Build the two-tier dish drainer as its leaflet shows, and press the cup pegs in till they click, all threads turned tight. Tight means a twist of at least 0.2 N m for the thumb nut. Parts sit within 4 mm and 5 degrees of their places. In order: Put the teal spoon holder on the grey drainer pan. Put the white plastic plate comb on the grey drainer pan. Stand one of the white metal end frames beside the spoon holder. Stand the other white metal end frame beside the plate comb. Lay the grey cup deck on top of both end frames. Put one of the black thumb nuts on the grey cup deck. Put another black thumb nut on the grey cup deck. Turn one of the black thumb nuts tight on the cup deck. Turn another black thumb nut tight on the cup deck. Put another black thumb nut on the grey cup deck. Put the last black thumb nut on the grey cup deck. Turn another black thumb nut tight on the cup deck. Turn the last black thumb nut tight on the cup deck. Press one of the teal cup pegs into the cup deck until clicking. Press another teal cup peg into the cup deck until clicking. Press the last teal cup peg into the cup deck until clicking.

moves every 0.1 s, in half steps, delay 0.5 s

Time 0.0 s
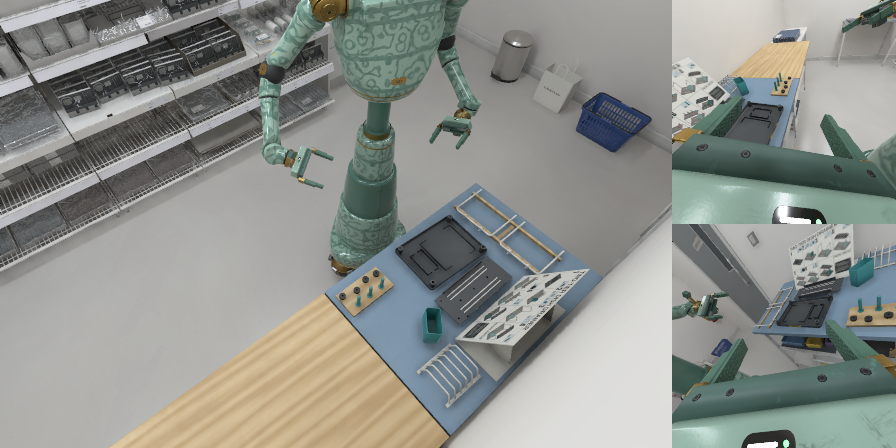C554 R495789521594526477470531410110e444725588 L609791562444526422429534562110e613736658

hold
R497500492501502503500 L504498500500500496500
R493498478504508506500 L510496498497502487500
R489498461505514512500 L519494498495502479500
R483498442508520520500 L526492498495504470500
R479498431509524522500 L530492498496506464500
R477498427509526522500 L531490496494506463500
R477498427510526523500 L533490497494506463500
R476496429510528523500 L533490497496508464500
R476496429509528522500 L530490498496510464500
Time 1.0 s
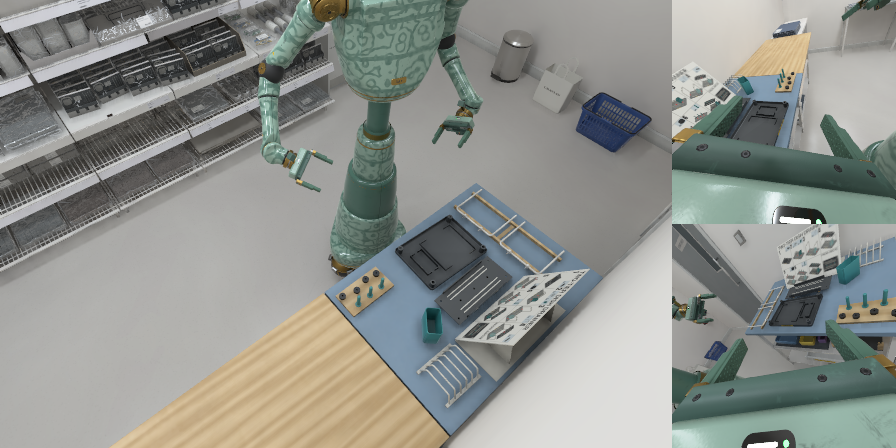C554 R494789515590533471461532414110e443725587 L612790562446531422435543562110e613736659

R476496429507528522500 L530490498496510464494e505498503
R476496429507528522500 L533490497499510463500
R476496429508528520500 L533490497499512463488
R474494428506530519500 L530490498498512465500
R473494430505530521500e505482451 L530490498500514466494
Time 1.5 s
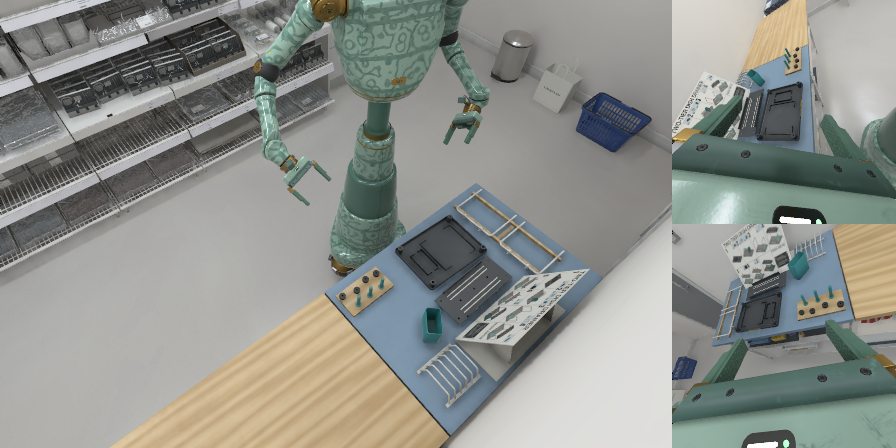C554 R487788493569556454432527431110e439720580 L622787561455546424461567563110e617734663

R474494433505530521500e518498457 L532488499500514466500
R472494432505532521500 L533488497500514466495
R472494436504530518500 L532490499502516465500
R476494442502528517500 L532490499504516466494
R482496457503522513500 L533488497503518468500e519498494
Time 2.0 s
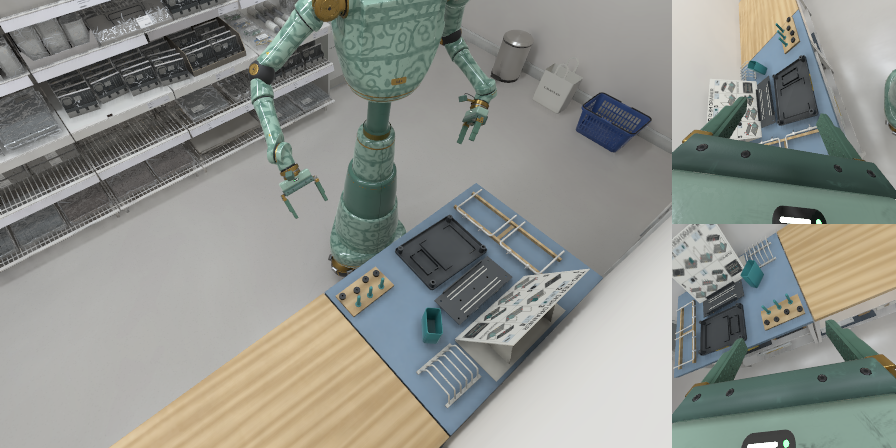C554 R480787473543570442413516454110e438714566 L631785560464559428494576565092e621733663

R487498473503514508500 L532488499503518468494
R493500487502508505500 L532488499503518468500
L532490499505520469495
L532488499508520468500
L532488499507520470494
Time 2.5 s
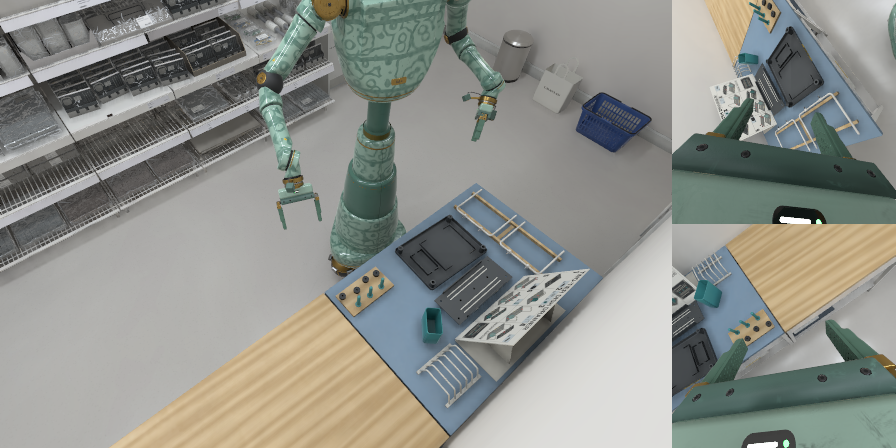C554 R474785458518575437403503475110e445717559 L639782560474569433525572565081e625732663

R500500500 L532488499507520470500
L532488499508522471495
L532488499510522472500
L531488500510522472494e530492486
L531488500510522472500e528490485
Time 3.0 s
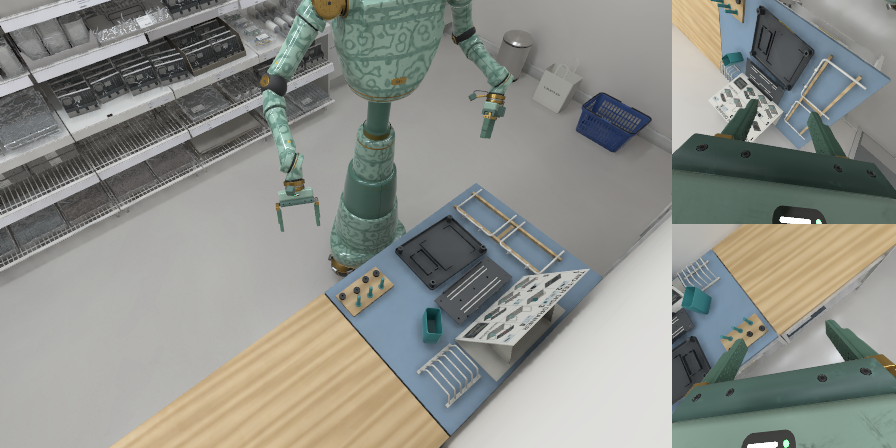C554 R473785455513577437402500480110e449718556 L649779559486579441560554559064e634730661

L532488499512524472500e532486485
L525490499507518481500e526490489
L511496501504508493500
hold
hold
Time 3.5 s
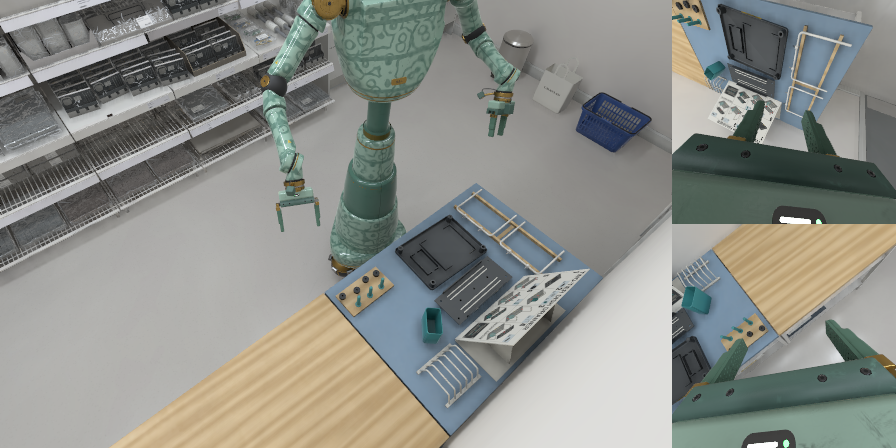C554 R473785455513577437402500480110e449718556 L657776559497586449581532548053e642728658

hold
hold
L514494498505510489495
L528488499511520479489
L534486500513524475500
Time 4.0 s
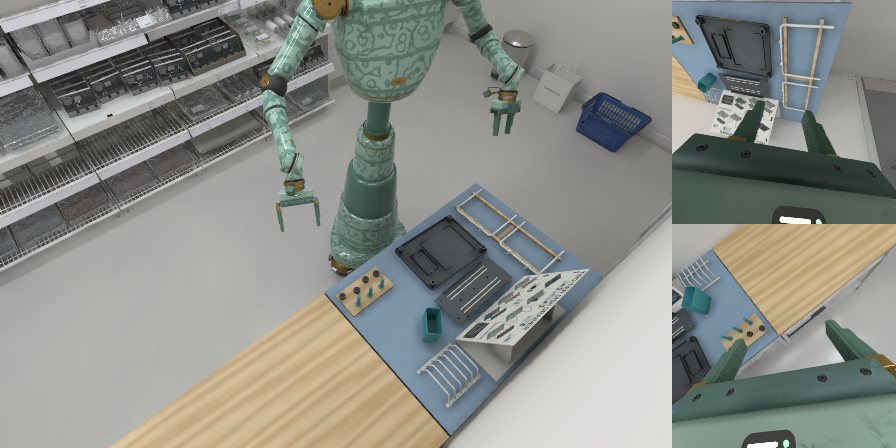C554 R473785455513577437402500480110e449718556 L661775559501589454589520541053e647726656

L533488501515526476494
L532486499516526477500
L532486499516526477495
L533486501516526477500
L531486500518524478494
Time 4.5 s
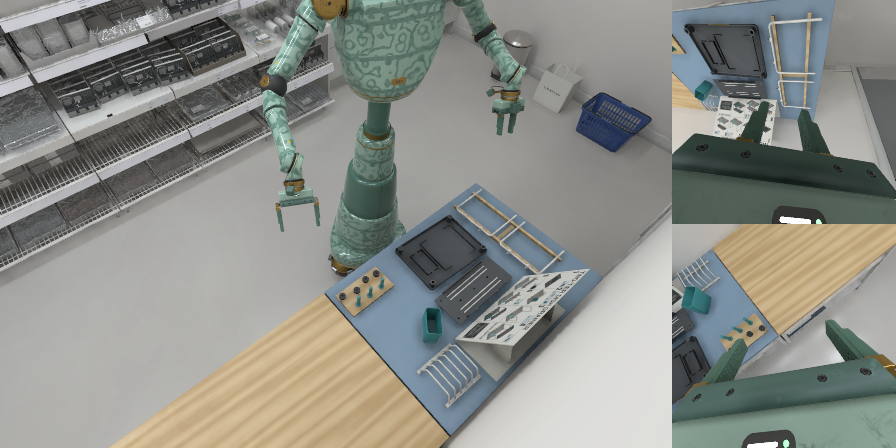C554 R473785455513577437402500480110e449718556 L665773559506590458594508532042e650724654

L532486499519524481500
L532486499519526481497
L531486500521526481500
L531486500520526483500
L531486500522526484500
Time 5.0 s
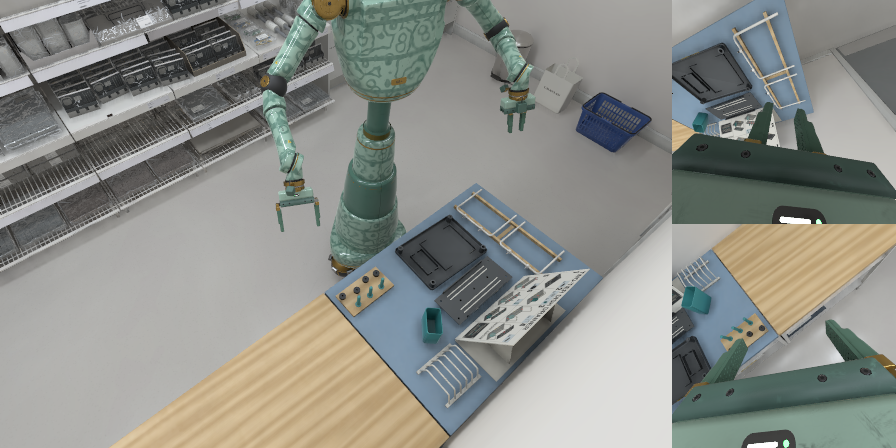C554 R473785455513577437402500480110e449718556 L675769558520594470598481505025e661718647

L531484500522526484500
L531484500523526485500
L531486500523526485500
L531486500523524485500
L531484500524524488500
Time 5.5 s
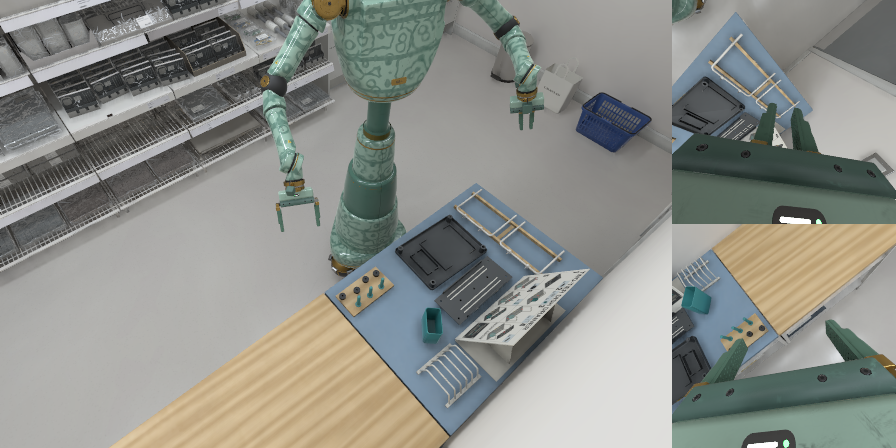C554 R473785455513577437402500480110e449718556 L684766558530594483591467475022e667713640

L531484500526524489500
L531486500526524489500
L530486499526524489500
L530484499527524491500
L531484500529524492500
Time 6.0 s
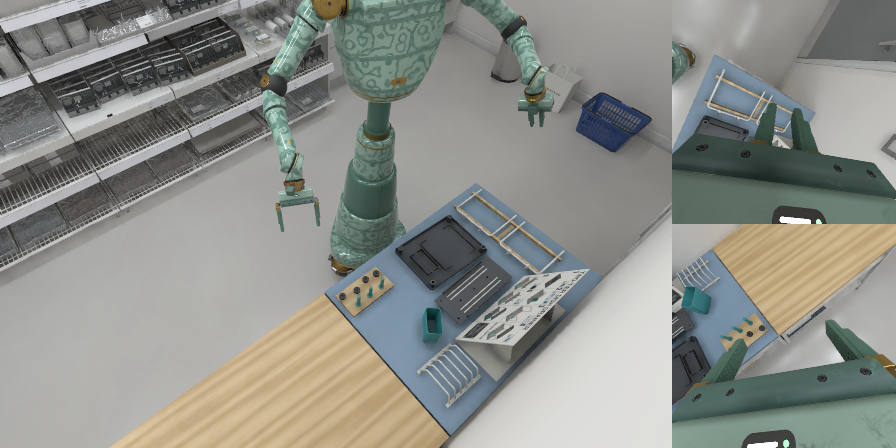C554 R473785455513577437402500480110e449718556 L692762558540592495576464446022e671710633

L531484500529524492500
L531484500529522492500
L530484502528522494500
L529484501527520496500
L524486501525518495500
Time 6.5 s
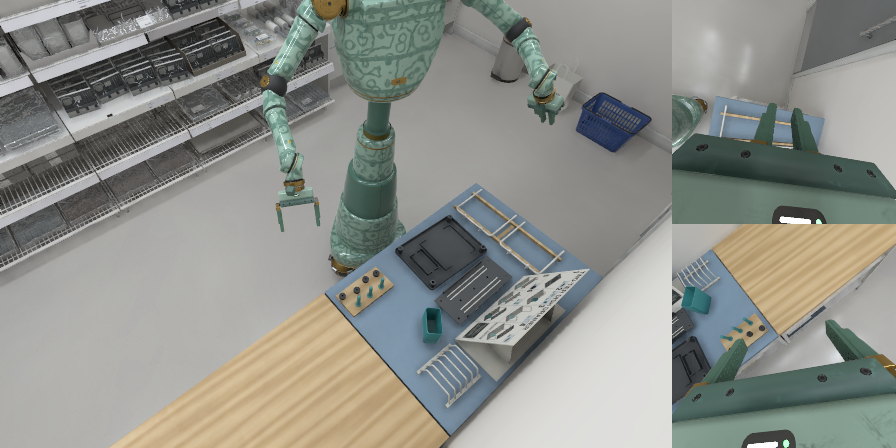C554 R473785455513577437402500480110e449718556 L701758558549587508557475422022e672708626

L518490500518514496500
L512494499510508498500
hold
hold
L499498502500500500500
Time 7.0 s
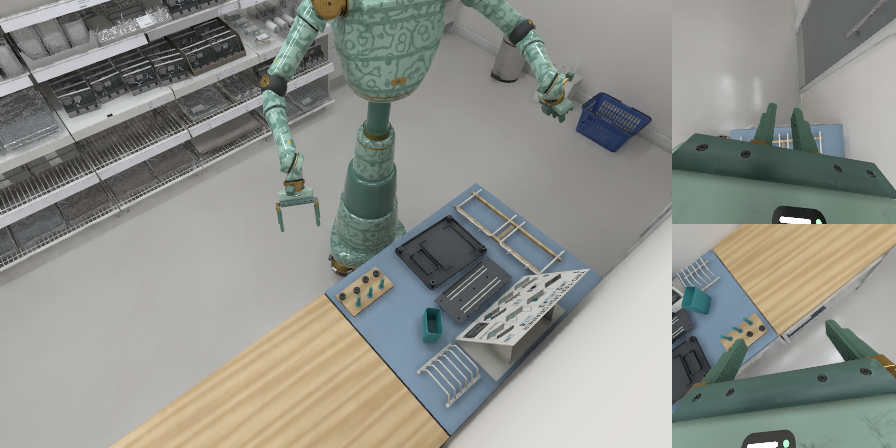C554 R473785455513577437402500480110e449718556 L709754558556580520539496408022e673706619

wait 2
B501499499
B503497498
B505495497
B507492496
B509490495
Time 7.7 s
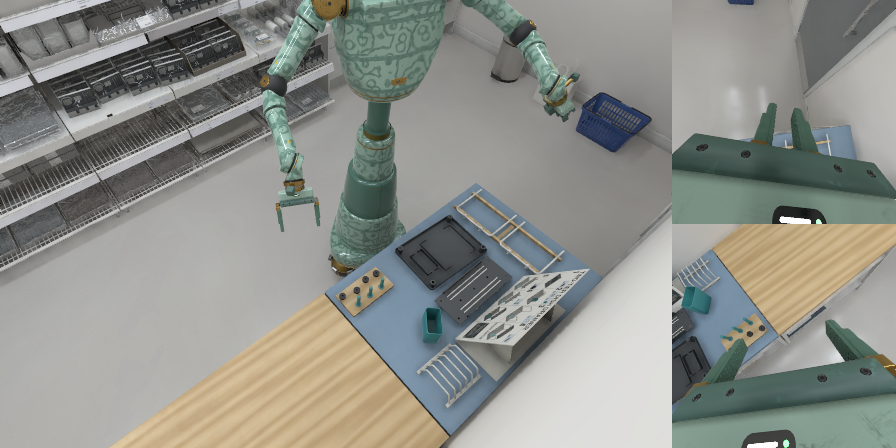C554 R473785455513577437402500480110e449718556 L711753558557579522536500407022e673706618

B512488494
B514486492
B515484491
B517482490
B519481489
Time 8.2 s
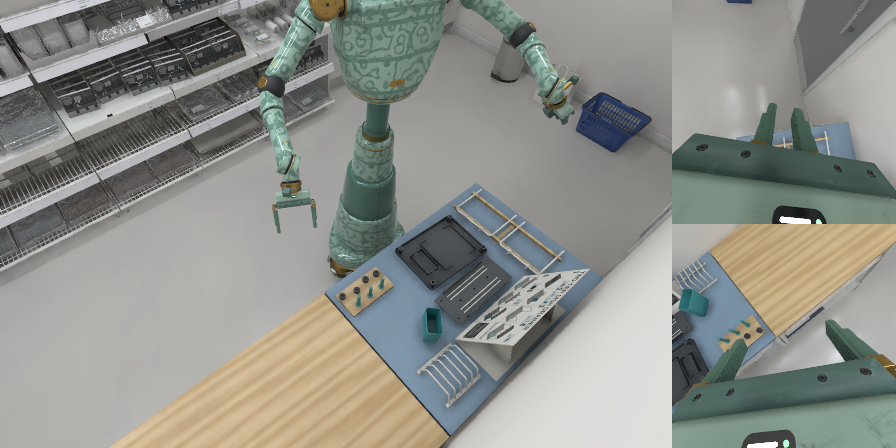C554 R469785453512577437402500481110e447718554 L709753553557579521535500406022e671706615

B520479488
B522477487
B523475486
B524474485
B526472485
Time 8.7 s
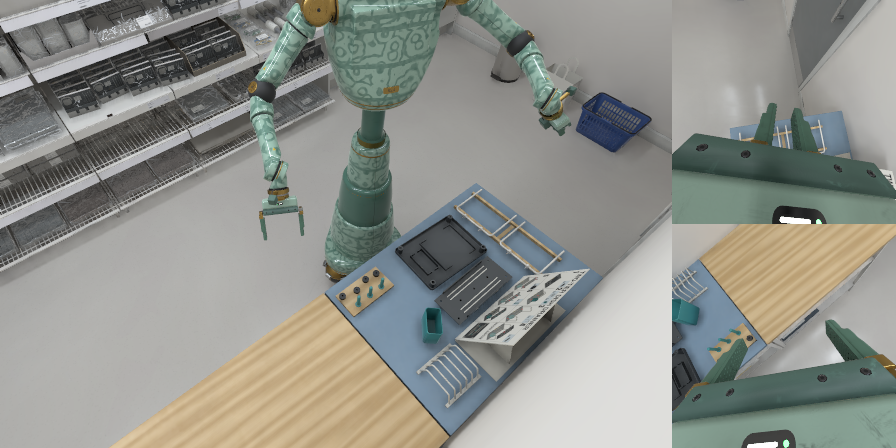C554 R458785445510577436401500485110e439718547 L701753537558579519532500405022e666706601

B527471485
B528471484
R500500500 B529470483
B529468482
B530468482
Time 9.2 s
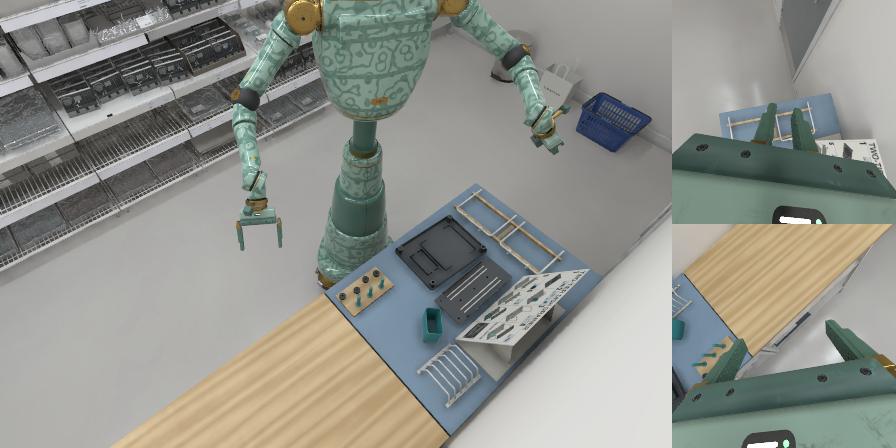C554 R438785432506577436400500491110e424718535 L685753510559579516526500403022e653706574

B531468482
B530467482
B530467482
B531468482
B531468482
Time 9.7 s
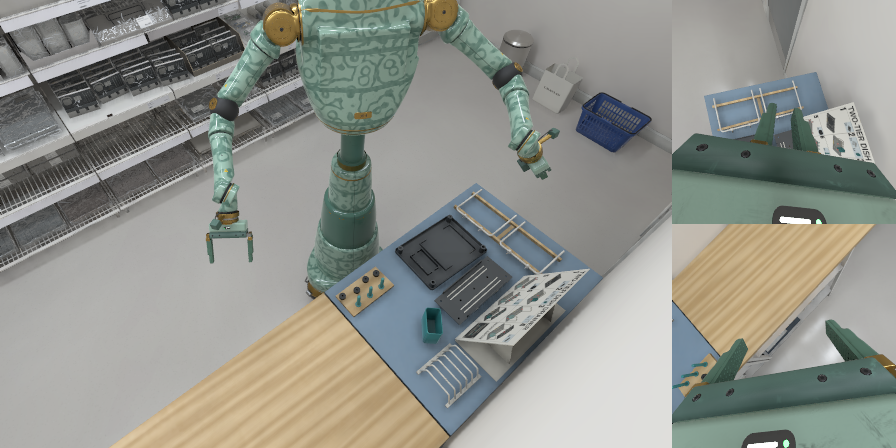C554 R417785421502577436400500496110e411718526 L669753484560579512520500402022e642706553

B530468482
B530468482
B529469483
B528470484
B528471484
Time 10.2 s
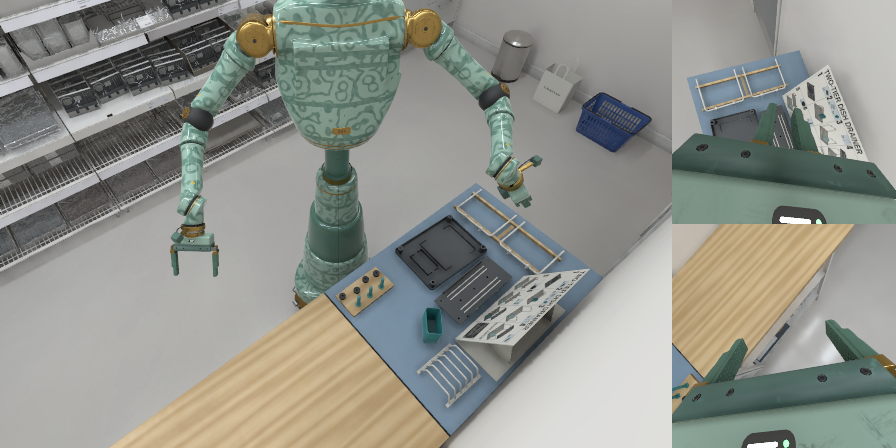C554 R389785408497577436400500504110e389718512 L644753452561579508513500401022e621706519

B527472484
B525473485
B524474486
B523475486
B521477487
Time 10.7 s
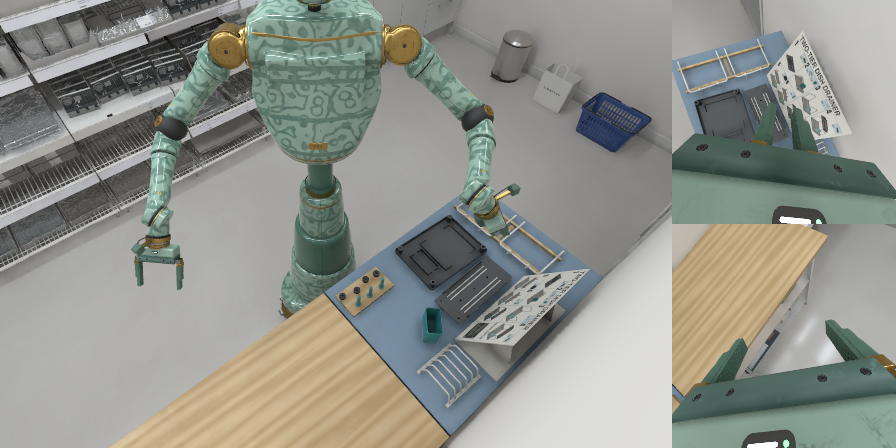C554 R366785399494577436401500510110e374718504 L624753428561579504507500400022e607706499

B519480489
B518481490
B517483490
B515485491
B512487493
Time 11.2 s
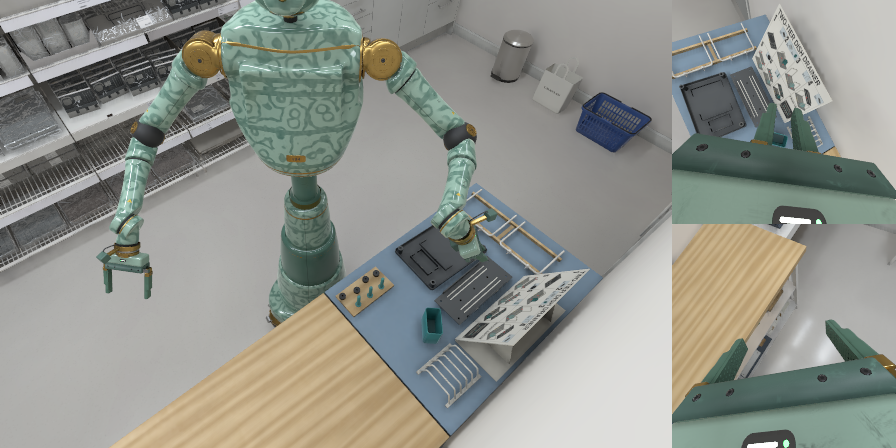C554 R344785393490577437401500516110e358718496 L603753407561579501501500400022e590706478

B510489494
B509491495
B507493496
B504496497
B502498499
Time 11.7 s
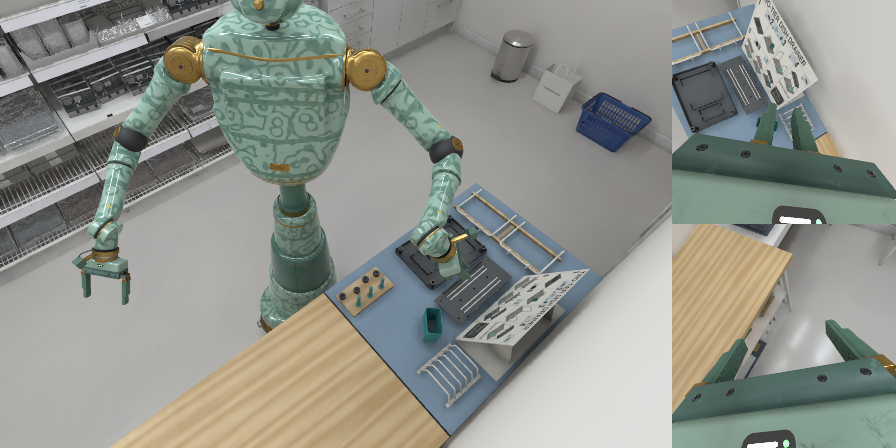C554 R329785389488577437402500519110e345718491 L588753392561579498497500400022e576706463

hold
hold
hold
hold
hold
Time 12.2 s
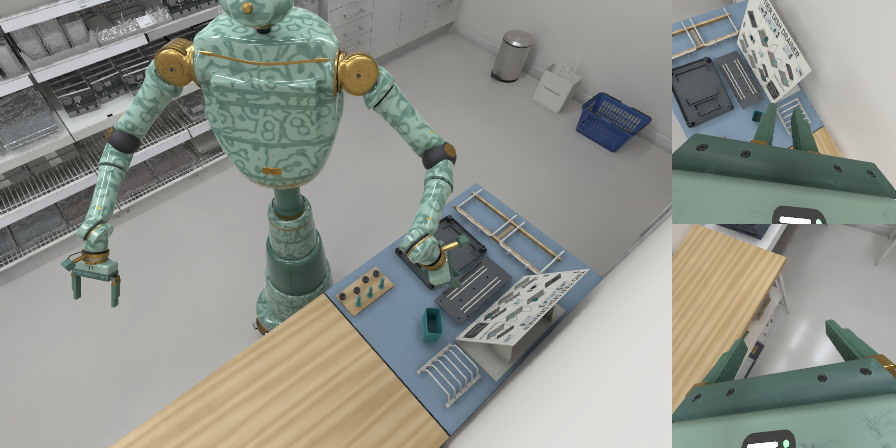C554 R324785387487577437402500521110e342718490 L583753388561579497496500400022e572706458

R500502500 L500502500
R500508500e500508500 L502508501e500508500
R502514501e500518500 L499516502e500518500
R501522503e499526502 L499522502e500526500
R499530502e499532502 L500530500e500532500
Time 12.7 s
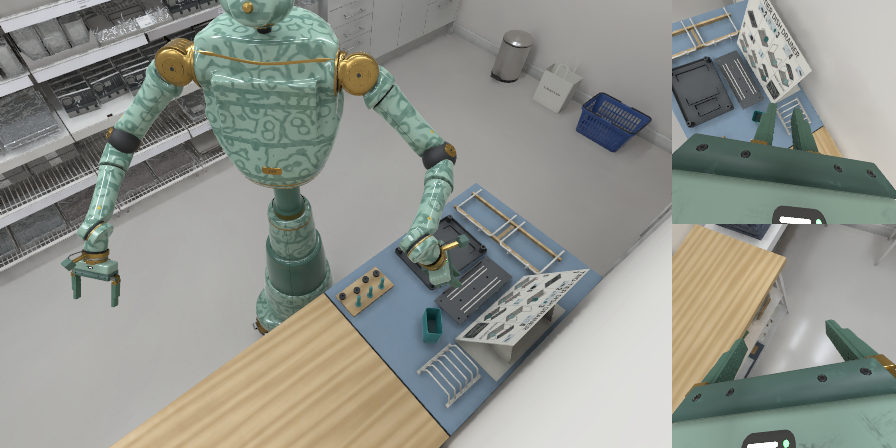C554 R324785388487577437402500521110e342718490 L583753388561579497496500400022e572706458

R498538499e500538500 L500538500e501536498
R500544500e501542498 L500544500e500540500
R500550500e505544496 L500550500e498544499
R500548500e504544497 L500548500e498542499
R500542500e500542500 L500542500e500542500
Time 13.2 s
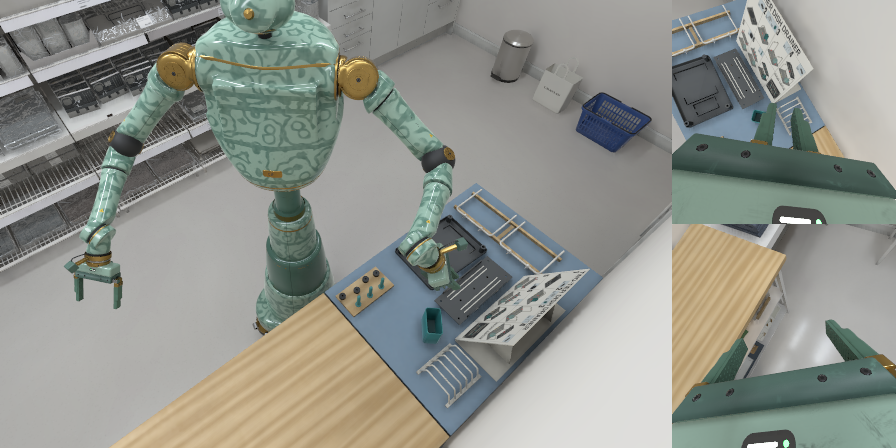C554 R324791388487577437402500521110e342724490 L583758388561579497496500400022e572711459

R499542502e500542500 L501540503e502542501
R499542502e500542500 L501542503e500542500
R502540501e500542500 L500542500e500542500
R502538501e499540502 L500538500e501540498
R499540502e500540500 L500538500e500540500
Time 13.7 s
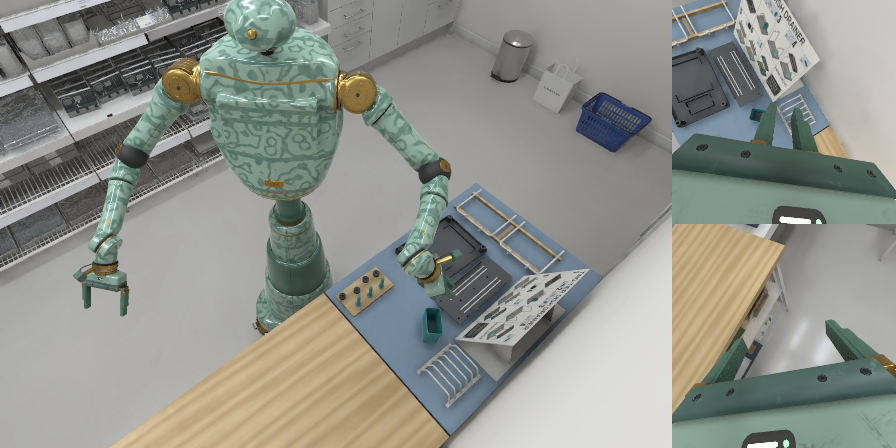C554 R324804387487577437402500521110e342736489 L583771388561579497496500400022e572723458

R499538502e500540500 L500538500e500538500
R500536500e500538500 L499538502e500538500
R500538500e498538499 L500536500e502538501
R500538500e497540501 L500536500e503538499
R500540500e499542502 L500540500e503542499
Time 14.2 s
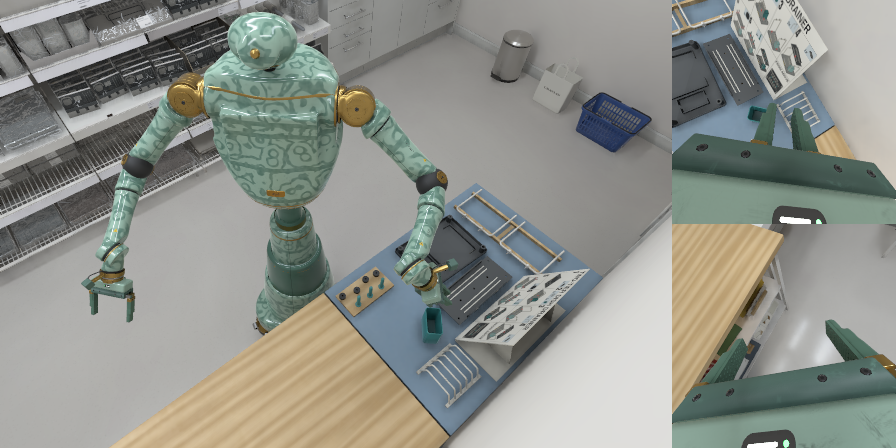C554 R324815388487577437402500521110e342747489 L583783388561579497496500400022e572734458

R499544502e500544500 L499544502e500544500
R499540502e500542500 L499542502e500542500
R500540500e500540500 L502540501e500540500
R500538500e498540499 L502538501e501538498
R502540501e498540499 L500540500e501540498
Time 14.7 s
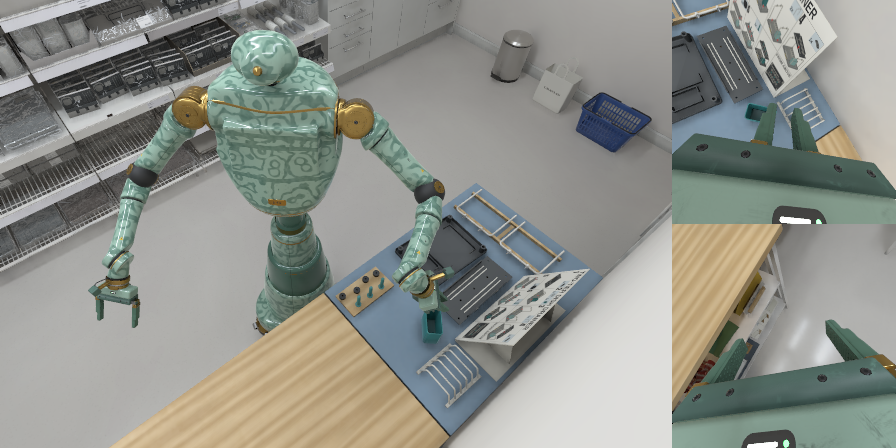C554 R324825388487577437402500521110e342756489 L583792388561579497496500400022e572743458

R500538500e497540501 L500538500e501538498
R500536500e497540501 L499538502e503538499
R499540502e500542500 L500540500e503540499
R499540502e500540500 L502538501e501540498
R500538500e498540499 L502538501e503538499
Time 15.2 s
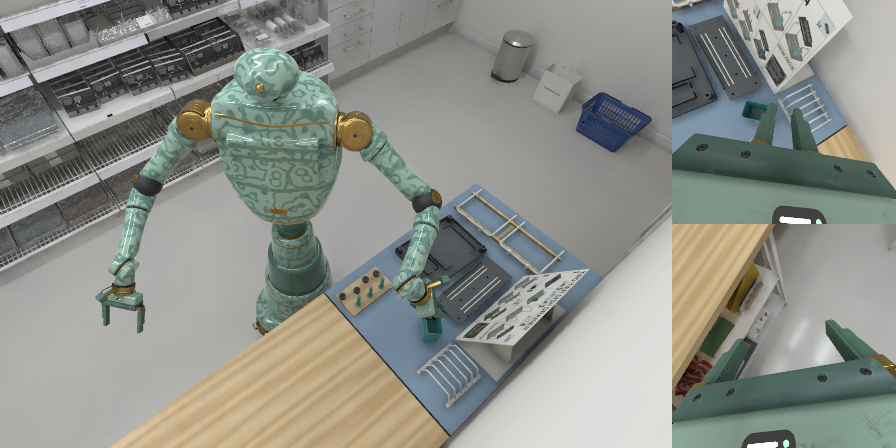C554 R324838388487577437402500521110e342769489 L583805388561579497496500400022e572756458

R500538500e497540501 L500538500e503538499
R500538500e497540501 L500538500e504538497
R500540500e498542499 L500540500e503538499
R500538500e497542501 L499538502e503538499
R502532501e495540504 L499532502e505538498
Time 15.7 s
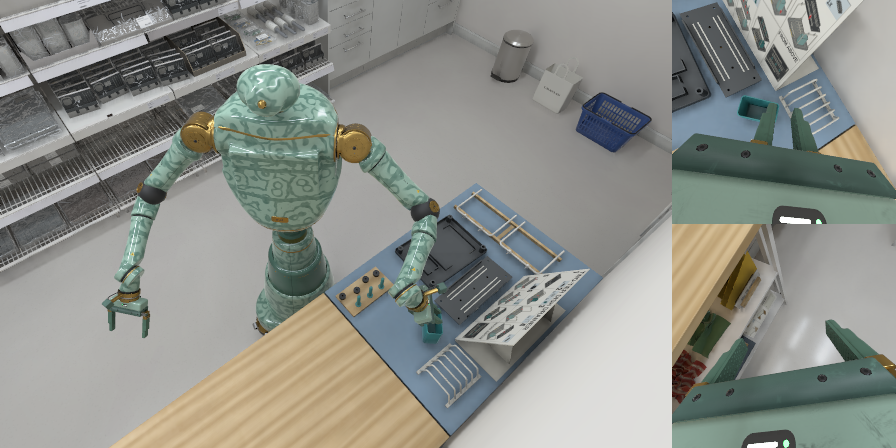C554 R324848388487577437402500521110e342778489 L583815388561579497496500400022e573765458

R500524500e493534505 L500524500e505532498
R500516500e496522503 L500516500e504520497
Re500510500 L502508501
hold
R501502503
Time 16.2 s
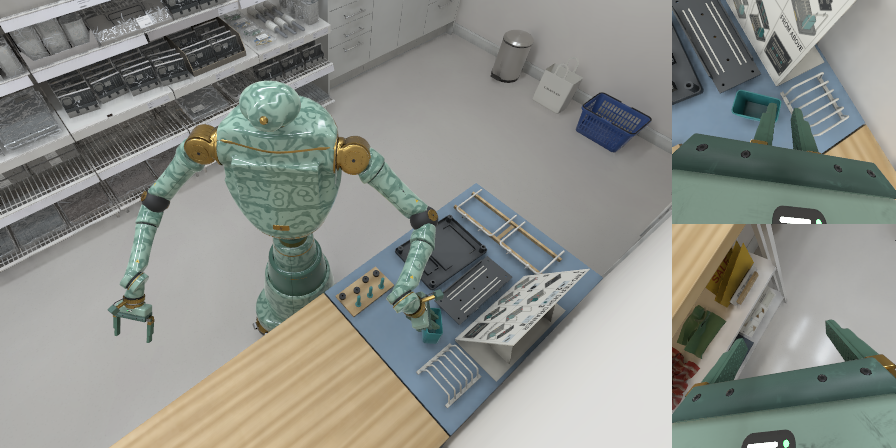C554 R324858388487577437402500521110e341790490 L583826388561579497496500400022e574776458

hold
hold
hold
R500482500 L497512501
R501462498 L493524501
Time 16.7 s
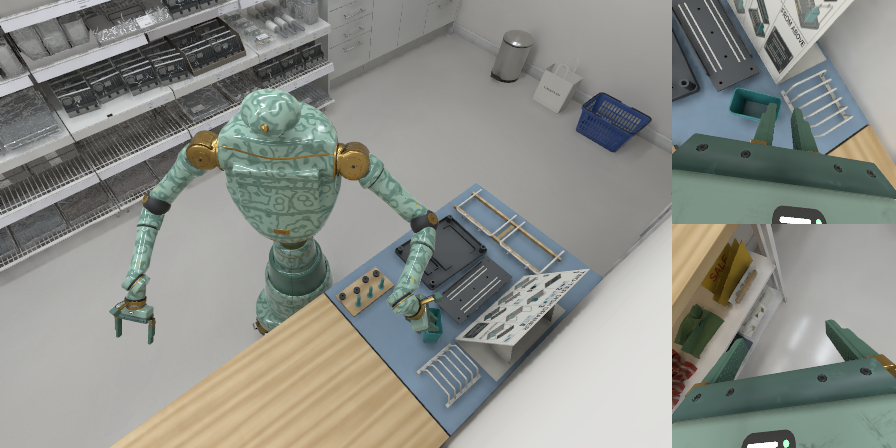C554 R324861388487577437402500521110e340795490 L584829388561579497496500400022e575780457

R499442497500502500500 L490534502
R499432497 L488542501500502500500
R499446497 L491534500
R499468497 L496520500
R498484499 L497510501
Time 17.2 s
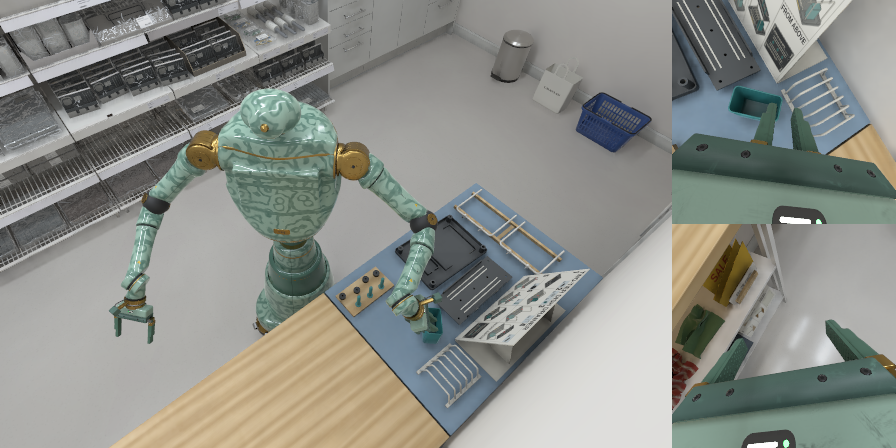C554 R324859388487577437402500521110e340794491 L583831388561579498496500400022e575781457

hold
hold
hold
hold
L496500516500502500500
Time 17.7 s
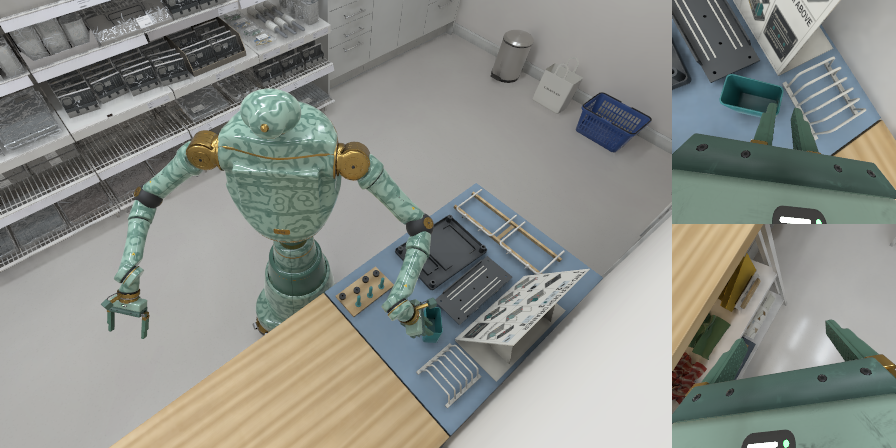C554 R324845387486577437402500522110e334789493 L581839388561579497495500400022e572784457

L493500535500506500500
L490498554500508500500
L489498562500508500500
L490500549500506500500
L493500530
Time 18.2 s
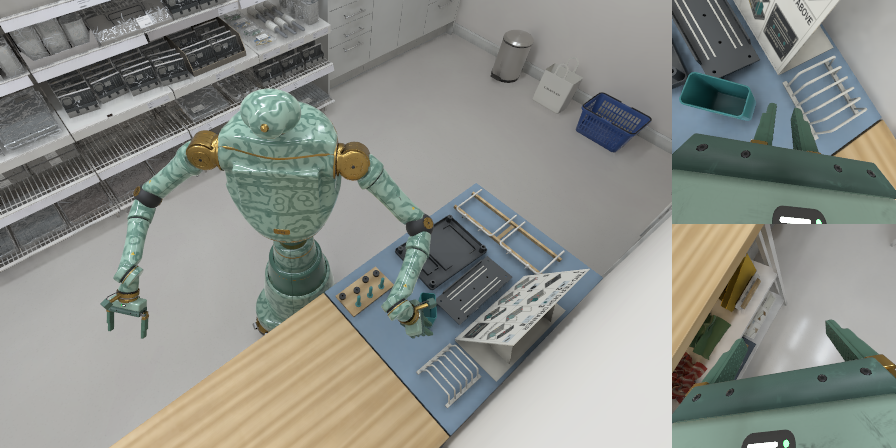C554 R324845387486577437402500521110e334788493 L581839388561579497495500400022e572784457

L497500514
hold
hold
hold
hold
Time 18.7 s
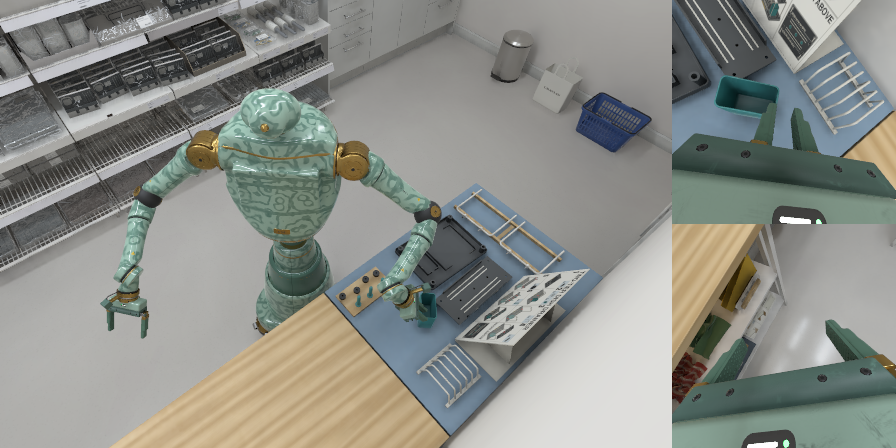C554 R324845387486577437402500521110e334788493 L578839402561579493488500401022e579780467

L505512503
L512528504
L516536504500498500500
L520538501
L522538500
L522534500
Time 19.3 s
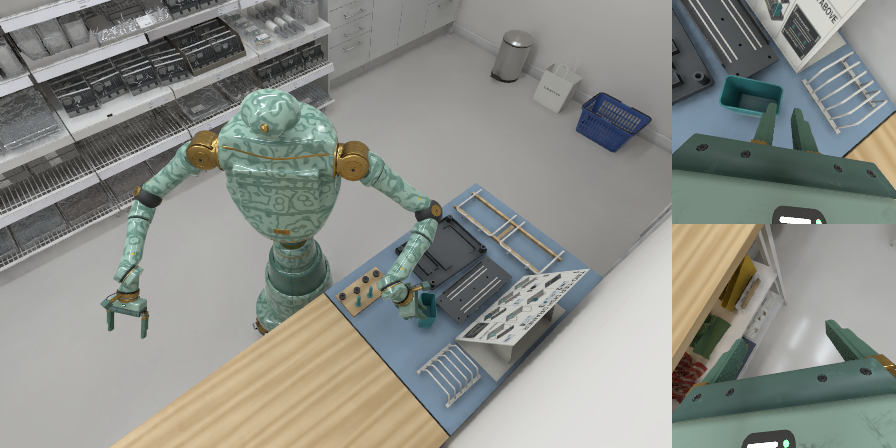C554 R324845387486577437402500521110e334788493 L578840403561579493489500401022e580780468

L518526500
L513518500
L507508499
L502502501
hold
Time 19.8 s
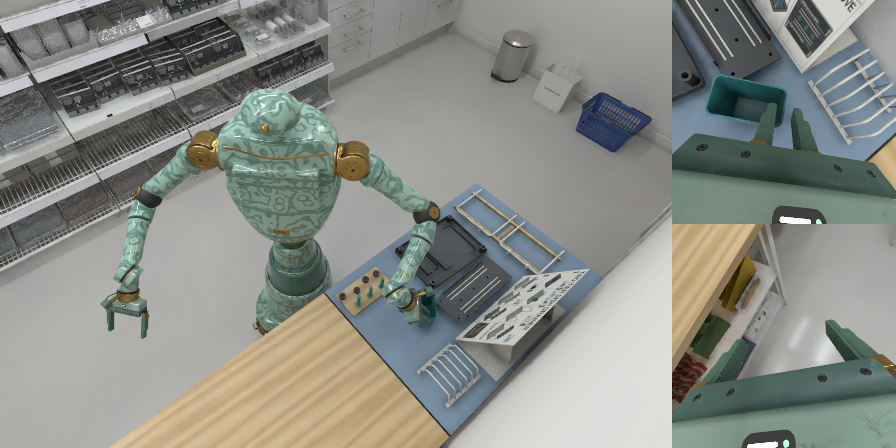C554 R324845387486577437402500521110e334788493 L584851403561579494490500401022e578782468

L500500500500500500478
hold
hold
L499498502
hold
hold
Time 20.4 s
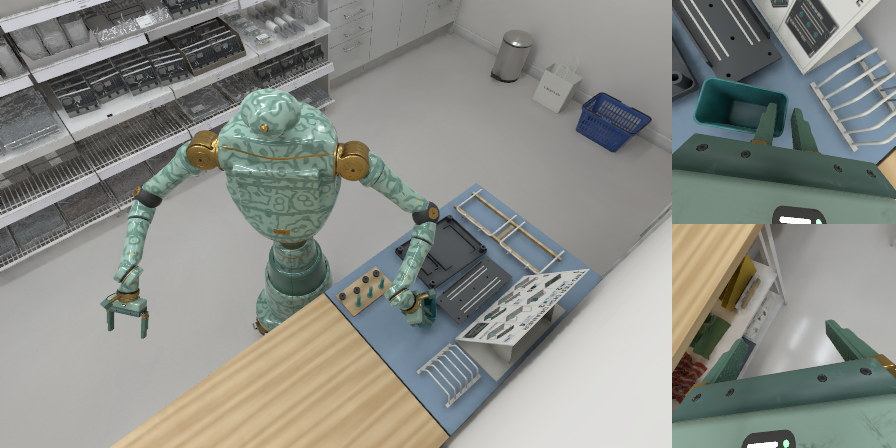C554 R324845387486577437402500521110e334788493 L586853403561579494490500401022e578783468

hold
L502480501
L503460504500498500500
L505450521501492503500
L511446544501484503500
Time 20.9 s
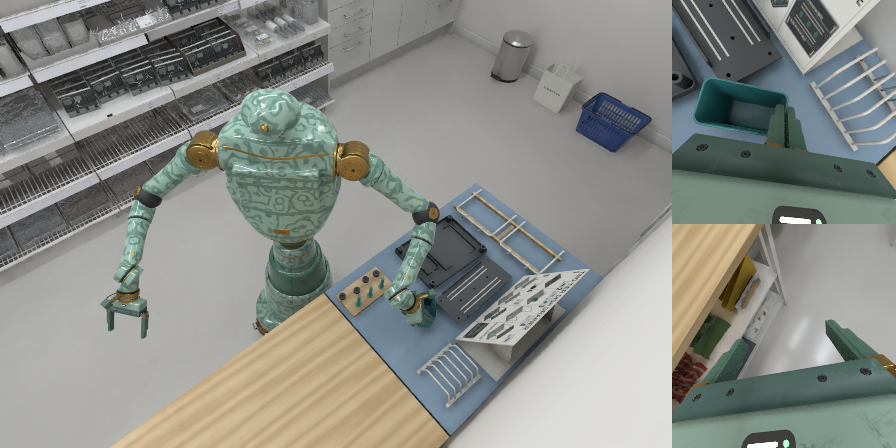C554 R324845387486577437402500521110e334788493 L585853403561579494490500401002e578783468

L518450570501476503500
L524462589501470503500
L527478600501466503500
L527490604502464501500
L528498607502466501500
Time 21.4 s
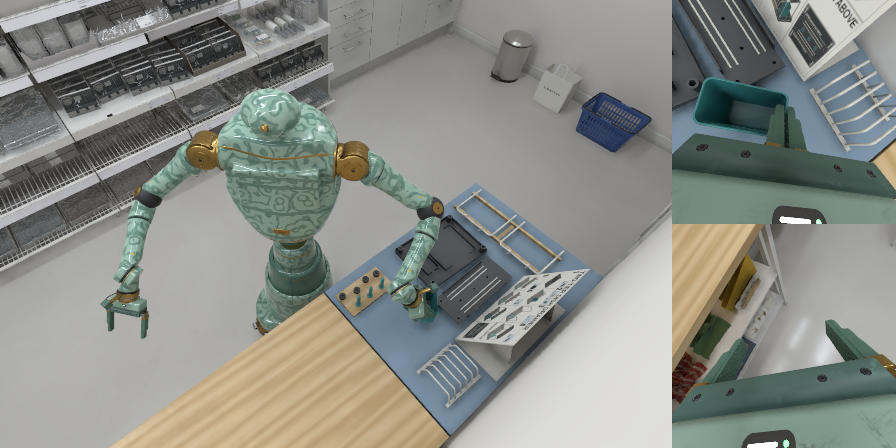C554 R324845387486577437402500521110e334788493 L586845406560580496494500400002e581778470

L528502607502466501500
L526508606503464499500
L526516603504464497500
L524524593504468497500
L521528578502474496500
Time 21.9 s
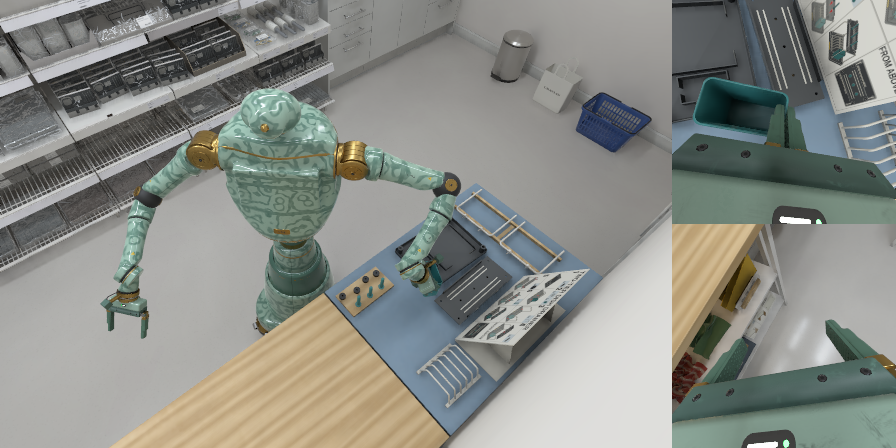C554 R324845387486577437402500521110e334788493 L594838435557581514525499403002e592751477

L515524555501480498500
L508516533501488498500
L503508515
hold
hold
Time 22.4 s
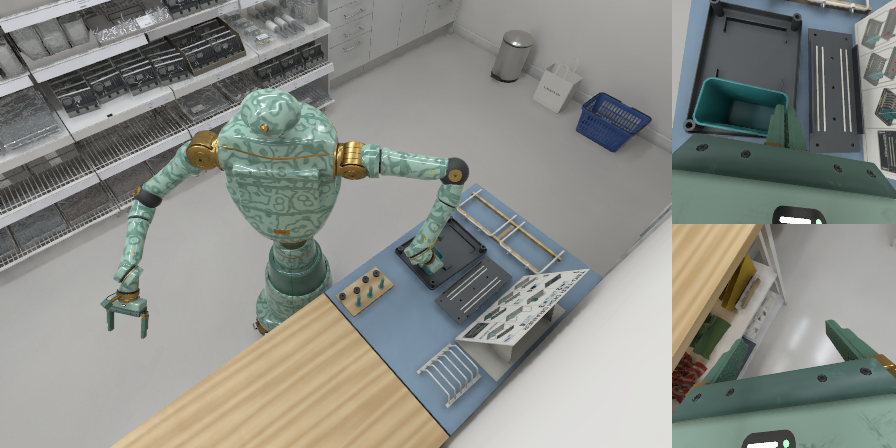C554 R324845387486577437402500521110e334788493 L600842459552579531551500414002e593739476

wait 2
L501502503501498507500
L503506504501498512500
L505506503500500513500
L506508501497500514500
L506512501497500510500
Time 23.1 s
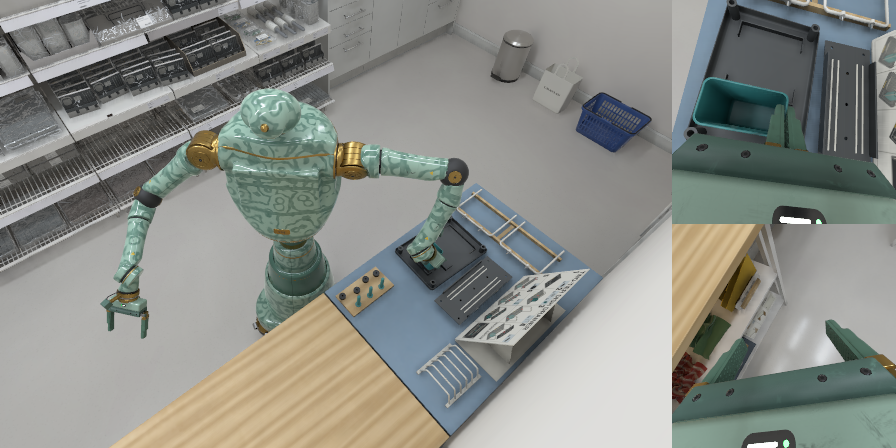C554 R324845387486577437402500521110e334788493 L601846465551579535558500418002e593740476

L504512500500500504500
L504508500
L503504499499500497500
L498502499501500494500
L496500500502500492500
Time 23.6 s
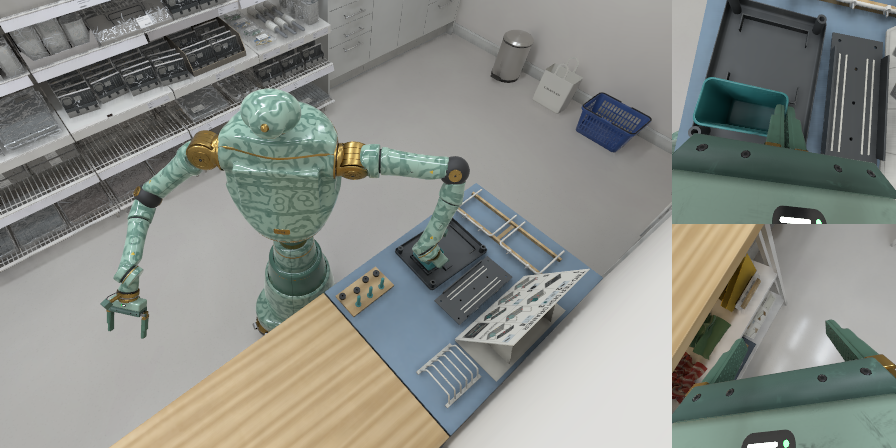C554 R324845387486577437402500521110e334788493 L602847465542584535558505419002e593737475

L496500500500500491500
L496502500500500491500
L494504499502500492500
L494508499501500494500
L495512502
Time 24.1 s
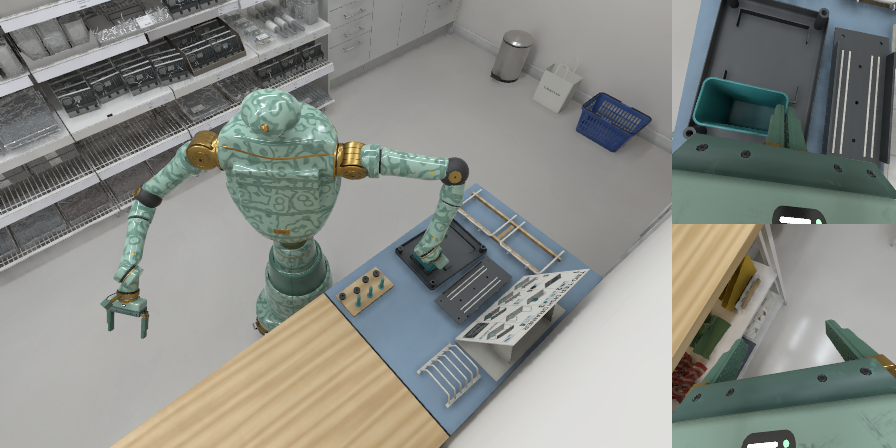C554 R324845387486577437402500521110e334788493 L603850465543583535558505419002e593740476

L496514503
hold
hold
hold
L500502500500500500520
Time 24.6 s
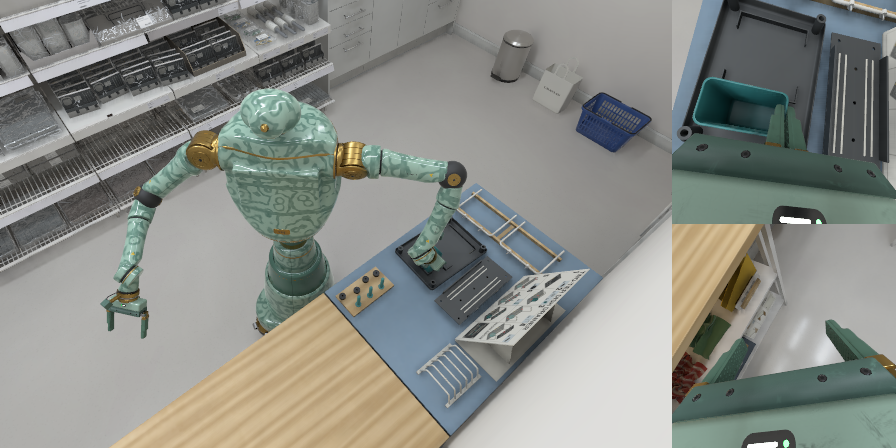C554 R324845387486577437402500521110e334788493 L601851465549580536558501419002e593746478

hold
hold
hold
L495492497
L487478491
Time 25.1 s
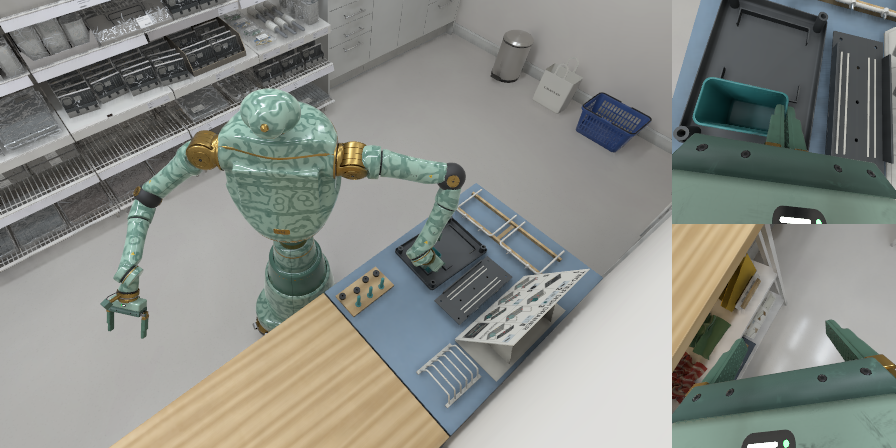C554 R324845387486577437402500521110e334788493 L601852465549579536558501419002e593747479

L479462485
L470450480
L473446477499502502500
L482450477499504502500
L490466468500510504500
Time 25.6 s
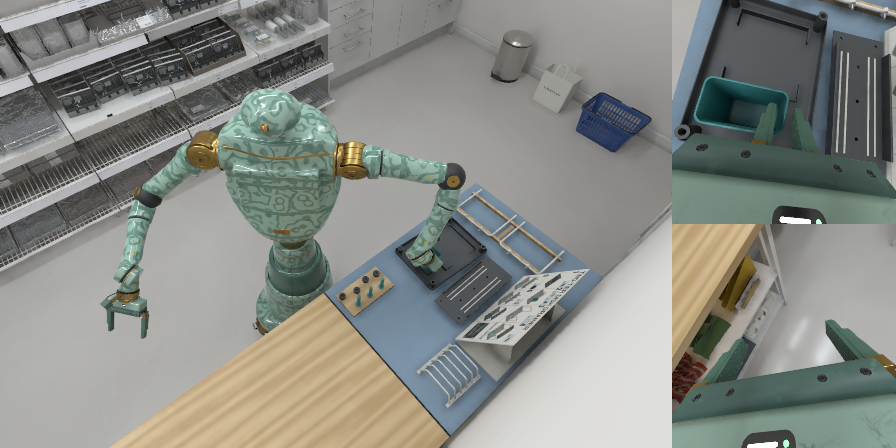C554 R324845387486577437402500521110e334788493 L600851464549579536558501419022e593746478

L497488449499522506500
L503504434498530508500
L504510428498534508500
L503510425496536507505
L504508423495536506500
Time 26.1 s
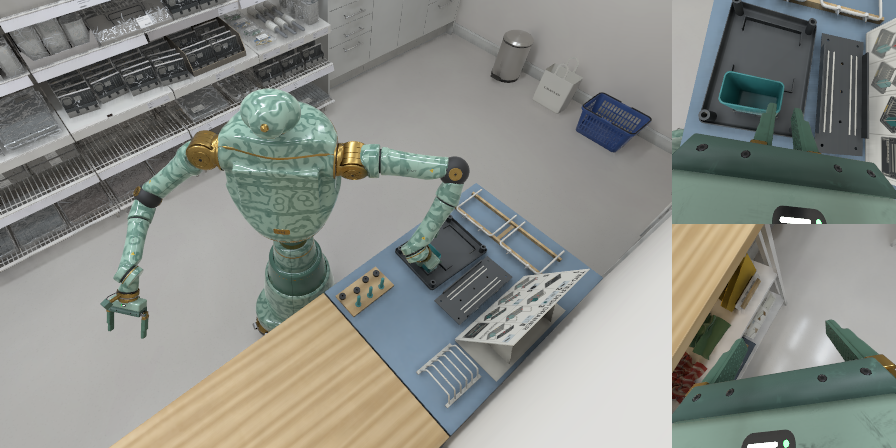C554 R324845387486577437402500521110e334788493 L594838457549580533555501416022e593737475

L504508423495536506507
L504508423495536504500
L503508425496536503504
L501508424496538500500
L502508422496538500504
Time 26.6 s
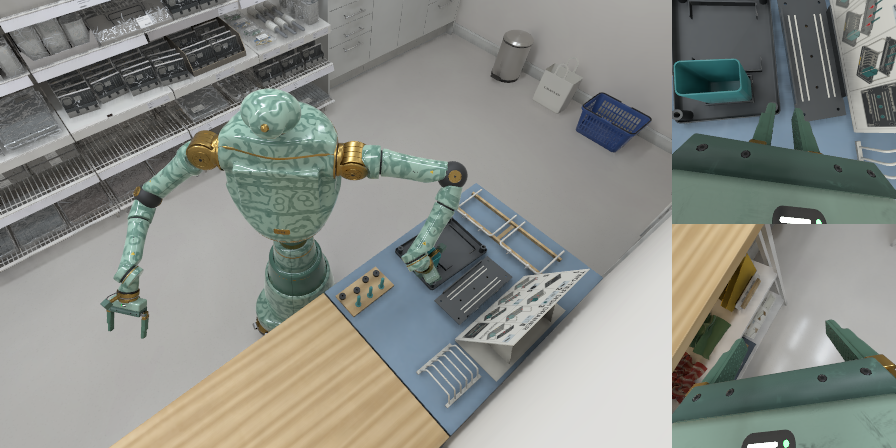C554 R324845387486577437402500521110e334788493 L595840439551584517529502404028e593743476

L502508422496538500500
L502508422495538497504
L501508424495538497500
L501508424494536495503
L502506422494536495500
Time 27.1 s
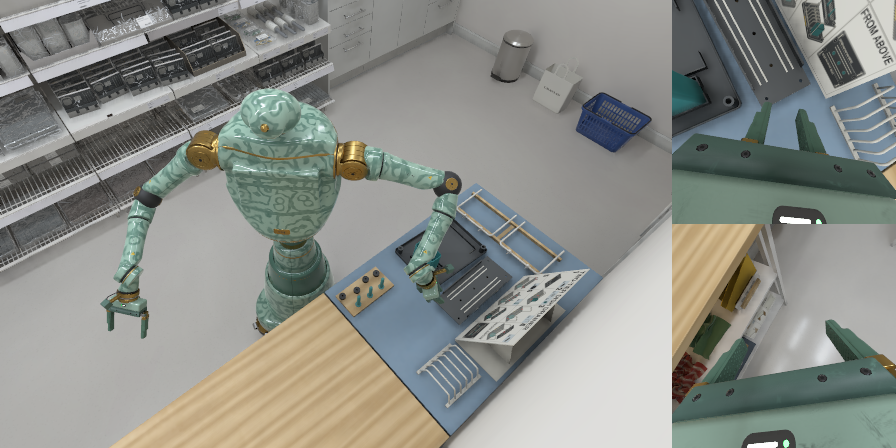C554 R324845387486577437402500521110e334788493 L595842416551586495491499400039e591758477

L502506422495538493500
L501506424493538492500
L501506424494536490500
L503506425494536490500
L501506428492534489500
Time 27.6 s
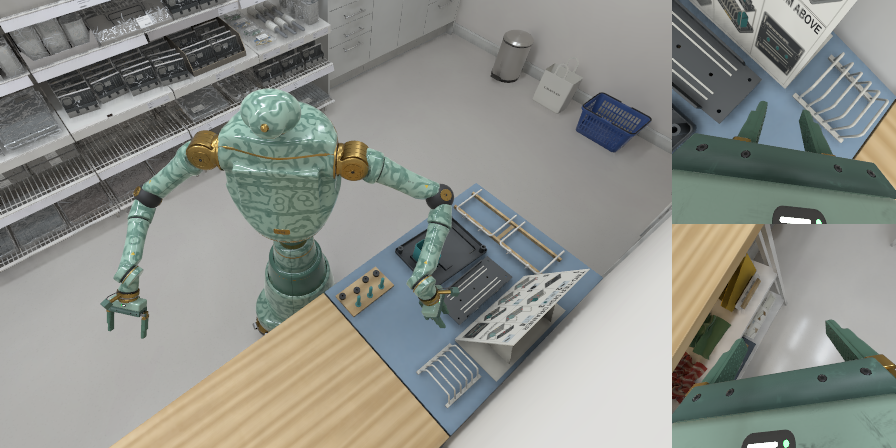C554 R324845387486577437402500521110e334788493 L596844394548584474458497410046e587769473

L500506435493530487500
L498504447494526490500
L499502463496518494500
L501500480497510496500
hold
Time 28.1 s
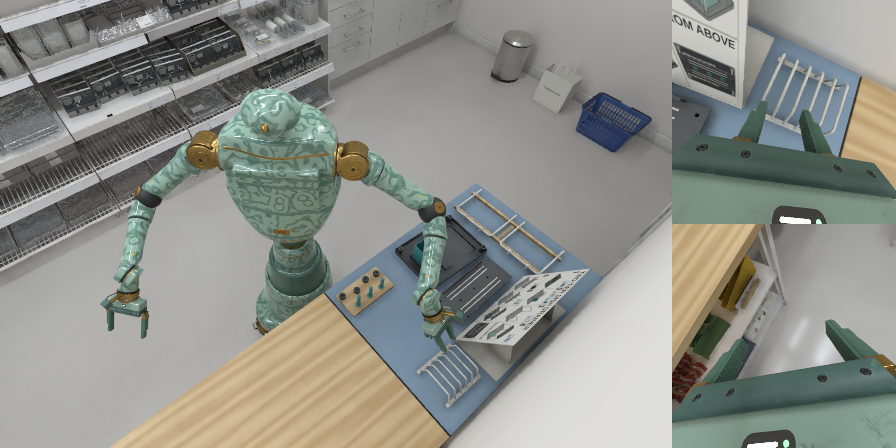C554 R324845387486577437402500521110e334788493 L597846375544579457432498427046e582776467

hold
hold
hold
hold
L502512496
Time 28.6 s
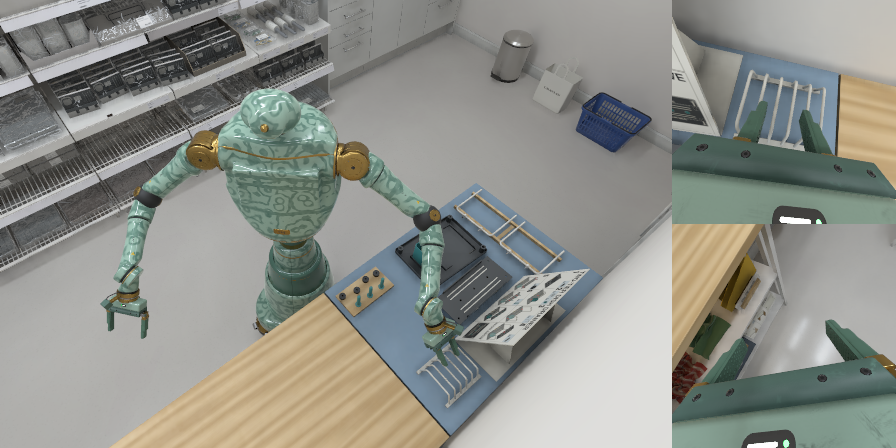C554 R324845387486577437402500521110e334788493 L597847365540575447420500440046e578779461

L505524491
L506532485498500499500
L508538484
L509536482
L510532485
L508524488
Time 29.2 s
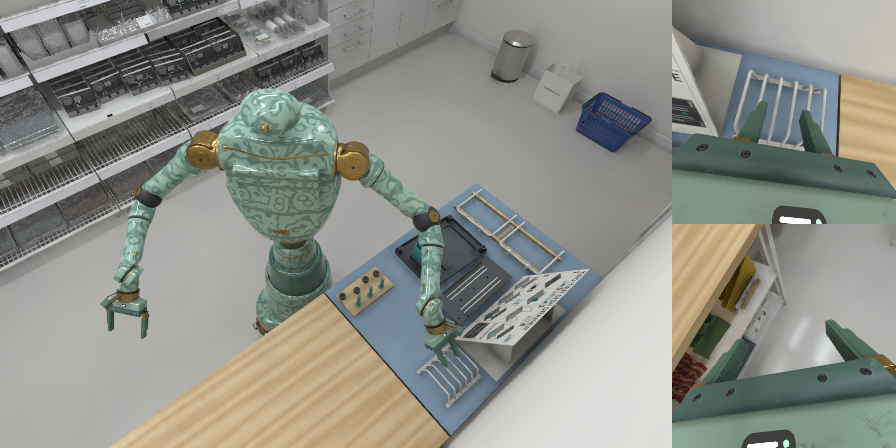C554 R324845387486577437402500521110e334788493 L597849364540574447420500440046e576781460

L506516492
L505508496
hold
hold
L501498503500500500460
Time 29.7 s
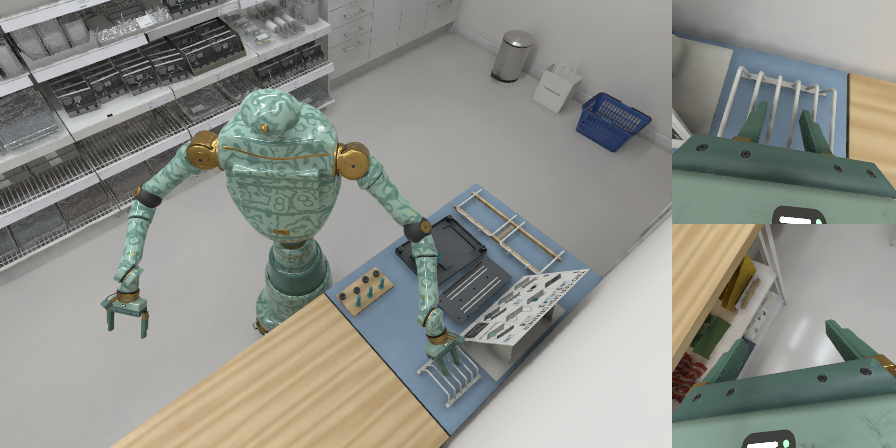C554 R324845387486577437402500521110e334788493 L600859359541574446420500440046e568785453

L501498503500500500460
L500500500500500500460
L500500500500500500490
L500500500500500500490
L500500500500500500490
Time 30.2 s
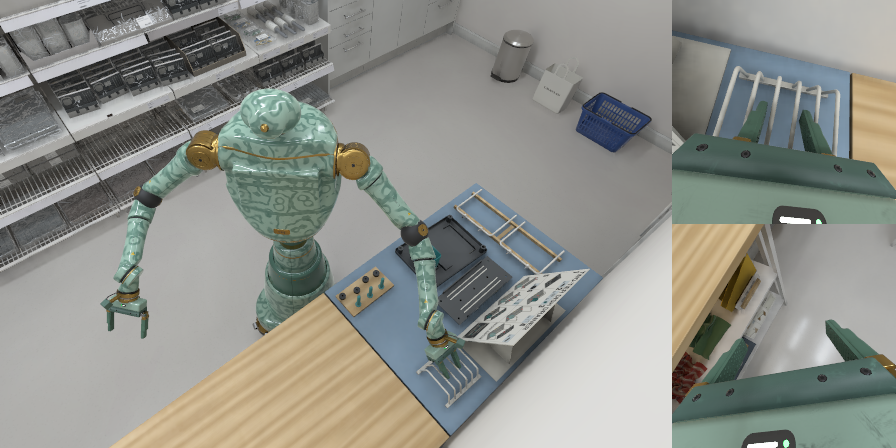C554 R324845387486577437402500521110e334788493 L600860359541574446420500440046e567786452

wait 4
L499480502
L497458505
L485446519499502502500
L470442536499506502500
L454442555500508500500
L443444567500510500500
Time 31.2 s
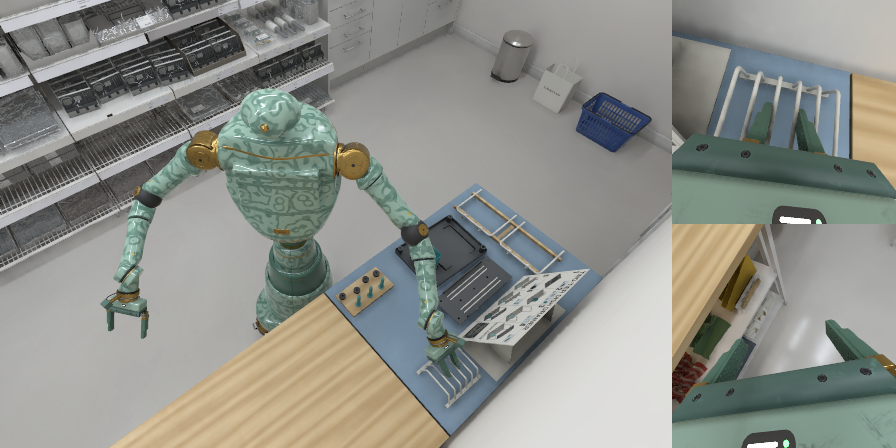C554 R324845387486577437402500521110e334788493 L600859359541574446420500440033e568785453

L438446572502510501500
L437448573502510501500
L440450568502510501500
L446456560502508501500
L462468543502506501500
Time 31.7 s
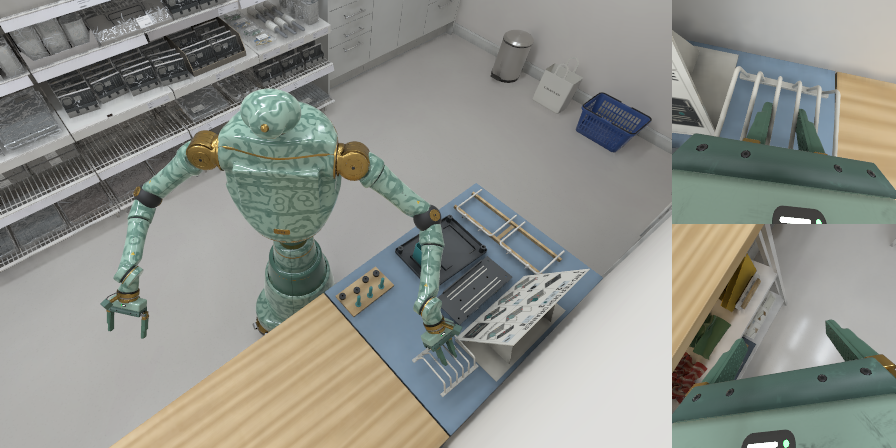C554 R324845387486577437402500521110e334788493 L592845368538574444418500443033e582775467

L477480527
L489492512500502500500
hold
L500498500
hold
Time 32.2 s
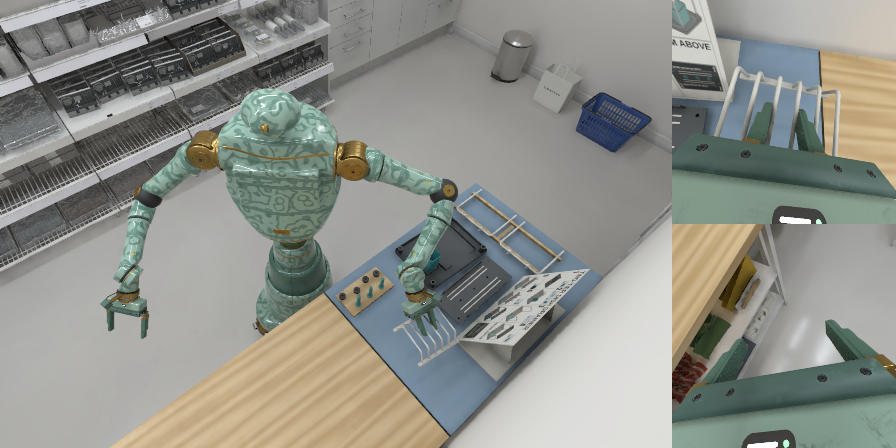C554 R324845387486577437402500521110e334788493 L578832386534574442413500450033e590760475

hold
hold
B498502501
B494507505
B488513509
B481520514
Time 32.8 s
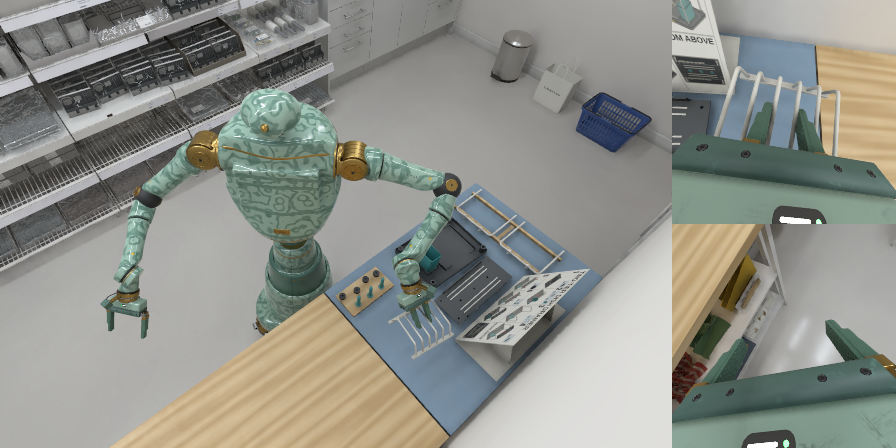C554 R324845387486577437402500521110e334788493 L574830389532574442413500452033e591756476

B476525517
B473528519
R502498501 B472529520
B473529520
B476526518
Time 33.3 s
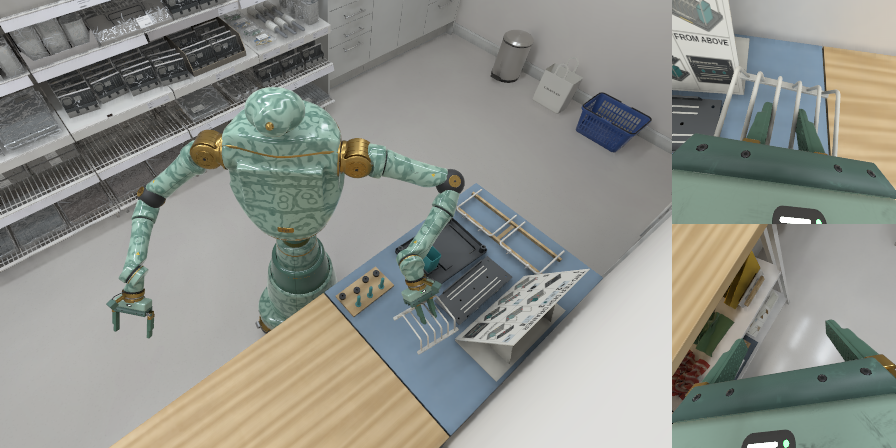C554 R333846388488577437402500519110e341788494 L583830397534574443414500449033e598756484

B479522515
B485516511
B492509506
B496505503
B494507505
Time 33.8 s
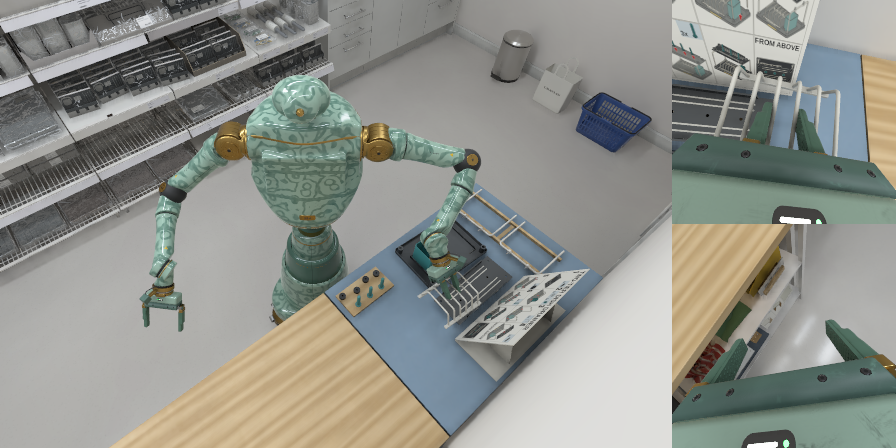C554 R356845392492577436401500512110e355788498 L606830418538574445417500444033e613756503

B489514510
B484521514
B480526517
B478530520
B476532521
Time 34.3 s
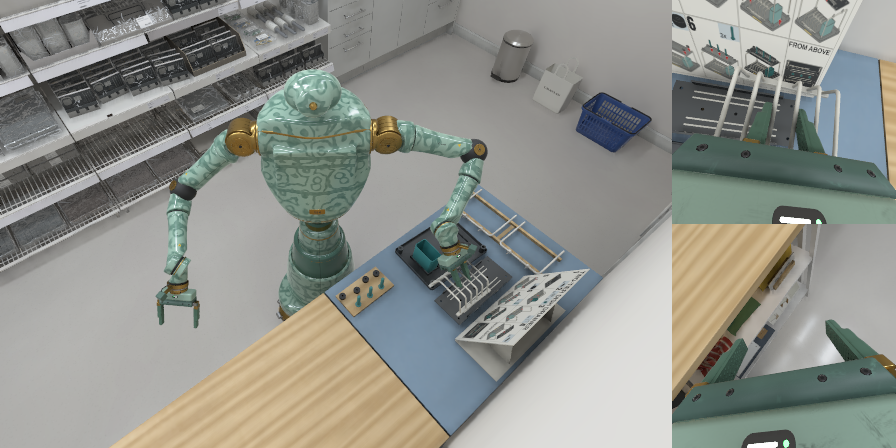C554 R367846394495577436400500509110e365788501 L616830428540574446420501441033e622756517

B476531520
B478528519
B482524516
B487518512
B492511507
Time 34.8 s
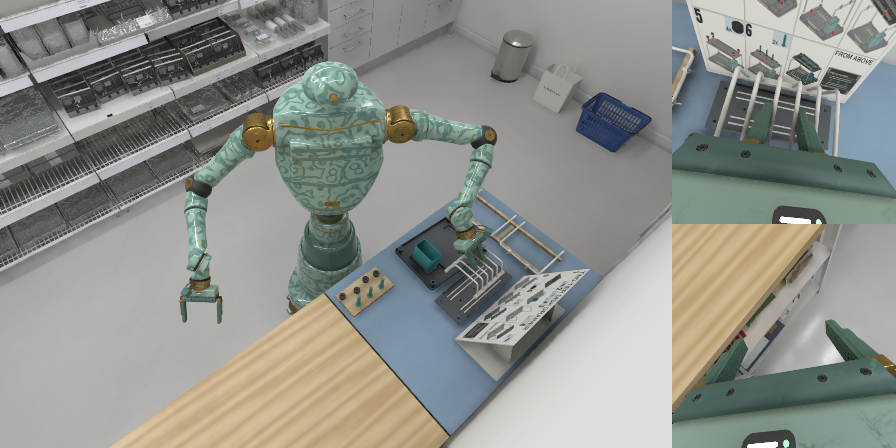C554 R391846399499577436400500502110e381788505 L637830450543574449424500435033e636756538

hold
hold
hold
hold
hold
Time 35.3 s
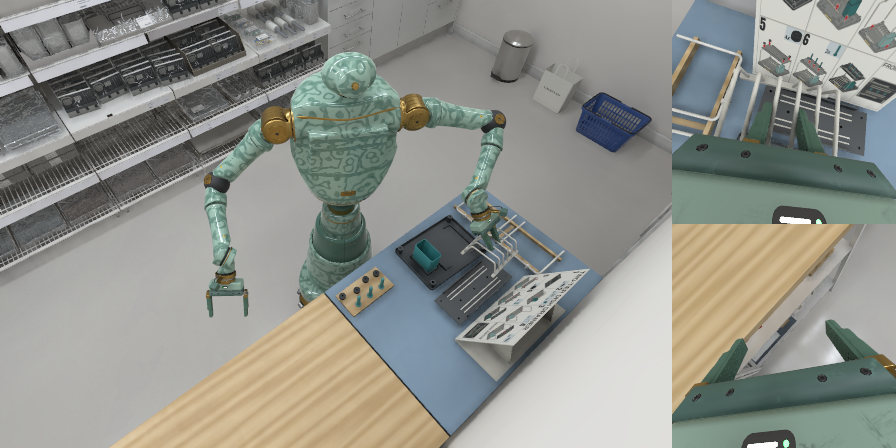C554 R409845403502577436400500497110e392788508 L652830467546574451427500432033e646756554

L487506511500502500500
L468512522
L449522539500504500500
L435532552500508500500
L428536557500508500500
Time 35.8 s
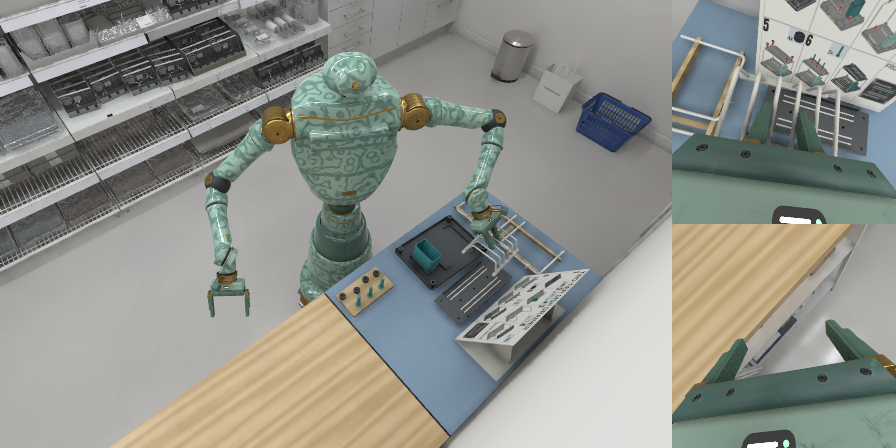C554 R410845404502577436400500497110e394788509 L652830468546574451427500431033e647756555

L426536556500508500500
L427536555500508500500
L430538554500508500500
L445546541500508500500
L463552528500506500500
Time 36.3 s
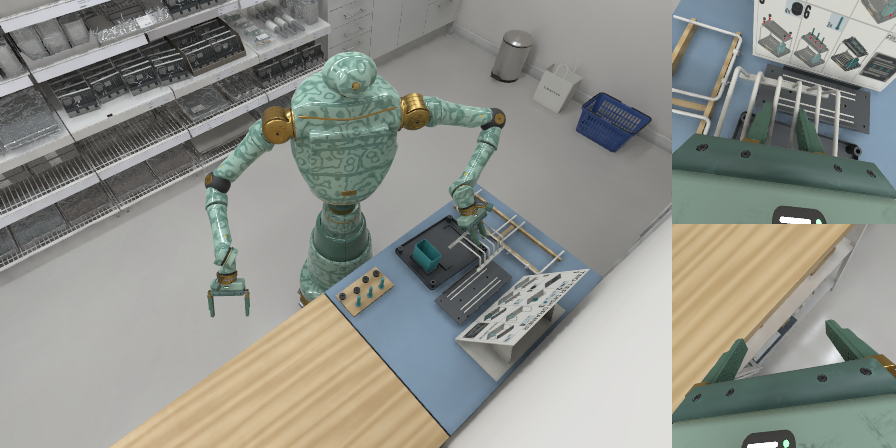C554 R410845404502577436400500497110e393788508 L637837479543574449424500435033e646757558

L482544513502504501500
L493530505502504501500
L499514502
hold
hold
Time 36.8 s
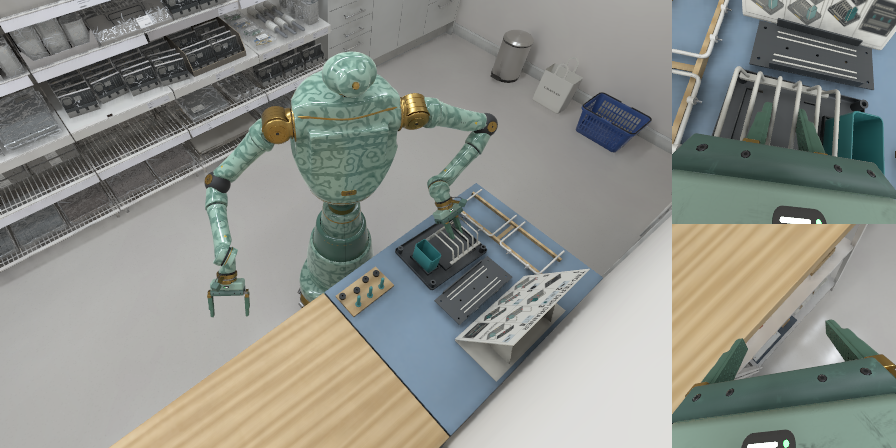C554 R410845404502577436400500497110e393788508 L621849491540574446419500441033e642768562

hold
L500500500
hold
hold
hold
L500502500501500503500
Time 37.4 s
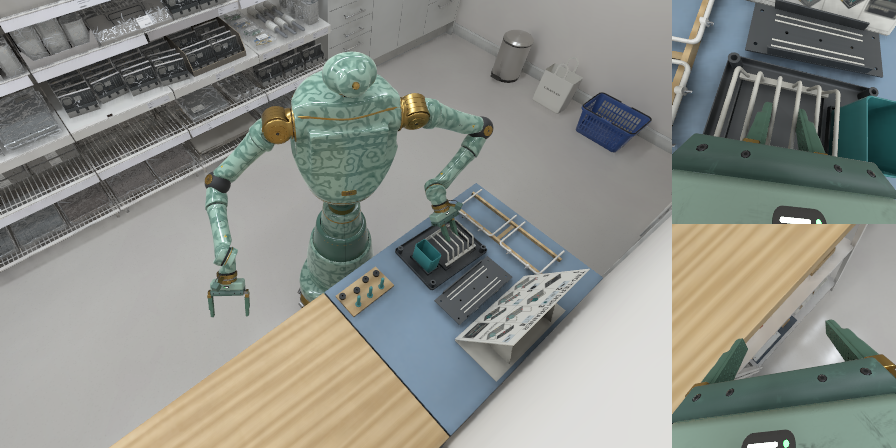C554 R410845404502577436400500497110e393788508 L620853491539575446418500442033e641771563

L500504500504500505500
L500508500506500505500
L502510501506500505500
L502510501
L500510500
L502506496
L505502494
L502502496498500499500
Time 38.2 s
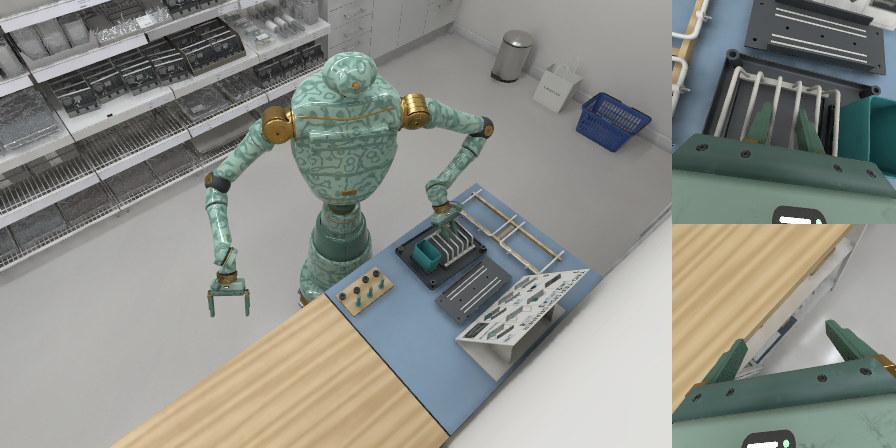C554 R410845404502577436400500497110e393788508 L621855491536577448418499442033e642770562

L500502500495500497500
L499504502493500496500
L499506502496500495500
L499508502
L498508504
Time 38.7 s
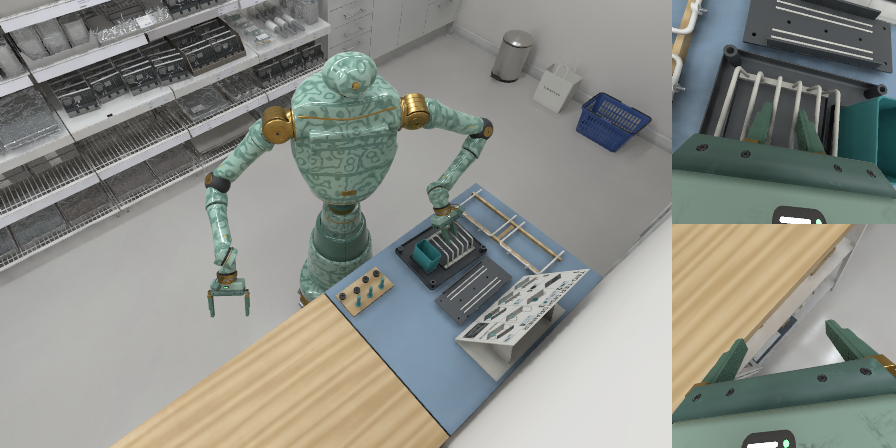C554 R410845404502577436400500497110e393788508 L621857490535578449418499442033e641771562

hold
hold
hold
L499502502501500503513
hold
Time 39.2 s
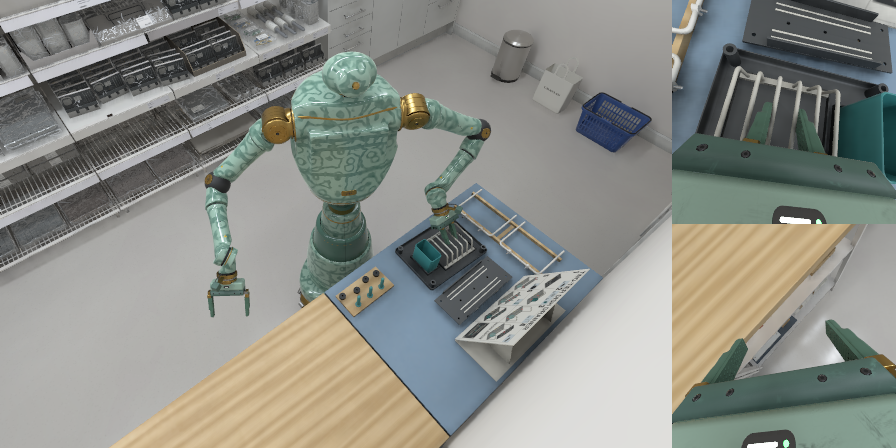C554 R410845404502577436400500497110e393788508 L621858491538575446418500442033e640774563

hold
hold
L495492504
L488478514
L485460524
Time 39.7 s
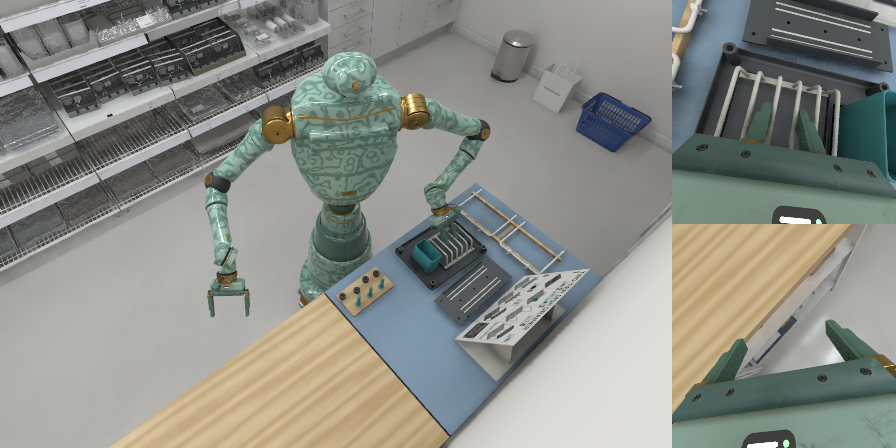C554 R410845404502577436400500497110e393788508 L621859491538575446418499443046e639774563

L482444527
L485430521500500500482
L491420513
L495428504500500500480
L499450502
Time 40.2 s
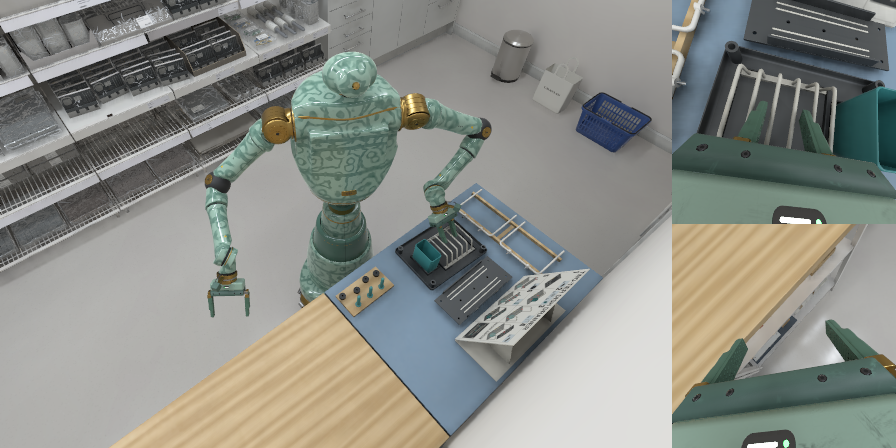C554 R410845404502577436400500497110e393788508 L619856493537576446418499442046e640773564

L502474501
L500490500
hold
hold
hold
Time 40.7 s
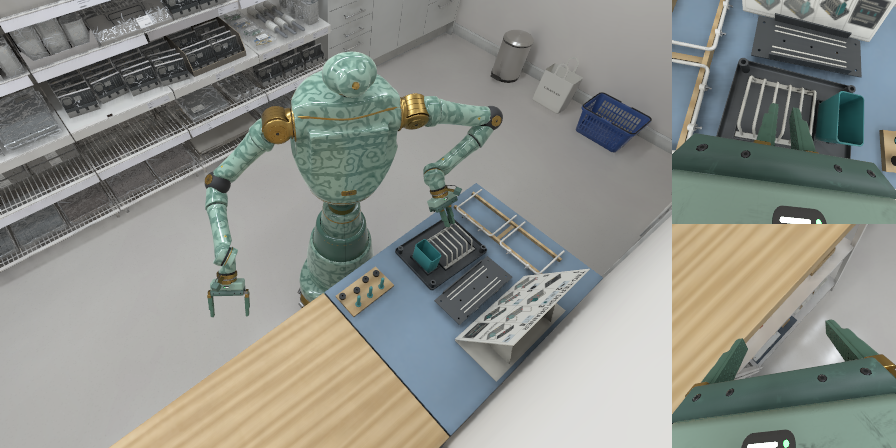C554 R410845404502577436400500497110e393788508 L616836497537576446418499443018e646755561

hold
L496498494496500503500
L489496481490500506500
L482492466483502511500
L474486455477504518500
L468480445471506521500e495516511
L461474435467508526500
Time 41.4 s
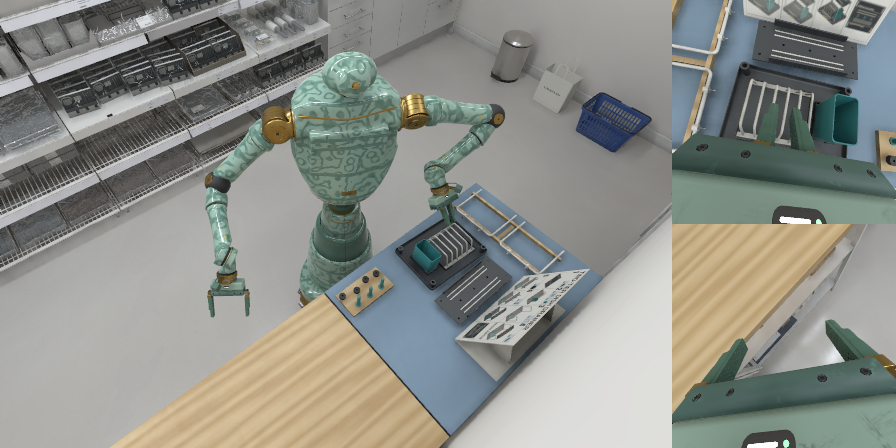C554 R410845404502577436400500497110e393788508 L616835497537575446418499442018e646754561

L454464431463512528500
L450452427460516529500e492524512
L446446430459522528500e490528520
L445442440459526528500e487528520
L444438451462530525500e487526520
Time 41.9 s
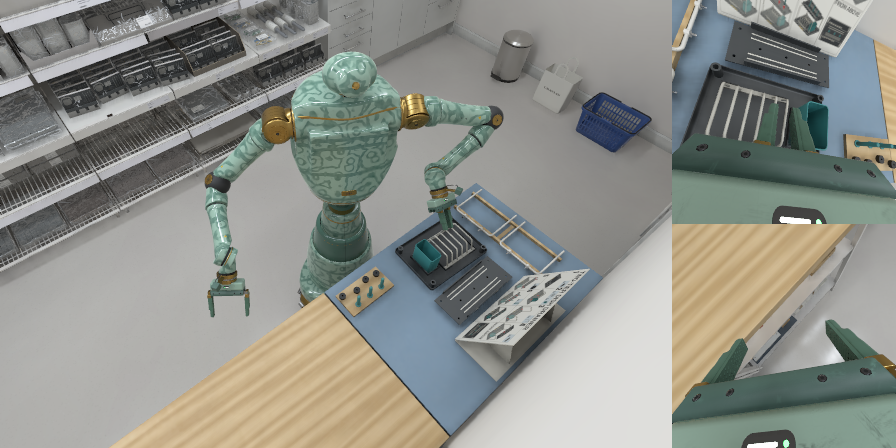C554 R410845404502577436400500497110e393788508 L610832487526569432418479446018e646757562

L449440463468534519500e485526524
L454450476473538513500e481528528
L462466491481540506500
L472488506489538499500
L486510518500536491500
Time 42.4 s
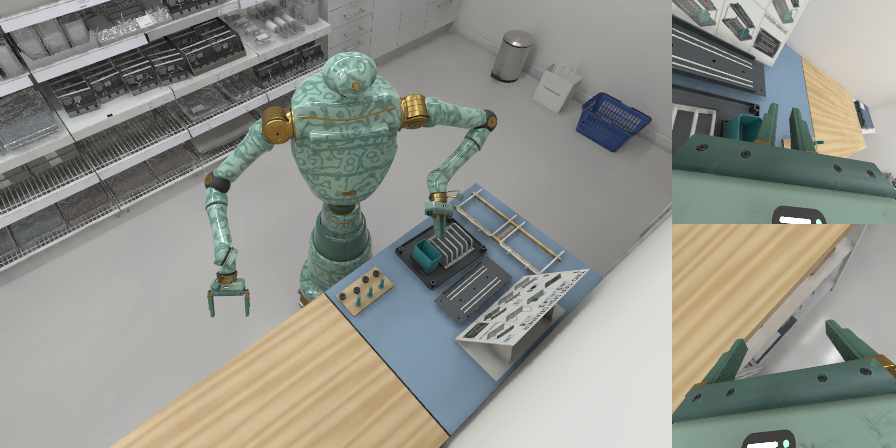C554 R410845404502577436400500497110e393788508 L595818467494539408423439479018e642766567

L507532526511530483500e475524536
L528552533521522477500e475522536
L550570542532512474500e472520537
L573582551540504471500e473514535
L592586561544494471500e474510534
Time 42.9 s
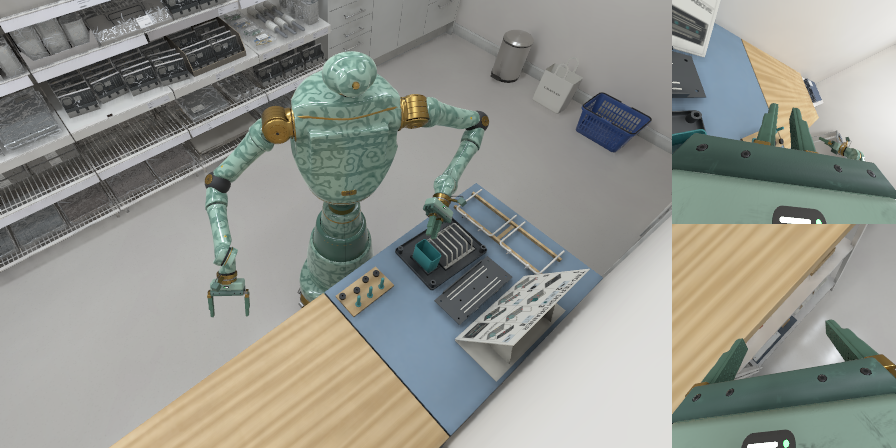C554 R410845404502577436400500497110e394788508 L585808463463521410427433514018e638772573

L607582571549486471500e476506533
L617574583552478473500e477504531
L620564591551470475500e475504530
L616552598549466476500e476502528
L608538601546466476500e480500526
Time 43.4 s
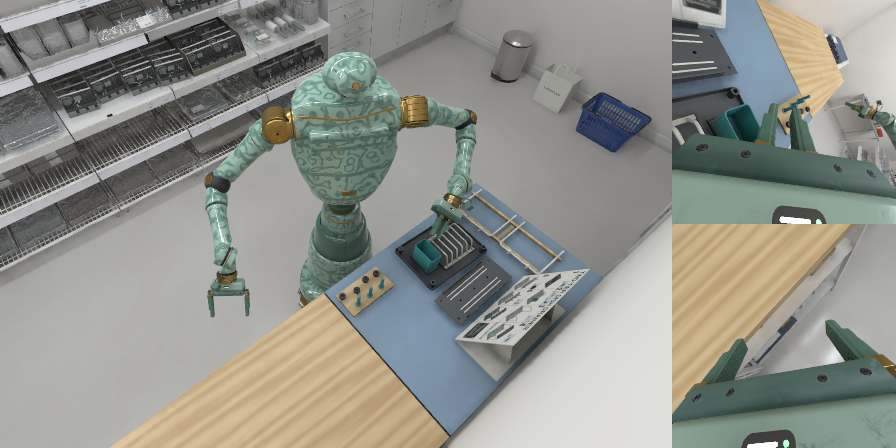C554 R409845404502577436400500497110e393788509 L596824473456550425417446513018e630778584

L595526596540466480500e483500520
L580516589533466483500e485498519
L563508578528470485500e488498514
L549504566523476490500e492498512
L534500547517482493500e495498506
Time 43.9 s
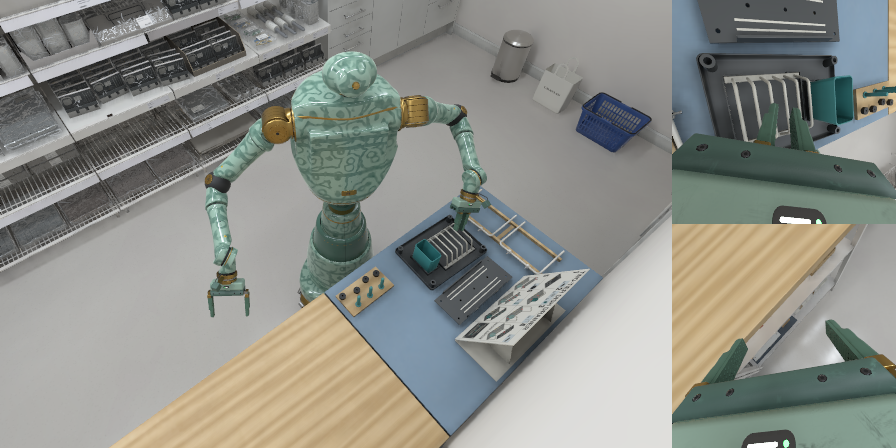C554 R410845404502577436400500497110e394788508 L630844499489588455409473469018e622779594

L519500528510488494500
L506500510
hold
hold
hold
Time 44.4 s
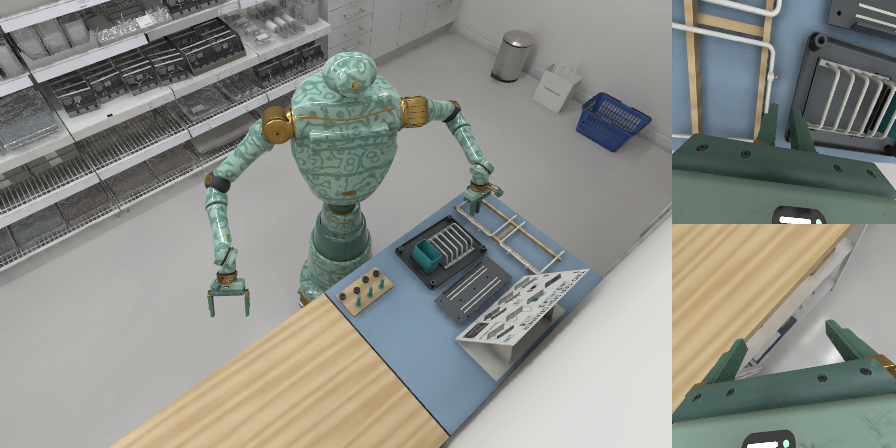C554 R410845404502577436400500497110e393788509 L649847521510597480420496440018e618779599

L500514500
L500530500
L500542500502500501500
L500550500
L500540500
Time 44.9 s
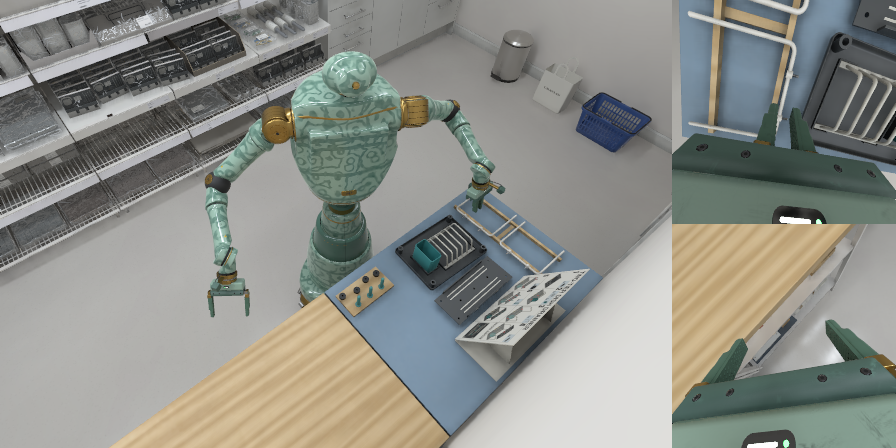C554 R410845404502577436400500497110e394788508 L650847524513598484422500437018e618779599

L499524502
L499510502
hold
L500500500
hold
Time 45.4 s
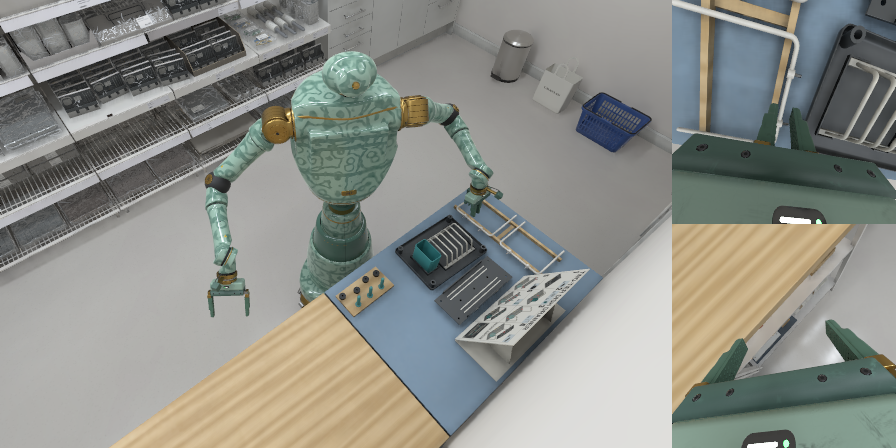C554 R410845404502577436400500497110e394788508 L651856524513598485422500437018e617782597

L500500500500502500500
hold
hold
L501510498
L503522495498500499500
L504530493
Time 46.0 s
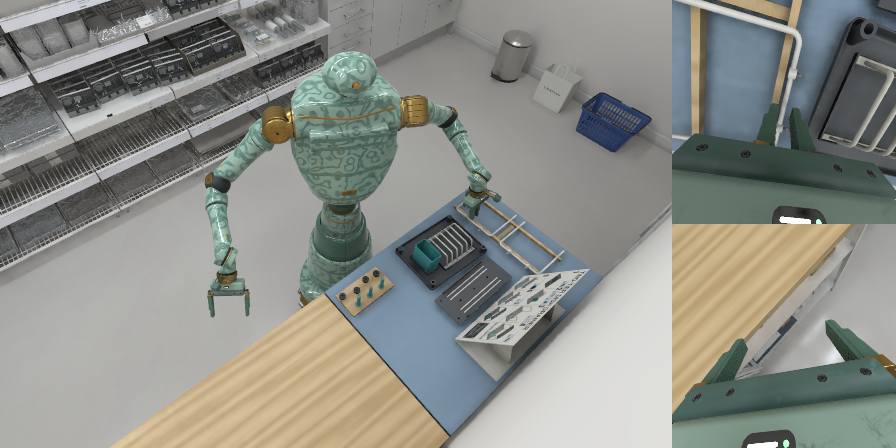C554 R410845404502577436400500497110e394788508 L650860524513598484422500437018e616784596

L503532495
L503524495
L502516496
L503508499e506500496
hold
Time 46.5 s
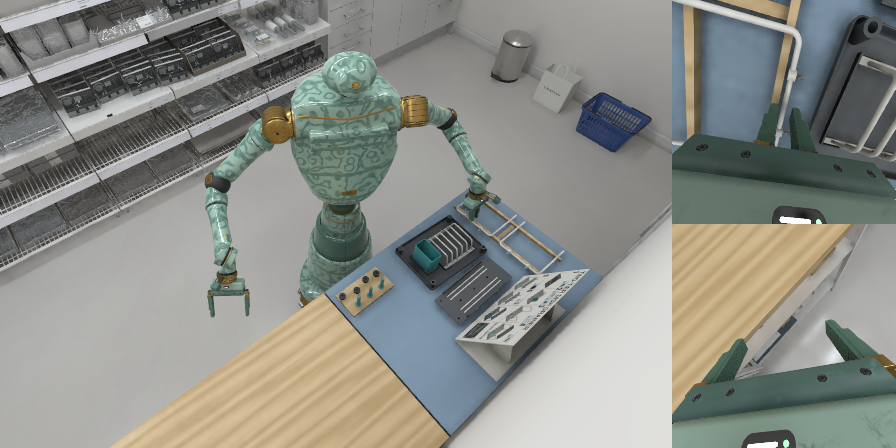C554 R410845404502577436400500497110e394788508 L651864523513598484422500438018e615786594

L500504500
L500504500500500500482
hold
hold
hold
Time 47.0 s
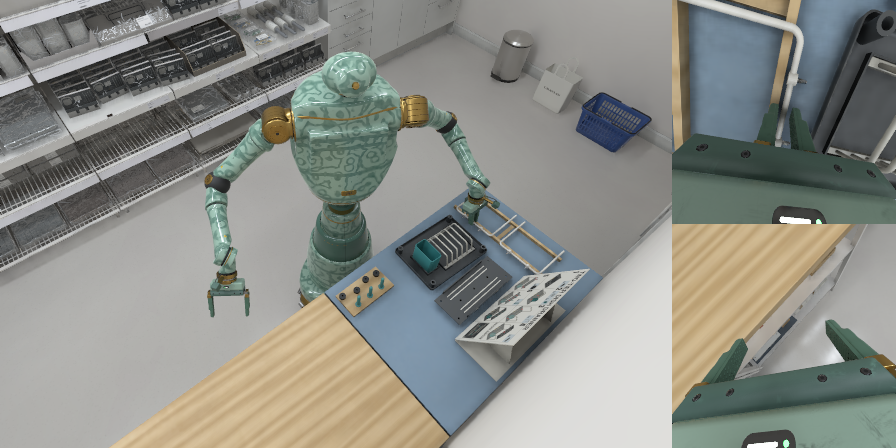C554 R409846404502577436400500497110e393789508 L651868522513598484422500438018e616788592

hold
hold
L498484499
L497464496498500504500
L487444486492500507500
L470434475484500514500
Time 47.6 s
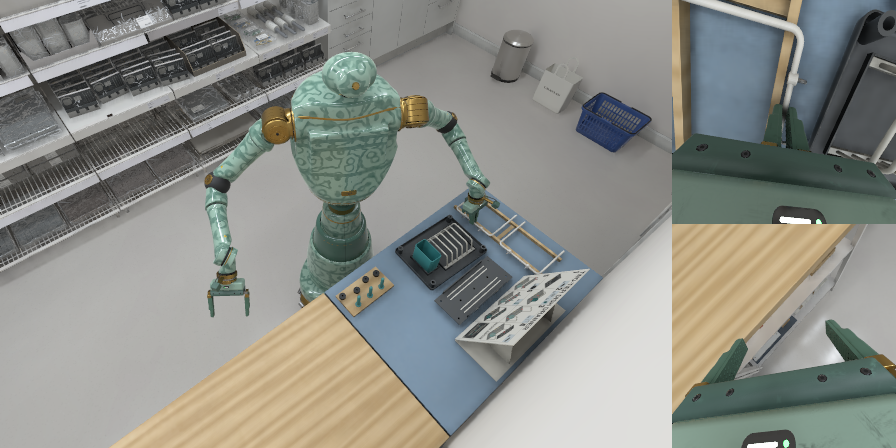C554 R409845404502577436400500497110e393789508 L652868522514598484422500438007e616788592

L458434467478500520500
L453438460476500524500
L452440457476500526500
L451440459475500527500
L451438459475500527500
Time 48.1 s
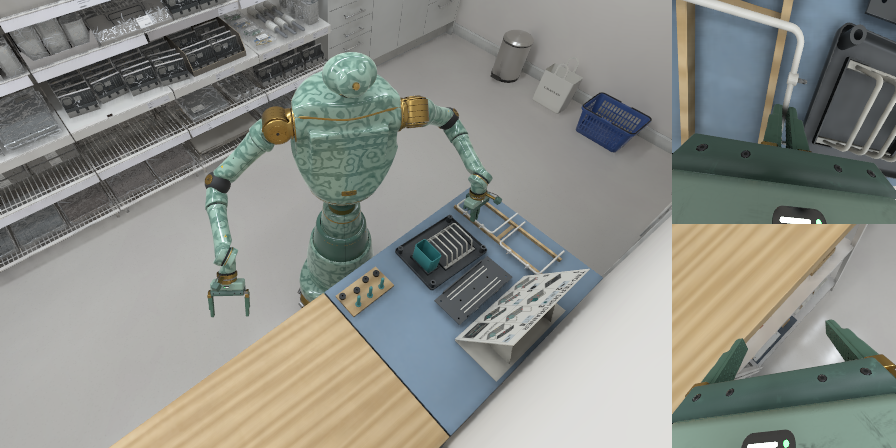C554 R410845404502577436400500497110e393789508 L649859520509597479422494438007e617785595

L451438459475500527500
L451438459476502528500
L450438458476502528500e483524489
L450440458476500528500
L448446457476500528500
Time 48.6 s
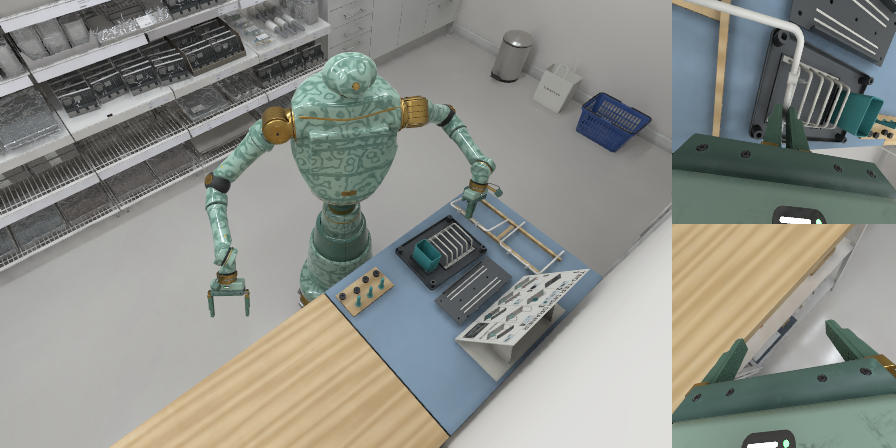C554 R410845404502577436400500497110e393789508 L635840508485588456428459443007e614784598

L446452456476502528500
L445456454478504529500
L443462453478504529500
L441468454478502529500
L439476453478502529500
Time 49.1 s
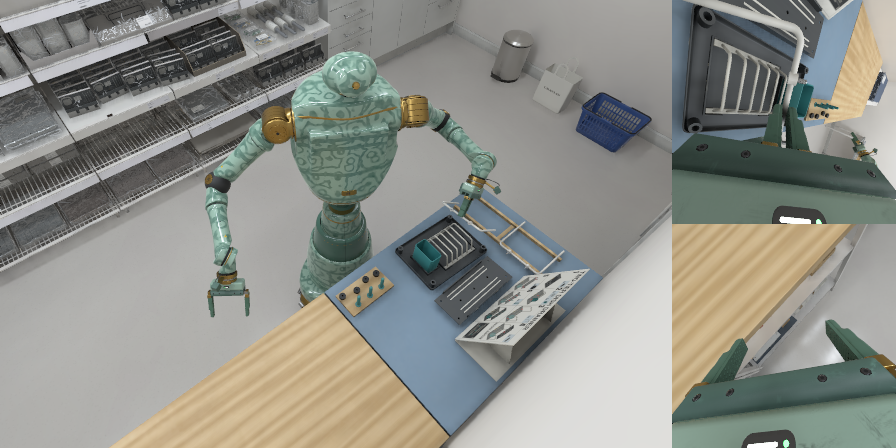C554 R410845404502577436400500497110e394788508 L622825498465572440441433455007e610789596

L437480452478504529500
L438486450480504530500e458544456
L438490450480504530500e454544454
L435492451480506530500e454538454
L437494452481506528500e456532455
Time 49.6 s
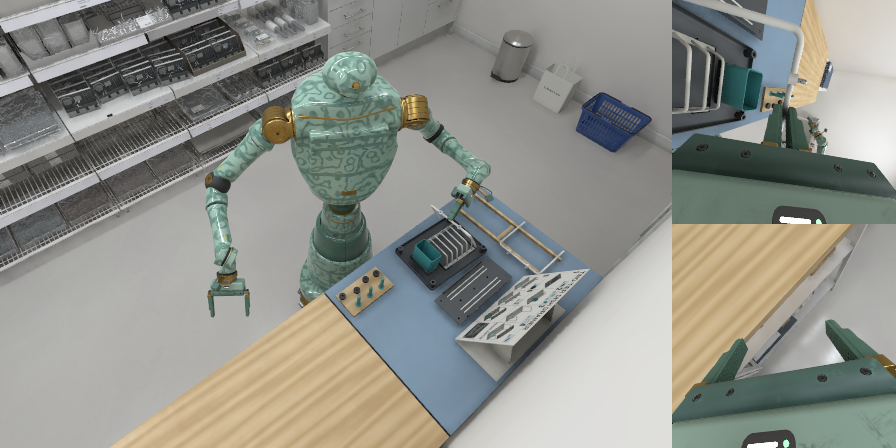C554 R410845404502577436400500497110e394788508 L606815485447545428462412472007e605798590

L449504460484504523500e460526459
L461516471489504517500e468518470
L479524485495502511500
L493524496
L499516502500500500500
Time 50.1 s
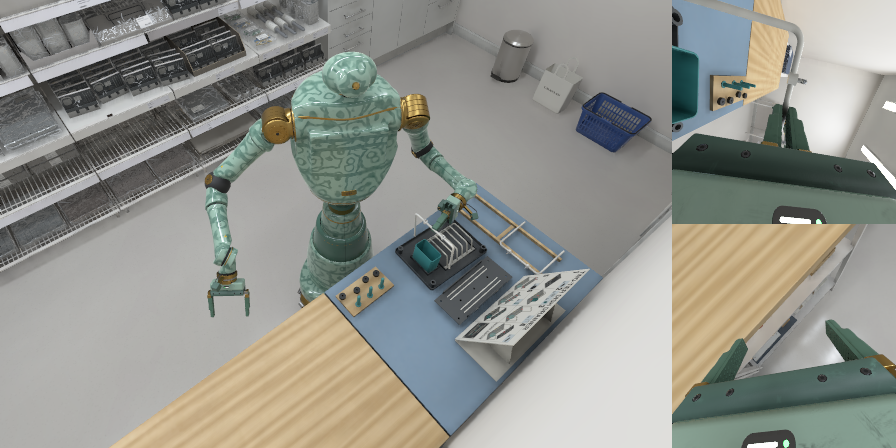C554 R409845404502577436400500497110e393788508 L587811469434510426491401494007e591812575

hold
hold
hold
hold
hold
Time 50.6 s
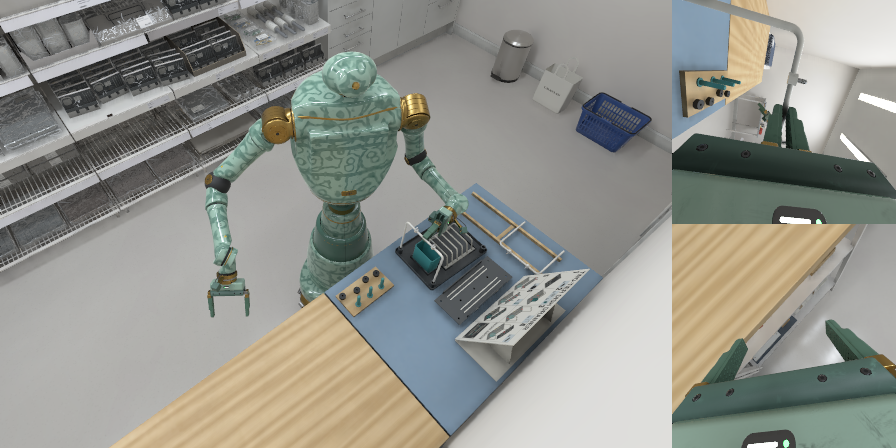C554 R410845404502577436400500497110e393788508 L582816465432500427500400500007e586814570

hold
L501500503
hold
hold
L500498500
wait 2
L502504501499500502500
L503510504498500504500
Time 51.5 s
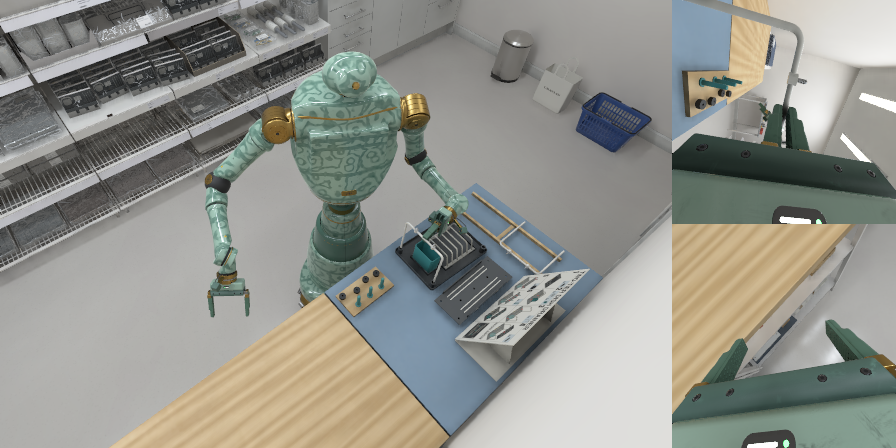C554 R410845404502577436400500497110e393788508 L582816465432500427500400500007e586814571

L503512504
L502516501
L500524500
L500530500
L499526502
L499522502
L500512500
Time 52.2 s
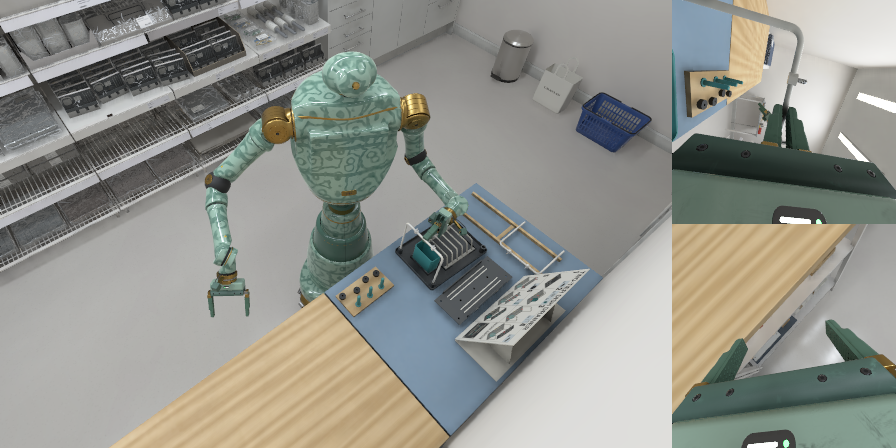C554 R410845404502577436400500497110e393788508 L582819466432499427501400501007e586814570

hold
L500500500
hold
R500498500 L500498500500500500509
R500486500
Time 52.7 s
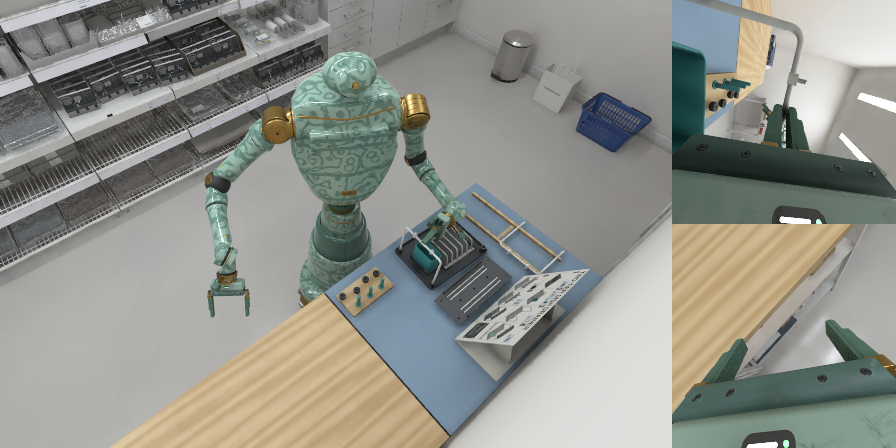C554 R410845404502577436400500497110e393788508 L582825466432498427501400501007e586814569

R500470500
R500448500
R500432500 L499500502500500500510
R500432500
R500442500500502500500 L503500504
R500458500 L513500514
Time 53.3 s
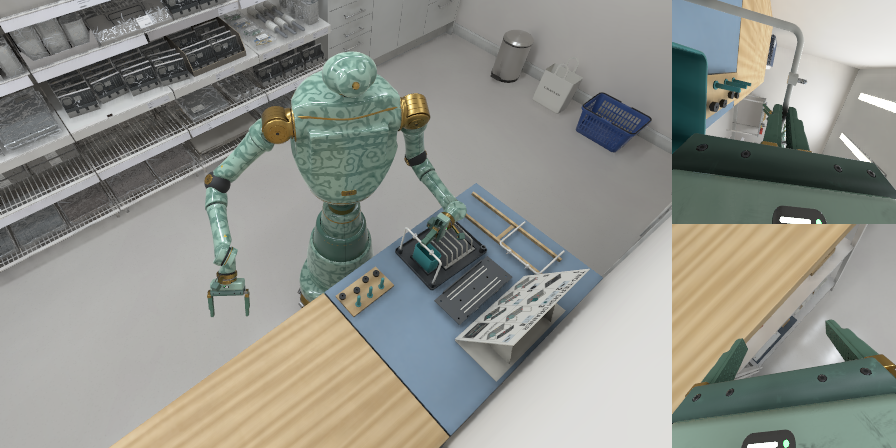C554 R410843403502577436400500497110e392787509 L582825466432499427501400501008e586814569

R500476500 L527500525
R500488500 L543498529502498492500
L558494528506494485500e525488522
L568492517511490479500e528486519
L571490505514488473500e537482515
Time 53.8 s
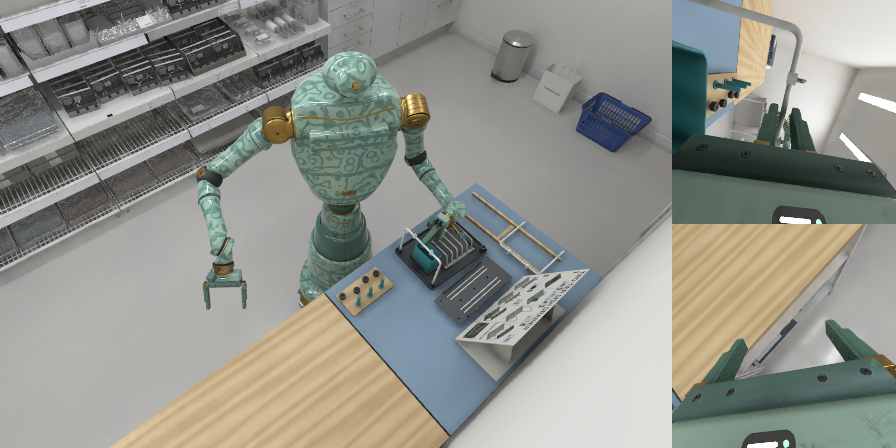C554 R410828404502577436400500497110e388780508 L582825466432499427501400501018e586814570

L576488501516488470500e545480509
L578488502516490468500
L576488501516490468500
L576488501516490470500
L577488504516490470500
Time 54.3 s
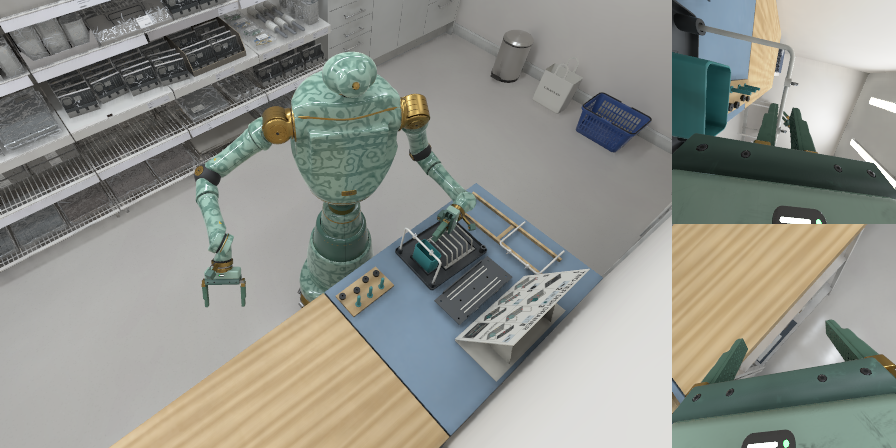C554 R409825404501577436400500498110e387778508 L597824472437512423488401494018e595810576

L579488505516492468500
L576488505518492469500e551466497
L577486504520492470500e547464495
L577486504520494470500e551458493
L579486505518494469500
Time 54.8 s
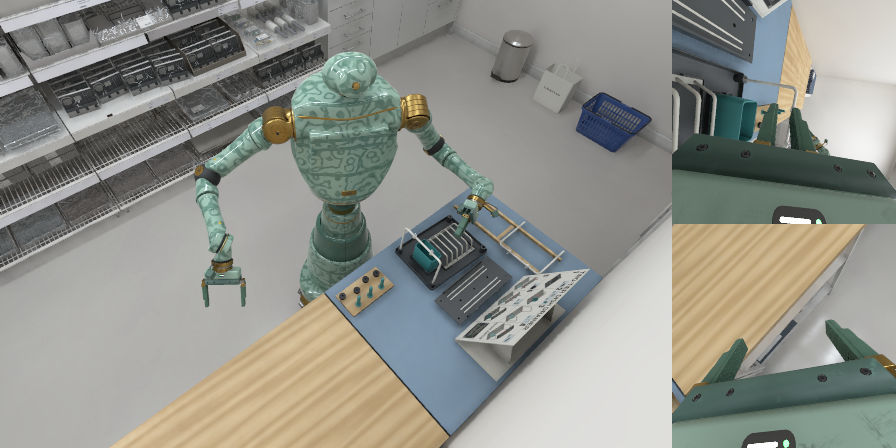C554 R410825404501577436400500498110e387779508 L619822473452541422461411477018e609802578

L578486506520494470500
L577486508522494471500
L572486508521496473500
L563488505517496475500
L546490503512498481500
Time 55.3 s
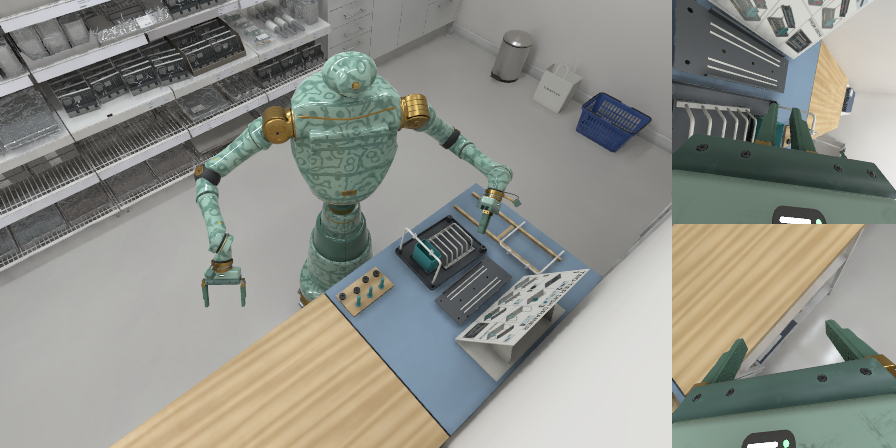C554 R409825404501577436400500498110e387778508 L640818474473565429440431459018e623791576

L528494503508498488500
L512496502
hold
hold
R500500500 L500500500
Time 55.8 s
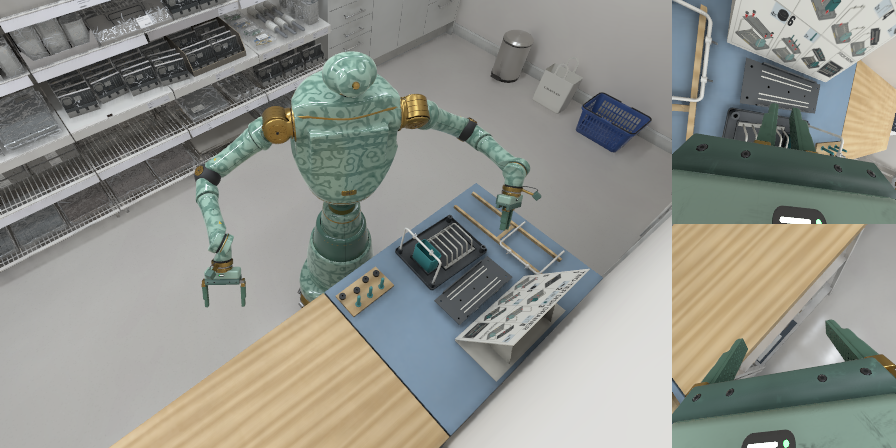C554 R410825404501577436400500498110e387778508 L658815475493580441428455447018e633780574

R500510500e498508499 L500510500e504504502
R500526500e496520498 L500526500e507510504
R500540500e495530497 L500540500e507518504
R500550500e496538498 L500548500e505526503
R500550500e496540498 L500550500e504532502
R500544500e496538498 L500544500e503534499
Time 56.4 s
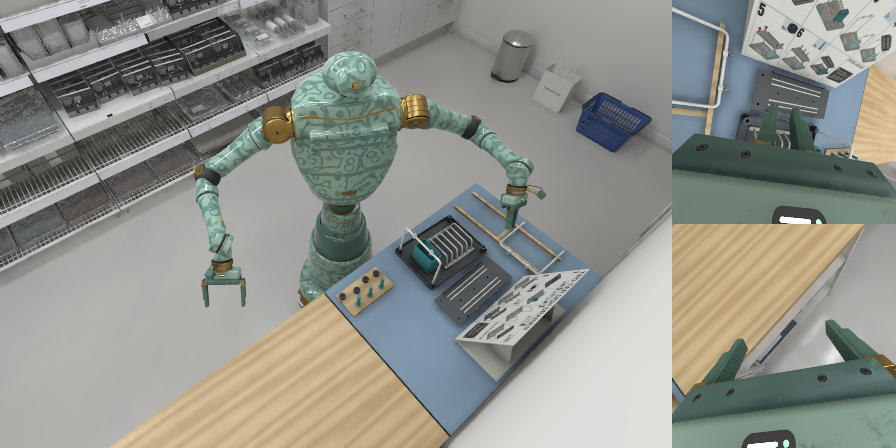C554 R410825404501577436400500498110e387779508 L662815476498583444426461445018e635778573

R500540500e496536498 L499540502e503534499
R500536500e495534497 L499538502e502534501
R500528500e492528498 L500528500e503532499
Re494516499 L500514500e503518499
hold
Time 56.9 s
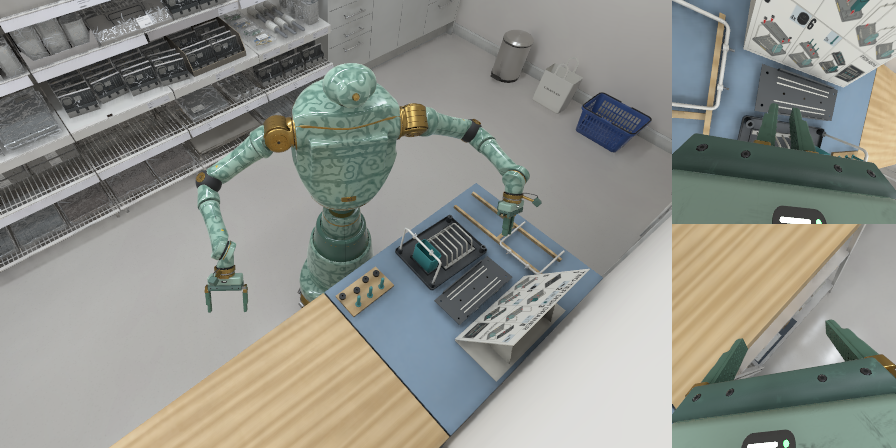C554 R409838404501577436400500498110e386789507 L662827476498583444426461445018e636786574

hold
hold
hold
L511512501505500496500
L525526504507500490500
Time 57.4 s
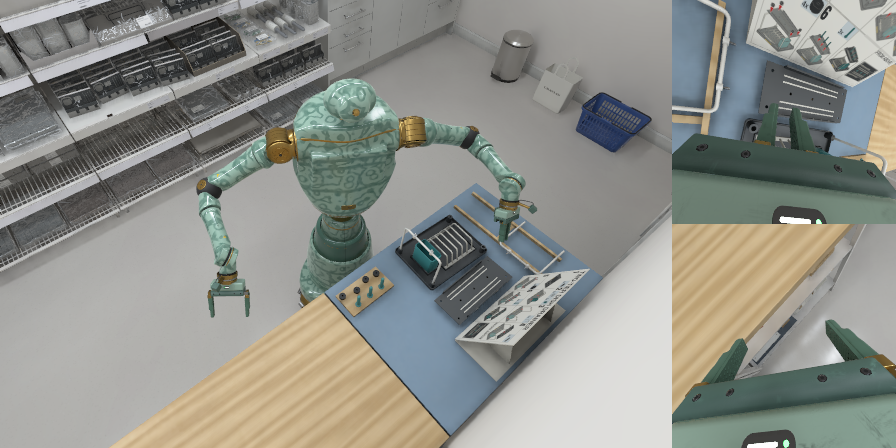C554 R410845403501577436400500498110e384795507 L662834476498583444426461445018e637792574

L543542504513498484500
L557558507517498480500
L566566507521498477500
L568566508521496477500
L561558509520496479500
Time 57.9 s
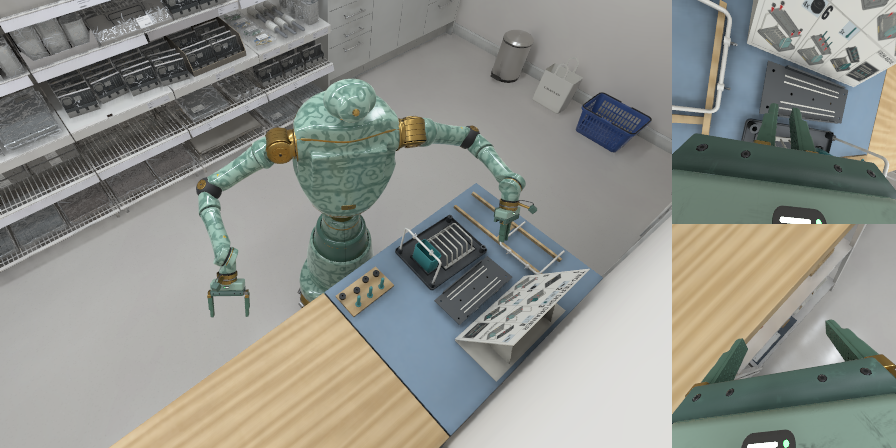C554 R409845403501577436400500498110e384795507 L664836476500584446425464444018e638791573

L550548508516498481500
L536532505512498486500
L522518505506498492500
L510508503505500496500
hold
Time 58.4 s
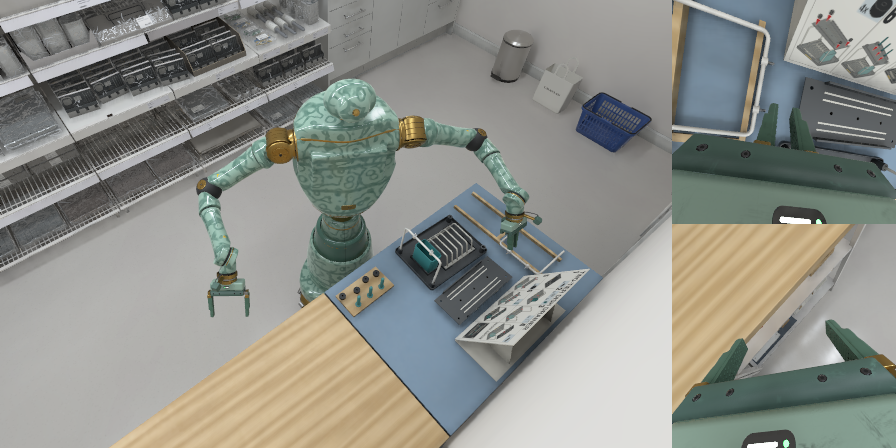C554 R410845403501577436400500498110e384795507 L680853478517591461422488438018e643787563

hold
hold
hold
L502510496497500501500
L504524493
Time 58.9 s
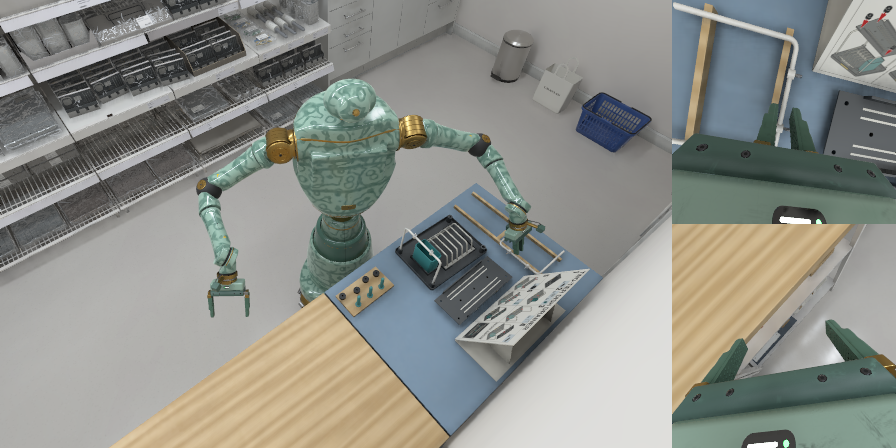C554 R410845403501577436400500498110e384795507 L687859478526592469422500437018e643787558

L507530490
L508532488
L507526490
L504518493
hold
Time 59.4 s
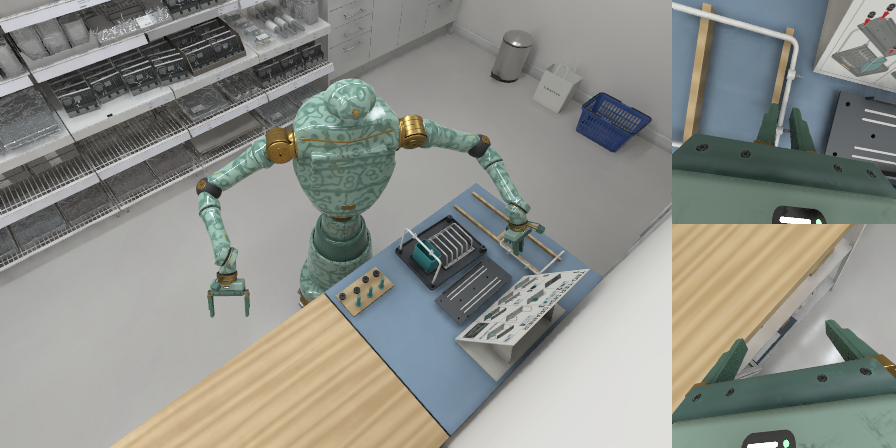C554 R409845404501577436400500498110e384795507 L688862478525591468422500437018e643790557

L500504500500500500482
hold
hold
hold
hold
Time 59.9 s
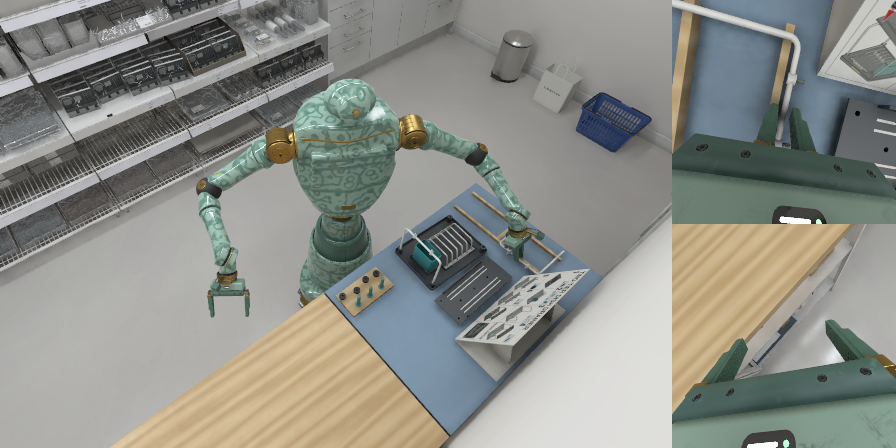C554 R409845403501577436400500498110e384795507 L689867475526591468422500437018e641794553

hold
L498486499
L497464501497500501500
L491442504489500508500
L482434509481498515500e507468548
L475436510475498518500e494490555
L471444512473500522500
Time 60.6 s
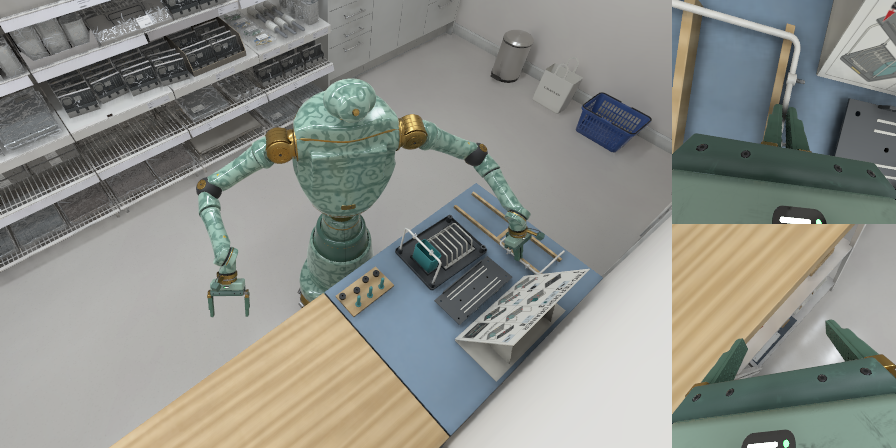C554 R409845404501577436400500498110e384795507 L689867475525591468422500437007e641795553

L472444515472500524500
L472444515472498524500
L472446515474498525500
L469448516474500525500
L467450517473500527500
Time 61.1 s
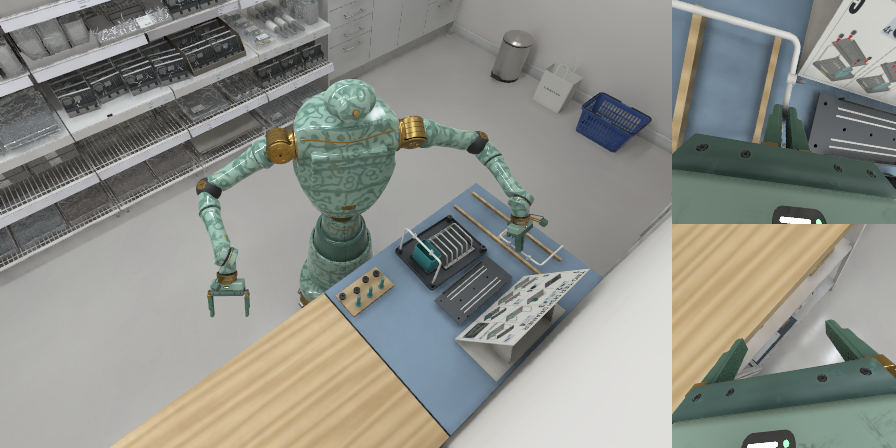C554 R409845403501577436400500498110e384795507 L684851477514587452424478438007e641789566

L465452520475502527500
L463456524475502527500
L460460525476502528500
L458462525476504528500
L457464527476504528500
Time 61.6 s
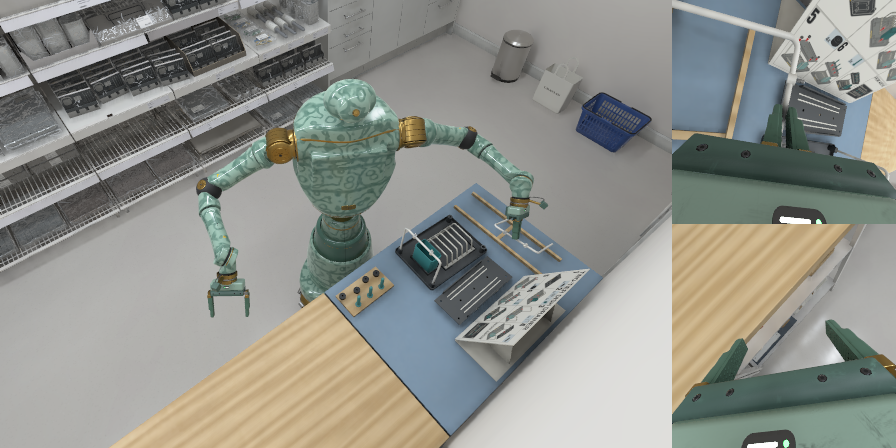C554 R410845403501577436400500498110e384795507 L676838481497575434433449446007e636793575

L455468531477504531500
L451470533477506531500
L451470533478508529500
L451470533480508530500
L451470533480508530500
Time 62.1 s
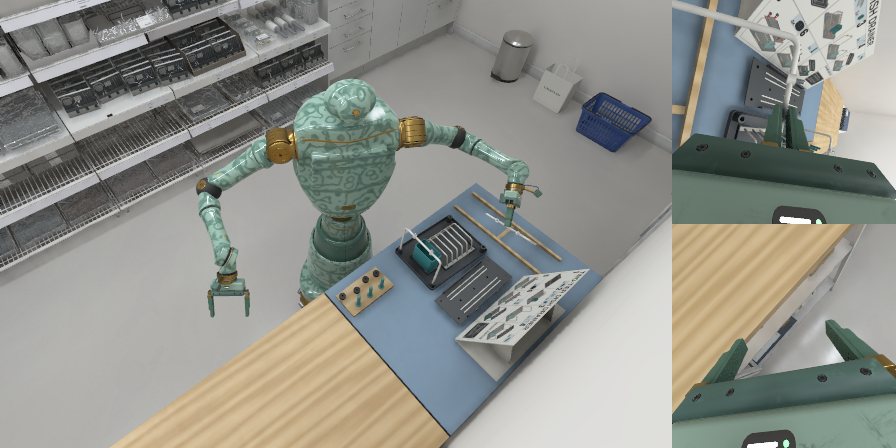C554 R410845403501577436400500498110e384795507 L666826488479555419449423462007e627800583

L453470534480510530500
L452470536480510530500
L455474535480510530500
L462486530484510526500e470520505
L470502523490508520500
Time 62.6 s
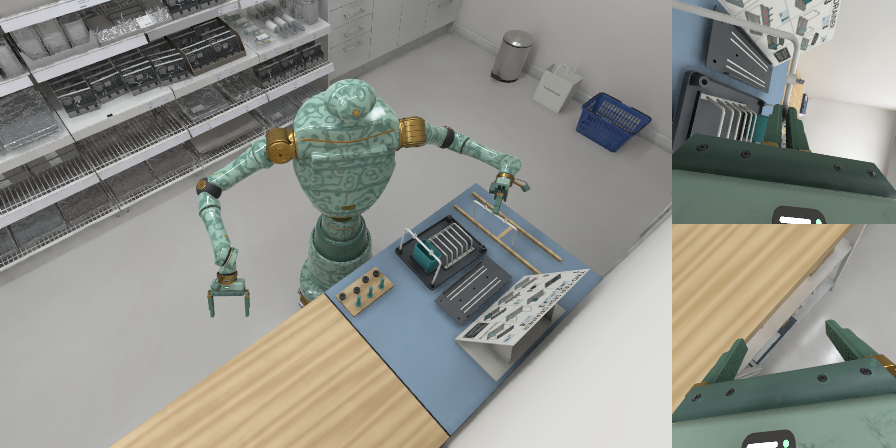C554 R410845403501577436400500498110e384795507 L653818497462529412472406480007e618806589

L483516511494506512500
L494522504
L499514502
hold
hold
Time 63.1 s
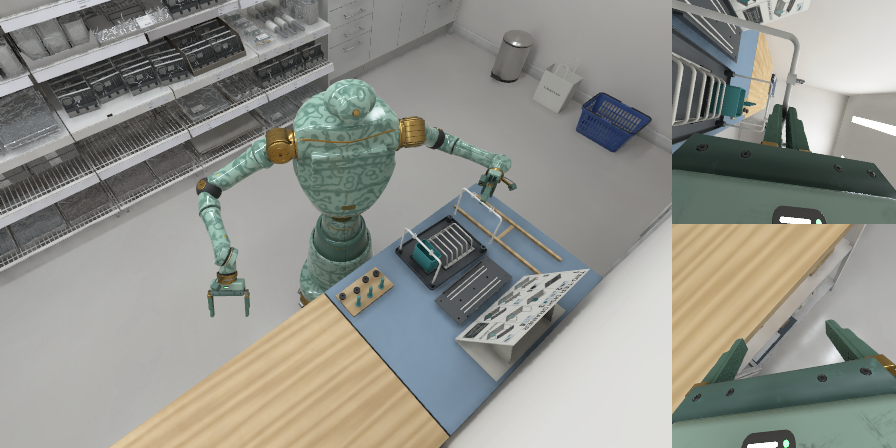C554 R410845403501577436400500498110e384795507 L641813506450503413498400498007e607811593

L500500500
hold
hold
hold
L501504503497500501500
L503512504
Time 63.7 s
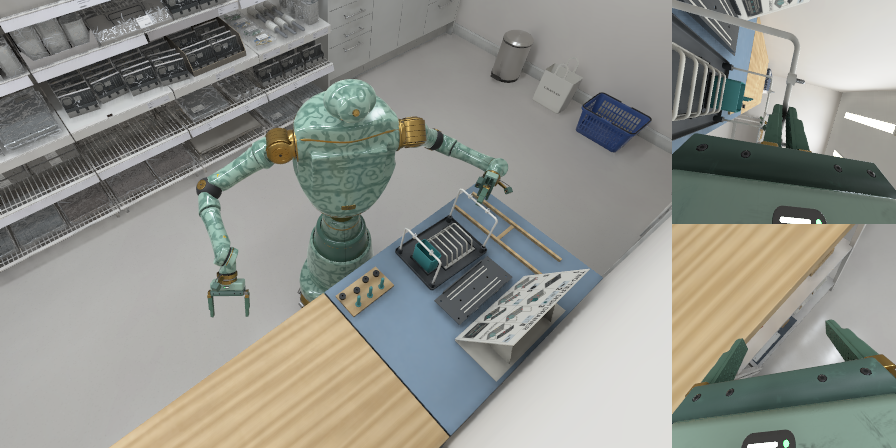C554 R410845403501577436400500498110e384795507 L640816507449501414500400499007e607812593

L504516502
L502518501
L500524500
L499528502
L497528501
L500522500
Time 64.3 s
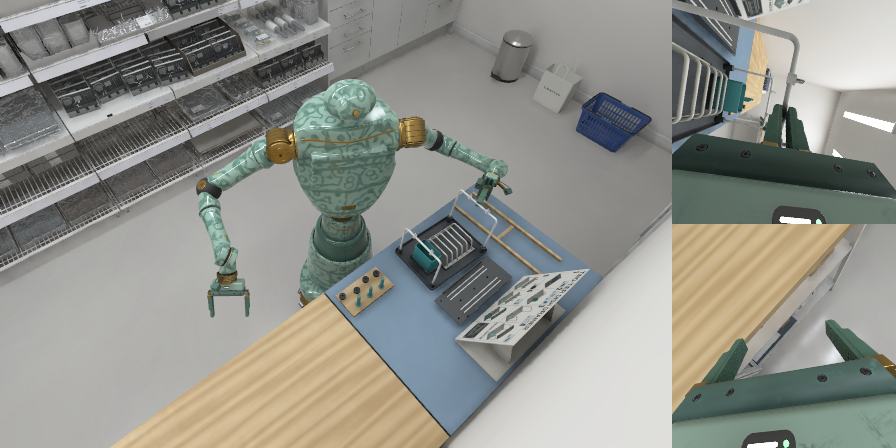C554 R410845403501577436400500498110e384795507 L641818507449499414500400501007e607812592

L500512500
hold
hold
L500498500500500500509
hold
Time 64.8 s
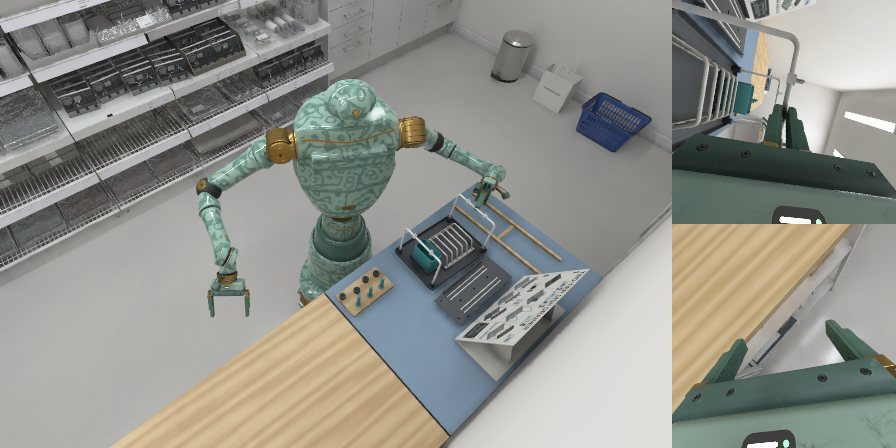C554 R410845403501577436400500498110e384795507 L641826507449499414500400501007e608813591

hold
L500500500498500499510
hold
L501500503500500500500
L511498519
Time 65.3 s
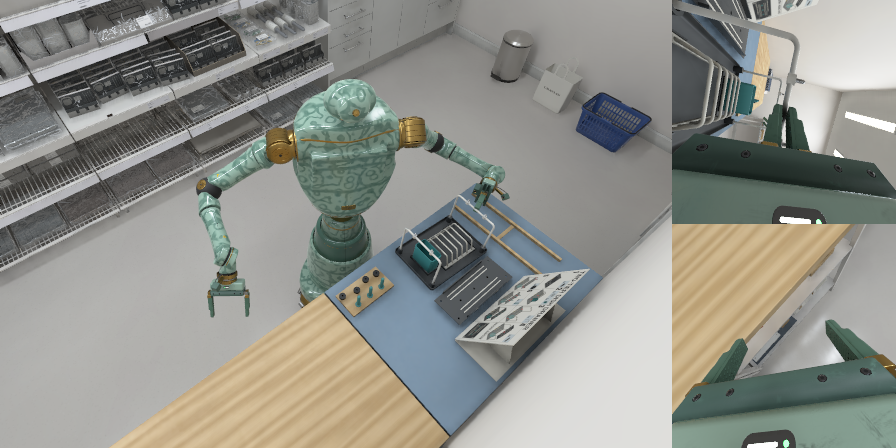C554 R410845403501577436400500498110e384795507 L641826507449499414500400501008e608813591

L520498531502500501500
L531502523509500500500
L540504505516498499500
L549506478525496499500
L553508458533496501500
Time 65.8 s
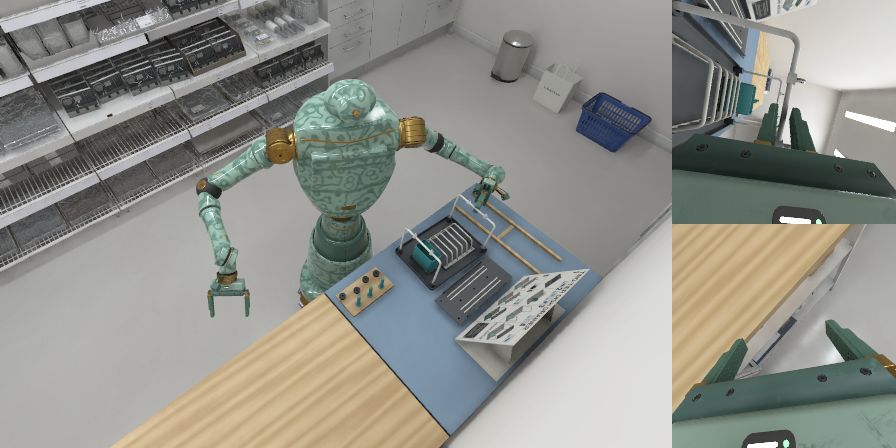C554 R409845403501577436400500498110e384795507 L641826508449499414500400501018e608813591

L555508450538494501500
L554508447538492500500
L550508447538490500500
L542506445537488499500e541476465
L533506445537488499500e534478464
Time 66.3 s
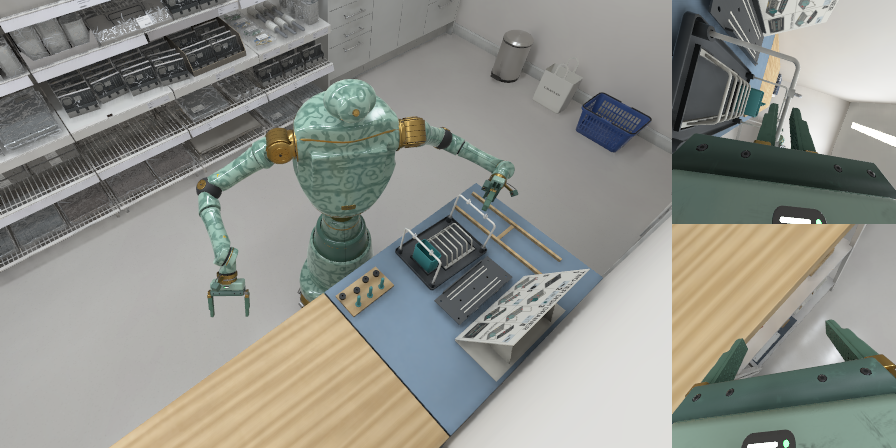C554 R409845404501577436400500498110e384795507 L652827508450512414500401486018e615808590

L525506443537486499500
L515506440536486496500
L505506437536484496500
L496506437536484496500
L488506435533484497500
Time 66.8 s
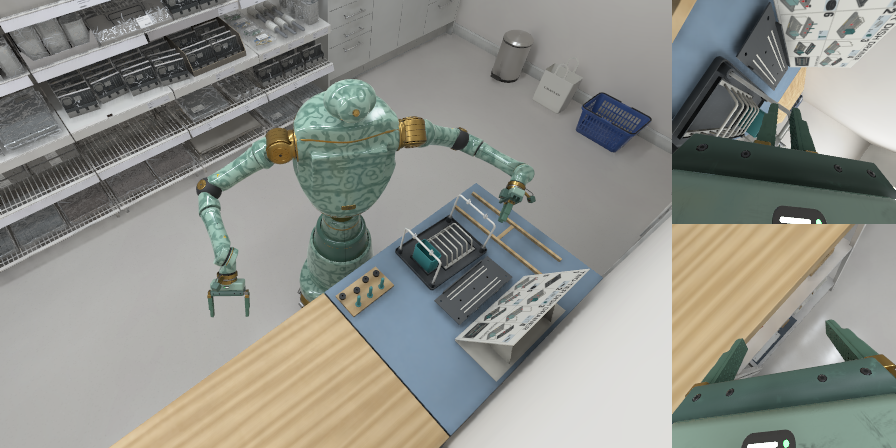C554 R410845403501577436400500498110e384795507 L665829494456542420503412452018e629800581

L482506434533482497500
L478504434534482495500
L475504440530482493500
L473506448528482494500e523454442
L473512457528482494500e513476444
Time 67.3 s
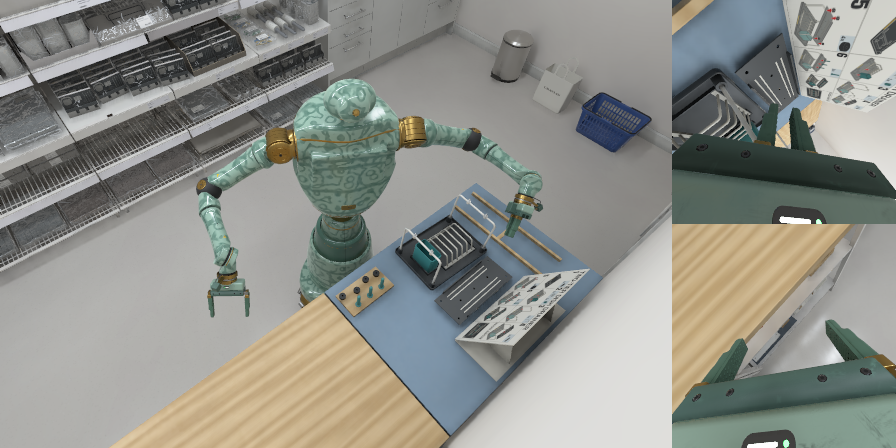C554 R410845403501577436400500498110e384795507 L667832475469570436511435424018e640789568

L474514464526482493500e503506445
L467516467527480491503e494528445
L459522470530480491500
L454526476528480490500
L450528483528478490500
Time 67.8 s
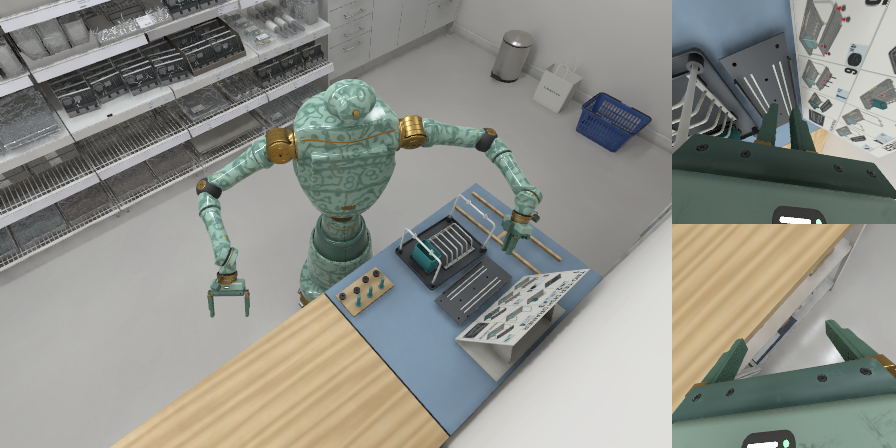C554 R409845403501577436400500498110e384795507 L661834461481586453521457412018e646778556

L446532490527478487500
L444536496528478485500
L442538499528478485500
L439540500526478484500e478514442
L441538501523478485500e479504440
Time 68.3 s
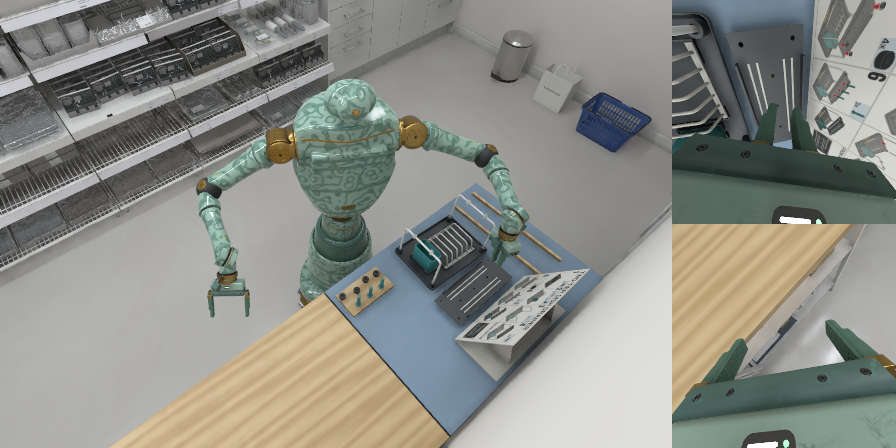C554 R410845403501577436400500498110e384795507 L650840453495597476536479409021e645784540

L447532502522480484500e479498440
L456526502518484487500e479496449
L470518502512490490500e483498464
L483510502507494495500e490500479
hold
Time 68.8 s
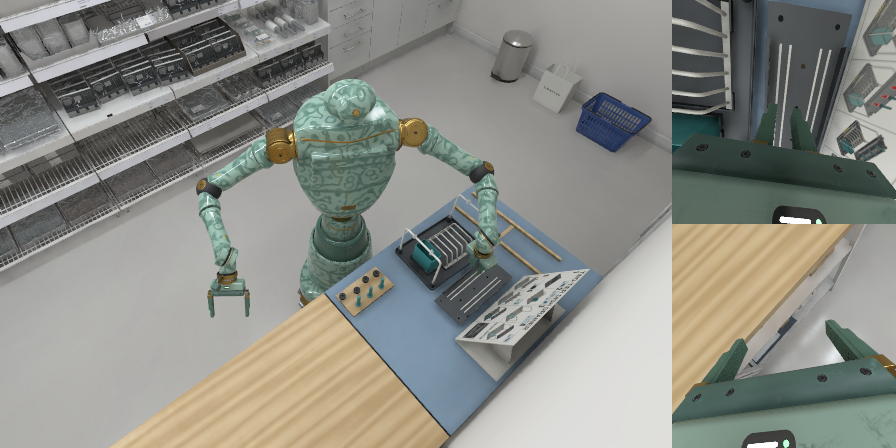C554 R409845403501577436400500498110e384795507 L633851452513599505555497417021e638791521

hold
hold
hold
hold
L503514504
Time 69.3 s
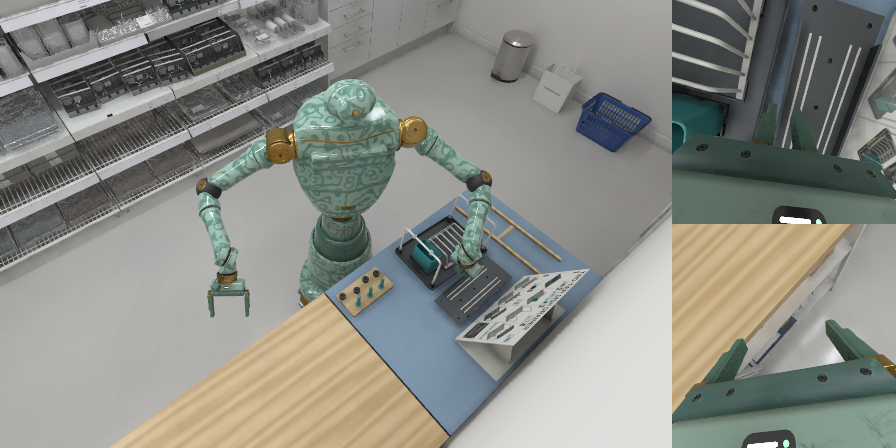C554 R410845403501577436400500498110e384795507 L626856452520597516563500422021e635791512

L505528507e499500502
L507536508e500496500
L508536506
L505530507e500502500
L504522505e501498498
hold
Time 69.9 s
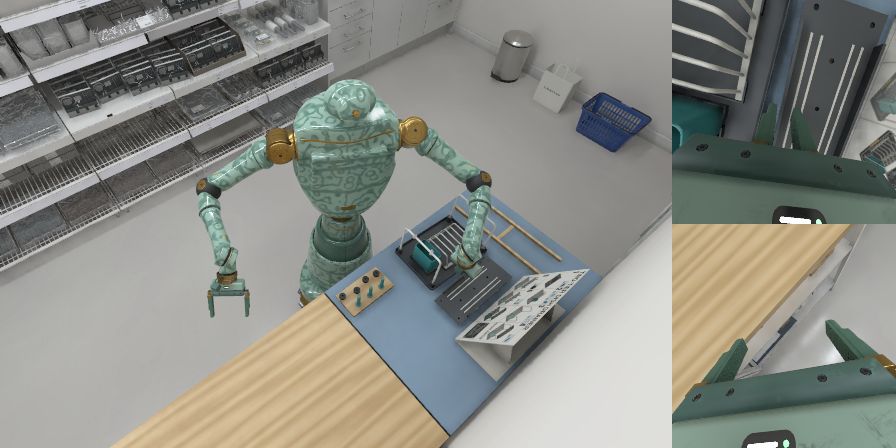C554 R410845403501577436400500498110e384795507 L626859453520597517563500422021e635791512

hold
hold
L500500500500500500479
hold
hold
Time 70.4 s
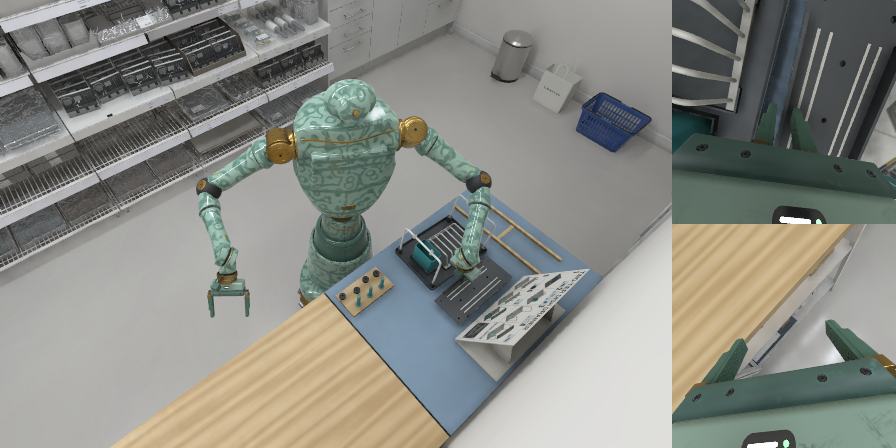C554 R410845403501577436400500498110e384795507 L628866454520597516563500422021e634791512

hold
hold
hold
L499480502
L498458499500502500500e514468498
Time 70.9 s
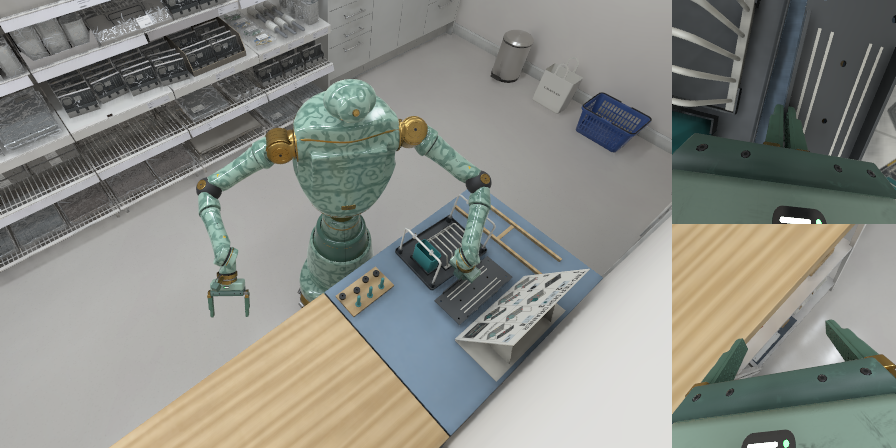C554 R410845403501577436400500498110e384795507 L628866454520597516563500422005e634791512

L491434486499510502500e514456491
L482416473499518502500
L476408463499524502500
L470410458499528502500
L465410455499530502500
L460410459498532499500
L449414469498534499500
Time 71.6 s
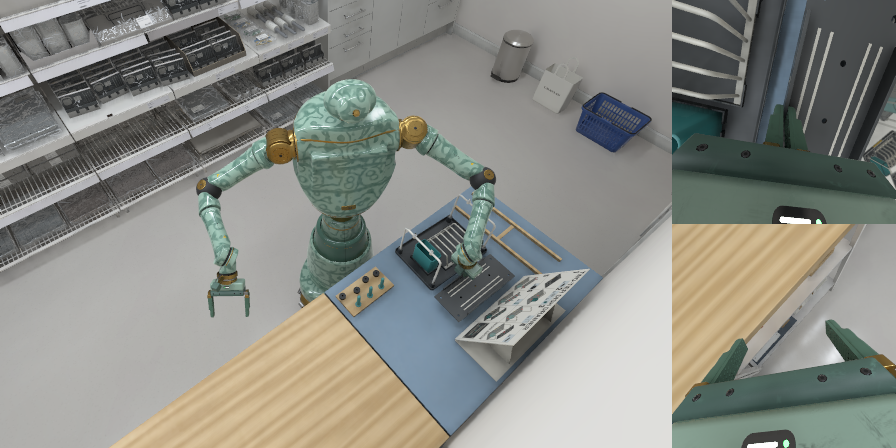C554 R410845403501577436400500498110e384795507 L626853451520597514556501417005e637783510

L435420478500534500500
L424430490500534500500e484452469
L416440502498534499500e484454474
L409448511498532499500
L408456518500532500500
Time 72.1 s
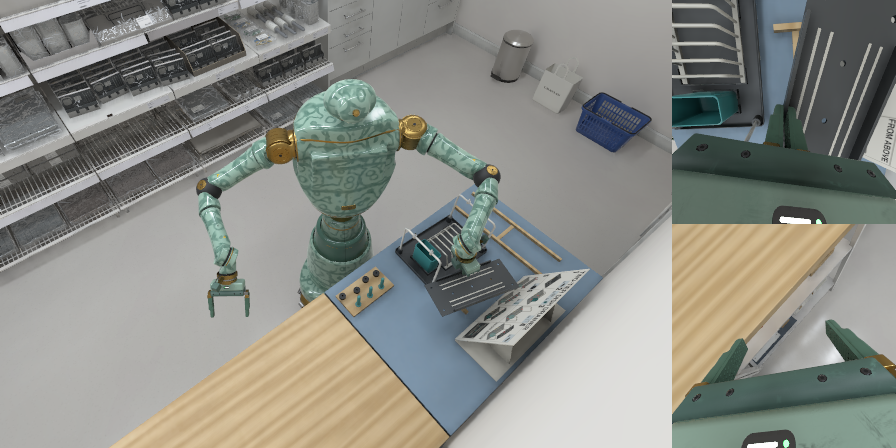C554 R410845403501577436400500498110e384795507 L615829440523597507529501404005e634772502

L414464519501528498500
L424468517501524498500
L444476512500518500500
L465486507499510502500
L485494503499504502500
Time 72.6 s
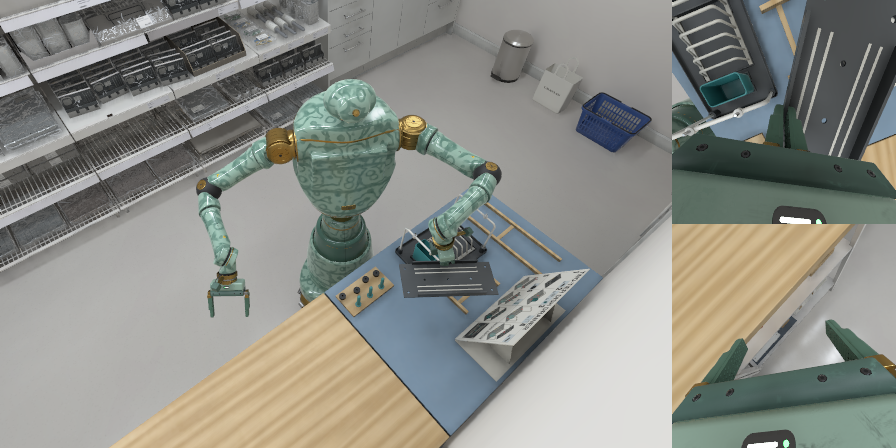C554 R409845403501577436400500498110e384795507 L592813441525597500497500400005e629761493

hold
hold
L499498502498500499500 B500499503
B500497510
L500498500 B501493521
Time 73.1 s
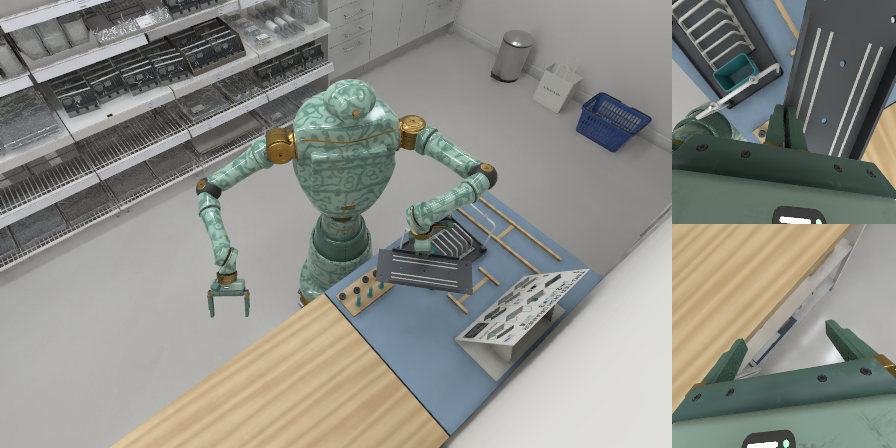C554 R409845403501577436400500498110e384795507 L579808444525597496483501401005e624758488

B502488533
B503485543
B504482552
B504479560
B504477566
B505475572
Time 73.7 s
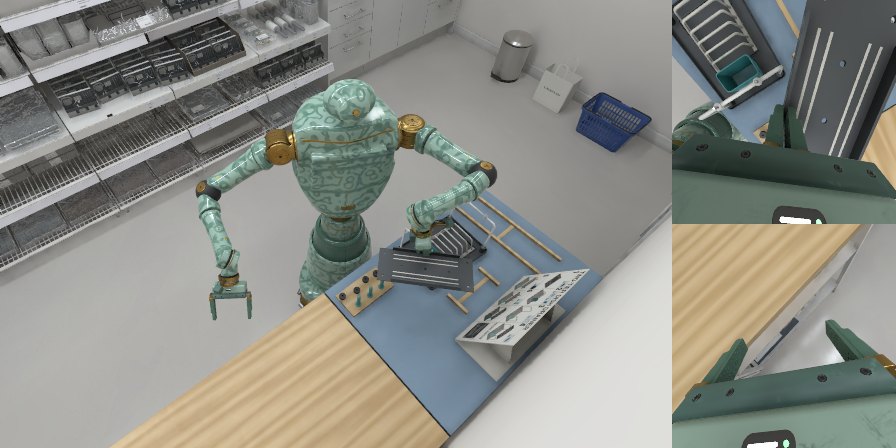C554 R414845398504577436400500493110e384795498 L582808447526597497487500401005e624758495

B506474576
B506473577
B505473577
B505474575
B505475571
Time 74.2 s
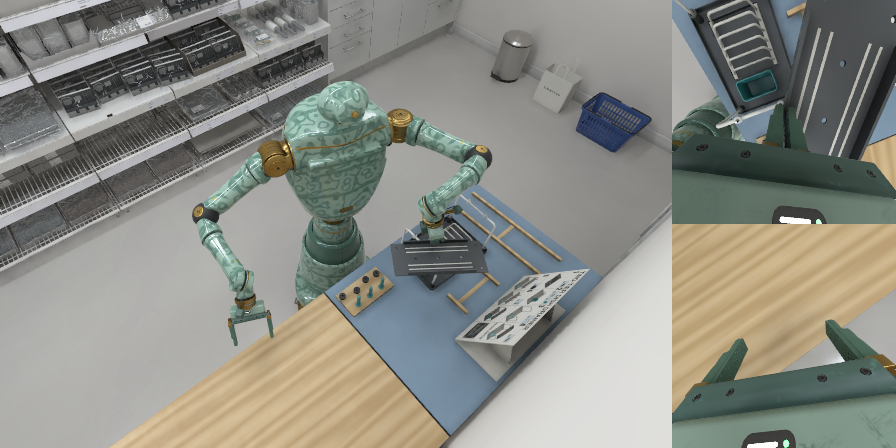C554 R436845379517577438403500474110e387795473 L591808459526597502507500400005e624758513

B505477566
B505479560
B504482552
B502485542
B502489532
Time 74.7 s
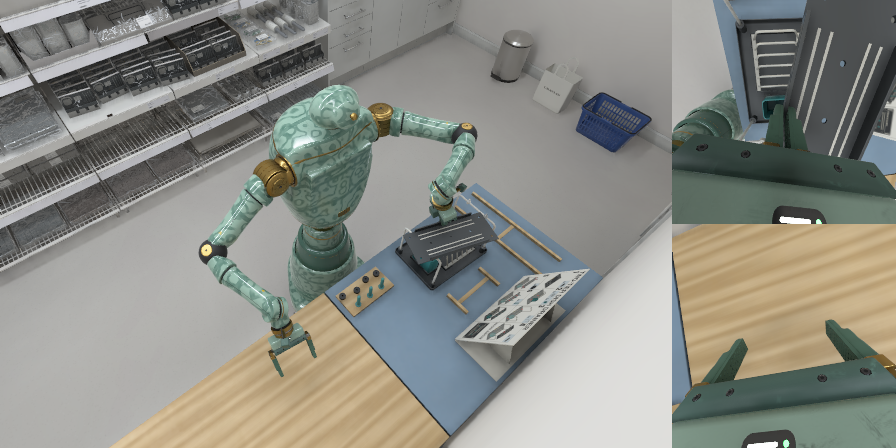C554 R476845359534577446415500447110e401795435 L601808480524597510536500407005e616758541

B501493521
B500497510
hold
hold
hold
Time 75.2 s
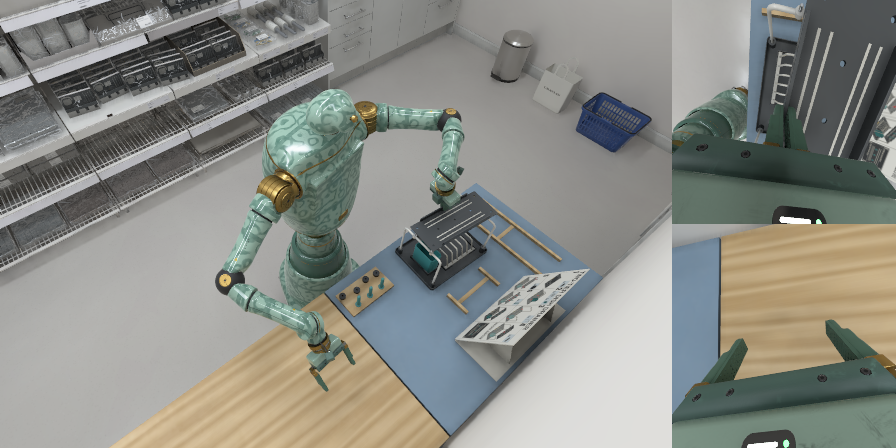C554 R509845352545577455429500429110e421795408 L603808498521597515556500417005e605758562

hold
L496510498
L496522495
L497532496
L497538496
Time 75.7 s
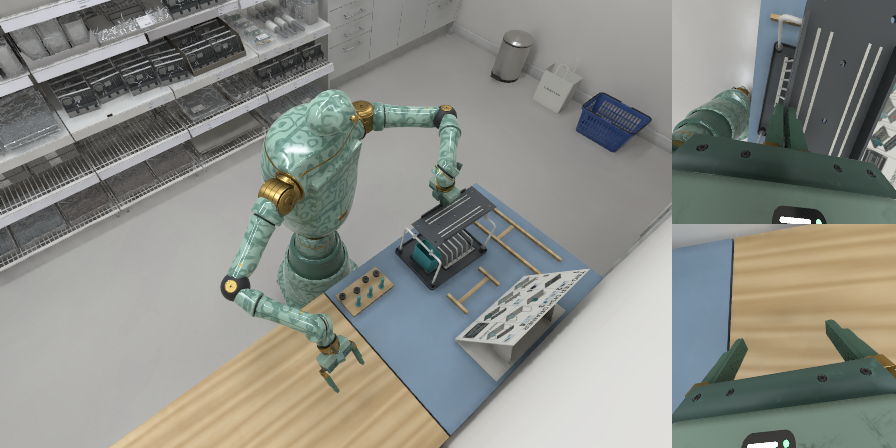C554 R514845352547577456431500427110e422795406 L604808501521597515558500419005e603758564

L498530499
L498518499
L500508500
hold
hold
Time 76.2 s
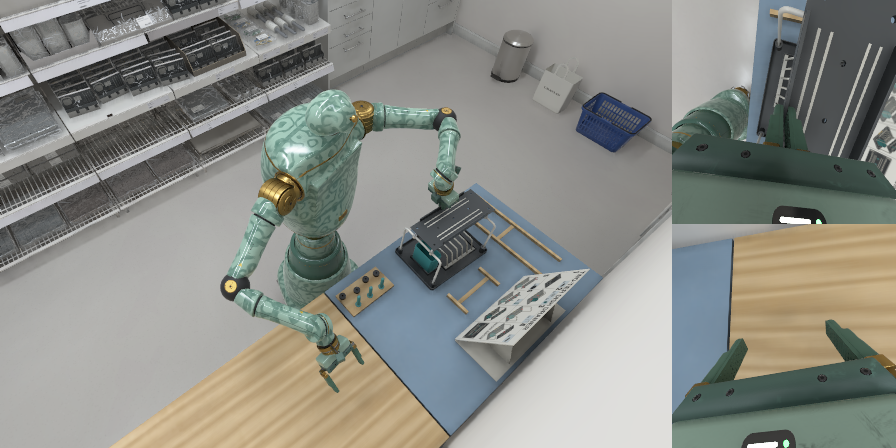C554 R513845352547577456431500427110e422795406 L603814500521597516558501419005e603762563

hold
hold
L504498505497502501500
L509498509496502500500
L507504508495500502500
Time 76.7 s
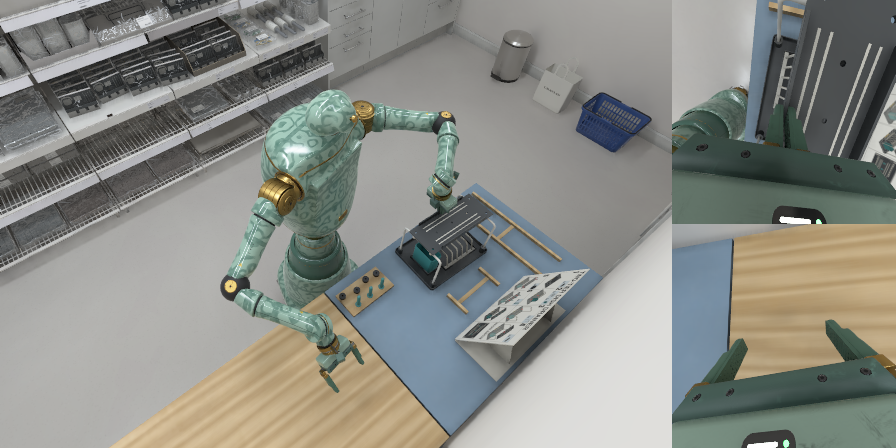C554 R513845352547577456431500427110e422795406 L603818499521597515558500418005e603764563

L501510503
L496508498499500502500
L493502496
L493498496
L495498497
L496500498
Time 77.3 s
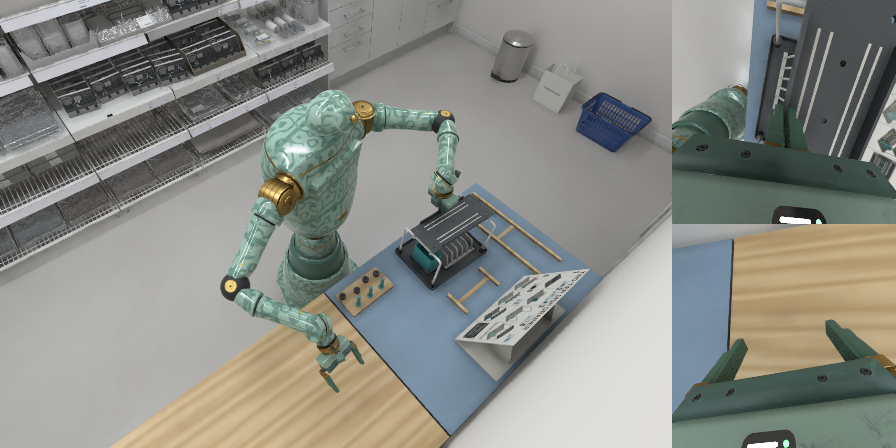C554 R513845352547577456431500427110e422795406 L604819501519597512557499418005e603766566

L498502499501500498500
L500502500502500496500
L499502502503500495500
L497502501
L498502499499500497500
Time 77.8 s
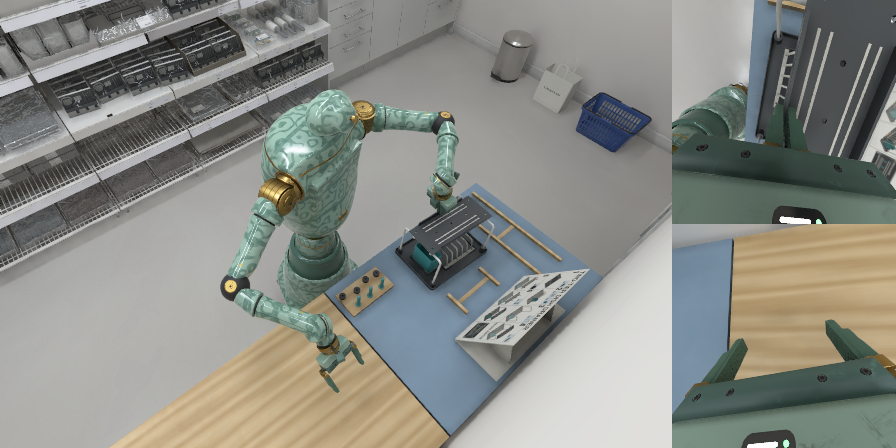C554 R513845352547577456431500427110e422795406 L603820500519597513557500418005e603766565

L500504500
L501504503
L501504503
L500504500
L500502500
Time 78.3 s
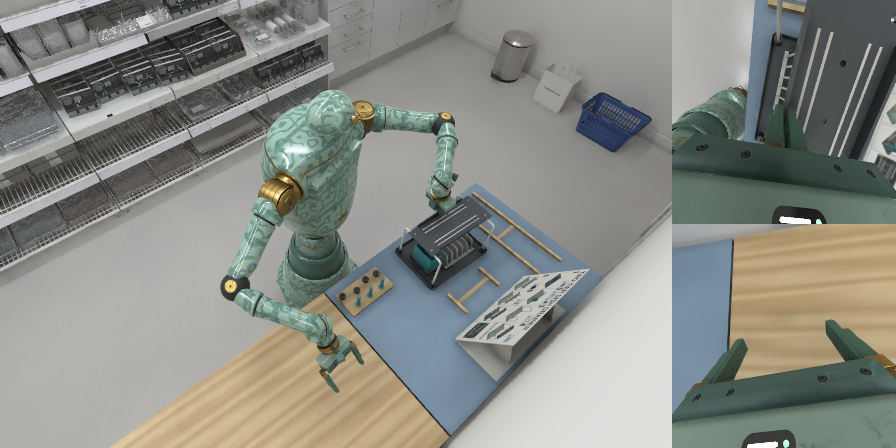C554 R513845352547577456431500427110e422795406 L603821500521597515557500418005e603766563

hold
hold
L500500500500500500516
hold
hold
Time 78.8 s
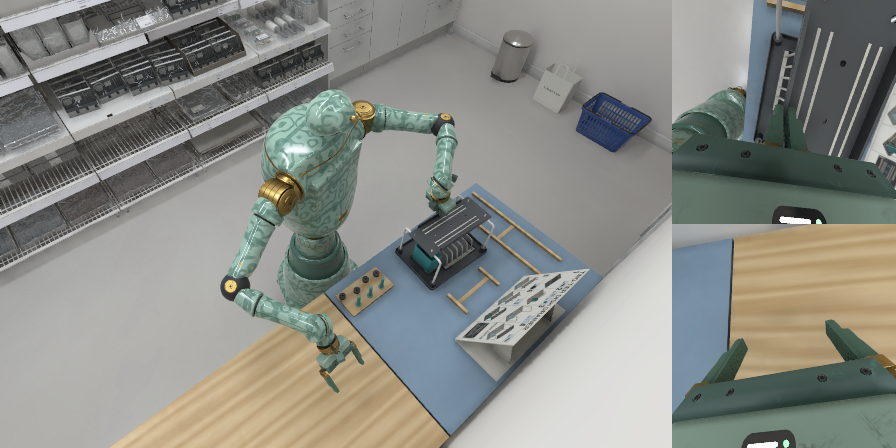C554 R513845352547577456431500427110e422795406 L603823500522597514557499418005e603767563

hold
L497496501
L494482499
L491464495
L489446495
L487438491
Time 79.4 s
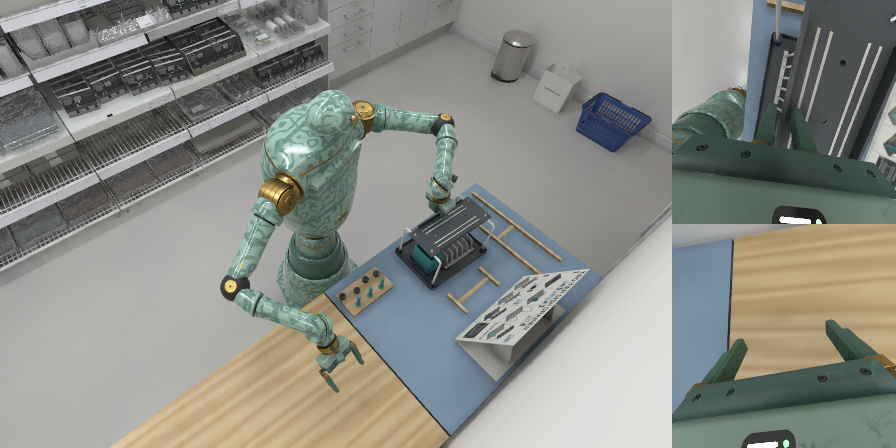C554 R513845352547577456431500427110e422795406 L603823500522597514557499418021e603767563

L474454484
L461478475499498502500
L441498461497496505500
L421510448495496506504e491508439
L412516443495496506500
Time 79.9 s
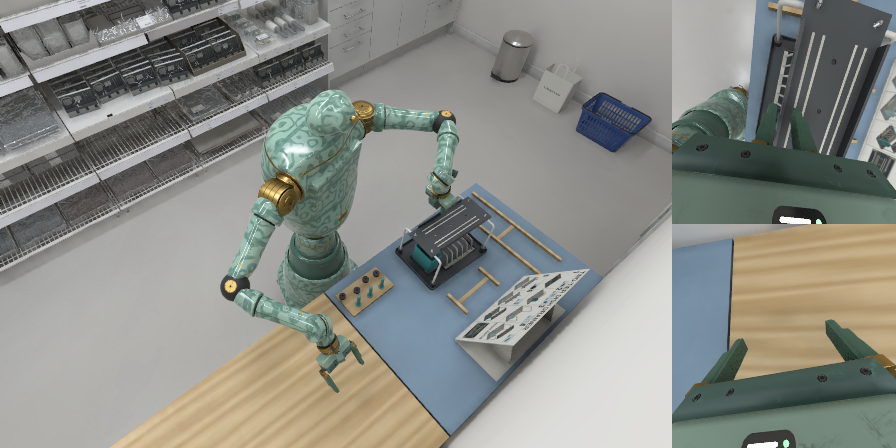C554 R513845352547577456431500427110e422795406 L601812498522597514557499418021e603761562

L413520442495496506505
L415528443494496508500e477526432
L416536445494496508504e473526434
L418544449494494508500
L422554451494494508504
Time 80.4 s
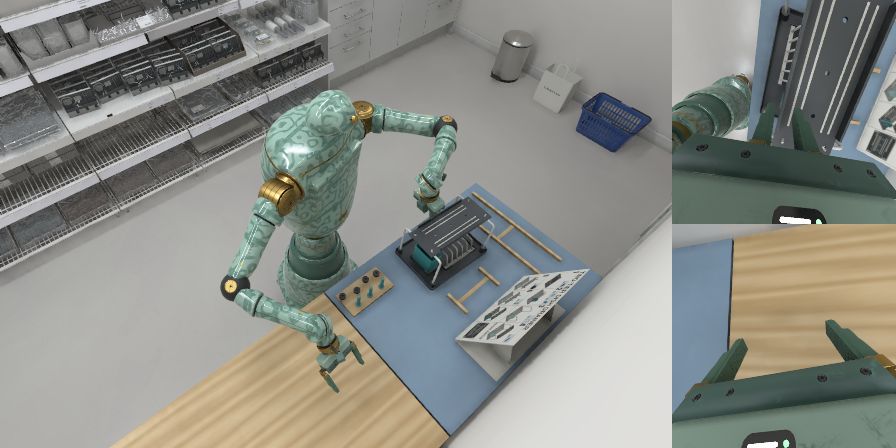C554 R513845352546577456431500427110e422795406 L586811488519597512559499419025e602760551

L428564452494496508500
L433570454494496508500e464548457
L436574458495496506500e461546462
L437574461493496505500e457552465
L437576461492496507500e457546466
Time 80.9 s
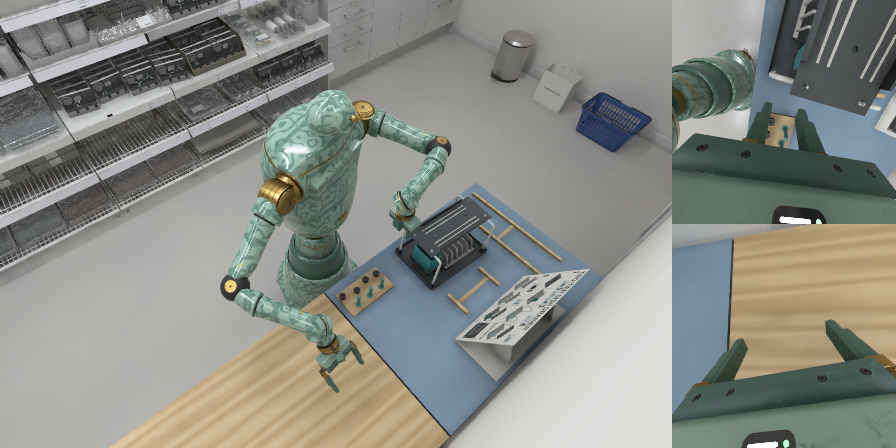C554 R513845352547577456431500427110e422795406 L561823472511599508564499423038e593771529

L440576460494494508503e453546469
L443570462495496506500
L451562468495496506500
L465544477
L480526487
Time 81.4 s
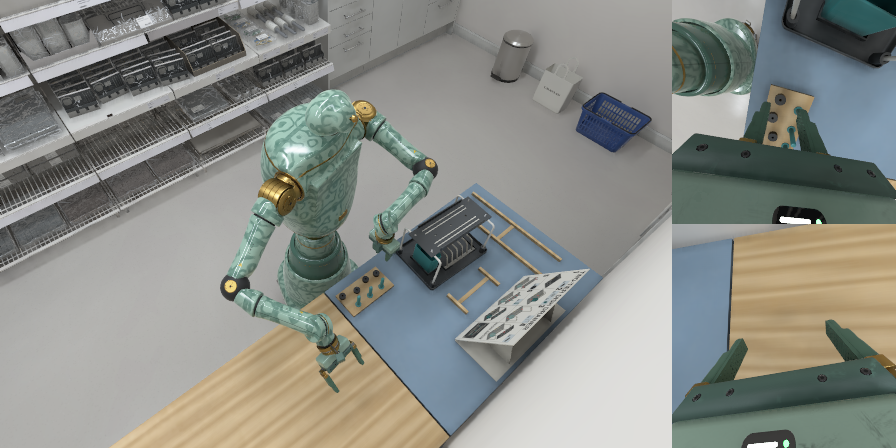C554 R513845352547577456431500427110e422795406 L543843460505600504567500426038e582784517

L492512494497500501500
hold
hold
L500500500
hold
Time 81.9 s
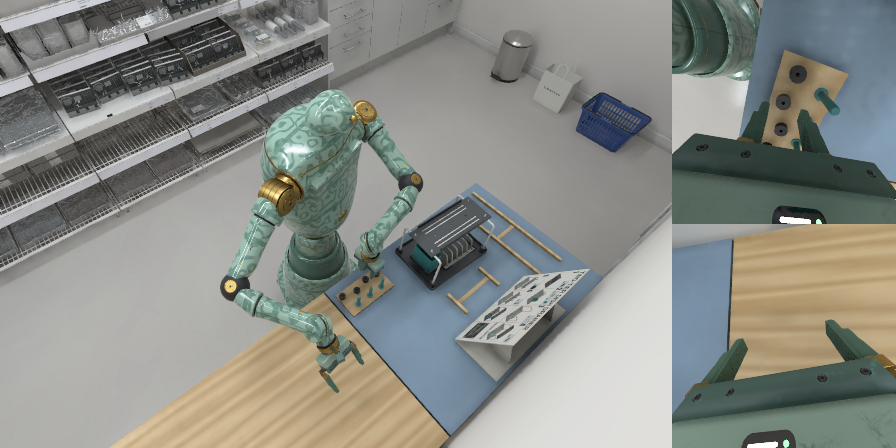C554 R513845352547577456431500427110e422795406 L531857452500600501569501428041e570793512

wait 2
L500514500
L500530500498500499500
L499538502
L501540503
L500532500
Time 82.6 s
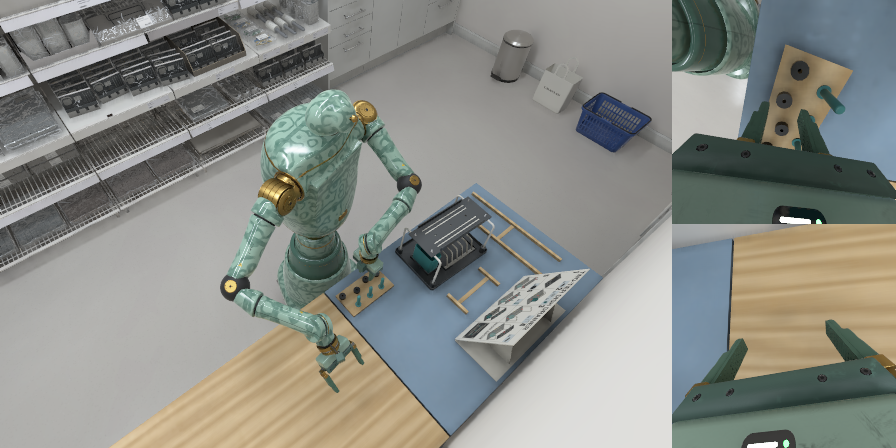C554 R513845352547577456431500427110e422795406 L531857452500600500569500428041e570794512

L500522500e496506500
L499512502
hold
hold
L500498500500500500460
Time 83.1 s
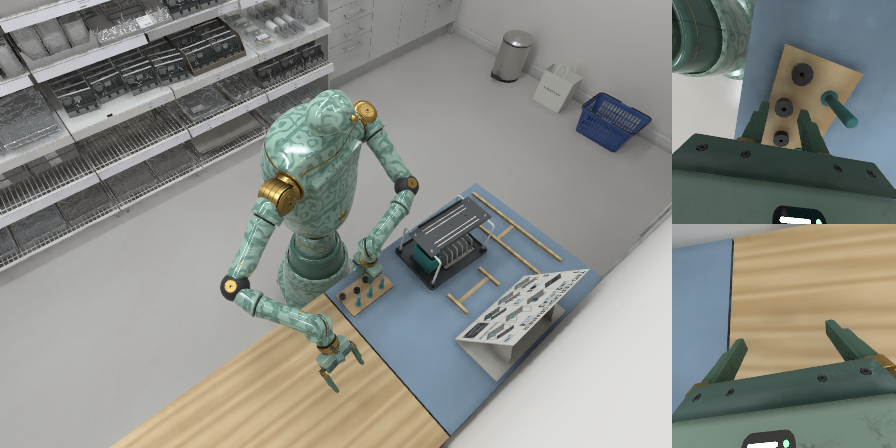C554 R513845352547577456431500427110e422795406 L531865452500600500569500428041e568798513

hold
hold
hold
hold
hold
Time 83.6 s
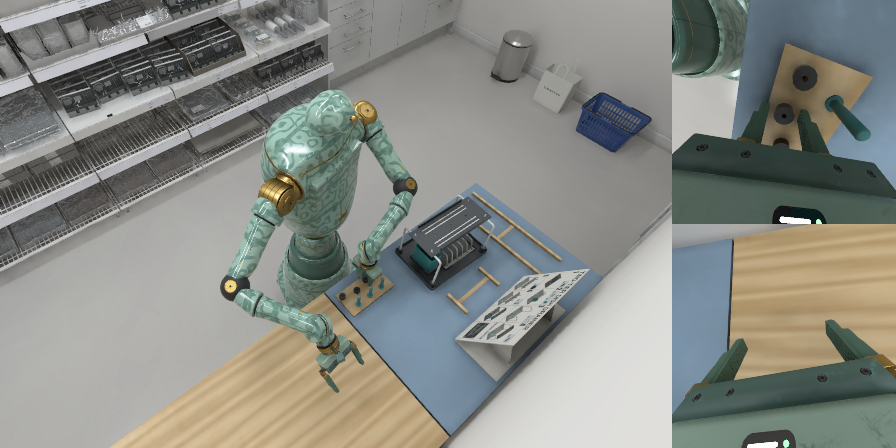C554 R513845352547577456431500427110e422795406 L531869452500600500569500428041e567799513

R500502518502496505500 L499480502
R498506539502492510495 L502458501500498500500
R497508566502488517500 L512438504500494500500
R495512588505482525480 L526426511500490500500
R496512595509480527500 L546424519502482501500
R497514597509478527483 L564426529502476501500
R496514599510478525500 L570428529502472501500
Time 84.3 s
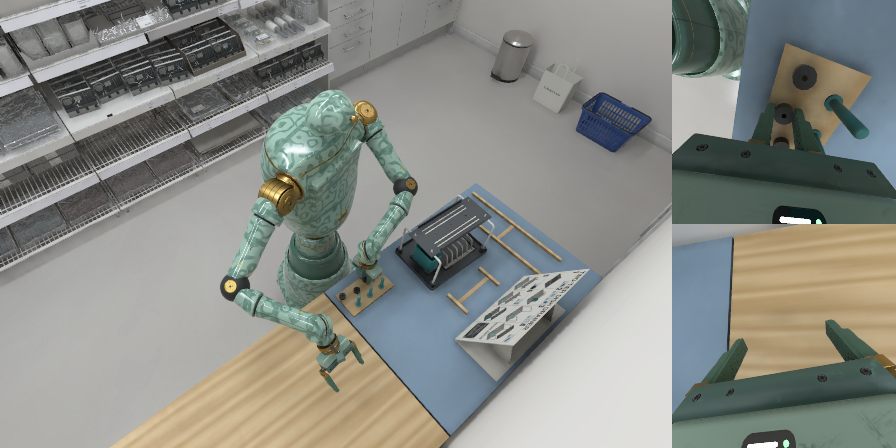C554 R513846353546578457432499426110e422795406 L531867452500600500569500428025e568798513

R495514601511476526482 L572428530502470501500
R493514600511476526500 L572430530502470501500
R496514599512476524487 L575430530500472500500
R496514599513476523500 L575428530500472500500
R495514601513476523500 L572428530503472499500
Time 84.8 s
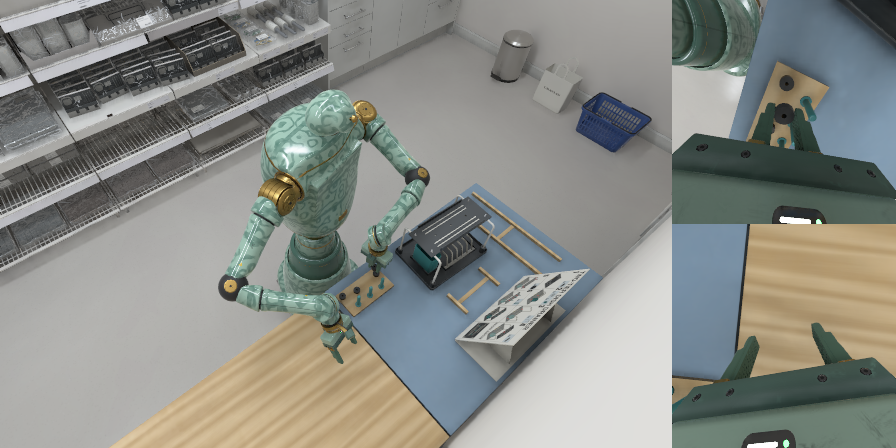C554 R512849376534588467446490416071e422792404 L541848455500600499578499438025e579788517

R495512601516476522500 L572430530503470499500
R496512599517476520500e546516494 L575432530500470500500
R495512592515476519500e546514494 L578438531500470500500
R495508579512480515500e541516499 L582444533502470501500
R498504557511486510500e531512500 L587454536502468501500
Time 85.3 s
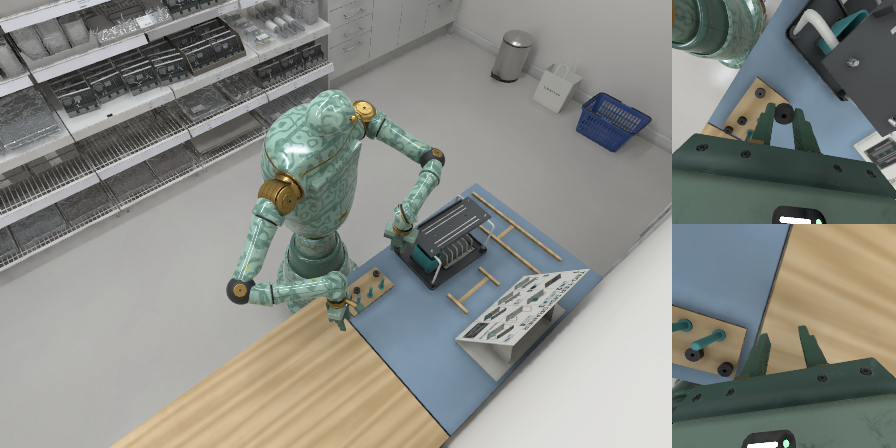C554 R510853403518597482469489406040e428795403 L561828463500600499592500461025e592777529

R499502533506492505500e521504499 L591466538501468498500
R499502515503496504500e512500499 L593478539501468498500
R499500506 L594490540501468498500
L597504539500470500500
L597514539500470500500
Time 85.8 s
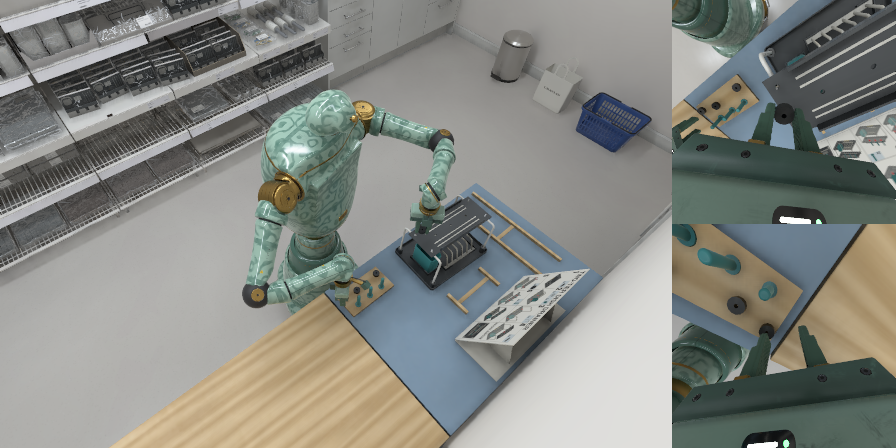C554 R509857429502600498493498400040e441801403 L584809473499600500600501492025e600765544

L594520540501470498500
L593522539501472498500
L593524539501472498500
L593526539499472497500
L585524535499474497500
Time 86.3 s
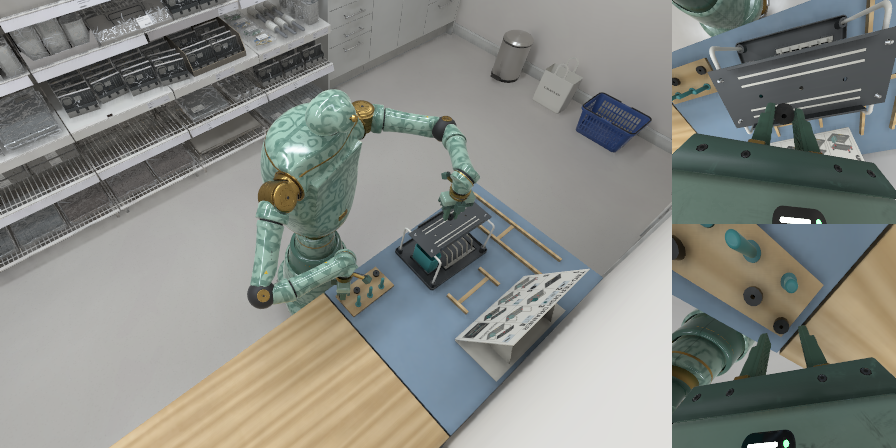C554 R509857432500600500496500400040e443801402 L608806482499600500598501520025e602762554

L575520530501478498500
L553514520501484498500
L532508512501490498500
hold
L502500501
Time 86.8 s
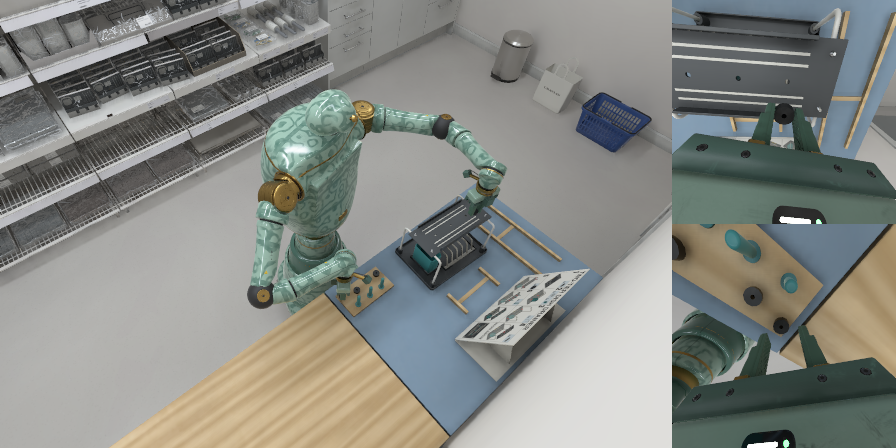C554 R509857432500600500496500400040e443801402 L634812493499600500589501546025e603764558

hold
hold
hold
R498514504e501500498
R498530508e503500499
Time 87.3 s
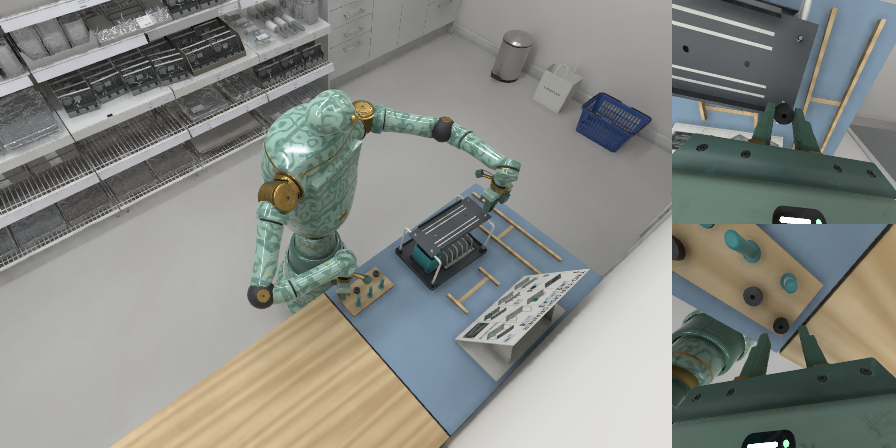C554 R509857432500600500496500400040e443801402 L647815498499600500582501558025e603765555

R496538507e503500499 L500498500
R497538505e503500499
R499534502
R499524502
R497512501
hold
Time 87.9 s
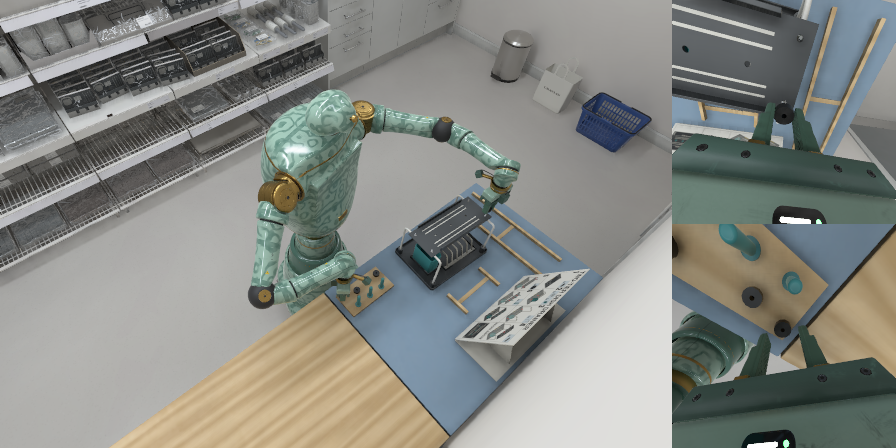C554 R508863433500600500496500400040e443801402 L647815498500600500582500557025e603765555

hold
R500500500500500500460
hold
hold
R499498502
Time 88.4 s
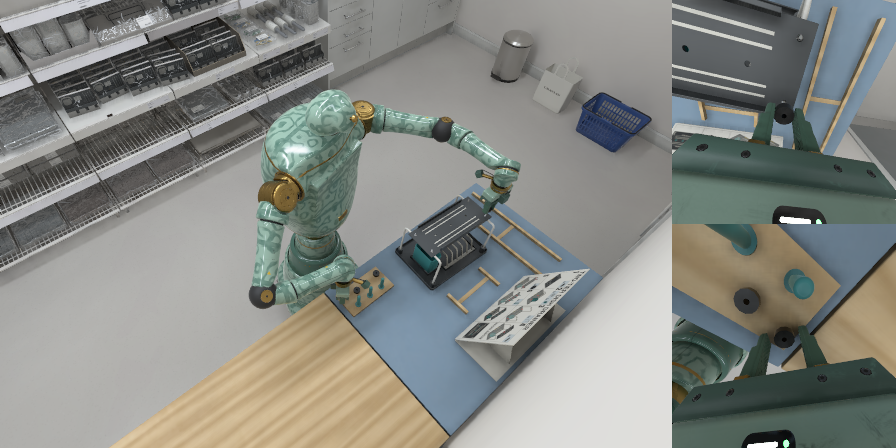C554 R508868434500600500496500400040e444802403 L647815498500600500582500557025e603765555

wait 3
R500480500
R502458501
R513440505500492500500
R527430509502484501500e538472479
R545436514502476501500e560470479
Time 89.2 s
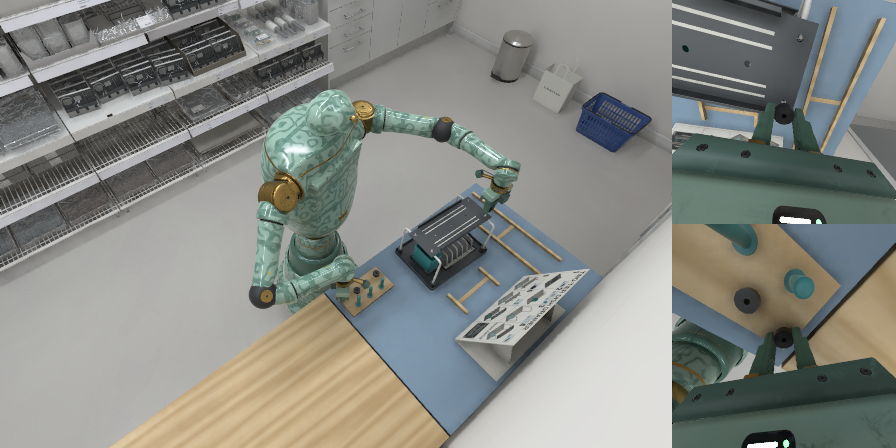C554 R508868434500600500496500400024e444802403 L647815498500600500582500557025e603765555

R561444518500468500500e579468482
R567450519500464500500e585468488
R566450520500464500500e581470495
R564450520500464500500
R564450520501464498500
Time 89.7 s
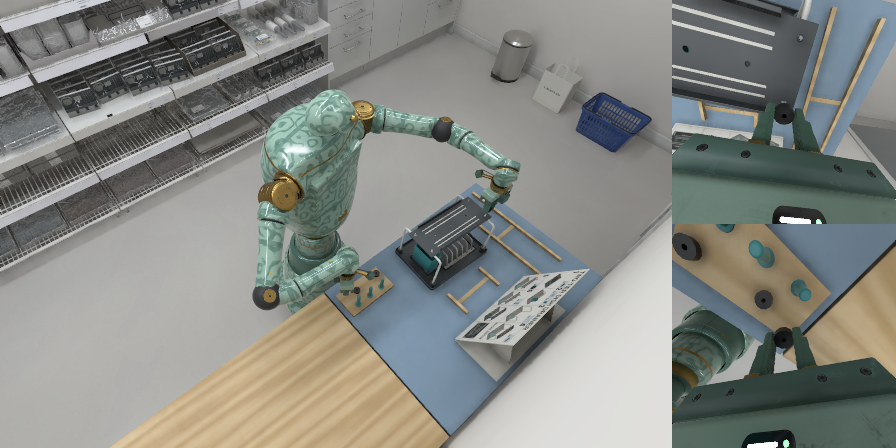C554 R512854435500600500504500400024e448797400 L647815498500600500582500557025e603765555

R566452520503464499500
R566452520500464500500
R565450518500464500500
R564450520501466498500
R566452520501466498500
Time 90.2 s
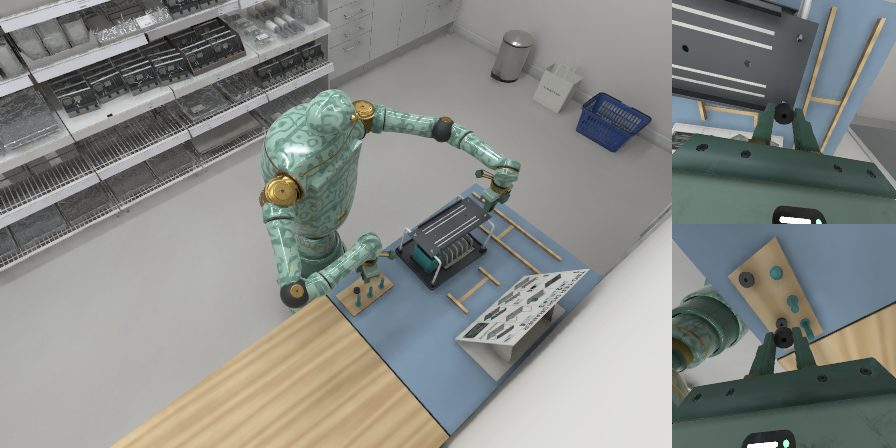C554 R532839441500600500541500409024e474787398 L647815498500600500582500557025e603765555

R566456520501464498500
R566462520500464500500
R569466520500464500500
R570470521499464497500
R572474521499464497500e552474543
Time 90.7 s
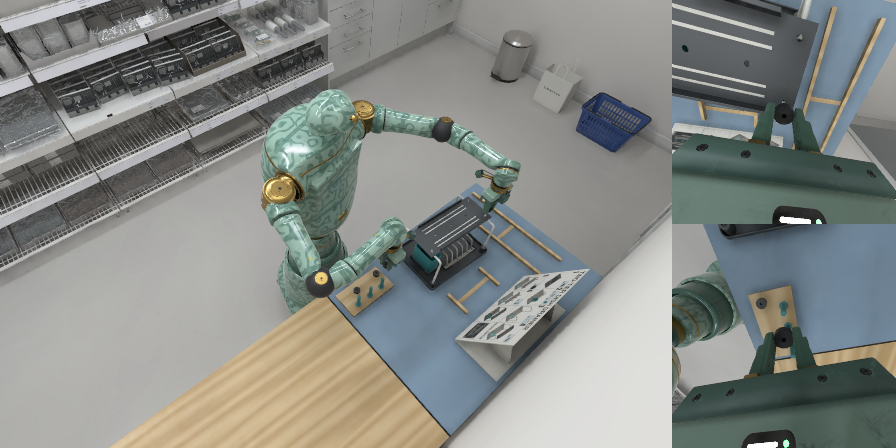C554 R549827446500600500567501426024e489779401 L647815498500600500582500557025e603765555

R574480522501464498500e555480551
R574486522501464498500e552482556
R570492521499468497500
R562496519499472497500
R545498514499478497500
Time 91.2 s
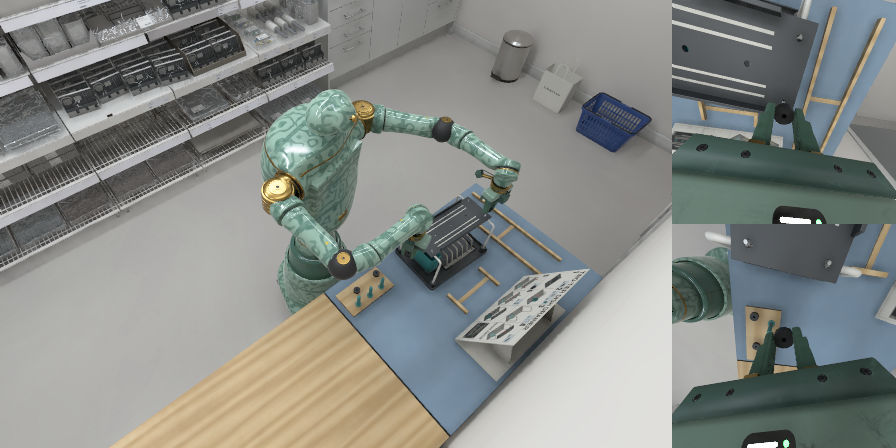C554 R570817452499600500590501456024e509767413 L647815498500600500582500557025e603765555

R526500507499482497500
R510502503500458500500
R502500501500428500500
R500498500501416498500
R500498500500416500500
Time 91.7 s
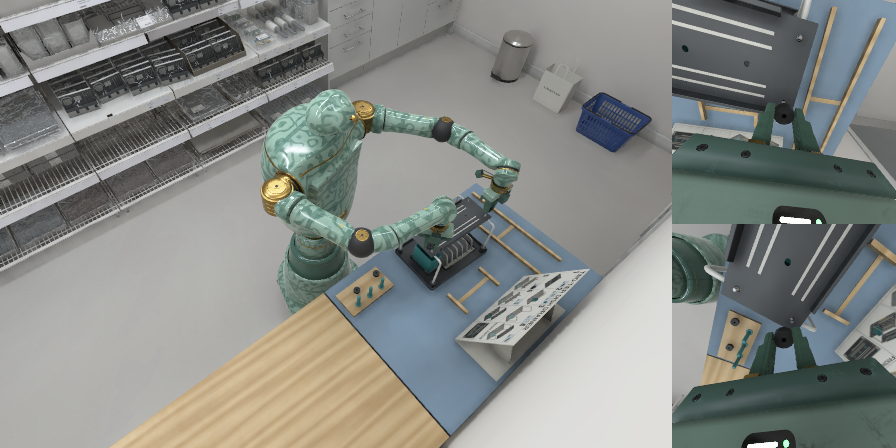C554 R588815457500600500599500484024e521762428 L647815498500600500582500557025e603765555

R498500499500416500500e502494501
R499498502500420500500
R497498501500450500500
hold
R500500500500498500500
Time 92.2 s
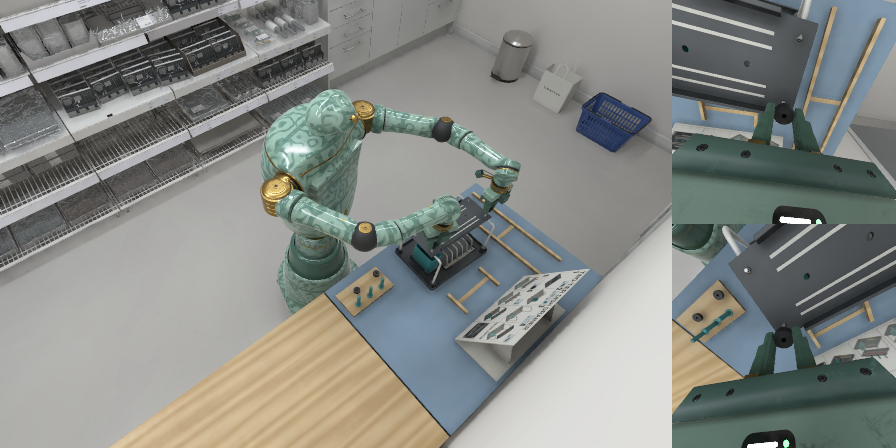C554 R589815457500600500593500538024e522760430 L647815498500600500582500557025e603765555

R500500500
hold
hold
hold
hold
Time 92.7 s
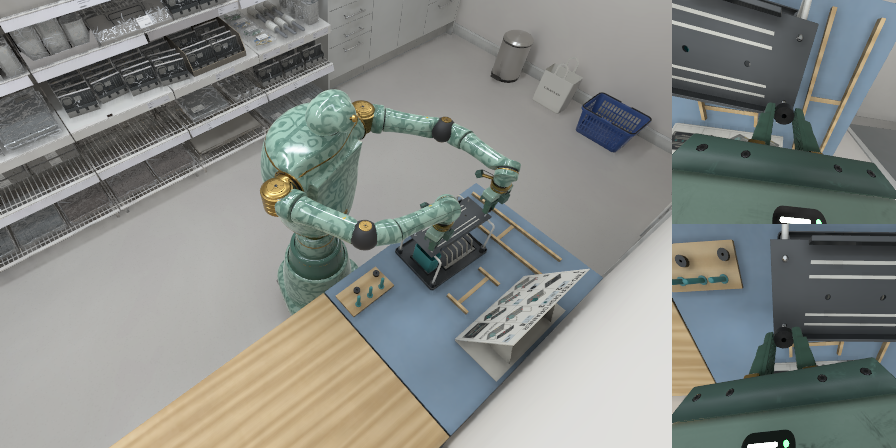C554 R589815457500600500566500575024e522758430 L647815498500600500582500557025e603765555

R497498501
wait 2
R499498502
hold
R499500502500498500500
R499506502500494500500 L498504499500496500500
R499512502500492500500 L498512499500490500500
R500518500502490501500 L498516499501488498500
R498520499502490501500 L500516500501490498500
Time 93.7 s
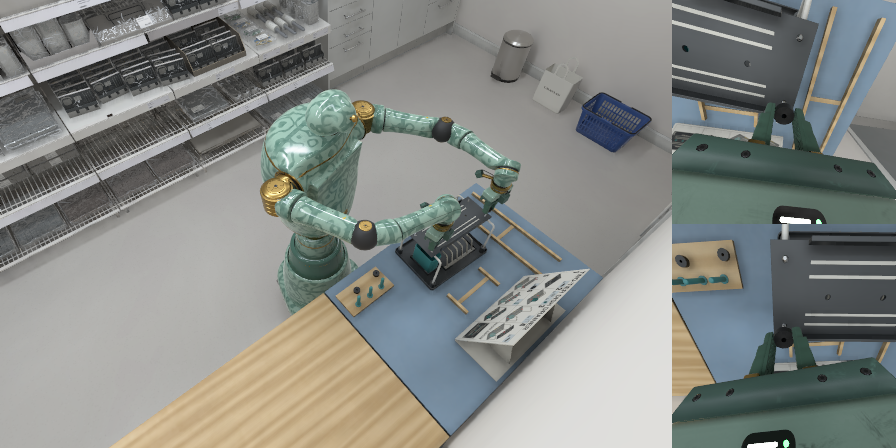C554 R589815457500600500566500575024e522758430 L647815498500600500582500557025e603765555

R497518501 L499516502500494500500
R500516500 L497516501498496499500
R500514500 L497514501
R497510501 L499512502500500500500
hold
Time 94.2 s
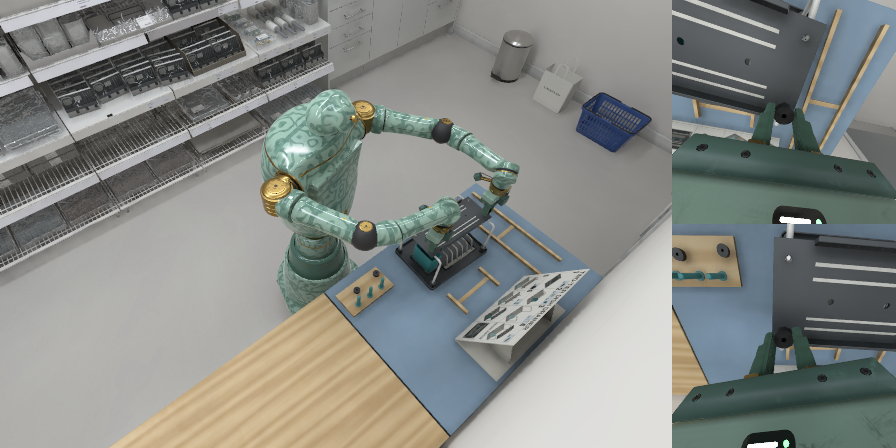C554 R589819457499600501560500580024e523760430 L647819498500600501577499563025e602767555

hold
L499502502
hold
R499502502500508500500 L499502502500508500500
R499502502500546500500 L499502502500546500500
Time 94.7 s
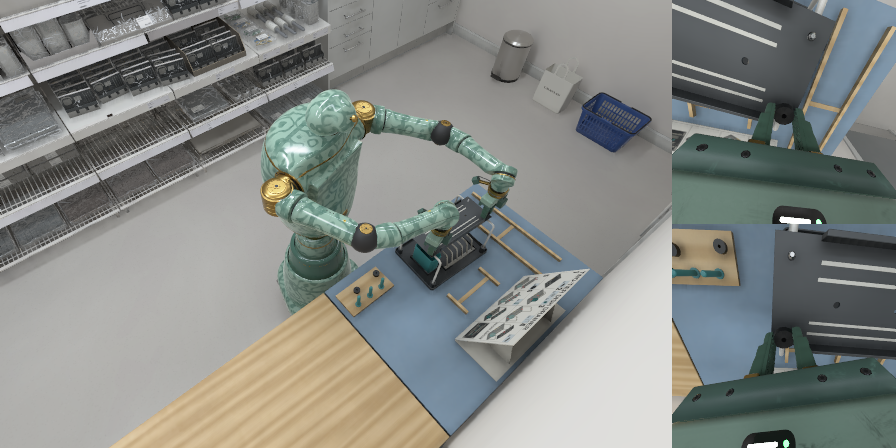C554 R590822457500600500560500580024e523762430 L647822498500600500576500565025e602769555

R499502502499586502500e501516503 L499502502502588501500
R499502502499606502500 L499502502502606501500
R499502502499610502500 L499502502500610500500
R497502501500610500500 L499502502500610500500
R497502501500610500500e498524499 L499502502500610500500
R499502502501612503500 L500502500500610500500
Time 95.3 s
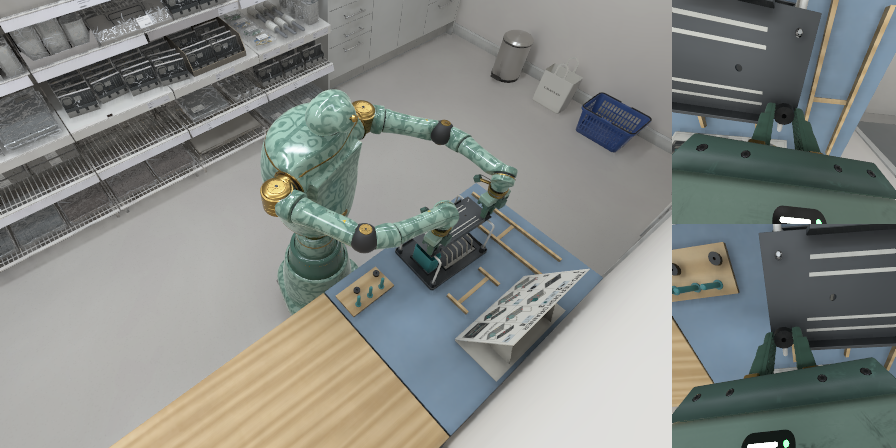C554 R590822457500600500577500564024e522762430 L647822498500600500590500544025e602769555

R499502502501612503500 L500502500500610500500
R499502502499610502500 L502502501500612500500
R497502501502610501500 L500502500500612500500
R498502499502612501500 L500502500501610498500
R498502499501610503500 L501502498501610498500
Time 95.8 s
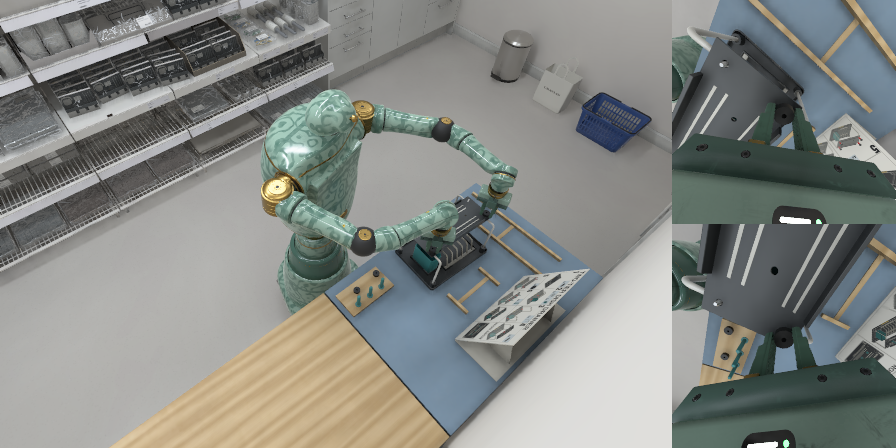C554 R590822457500600500594500466024e522767430 L647822498500600500584500446025e603765555

R500502500501610503500e501502503 L501502498500612500500
R500502500501612503500 L501502498500612500500
R500502500502610501500e501498498 L501502498500610500500
R498502499500610500500 L501502498500610500500
R498502499499610502500e499506502 L501502498500610500500
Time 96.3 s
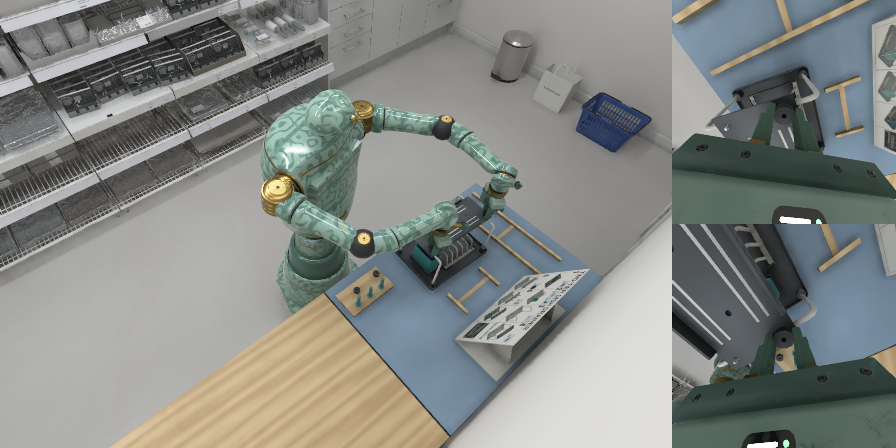C554 R589822457500600500508500400024e522772431 L647822498500600500485500401025e603762555

R500502500501608503500e501500503 L501502498500610500500
R500502500501608503500e500496500 L501502498500610500500
R498502499499610502500e500498500 L500502500500612500500
R498502499499610502500e500498500 L500502500498612499500
R498502499501610503500 L500502500498610499500
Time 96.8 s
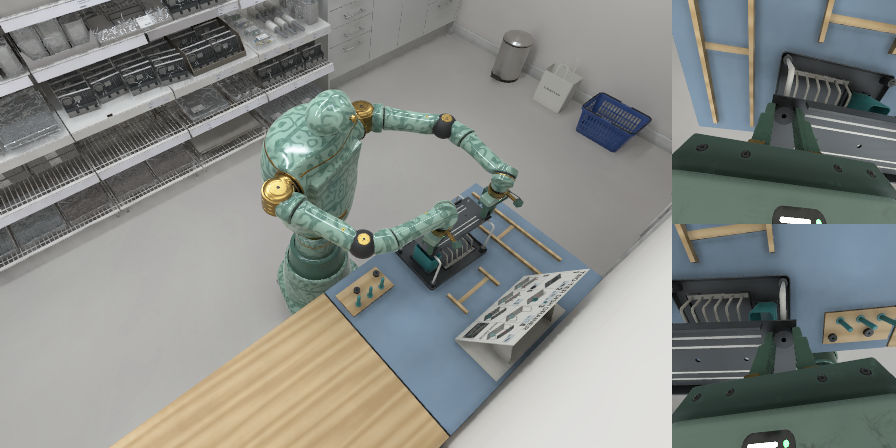C554 R589822457500600500417500444024e522772431 L647822498500600500407500464025e603760554

R498502499501610503500e502500501 L501502498500610500500
R498502499499608502500 L499502497500610500500
R498502499501608503500 L498502499500612500500
R497502501501602503500 L500502500500604500500
R497502501499564502500 L500502500500564500500
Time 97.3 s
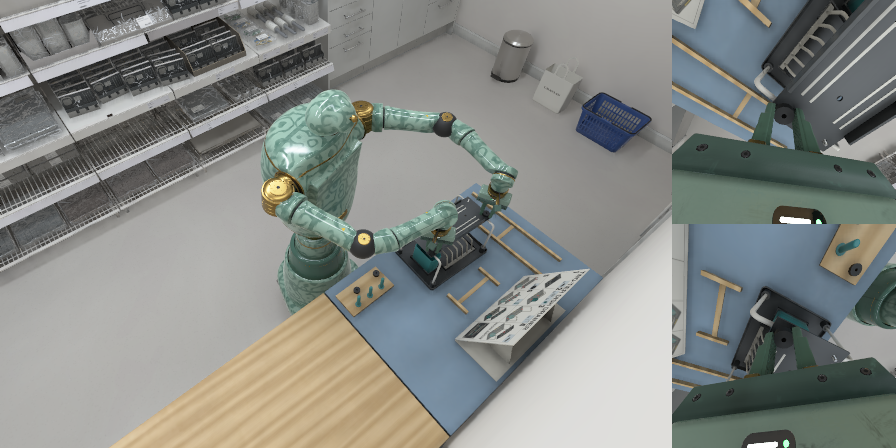C554 R589822457501600500406500534024e522772431 L647822498500600500416500554025e603758554

hold
hold
L500500500500502500500
hold
hold
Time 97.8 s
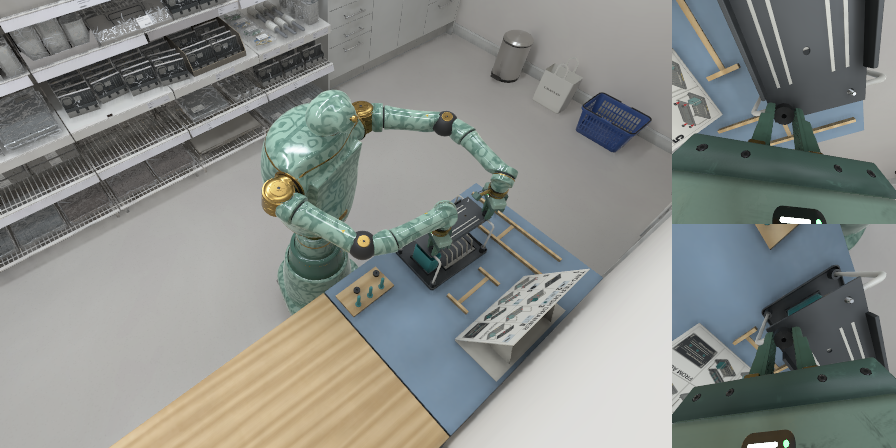C554 R589822457501600500478500597024e522774431 L647822498500600500500500600025e603757554

R499502502501500503511 L500502500500500500510
hold
hold
hold
R497498501500492500500 L497496501498492499500
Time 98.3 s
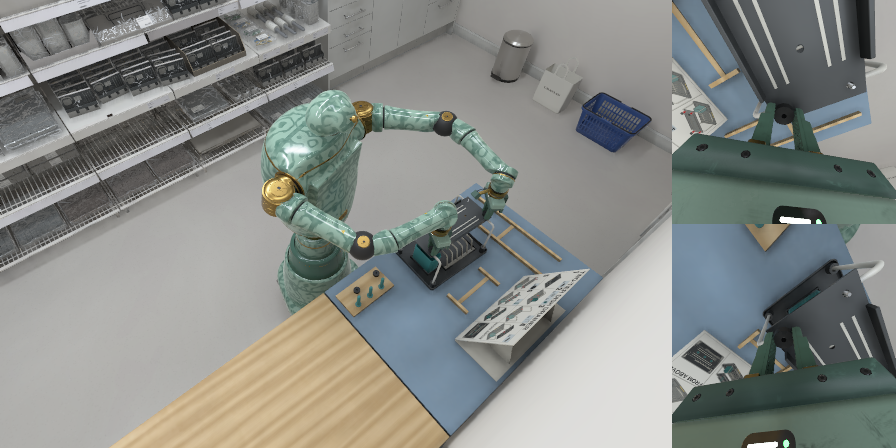C554 R589822457501600500479500598024e522774431 L647822498500600501502499600025e602757554

R497498501500452500500 L497496501498454499500
R500498500501412498500 L500498500500412500500
R500498500501394498500 L500500500500394500500
R500498500501392498500 L500500500500392500500
R500498500500390500500 L499498502500392500500
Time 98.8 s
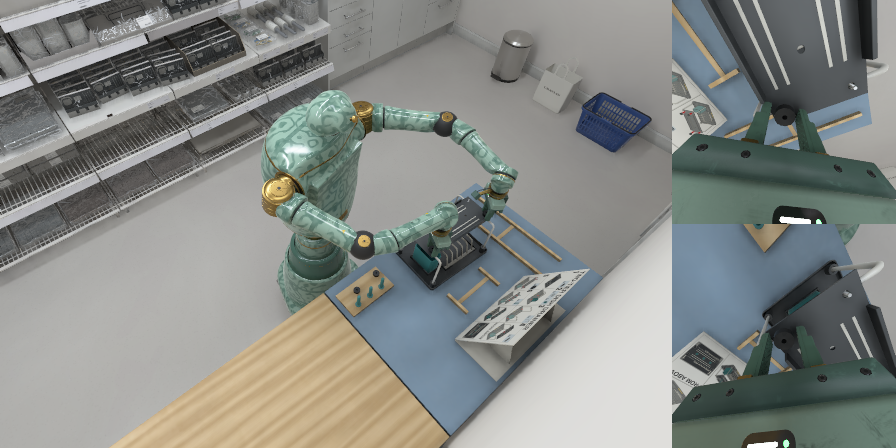C554 R589822457499600501477499597035e522774432 L647823498500600500499500600035e603757554

R500498500500392500500 L497498501500392500500
R499498502501392498500 L499500502500390500500
R500498500501392498500 L500500500500390500500
R498498499501392498500 L498498499498392499500
R499498502501390498500 L499498502501392498500
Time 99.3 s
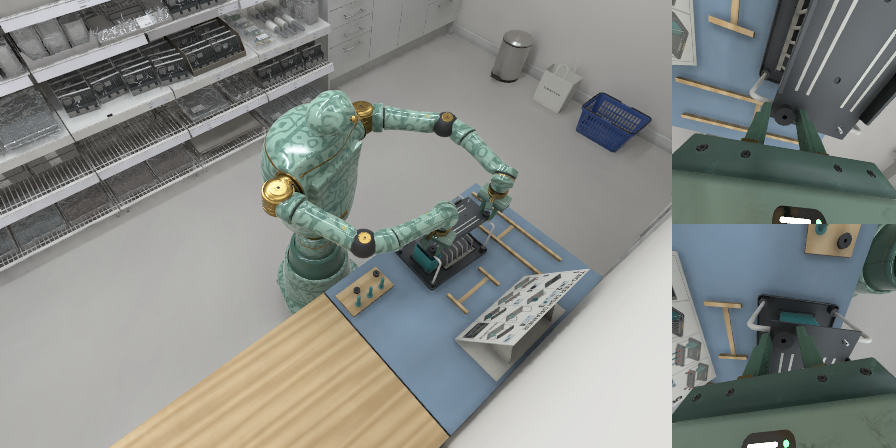C554 R589822457500600501412500547035e522770430 L647822498500600500425500566035e603758554

R499498502500390500500 L499498502500392500500
R500498500500392500500e501492503 L498500499500392500500e499514502
R500498500501392498500 L498500499500390500500
R498500499501390498500 L498498499501390498500
R498498499500392500500 L499498502500392500500
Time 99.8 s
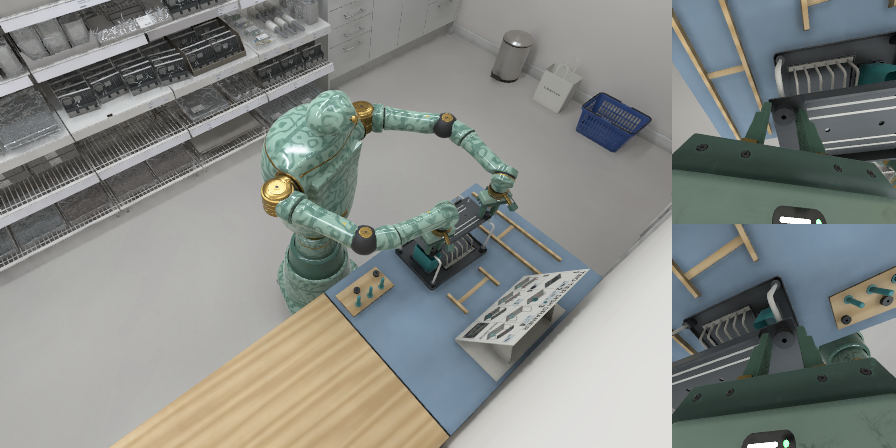C554 R589822457500600501421500438035e522764430 L647822498500600500409500458035e603760555

R499498502500392500500 L499498502500392500500
R499498502501390498500 L499500502500390500500
R498498499501390498500 L498500499500392500500
R498500499500392500500 L498500499500392500500
R499500502500392500500 L498498499500392500500
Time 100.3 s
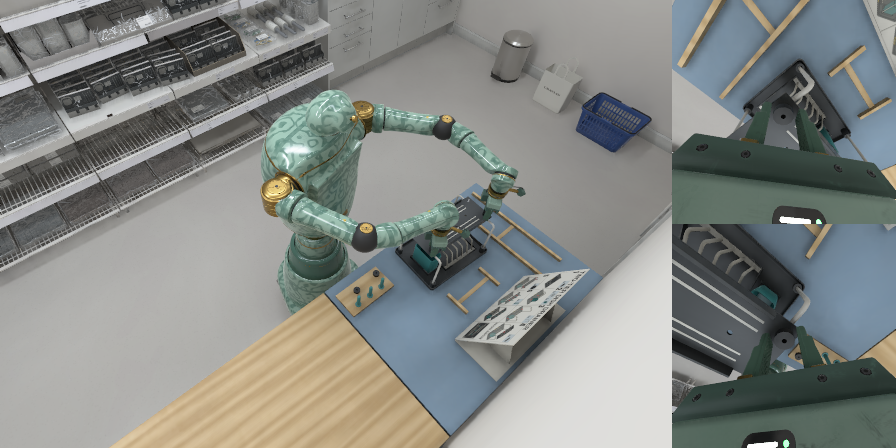C554 R589822457500600500514500401035e523761430 L647822498500600500490500400035e603762555

R499498502500392500500 L499498502500392500500
R499498502502392501500 L499500502500390500500
R500498500502392501500e499500502 L499500502500392500500
R500498500501392498500 L498500499500392500500
R498500499501392498500 L498500499500392500500
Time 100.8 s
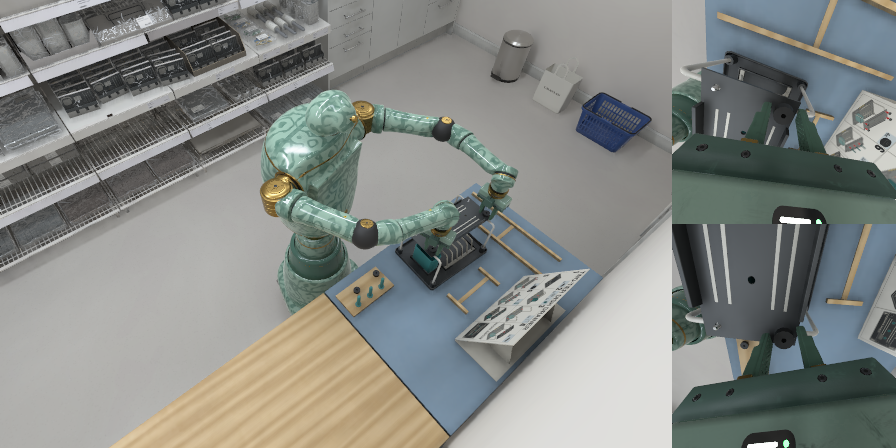C554 R589822457500600500593500462035e523757431 L647822498500600500581500442035e603765555

R497498501500398500500 L497498501500398500500
R499498502500436500500 L499498502500438500500
L499498502500480500500
hold
hold
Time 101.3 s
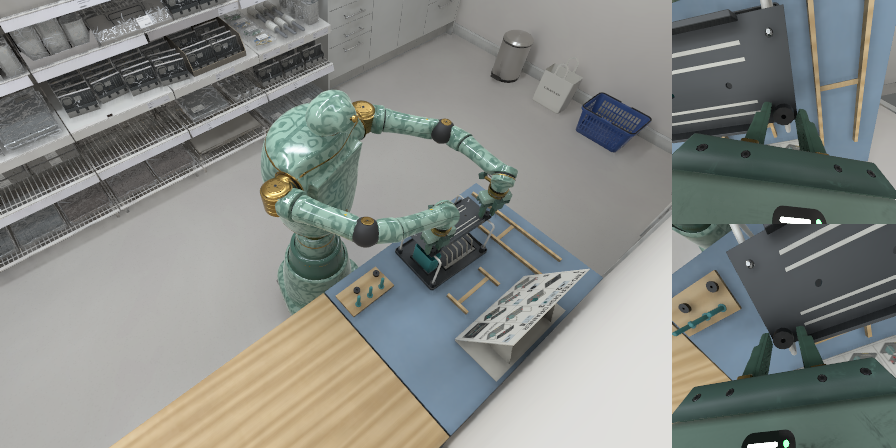C554 R590822457500600501579500561035e523756431 L647822498500600500591500541035e602768555

R498500499500500500465 L500500500500500500465
hold
hold
hold
R499498502500508500500 L500500500500508500500
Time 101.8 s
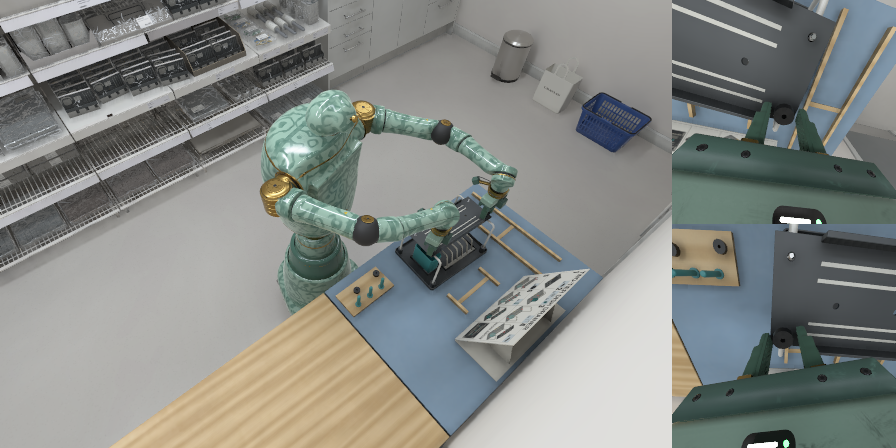C554 R590822457500600501559500580035e523755432 L647822498500600500576500565035e602768555

R499498502500546500500 L500500500500546500500
R500500500500588500500 L498500499500588500500
R500500500499606502500 L498500499500606500500
R498498499499610502500 L500498500500608500500
R497498501500610500500 L500498500500610500500
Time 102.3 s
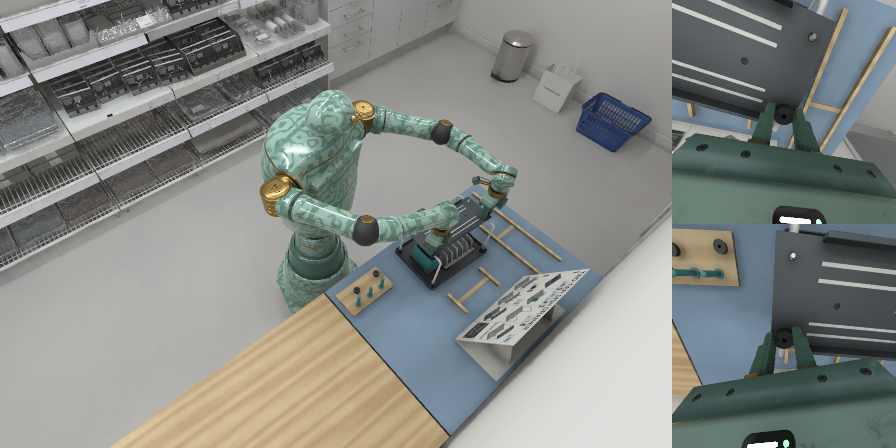C554 R589822457500600501560500580024e523755431 L647822498500600500577500564026e602768555

R497498501500610500500 L498498499500610500500
R497498501499608502500 L498498499500608500500
R497498501501608503500e502514501 L499498502500608500500
R497498501501608503500 L499498502500610500500e500498500
R497500501499610502500 L500498500500610500500
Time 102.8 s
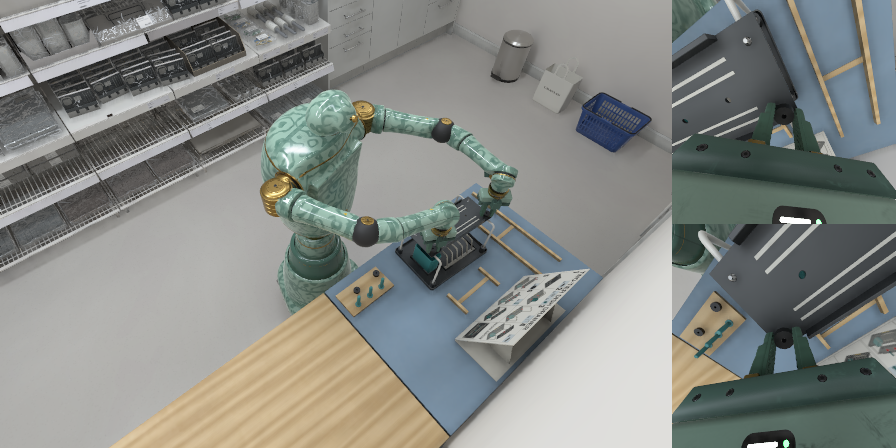C554 R590822457500600500600500506024e523756431 L647822498500600500599500484026e603766555

R497500501500610500500 L498498499501608498500
R497498501502610501500 L498498499501610498500
R497498501502608501500 L499498502500608500500
R499498502500608500500 L499498502500608500500
R499498502499610502500 L499498502500610500500
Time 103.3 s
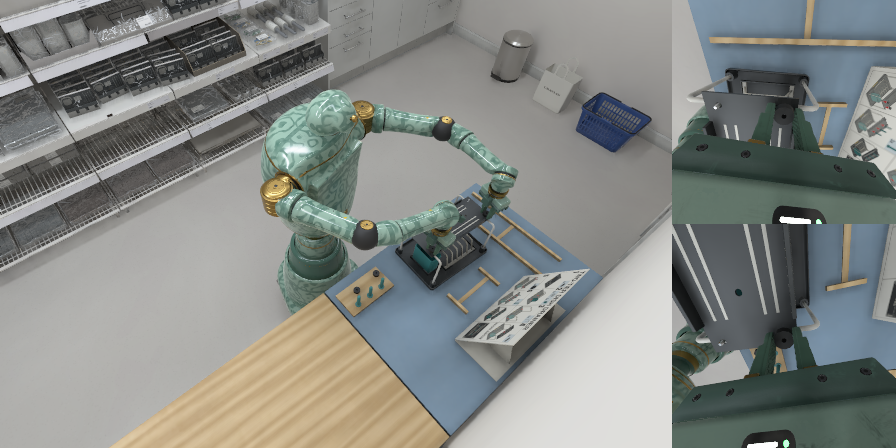C554 R590822457500600500556500417024e523759430 L647822498500600500535500406026e603764555

R499498502501610503500e499520502 L500498500500610500500
R497498501500608500500 L500498500500608500500
R498500499500608500500 L498498499500608500500
R500500500500610500500 L498498499500610500500
R499498502499608502500 L499498502500610500500
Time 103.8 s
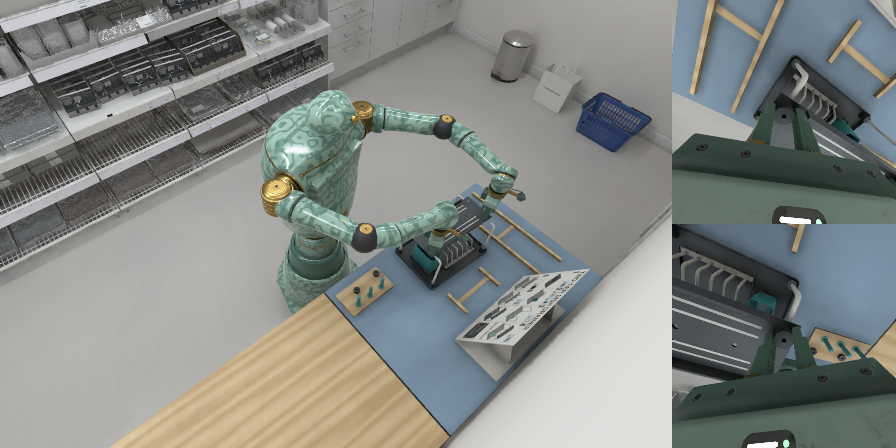C554 R589822457500600500456500410024e522762430 L647822498500600500437500423026e603761555

R497498501499608502500 L499498502500608500500
R497498501502610501500 L500498500500608500500
R497500501502608501500 L498498499500608500500
R497498501499608502500 L497498501500610500500
R497498501499608502500e500522509 L497498501500608500500
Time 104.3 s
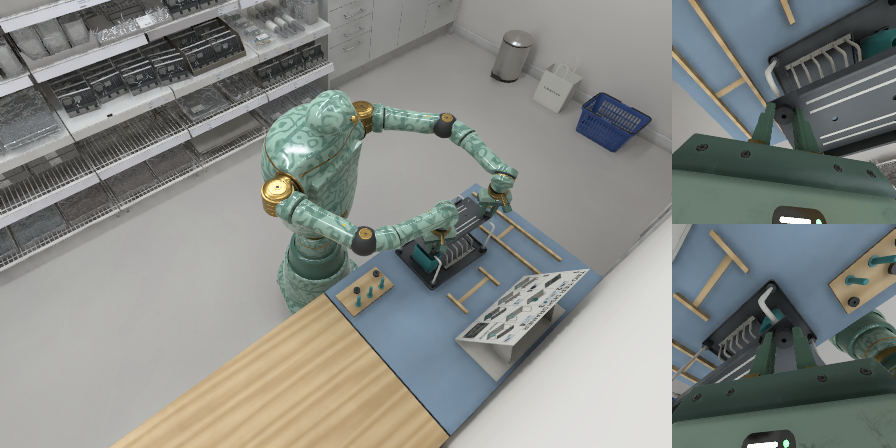C554 R590822457500600500400500503024e522767430 L647822498500600500404500526026e603759554

R497498501502600501500 L499498502500600500500
R497500501502564501500 L500496500500562500500
L498496499500522500500
hold
L499498502
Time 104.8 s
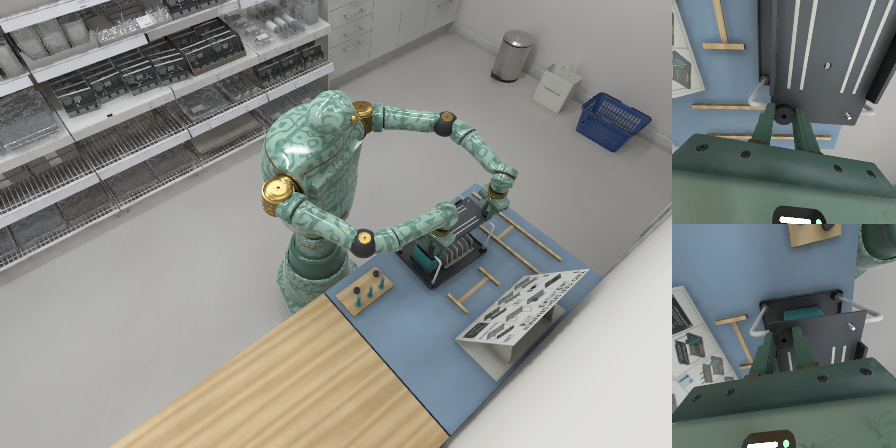C554 R590822457500600500444500583024e522770431 L647823498500600500464500593026e603758554

R499498502502500501511 L499498502500500500510
hold
hold
hold
R498500499500492500500 L498498499500492500500
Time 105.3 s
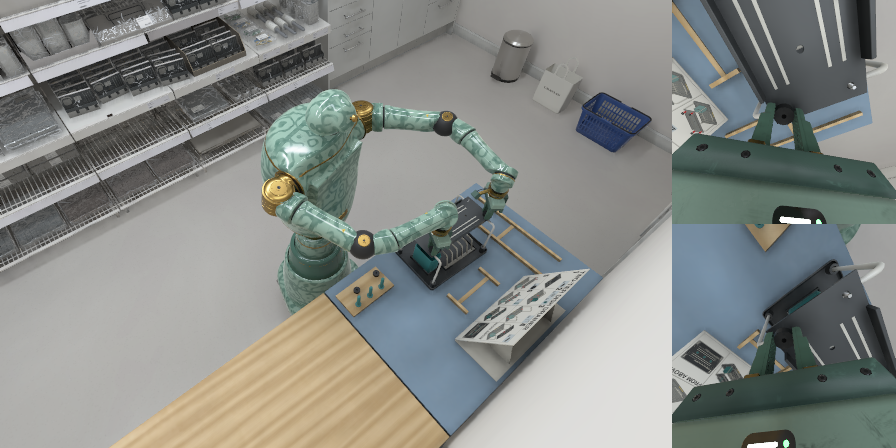C554 R590822457500600500479500598024e522774431 L647822498500600500502500600026e602757554

R498500499500454500500 L498498499500452500500
R499498502500412500500 L500500500500412500500
R499498502501394498500 L499500502500396500500
R500498500501392498500 L499498502500392500500
R498498499500392500500 L499498502500390500500
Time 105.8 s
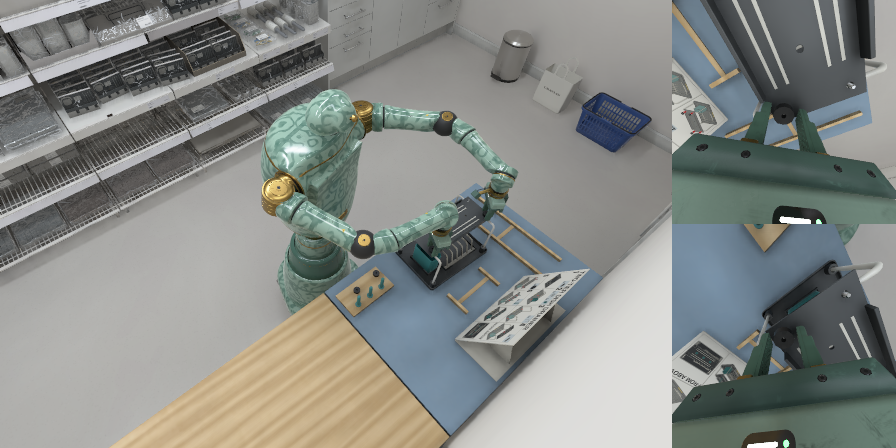C554 R590822457500600501476499597035e522773432 L647822498500600500500500600036e602757554

R498498499500392500500 L498500499498392499500
R500498500501392498500 L497500501498392499500
R499498502501392498500 L499498502500390500500
R497498501501392498500 L500498500500392500500e500510500
R498498499501392498500 L498500499500392500500
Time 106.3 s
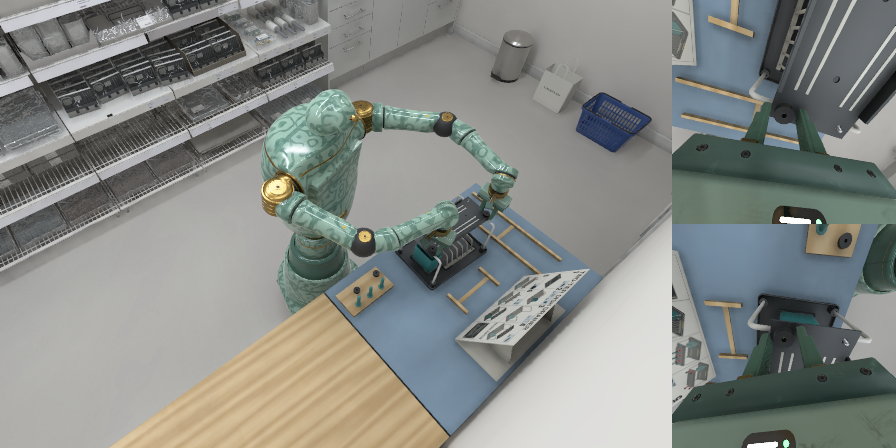C554 R590822457499600500407499537035e522768431 L647822498500600501418499558036e602758554

R500500500500390500500e500492500 L497500501500390500500
R499498502500390500500 L500498500501392498500
R499498502501392498500 L500498500500392500500
R500498500501392498500 L498498499500392500500
R498498499500390500500 L497500501500390500500
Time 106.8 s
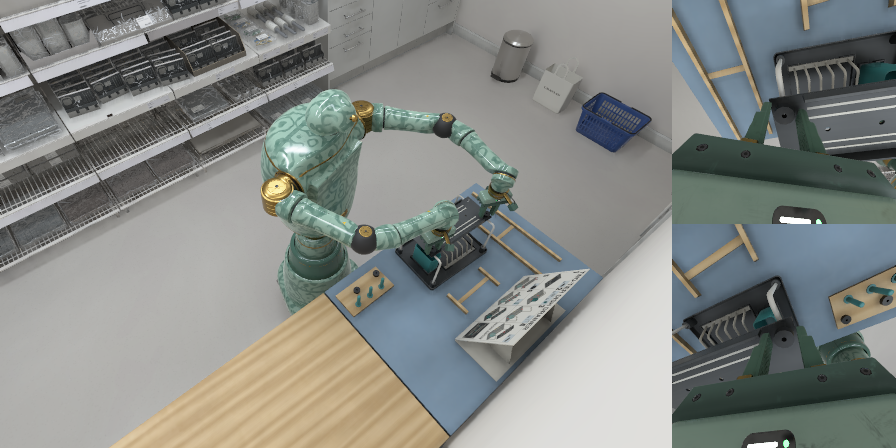C554 R589822457500600501415500447035e522764430 L647822498500600500405500468036e603759554

R497500501500392500500 L497500501500390500500
R499498502501392498500 L499498502500392500500
R499498502503392499500 L500498500500392500500
R500498500500392500500 L497500501500392500500
R500498500500392500500 L497500501500392500500
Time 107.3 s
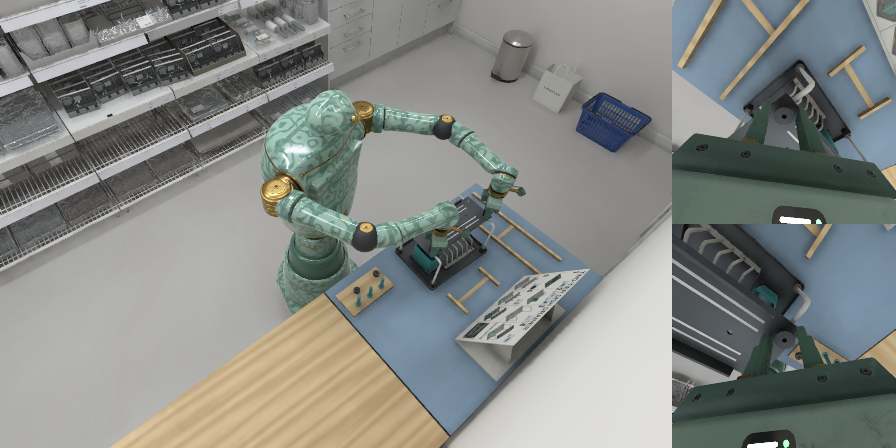C554 R589822457500600500514500401035e523760430 L647822498500600500491500400036e603762555

R500500500500390500500 L500498500500390500500
R497500501501390498500e501500498 L500498500500392500500
R498498499501392498500 L497500501500392500500
R500498500500392500500 L497500501500390500500e498518499
R499498502500392500500 L499498502500392500500
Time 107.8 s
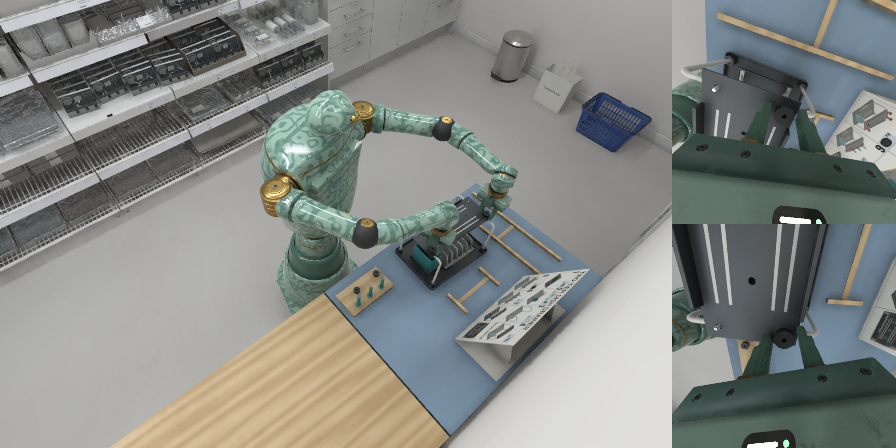C554 R590822457500600500588500453035e523757431 L647822498500600500575500434036e603764555

R499498502500398500500 L499500502500400500500
R498500499500436500500 L498500499500438500500
L498498499500478500500
hold
hold
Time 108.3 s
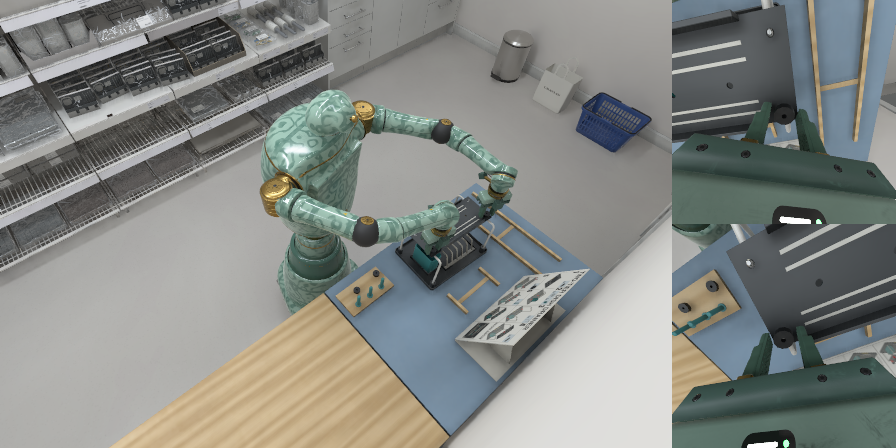C554 R590822458500600500579500561035e523755431 L647822498500600500591500541036e602768555

R499498502500500500465 L500498500500502500464
hold
hold
hold
R498498499500508500500 L499500502500508500500
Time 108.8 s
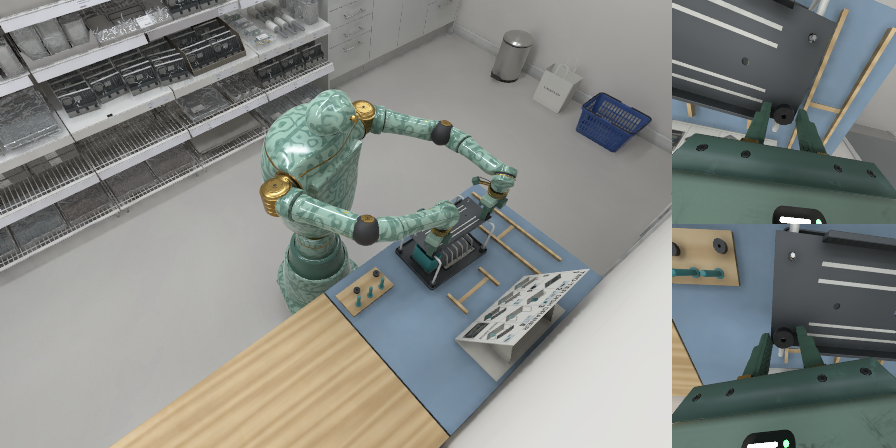C554 R589822457500600500559500581035e523754432 L647822498500600500576500565036e602769555

R498498499500546500500 L498498499500546500500
R500498500500588500500 L498498499500588500500
R499498502500606500500 L500498500500606500500
R499498502500608500500 L499498502500608500500
R497498501500610500500 L497498501500608500500
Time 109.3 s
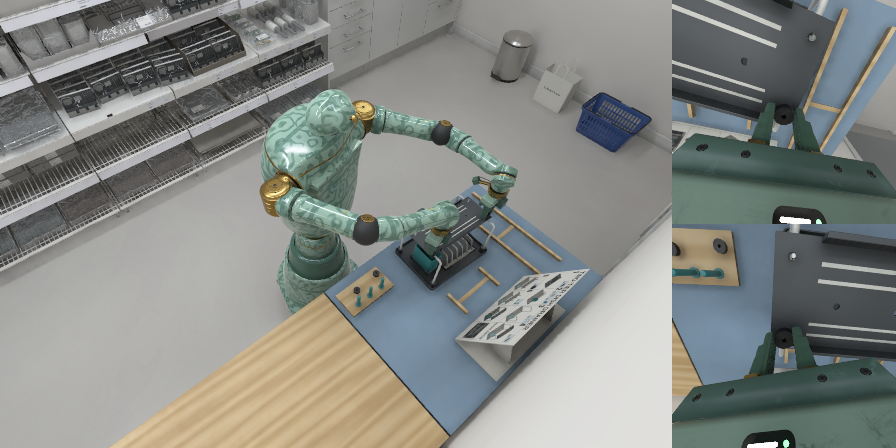C554 R589822457500600500561500579024e523754432 L647822498500600500578500563026e602769555

R498498499500610500500e500516496 L498498499500608500500
R497498501501608503500 L498498499500608500500
R497500501501610503500 L498498499500610500500
R497498501500610500500 L499498502500610500500
R497498501500610500500 L499498502500610500500
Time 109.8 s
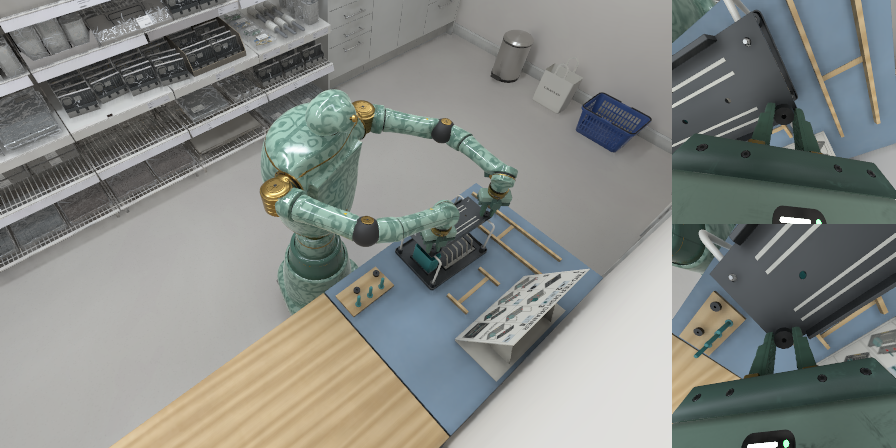C554 R590822457500600500600500507024e523756431 L647822498500600500599500483026e602766555

R497498501501608503500 L499498502500608500500
R499498502501608503500 L497498501500608500500
R499498502500608500500 L497498501500608500500
R497498501500608500500 L497498501500608500500
R497498501500610500500 L499498502500610500500
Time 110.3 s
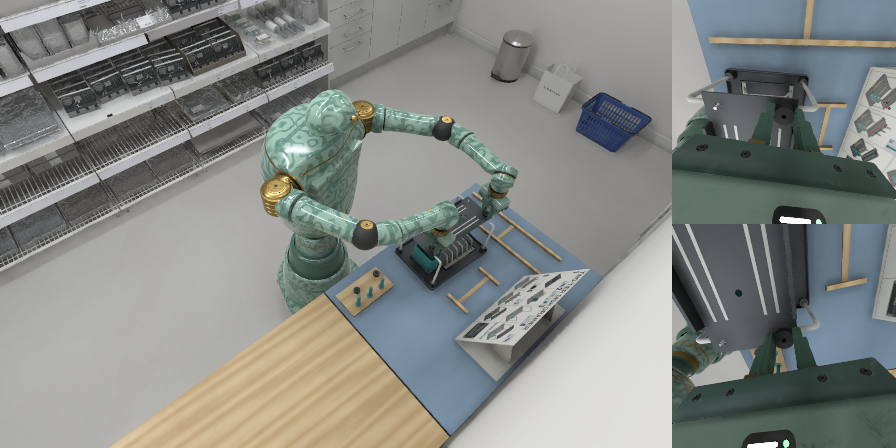C554 R590822457500600500556500417024e523759430 L647822498500600500535500406026e603763555

R497498501500610500500e499520497 L500498500500610500500
R499498502500608500500 L500498500500608500500
R500500500501608503500 L497498501501608498500
R499500502501608503500 L499498502501610498500
R497498501500608500500 L499498502500610500500
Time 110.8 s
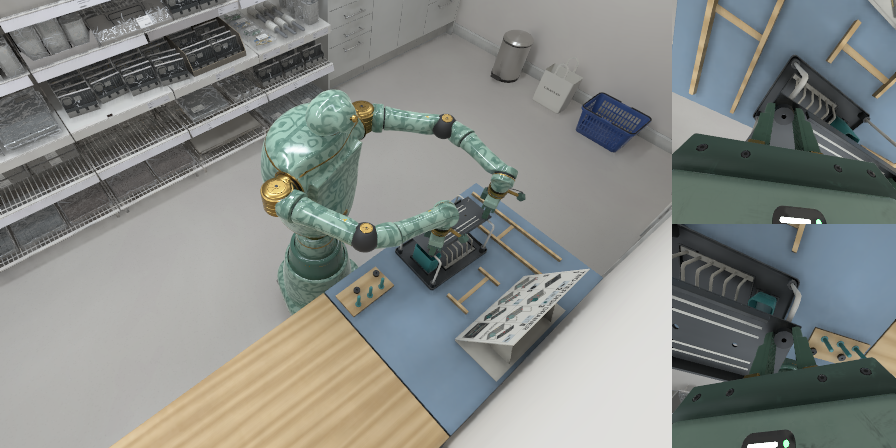C554 R590822457500600500447500415024e523762430 L647822498500600500429500430026e603761555

R497498501500610500500 L500498500500608500500
R497498501499610502500 L498498499500608500500
R497498501499608502500 L500496500500608500500
R497498501501608503500 L499496502500610500500
R497498501501610503500e498526508 L497496501500610500500
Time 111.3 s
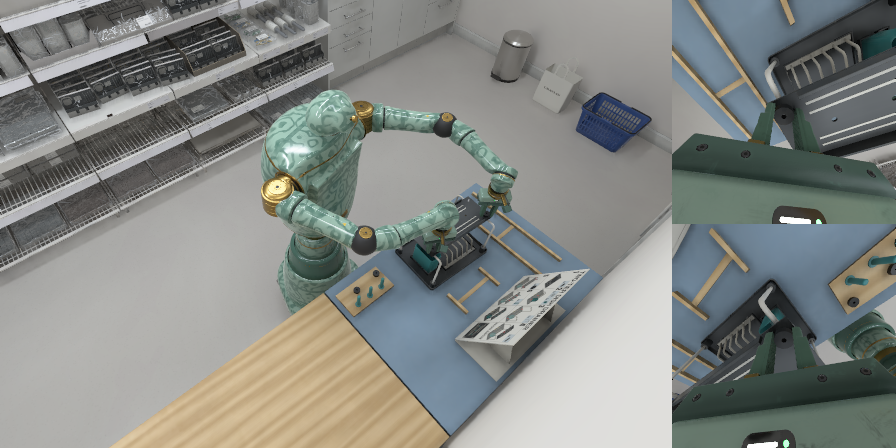C554 R590822457500600500400500493024e523766430 L647822498500600500401500516026e603759555

R497500501500602500500 L498498499500602500500
R497500501500562500500 L500498500500562500500
hold
R499498502
hold
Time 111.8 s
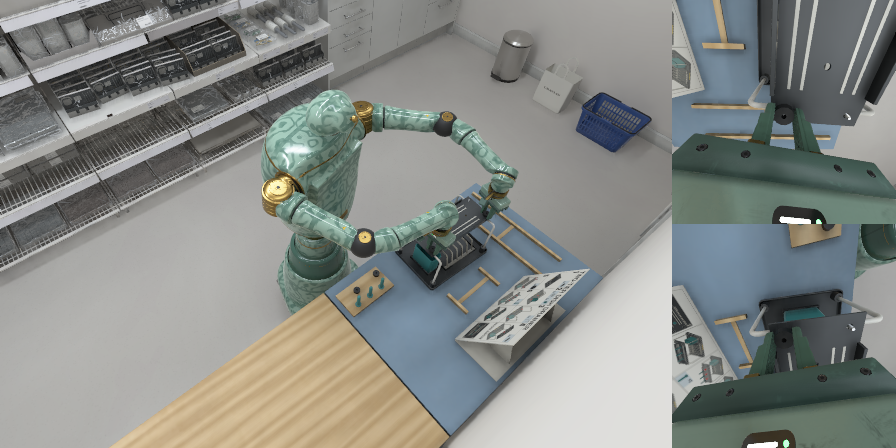C554 R590822457500600500453500588024e522772431 L647823498500600500475500597026e602757554

hold
hold
L498496499
hold
hold
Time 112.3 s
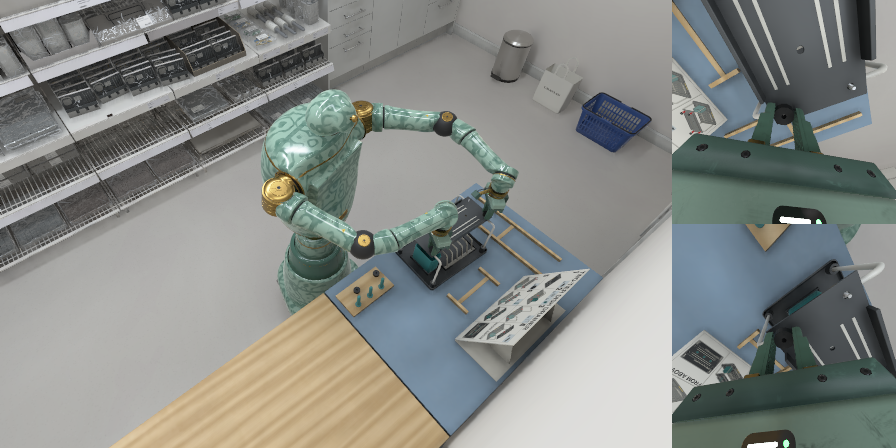C554 R590822457500600500478500598024e522773431 L647823498500600500501500600026e602757554

R497498501502502501511 L497496501498502499510
hold
L497498501500500500500
hold
R500500500500492500500 L500500500500492500500
R500500500500452500500 L500500500500454500500
R500498500501412498500 L499498502500412500500
R498498499501396498500 L499498502500394500500
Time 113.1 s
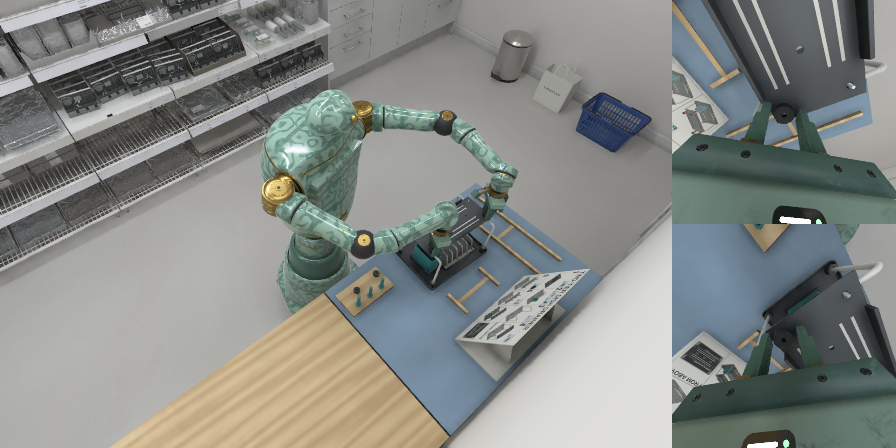C554 R589822458500600500479500598035e522773431 L647822498500600500502500600036e602756554

R497498501500392500500 L498498499500392500500
R499498502500390500500 L498500499500392500500
R500498500501390498500 L499500502500390500500
R500498500501392498500 L499498502500390500500e500510504
R498498499501392498500 L497498501500392500500
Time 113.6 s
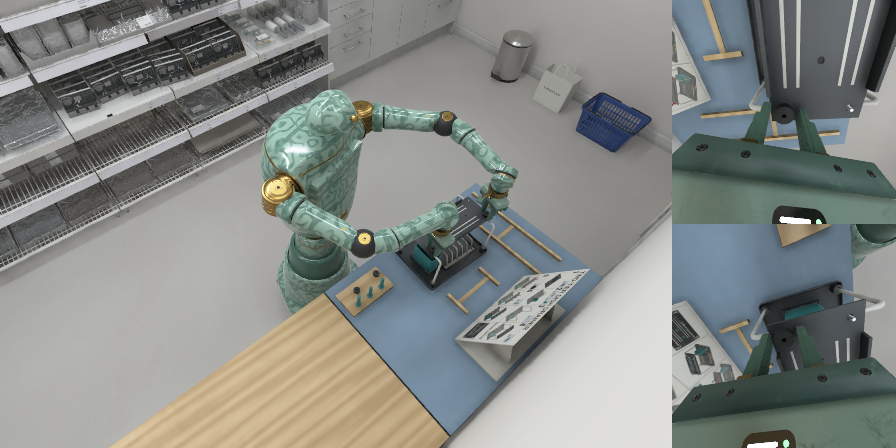C554 R590822457500600501438499579035e522772431 L647822498500600500458500591036e602757554

R498498499501392498500 L499498502501392498500
R499498502500392500500 L500500500501392498500
R499498502500390500500 L498500499500390500500
R500498500501390498500 L498498499500390500500
R498500499501392498500e499494497 L499498502500392500500
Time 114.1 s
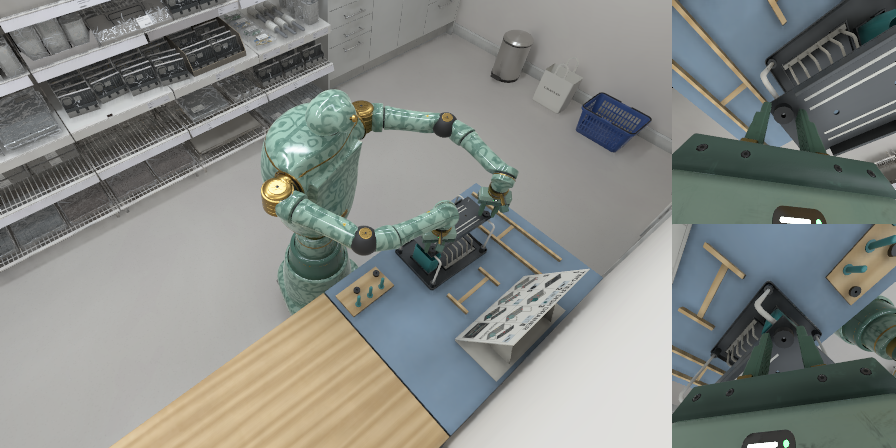C554 R590822457500600500403500476035e522765430 L647822498500600500400500499036e603759554

R498498499501392498500 L498498499498392499500
R499498502500392500500 L499500502501392498500
R499498502500392500500 L499500502500392500500
R500498500501390498500 L498498499500390500500
R500498500501390498500 L498498499500390500500
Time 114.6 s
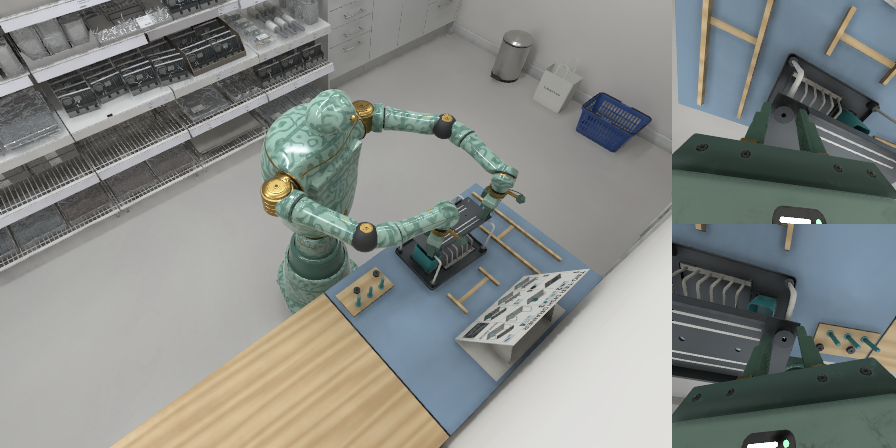C554 R590822457500600500472500404035e523761430 L647822498500600500451500413036e603761554

R497500501500392500500 L497500501500392500500
R499498502500392500500 L499500502500392500500
R499498502500392500500 L500498500500392500500e498516499
R498500499502392501500 L498498499500392500500
R500500500502392501500 L497500501500392500500
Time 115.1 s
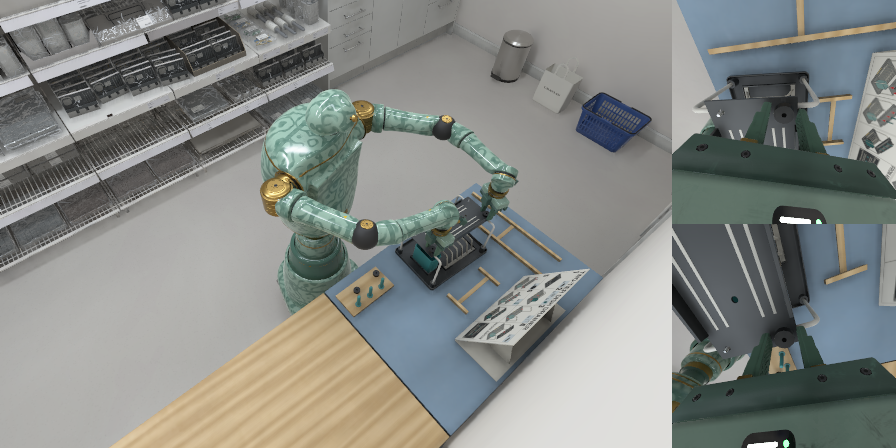C554 R590822457500600500562500421035e523759431 L647822498500600500542500409036e603762555

R500498500501390498500e502496501 L499500502500390500500
R497498501501390498500 L499498502500390500500
R497498501500398500500 L498498499500398500500
R500498500500438500500 L498500499500438500500
R500498500500480500500
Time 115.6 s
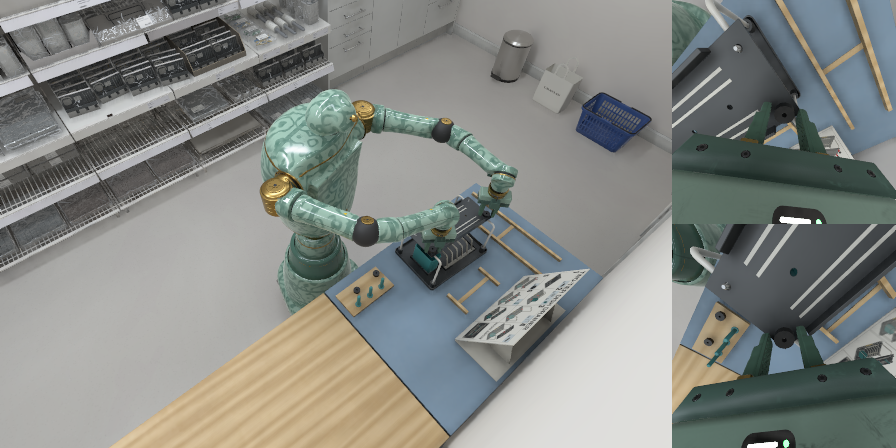C554 R590822457499600501599501513035e523756431 L647822498500600500599500490036e602766555

R498500499500498500500 L499498502500498500500
R497500501
R499498502500500500465 L498498499500500500464
hold
hold
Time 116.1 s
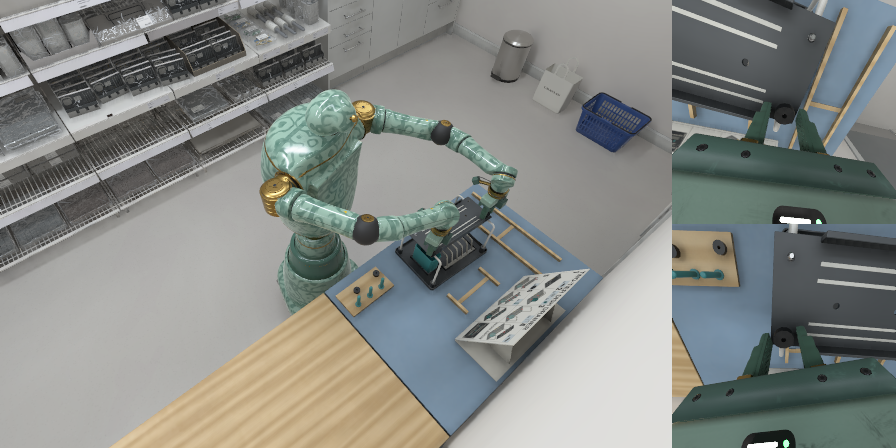C554 R590822457500600500559500581035e523754432 L647822498500600500576500565036e602769555

hold
R498498499500508500500 L500498500500508500500
R498498499500548500500 L500498500500548500500
R498498499500588500500 L500498500500588500500
R500498500500606500500 L499498502500606500500
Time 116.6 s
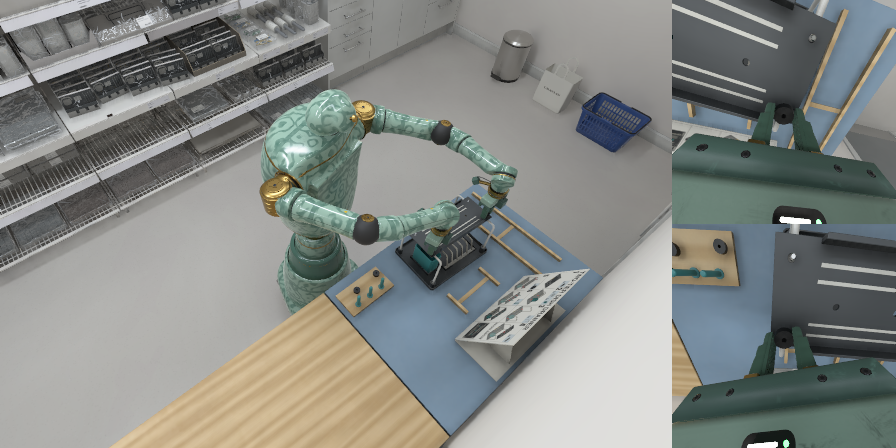C554 R590822458499600500559500581024e523754432 L647822498500600500576500565026e602768555

R499498502499608502500e497516496 L497498501500608500500
R497500501499608502500 L498498499500608500500
R497498501500608500500 L498498499500608500500
R497498501499608502500 L498498499500608500500
R497498501499610502500 L498498499500610500500
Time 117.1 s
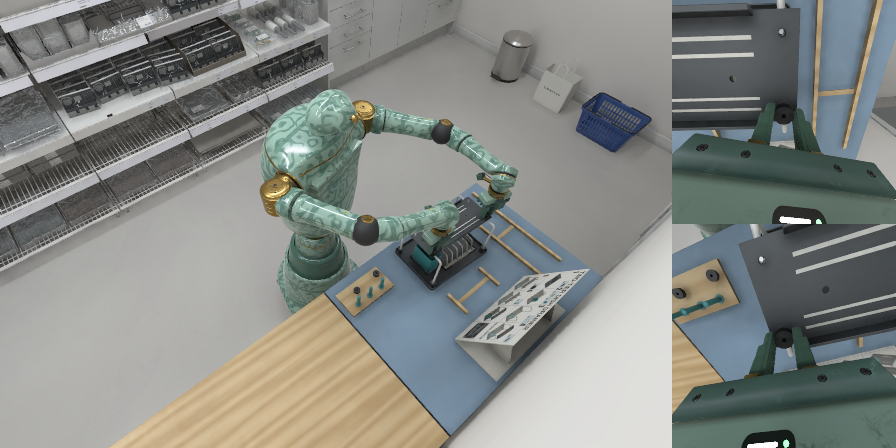C554 R590822457500600501593500537024e523755431 L647822498500600500599500514026e602767555

R497498501499610502500 L499498502500610500500
R497498501502608501500 L499498502500608500500
R497498501502608501500 L499498502500608500500
R497498501499610502500 L498498499500608500500
R499498502501610503500 L497498501499610502500
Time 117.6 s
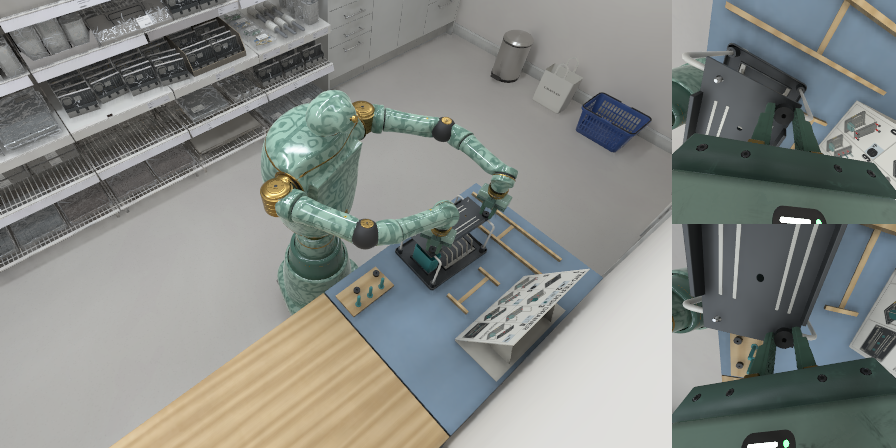C554 R590822457500600500579500438024e523758431 L647822498500600501562500422026e603764555

R499498502502608501500 L499498502499610502500
R497498501500608500500 L497498501500608500500
R497498501500610500500 L497498501500608500500
R497498501500610500500e500520500 L499498502500610500500
R497498501499608502500 L500498500499608502500
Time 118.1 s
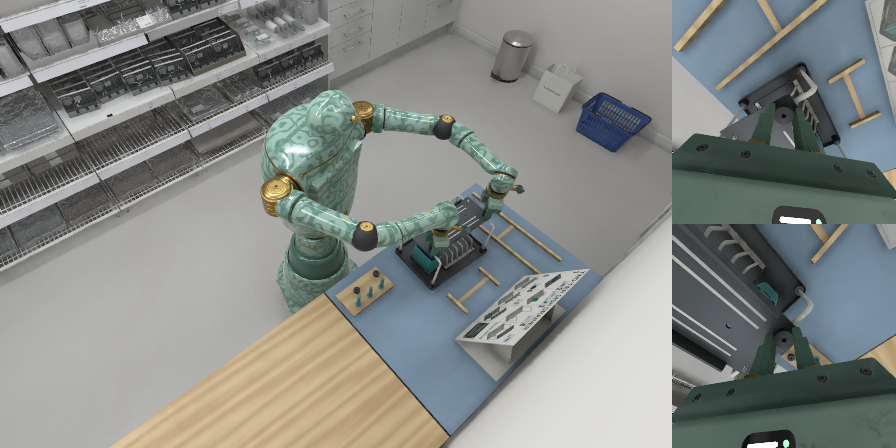C554 R590822457500600500496500400024e523760430 L647822498500600501474501404026e603762555

R499500502501608503500 L498498499500608500500
R499500502502608501500 L497498501500610500500
R497498501500610500500 L499496502500610500500
R497498501499610502500 L499496502500608500500
R497498501501608503500 L497498501500608500500
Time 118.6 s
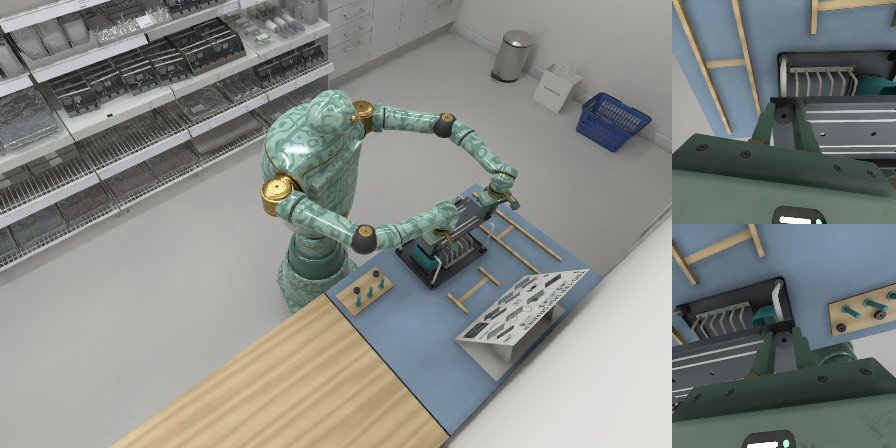C554 R590822457500600500412500453024e522764430 L647822498500600500403500475026e603759555

R497498501502608501500 L498498499500608500500
R497498501500608500500 L498496499502610501500
R497498501499602502500e501522507 L498496499500602500500
R497498501501564503500 L499496502500562500500
L499498502500520500500
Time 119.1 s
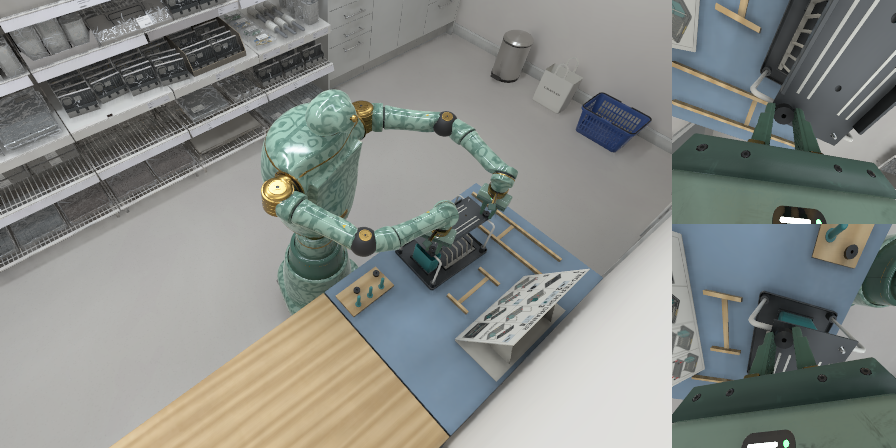C554 R590822457500600500421500561024e522769430 L647822498500600500437500578026e603757555

hold
R499498502500500500500
hold
hold
R497498501500500500511 L497496501500500500510
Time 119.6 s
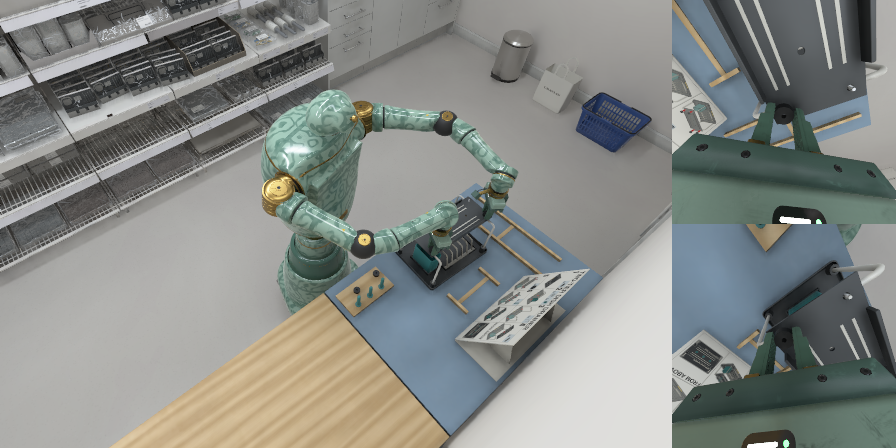C554 R590822457500600500479500598024e522773431 L647822498500600500502500600026e602756554

hold
L500498500
L500500500
R500500500503492499500 L499500502500494500500
R500500500503454499500 L499500502500454500500
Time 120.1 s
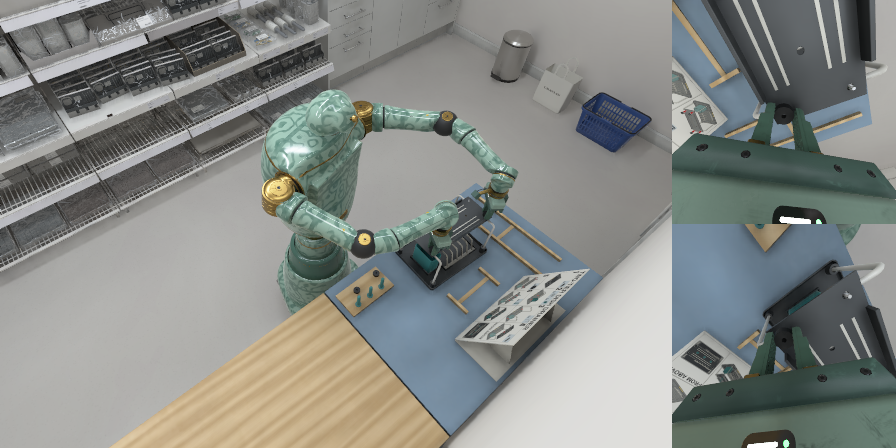C554 R590822457500600500479500598036e522773431 L647822498500600500502500600036e602756554

R499498502500414500500 L498498499500412500500
R500498500498396499500 L498498499500396500500
R500498500501392498500 L499498502500394500500
R498498499501392498500 L499498502500392500500
R497498501500392500500 L499500502500392500500
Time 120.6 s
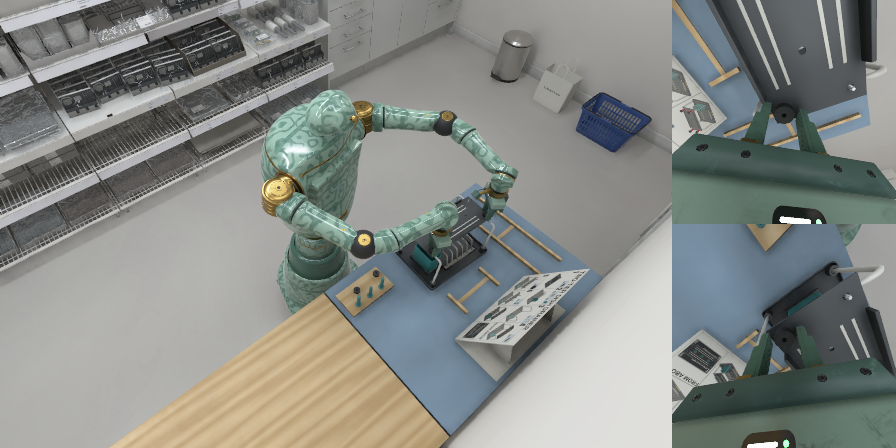C554 R589822457500600501472499596035e522773431 L647822498500600500495500600036e602756554

R499498502500392500500 L500500500501392498500
R500498500501392498500 L500498500501392498500e499510502
R498498499501392498500 L498498499500392500500
R498500499500392500500 L497498501498392499500
R499498502500392500500e502492501 L497500501500392500500
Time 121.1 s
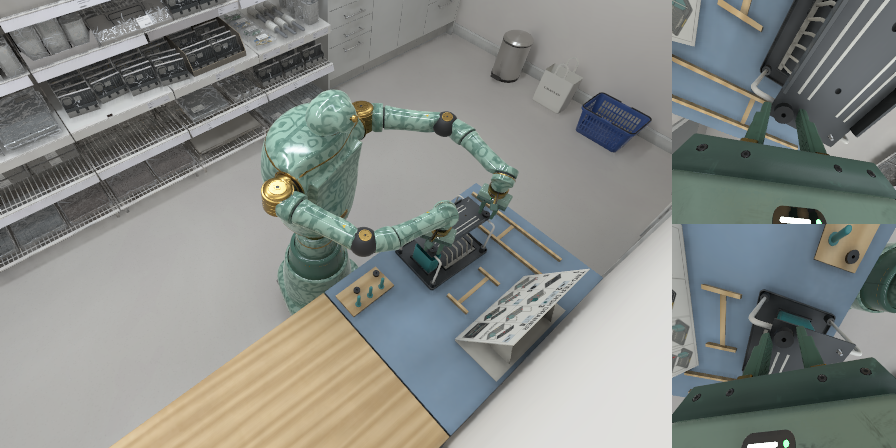C554 R589822457500600500402500518035e522767430 L647822498500600500409500540036e603758554

R499498502501392498500 L499500502500392500500
R500500500501392498500 L500500500501392498500
R500498500500392500500 L498498499501392498500
R499498502500394500500 L497498501500394500500
R500498500501392498500 L499498502500392500500
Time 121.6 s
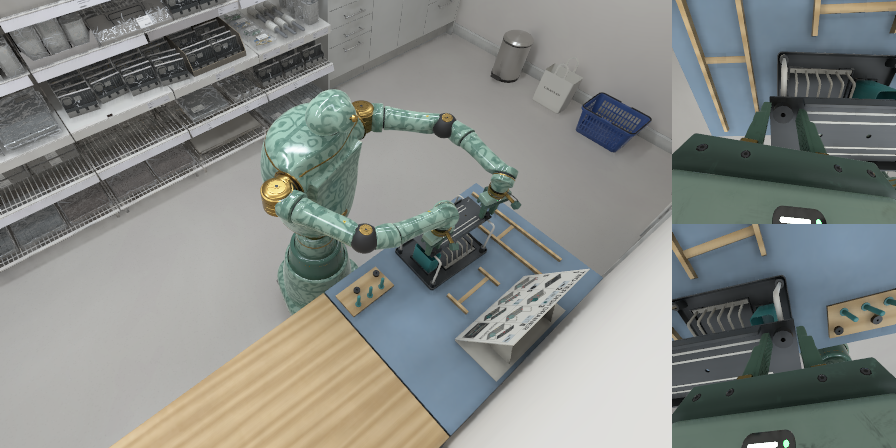C554 R589822457500600500427500432035e523763430 L647822498500600500413500451036e603760555

R498498499501392498500 L500500500500392500500
R498498499500394500500 L498500499500394500500
R499498502500392500500 L497498501500392500500
R499498502500392500500 L499498502500392500500
R499500502500392500500 L500500500500394500500
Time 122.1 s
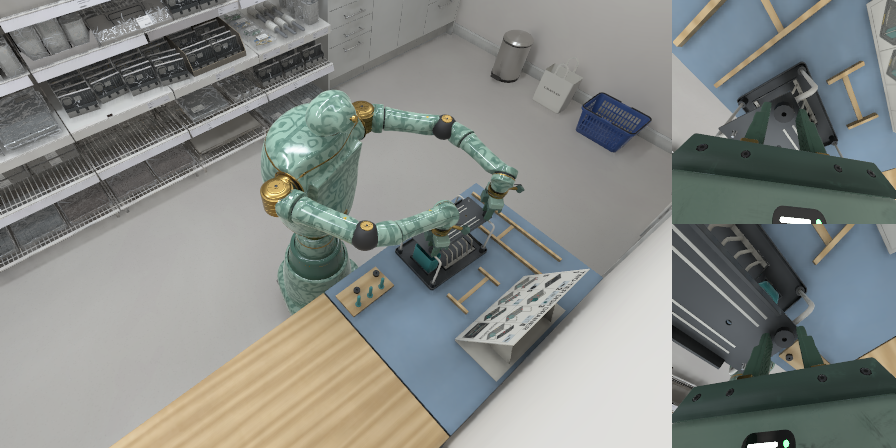C554 R590822458500600500531500405035e523759430 L647822498500600501509501400036e603762555

R500500500502392501500 L498500499500392500500
R500498500502392501500e499500502 L498498499500392500500
R498498499501392498500 L499498502501392498500
R497500501501392498500 L497498501500392500500
R497498501500400500500 L497500501500400500500
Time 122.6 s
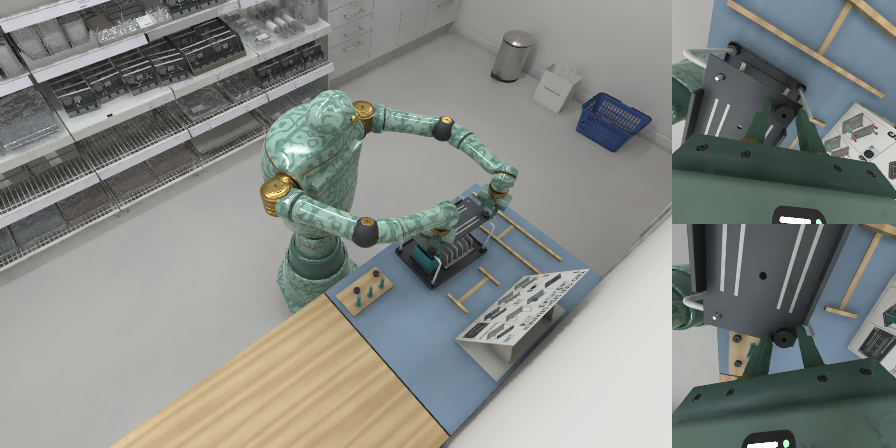C554 R589822457500600500598500479035e523756431 L647822498500600500590500456036e603764555

R499498502500438500500 L499500502500438500500
hold
R498500499500498500500 L500498500500498500500
hold
hold
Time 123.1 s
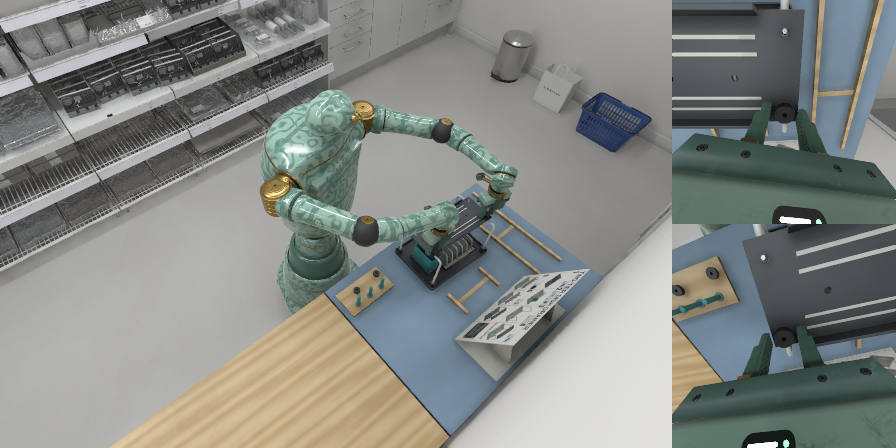C554 R589822457500600500570500571035e523755431 L647822498500600500585500553036e602767555

R499498502500500500465 L498498499500500500464
hold
hold
hold
R500498500500508500500 L499500502500508500500
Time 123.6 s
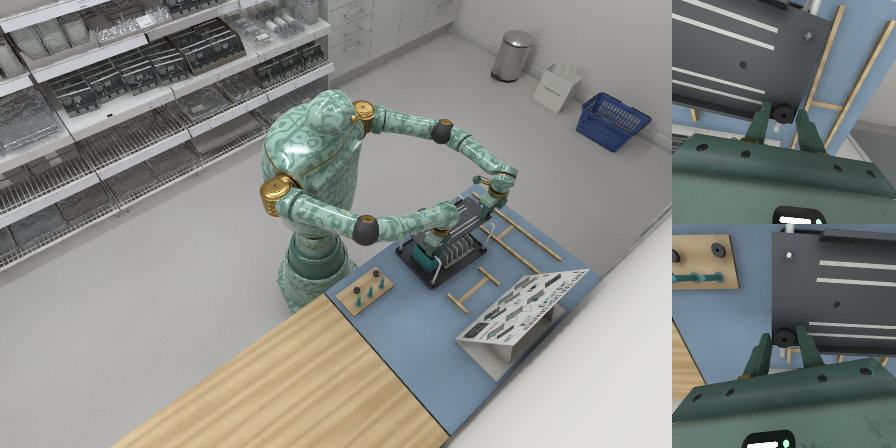C554 R589822457500600500563500578035e523754431 L647822498500600500579500561036e602767555

R500498500500548500500 L499498502500546500500
R498498499500588500500 L497498501500588500500
R497498501500606500500 L497498501500606500500
R497498501500608500500 L498498499500608500500
R497498501499608502500 L500498500500608500500
R497498501499608502500 L499498502500608500500
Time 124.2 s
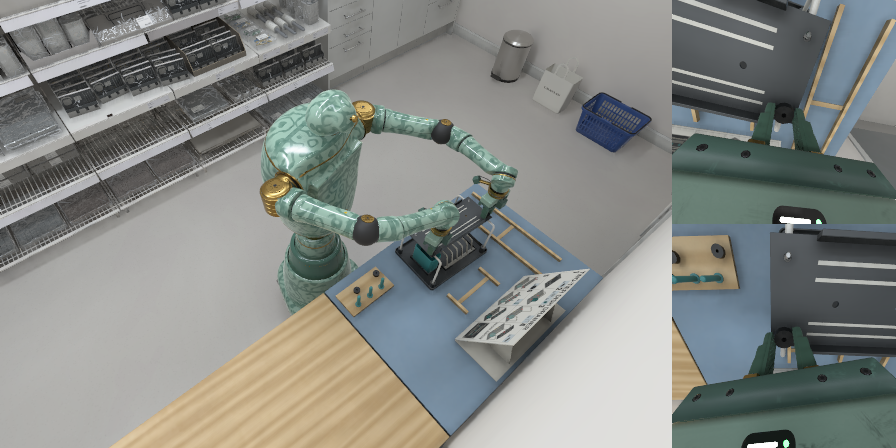C554 R590822457500600500568500573025e523755432 L647822498500600500584500555026e602767555

R499498502499610502500 L499498502500608500500
R499498502500610500500e499516497 L497498501500610500500
R497498501500608500500 L497498501500610500500
R497498501500608500500 L498498499500608500500
R497498501502610501500 L500498500500608500500
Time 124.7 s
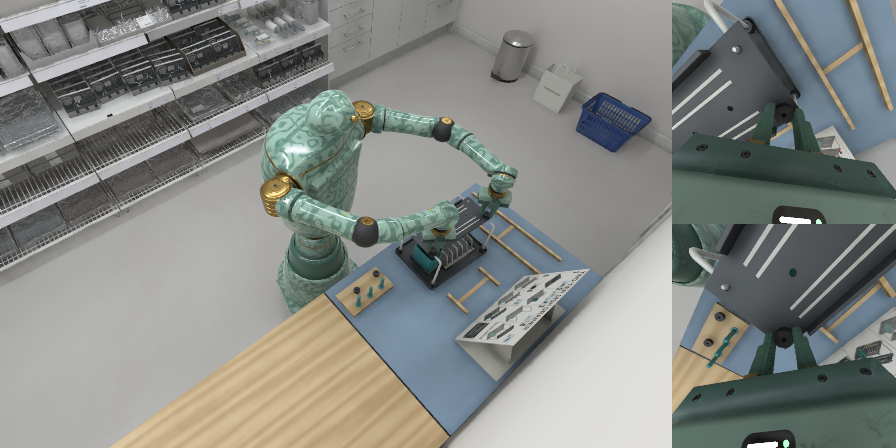C554 R590822457500600500598500481025e523756431 L647822498500600500591500459026e603764555

R500498500500608500500 L499498502500608500500
R499498502500610500500 L497498501500610500500
R497498501500610500500 L497498501500610500500
R497498501500608500500 L498498499500610500500
R497498501501608503500 L500498500500610500500
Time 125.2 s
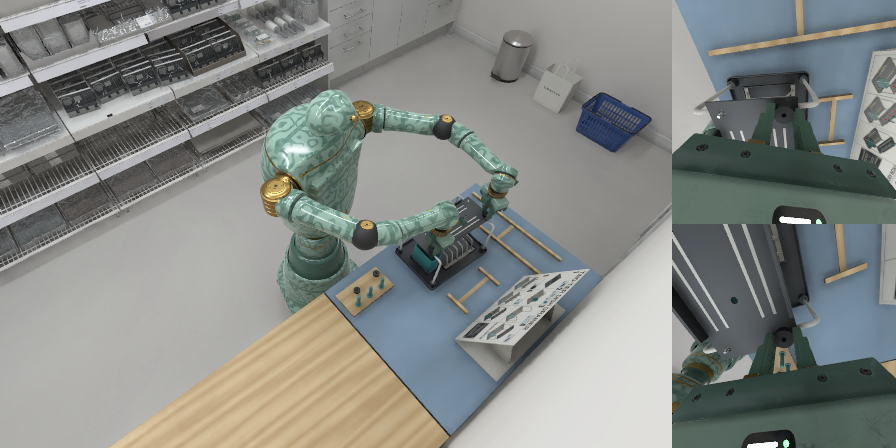C554 R589822457500600500542500409025e523759430 L647822498500600500520500402026e603762555

R499498502499610502500 L500498500500608500500
R497498501499610502500e499520502 L499498502500608500500
R497498501499610502500 L497498501500610500500e499498502
R497498501499612502500 L499498502500610500500
R497498501500612500500 L500498500500610500500
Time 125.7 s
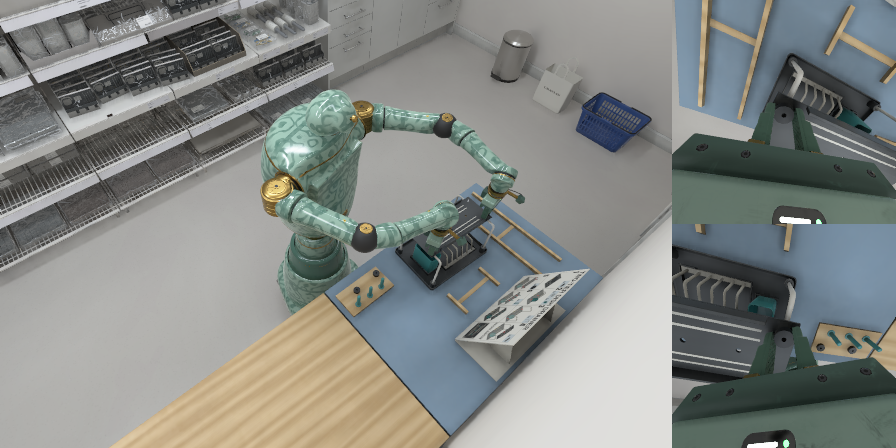C554 R590822457500600500443500418025e522762430 L647822498500600500426500433026e603760555

R498500499500604500500 L500498500500602500500
R498500499499564502500 L500498500500564500500
R499500502499522502500 L500498500500526500500
hold
hold
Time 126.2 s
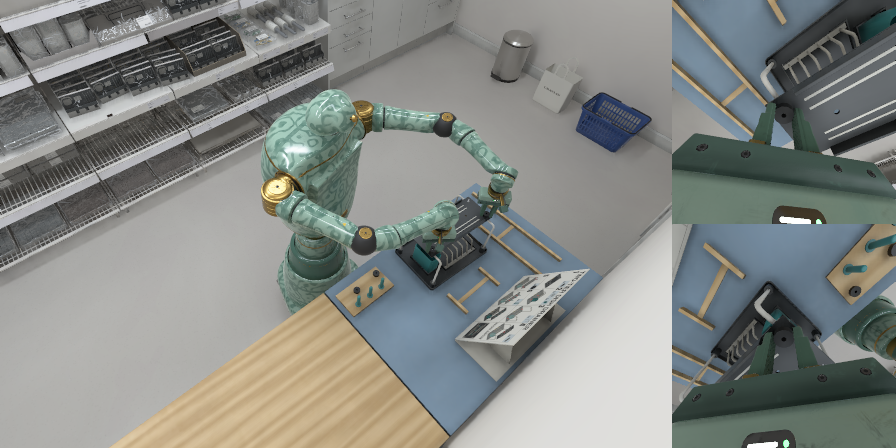C554 R590822458500600500402500518027e522767430 L647822498500600500408500540024e603758554

R497500501500544500500 L499498502500546500500
R497500501500588500500 L499498502500590500500
R498500499500604500500 L497498501500604500500
R498500499501598503500 L497498501500598500500
R500500500500562500500 L499498502500562500500
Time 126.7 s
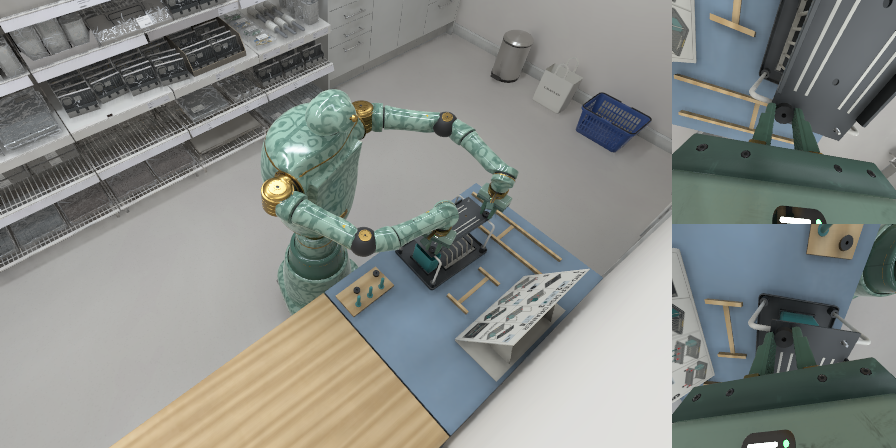C554 R590822457500600500416500554024e522768431 L647822498500600500430500571024e602758554

R500500500500522500500 L500498500
hold
L497498501500502500500
hold
hold
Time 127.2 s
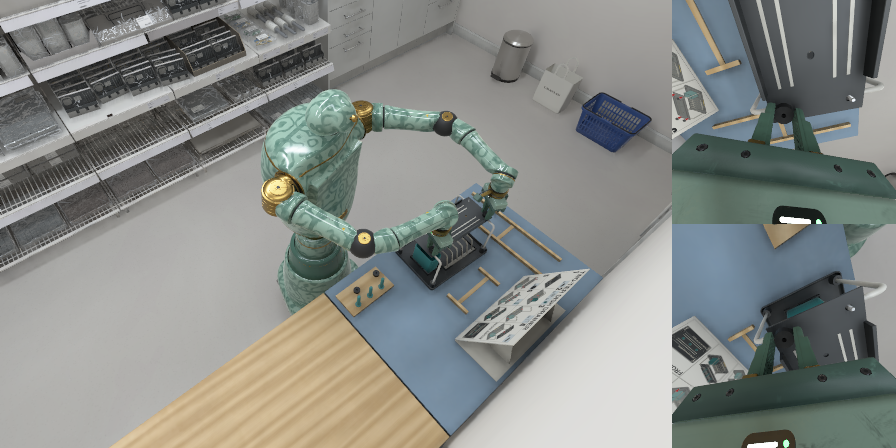C554 R589822457499600500474499597026e522772431 L647822498500600500498500600025e602756554

R500498500500528500500
R500498500500554500500
R500500500500538500500
R498500499500514500500
hold
hold
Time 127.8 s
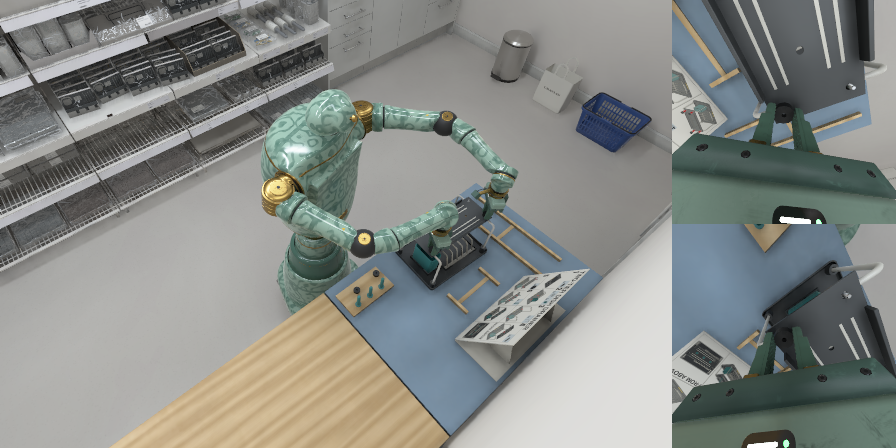C554 R589822457500600500482500598025e522772431 L647822498500600500501500600024e602756554

R497500501500504500511 L499498502500502500511
hold
hold
L498498499500500500500
R500498500500476500500 L498498499500474500500
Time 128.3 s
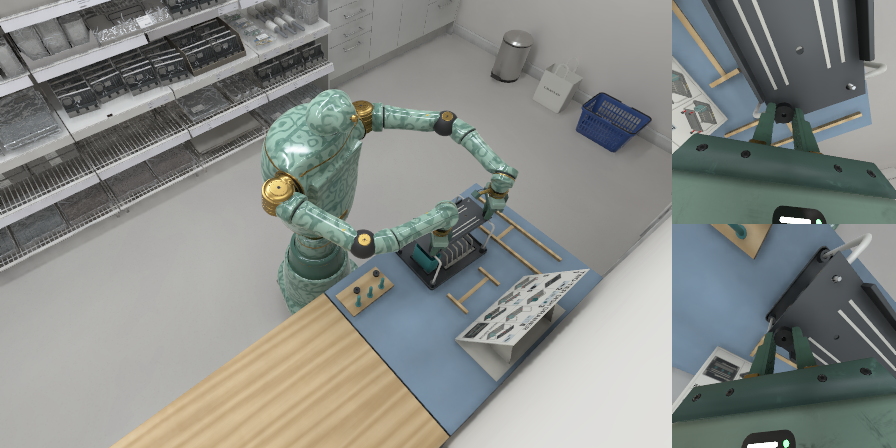C554 R590822457500600500503500600025e522773431 L647822498500600500501500600024e602756554

R500498500500430500500 L498498499500430500500
R499498502501400498500 L499500502500402500500
R497498501501392498500e501486494 L499500502500392500500
R498498499500392500500 L500498500500390500500
R500498500500390500500 L500498500500392500500
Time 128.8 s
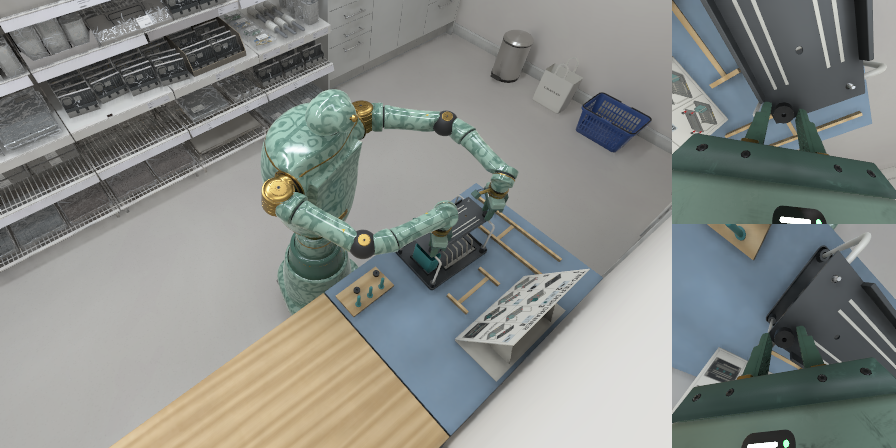C554 R589822457500600500502500600036e522773431 L647822498500600500499500600035e602756554

R499498502501390498500 L497498501501392498500
R499498502501392498500 L497500501501392498500
R498488499500418500500 L499490502498416499500
R500470500500462500500 L500470500498460499500
R496456495499488497500 L492454498500488500500
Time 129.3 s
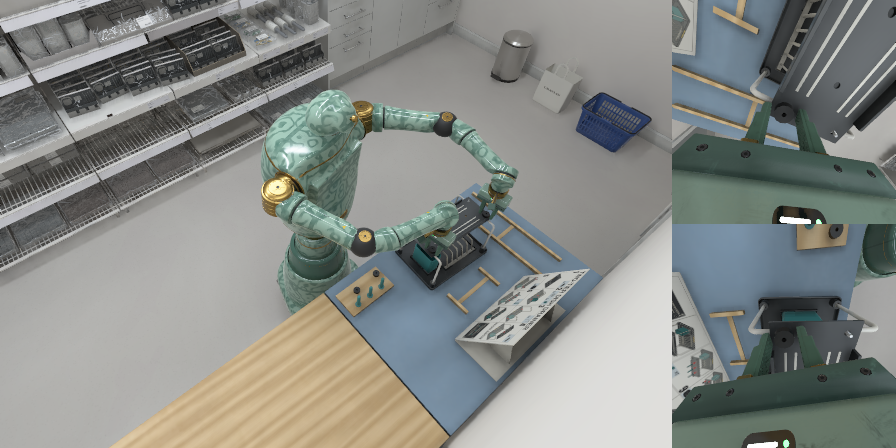C554 R589822457499600500420499560036e522769430 L647822498500600500418500557035e602758554

R489448486498492495500 L475452496500494500500
R477452470497488492500e473480457 L448458491500488500500
R464464452495480488500 L420474486500478500500
R455472439489472486500 L399486482500474500500
R452474435488470485500 L391488480499472502500e502506521
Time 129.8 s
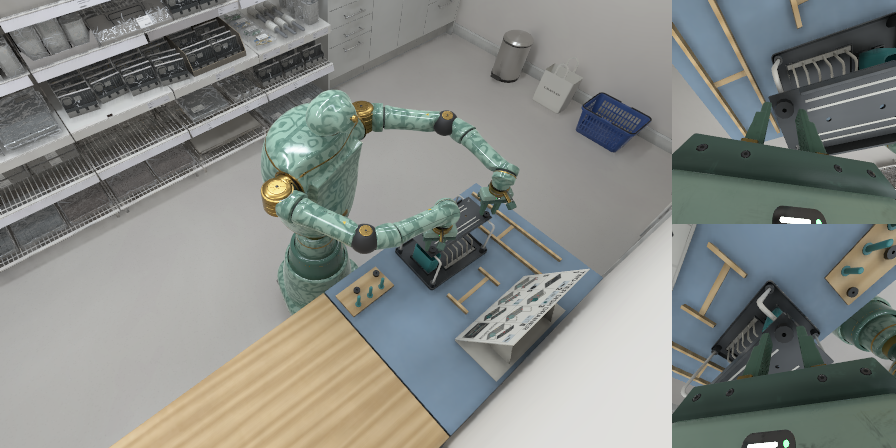C554 R589817457500600500400500493036e522762429 L647817498500600500400500490035e603756555

R452474435488470485500 L390488482501470503500e501506512
R452474435488470485500 L390490482501470503500
R452474435487470486503 L390490482499470502503
R452474435487470486500 L388490481499470502500
R452472435484472487500 L388492481501470503500
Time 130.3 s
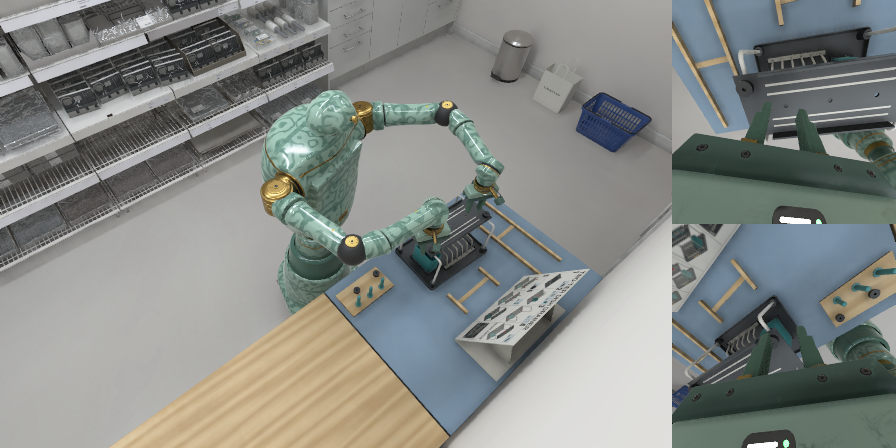C554 R580807444513599494405511472036e509757413 L625810494501600500404501471035e603752563

R452472435482472486500 L389496479501470503500
R452474435481472488500 L393506476501468503500
R452474437481472488500 L396520471499466502500
R452474437481474488500 L401534465499466502500
R452472435479474489500 L409548462501466503500
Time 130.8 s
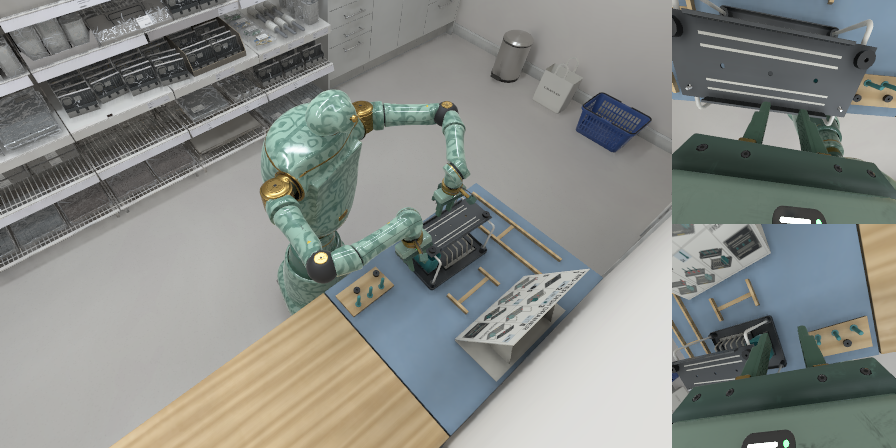C554 R568800427528595489417518447039e492754400 L598807489501600500415501447038e603753562

R452472435479474489500 L422562460499466502500
R452472435477474488500 L432572458500466500500
R454472440478476491500 L442580456500468500500
R457476444480480492500 L450586456499470502500
R467482456483484494500 L454590458499470502500
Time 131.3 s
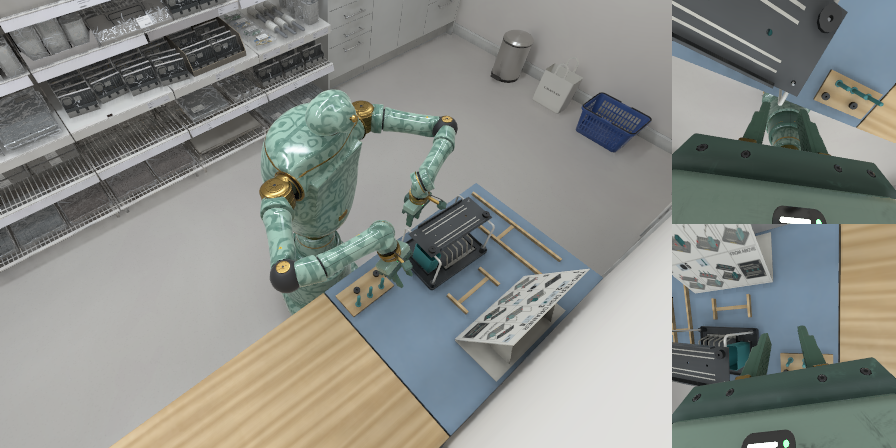C554 R554792408545587481439514422039e462752391 L568814480500600500439501421038e600761544

R479488471488490496500 L455590457498470499500
R488492485492494498500 L458586458498472499500
L463578463498474499500
L470564471498478499500
L479542480498486499500
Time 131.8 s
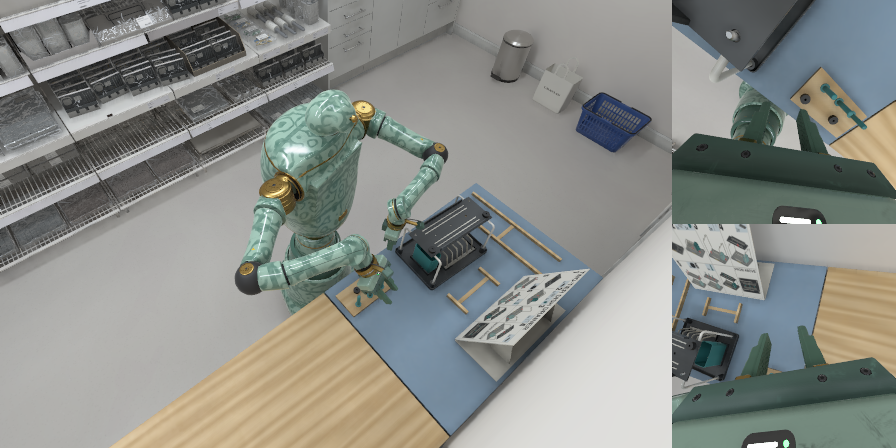C554 R543786393557579476457504410039e443754391 L553834469500600501463501407038e594774531

L490522488498492499500e488506489
L497508496e498496495
Le502498501
hold
hold
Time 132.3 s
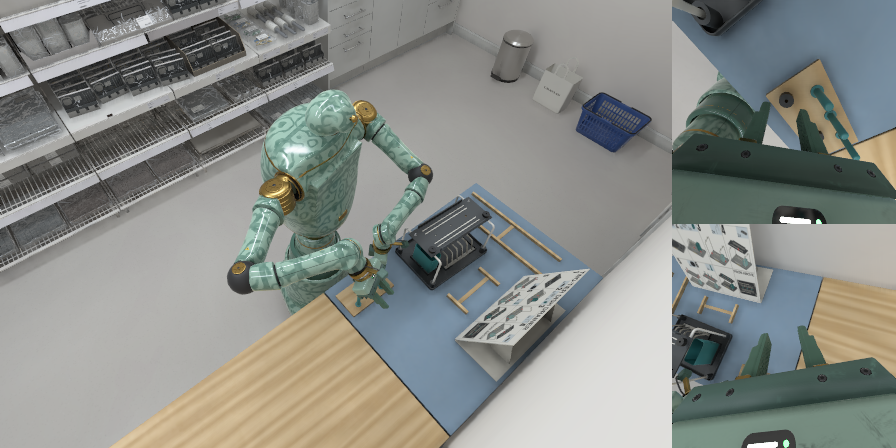C554 R541785390559577474461500408039e438755392 L543855459500600501486501401038e581790520

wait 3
L502500501
hold
hold
L500500500
hold
L499502502
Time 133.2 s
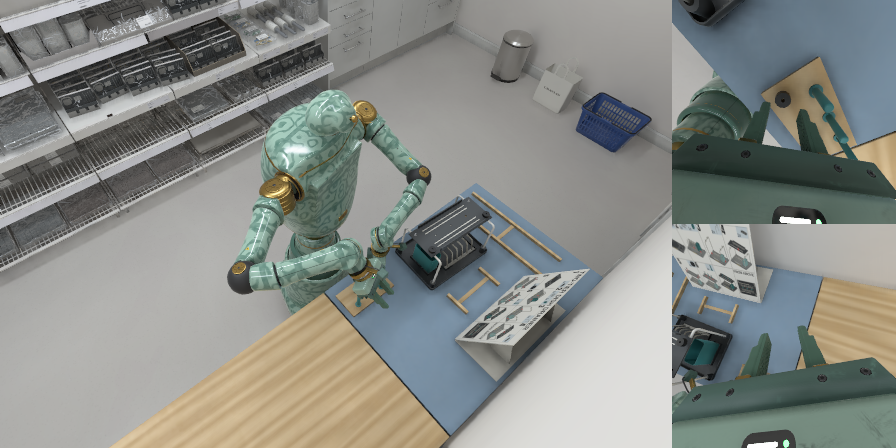C554 R541785390559577474461500408039e438755392 L542857458500600500488500401038e580791519

L499514502
L499530502499500502500
L498538504
L500540504
L499534502
L500524500
L497512501
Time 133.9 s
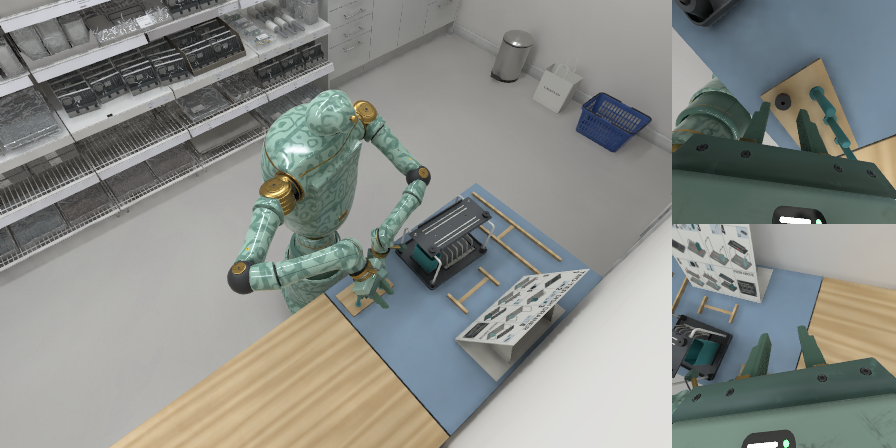C554 R541785390559577474461500408039e438755392 L542860458500600500488500401038e579793520

L499504502
L500500500
L500498500500500500462
hold
hold
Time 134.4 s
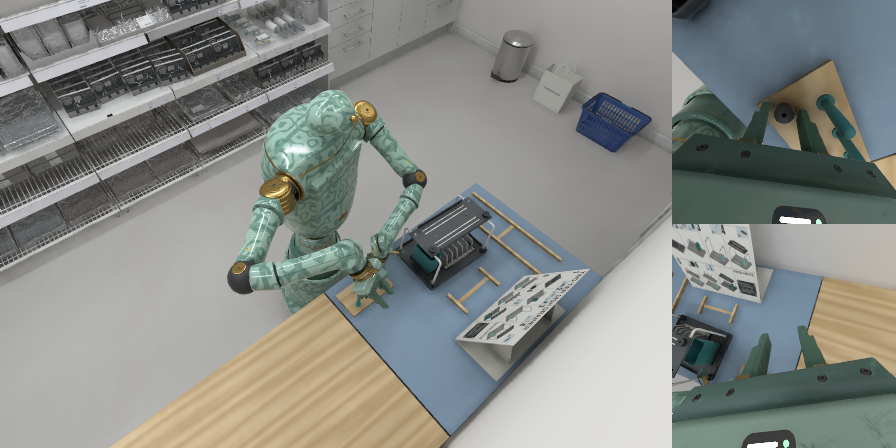C554 R541785390559577474461500408039e438755392 L542868459500600500488500401038e577798520

hold
hold
hold
L500480500
L500456500
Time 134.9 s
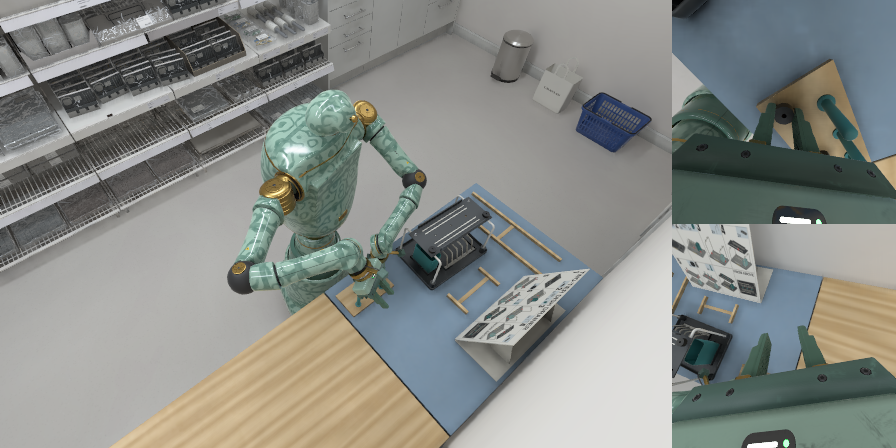C554 R541785390559577474461500408039e438755392 L542868459500600500488500401024e577798520

L502430496500494500500
L507412490502486501500
L511404483502474501500
L514404478502466501500
L515402476500464500500
L516402477501464498500
L519408481502462501500
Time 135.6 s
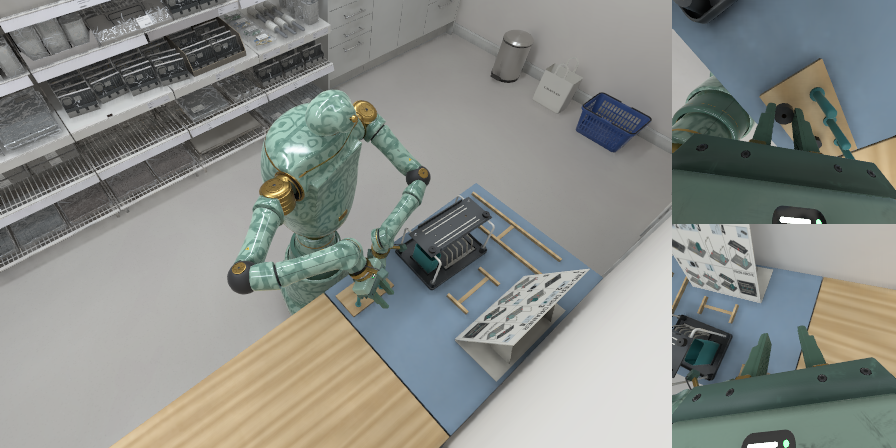C554 R541785390559577474461500408039e438755392 L542857458500600499492499400024e579793520

R499500502 L525416486502462501500
R505508512498496504500 L532426494500464500500
R511520526497492510500 L539434502500464500500
R518536543496486516500 L548446511500462500500
R521548556493478521500 L555458519501462498500
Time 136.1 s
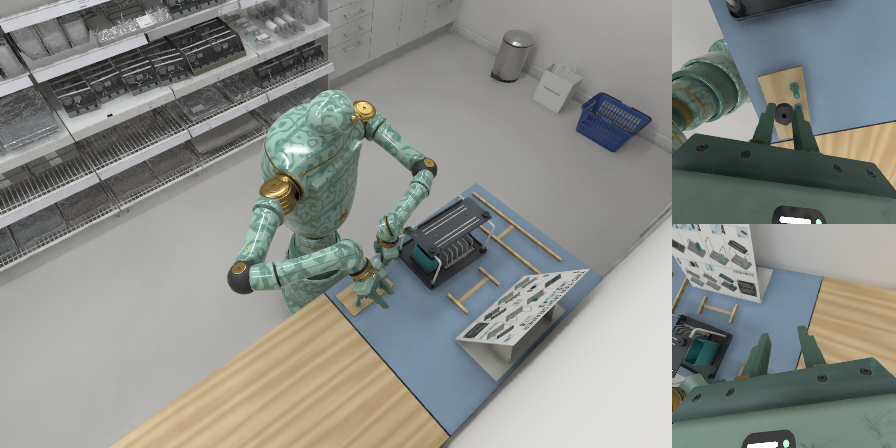C554 R541785390559577474461500408039e438755392 L547828451499600500528500404024e582775515

R516556560493476523500 L563468530501464498500
R510560559493476523500 L570478538500464500500
R502562557494474524500 L578486545502462501500
R495564554495474522500e538500500 L582494551502462501500
R488566550495474522500e536504500 L585498553500464500500
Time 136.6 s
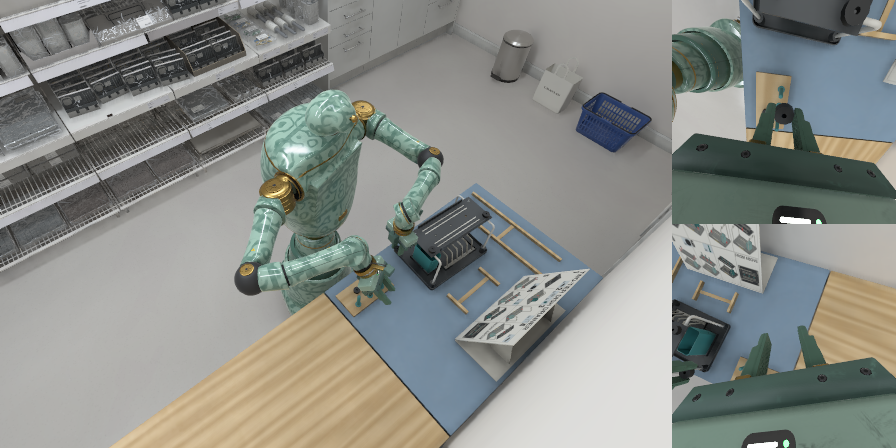C554 R543791397554581477469494405039e443755391 L557812452499600499557500418024e586767517

R482566549497474523500e530512499 L586500556501464498500
R473570547500474522500e524516501 L586500556501462498500e523508561
R467572546501472521500 L584500555501462498500
R465572543501472521500 L582504558502464501500
R463572542501472521500 L581504562502464501500
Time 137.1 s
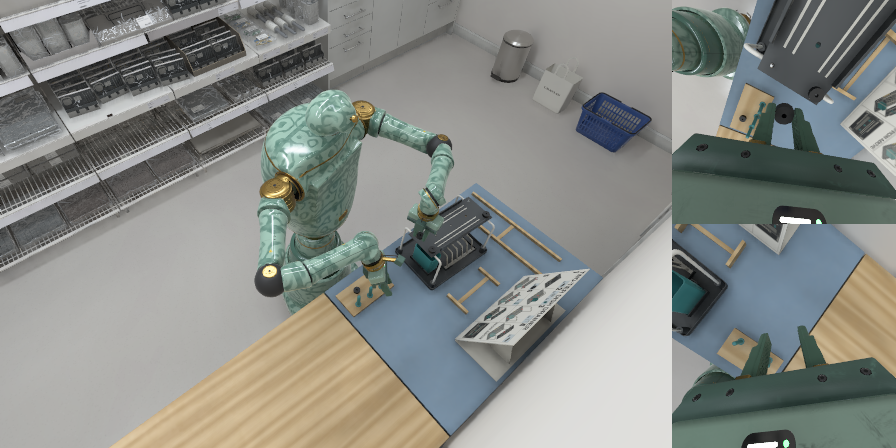C554 R544811413538591483498483401039e458756390 L581808465499600499584500446024e597765535

R463574542501472521500 L575506564501462498500
R463572542503472520500 L572506566501462498500
R463572542503472520500 L570508570500464500500
R463570542504472518500 L566512572500464500500
R466564539505474516500 L563516578501462498500
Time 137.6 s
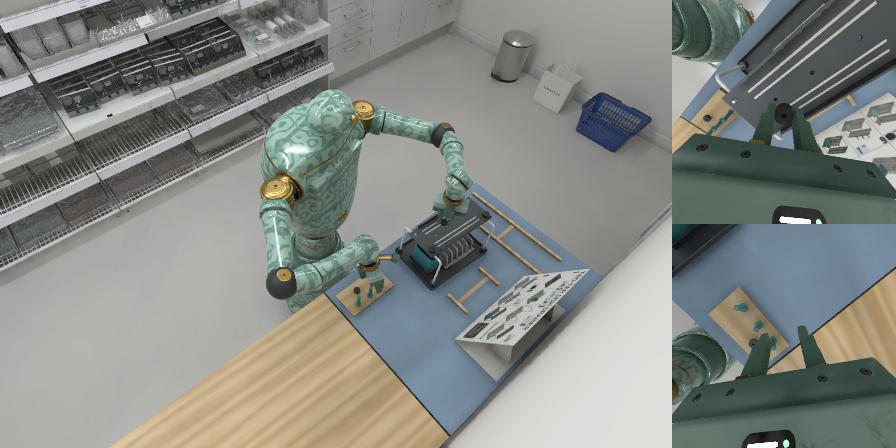C554 R536829424523597490524485404039e464760391 L602808479499600500597501476024e601767549

R472556533506478514500 L559516578501464498500
R479540523503484511500 L552516574501466498500
R486524515502490505500 L544516568500470500500
L531510550500478500500
L518506532502486501500
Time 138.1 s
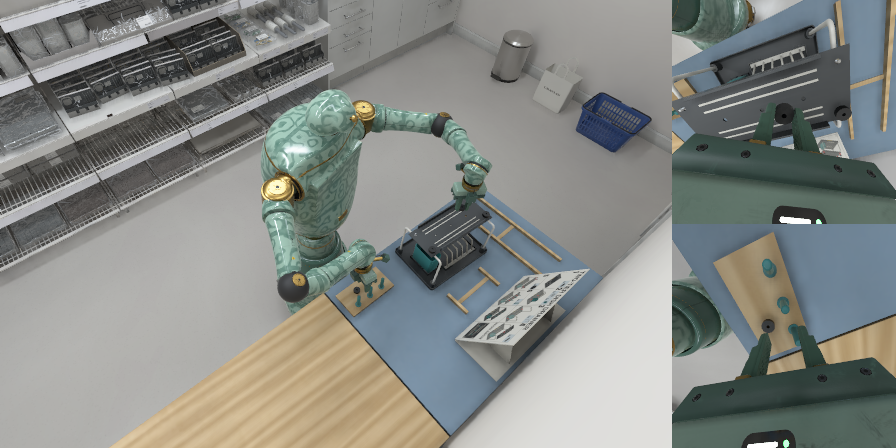C554 R526851436505600498553495416039e472770393 L623812500500600500599500516024e603769569

R500500500500500500500 L509502514
R500500500
hold
hold
hold
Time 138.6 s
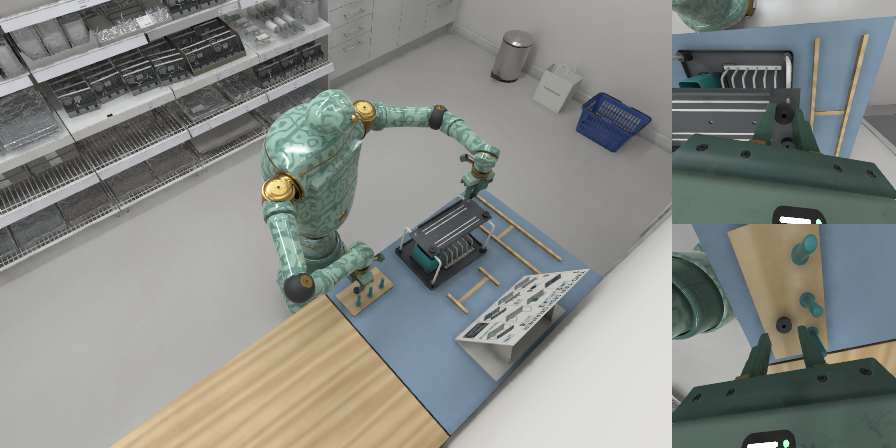C554 R522857440500600500561500420039e474774394 L634815515500600500592500538024e602771579

hold
hold
L497498501
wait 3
R497514501
R496530500
R496538500502500501500
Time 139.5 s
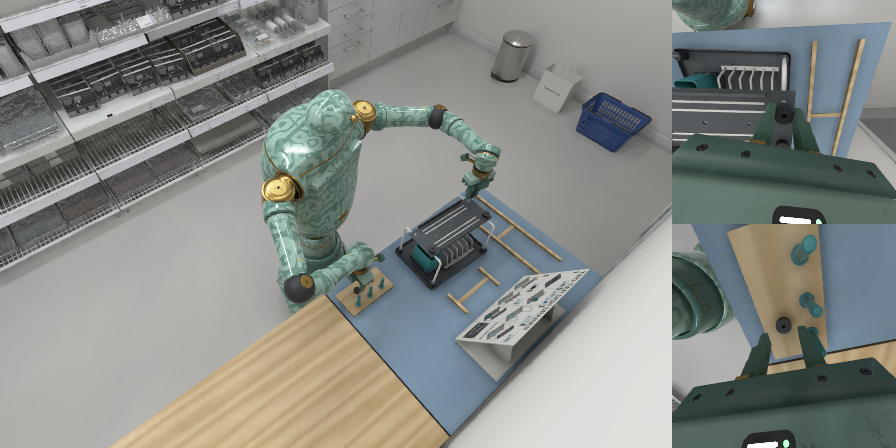C554 R523857440500600500561500421039e474774394 L634815516499600500592500539024e602771580

R496540500
R497534501
R500524500
R500512500
hold
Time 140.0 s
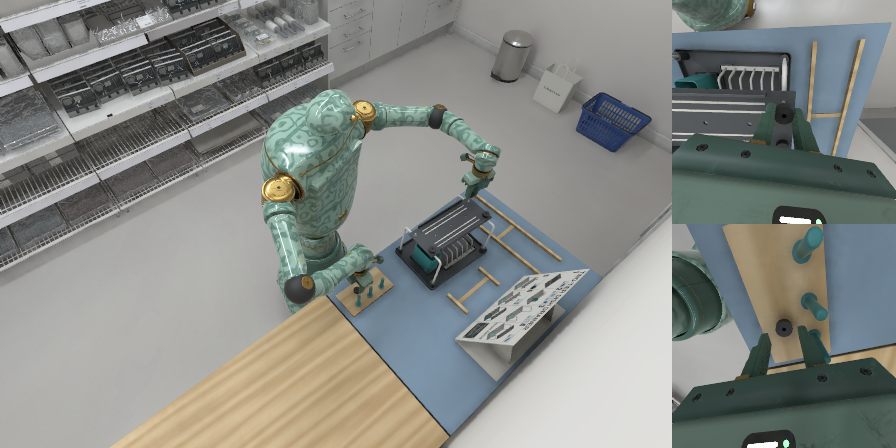C554 R522861440500600500561500420039e475776394 L634815516499600500592500539024e602771580

hold
R497500501500500500461
hold
R500498500
R500498500
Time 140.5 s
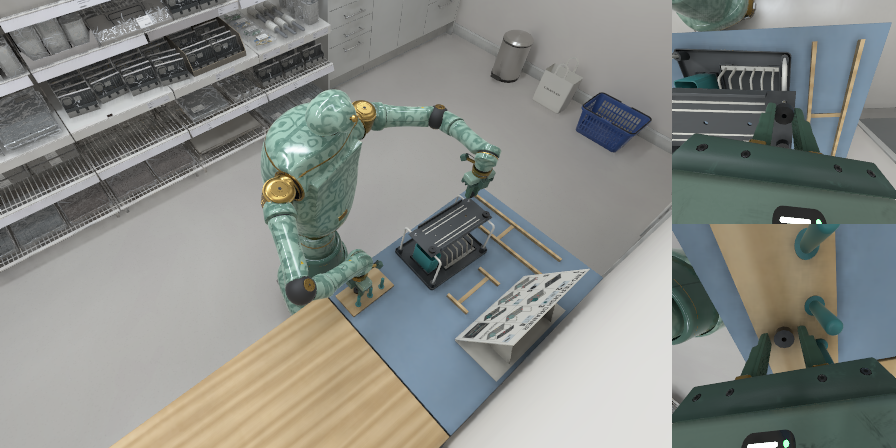C554 R522868440500600501561501420039e475780396 L634815516499600500592500539024e602771580

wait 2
R500480500
R502456501500498500500
R510436507500492500500e513454493
R521426515500484500500e526450498
R535432523500472500500
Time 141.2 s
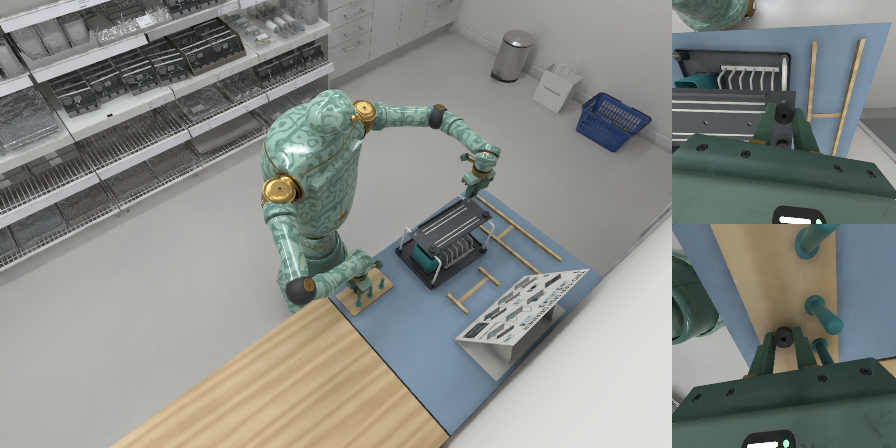C554 R522868440500600501561501420026e475780396 L634815516499600500592500539024e602771580

R543442529499466502500
R547446531500464500500
R547448531500464500500
R547448531500464500500
R546448533500462500500
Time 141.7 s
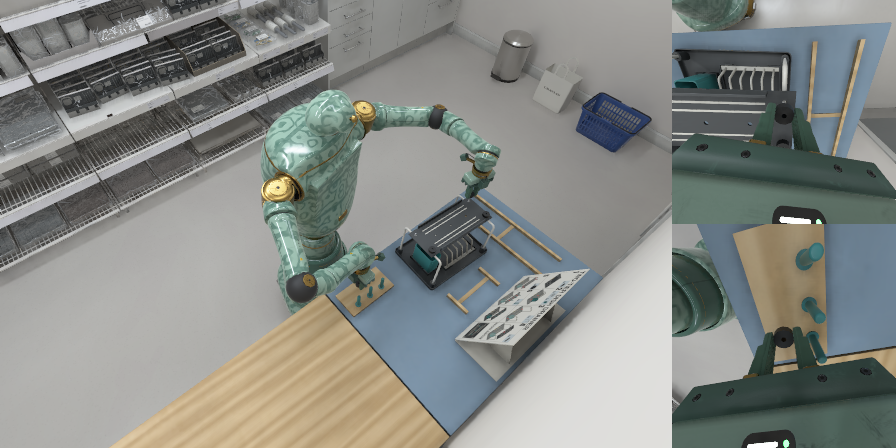C554 R525853442500600501568500426026e479770395 L634815516499600500592500539024e602771580

R546448533501462498500
R545448530500464500500
R545448530500464500500
R547448531501464498500
R548452534500464500500
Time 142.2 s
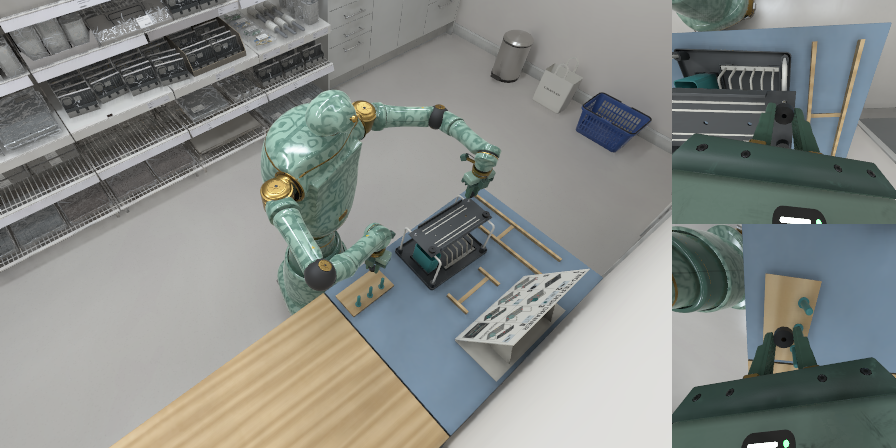C554 R537840450499600500587500451026e491762399 L634815516499600500592500539024e602771580

R548456534500464500500
R550462535500462500500
R554468535501462498500
R555476537501464498500
R555480537501464498500
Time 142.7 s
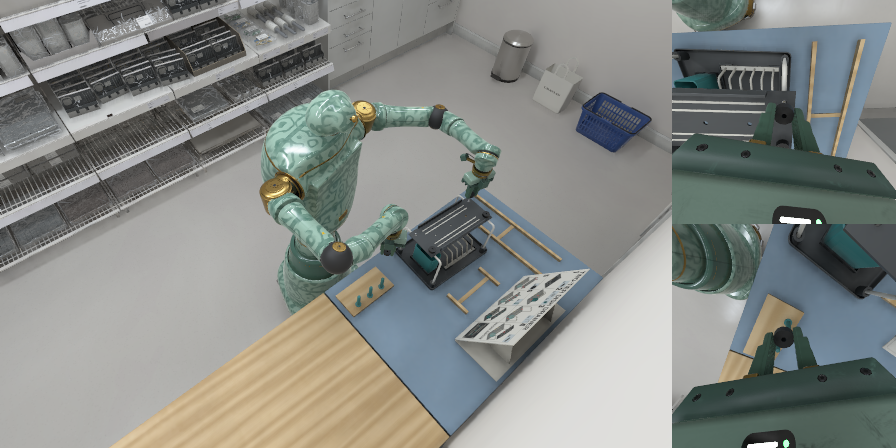C554 R550826458500600500599500485026e502752407 L634815516499600500592500539024e602771580

R553488536500466500500
R549494532500470500500
R535498523499480497500
R519498515501482498500
R508500506501460498500
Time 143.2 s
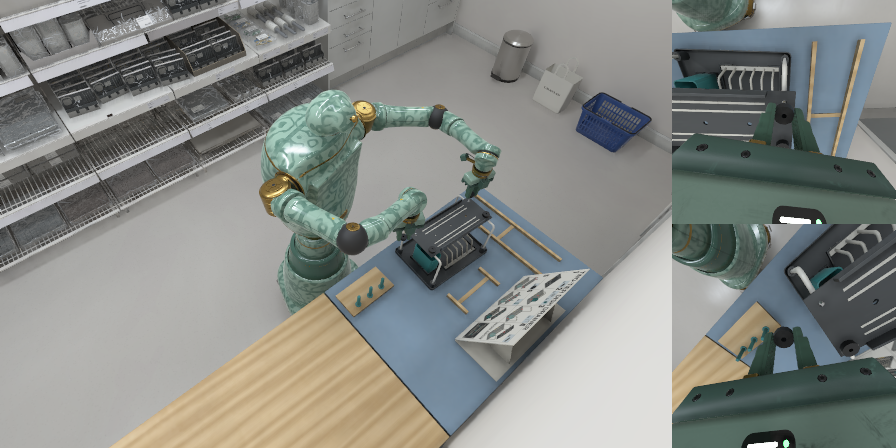C554 R564816468499600500598500521026e514746419 L634815516499600500592500539024e602771580

R502500501500438500500
R500500500500426500500
R500498500500424500500
R497498501500424500500
R497498501500430500500
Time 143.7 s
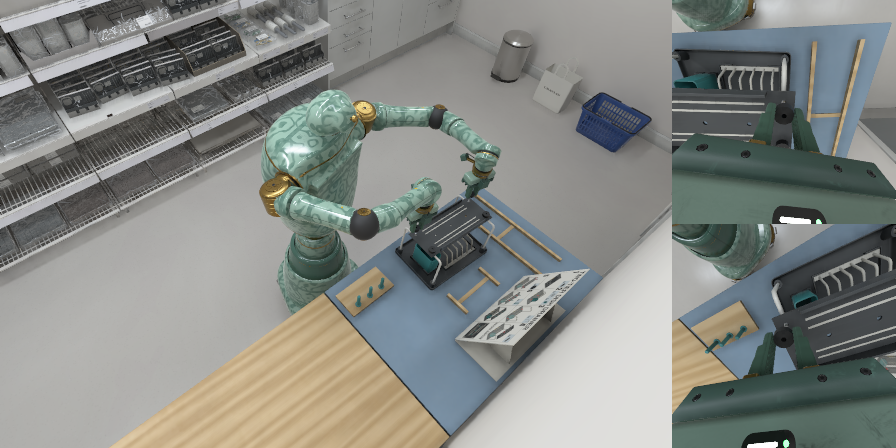C554 R576815476500600500589500545026e521745431 L634815516499600500592500539024e602771580

R498500499500458500500
R500500500500486500500
hold
hold
hold
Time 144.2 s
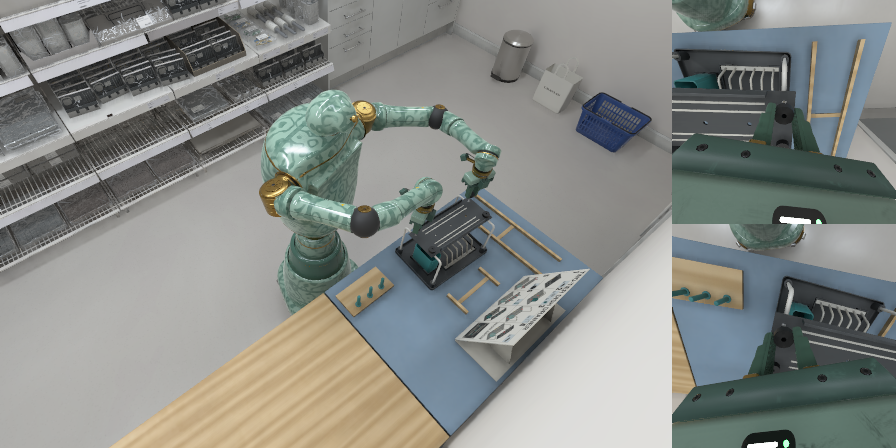C554 R576815476500600500535500594026e521743432 L634815516499600500592501539024e602771580

R497512501 L498502499499494497500
R500526500 L498506499499488497500
R500528500498498499500 L499510502500486500500
R500522500 L499510502500486500500
R500518500 L498510499500484500500
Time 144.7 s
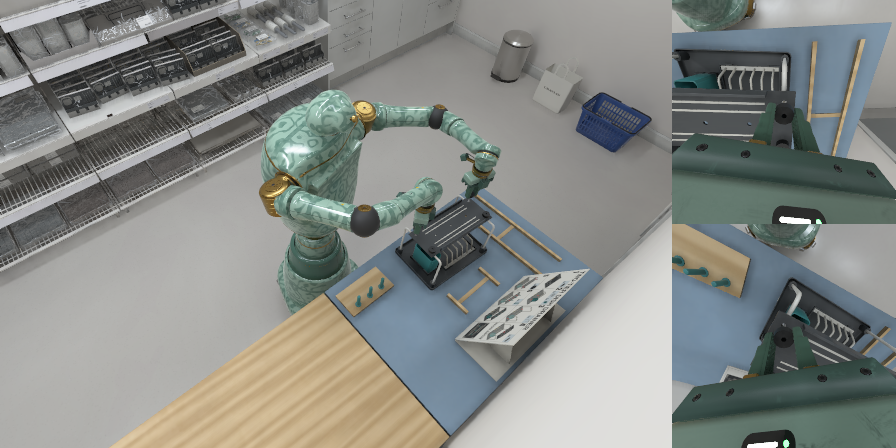C554 R576815476500600500523500597026e521743432 L634815516499600500592500539024e602771580

R498514499 L498510499500486500500
L500514500500490500500
R497502501 L499518502
L497516501
L498512499
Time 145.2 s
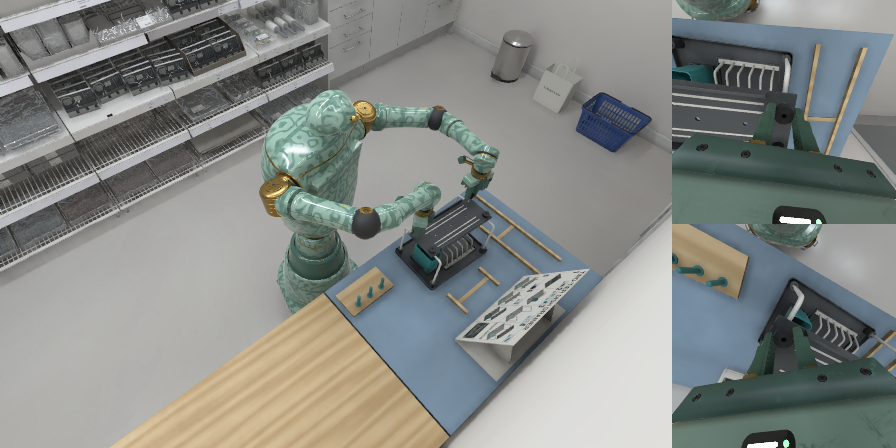C554 R577821476500600499523501597026e522747432 L634818516500600500586500551024e601773580

hold
L499502502
hold
hold
R498502499500546500500 L499502502502546501500
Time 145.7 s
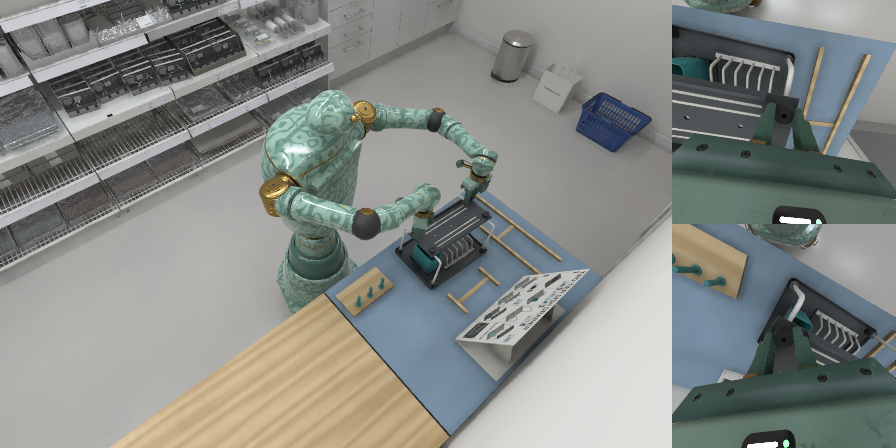C554 R577822476500600499523501597026e522747432 L634822516500600500584500555024e601775580

R498502499500594500500 L499502502502592501500
R497502501500610500500e499520493 L499502502502608501500
R497502501500610500500 L499502502503610499500
R497502501500608500500 L499502502503608499500
R499502502500610500500 L499500502502610501500
R499502502503612499500 L501500503501610498500
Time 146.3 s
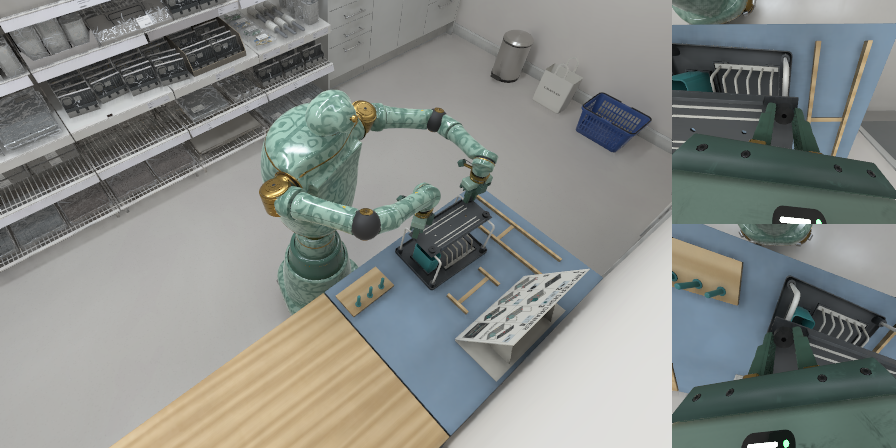C554 R577822476500600499545501589026e522748432 L634822516500600500594500533024e601775580

R499502502501610498500 L501500503501608498500
R500502500500610500500 L502500501503608499500
R500502500500610500500 L502500501501610498500
R500502500500610500500 L502500501501610498500
R500502500500610500500 L502500501501608498500
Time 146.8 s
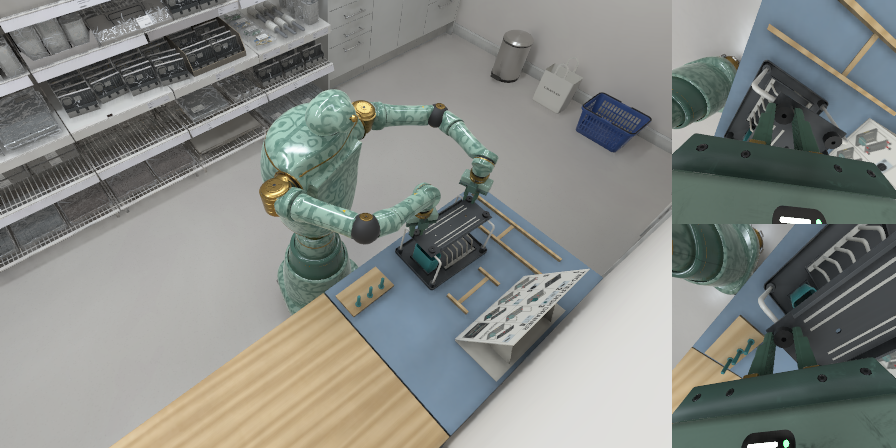C554 R576822475500600500600500495026e522752430 L634822516500600500569499428024e602769581

R500502500500610500500 L503500499501608498500
R500502500500610500500 L501500498501608498500
R501502498500610500500 L501500498501608498500
R501502498500610500500e499526497 L501500498501608498500
R501502498500612500500 L501500498501610498500
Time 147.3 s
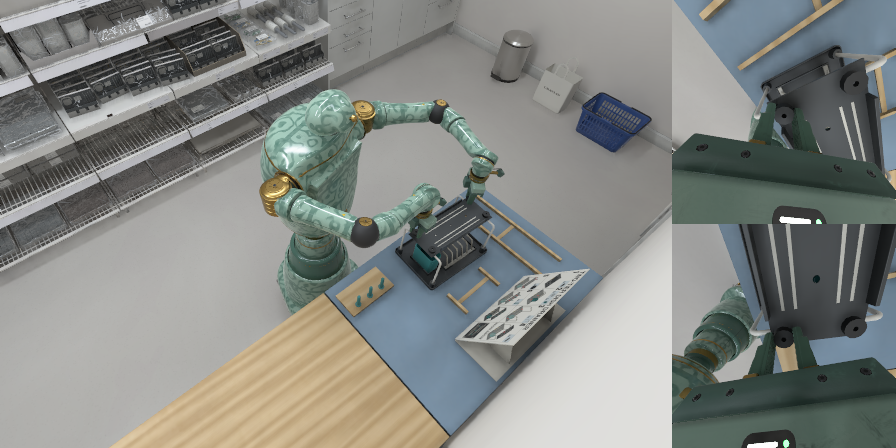C554 R576822476500600500555500417026e522755430 L634822516500600500482500402024e602765581

R501502498500612500500 L501500498501610498500
R501502498500610500500 L499500497501608498500
R501502498500610500500 L499500497501608498500
R499502497500610500500 L499500497500610500500
R499502497500610500500 L499500497500610500500
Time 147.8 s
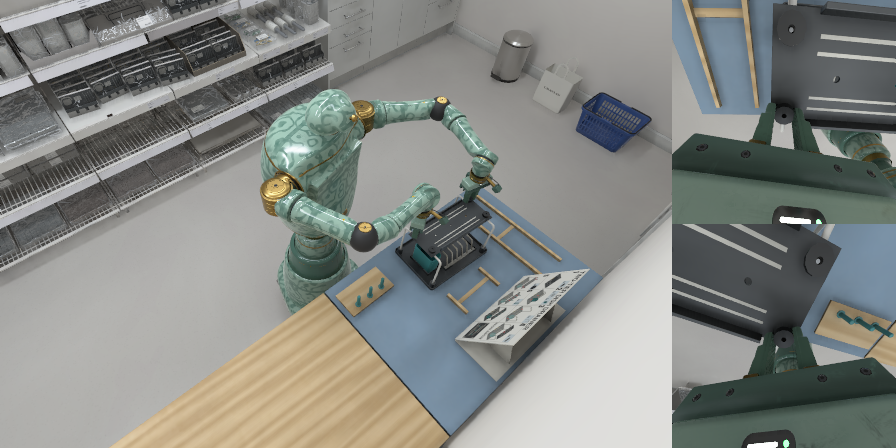C554 R576822476500600500446500416026e522761429 L634822516500600500403500476024e602761581

R499502497500610500500 L499500497501610498500
R499502497500610500500 L498500499500610500500
R499504497500610500500e498534504 L498500499500608500500
R497504496500604500500 L496500498500600500500
R497504496500566500500 L496500498500564500500
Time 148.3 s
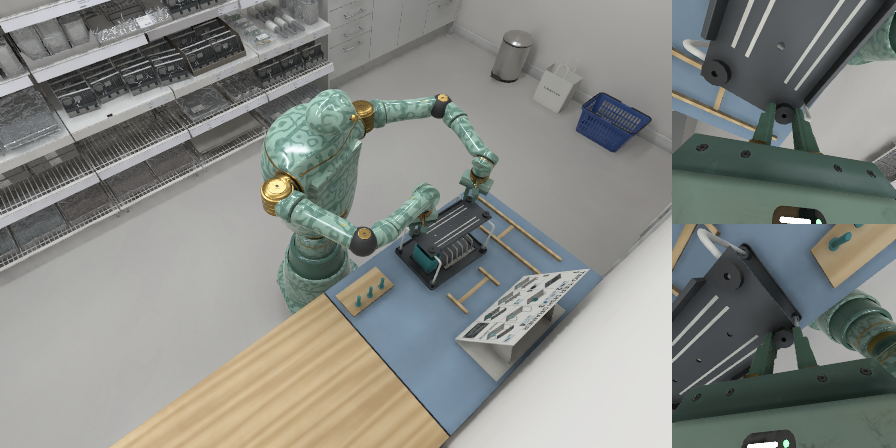C554 R576822476500600500400500493026e521765428 L634822516500600500423500564024e602758580

hold
hold
hold
R496504498499500502510 L498500499500500500511
hold
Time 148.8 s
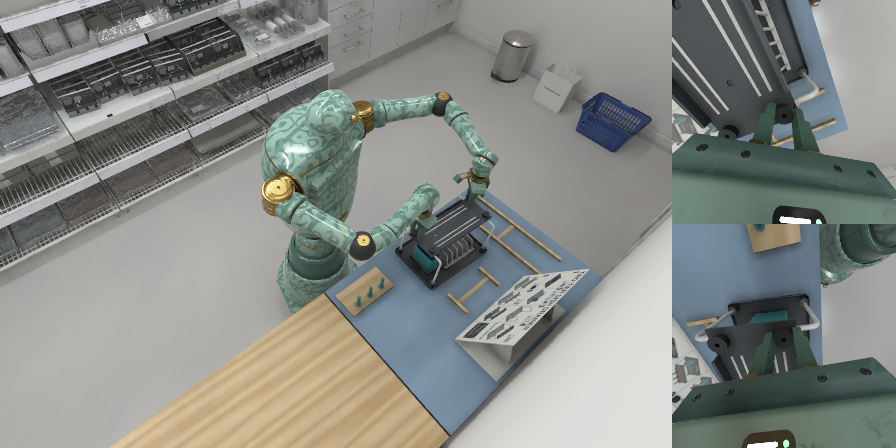C554 R577822476501600500439500579026e521772429 L634822516500600500510500599024e602755580

L498500499
R500498500
R500498500500476500500 L499500502500474500500
R500498500500432500500 L499500502500430500500
R500496500500400500500 L500498500498400499500
R500498500500392500500 L500498500498392499500
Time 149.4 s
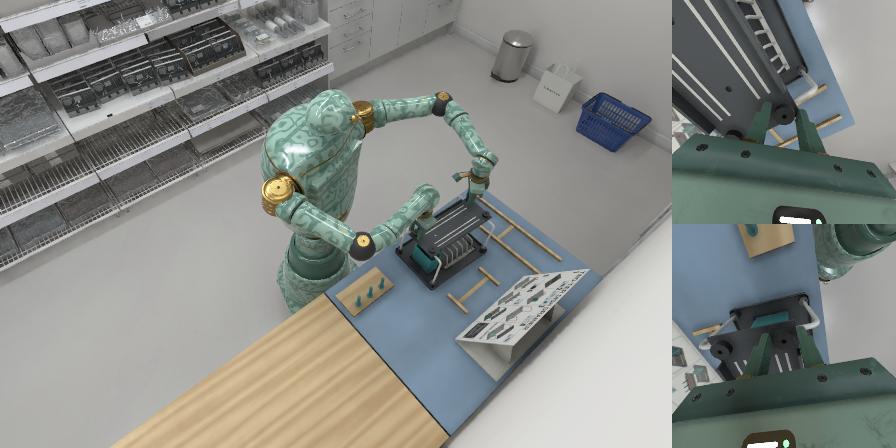C554 R576823476500600500442500581036e521773429 L634823516500600500515500599035e602755580

R497498501500392500500 L497500501500392500500
R498496499500392500500 L500500500500390500500
R500498500500392500500 L500498500498390499500
R500498500502390501500 L499498502498392499500
R499498502502392501500e500486500 L499498502500392500500
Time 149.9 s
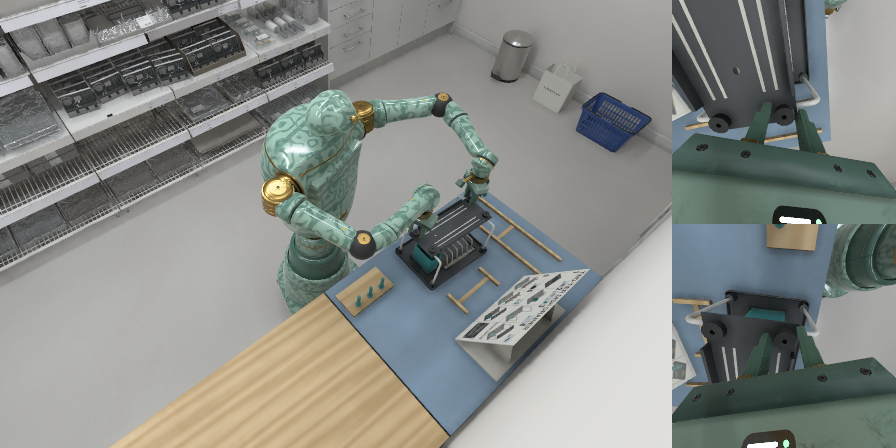C554 R577822476500600499408500538036e521768429 L634822516501600500460500591035e602757580

R498498499501392498500 L500500500500392500500
R498498499501392498500 L498500499500392500500
R500498500500392500500 L497500501500392500500
R499498502500390500500 L499498502498390499500
R499498502500390500500 L500498500499390497500
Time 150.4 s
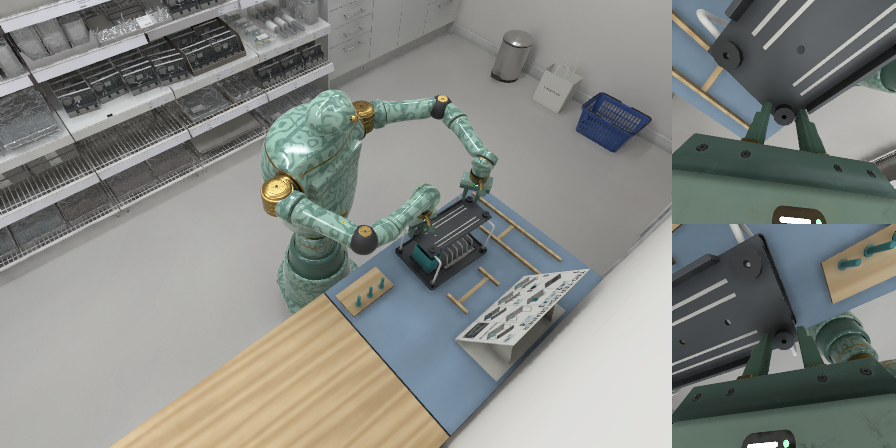C554 R577822475500600500421500439036e522762429 L634822516500600500401500511035e602760581

R500498500500392500500 L498498499500392500500
R498500499500392500500 L498500499500392500500
R500498500500390500500 L500500500500390500500
R499498502500392500500 L497500501500392500500
R498500499500392500500e500496500 L497498501500392500500
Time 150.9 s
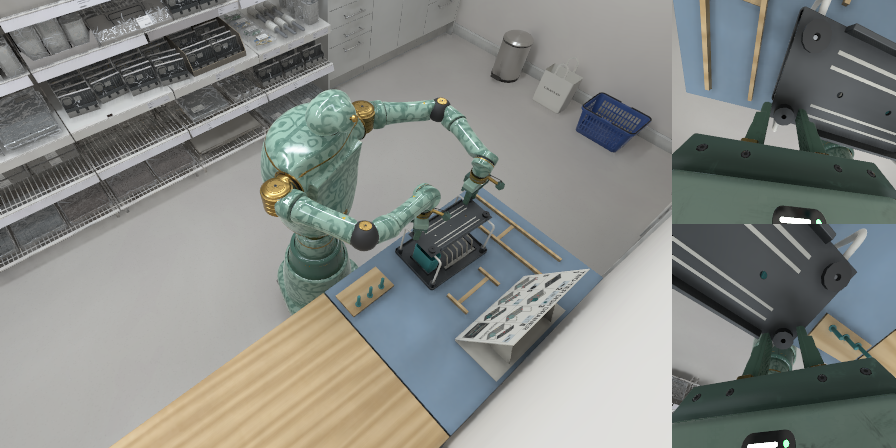C554 R576822475500600500502500400036e522757429 L634823516500600500433500426035e602763581

R498500499500392500500 L500500500498392499500
R500498500500392500500 L500500500498392499500
R499498502500390500500 L499498502500390500500
R499500502500390500500 L497500501500392500500
R497500501500392500500 L498500499500392500500
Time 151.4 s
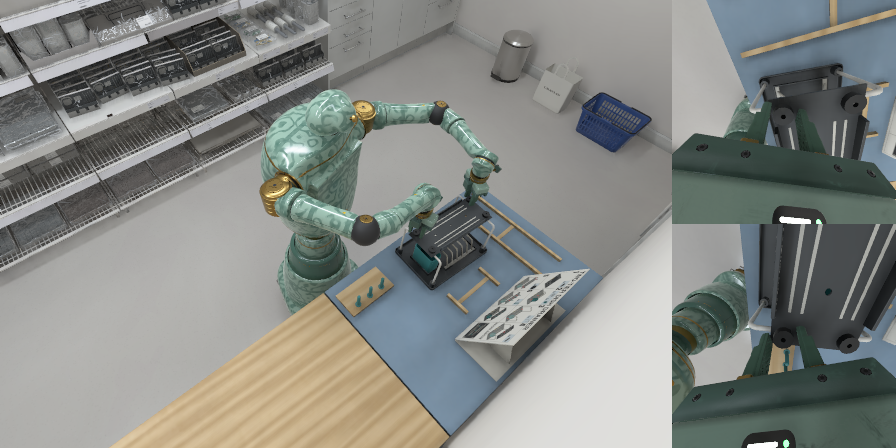C554 R577822476500600499587500451036e522752430 L634822516500600500530500405035e602767581

R498498499500392500500 L500498500500390500500
R500498500499392502500 L500500500500392500500
R499500502499416502500 L498500499500416500500
R499500502500460500500 L497500501500460500500
R498498499
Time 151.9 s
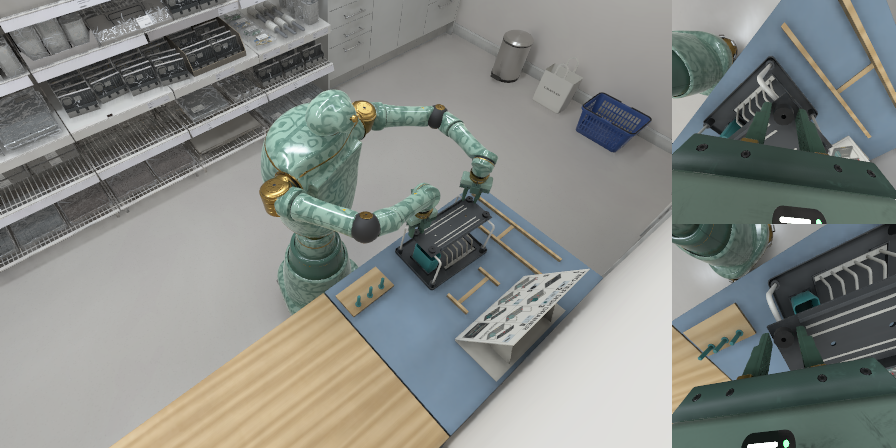C554 R576822476500600499580500560036e522749431 L634823516501600500599499488035e601772581

hold
hold
R499498502500500500464 L500498500500500500465
hold
hold
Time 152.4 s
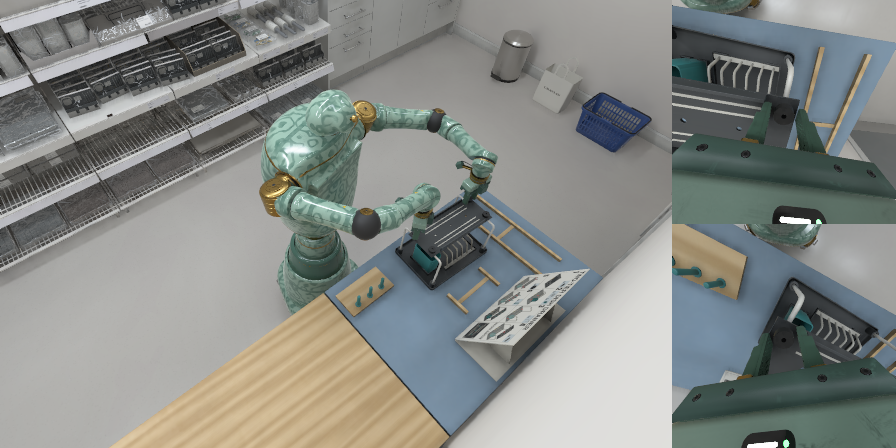C554 R576822476500600499523500597036e522747432 L634823516500600501583499555035e601775580

hold
R500500500500526500500 L500498500500526500500
R500500500500570500500 L500498500500570500500
R500500500500598500500 L500498500500600500500
R500500500500606500500 L500498500500608500500
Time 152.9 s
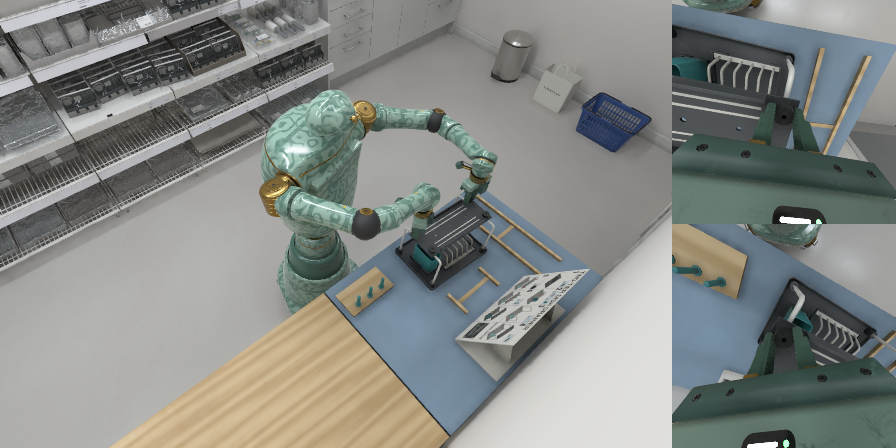C554 R576822476500600499523500597025e522747432 L634823516500600501583499555024e601775580

R498500499500610500500e497516492 L500498500500608500500
R498500499501610498500 L500498500500608500500
R500500500500608500500 L500498500500608500500
R500500500500608500500 L500498500502608501500
R500500500501610498500 L500498500502610501500
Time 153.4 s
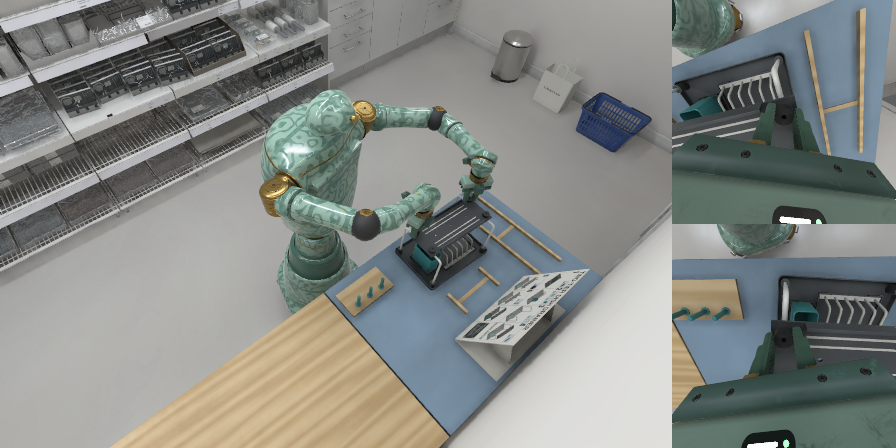C554 R576822476500600499578501563025e522749432 L634823516501600500600499492024e601772581

R500500500500610500500 L498498499500610500500
R500500500500608500500 L497498501501608498500
R500500500498608499500 L498498499503608499500
R500498500498608499500 L500498500503608499500
R500498500501608498500e500520496 L500498500500610500500
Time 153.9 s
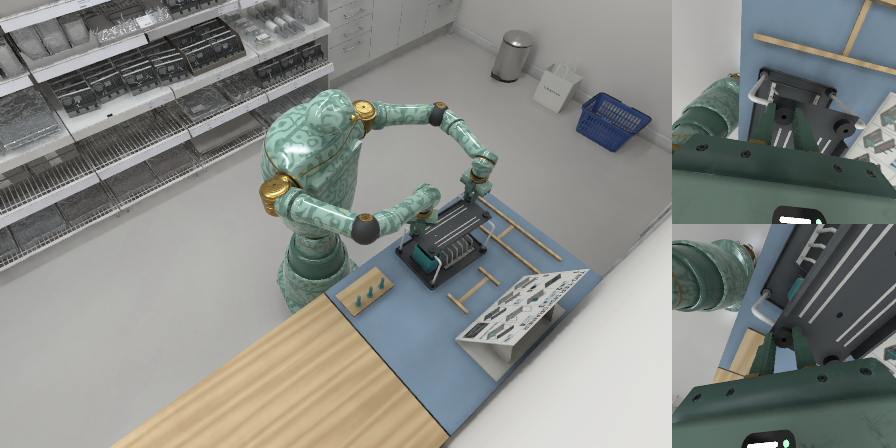C554 R576822475500600500593500464024e522752430 L634823516500600500543500410024e602767581

R500500500500610500500 L500498500501610498500
R500500500500610500500 L500498500501608498500
R500500500498608499500 L500498500501608498500
R501500498498608499500 L500498500501608498500
R501500498500610500500e499526497 L500498500501610498500
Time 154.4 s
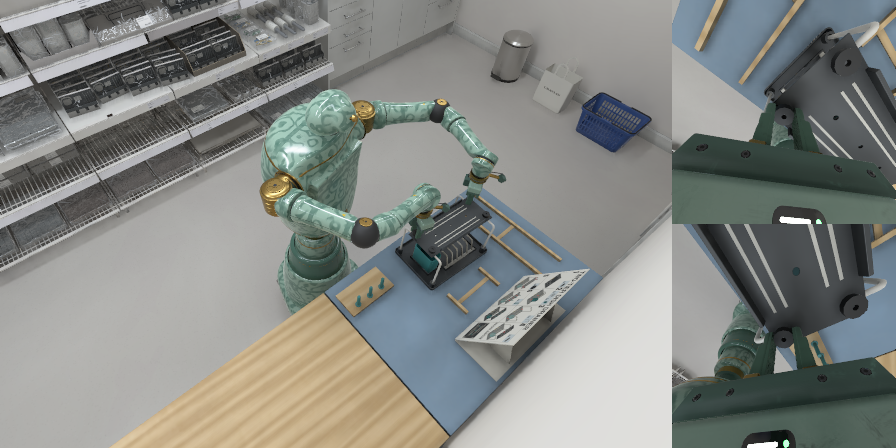C554 R576822476500600500516500401024e522756429 L634823516500600500443500418024e602763581

R499500497500608500500 L500498500501610498500
R499500497498608499500 L500498500501608498500
R499500497498610499500 L500498500501608498500
R499500497500610500500 L500498500501610498500
R499500497500608500500 L500498500501608498500
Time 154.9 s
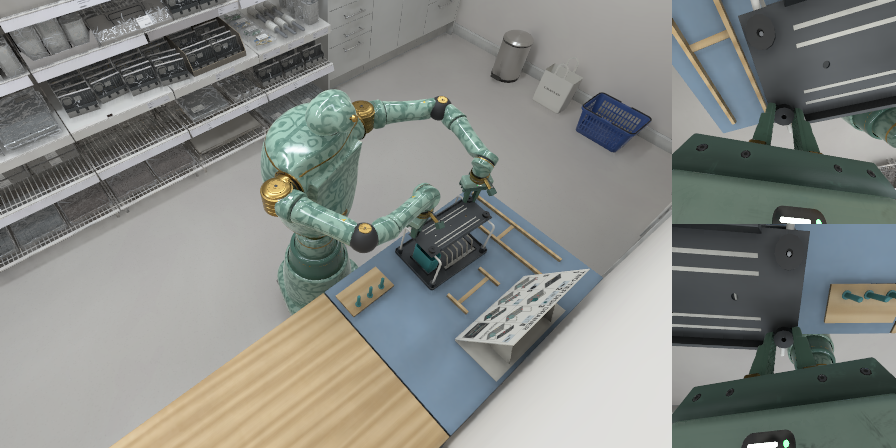C554 R576822476500600500423500437024e522762428 L634823516500600500400500507024e602760581

R498500499499608502500 L500498500501608498500
R498500499500610500500 L500498500500610500500
R498500499500586500500 L500498500500584500500
R498500499500540500500 L500496500501538498500
hold
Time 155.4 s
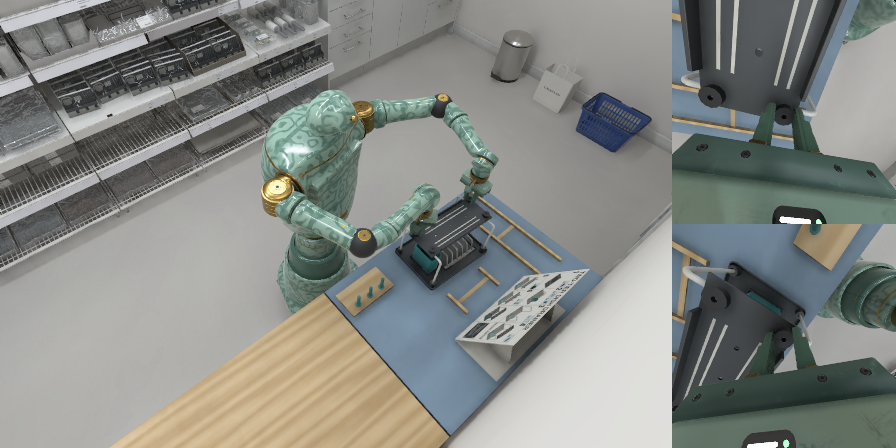C554 R577822476500600500406500535024e521768428 L634823516500600500456500590024e602757580

hold
R498500499500498500511 L500498500500500500511
hold
hold
hold
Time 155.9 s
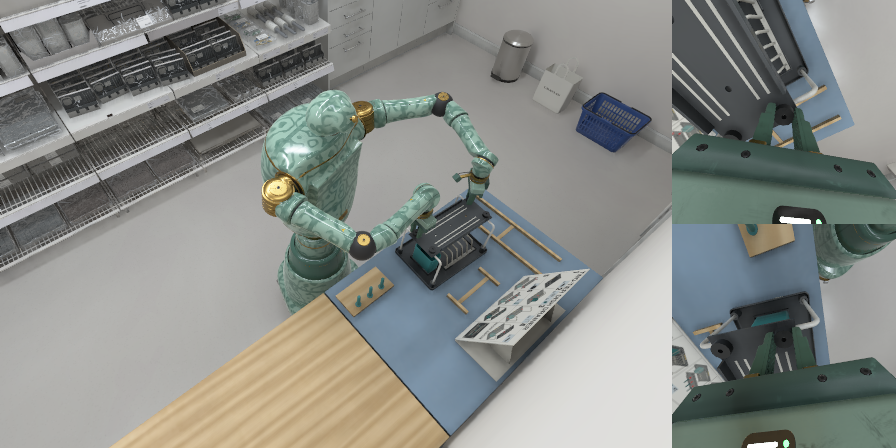C554 R577822476500600500442500582024e521772429 L634823516500600500514500599024e602755580

R497498501500492500500 L497498501501492498500
R497498501500454500500e500494500 L497498501500454500500
R500498500500412500500 L498498499498412499500
R500498500500394500500 L500500500498394499500
R499498502500392500500 L499500502500392500500
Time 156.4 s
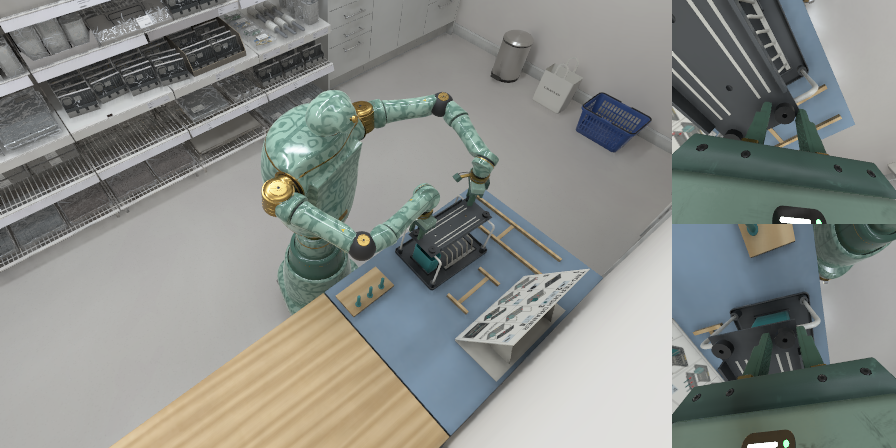C554 R577822475500600500442500581035e521772429 L634823516500600500514500599035e602755580

R500498500500392500500 L499500502500392500500
R500500500500392500500 L500498500498392499500
R497500501500392500500 L500498500498390499500
R497498501500390500500 L499500502500390500500
R500498500500390500500 L497500501500392500500
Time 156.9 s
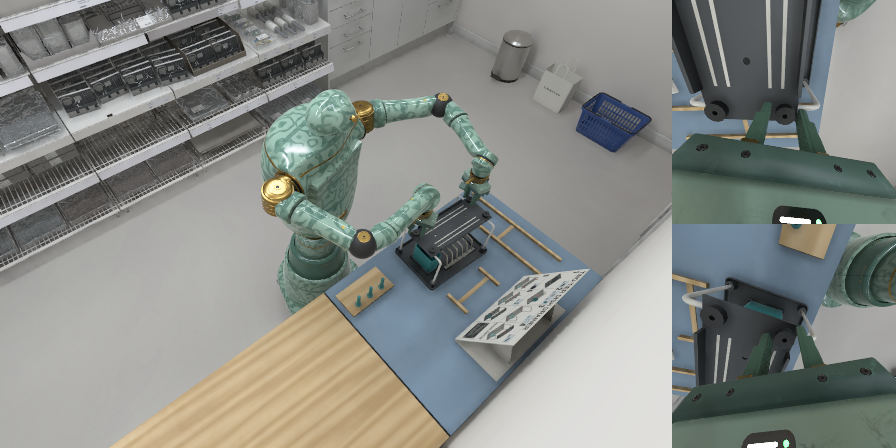C554 R576822476500600500402500519035e521767429 L634822516500600500441500581035e602757580

R500498500501392498500e502488501 L497500501500392500500
R499498502501392498500 L500498500498392499500
R499498502500392500500 L500498500498392499500
R500498500500392500500 L498498499500392500500
R498498499500390500500 L497500501500390500500
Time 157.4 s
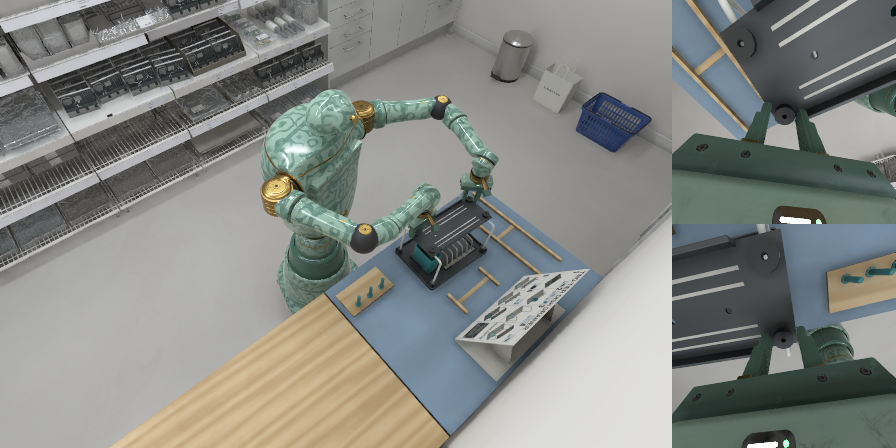C554 R576822475500600500427500431035e522761429 L634822516500600500400500500035e602760581

R498500499500390500500 L500500500500390500500
R499498502500392500500 L499500502500392500500
R499498502500392500500 L497500501500392500500
R498498499500392500500 L497498501500392500500
R498500499500392500500 L500498500500392500500
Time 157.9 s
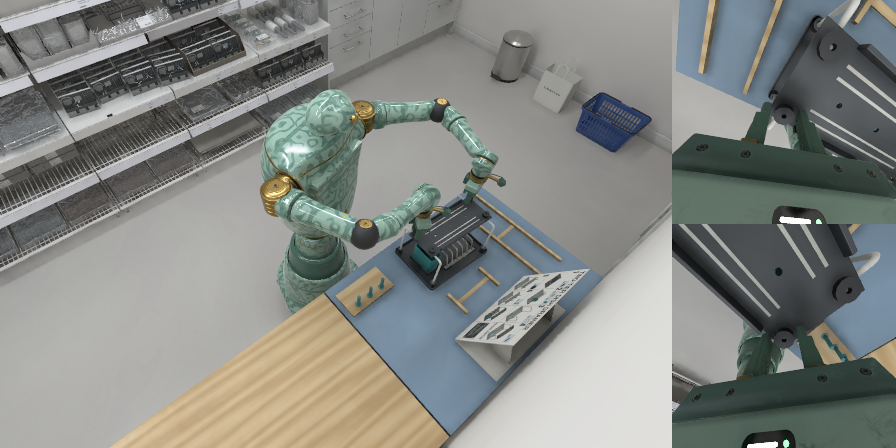C554 R576822475500600500533500406035e522755429 L634822516500600500459500409035e602764581

R500500500500392500500e501494503 L500498500501392498500
R500498500500390500500 L498500499500392500500
R499498502500390500500 L498500499498390499500
R499498502500392500500 L499500502500390500500
R497500501499392502500 L499500502500392500500
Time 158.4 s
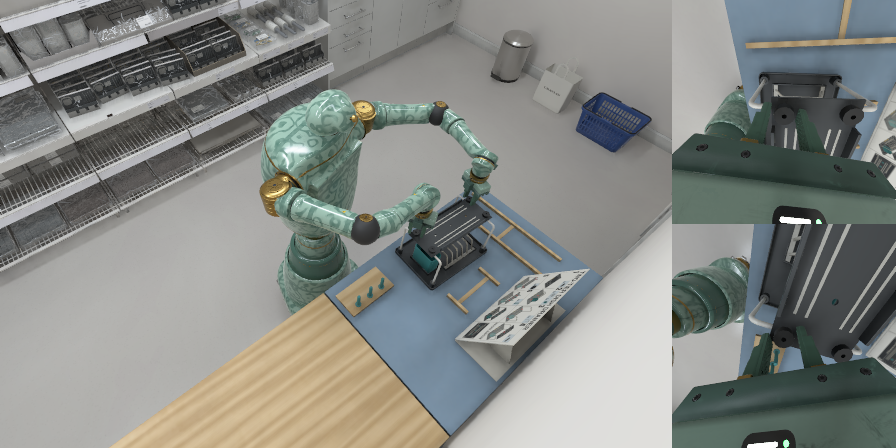C554 R576822475500600500596500471035e522752430 L634822516500600500549500413035e602767581

R498500499499392502500 L498498499500392500500
R500498500500398500500 L498498499500400500500
R500498500500438500500 L500500500500438500500
R497498501500478500500
hold
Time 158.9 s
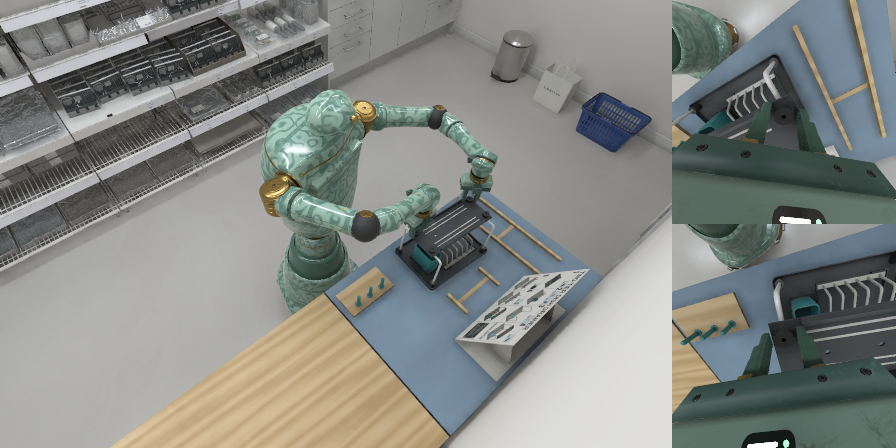C554 R576822476500600499566500575035e522748432 L634823516500600500600500509035e601773581

hold
R500500500500502500465 L497498501500500500465
hold
hold
hold
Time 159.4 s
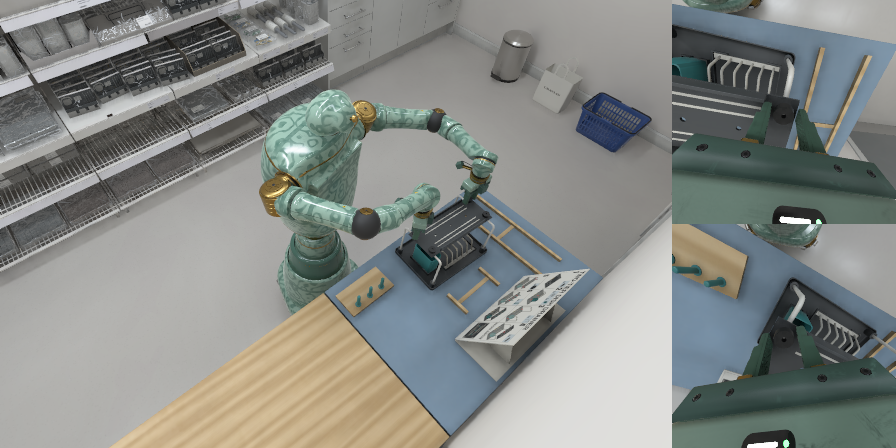C554 R576822476500600500522500598035e522747432 L634823516500600500583500555035e601775580

R498500499500508500500 L500498500500508500500
R498500499500546500500 L500498500500546500500
R498500499500588500500 L500498500500588500500
R500500500500606500500e500516496 L500498500500606500500
R500500500500608500500 L500498500500610500500
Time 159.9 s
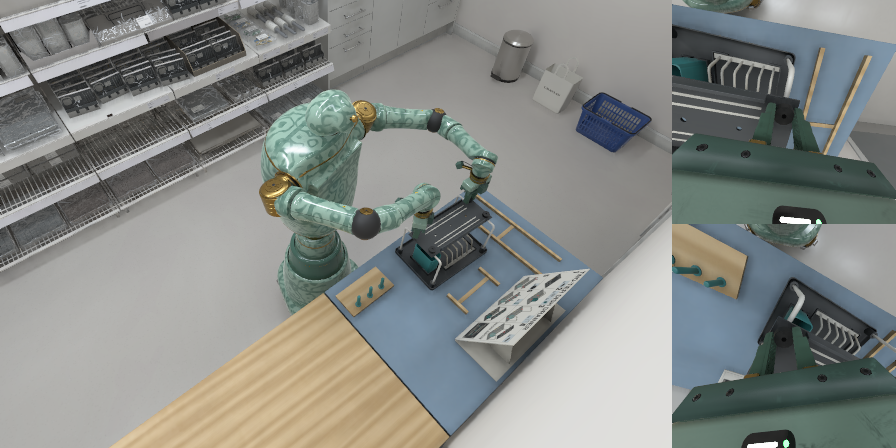C554 R576822476500600500523500597024e522747432 L634823516500600500583500555024e601775580

R500500500500608500500 L500498500500610500500
R500500500500610500500 L500498500500608500500
R500500500500610500500 L500498500500608500500
R500500500501608498500 L500498500500608500500
R500500500501610498500 L500498500500610500500
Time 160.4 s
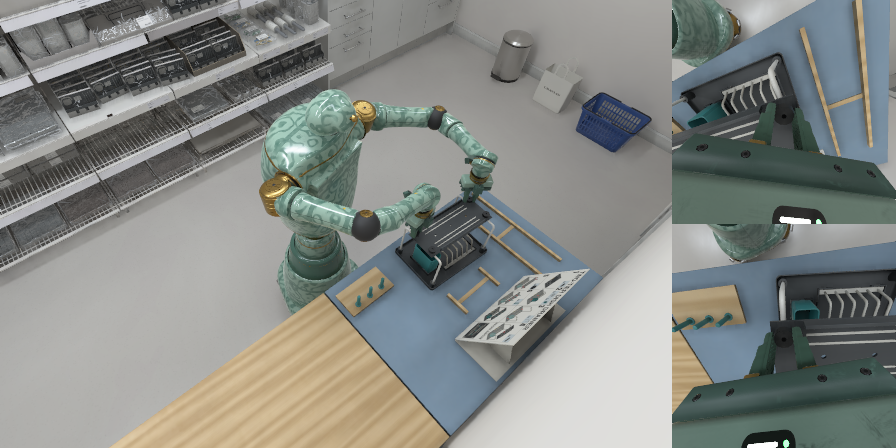C554 R576822476500600499578501563024e522749431 L634823516500600500600500492024e601772581

R500500500500610500500 L500498500501610498500
R500500500500608500500 L500498500501608498500
R500500500500608500500 L500498500500608500500
R500500500500608500500e498520495 L500498500501608498500
R500500500500610500500 L500498500501610498500
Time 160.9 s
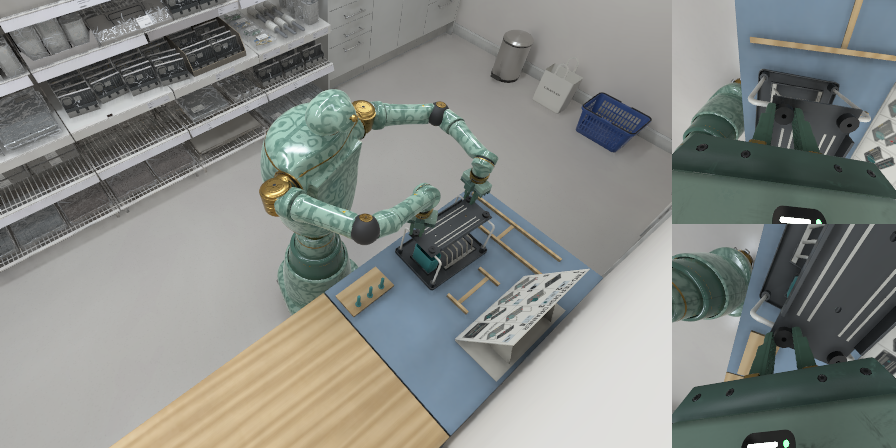C554 R576822475500600500589500455024e522752430 L634823516500600500534500406024e602767581

R500500500498610499500 L500498500501610498500
R500500500498610499500 L500498500501610498500
R500500500500608500500 L500498500501608498500
R500498500500608500500 L500498500501608498500
R500500500498610499500 L500498500501610498500
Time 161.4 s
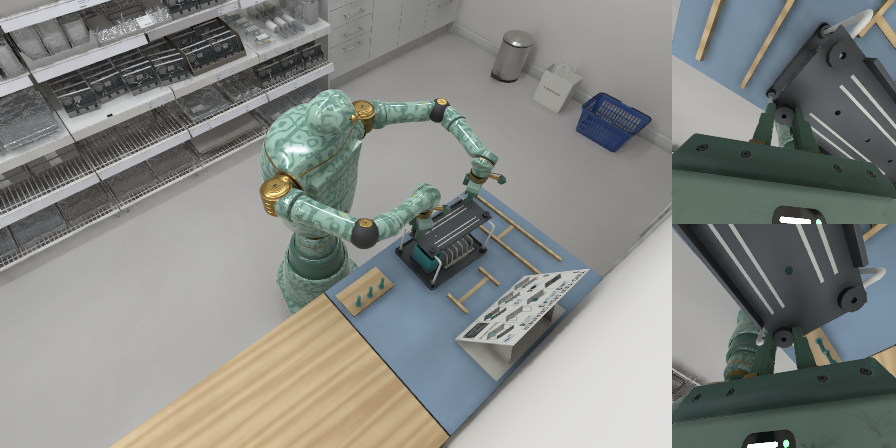C554 R576822476500600500506500400024e522757429 L634823516500600500435500424024e602763581

R498500499500610500500e497526496 L500498500501608498500
R498498499500608500500 L500498500501608498500
R498498499500608500500 L500498500501610498500
R498500499500610500500 L500498500501610498500
R498500499500610500500 L500498500501608498500
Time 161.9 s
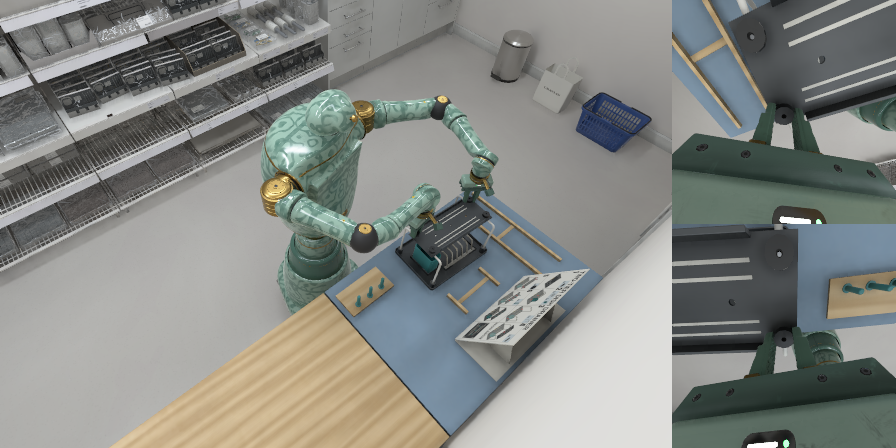C554 R576822476500600500416500445024e522761429 L634823516500600500402500518024e602759581

R498500499500608500500 L500498500501608498500
R498500499500600500500 L500498500500602500500
R498498499500562500500 L500496500500562500500
R498498499500522500500 L500496500501520498500
hold
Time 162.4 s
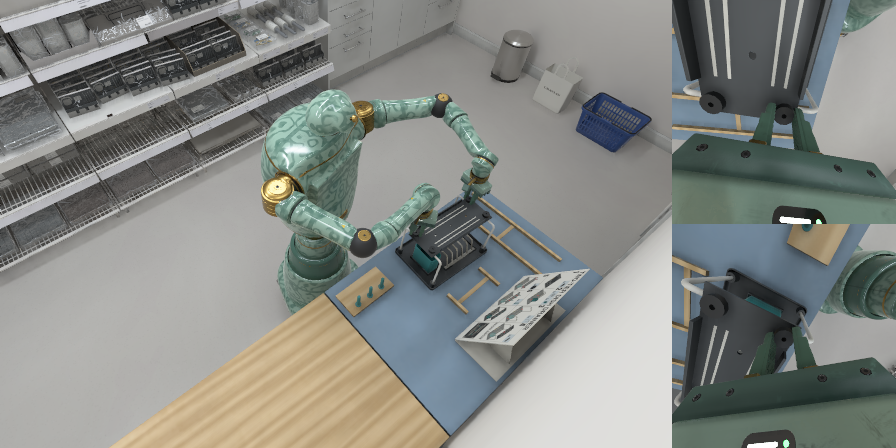C554 R576822476500600500411500545024e521768429 L634823516500600500466500594024e602756580

hold
R498500499500498500511 L498498499498500499511
hold
L497498501501500498500
hold
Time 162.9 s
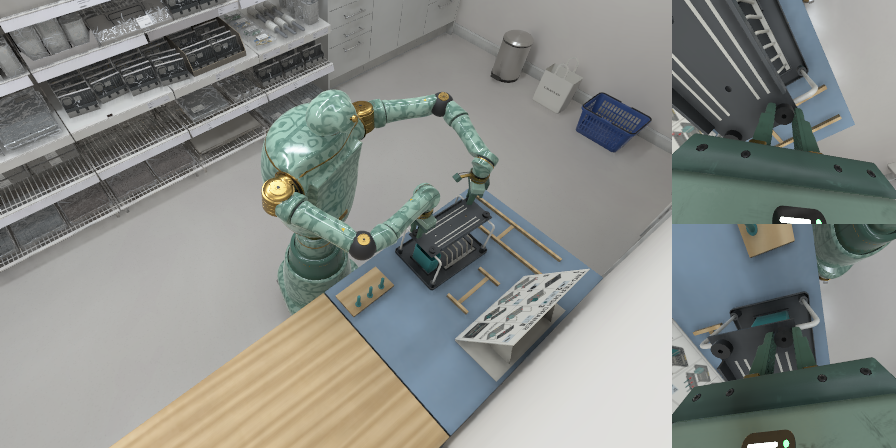C554 R577822476500600500443500582024e521771429 L634823516500600500514500599024e602755580

R497498501500492500500 L500500500500492500500
R497498501500454500500 L500500500500454500500
R500498500498412499500 L499498502500412500500
R500498500500394500500e503480499 L497498501500394500500
R499498502500390500500 L500500500498392499500
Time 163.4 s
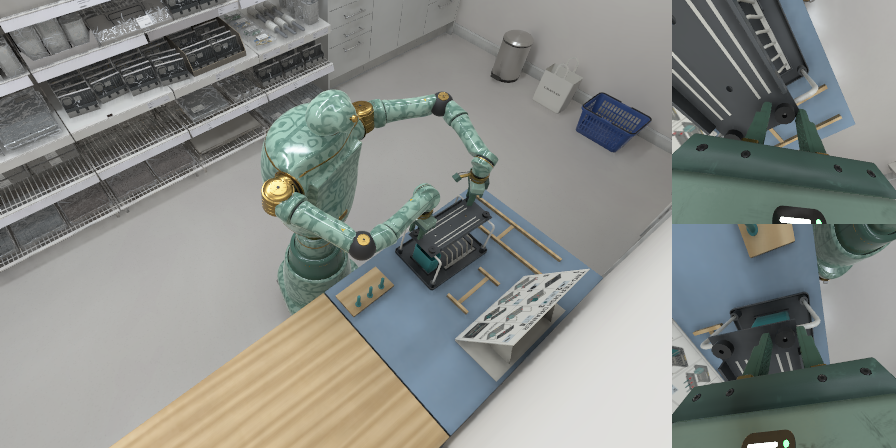C554 R577822475500600500442500582035e521771429 L634822516501600500514500599035e602755580

R499500502500390500500 L500500500498392499500
R500498500500392500500 L499498502498390499500
R499498502500392500500 L497498501500390500500
R497498501500390500500 L497500501500390500500
R498500499500392500500 L500500500498392499500
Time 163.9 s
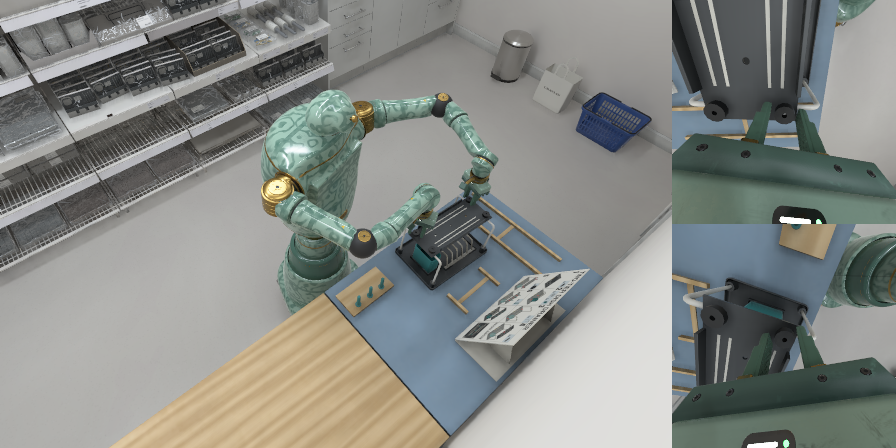C554 R576822475500600500404500529035e521767428 L634822516500600501450500587035e602757580

R500500500500392500500 L500500500498392499500
R500498500500392500500 L500498500500392500500
R500498500500392500500 L497498501500392500500
R500498500500390500500e501490503 L498498499498392499500
R497498501500390500500 L499500502500390500500
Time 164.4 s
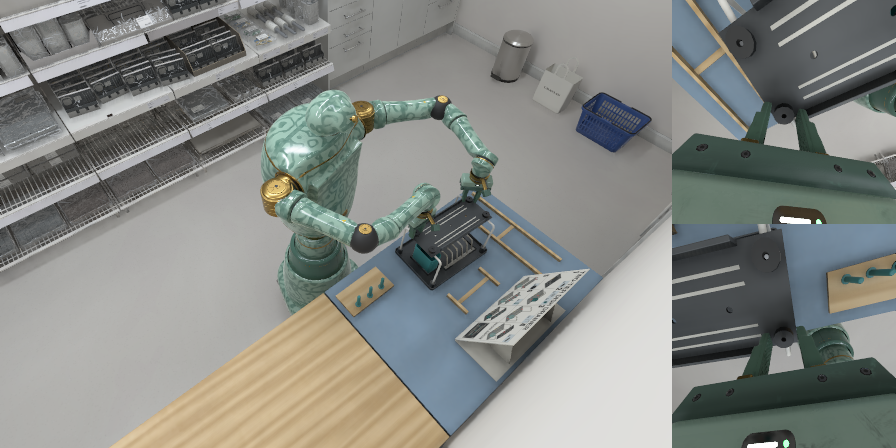C554 R576822475500600500435500424035e522760429 L634823516500600500401501490035e602761581

R499498502502392501500 L499500502500390500500
R500500500502392501500 L498500499500392500500
R498500499500392500500 L500498500500392500500
R498498499501392498500 L498500499500392500500
R499498502500390500500 L497500501500392500500
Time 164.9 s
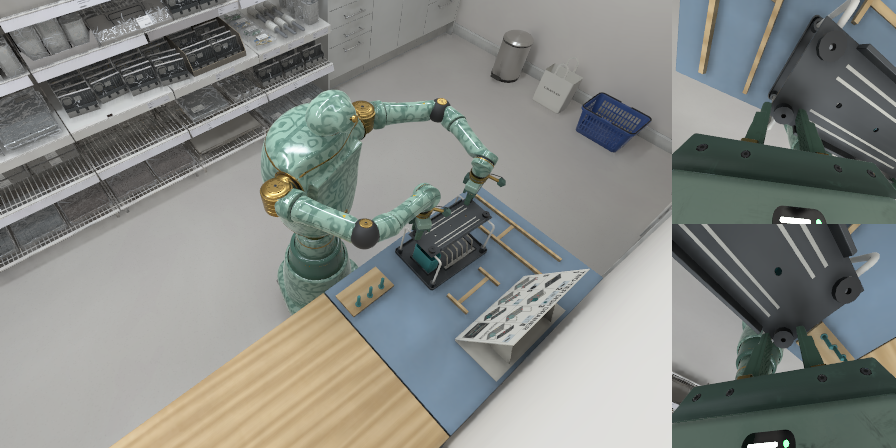C554 R576822475500600499533499406035e522755429 L634822516500600500459500409035e602764581

R499498502500390500500 L499498502500392500500
R500498500500392500500 L499498502501390498500
R498500499500392500500 L498500499501390498500
R498500499500390500500 L498500499498392499500
R499498502500392500500 L500498500498392499500
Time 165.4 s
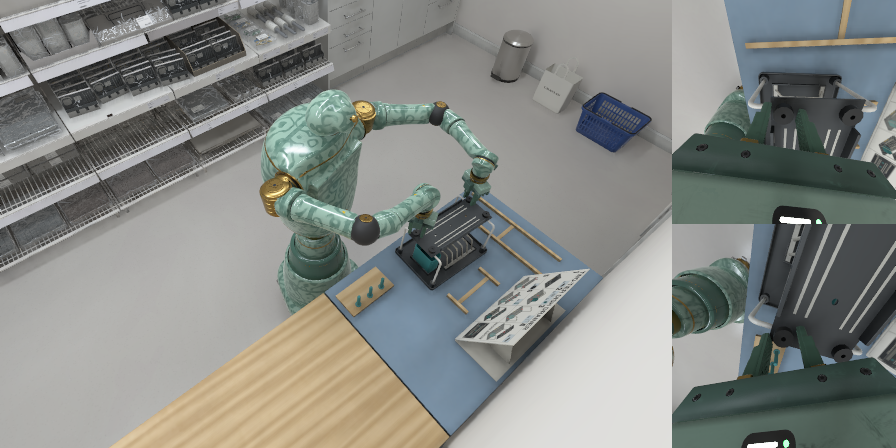C554 R576822475500600500598500481035e522751431 L634823516500600500558500418035e602768581

R499498502500392500500 L499498502500392500500
R500500500500398500500 L500500500500398500500
R498498499499438502500 L498500499500438500500
L498498499500480500500
R499498502500498500500
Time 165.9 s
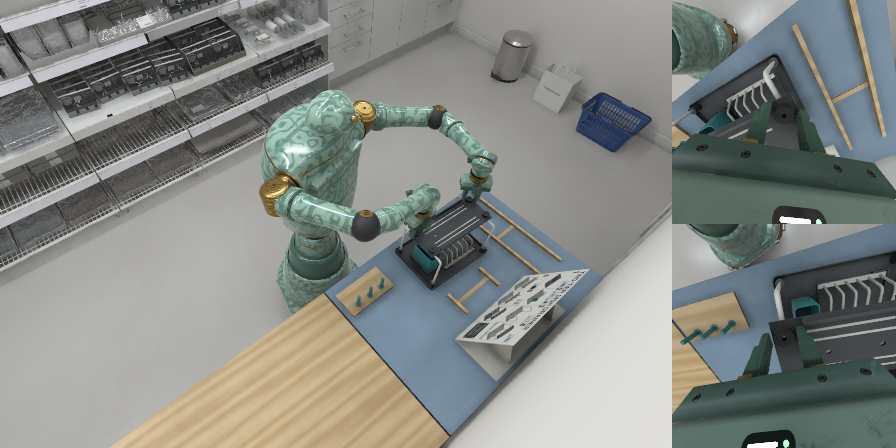C554 R576822476500600500566500575035e522748431 L634822516501600500600499509035e601773581

L499500502500500500500
R498500499
R498500499500500500465 L498498499500500500465
L498498499
hold
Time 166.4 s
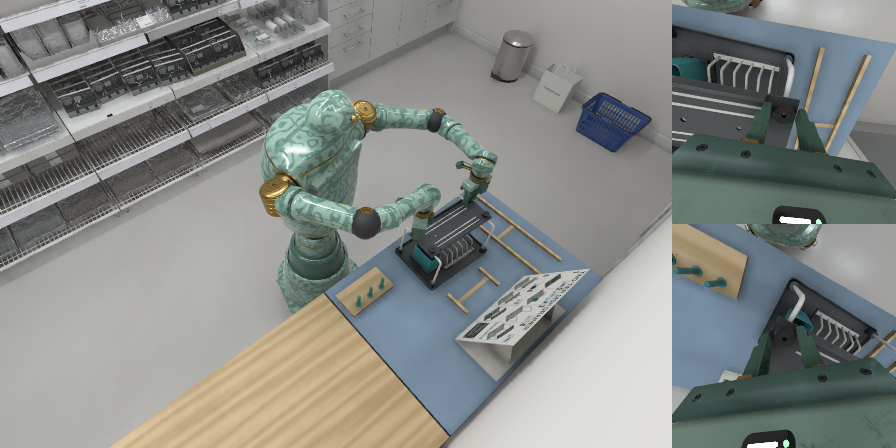C554 R576822475500600500523500597035e522747432 L634822516501600501583499555035e601775580

hold
R500498500500508500500e501508498 L500498500500508500500
R500500500500546500500 L500498500500546500500
R500500500500588500500 L500498500500588500500
R500500500498606499500 L499498502500606500500
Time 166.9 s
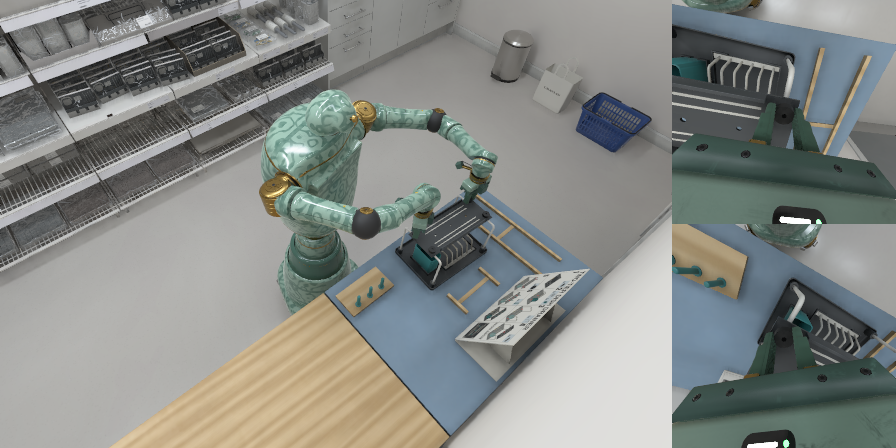C554 R576822476500600500523500597024e522747432 L634823516500600501583499555024e601775580

R500498500500608500500 L500498500500608500500
R500498500500610500500 L500498500500610500500
R500500500500610500500 L500498500500610500500
R500500500500608500500 L499498502500608500500
R500500500500608500500 L500498500500608500500
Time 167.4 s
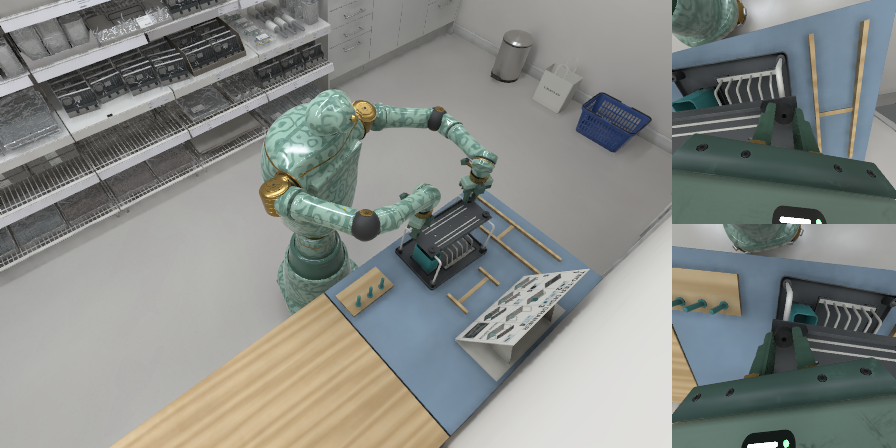C554 R576822476500600500571500571024e522749432 L634823516501600500600499503024e601772581

R500498500500608500500 L500498500502608501500
R500498500500610500500e500518496 L500498500503608499500
R498500499500610500500 L499498502501608498500
R497500501498610499500 L499498502500610500500
R500500500498608499500 L500498500503610499500
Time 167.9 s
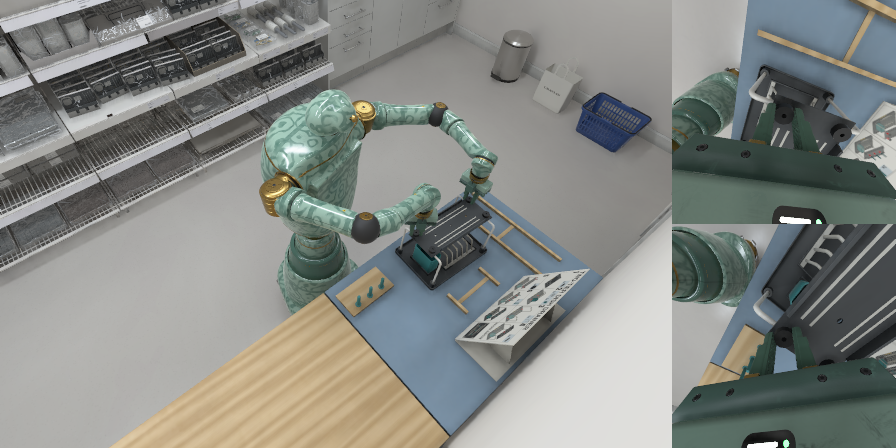C554 R576822476500600500597500474024e522751431 L634823516500600500552500415024e602768581

R500498500500608500500 L500498500501608498500
R500498500500608500500 L500498500501608498500
R500500500500608500500 L500498500501610498500
R498500499500608500500 L500498500501610498500
R498498499500610500500 L500498500501610498500
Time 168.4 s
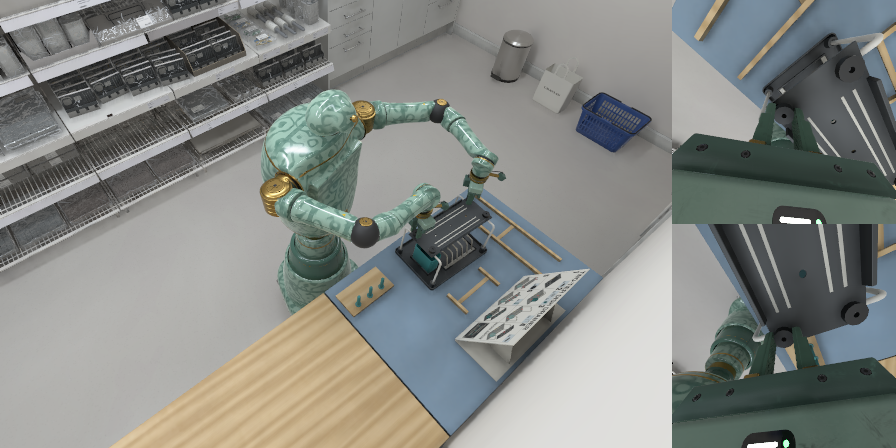C554 R576822476500600500536500407024e522755429 L634823516500600500462500407024e602764581

R498498499500610500500e499524497 L500498500501608498500
R498500499500610500500 L500498500501608498500
R498500499500610500500 L500498500501610498500
R498498499500608500500 L500498500501610498500
R498498499500608500500 L500498500501608498500
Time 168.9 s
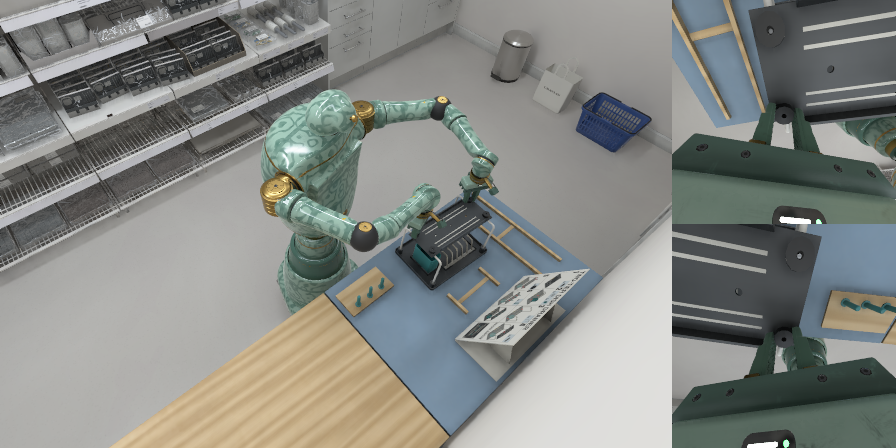C554 R576822476500600500438500422024e522759429 L634823516500600500401500486024e602761581

R498498499500610500500 L500498500500608500500
R498500499500608500500 L500498500500608500500
R498500499500600500500 L500498500501602498500
R498500499500564500500 L500498500501564498500
R498500499500522500500
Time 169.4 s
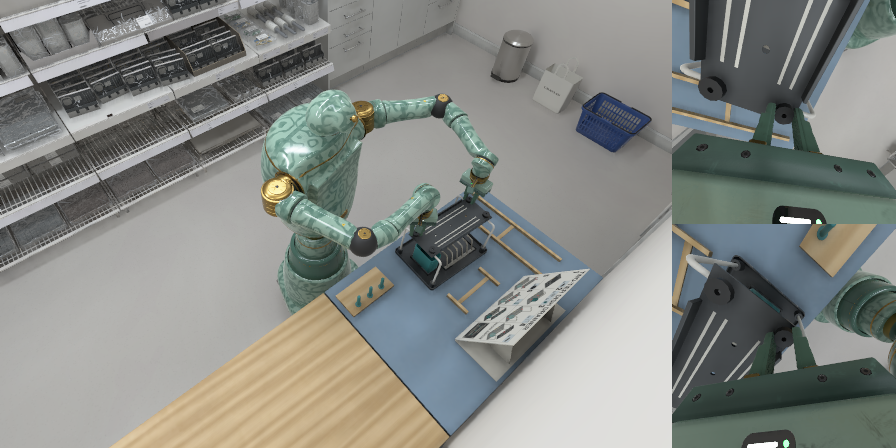C554 R576822476500600500401500515024e521765428 L634823516500600500439500579024e602758580

hold
L500498500500500500500
hold
hold
R498498499500498500511 L500498500501500498511
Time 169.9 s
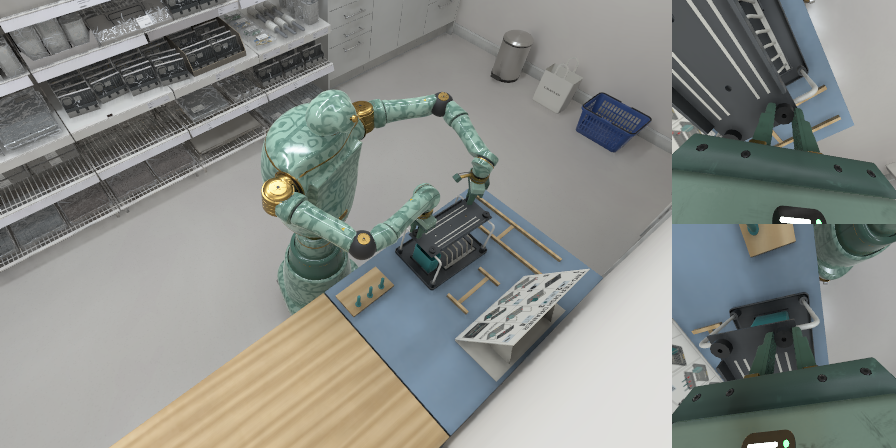C554 R577822476500600500442500582024e521770429 L634823516500600500514500599024e602755580

hold
L497498501
R499500502
R499500502500492500500 L497498501498492499500
R499500502500454500500 L500498500498454499500
R499498502500412500500e502488501 L500500500499414502500
R498498499500396500500 L500500500499396502500
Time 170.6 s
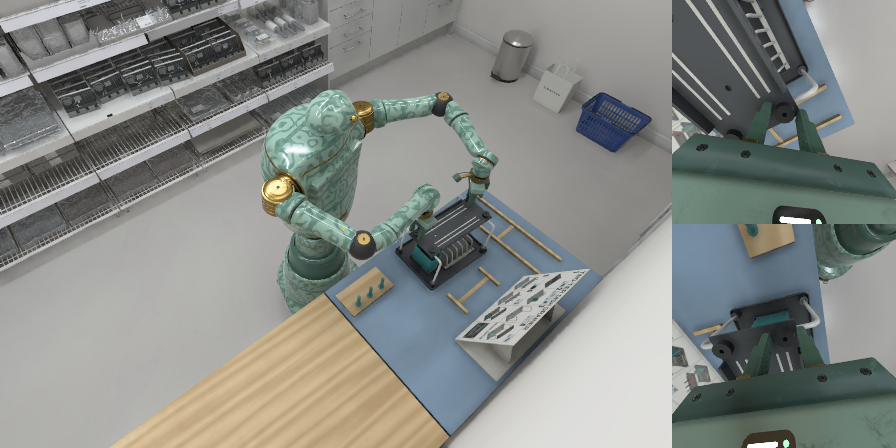C554 R576822475500600500442500582035e521770429 L634823516501600501514499599035e602755580

R500498500500392500500 L500498500500392500500
R499498502500392500500 L497500501500392500500
R499498502500392500500 L497500501498392499500
R498500499501392498500 L497498501498392499500
R498500499501392498500 L499498502500392500500
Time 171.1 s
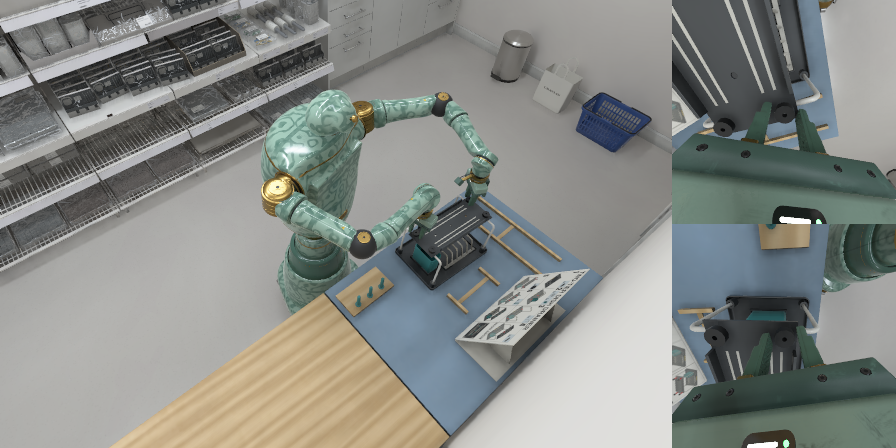C554 R576822476500600500412500548035e521768429 L634823516500600500470500595035e602757580

R498498499500394500500 L500498500500392500500
R499498502500392500500 L500500500500392500500
R499498502500392500500 L500500500500392500500
R499498502500392500500 L497500501501392498500
R500498500500392500500 L497498501499392497500
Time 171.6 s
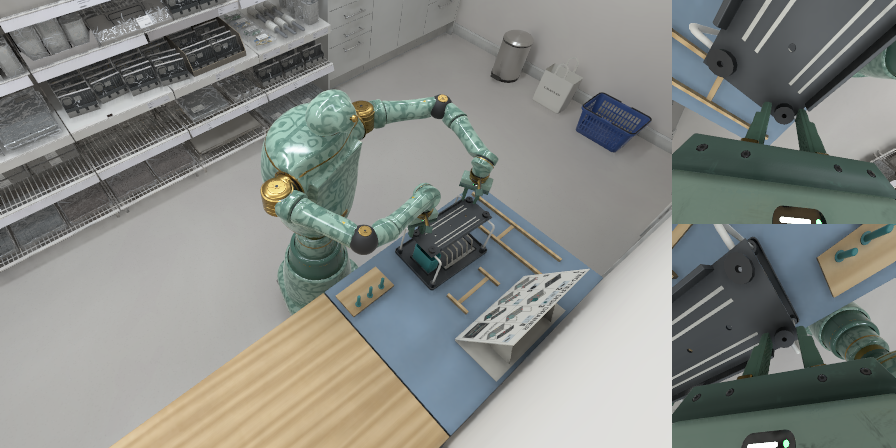C554 R576822476500600500409500458035e522762428 L634823516500600500405500533035e602759581

R498500499500392500500 L499498502498392499500
R500498500501394498500 L500500500500394500500
R500498500500394500500e498496499 L498500499500394500500
R498498499500392500500 L498498499500392500500
R497500501500392500500 L499500502500392500500
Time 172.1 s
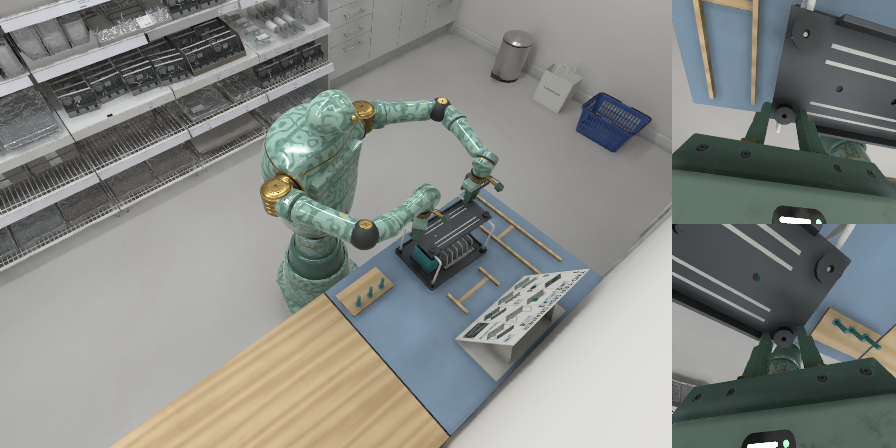C554 R576822476500600500500500400035e522755430 L634823516501600501431501428035e602763581

R500500500500392500500 L500500500498392499500
R500498500500392500500 L498498499498392499500
R500498500500392500500 L497498501500392500500
R499498502500392500500 L497500501500392500500
R497500501500392500500 L500500500500392500500
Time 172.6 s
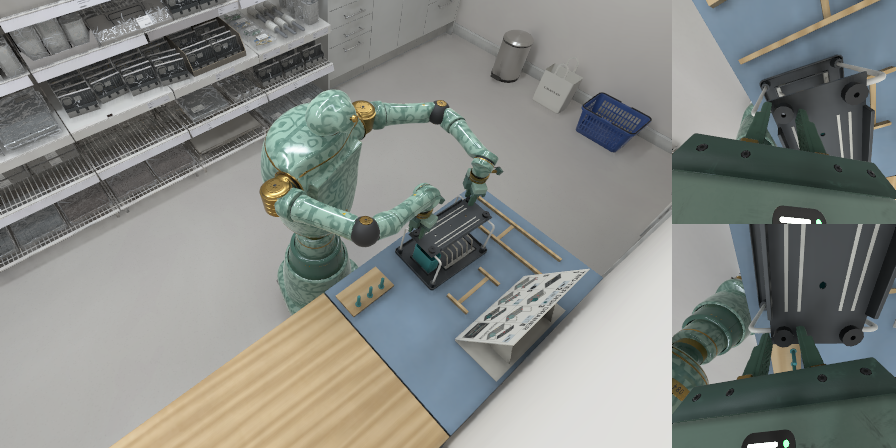C554 R576822475500600500586500449035e522752430 L634822516500600501527500404035e602767581

R497500501500392500500 L500500500500394500500
R500498500500392500500 L500498500500394500500
R500498500499400502500 L497498501500400500500
R499500502499438502500 L497500501500438500500
R499498502500480500500 L498500499500480500500
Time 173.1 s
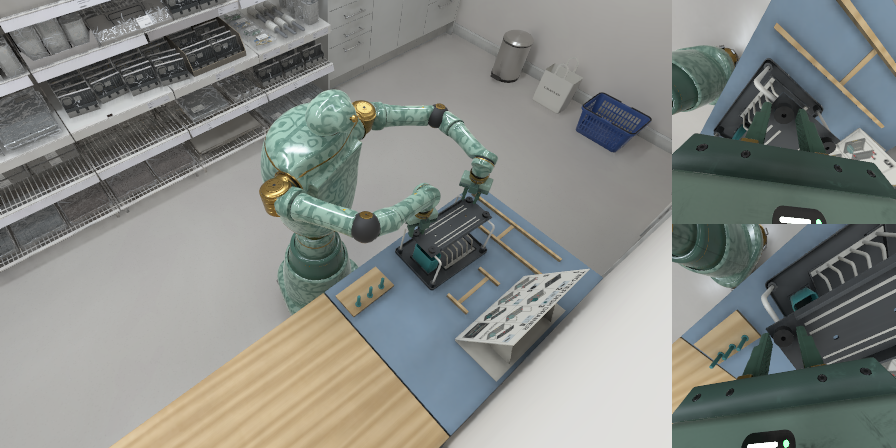C554 R576822475500600500588500548035e522749431 L634823516501600500597500475035e601771581

R498498499
hold
R500500500500502500465 L499498502498500499465
hold
R498498499500500500500 L499500502500500500500
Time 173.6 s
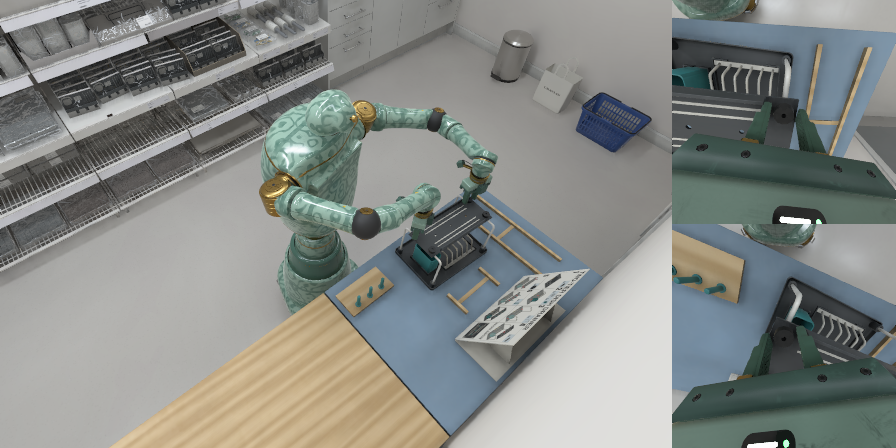C554 R576822476500600500527500596035e522747432 L634823516500600501586500551035e601775580

R498498499
R498498499500508500500 L499500502500508500500
R498498499500546500500 L499500502500546500500
R498498499500588500500 L499500502502588501500
R497498501500606500500 L499500502503606499500
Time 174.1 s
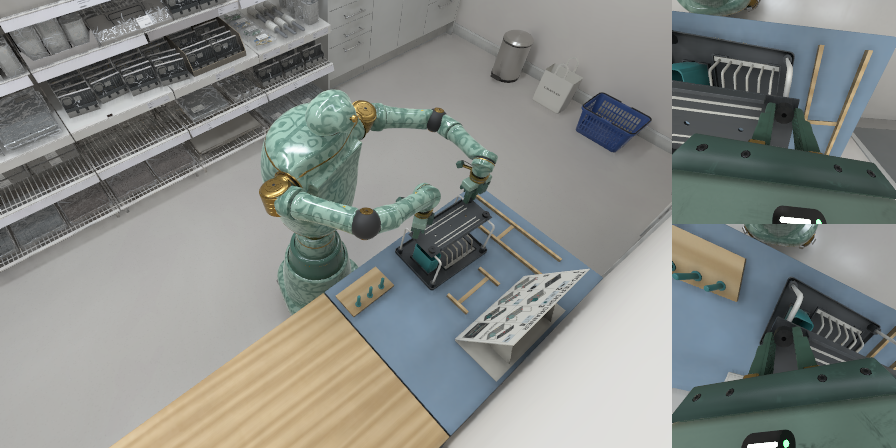C554 R576822475500600500528500596025e522747432 L634822516501600500586500551025e601775580

R499498502500610500500e500514496 L499500502501610498500
R499498502500610500500 L500500500500610500500
R499498502500610500500 L500500500500608500500
R499498502500608500500 L500500500500608500500
R500498500500608500500 L500500500501610498500
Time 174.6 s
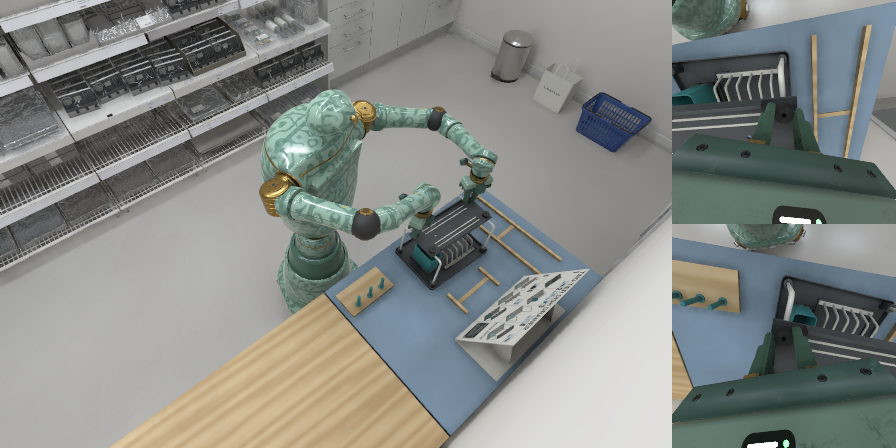C554 R576822475500600500567500575025e522748432 L634822516500600500600500508025e601772581

R500498500500608500500 L500500500501610498500
R500498500500610500500 L500500500502608501500
R500498500500610500500 L500500500502608501500
R500498500500608500500 L500498500500608500500
R500500500500608500500e498520495 L500500500500610500500
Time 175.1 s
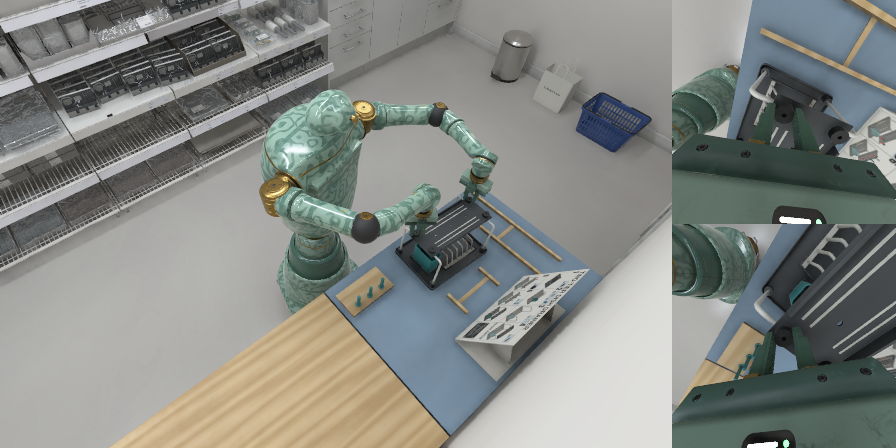C554 R576822475500600500598500480025e522751431 L634822516500600500557500418025e602767581

R500500500498610499500 L500500500501610498500
R500500500498610499500 L500500500501610498500
R500498500500610500500 L500498500500608500500
R500498500500608500500 L500498500500608500500
R500498500500608500500 L500498500500610500500
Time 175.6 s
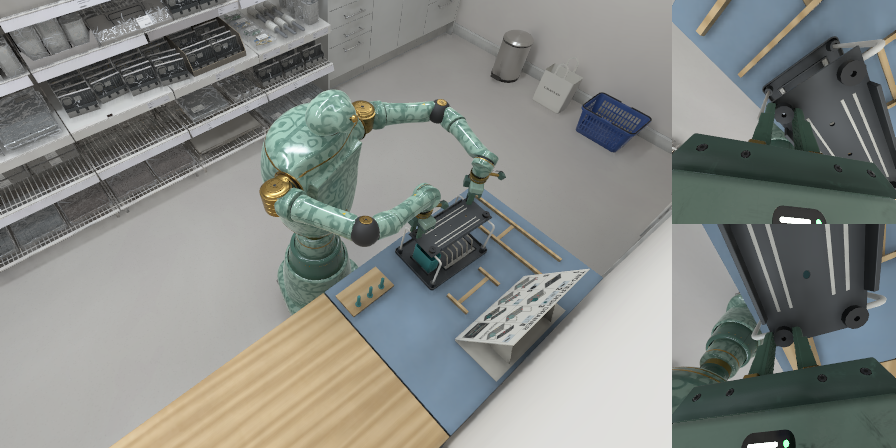C554 R576822475499600500541500409025e522754430 L634822516500600500467500405025e602764581

R500500500498610499500 L498500499500610500500
R498500499498610499500e497526496 L498500499501610498500
R498498499500610500500 L500498500501612498500
R498498499500604500500 L500498500502604501500
R498498499500566500500 L500498500500564500500
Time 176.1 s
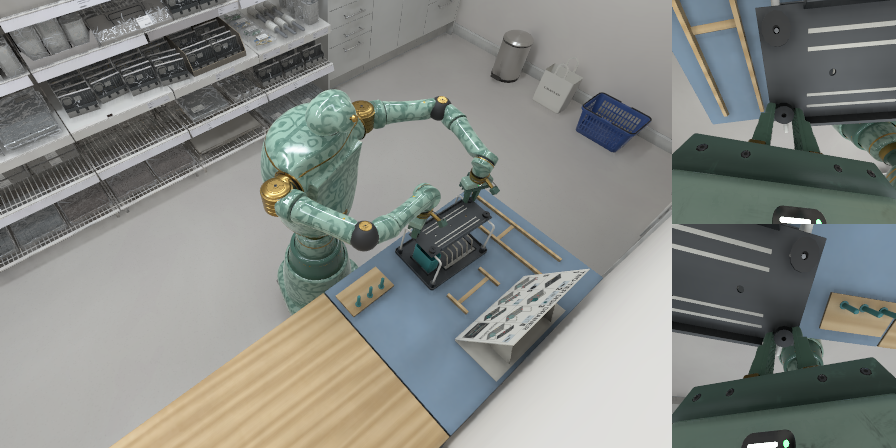C554 R576822476500600500434500425025e522760429 L634822516500600500400500491025e602760581

L500498500498522499500
R499500502500504500500
hold
hold
hold
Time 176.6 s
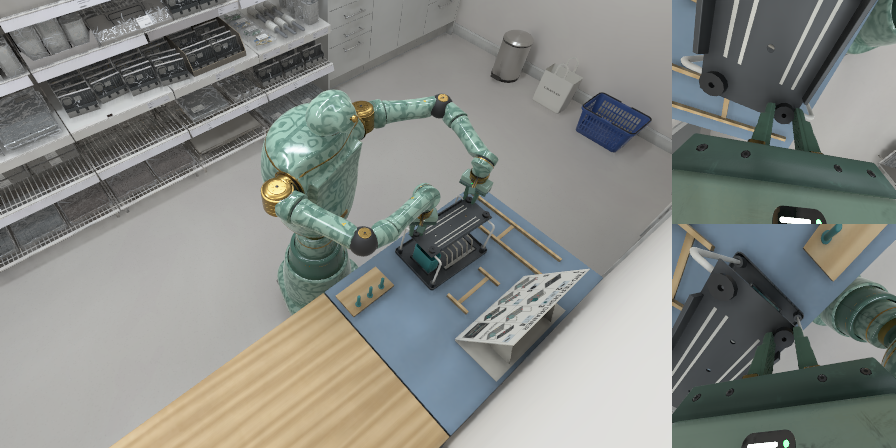C554 R576822475500600500401500512026e521765428 L634823516500600500436500577025e602757580

hold
R499500502500542500500 L500498500501544498500
R499500502500586500500 L500498500501588498500
R498500499500602500500 L500498500500604500500
R498500499500598500500 L498498499502598501500
R498500499500562500500 L498498499500562500500
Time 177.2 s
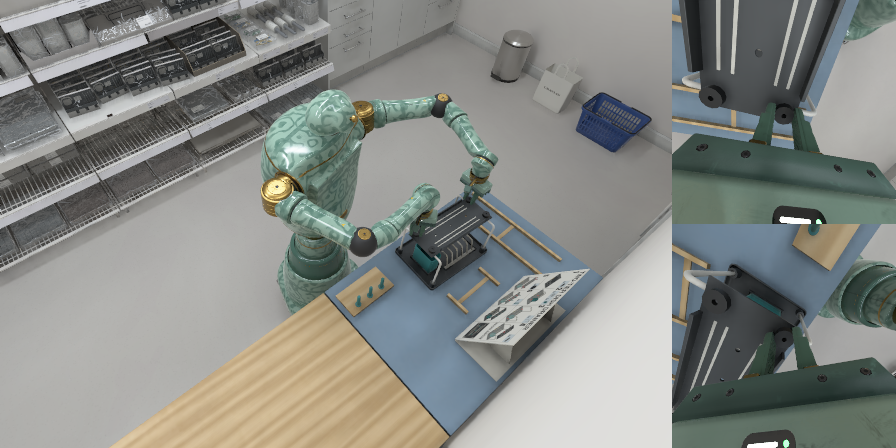C554 R576822475500600500401500517025e521765428 L634823516500600500439500579024e602757581

R500500500500522500500 L498498499500524500500
hold
hold
R500500500500530500500 L500498500500528500500
R500500500500554500500 L500498500500552500500
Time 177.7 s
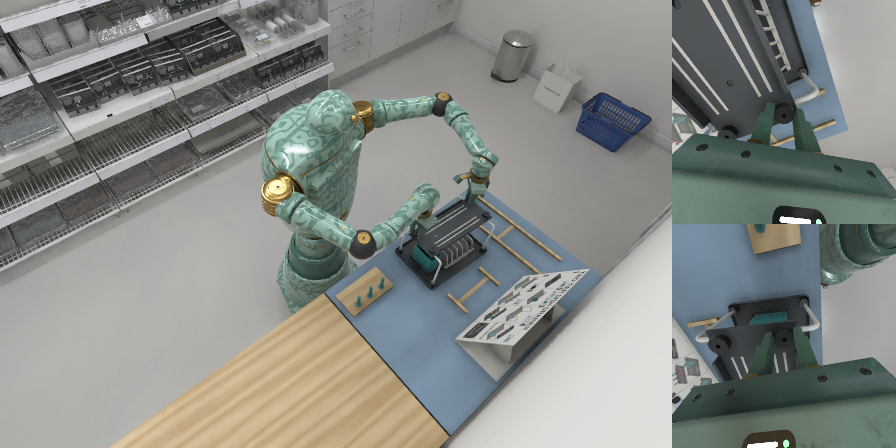C554 R576822476500600500440500580026e521770429 L634823516500600500512500599026e602755580

R500500500500538500500 L498498499500538500500
hold
R501500498500502500500
hold
hold
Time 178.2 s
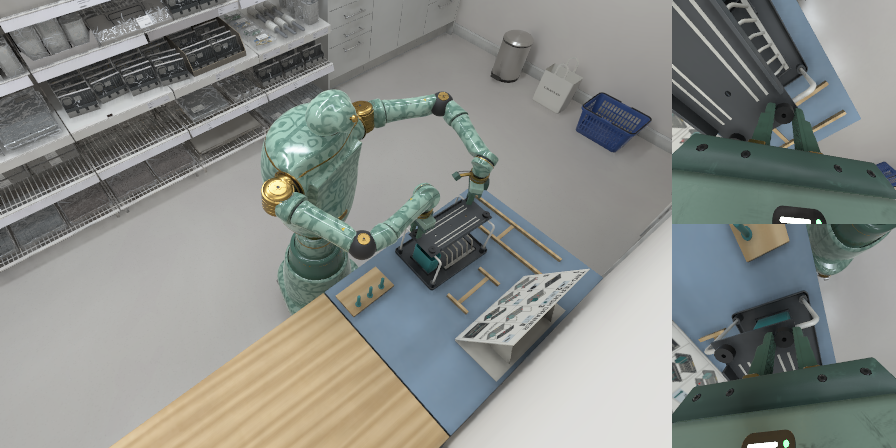C554 R576822476500600500455500589026e521771429 L634823516500600500528500596025e602755580

R498500499500508500500
R498500499500514500500
R498500499500512500500
hold
hold
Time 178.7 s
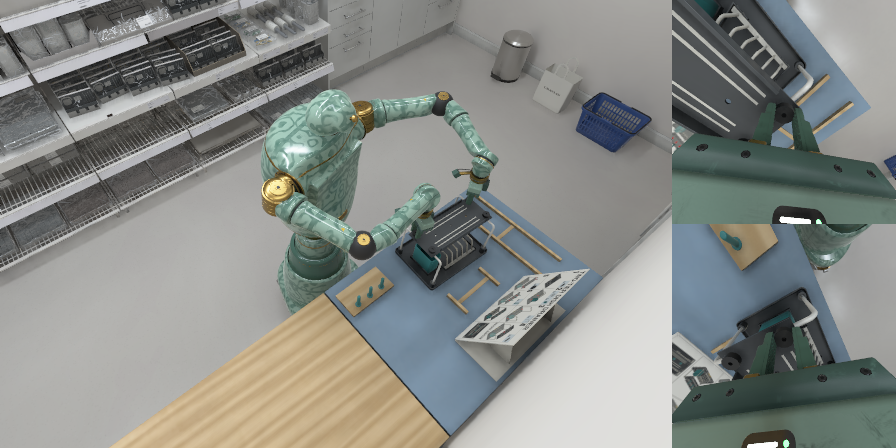C554 R576822476499600500466500594024e521772429 L634823516500600500537500593024e602755580

hold
Le499486497
Le498466490
Le497460487
Le497464487
Re500498500 Le496466487
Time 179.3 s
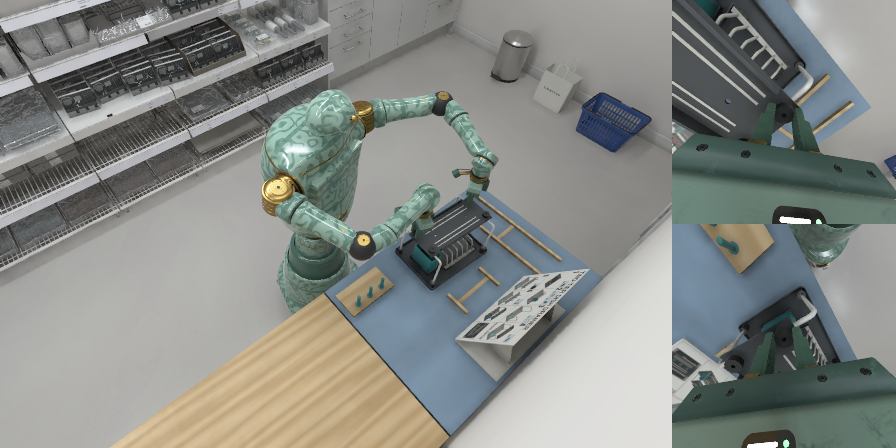C554 R576822476499600500472500596024e521772429 L634823516500600500538500593024e602755580

hold
hold
hold
R501500498498500499511
hold
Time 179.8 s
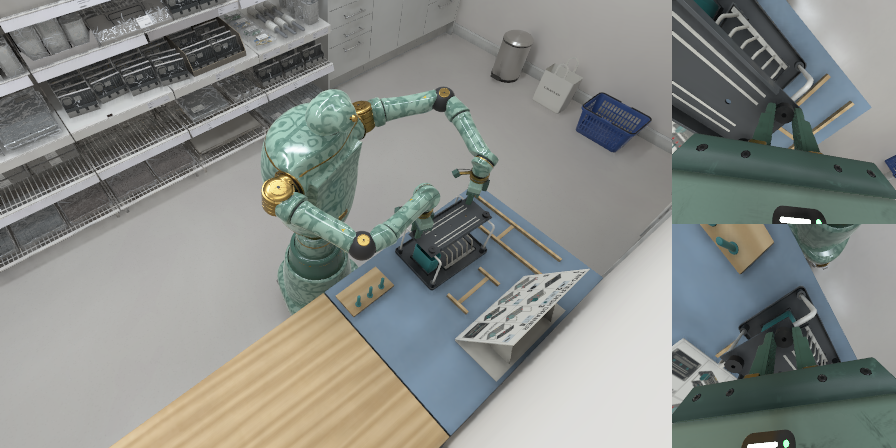C554 R576822476499600500472500596024e521772429 L634823516500600500538500593024e601745577

hold
R497498501
R497498501501488498500
R497498501501446498500
R498498499500406500500e500484496
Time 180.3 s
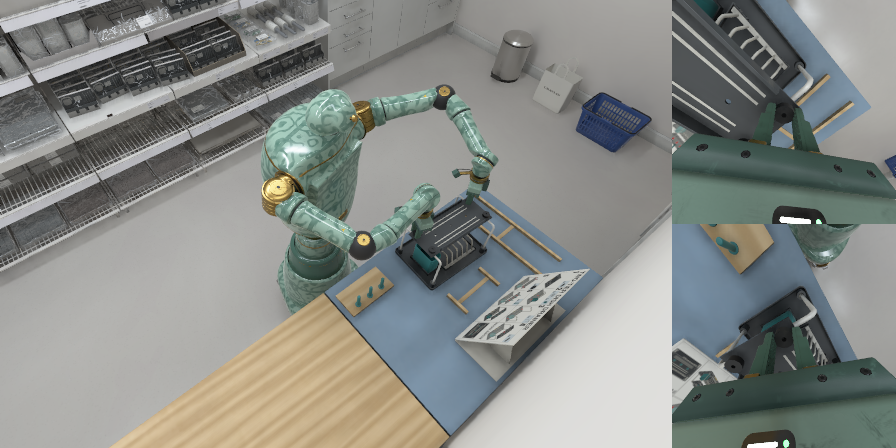C554 R577822475500600499472501596035e521772429 L634823516500600500538500593024e601745577

R500498500500392500500 Le498494499
R500498500500392500500
R498498499500392500500 L498498499500502500500
R497494501500404500500 L498498499500502500511
R500476500500446500500
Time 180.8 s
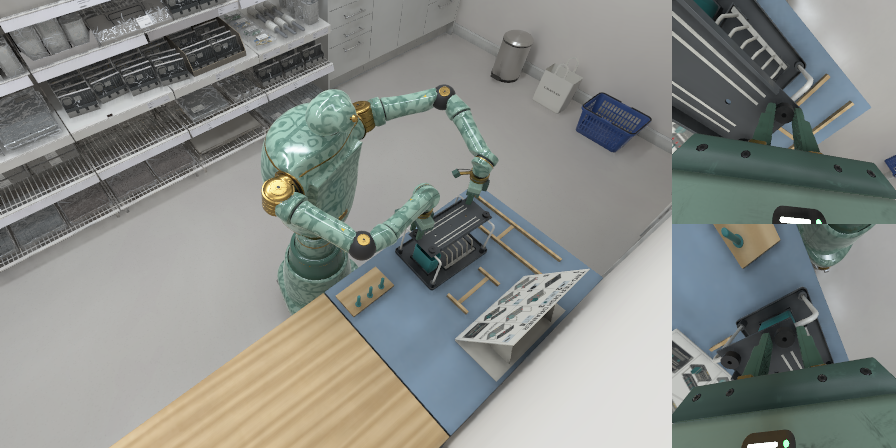C554 R576822476500600499446501584035e521770429 L634823516500600500538500593024e601745577

R497458496500482500500 L498492499
R492448485499492497500 L499476502
R485450468496488494500 L496462498
R475460444493480487500 L488454489498496499500
R469470425490472484500 L474458476497488501500
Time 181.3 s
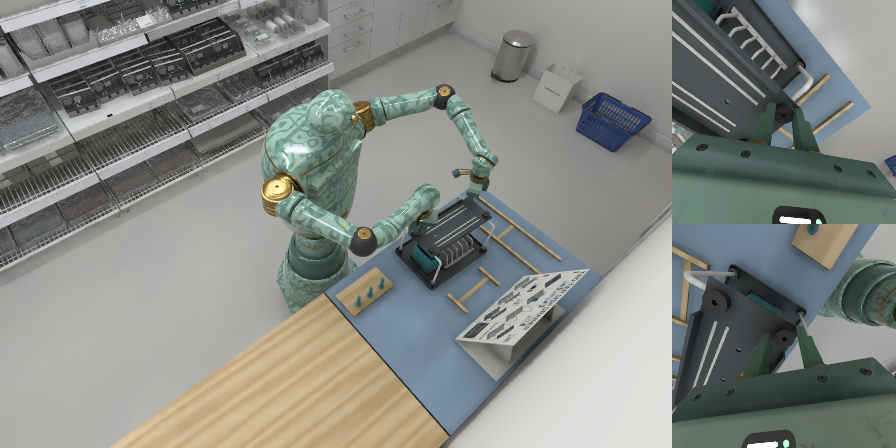C554 R576821476500600500400500506035e522763428 L634823516500600500538500592035e601744576

R464474416489468486500 L453476456495476502500
R464476416489468486503 L439492439493468501500
R465474419487468486500 L431498433490466502500
R465474419485468486500 L430498430490466502500
R465474419484468487500 L429498432491466504500
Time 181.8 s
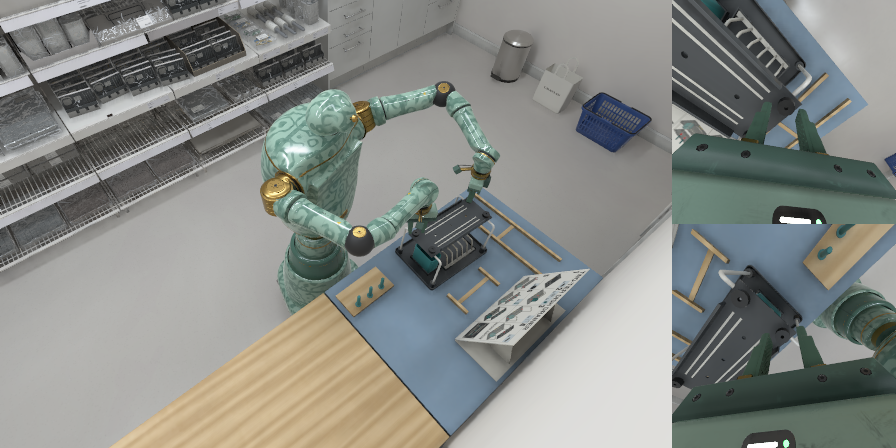C554 R573809466508600496401507490035e513754417 L633814515501600499536501593035e600740577

R466474417484470487500 L429500432491466504500e500498460
R465474419482470486500 L430500430489464503500e499496459
R463472418481470488500 L430498430488464505500
R463472418480470490500 L429498432490466506500
R465472419479470489500 L429498432490466506500
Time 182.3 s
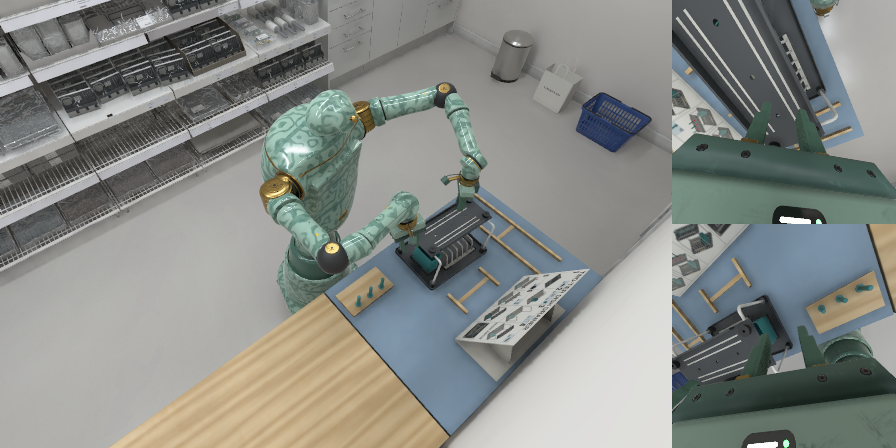C554 R564803446523597490409517462038e497750404 L617812499501600493510507599035e600739571

R465474419479472489500 L430498430489466508500
R465472419479472489500 L429498432489466508500
R465472419476472490500 L432498431489466508500
R464472421476474490500 L429500432490466511500
R466474426478476491500 L431500433490466511500
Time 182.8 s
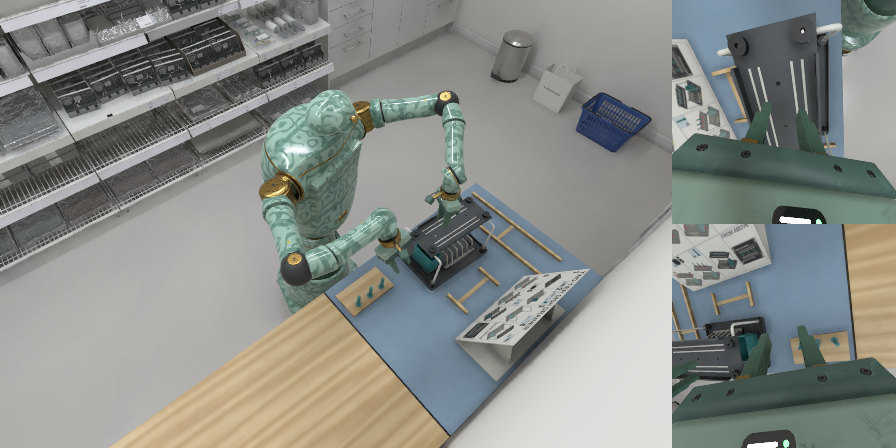C554 R554795421540590483430518431038e467747392 L596812478501599484473516595035e600739555

R472478436480480492500 L433500434491466509500
R480484456485488494500 L436506440490466511500
R488492476490494497500 L439514448490466511500
R496496491 L447522459490466511500
L450532470489466512500
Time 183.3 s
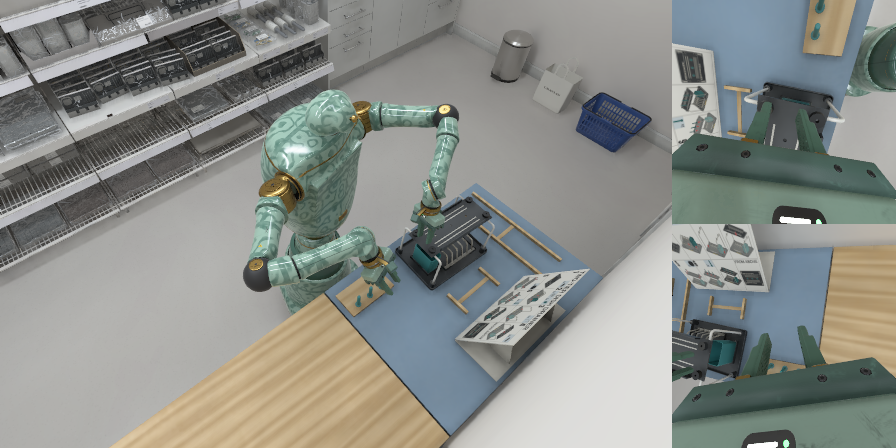C554 R544788398554581477452508413038e443751392 L577812459499597475443520579035e596742538

R500498500500500500500 L455542479491466513500
L461552489491468513500
L467562499491468513500
L471570508491468513500
L476578517490468515500
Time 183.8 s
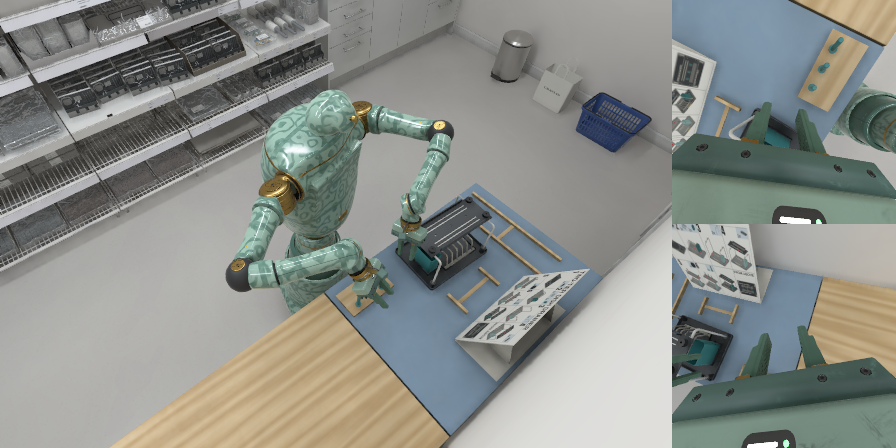C554 R540785390559577474460500408038e437752393 L560816444500595467418519555035e591748525

R499500502 L479582523490468515500e505566512
L481578524491472513500
L485566521494476512500
L488546514495482509500
L493526510497490505500
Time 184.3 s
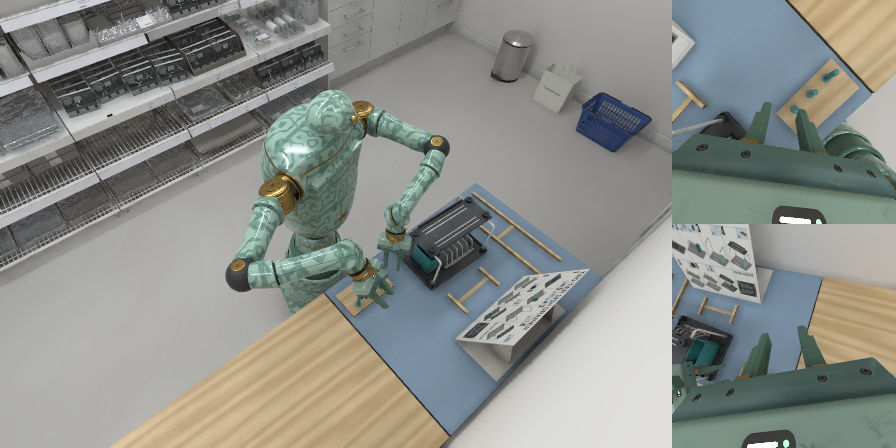C554 R540785390559577475460500408038e437752393 L551831443499592460405512528035e590759522

L497510505
hold
hold
hold
hold
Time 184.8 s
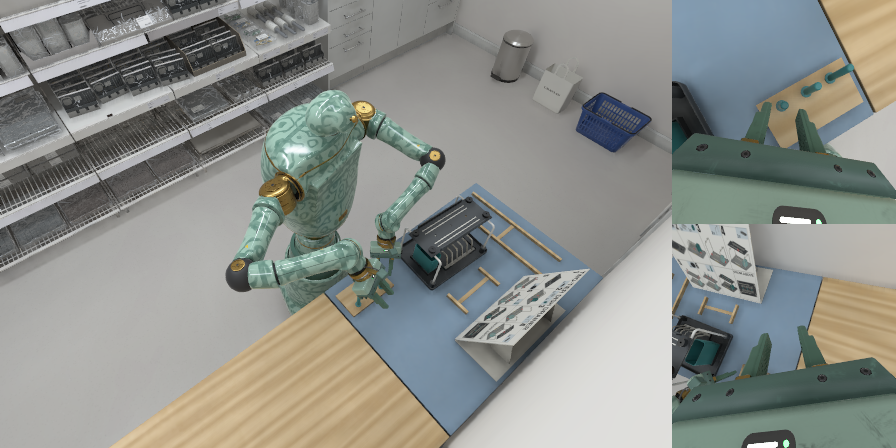C554 R540785390559577475460500408038e437752393 L547850448499589454400501504035e590776526

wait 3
R502498501
hold
hold
R499500502 L501518494
L500536487
L499544484
L500544482
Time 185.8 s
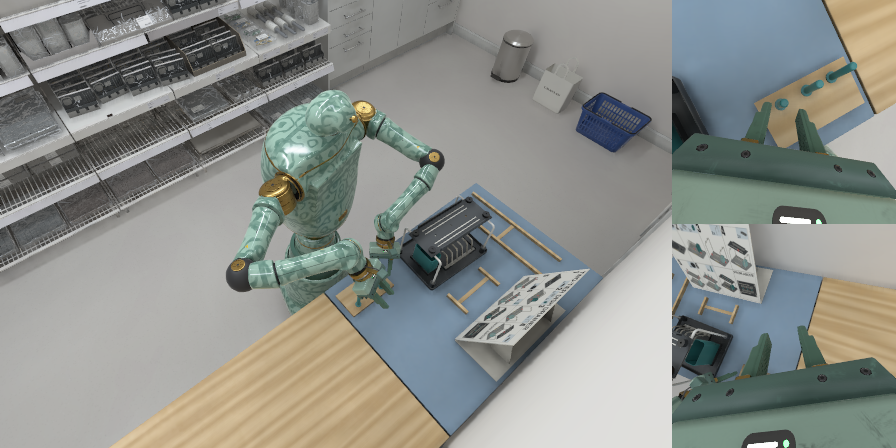C554 R541785390559577475460500408038e437752393 L546851448499588453400500502035e590778526

L501536485
L501526489498498499500
L499514493
L499504497
hold
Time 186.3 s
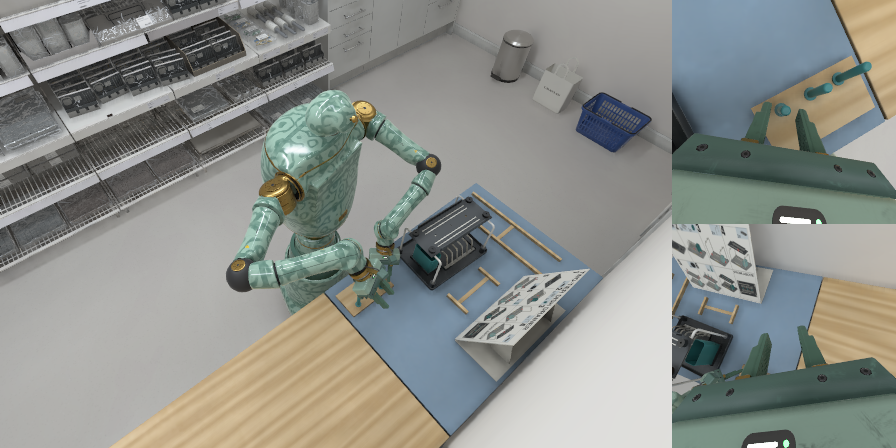C554 R541785390559577474460500408038e437752393 L547859445499588453400500502035e588783525

L499500502500500500465
hold
hold
hold
hold
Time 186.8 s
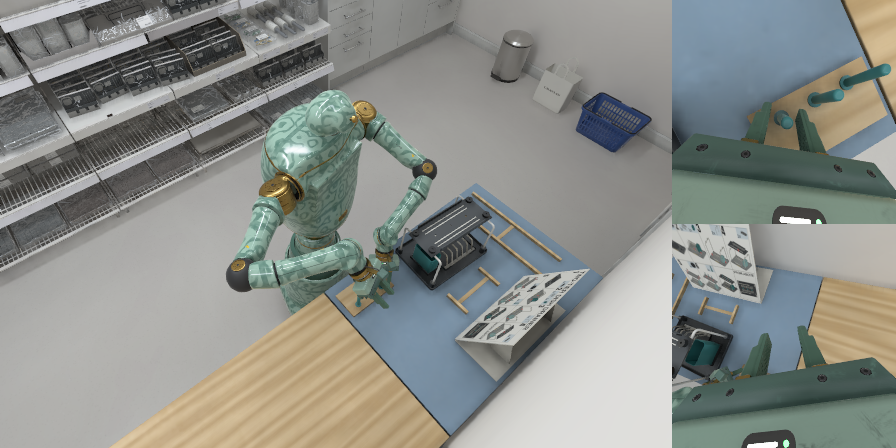C554 R541785390559577474460500408038e437752393 L547864443499588453400500502035e585787523

hold
L500478500
L502454501
L506432505e518448500
L512416508500498500500
L521406515502494501500
L529400522502492501500
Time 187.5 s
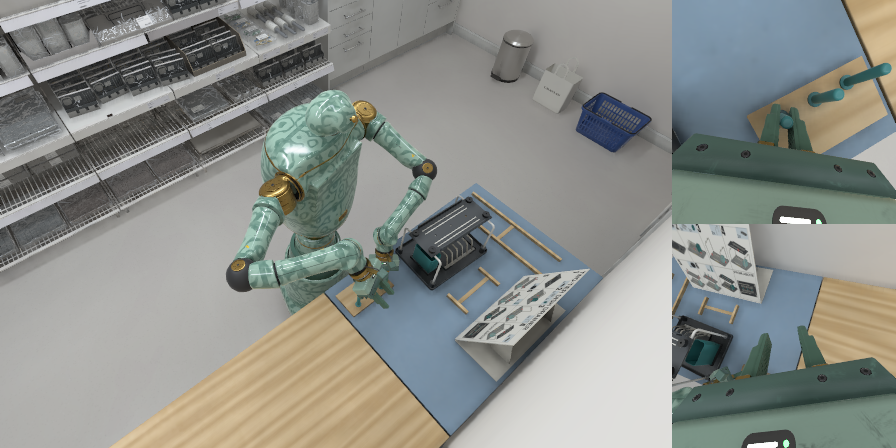C554 R541785390559577474460500408038e437752393 L547864443499588453400500502012e585787523

L534396522503492499500
L535398523503492499500
L540402527500492500500
L546406533500490500500
L556416540502490501500
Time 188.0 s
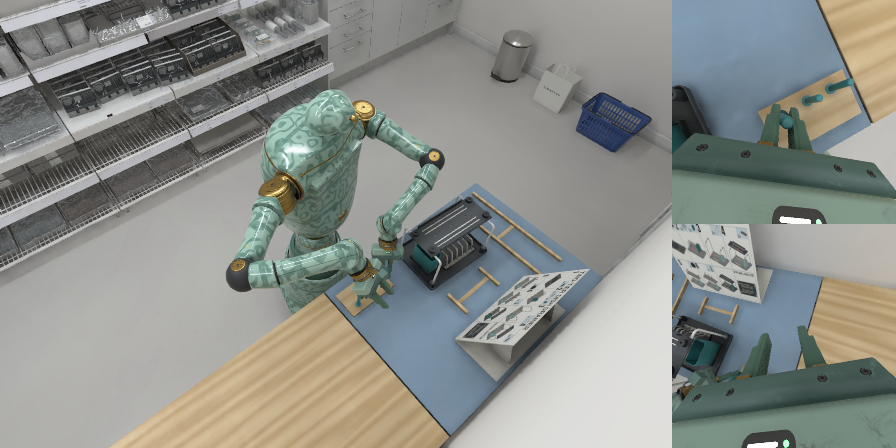C554 R541785390559577475460500408038e437752393 L550842445501588453400500498012e592770527

L567426546502490501500e520450571
L576442553500490500500e519462582
L583456556500490500500e517476590
L588474561501492498500
L591486563503492499500
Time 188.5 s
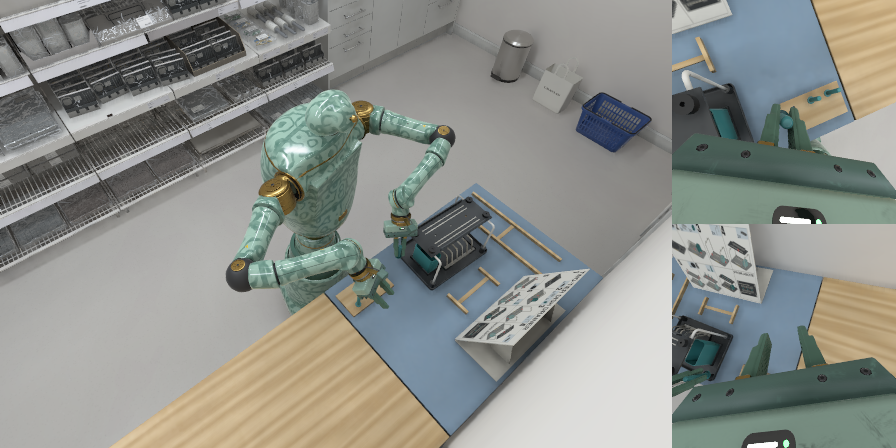C554 R541785390559577475460500408038e437752393 L560818452504588453400500491012e598756537

L593494564502490501500
L591500563500490500500
L590504565501492498500
L590508565501492498500
L590514562500492500500
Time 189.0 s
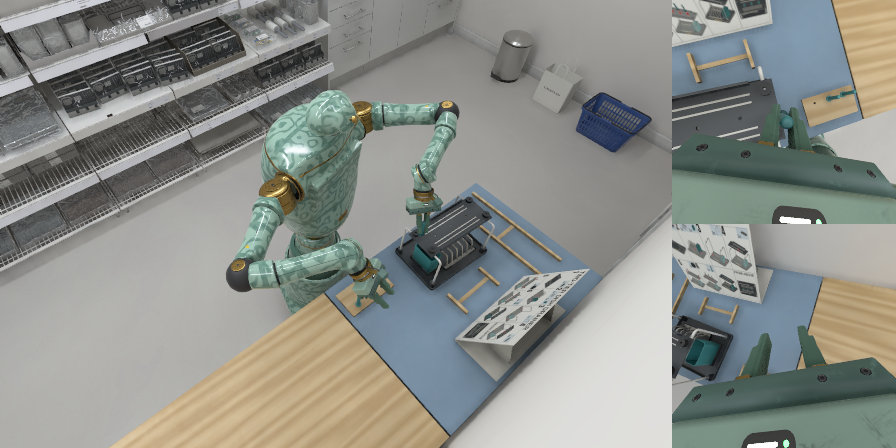C554 R541785390559577475460500408038e437753393 L583804468509588454402500482012e603748564

L586518560500492500500e489508553
L579522556500492500500
L571524550501492498500
L551520537501494498500
L529512522
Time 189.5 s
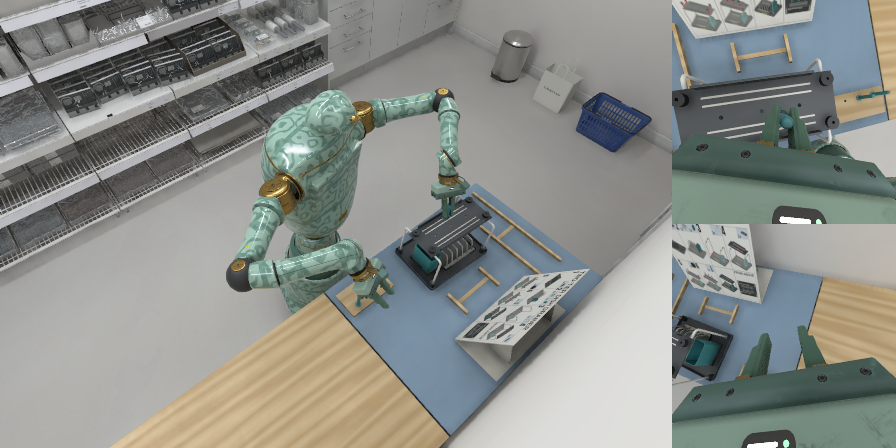C554 R541785390559577475460500408038e437753393 L606804484512589455403500475012e602751581

L513504509
L503500504
hold
hold
hold
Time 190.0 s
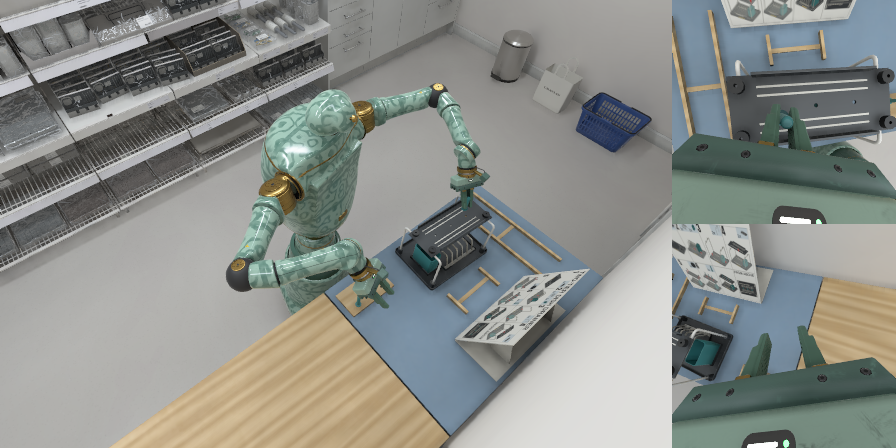C554 R541785390559577475460500408038e437752393 L627810499515588456405500468012e599755592

L502508492
L504518484
L504522484498498499500
L502520488
L501518494
L501516498
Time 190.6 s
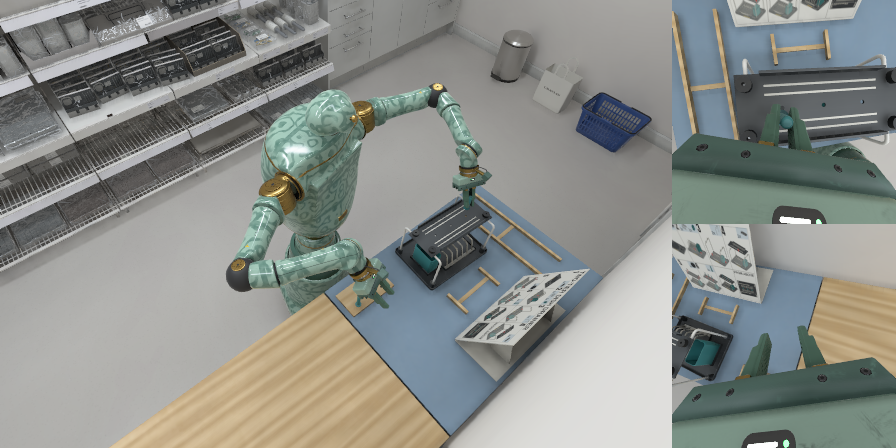C554 R541785390559577474460500408038e437752393 L628811499515589456405500468012e599755593

L500516500
L499516502
L499518502
L500522500
hold
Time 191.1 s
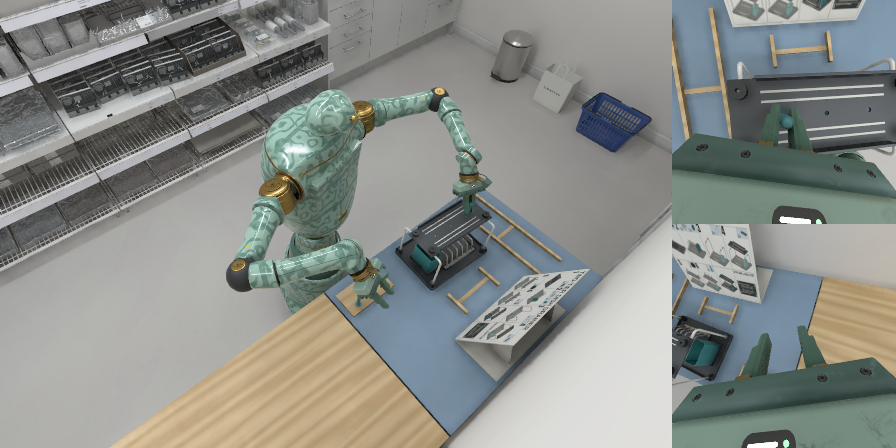C554 R541785390559577474460500408038e437752393 L629817496515588455406500467012e600757589

hold
L499508502
L499504502
L500500500
L500496500
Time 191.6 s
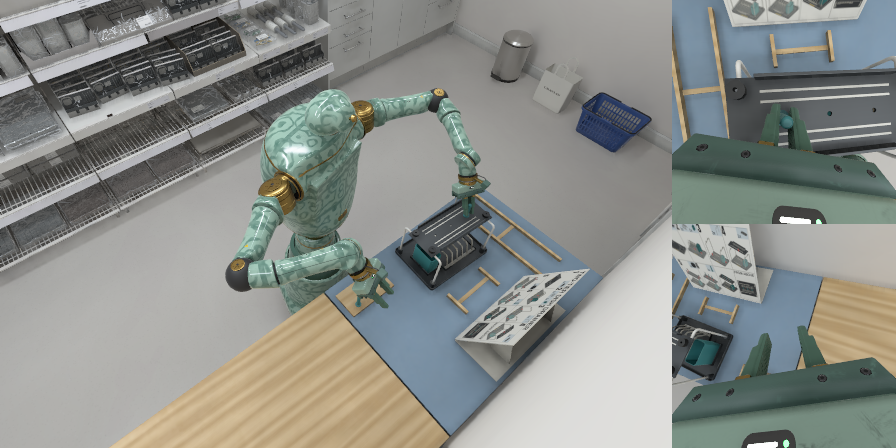C554 R540785390559576474460500408038e437752393 L629819496516588455405500467012e600758589

hold
hold
L499494502500500500522
hold
hold
hold
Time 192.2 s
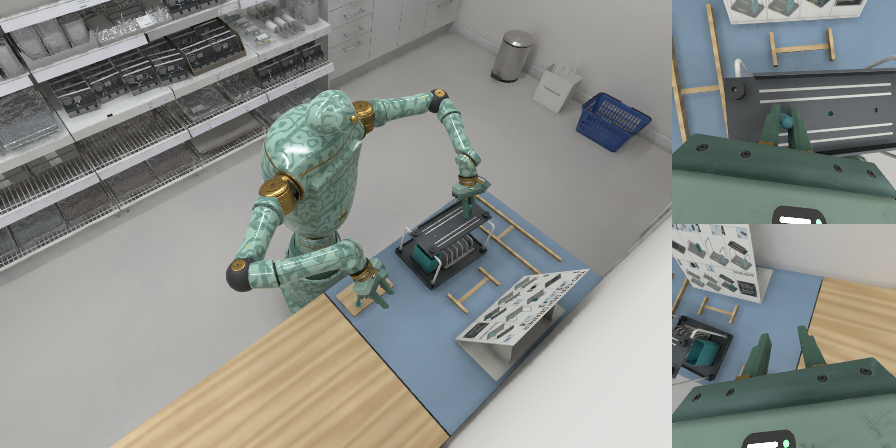C554 R541785390559577474460500408038e437752393 L629819496515588455405500467012e600758589

L498492504
L495476511
L488460519
L479450523500502500500
L459454510500504500500
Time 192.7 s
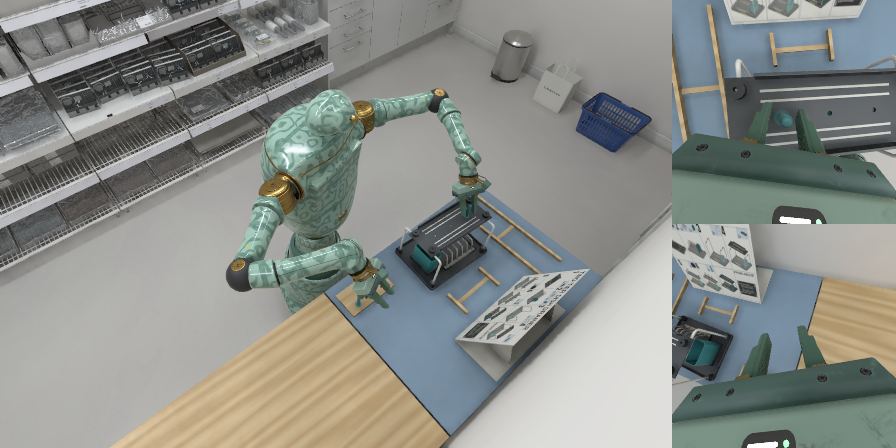C554 R541785390559577474460500408038e437752393 L629818496515588455405500467034e600758589

L434470488502506501500
L414480474502506501500
L405484467500508500500e506482480
L398486466500508500500
L398488466501508503500
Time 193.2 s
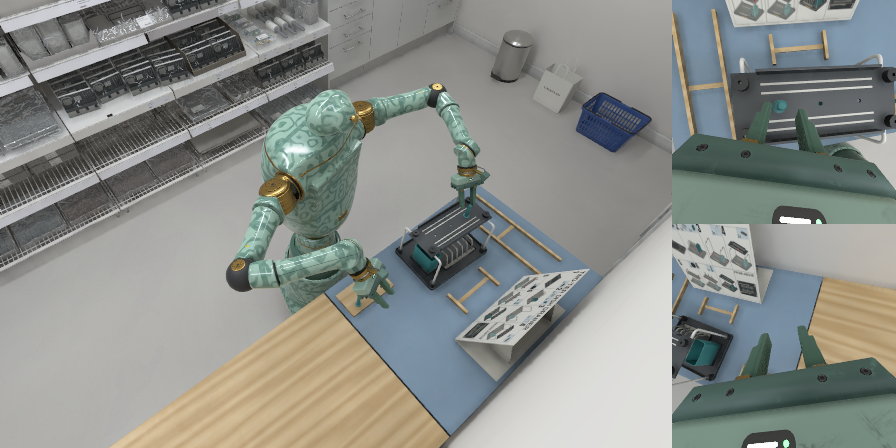C554 R541785390559577474460500408038e437752393 L624808500515588455405500469034e598755594

L399492464501508503500
L402498459500510500500
L404510455500510500500
L408520452499508502500e509496417
L412530448499510502500
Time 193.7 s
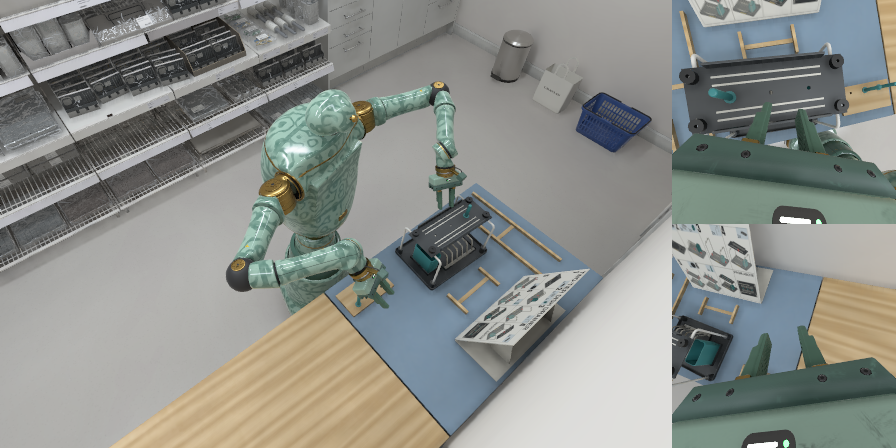C554 R541785390559577474460500408038e437752393 L600804492512588455403500474034e599751590

L420542445500510500500
L428552443500508500500
L435560442499508502500
L443566441499508502500
L447568441498510499500
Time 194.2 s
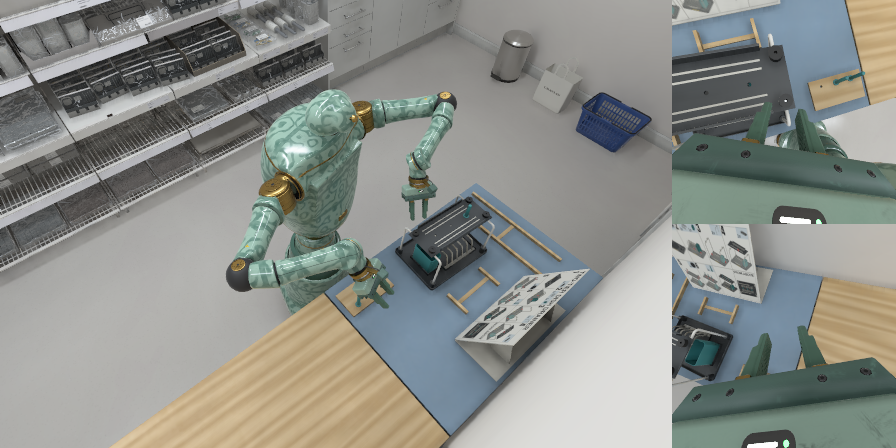C554 R541785390559577474460500408038e437752393 L572808478508589454401500483034e603749566

L449570442498508499500
L449570442497508501500e466546426
L449570442497508501500e461548431
L451570443500508500500
L452568444500508500500
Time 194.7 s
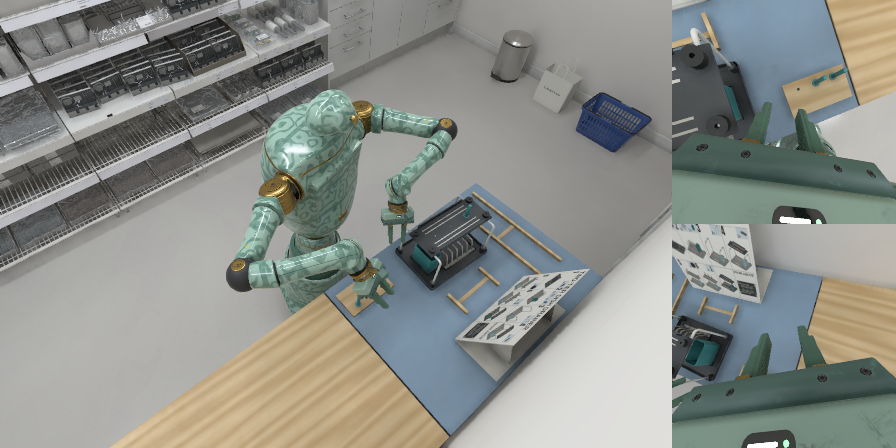C554 R541785390559577474460500408038e437752393 L555825462504589454400500491034e599760540

L457562448498508499500
L466550460
L479532476498504499500
L491516486
L498506495
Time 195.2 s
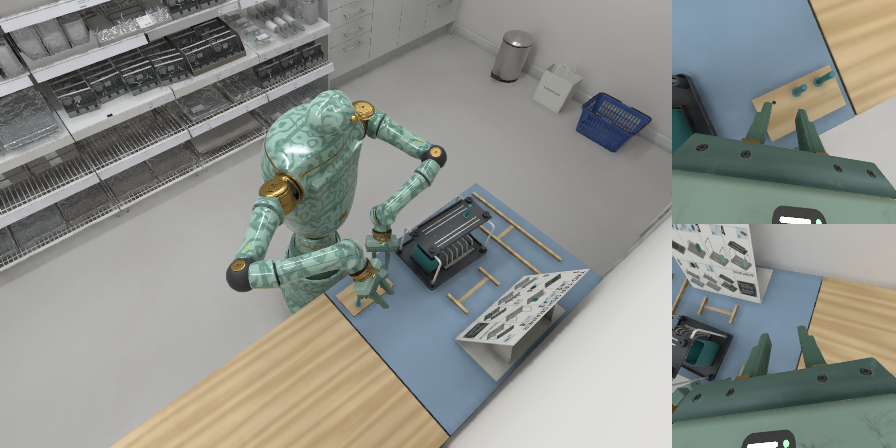C554 R541785390559577474460500408038e437752393 L542842447500589454400500498034e590771524

hold
hold
hold
hold
hold
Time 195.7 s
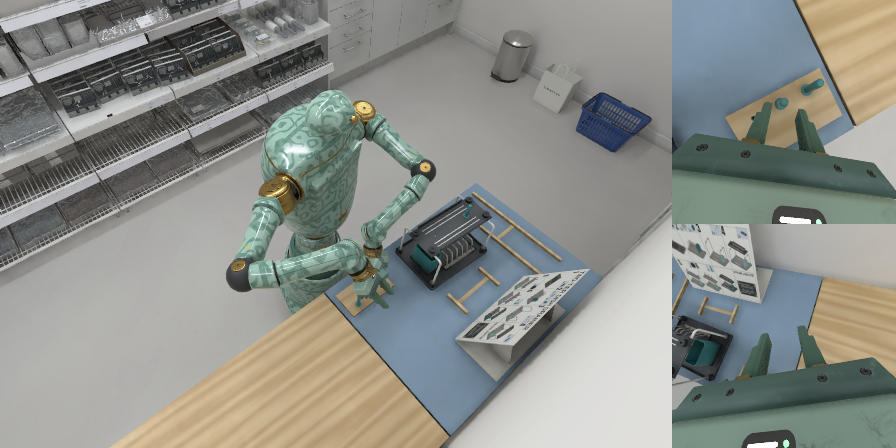C554 R541785390559577474460500408038e437752393 L535852439499588453400500502034e581780515

hold
L502500501
L504500502
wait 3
L499516493
L500534487
L499542484
L498542481
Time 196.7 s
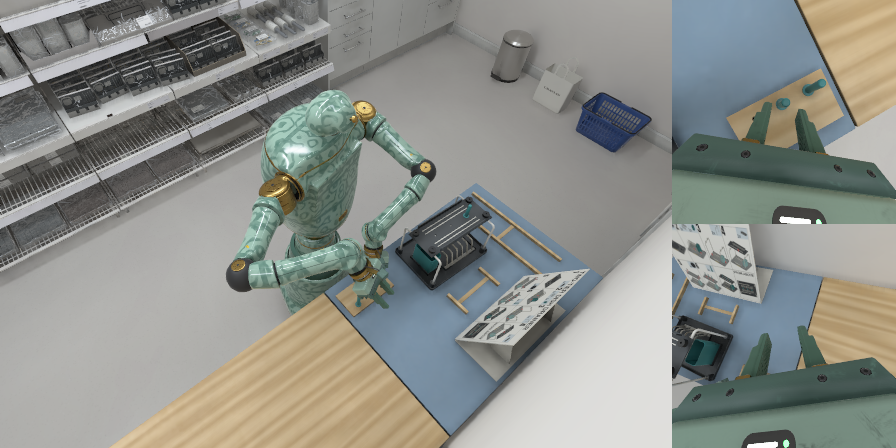C554 R541785390559577474460500408038e437752393 L535852439499588453400500502034e582780516

L499536484
L499524488
L499512493
hold
hold
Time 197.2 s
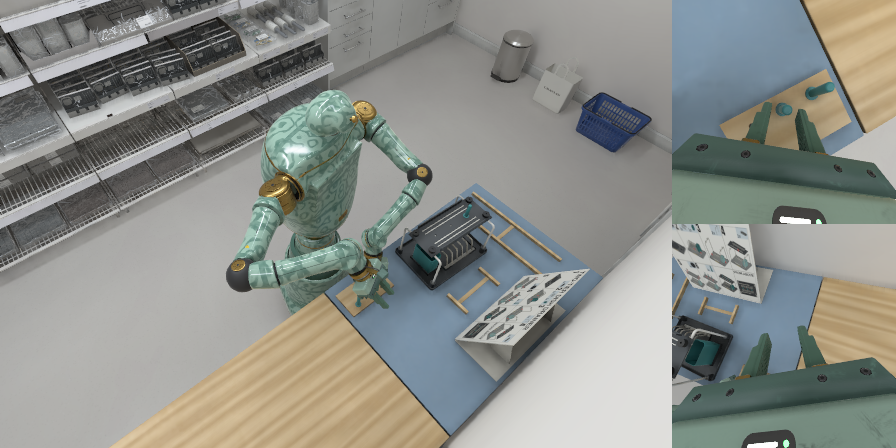C554 R541785390559577474460500408038e437752393 L535861435499588453400500502034e578787514

L499500502500498500466
hold
L500498500500500500500
L500498500
hold
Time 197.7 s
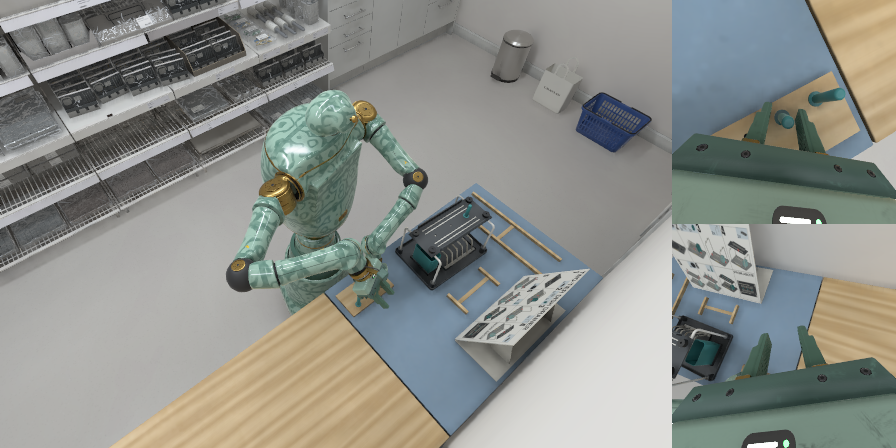C554 R541785390559577474460500408038e437752393 L535865434499588453400500502034e575789513

hold
L499480502
L501458503
L510438507
L519426515500496500500
L536422525502494501500
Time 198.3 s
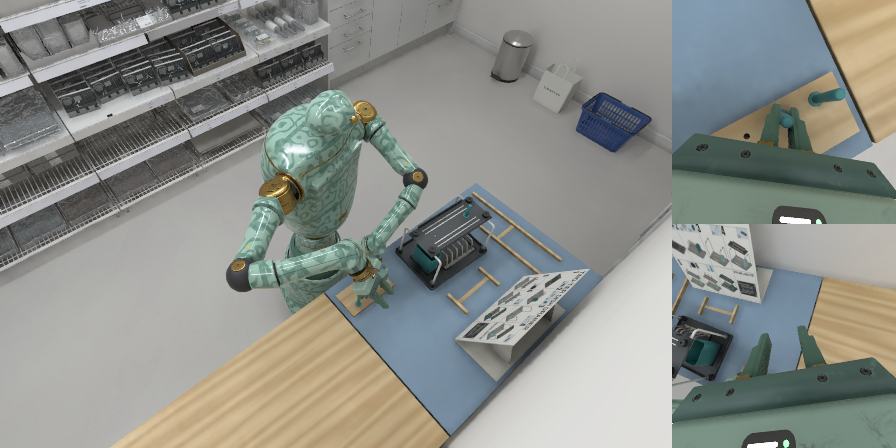C554 R541785390559577475460500408038e437752393 L535865434499588453400500502012e575789513

L553422536502492501500e549436536
L559422542502492501500
L560422545502492501500
L560422545500490500500
L561422543501490498500
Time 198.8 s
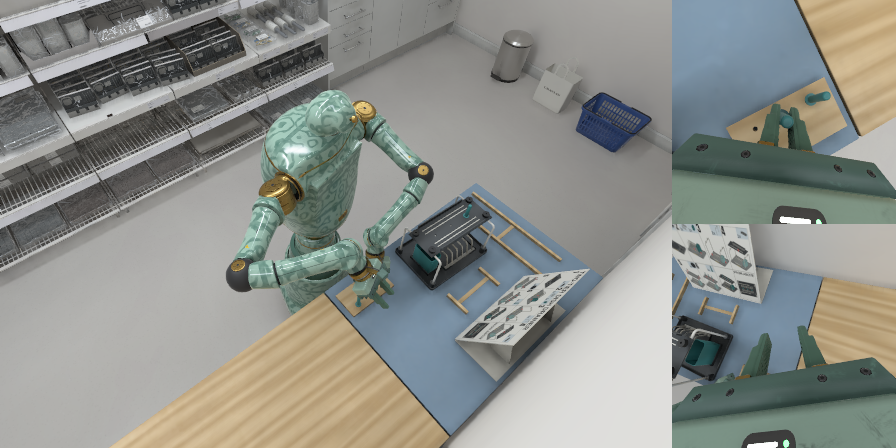C554 R541785390559577475460500408038e437752393 L537852435500588453400500500012e580781515

L561424543503490499500
L565426545502490501500
L571434550500490500500
L575444555500490500500
L581456557500490500500
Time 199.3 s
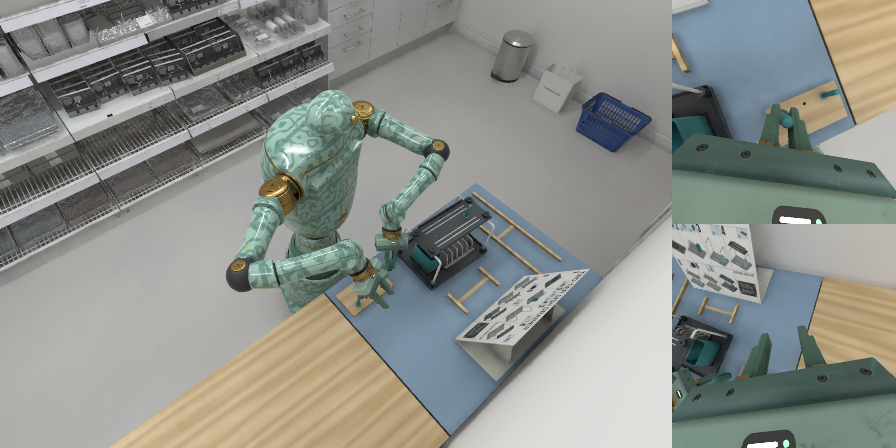C554 R541785390559577475460500408038e437752393 L553831446503588453400500492013e593765528

L584468559502490501500
L585482562503490499500e508484585
L589492564501490498500
L587504563500490500500
L585512562500490500500
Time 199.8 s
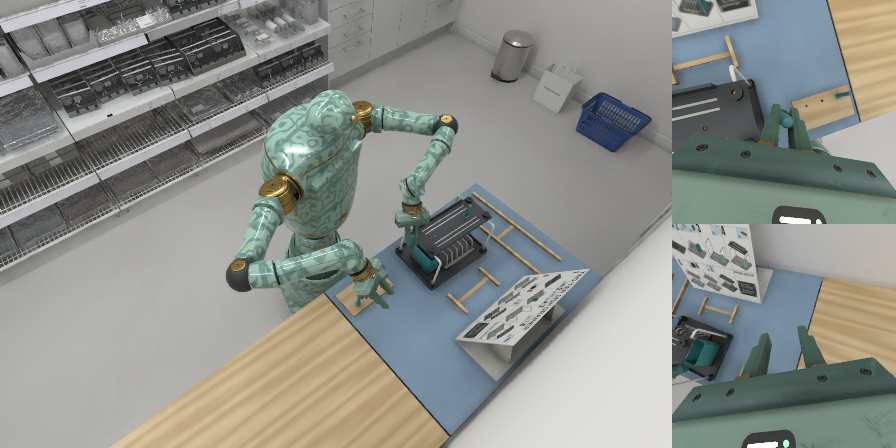C554 R541785390559577475460500408038e437752393 L571812459508588454401500483013e601753548

L581514557500490500500
L571514550501492498500
L549510536501494498500
L529506522
L515502510500498500500
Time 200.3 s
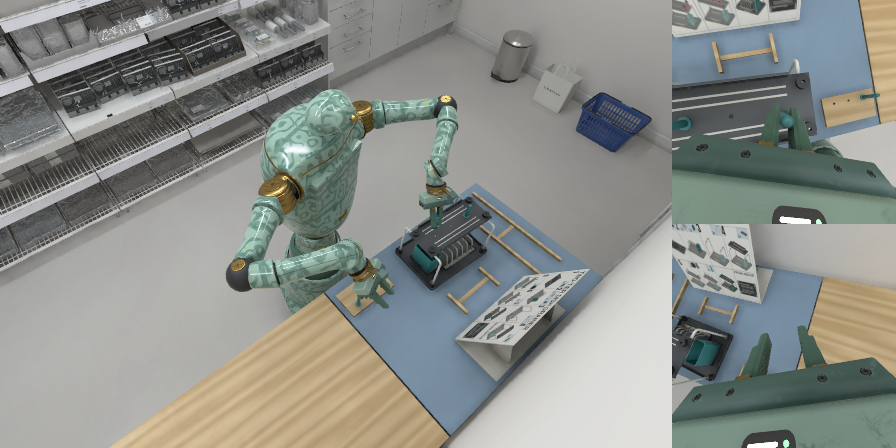C554 R541785390559577475460500408038e437752393 L597808478512588455404500473013e603752576

hold
hold
L497498501
hold
hold
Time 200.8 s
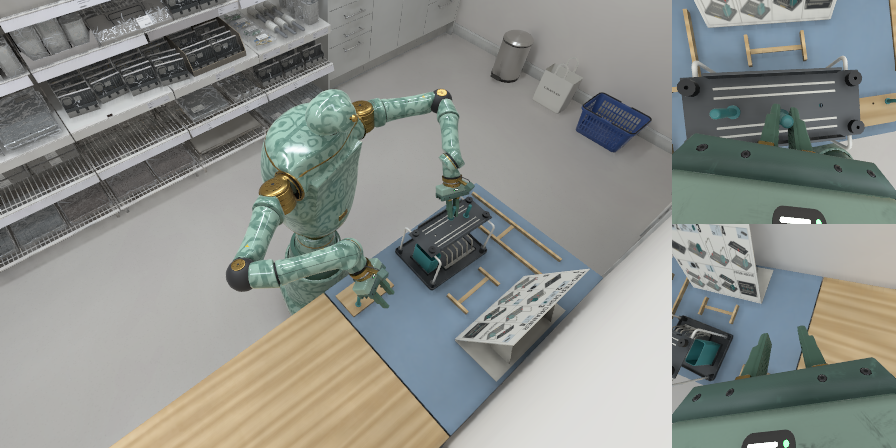C554 R541785390559577475460500408038e437752393 L611811488515588456405500468013e601755584

hold
hold
hold
L497500501
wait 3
L502508492
L504518484
L501522485
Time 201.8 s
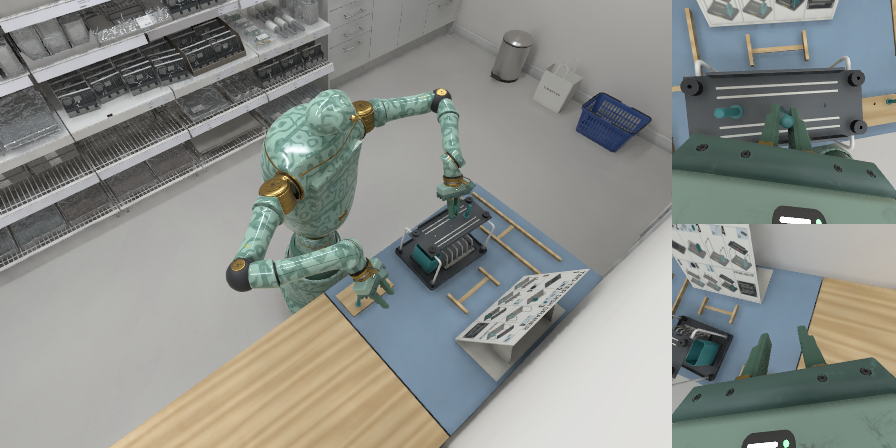C554 R541785390559577474460500408038e437752393 L611811488515588456405500468013e601755584

L501520489
L500518496
L500516500
L500514500
L497516501
L497518501
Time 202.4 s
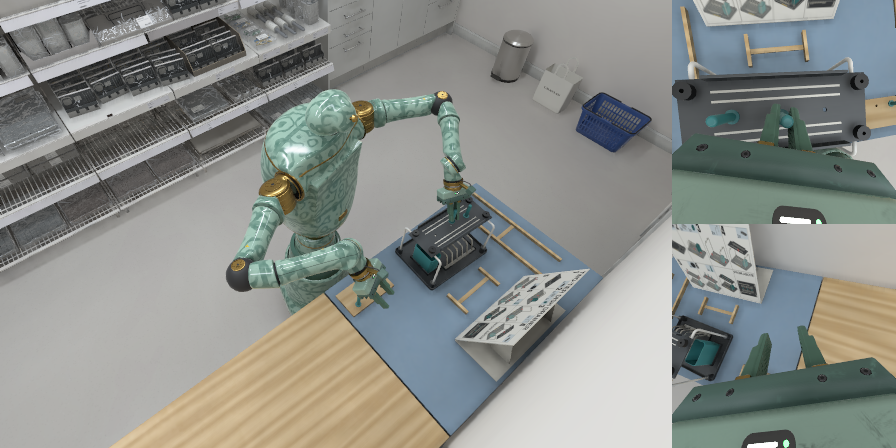C554 R541785390559577474460500408038e437752393 L612815485515588456405500468013e602757581

L497520501
L497518501
L497514501
hold
hold
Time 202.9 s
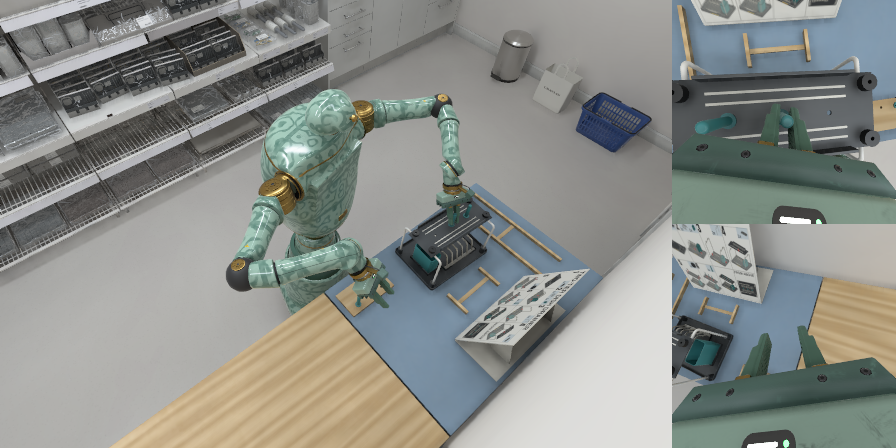C554 R541785390559576474460500408038e437752393 L612818485516588455405501468013e602758581

L497508501
L497504501
L497498501
L497496501
L497494501
hold
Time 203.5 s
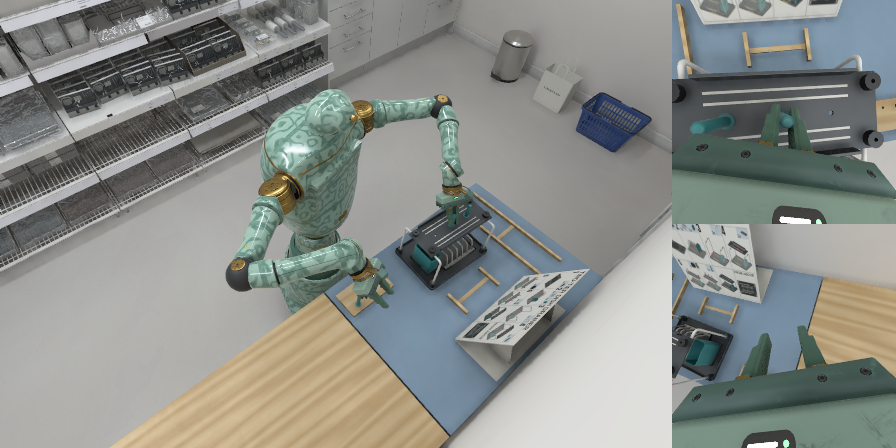C554 R541785390559577474460500408038e437752393 L612819485516588455405500468013e602759581

hold
R493516510499492502500 L497494501500500500521
R485538519501484503500 L497492501
R477564531503476504500 L494484508
R474584543500468504500 L494472515e496480516
R471592548500464504500 L493458521
R470594550502464505497 L493446523500498500500
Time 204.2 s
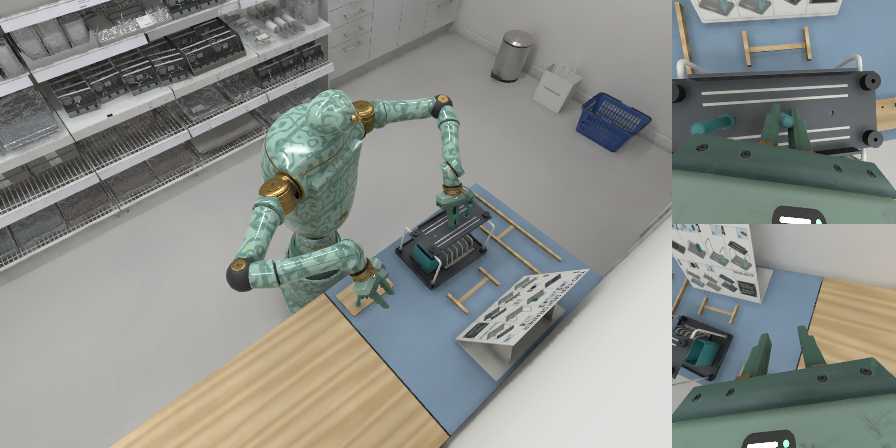C554 R541785390559577475461500408038e437753393 L612819485515588456405500468015e602758580

R468592549501464503500 L497440519496490498500
R468592549502462501500 L505438516494484495503
R469594547503462499500 L520442526492480494500
R469592547501464498500 L534450540491476495504
R470592550501464498500 L545452552489474495500
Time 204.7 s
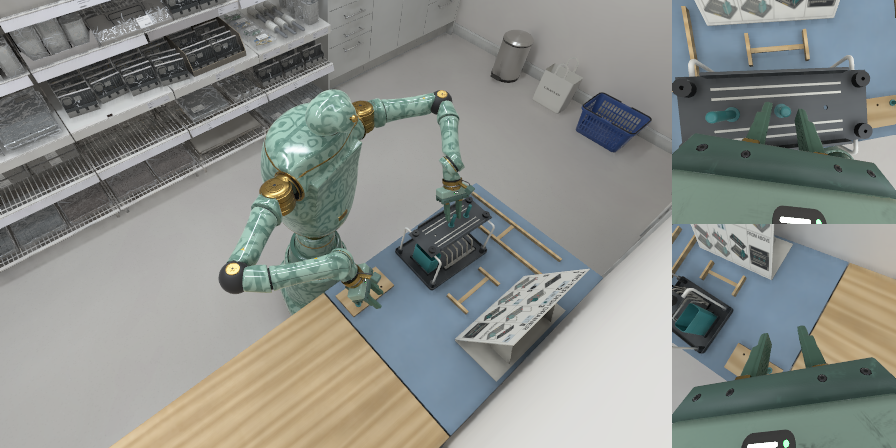C554 R534806400560579492487499401038e429760395 L611811488515588456405500467034e601754585

R470590550502464496500e511512497 L550450560488472492500
R470584545502466496500e516512495 L548456556488474492500
R474574538502472496500 L541462548488478494500
R481554528502480496500 L527472534491484495500
R487530516501488498500 L517482520495492497500
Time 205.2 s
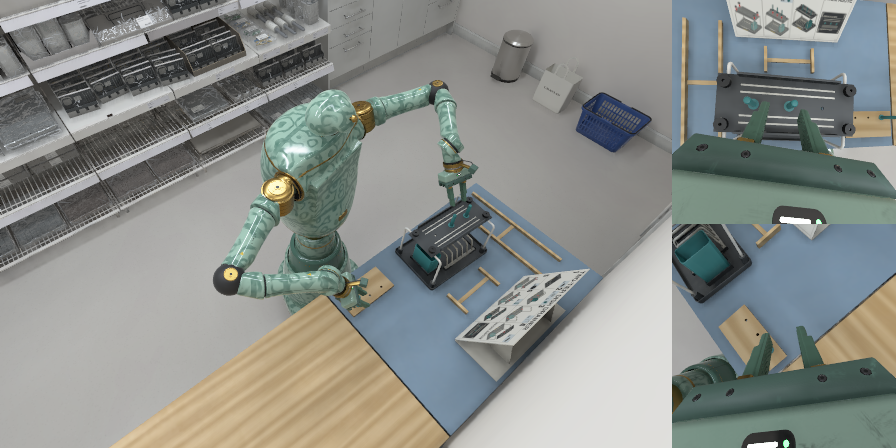C554 R526832413559579514523500403035e426766396 L616796496528584453413501451041e597750596

R494514508501494498500 L509492509
hold
hold
hold
hold
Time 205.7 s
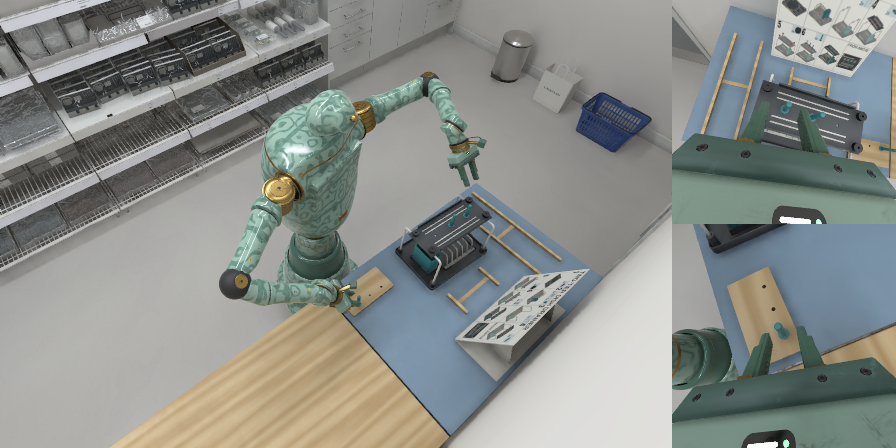C554 R520851424557577530547500412035e429769395 L627786509542577452424500435041e592751607

R504510505
R512520508501500503500 L498498499500498500500
R517528511
R520532510
R520532513 L499500502
R519528512
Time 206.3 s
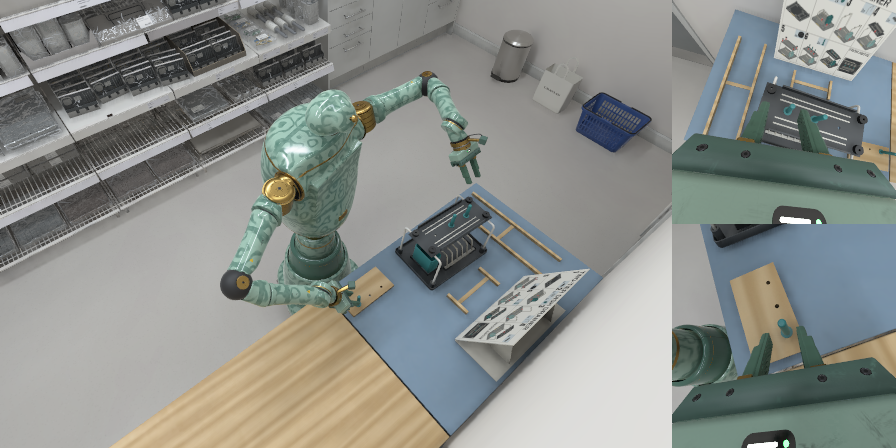C554 R519853424557576531548500412035e430770395 L628785509542577452425500434041e592752607

R515522510
R511514505
R505506503
hold
hold
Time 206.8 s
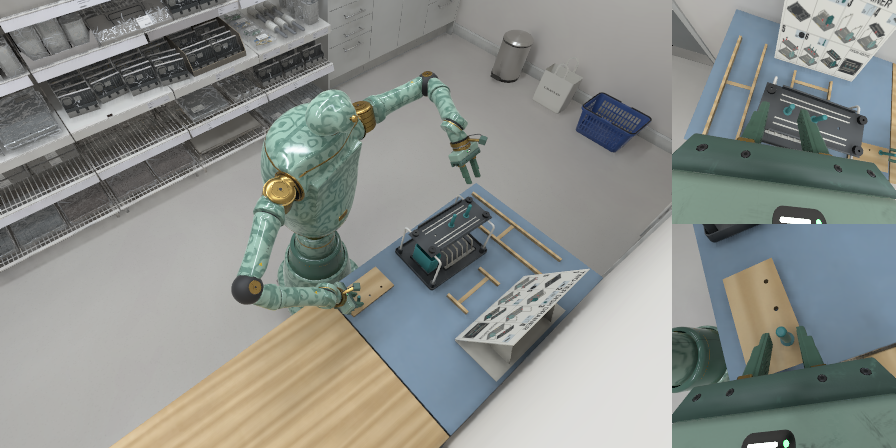C554 R525861427556577532548501412035e439776393 L627785509543577452425500434041e592752607

R498498499500500500465
hold
R500500500
hold
hold
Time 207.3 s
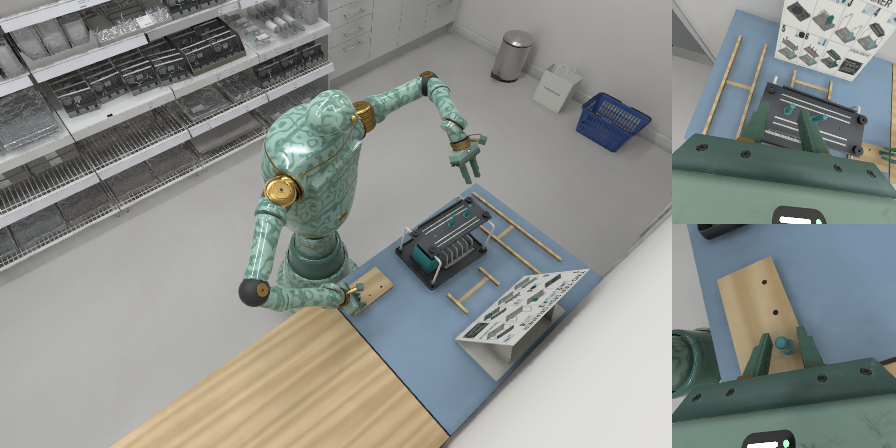C554 R526864428556577531548501412035e441777393 L627785509543577452425500434041e592752607

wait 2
R500480500
R502460501
R508444506
R519436515
R542436528
R562438541e550490490
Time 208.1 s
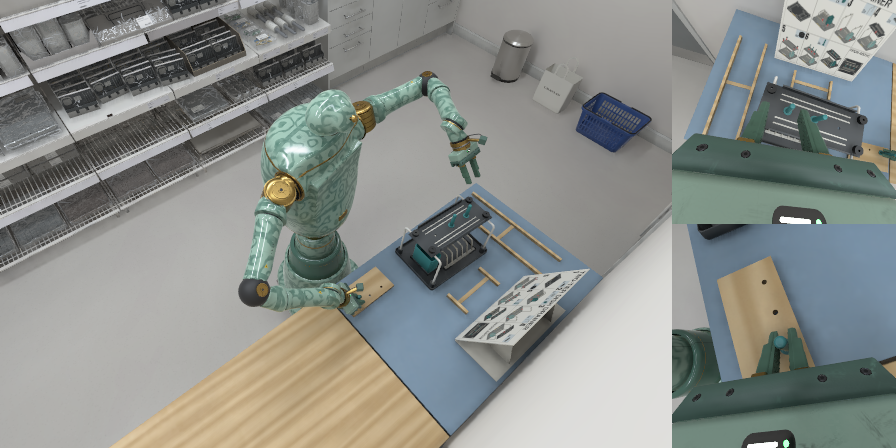C554 R526864428556577531548501412013e441777393 L627785509542577452425500434041e592752607

R570438547501500498500e565492491
R570436547e571490494
R570436547
R569436549
R569438549
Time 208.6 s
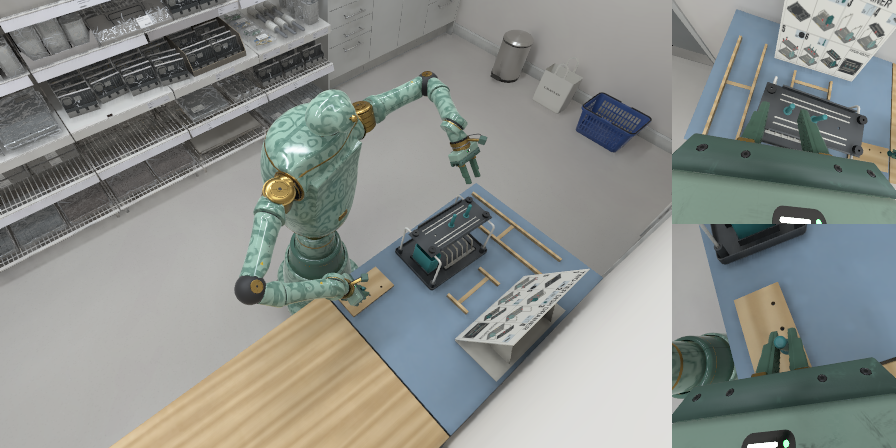C554 R531849432556577531548501412013e441773393 L627785509543577452425500434041e592752607

R570438547
R570440547
R571444550
R574450552499500497500e586472526
R578456554e589478537
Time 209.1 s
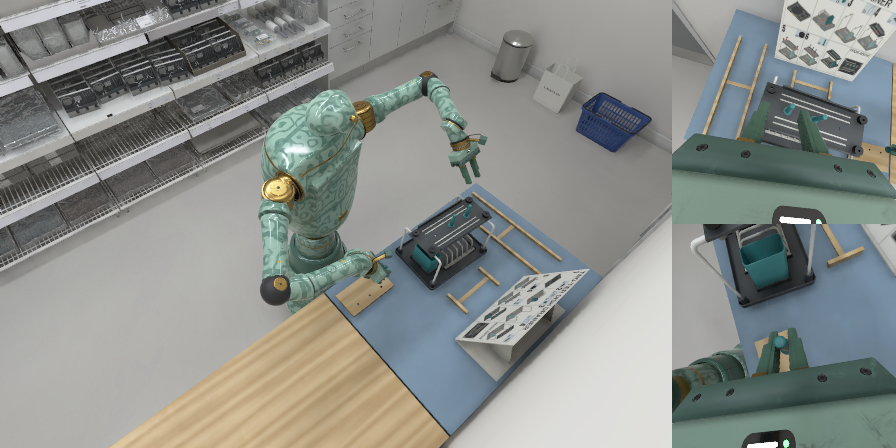C554 R551832445556577532548501412013e460770391 L627785509543577452425500433041e592752607

R580466555e584486541
R580474555e584488550
R574484552
R567490546
R548496534
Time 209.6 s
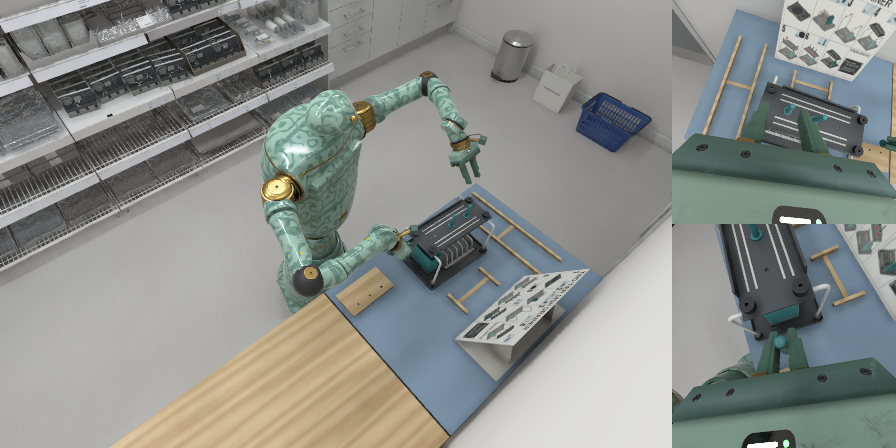C554 R571816458556577531549500413013e484764396 L627785509543577452425500433041e592752607

R528498519
R512500506
hold
hold
hold
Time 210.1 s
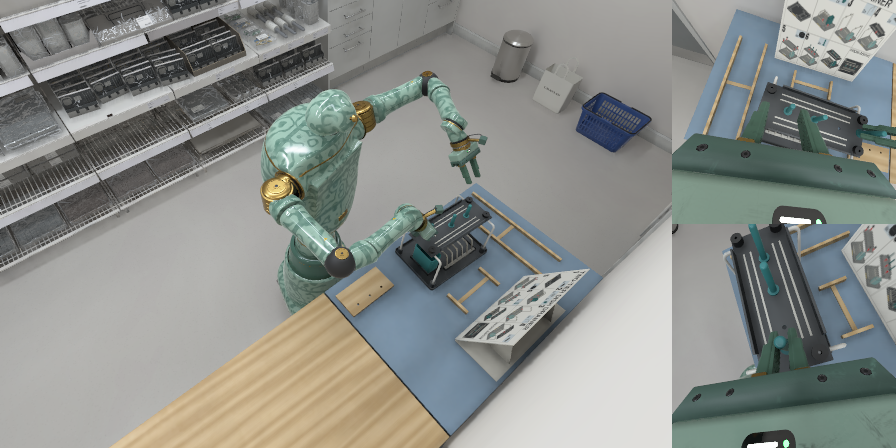C554 R593810474556577531549500413013e508762411 L627785509543577452425500433041e592751607

hold
hold
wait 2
R498500499
hold
R498498499
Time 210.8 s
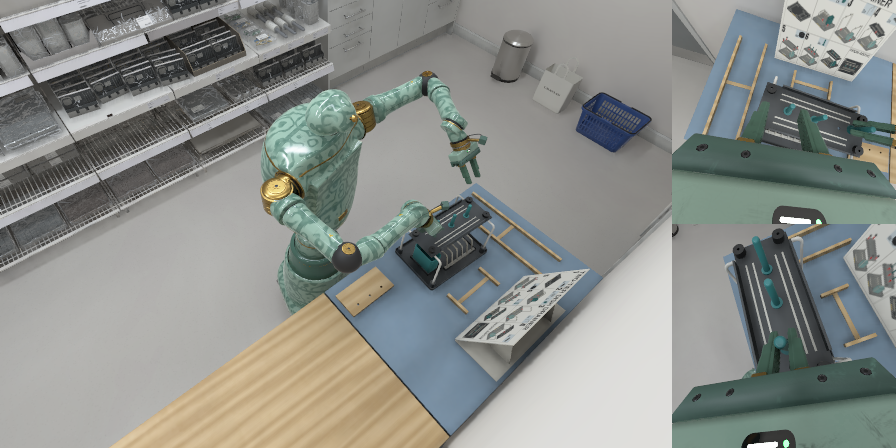C554 R596810475556576531549500413013e509762412 L627785509542577452425500434041e592751607

hold
R500500500
R507508504
R512518508
R512522508
R508520506
R503518504
R500516500
R498516499
R498516499499502502500
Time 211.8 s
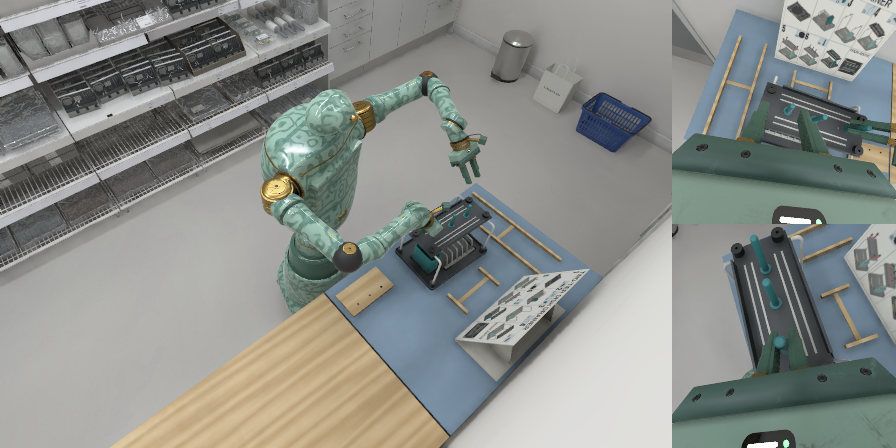C554 R597812476556576531549500413013e510763414 L627785509543577452425500434041e592751607

R498518499
R498522499
hold
hold
hold
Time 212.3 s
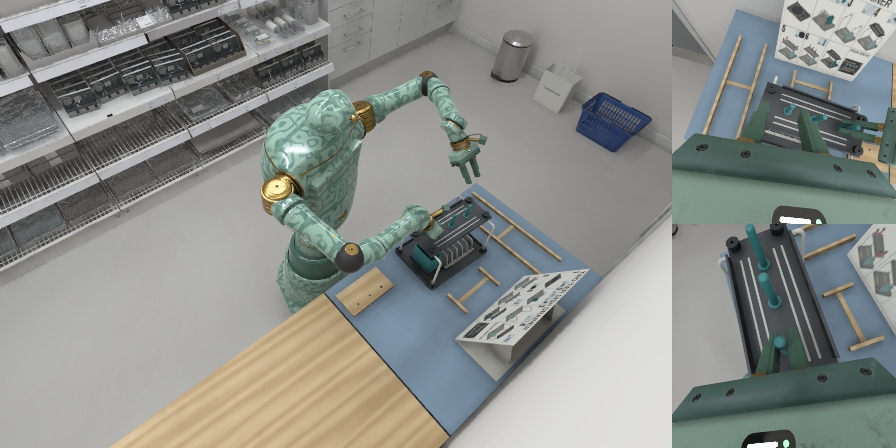C554 R598817477557576531549500413013e511767415 L627785509543577452425500434041e592751607

R498506499
R498502499
R498498499
R498494499
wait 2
R498494499500500500521
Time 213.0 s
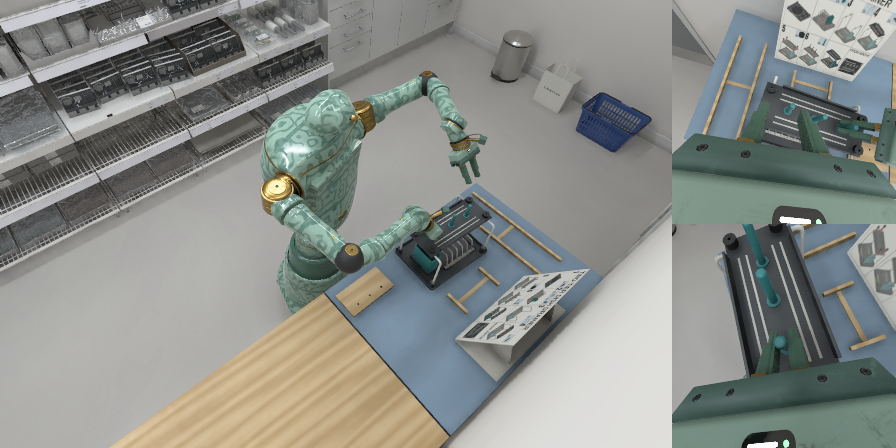C554 R598818477557576531548500412013e511767415 L627785510543577452425500434041e592751607

hold
hold
hold
R494494499
R485482494
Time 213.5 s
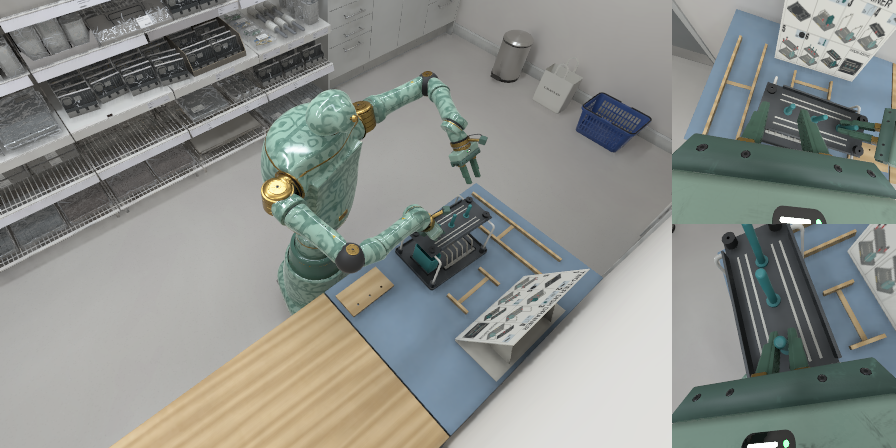C554 R599818477556577531548500412030e511767415 L627785509542577452425500434041e592751607

R477468488
R468460484
R454458485500500500510
R438462490
R424466495500498500532
R415468499
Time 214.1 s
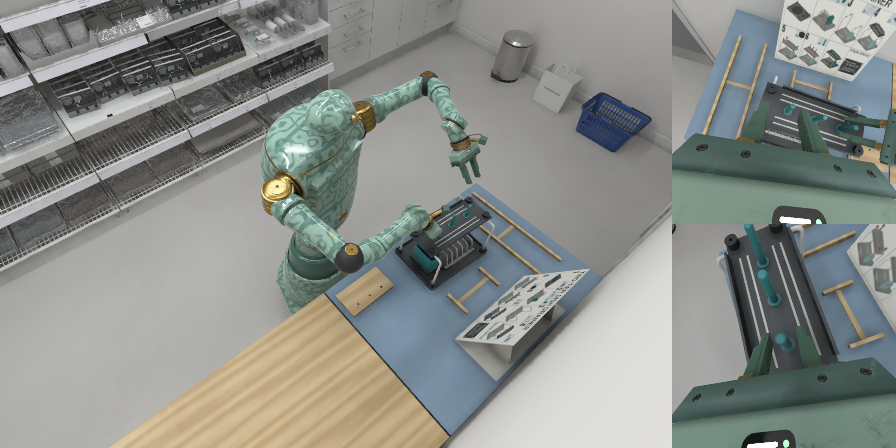C554 R597816476556577531548500412034e510765414 L628785509542577452425500434041e592751607

R417472500500500500503e452472471
R426478500e456476475
R442482499
R462488500
R479494501
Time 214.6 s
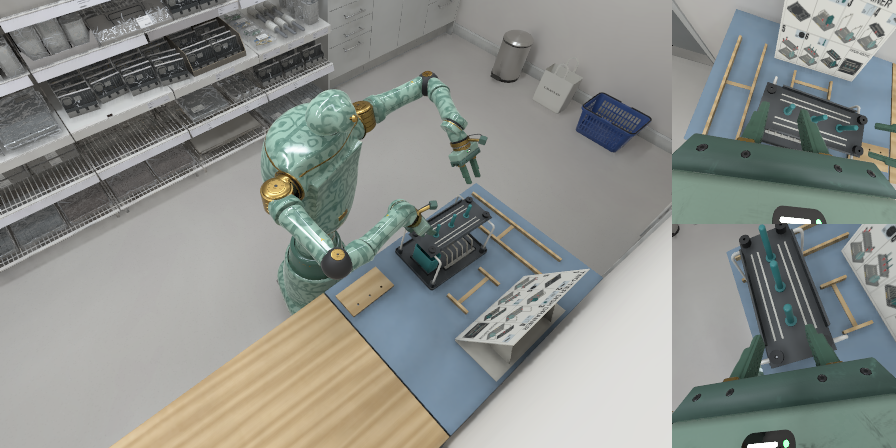C554 R580805473557576531548500412067e497758403 L627785509542577452425500434041e592751607

hold
hold
hold
hold
hold
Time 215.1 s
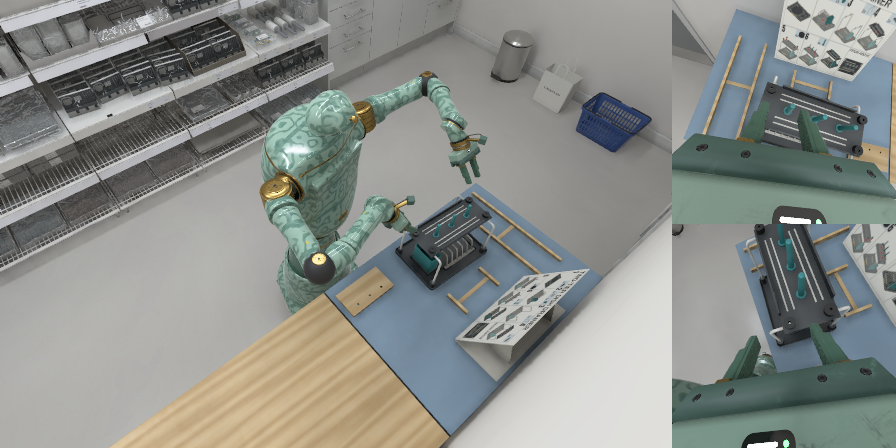C554 R564800473557576531548500412070e489754398 L627785509542577452425500434041e592752607

hold
hold
hold
hold
hold
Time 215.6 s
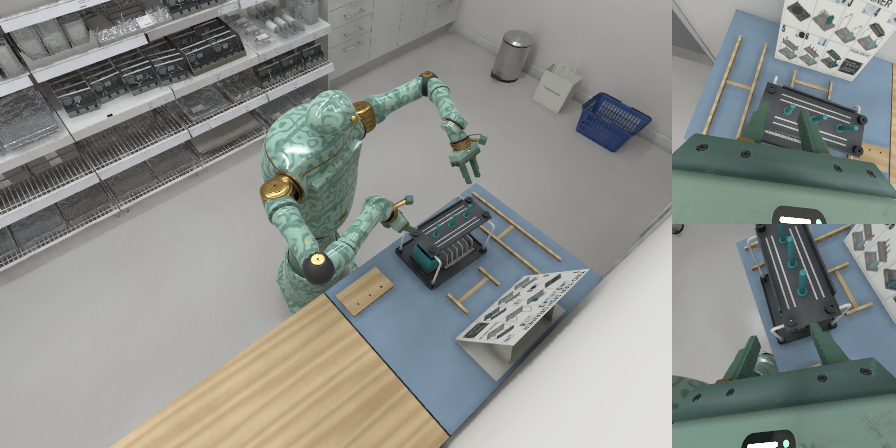C554 R564800473556577531548500412070e489754398 L627785509542577452425500434041e592752607

hold
hold
hold
hold
hold
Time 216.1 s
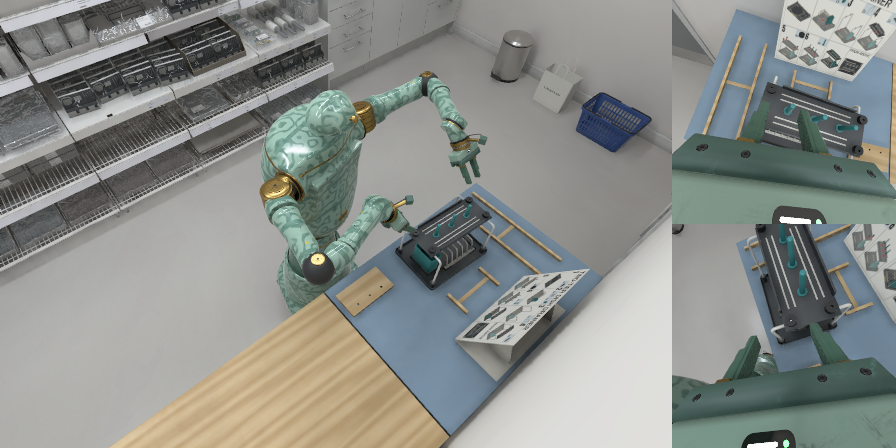C554 R564800473556577531548500412070e489754398 L627785509542577452425500434041e592752607

done
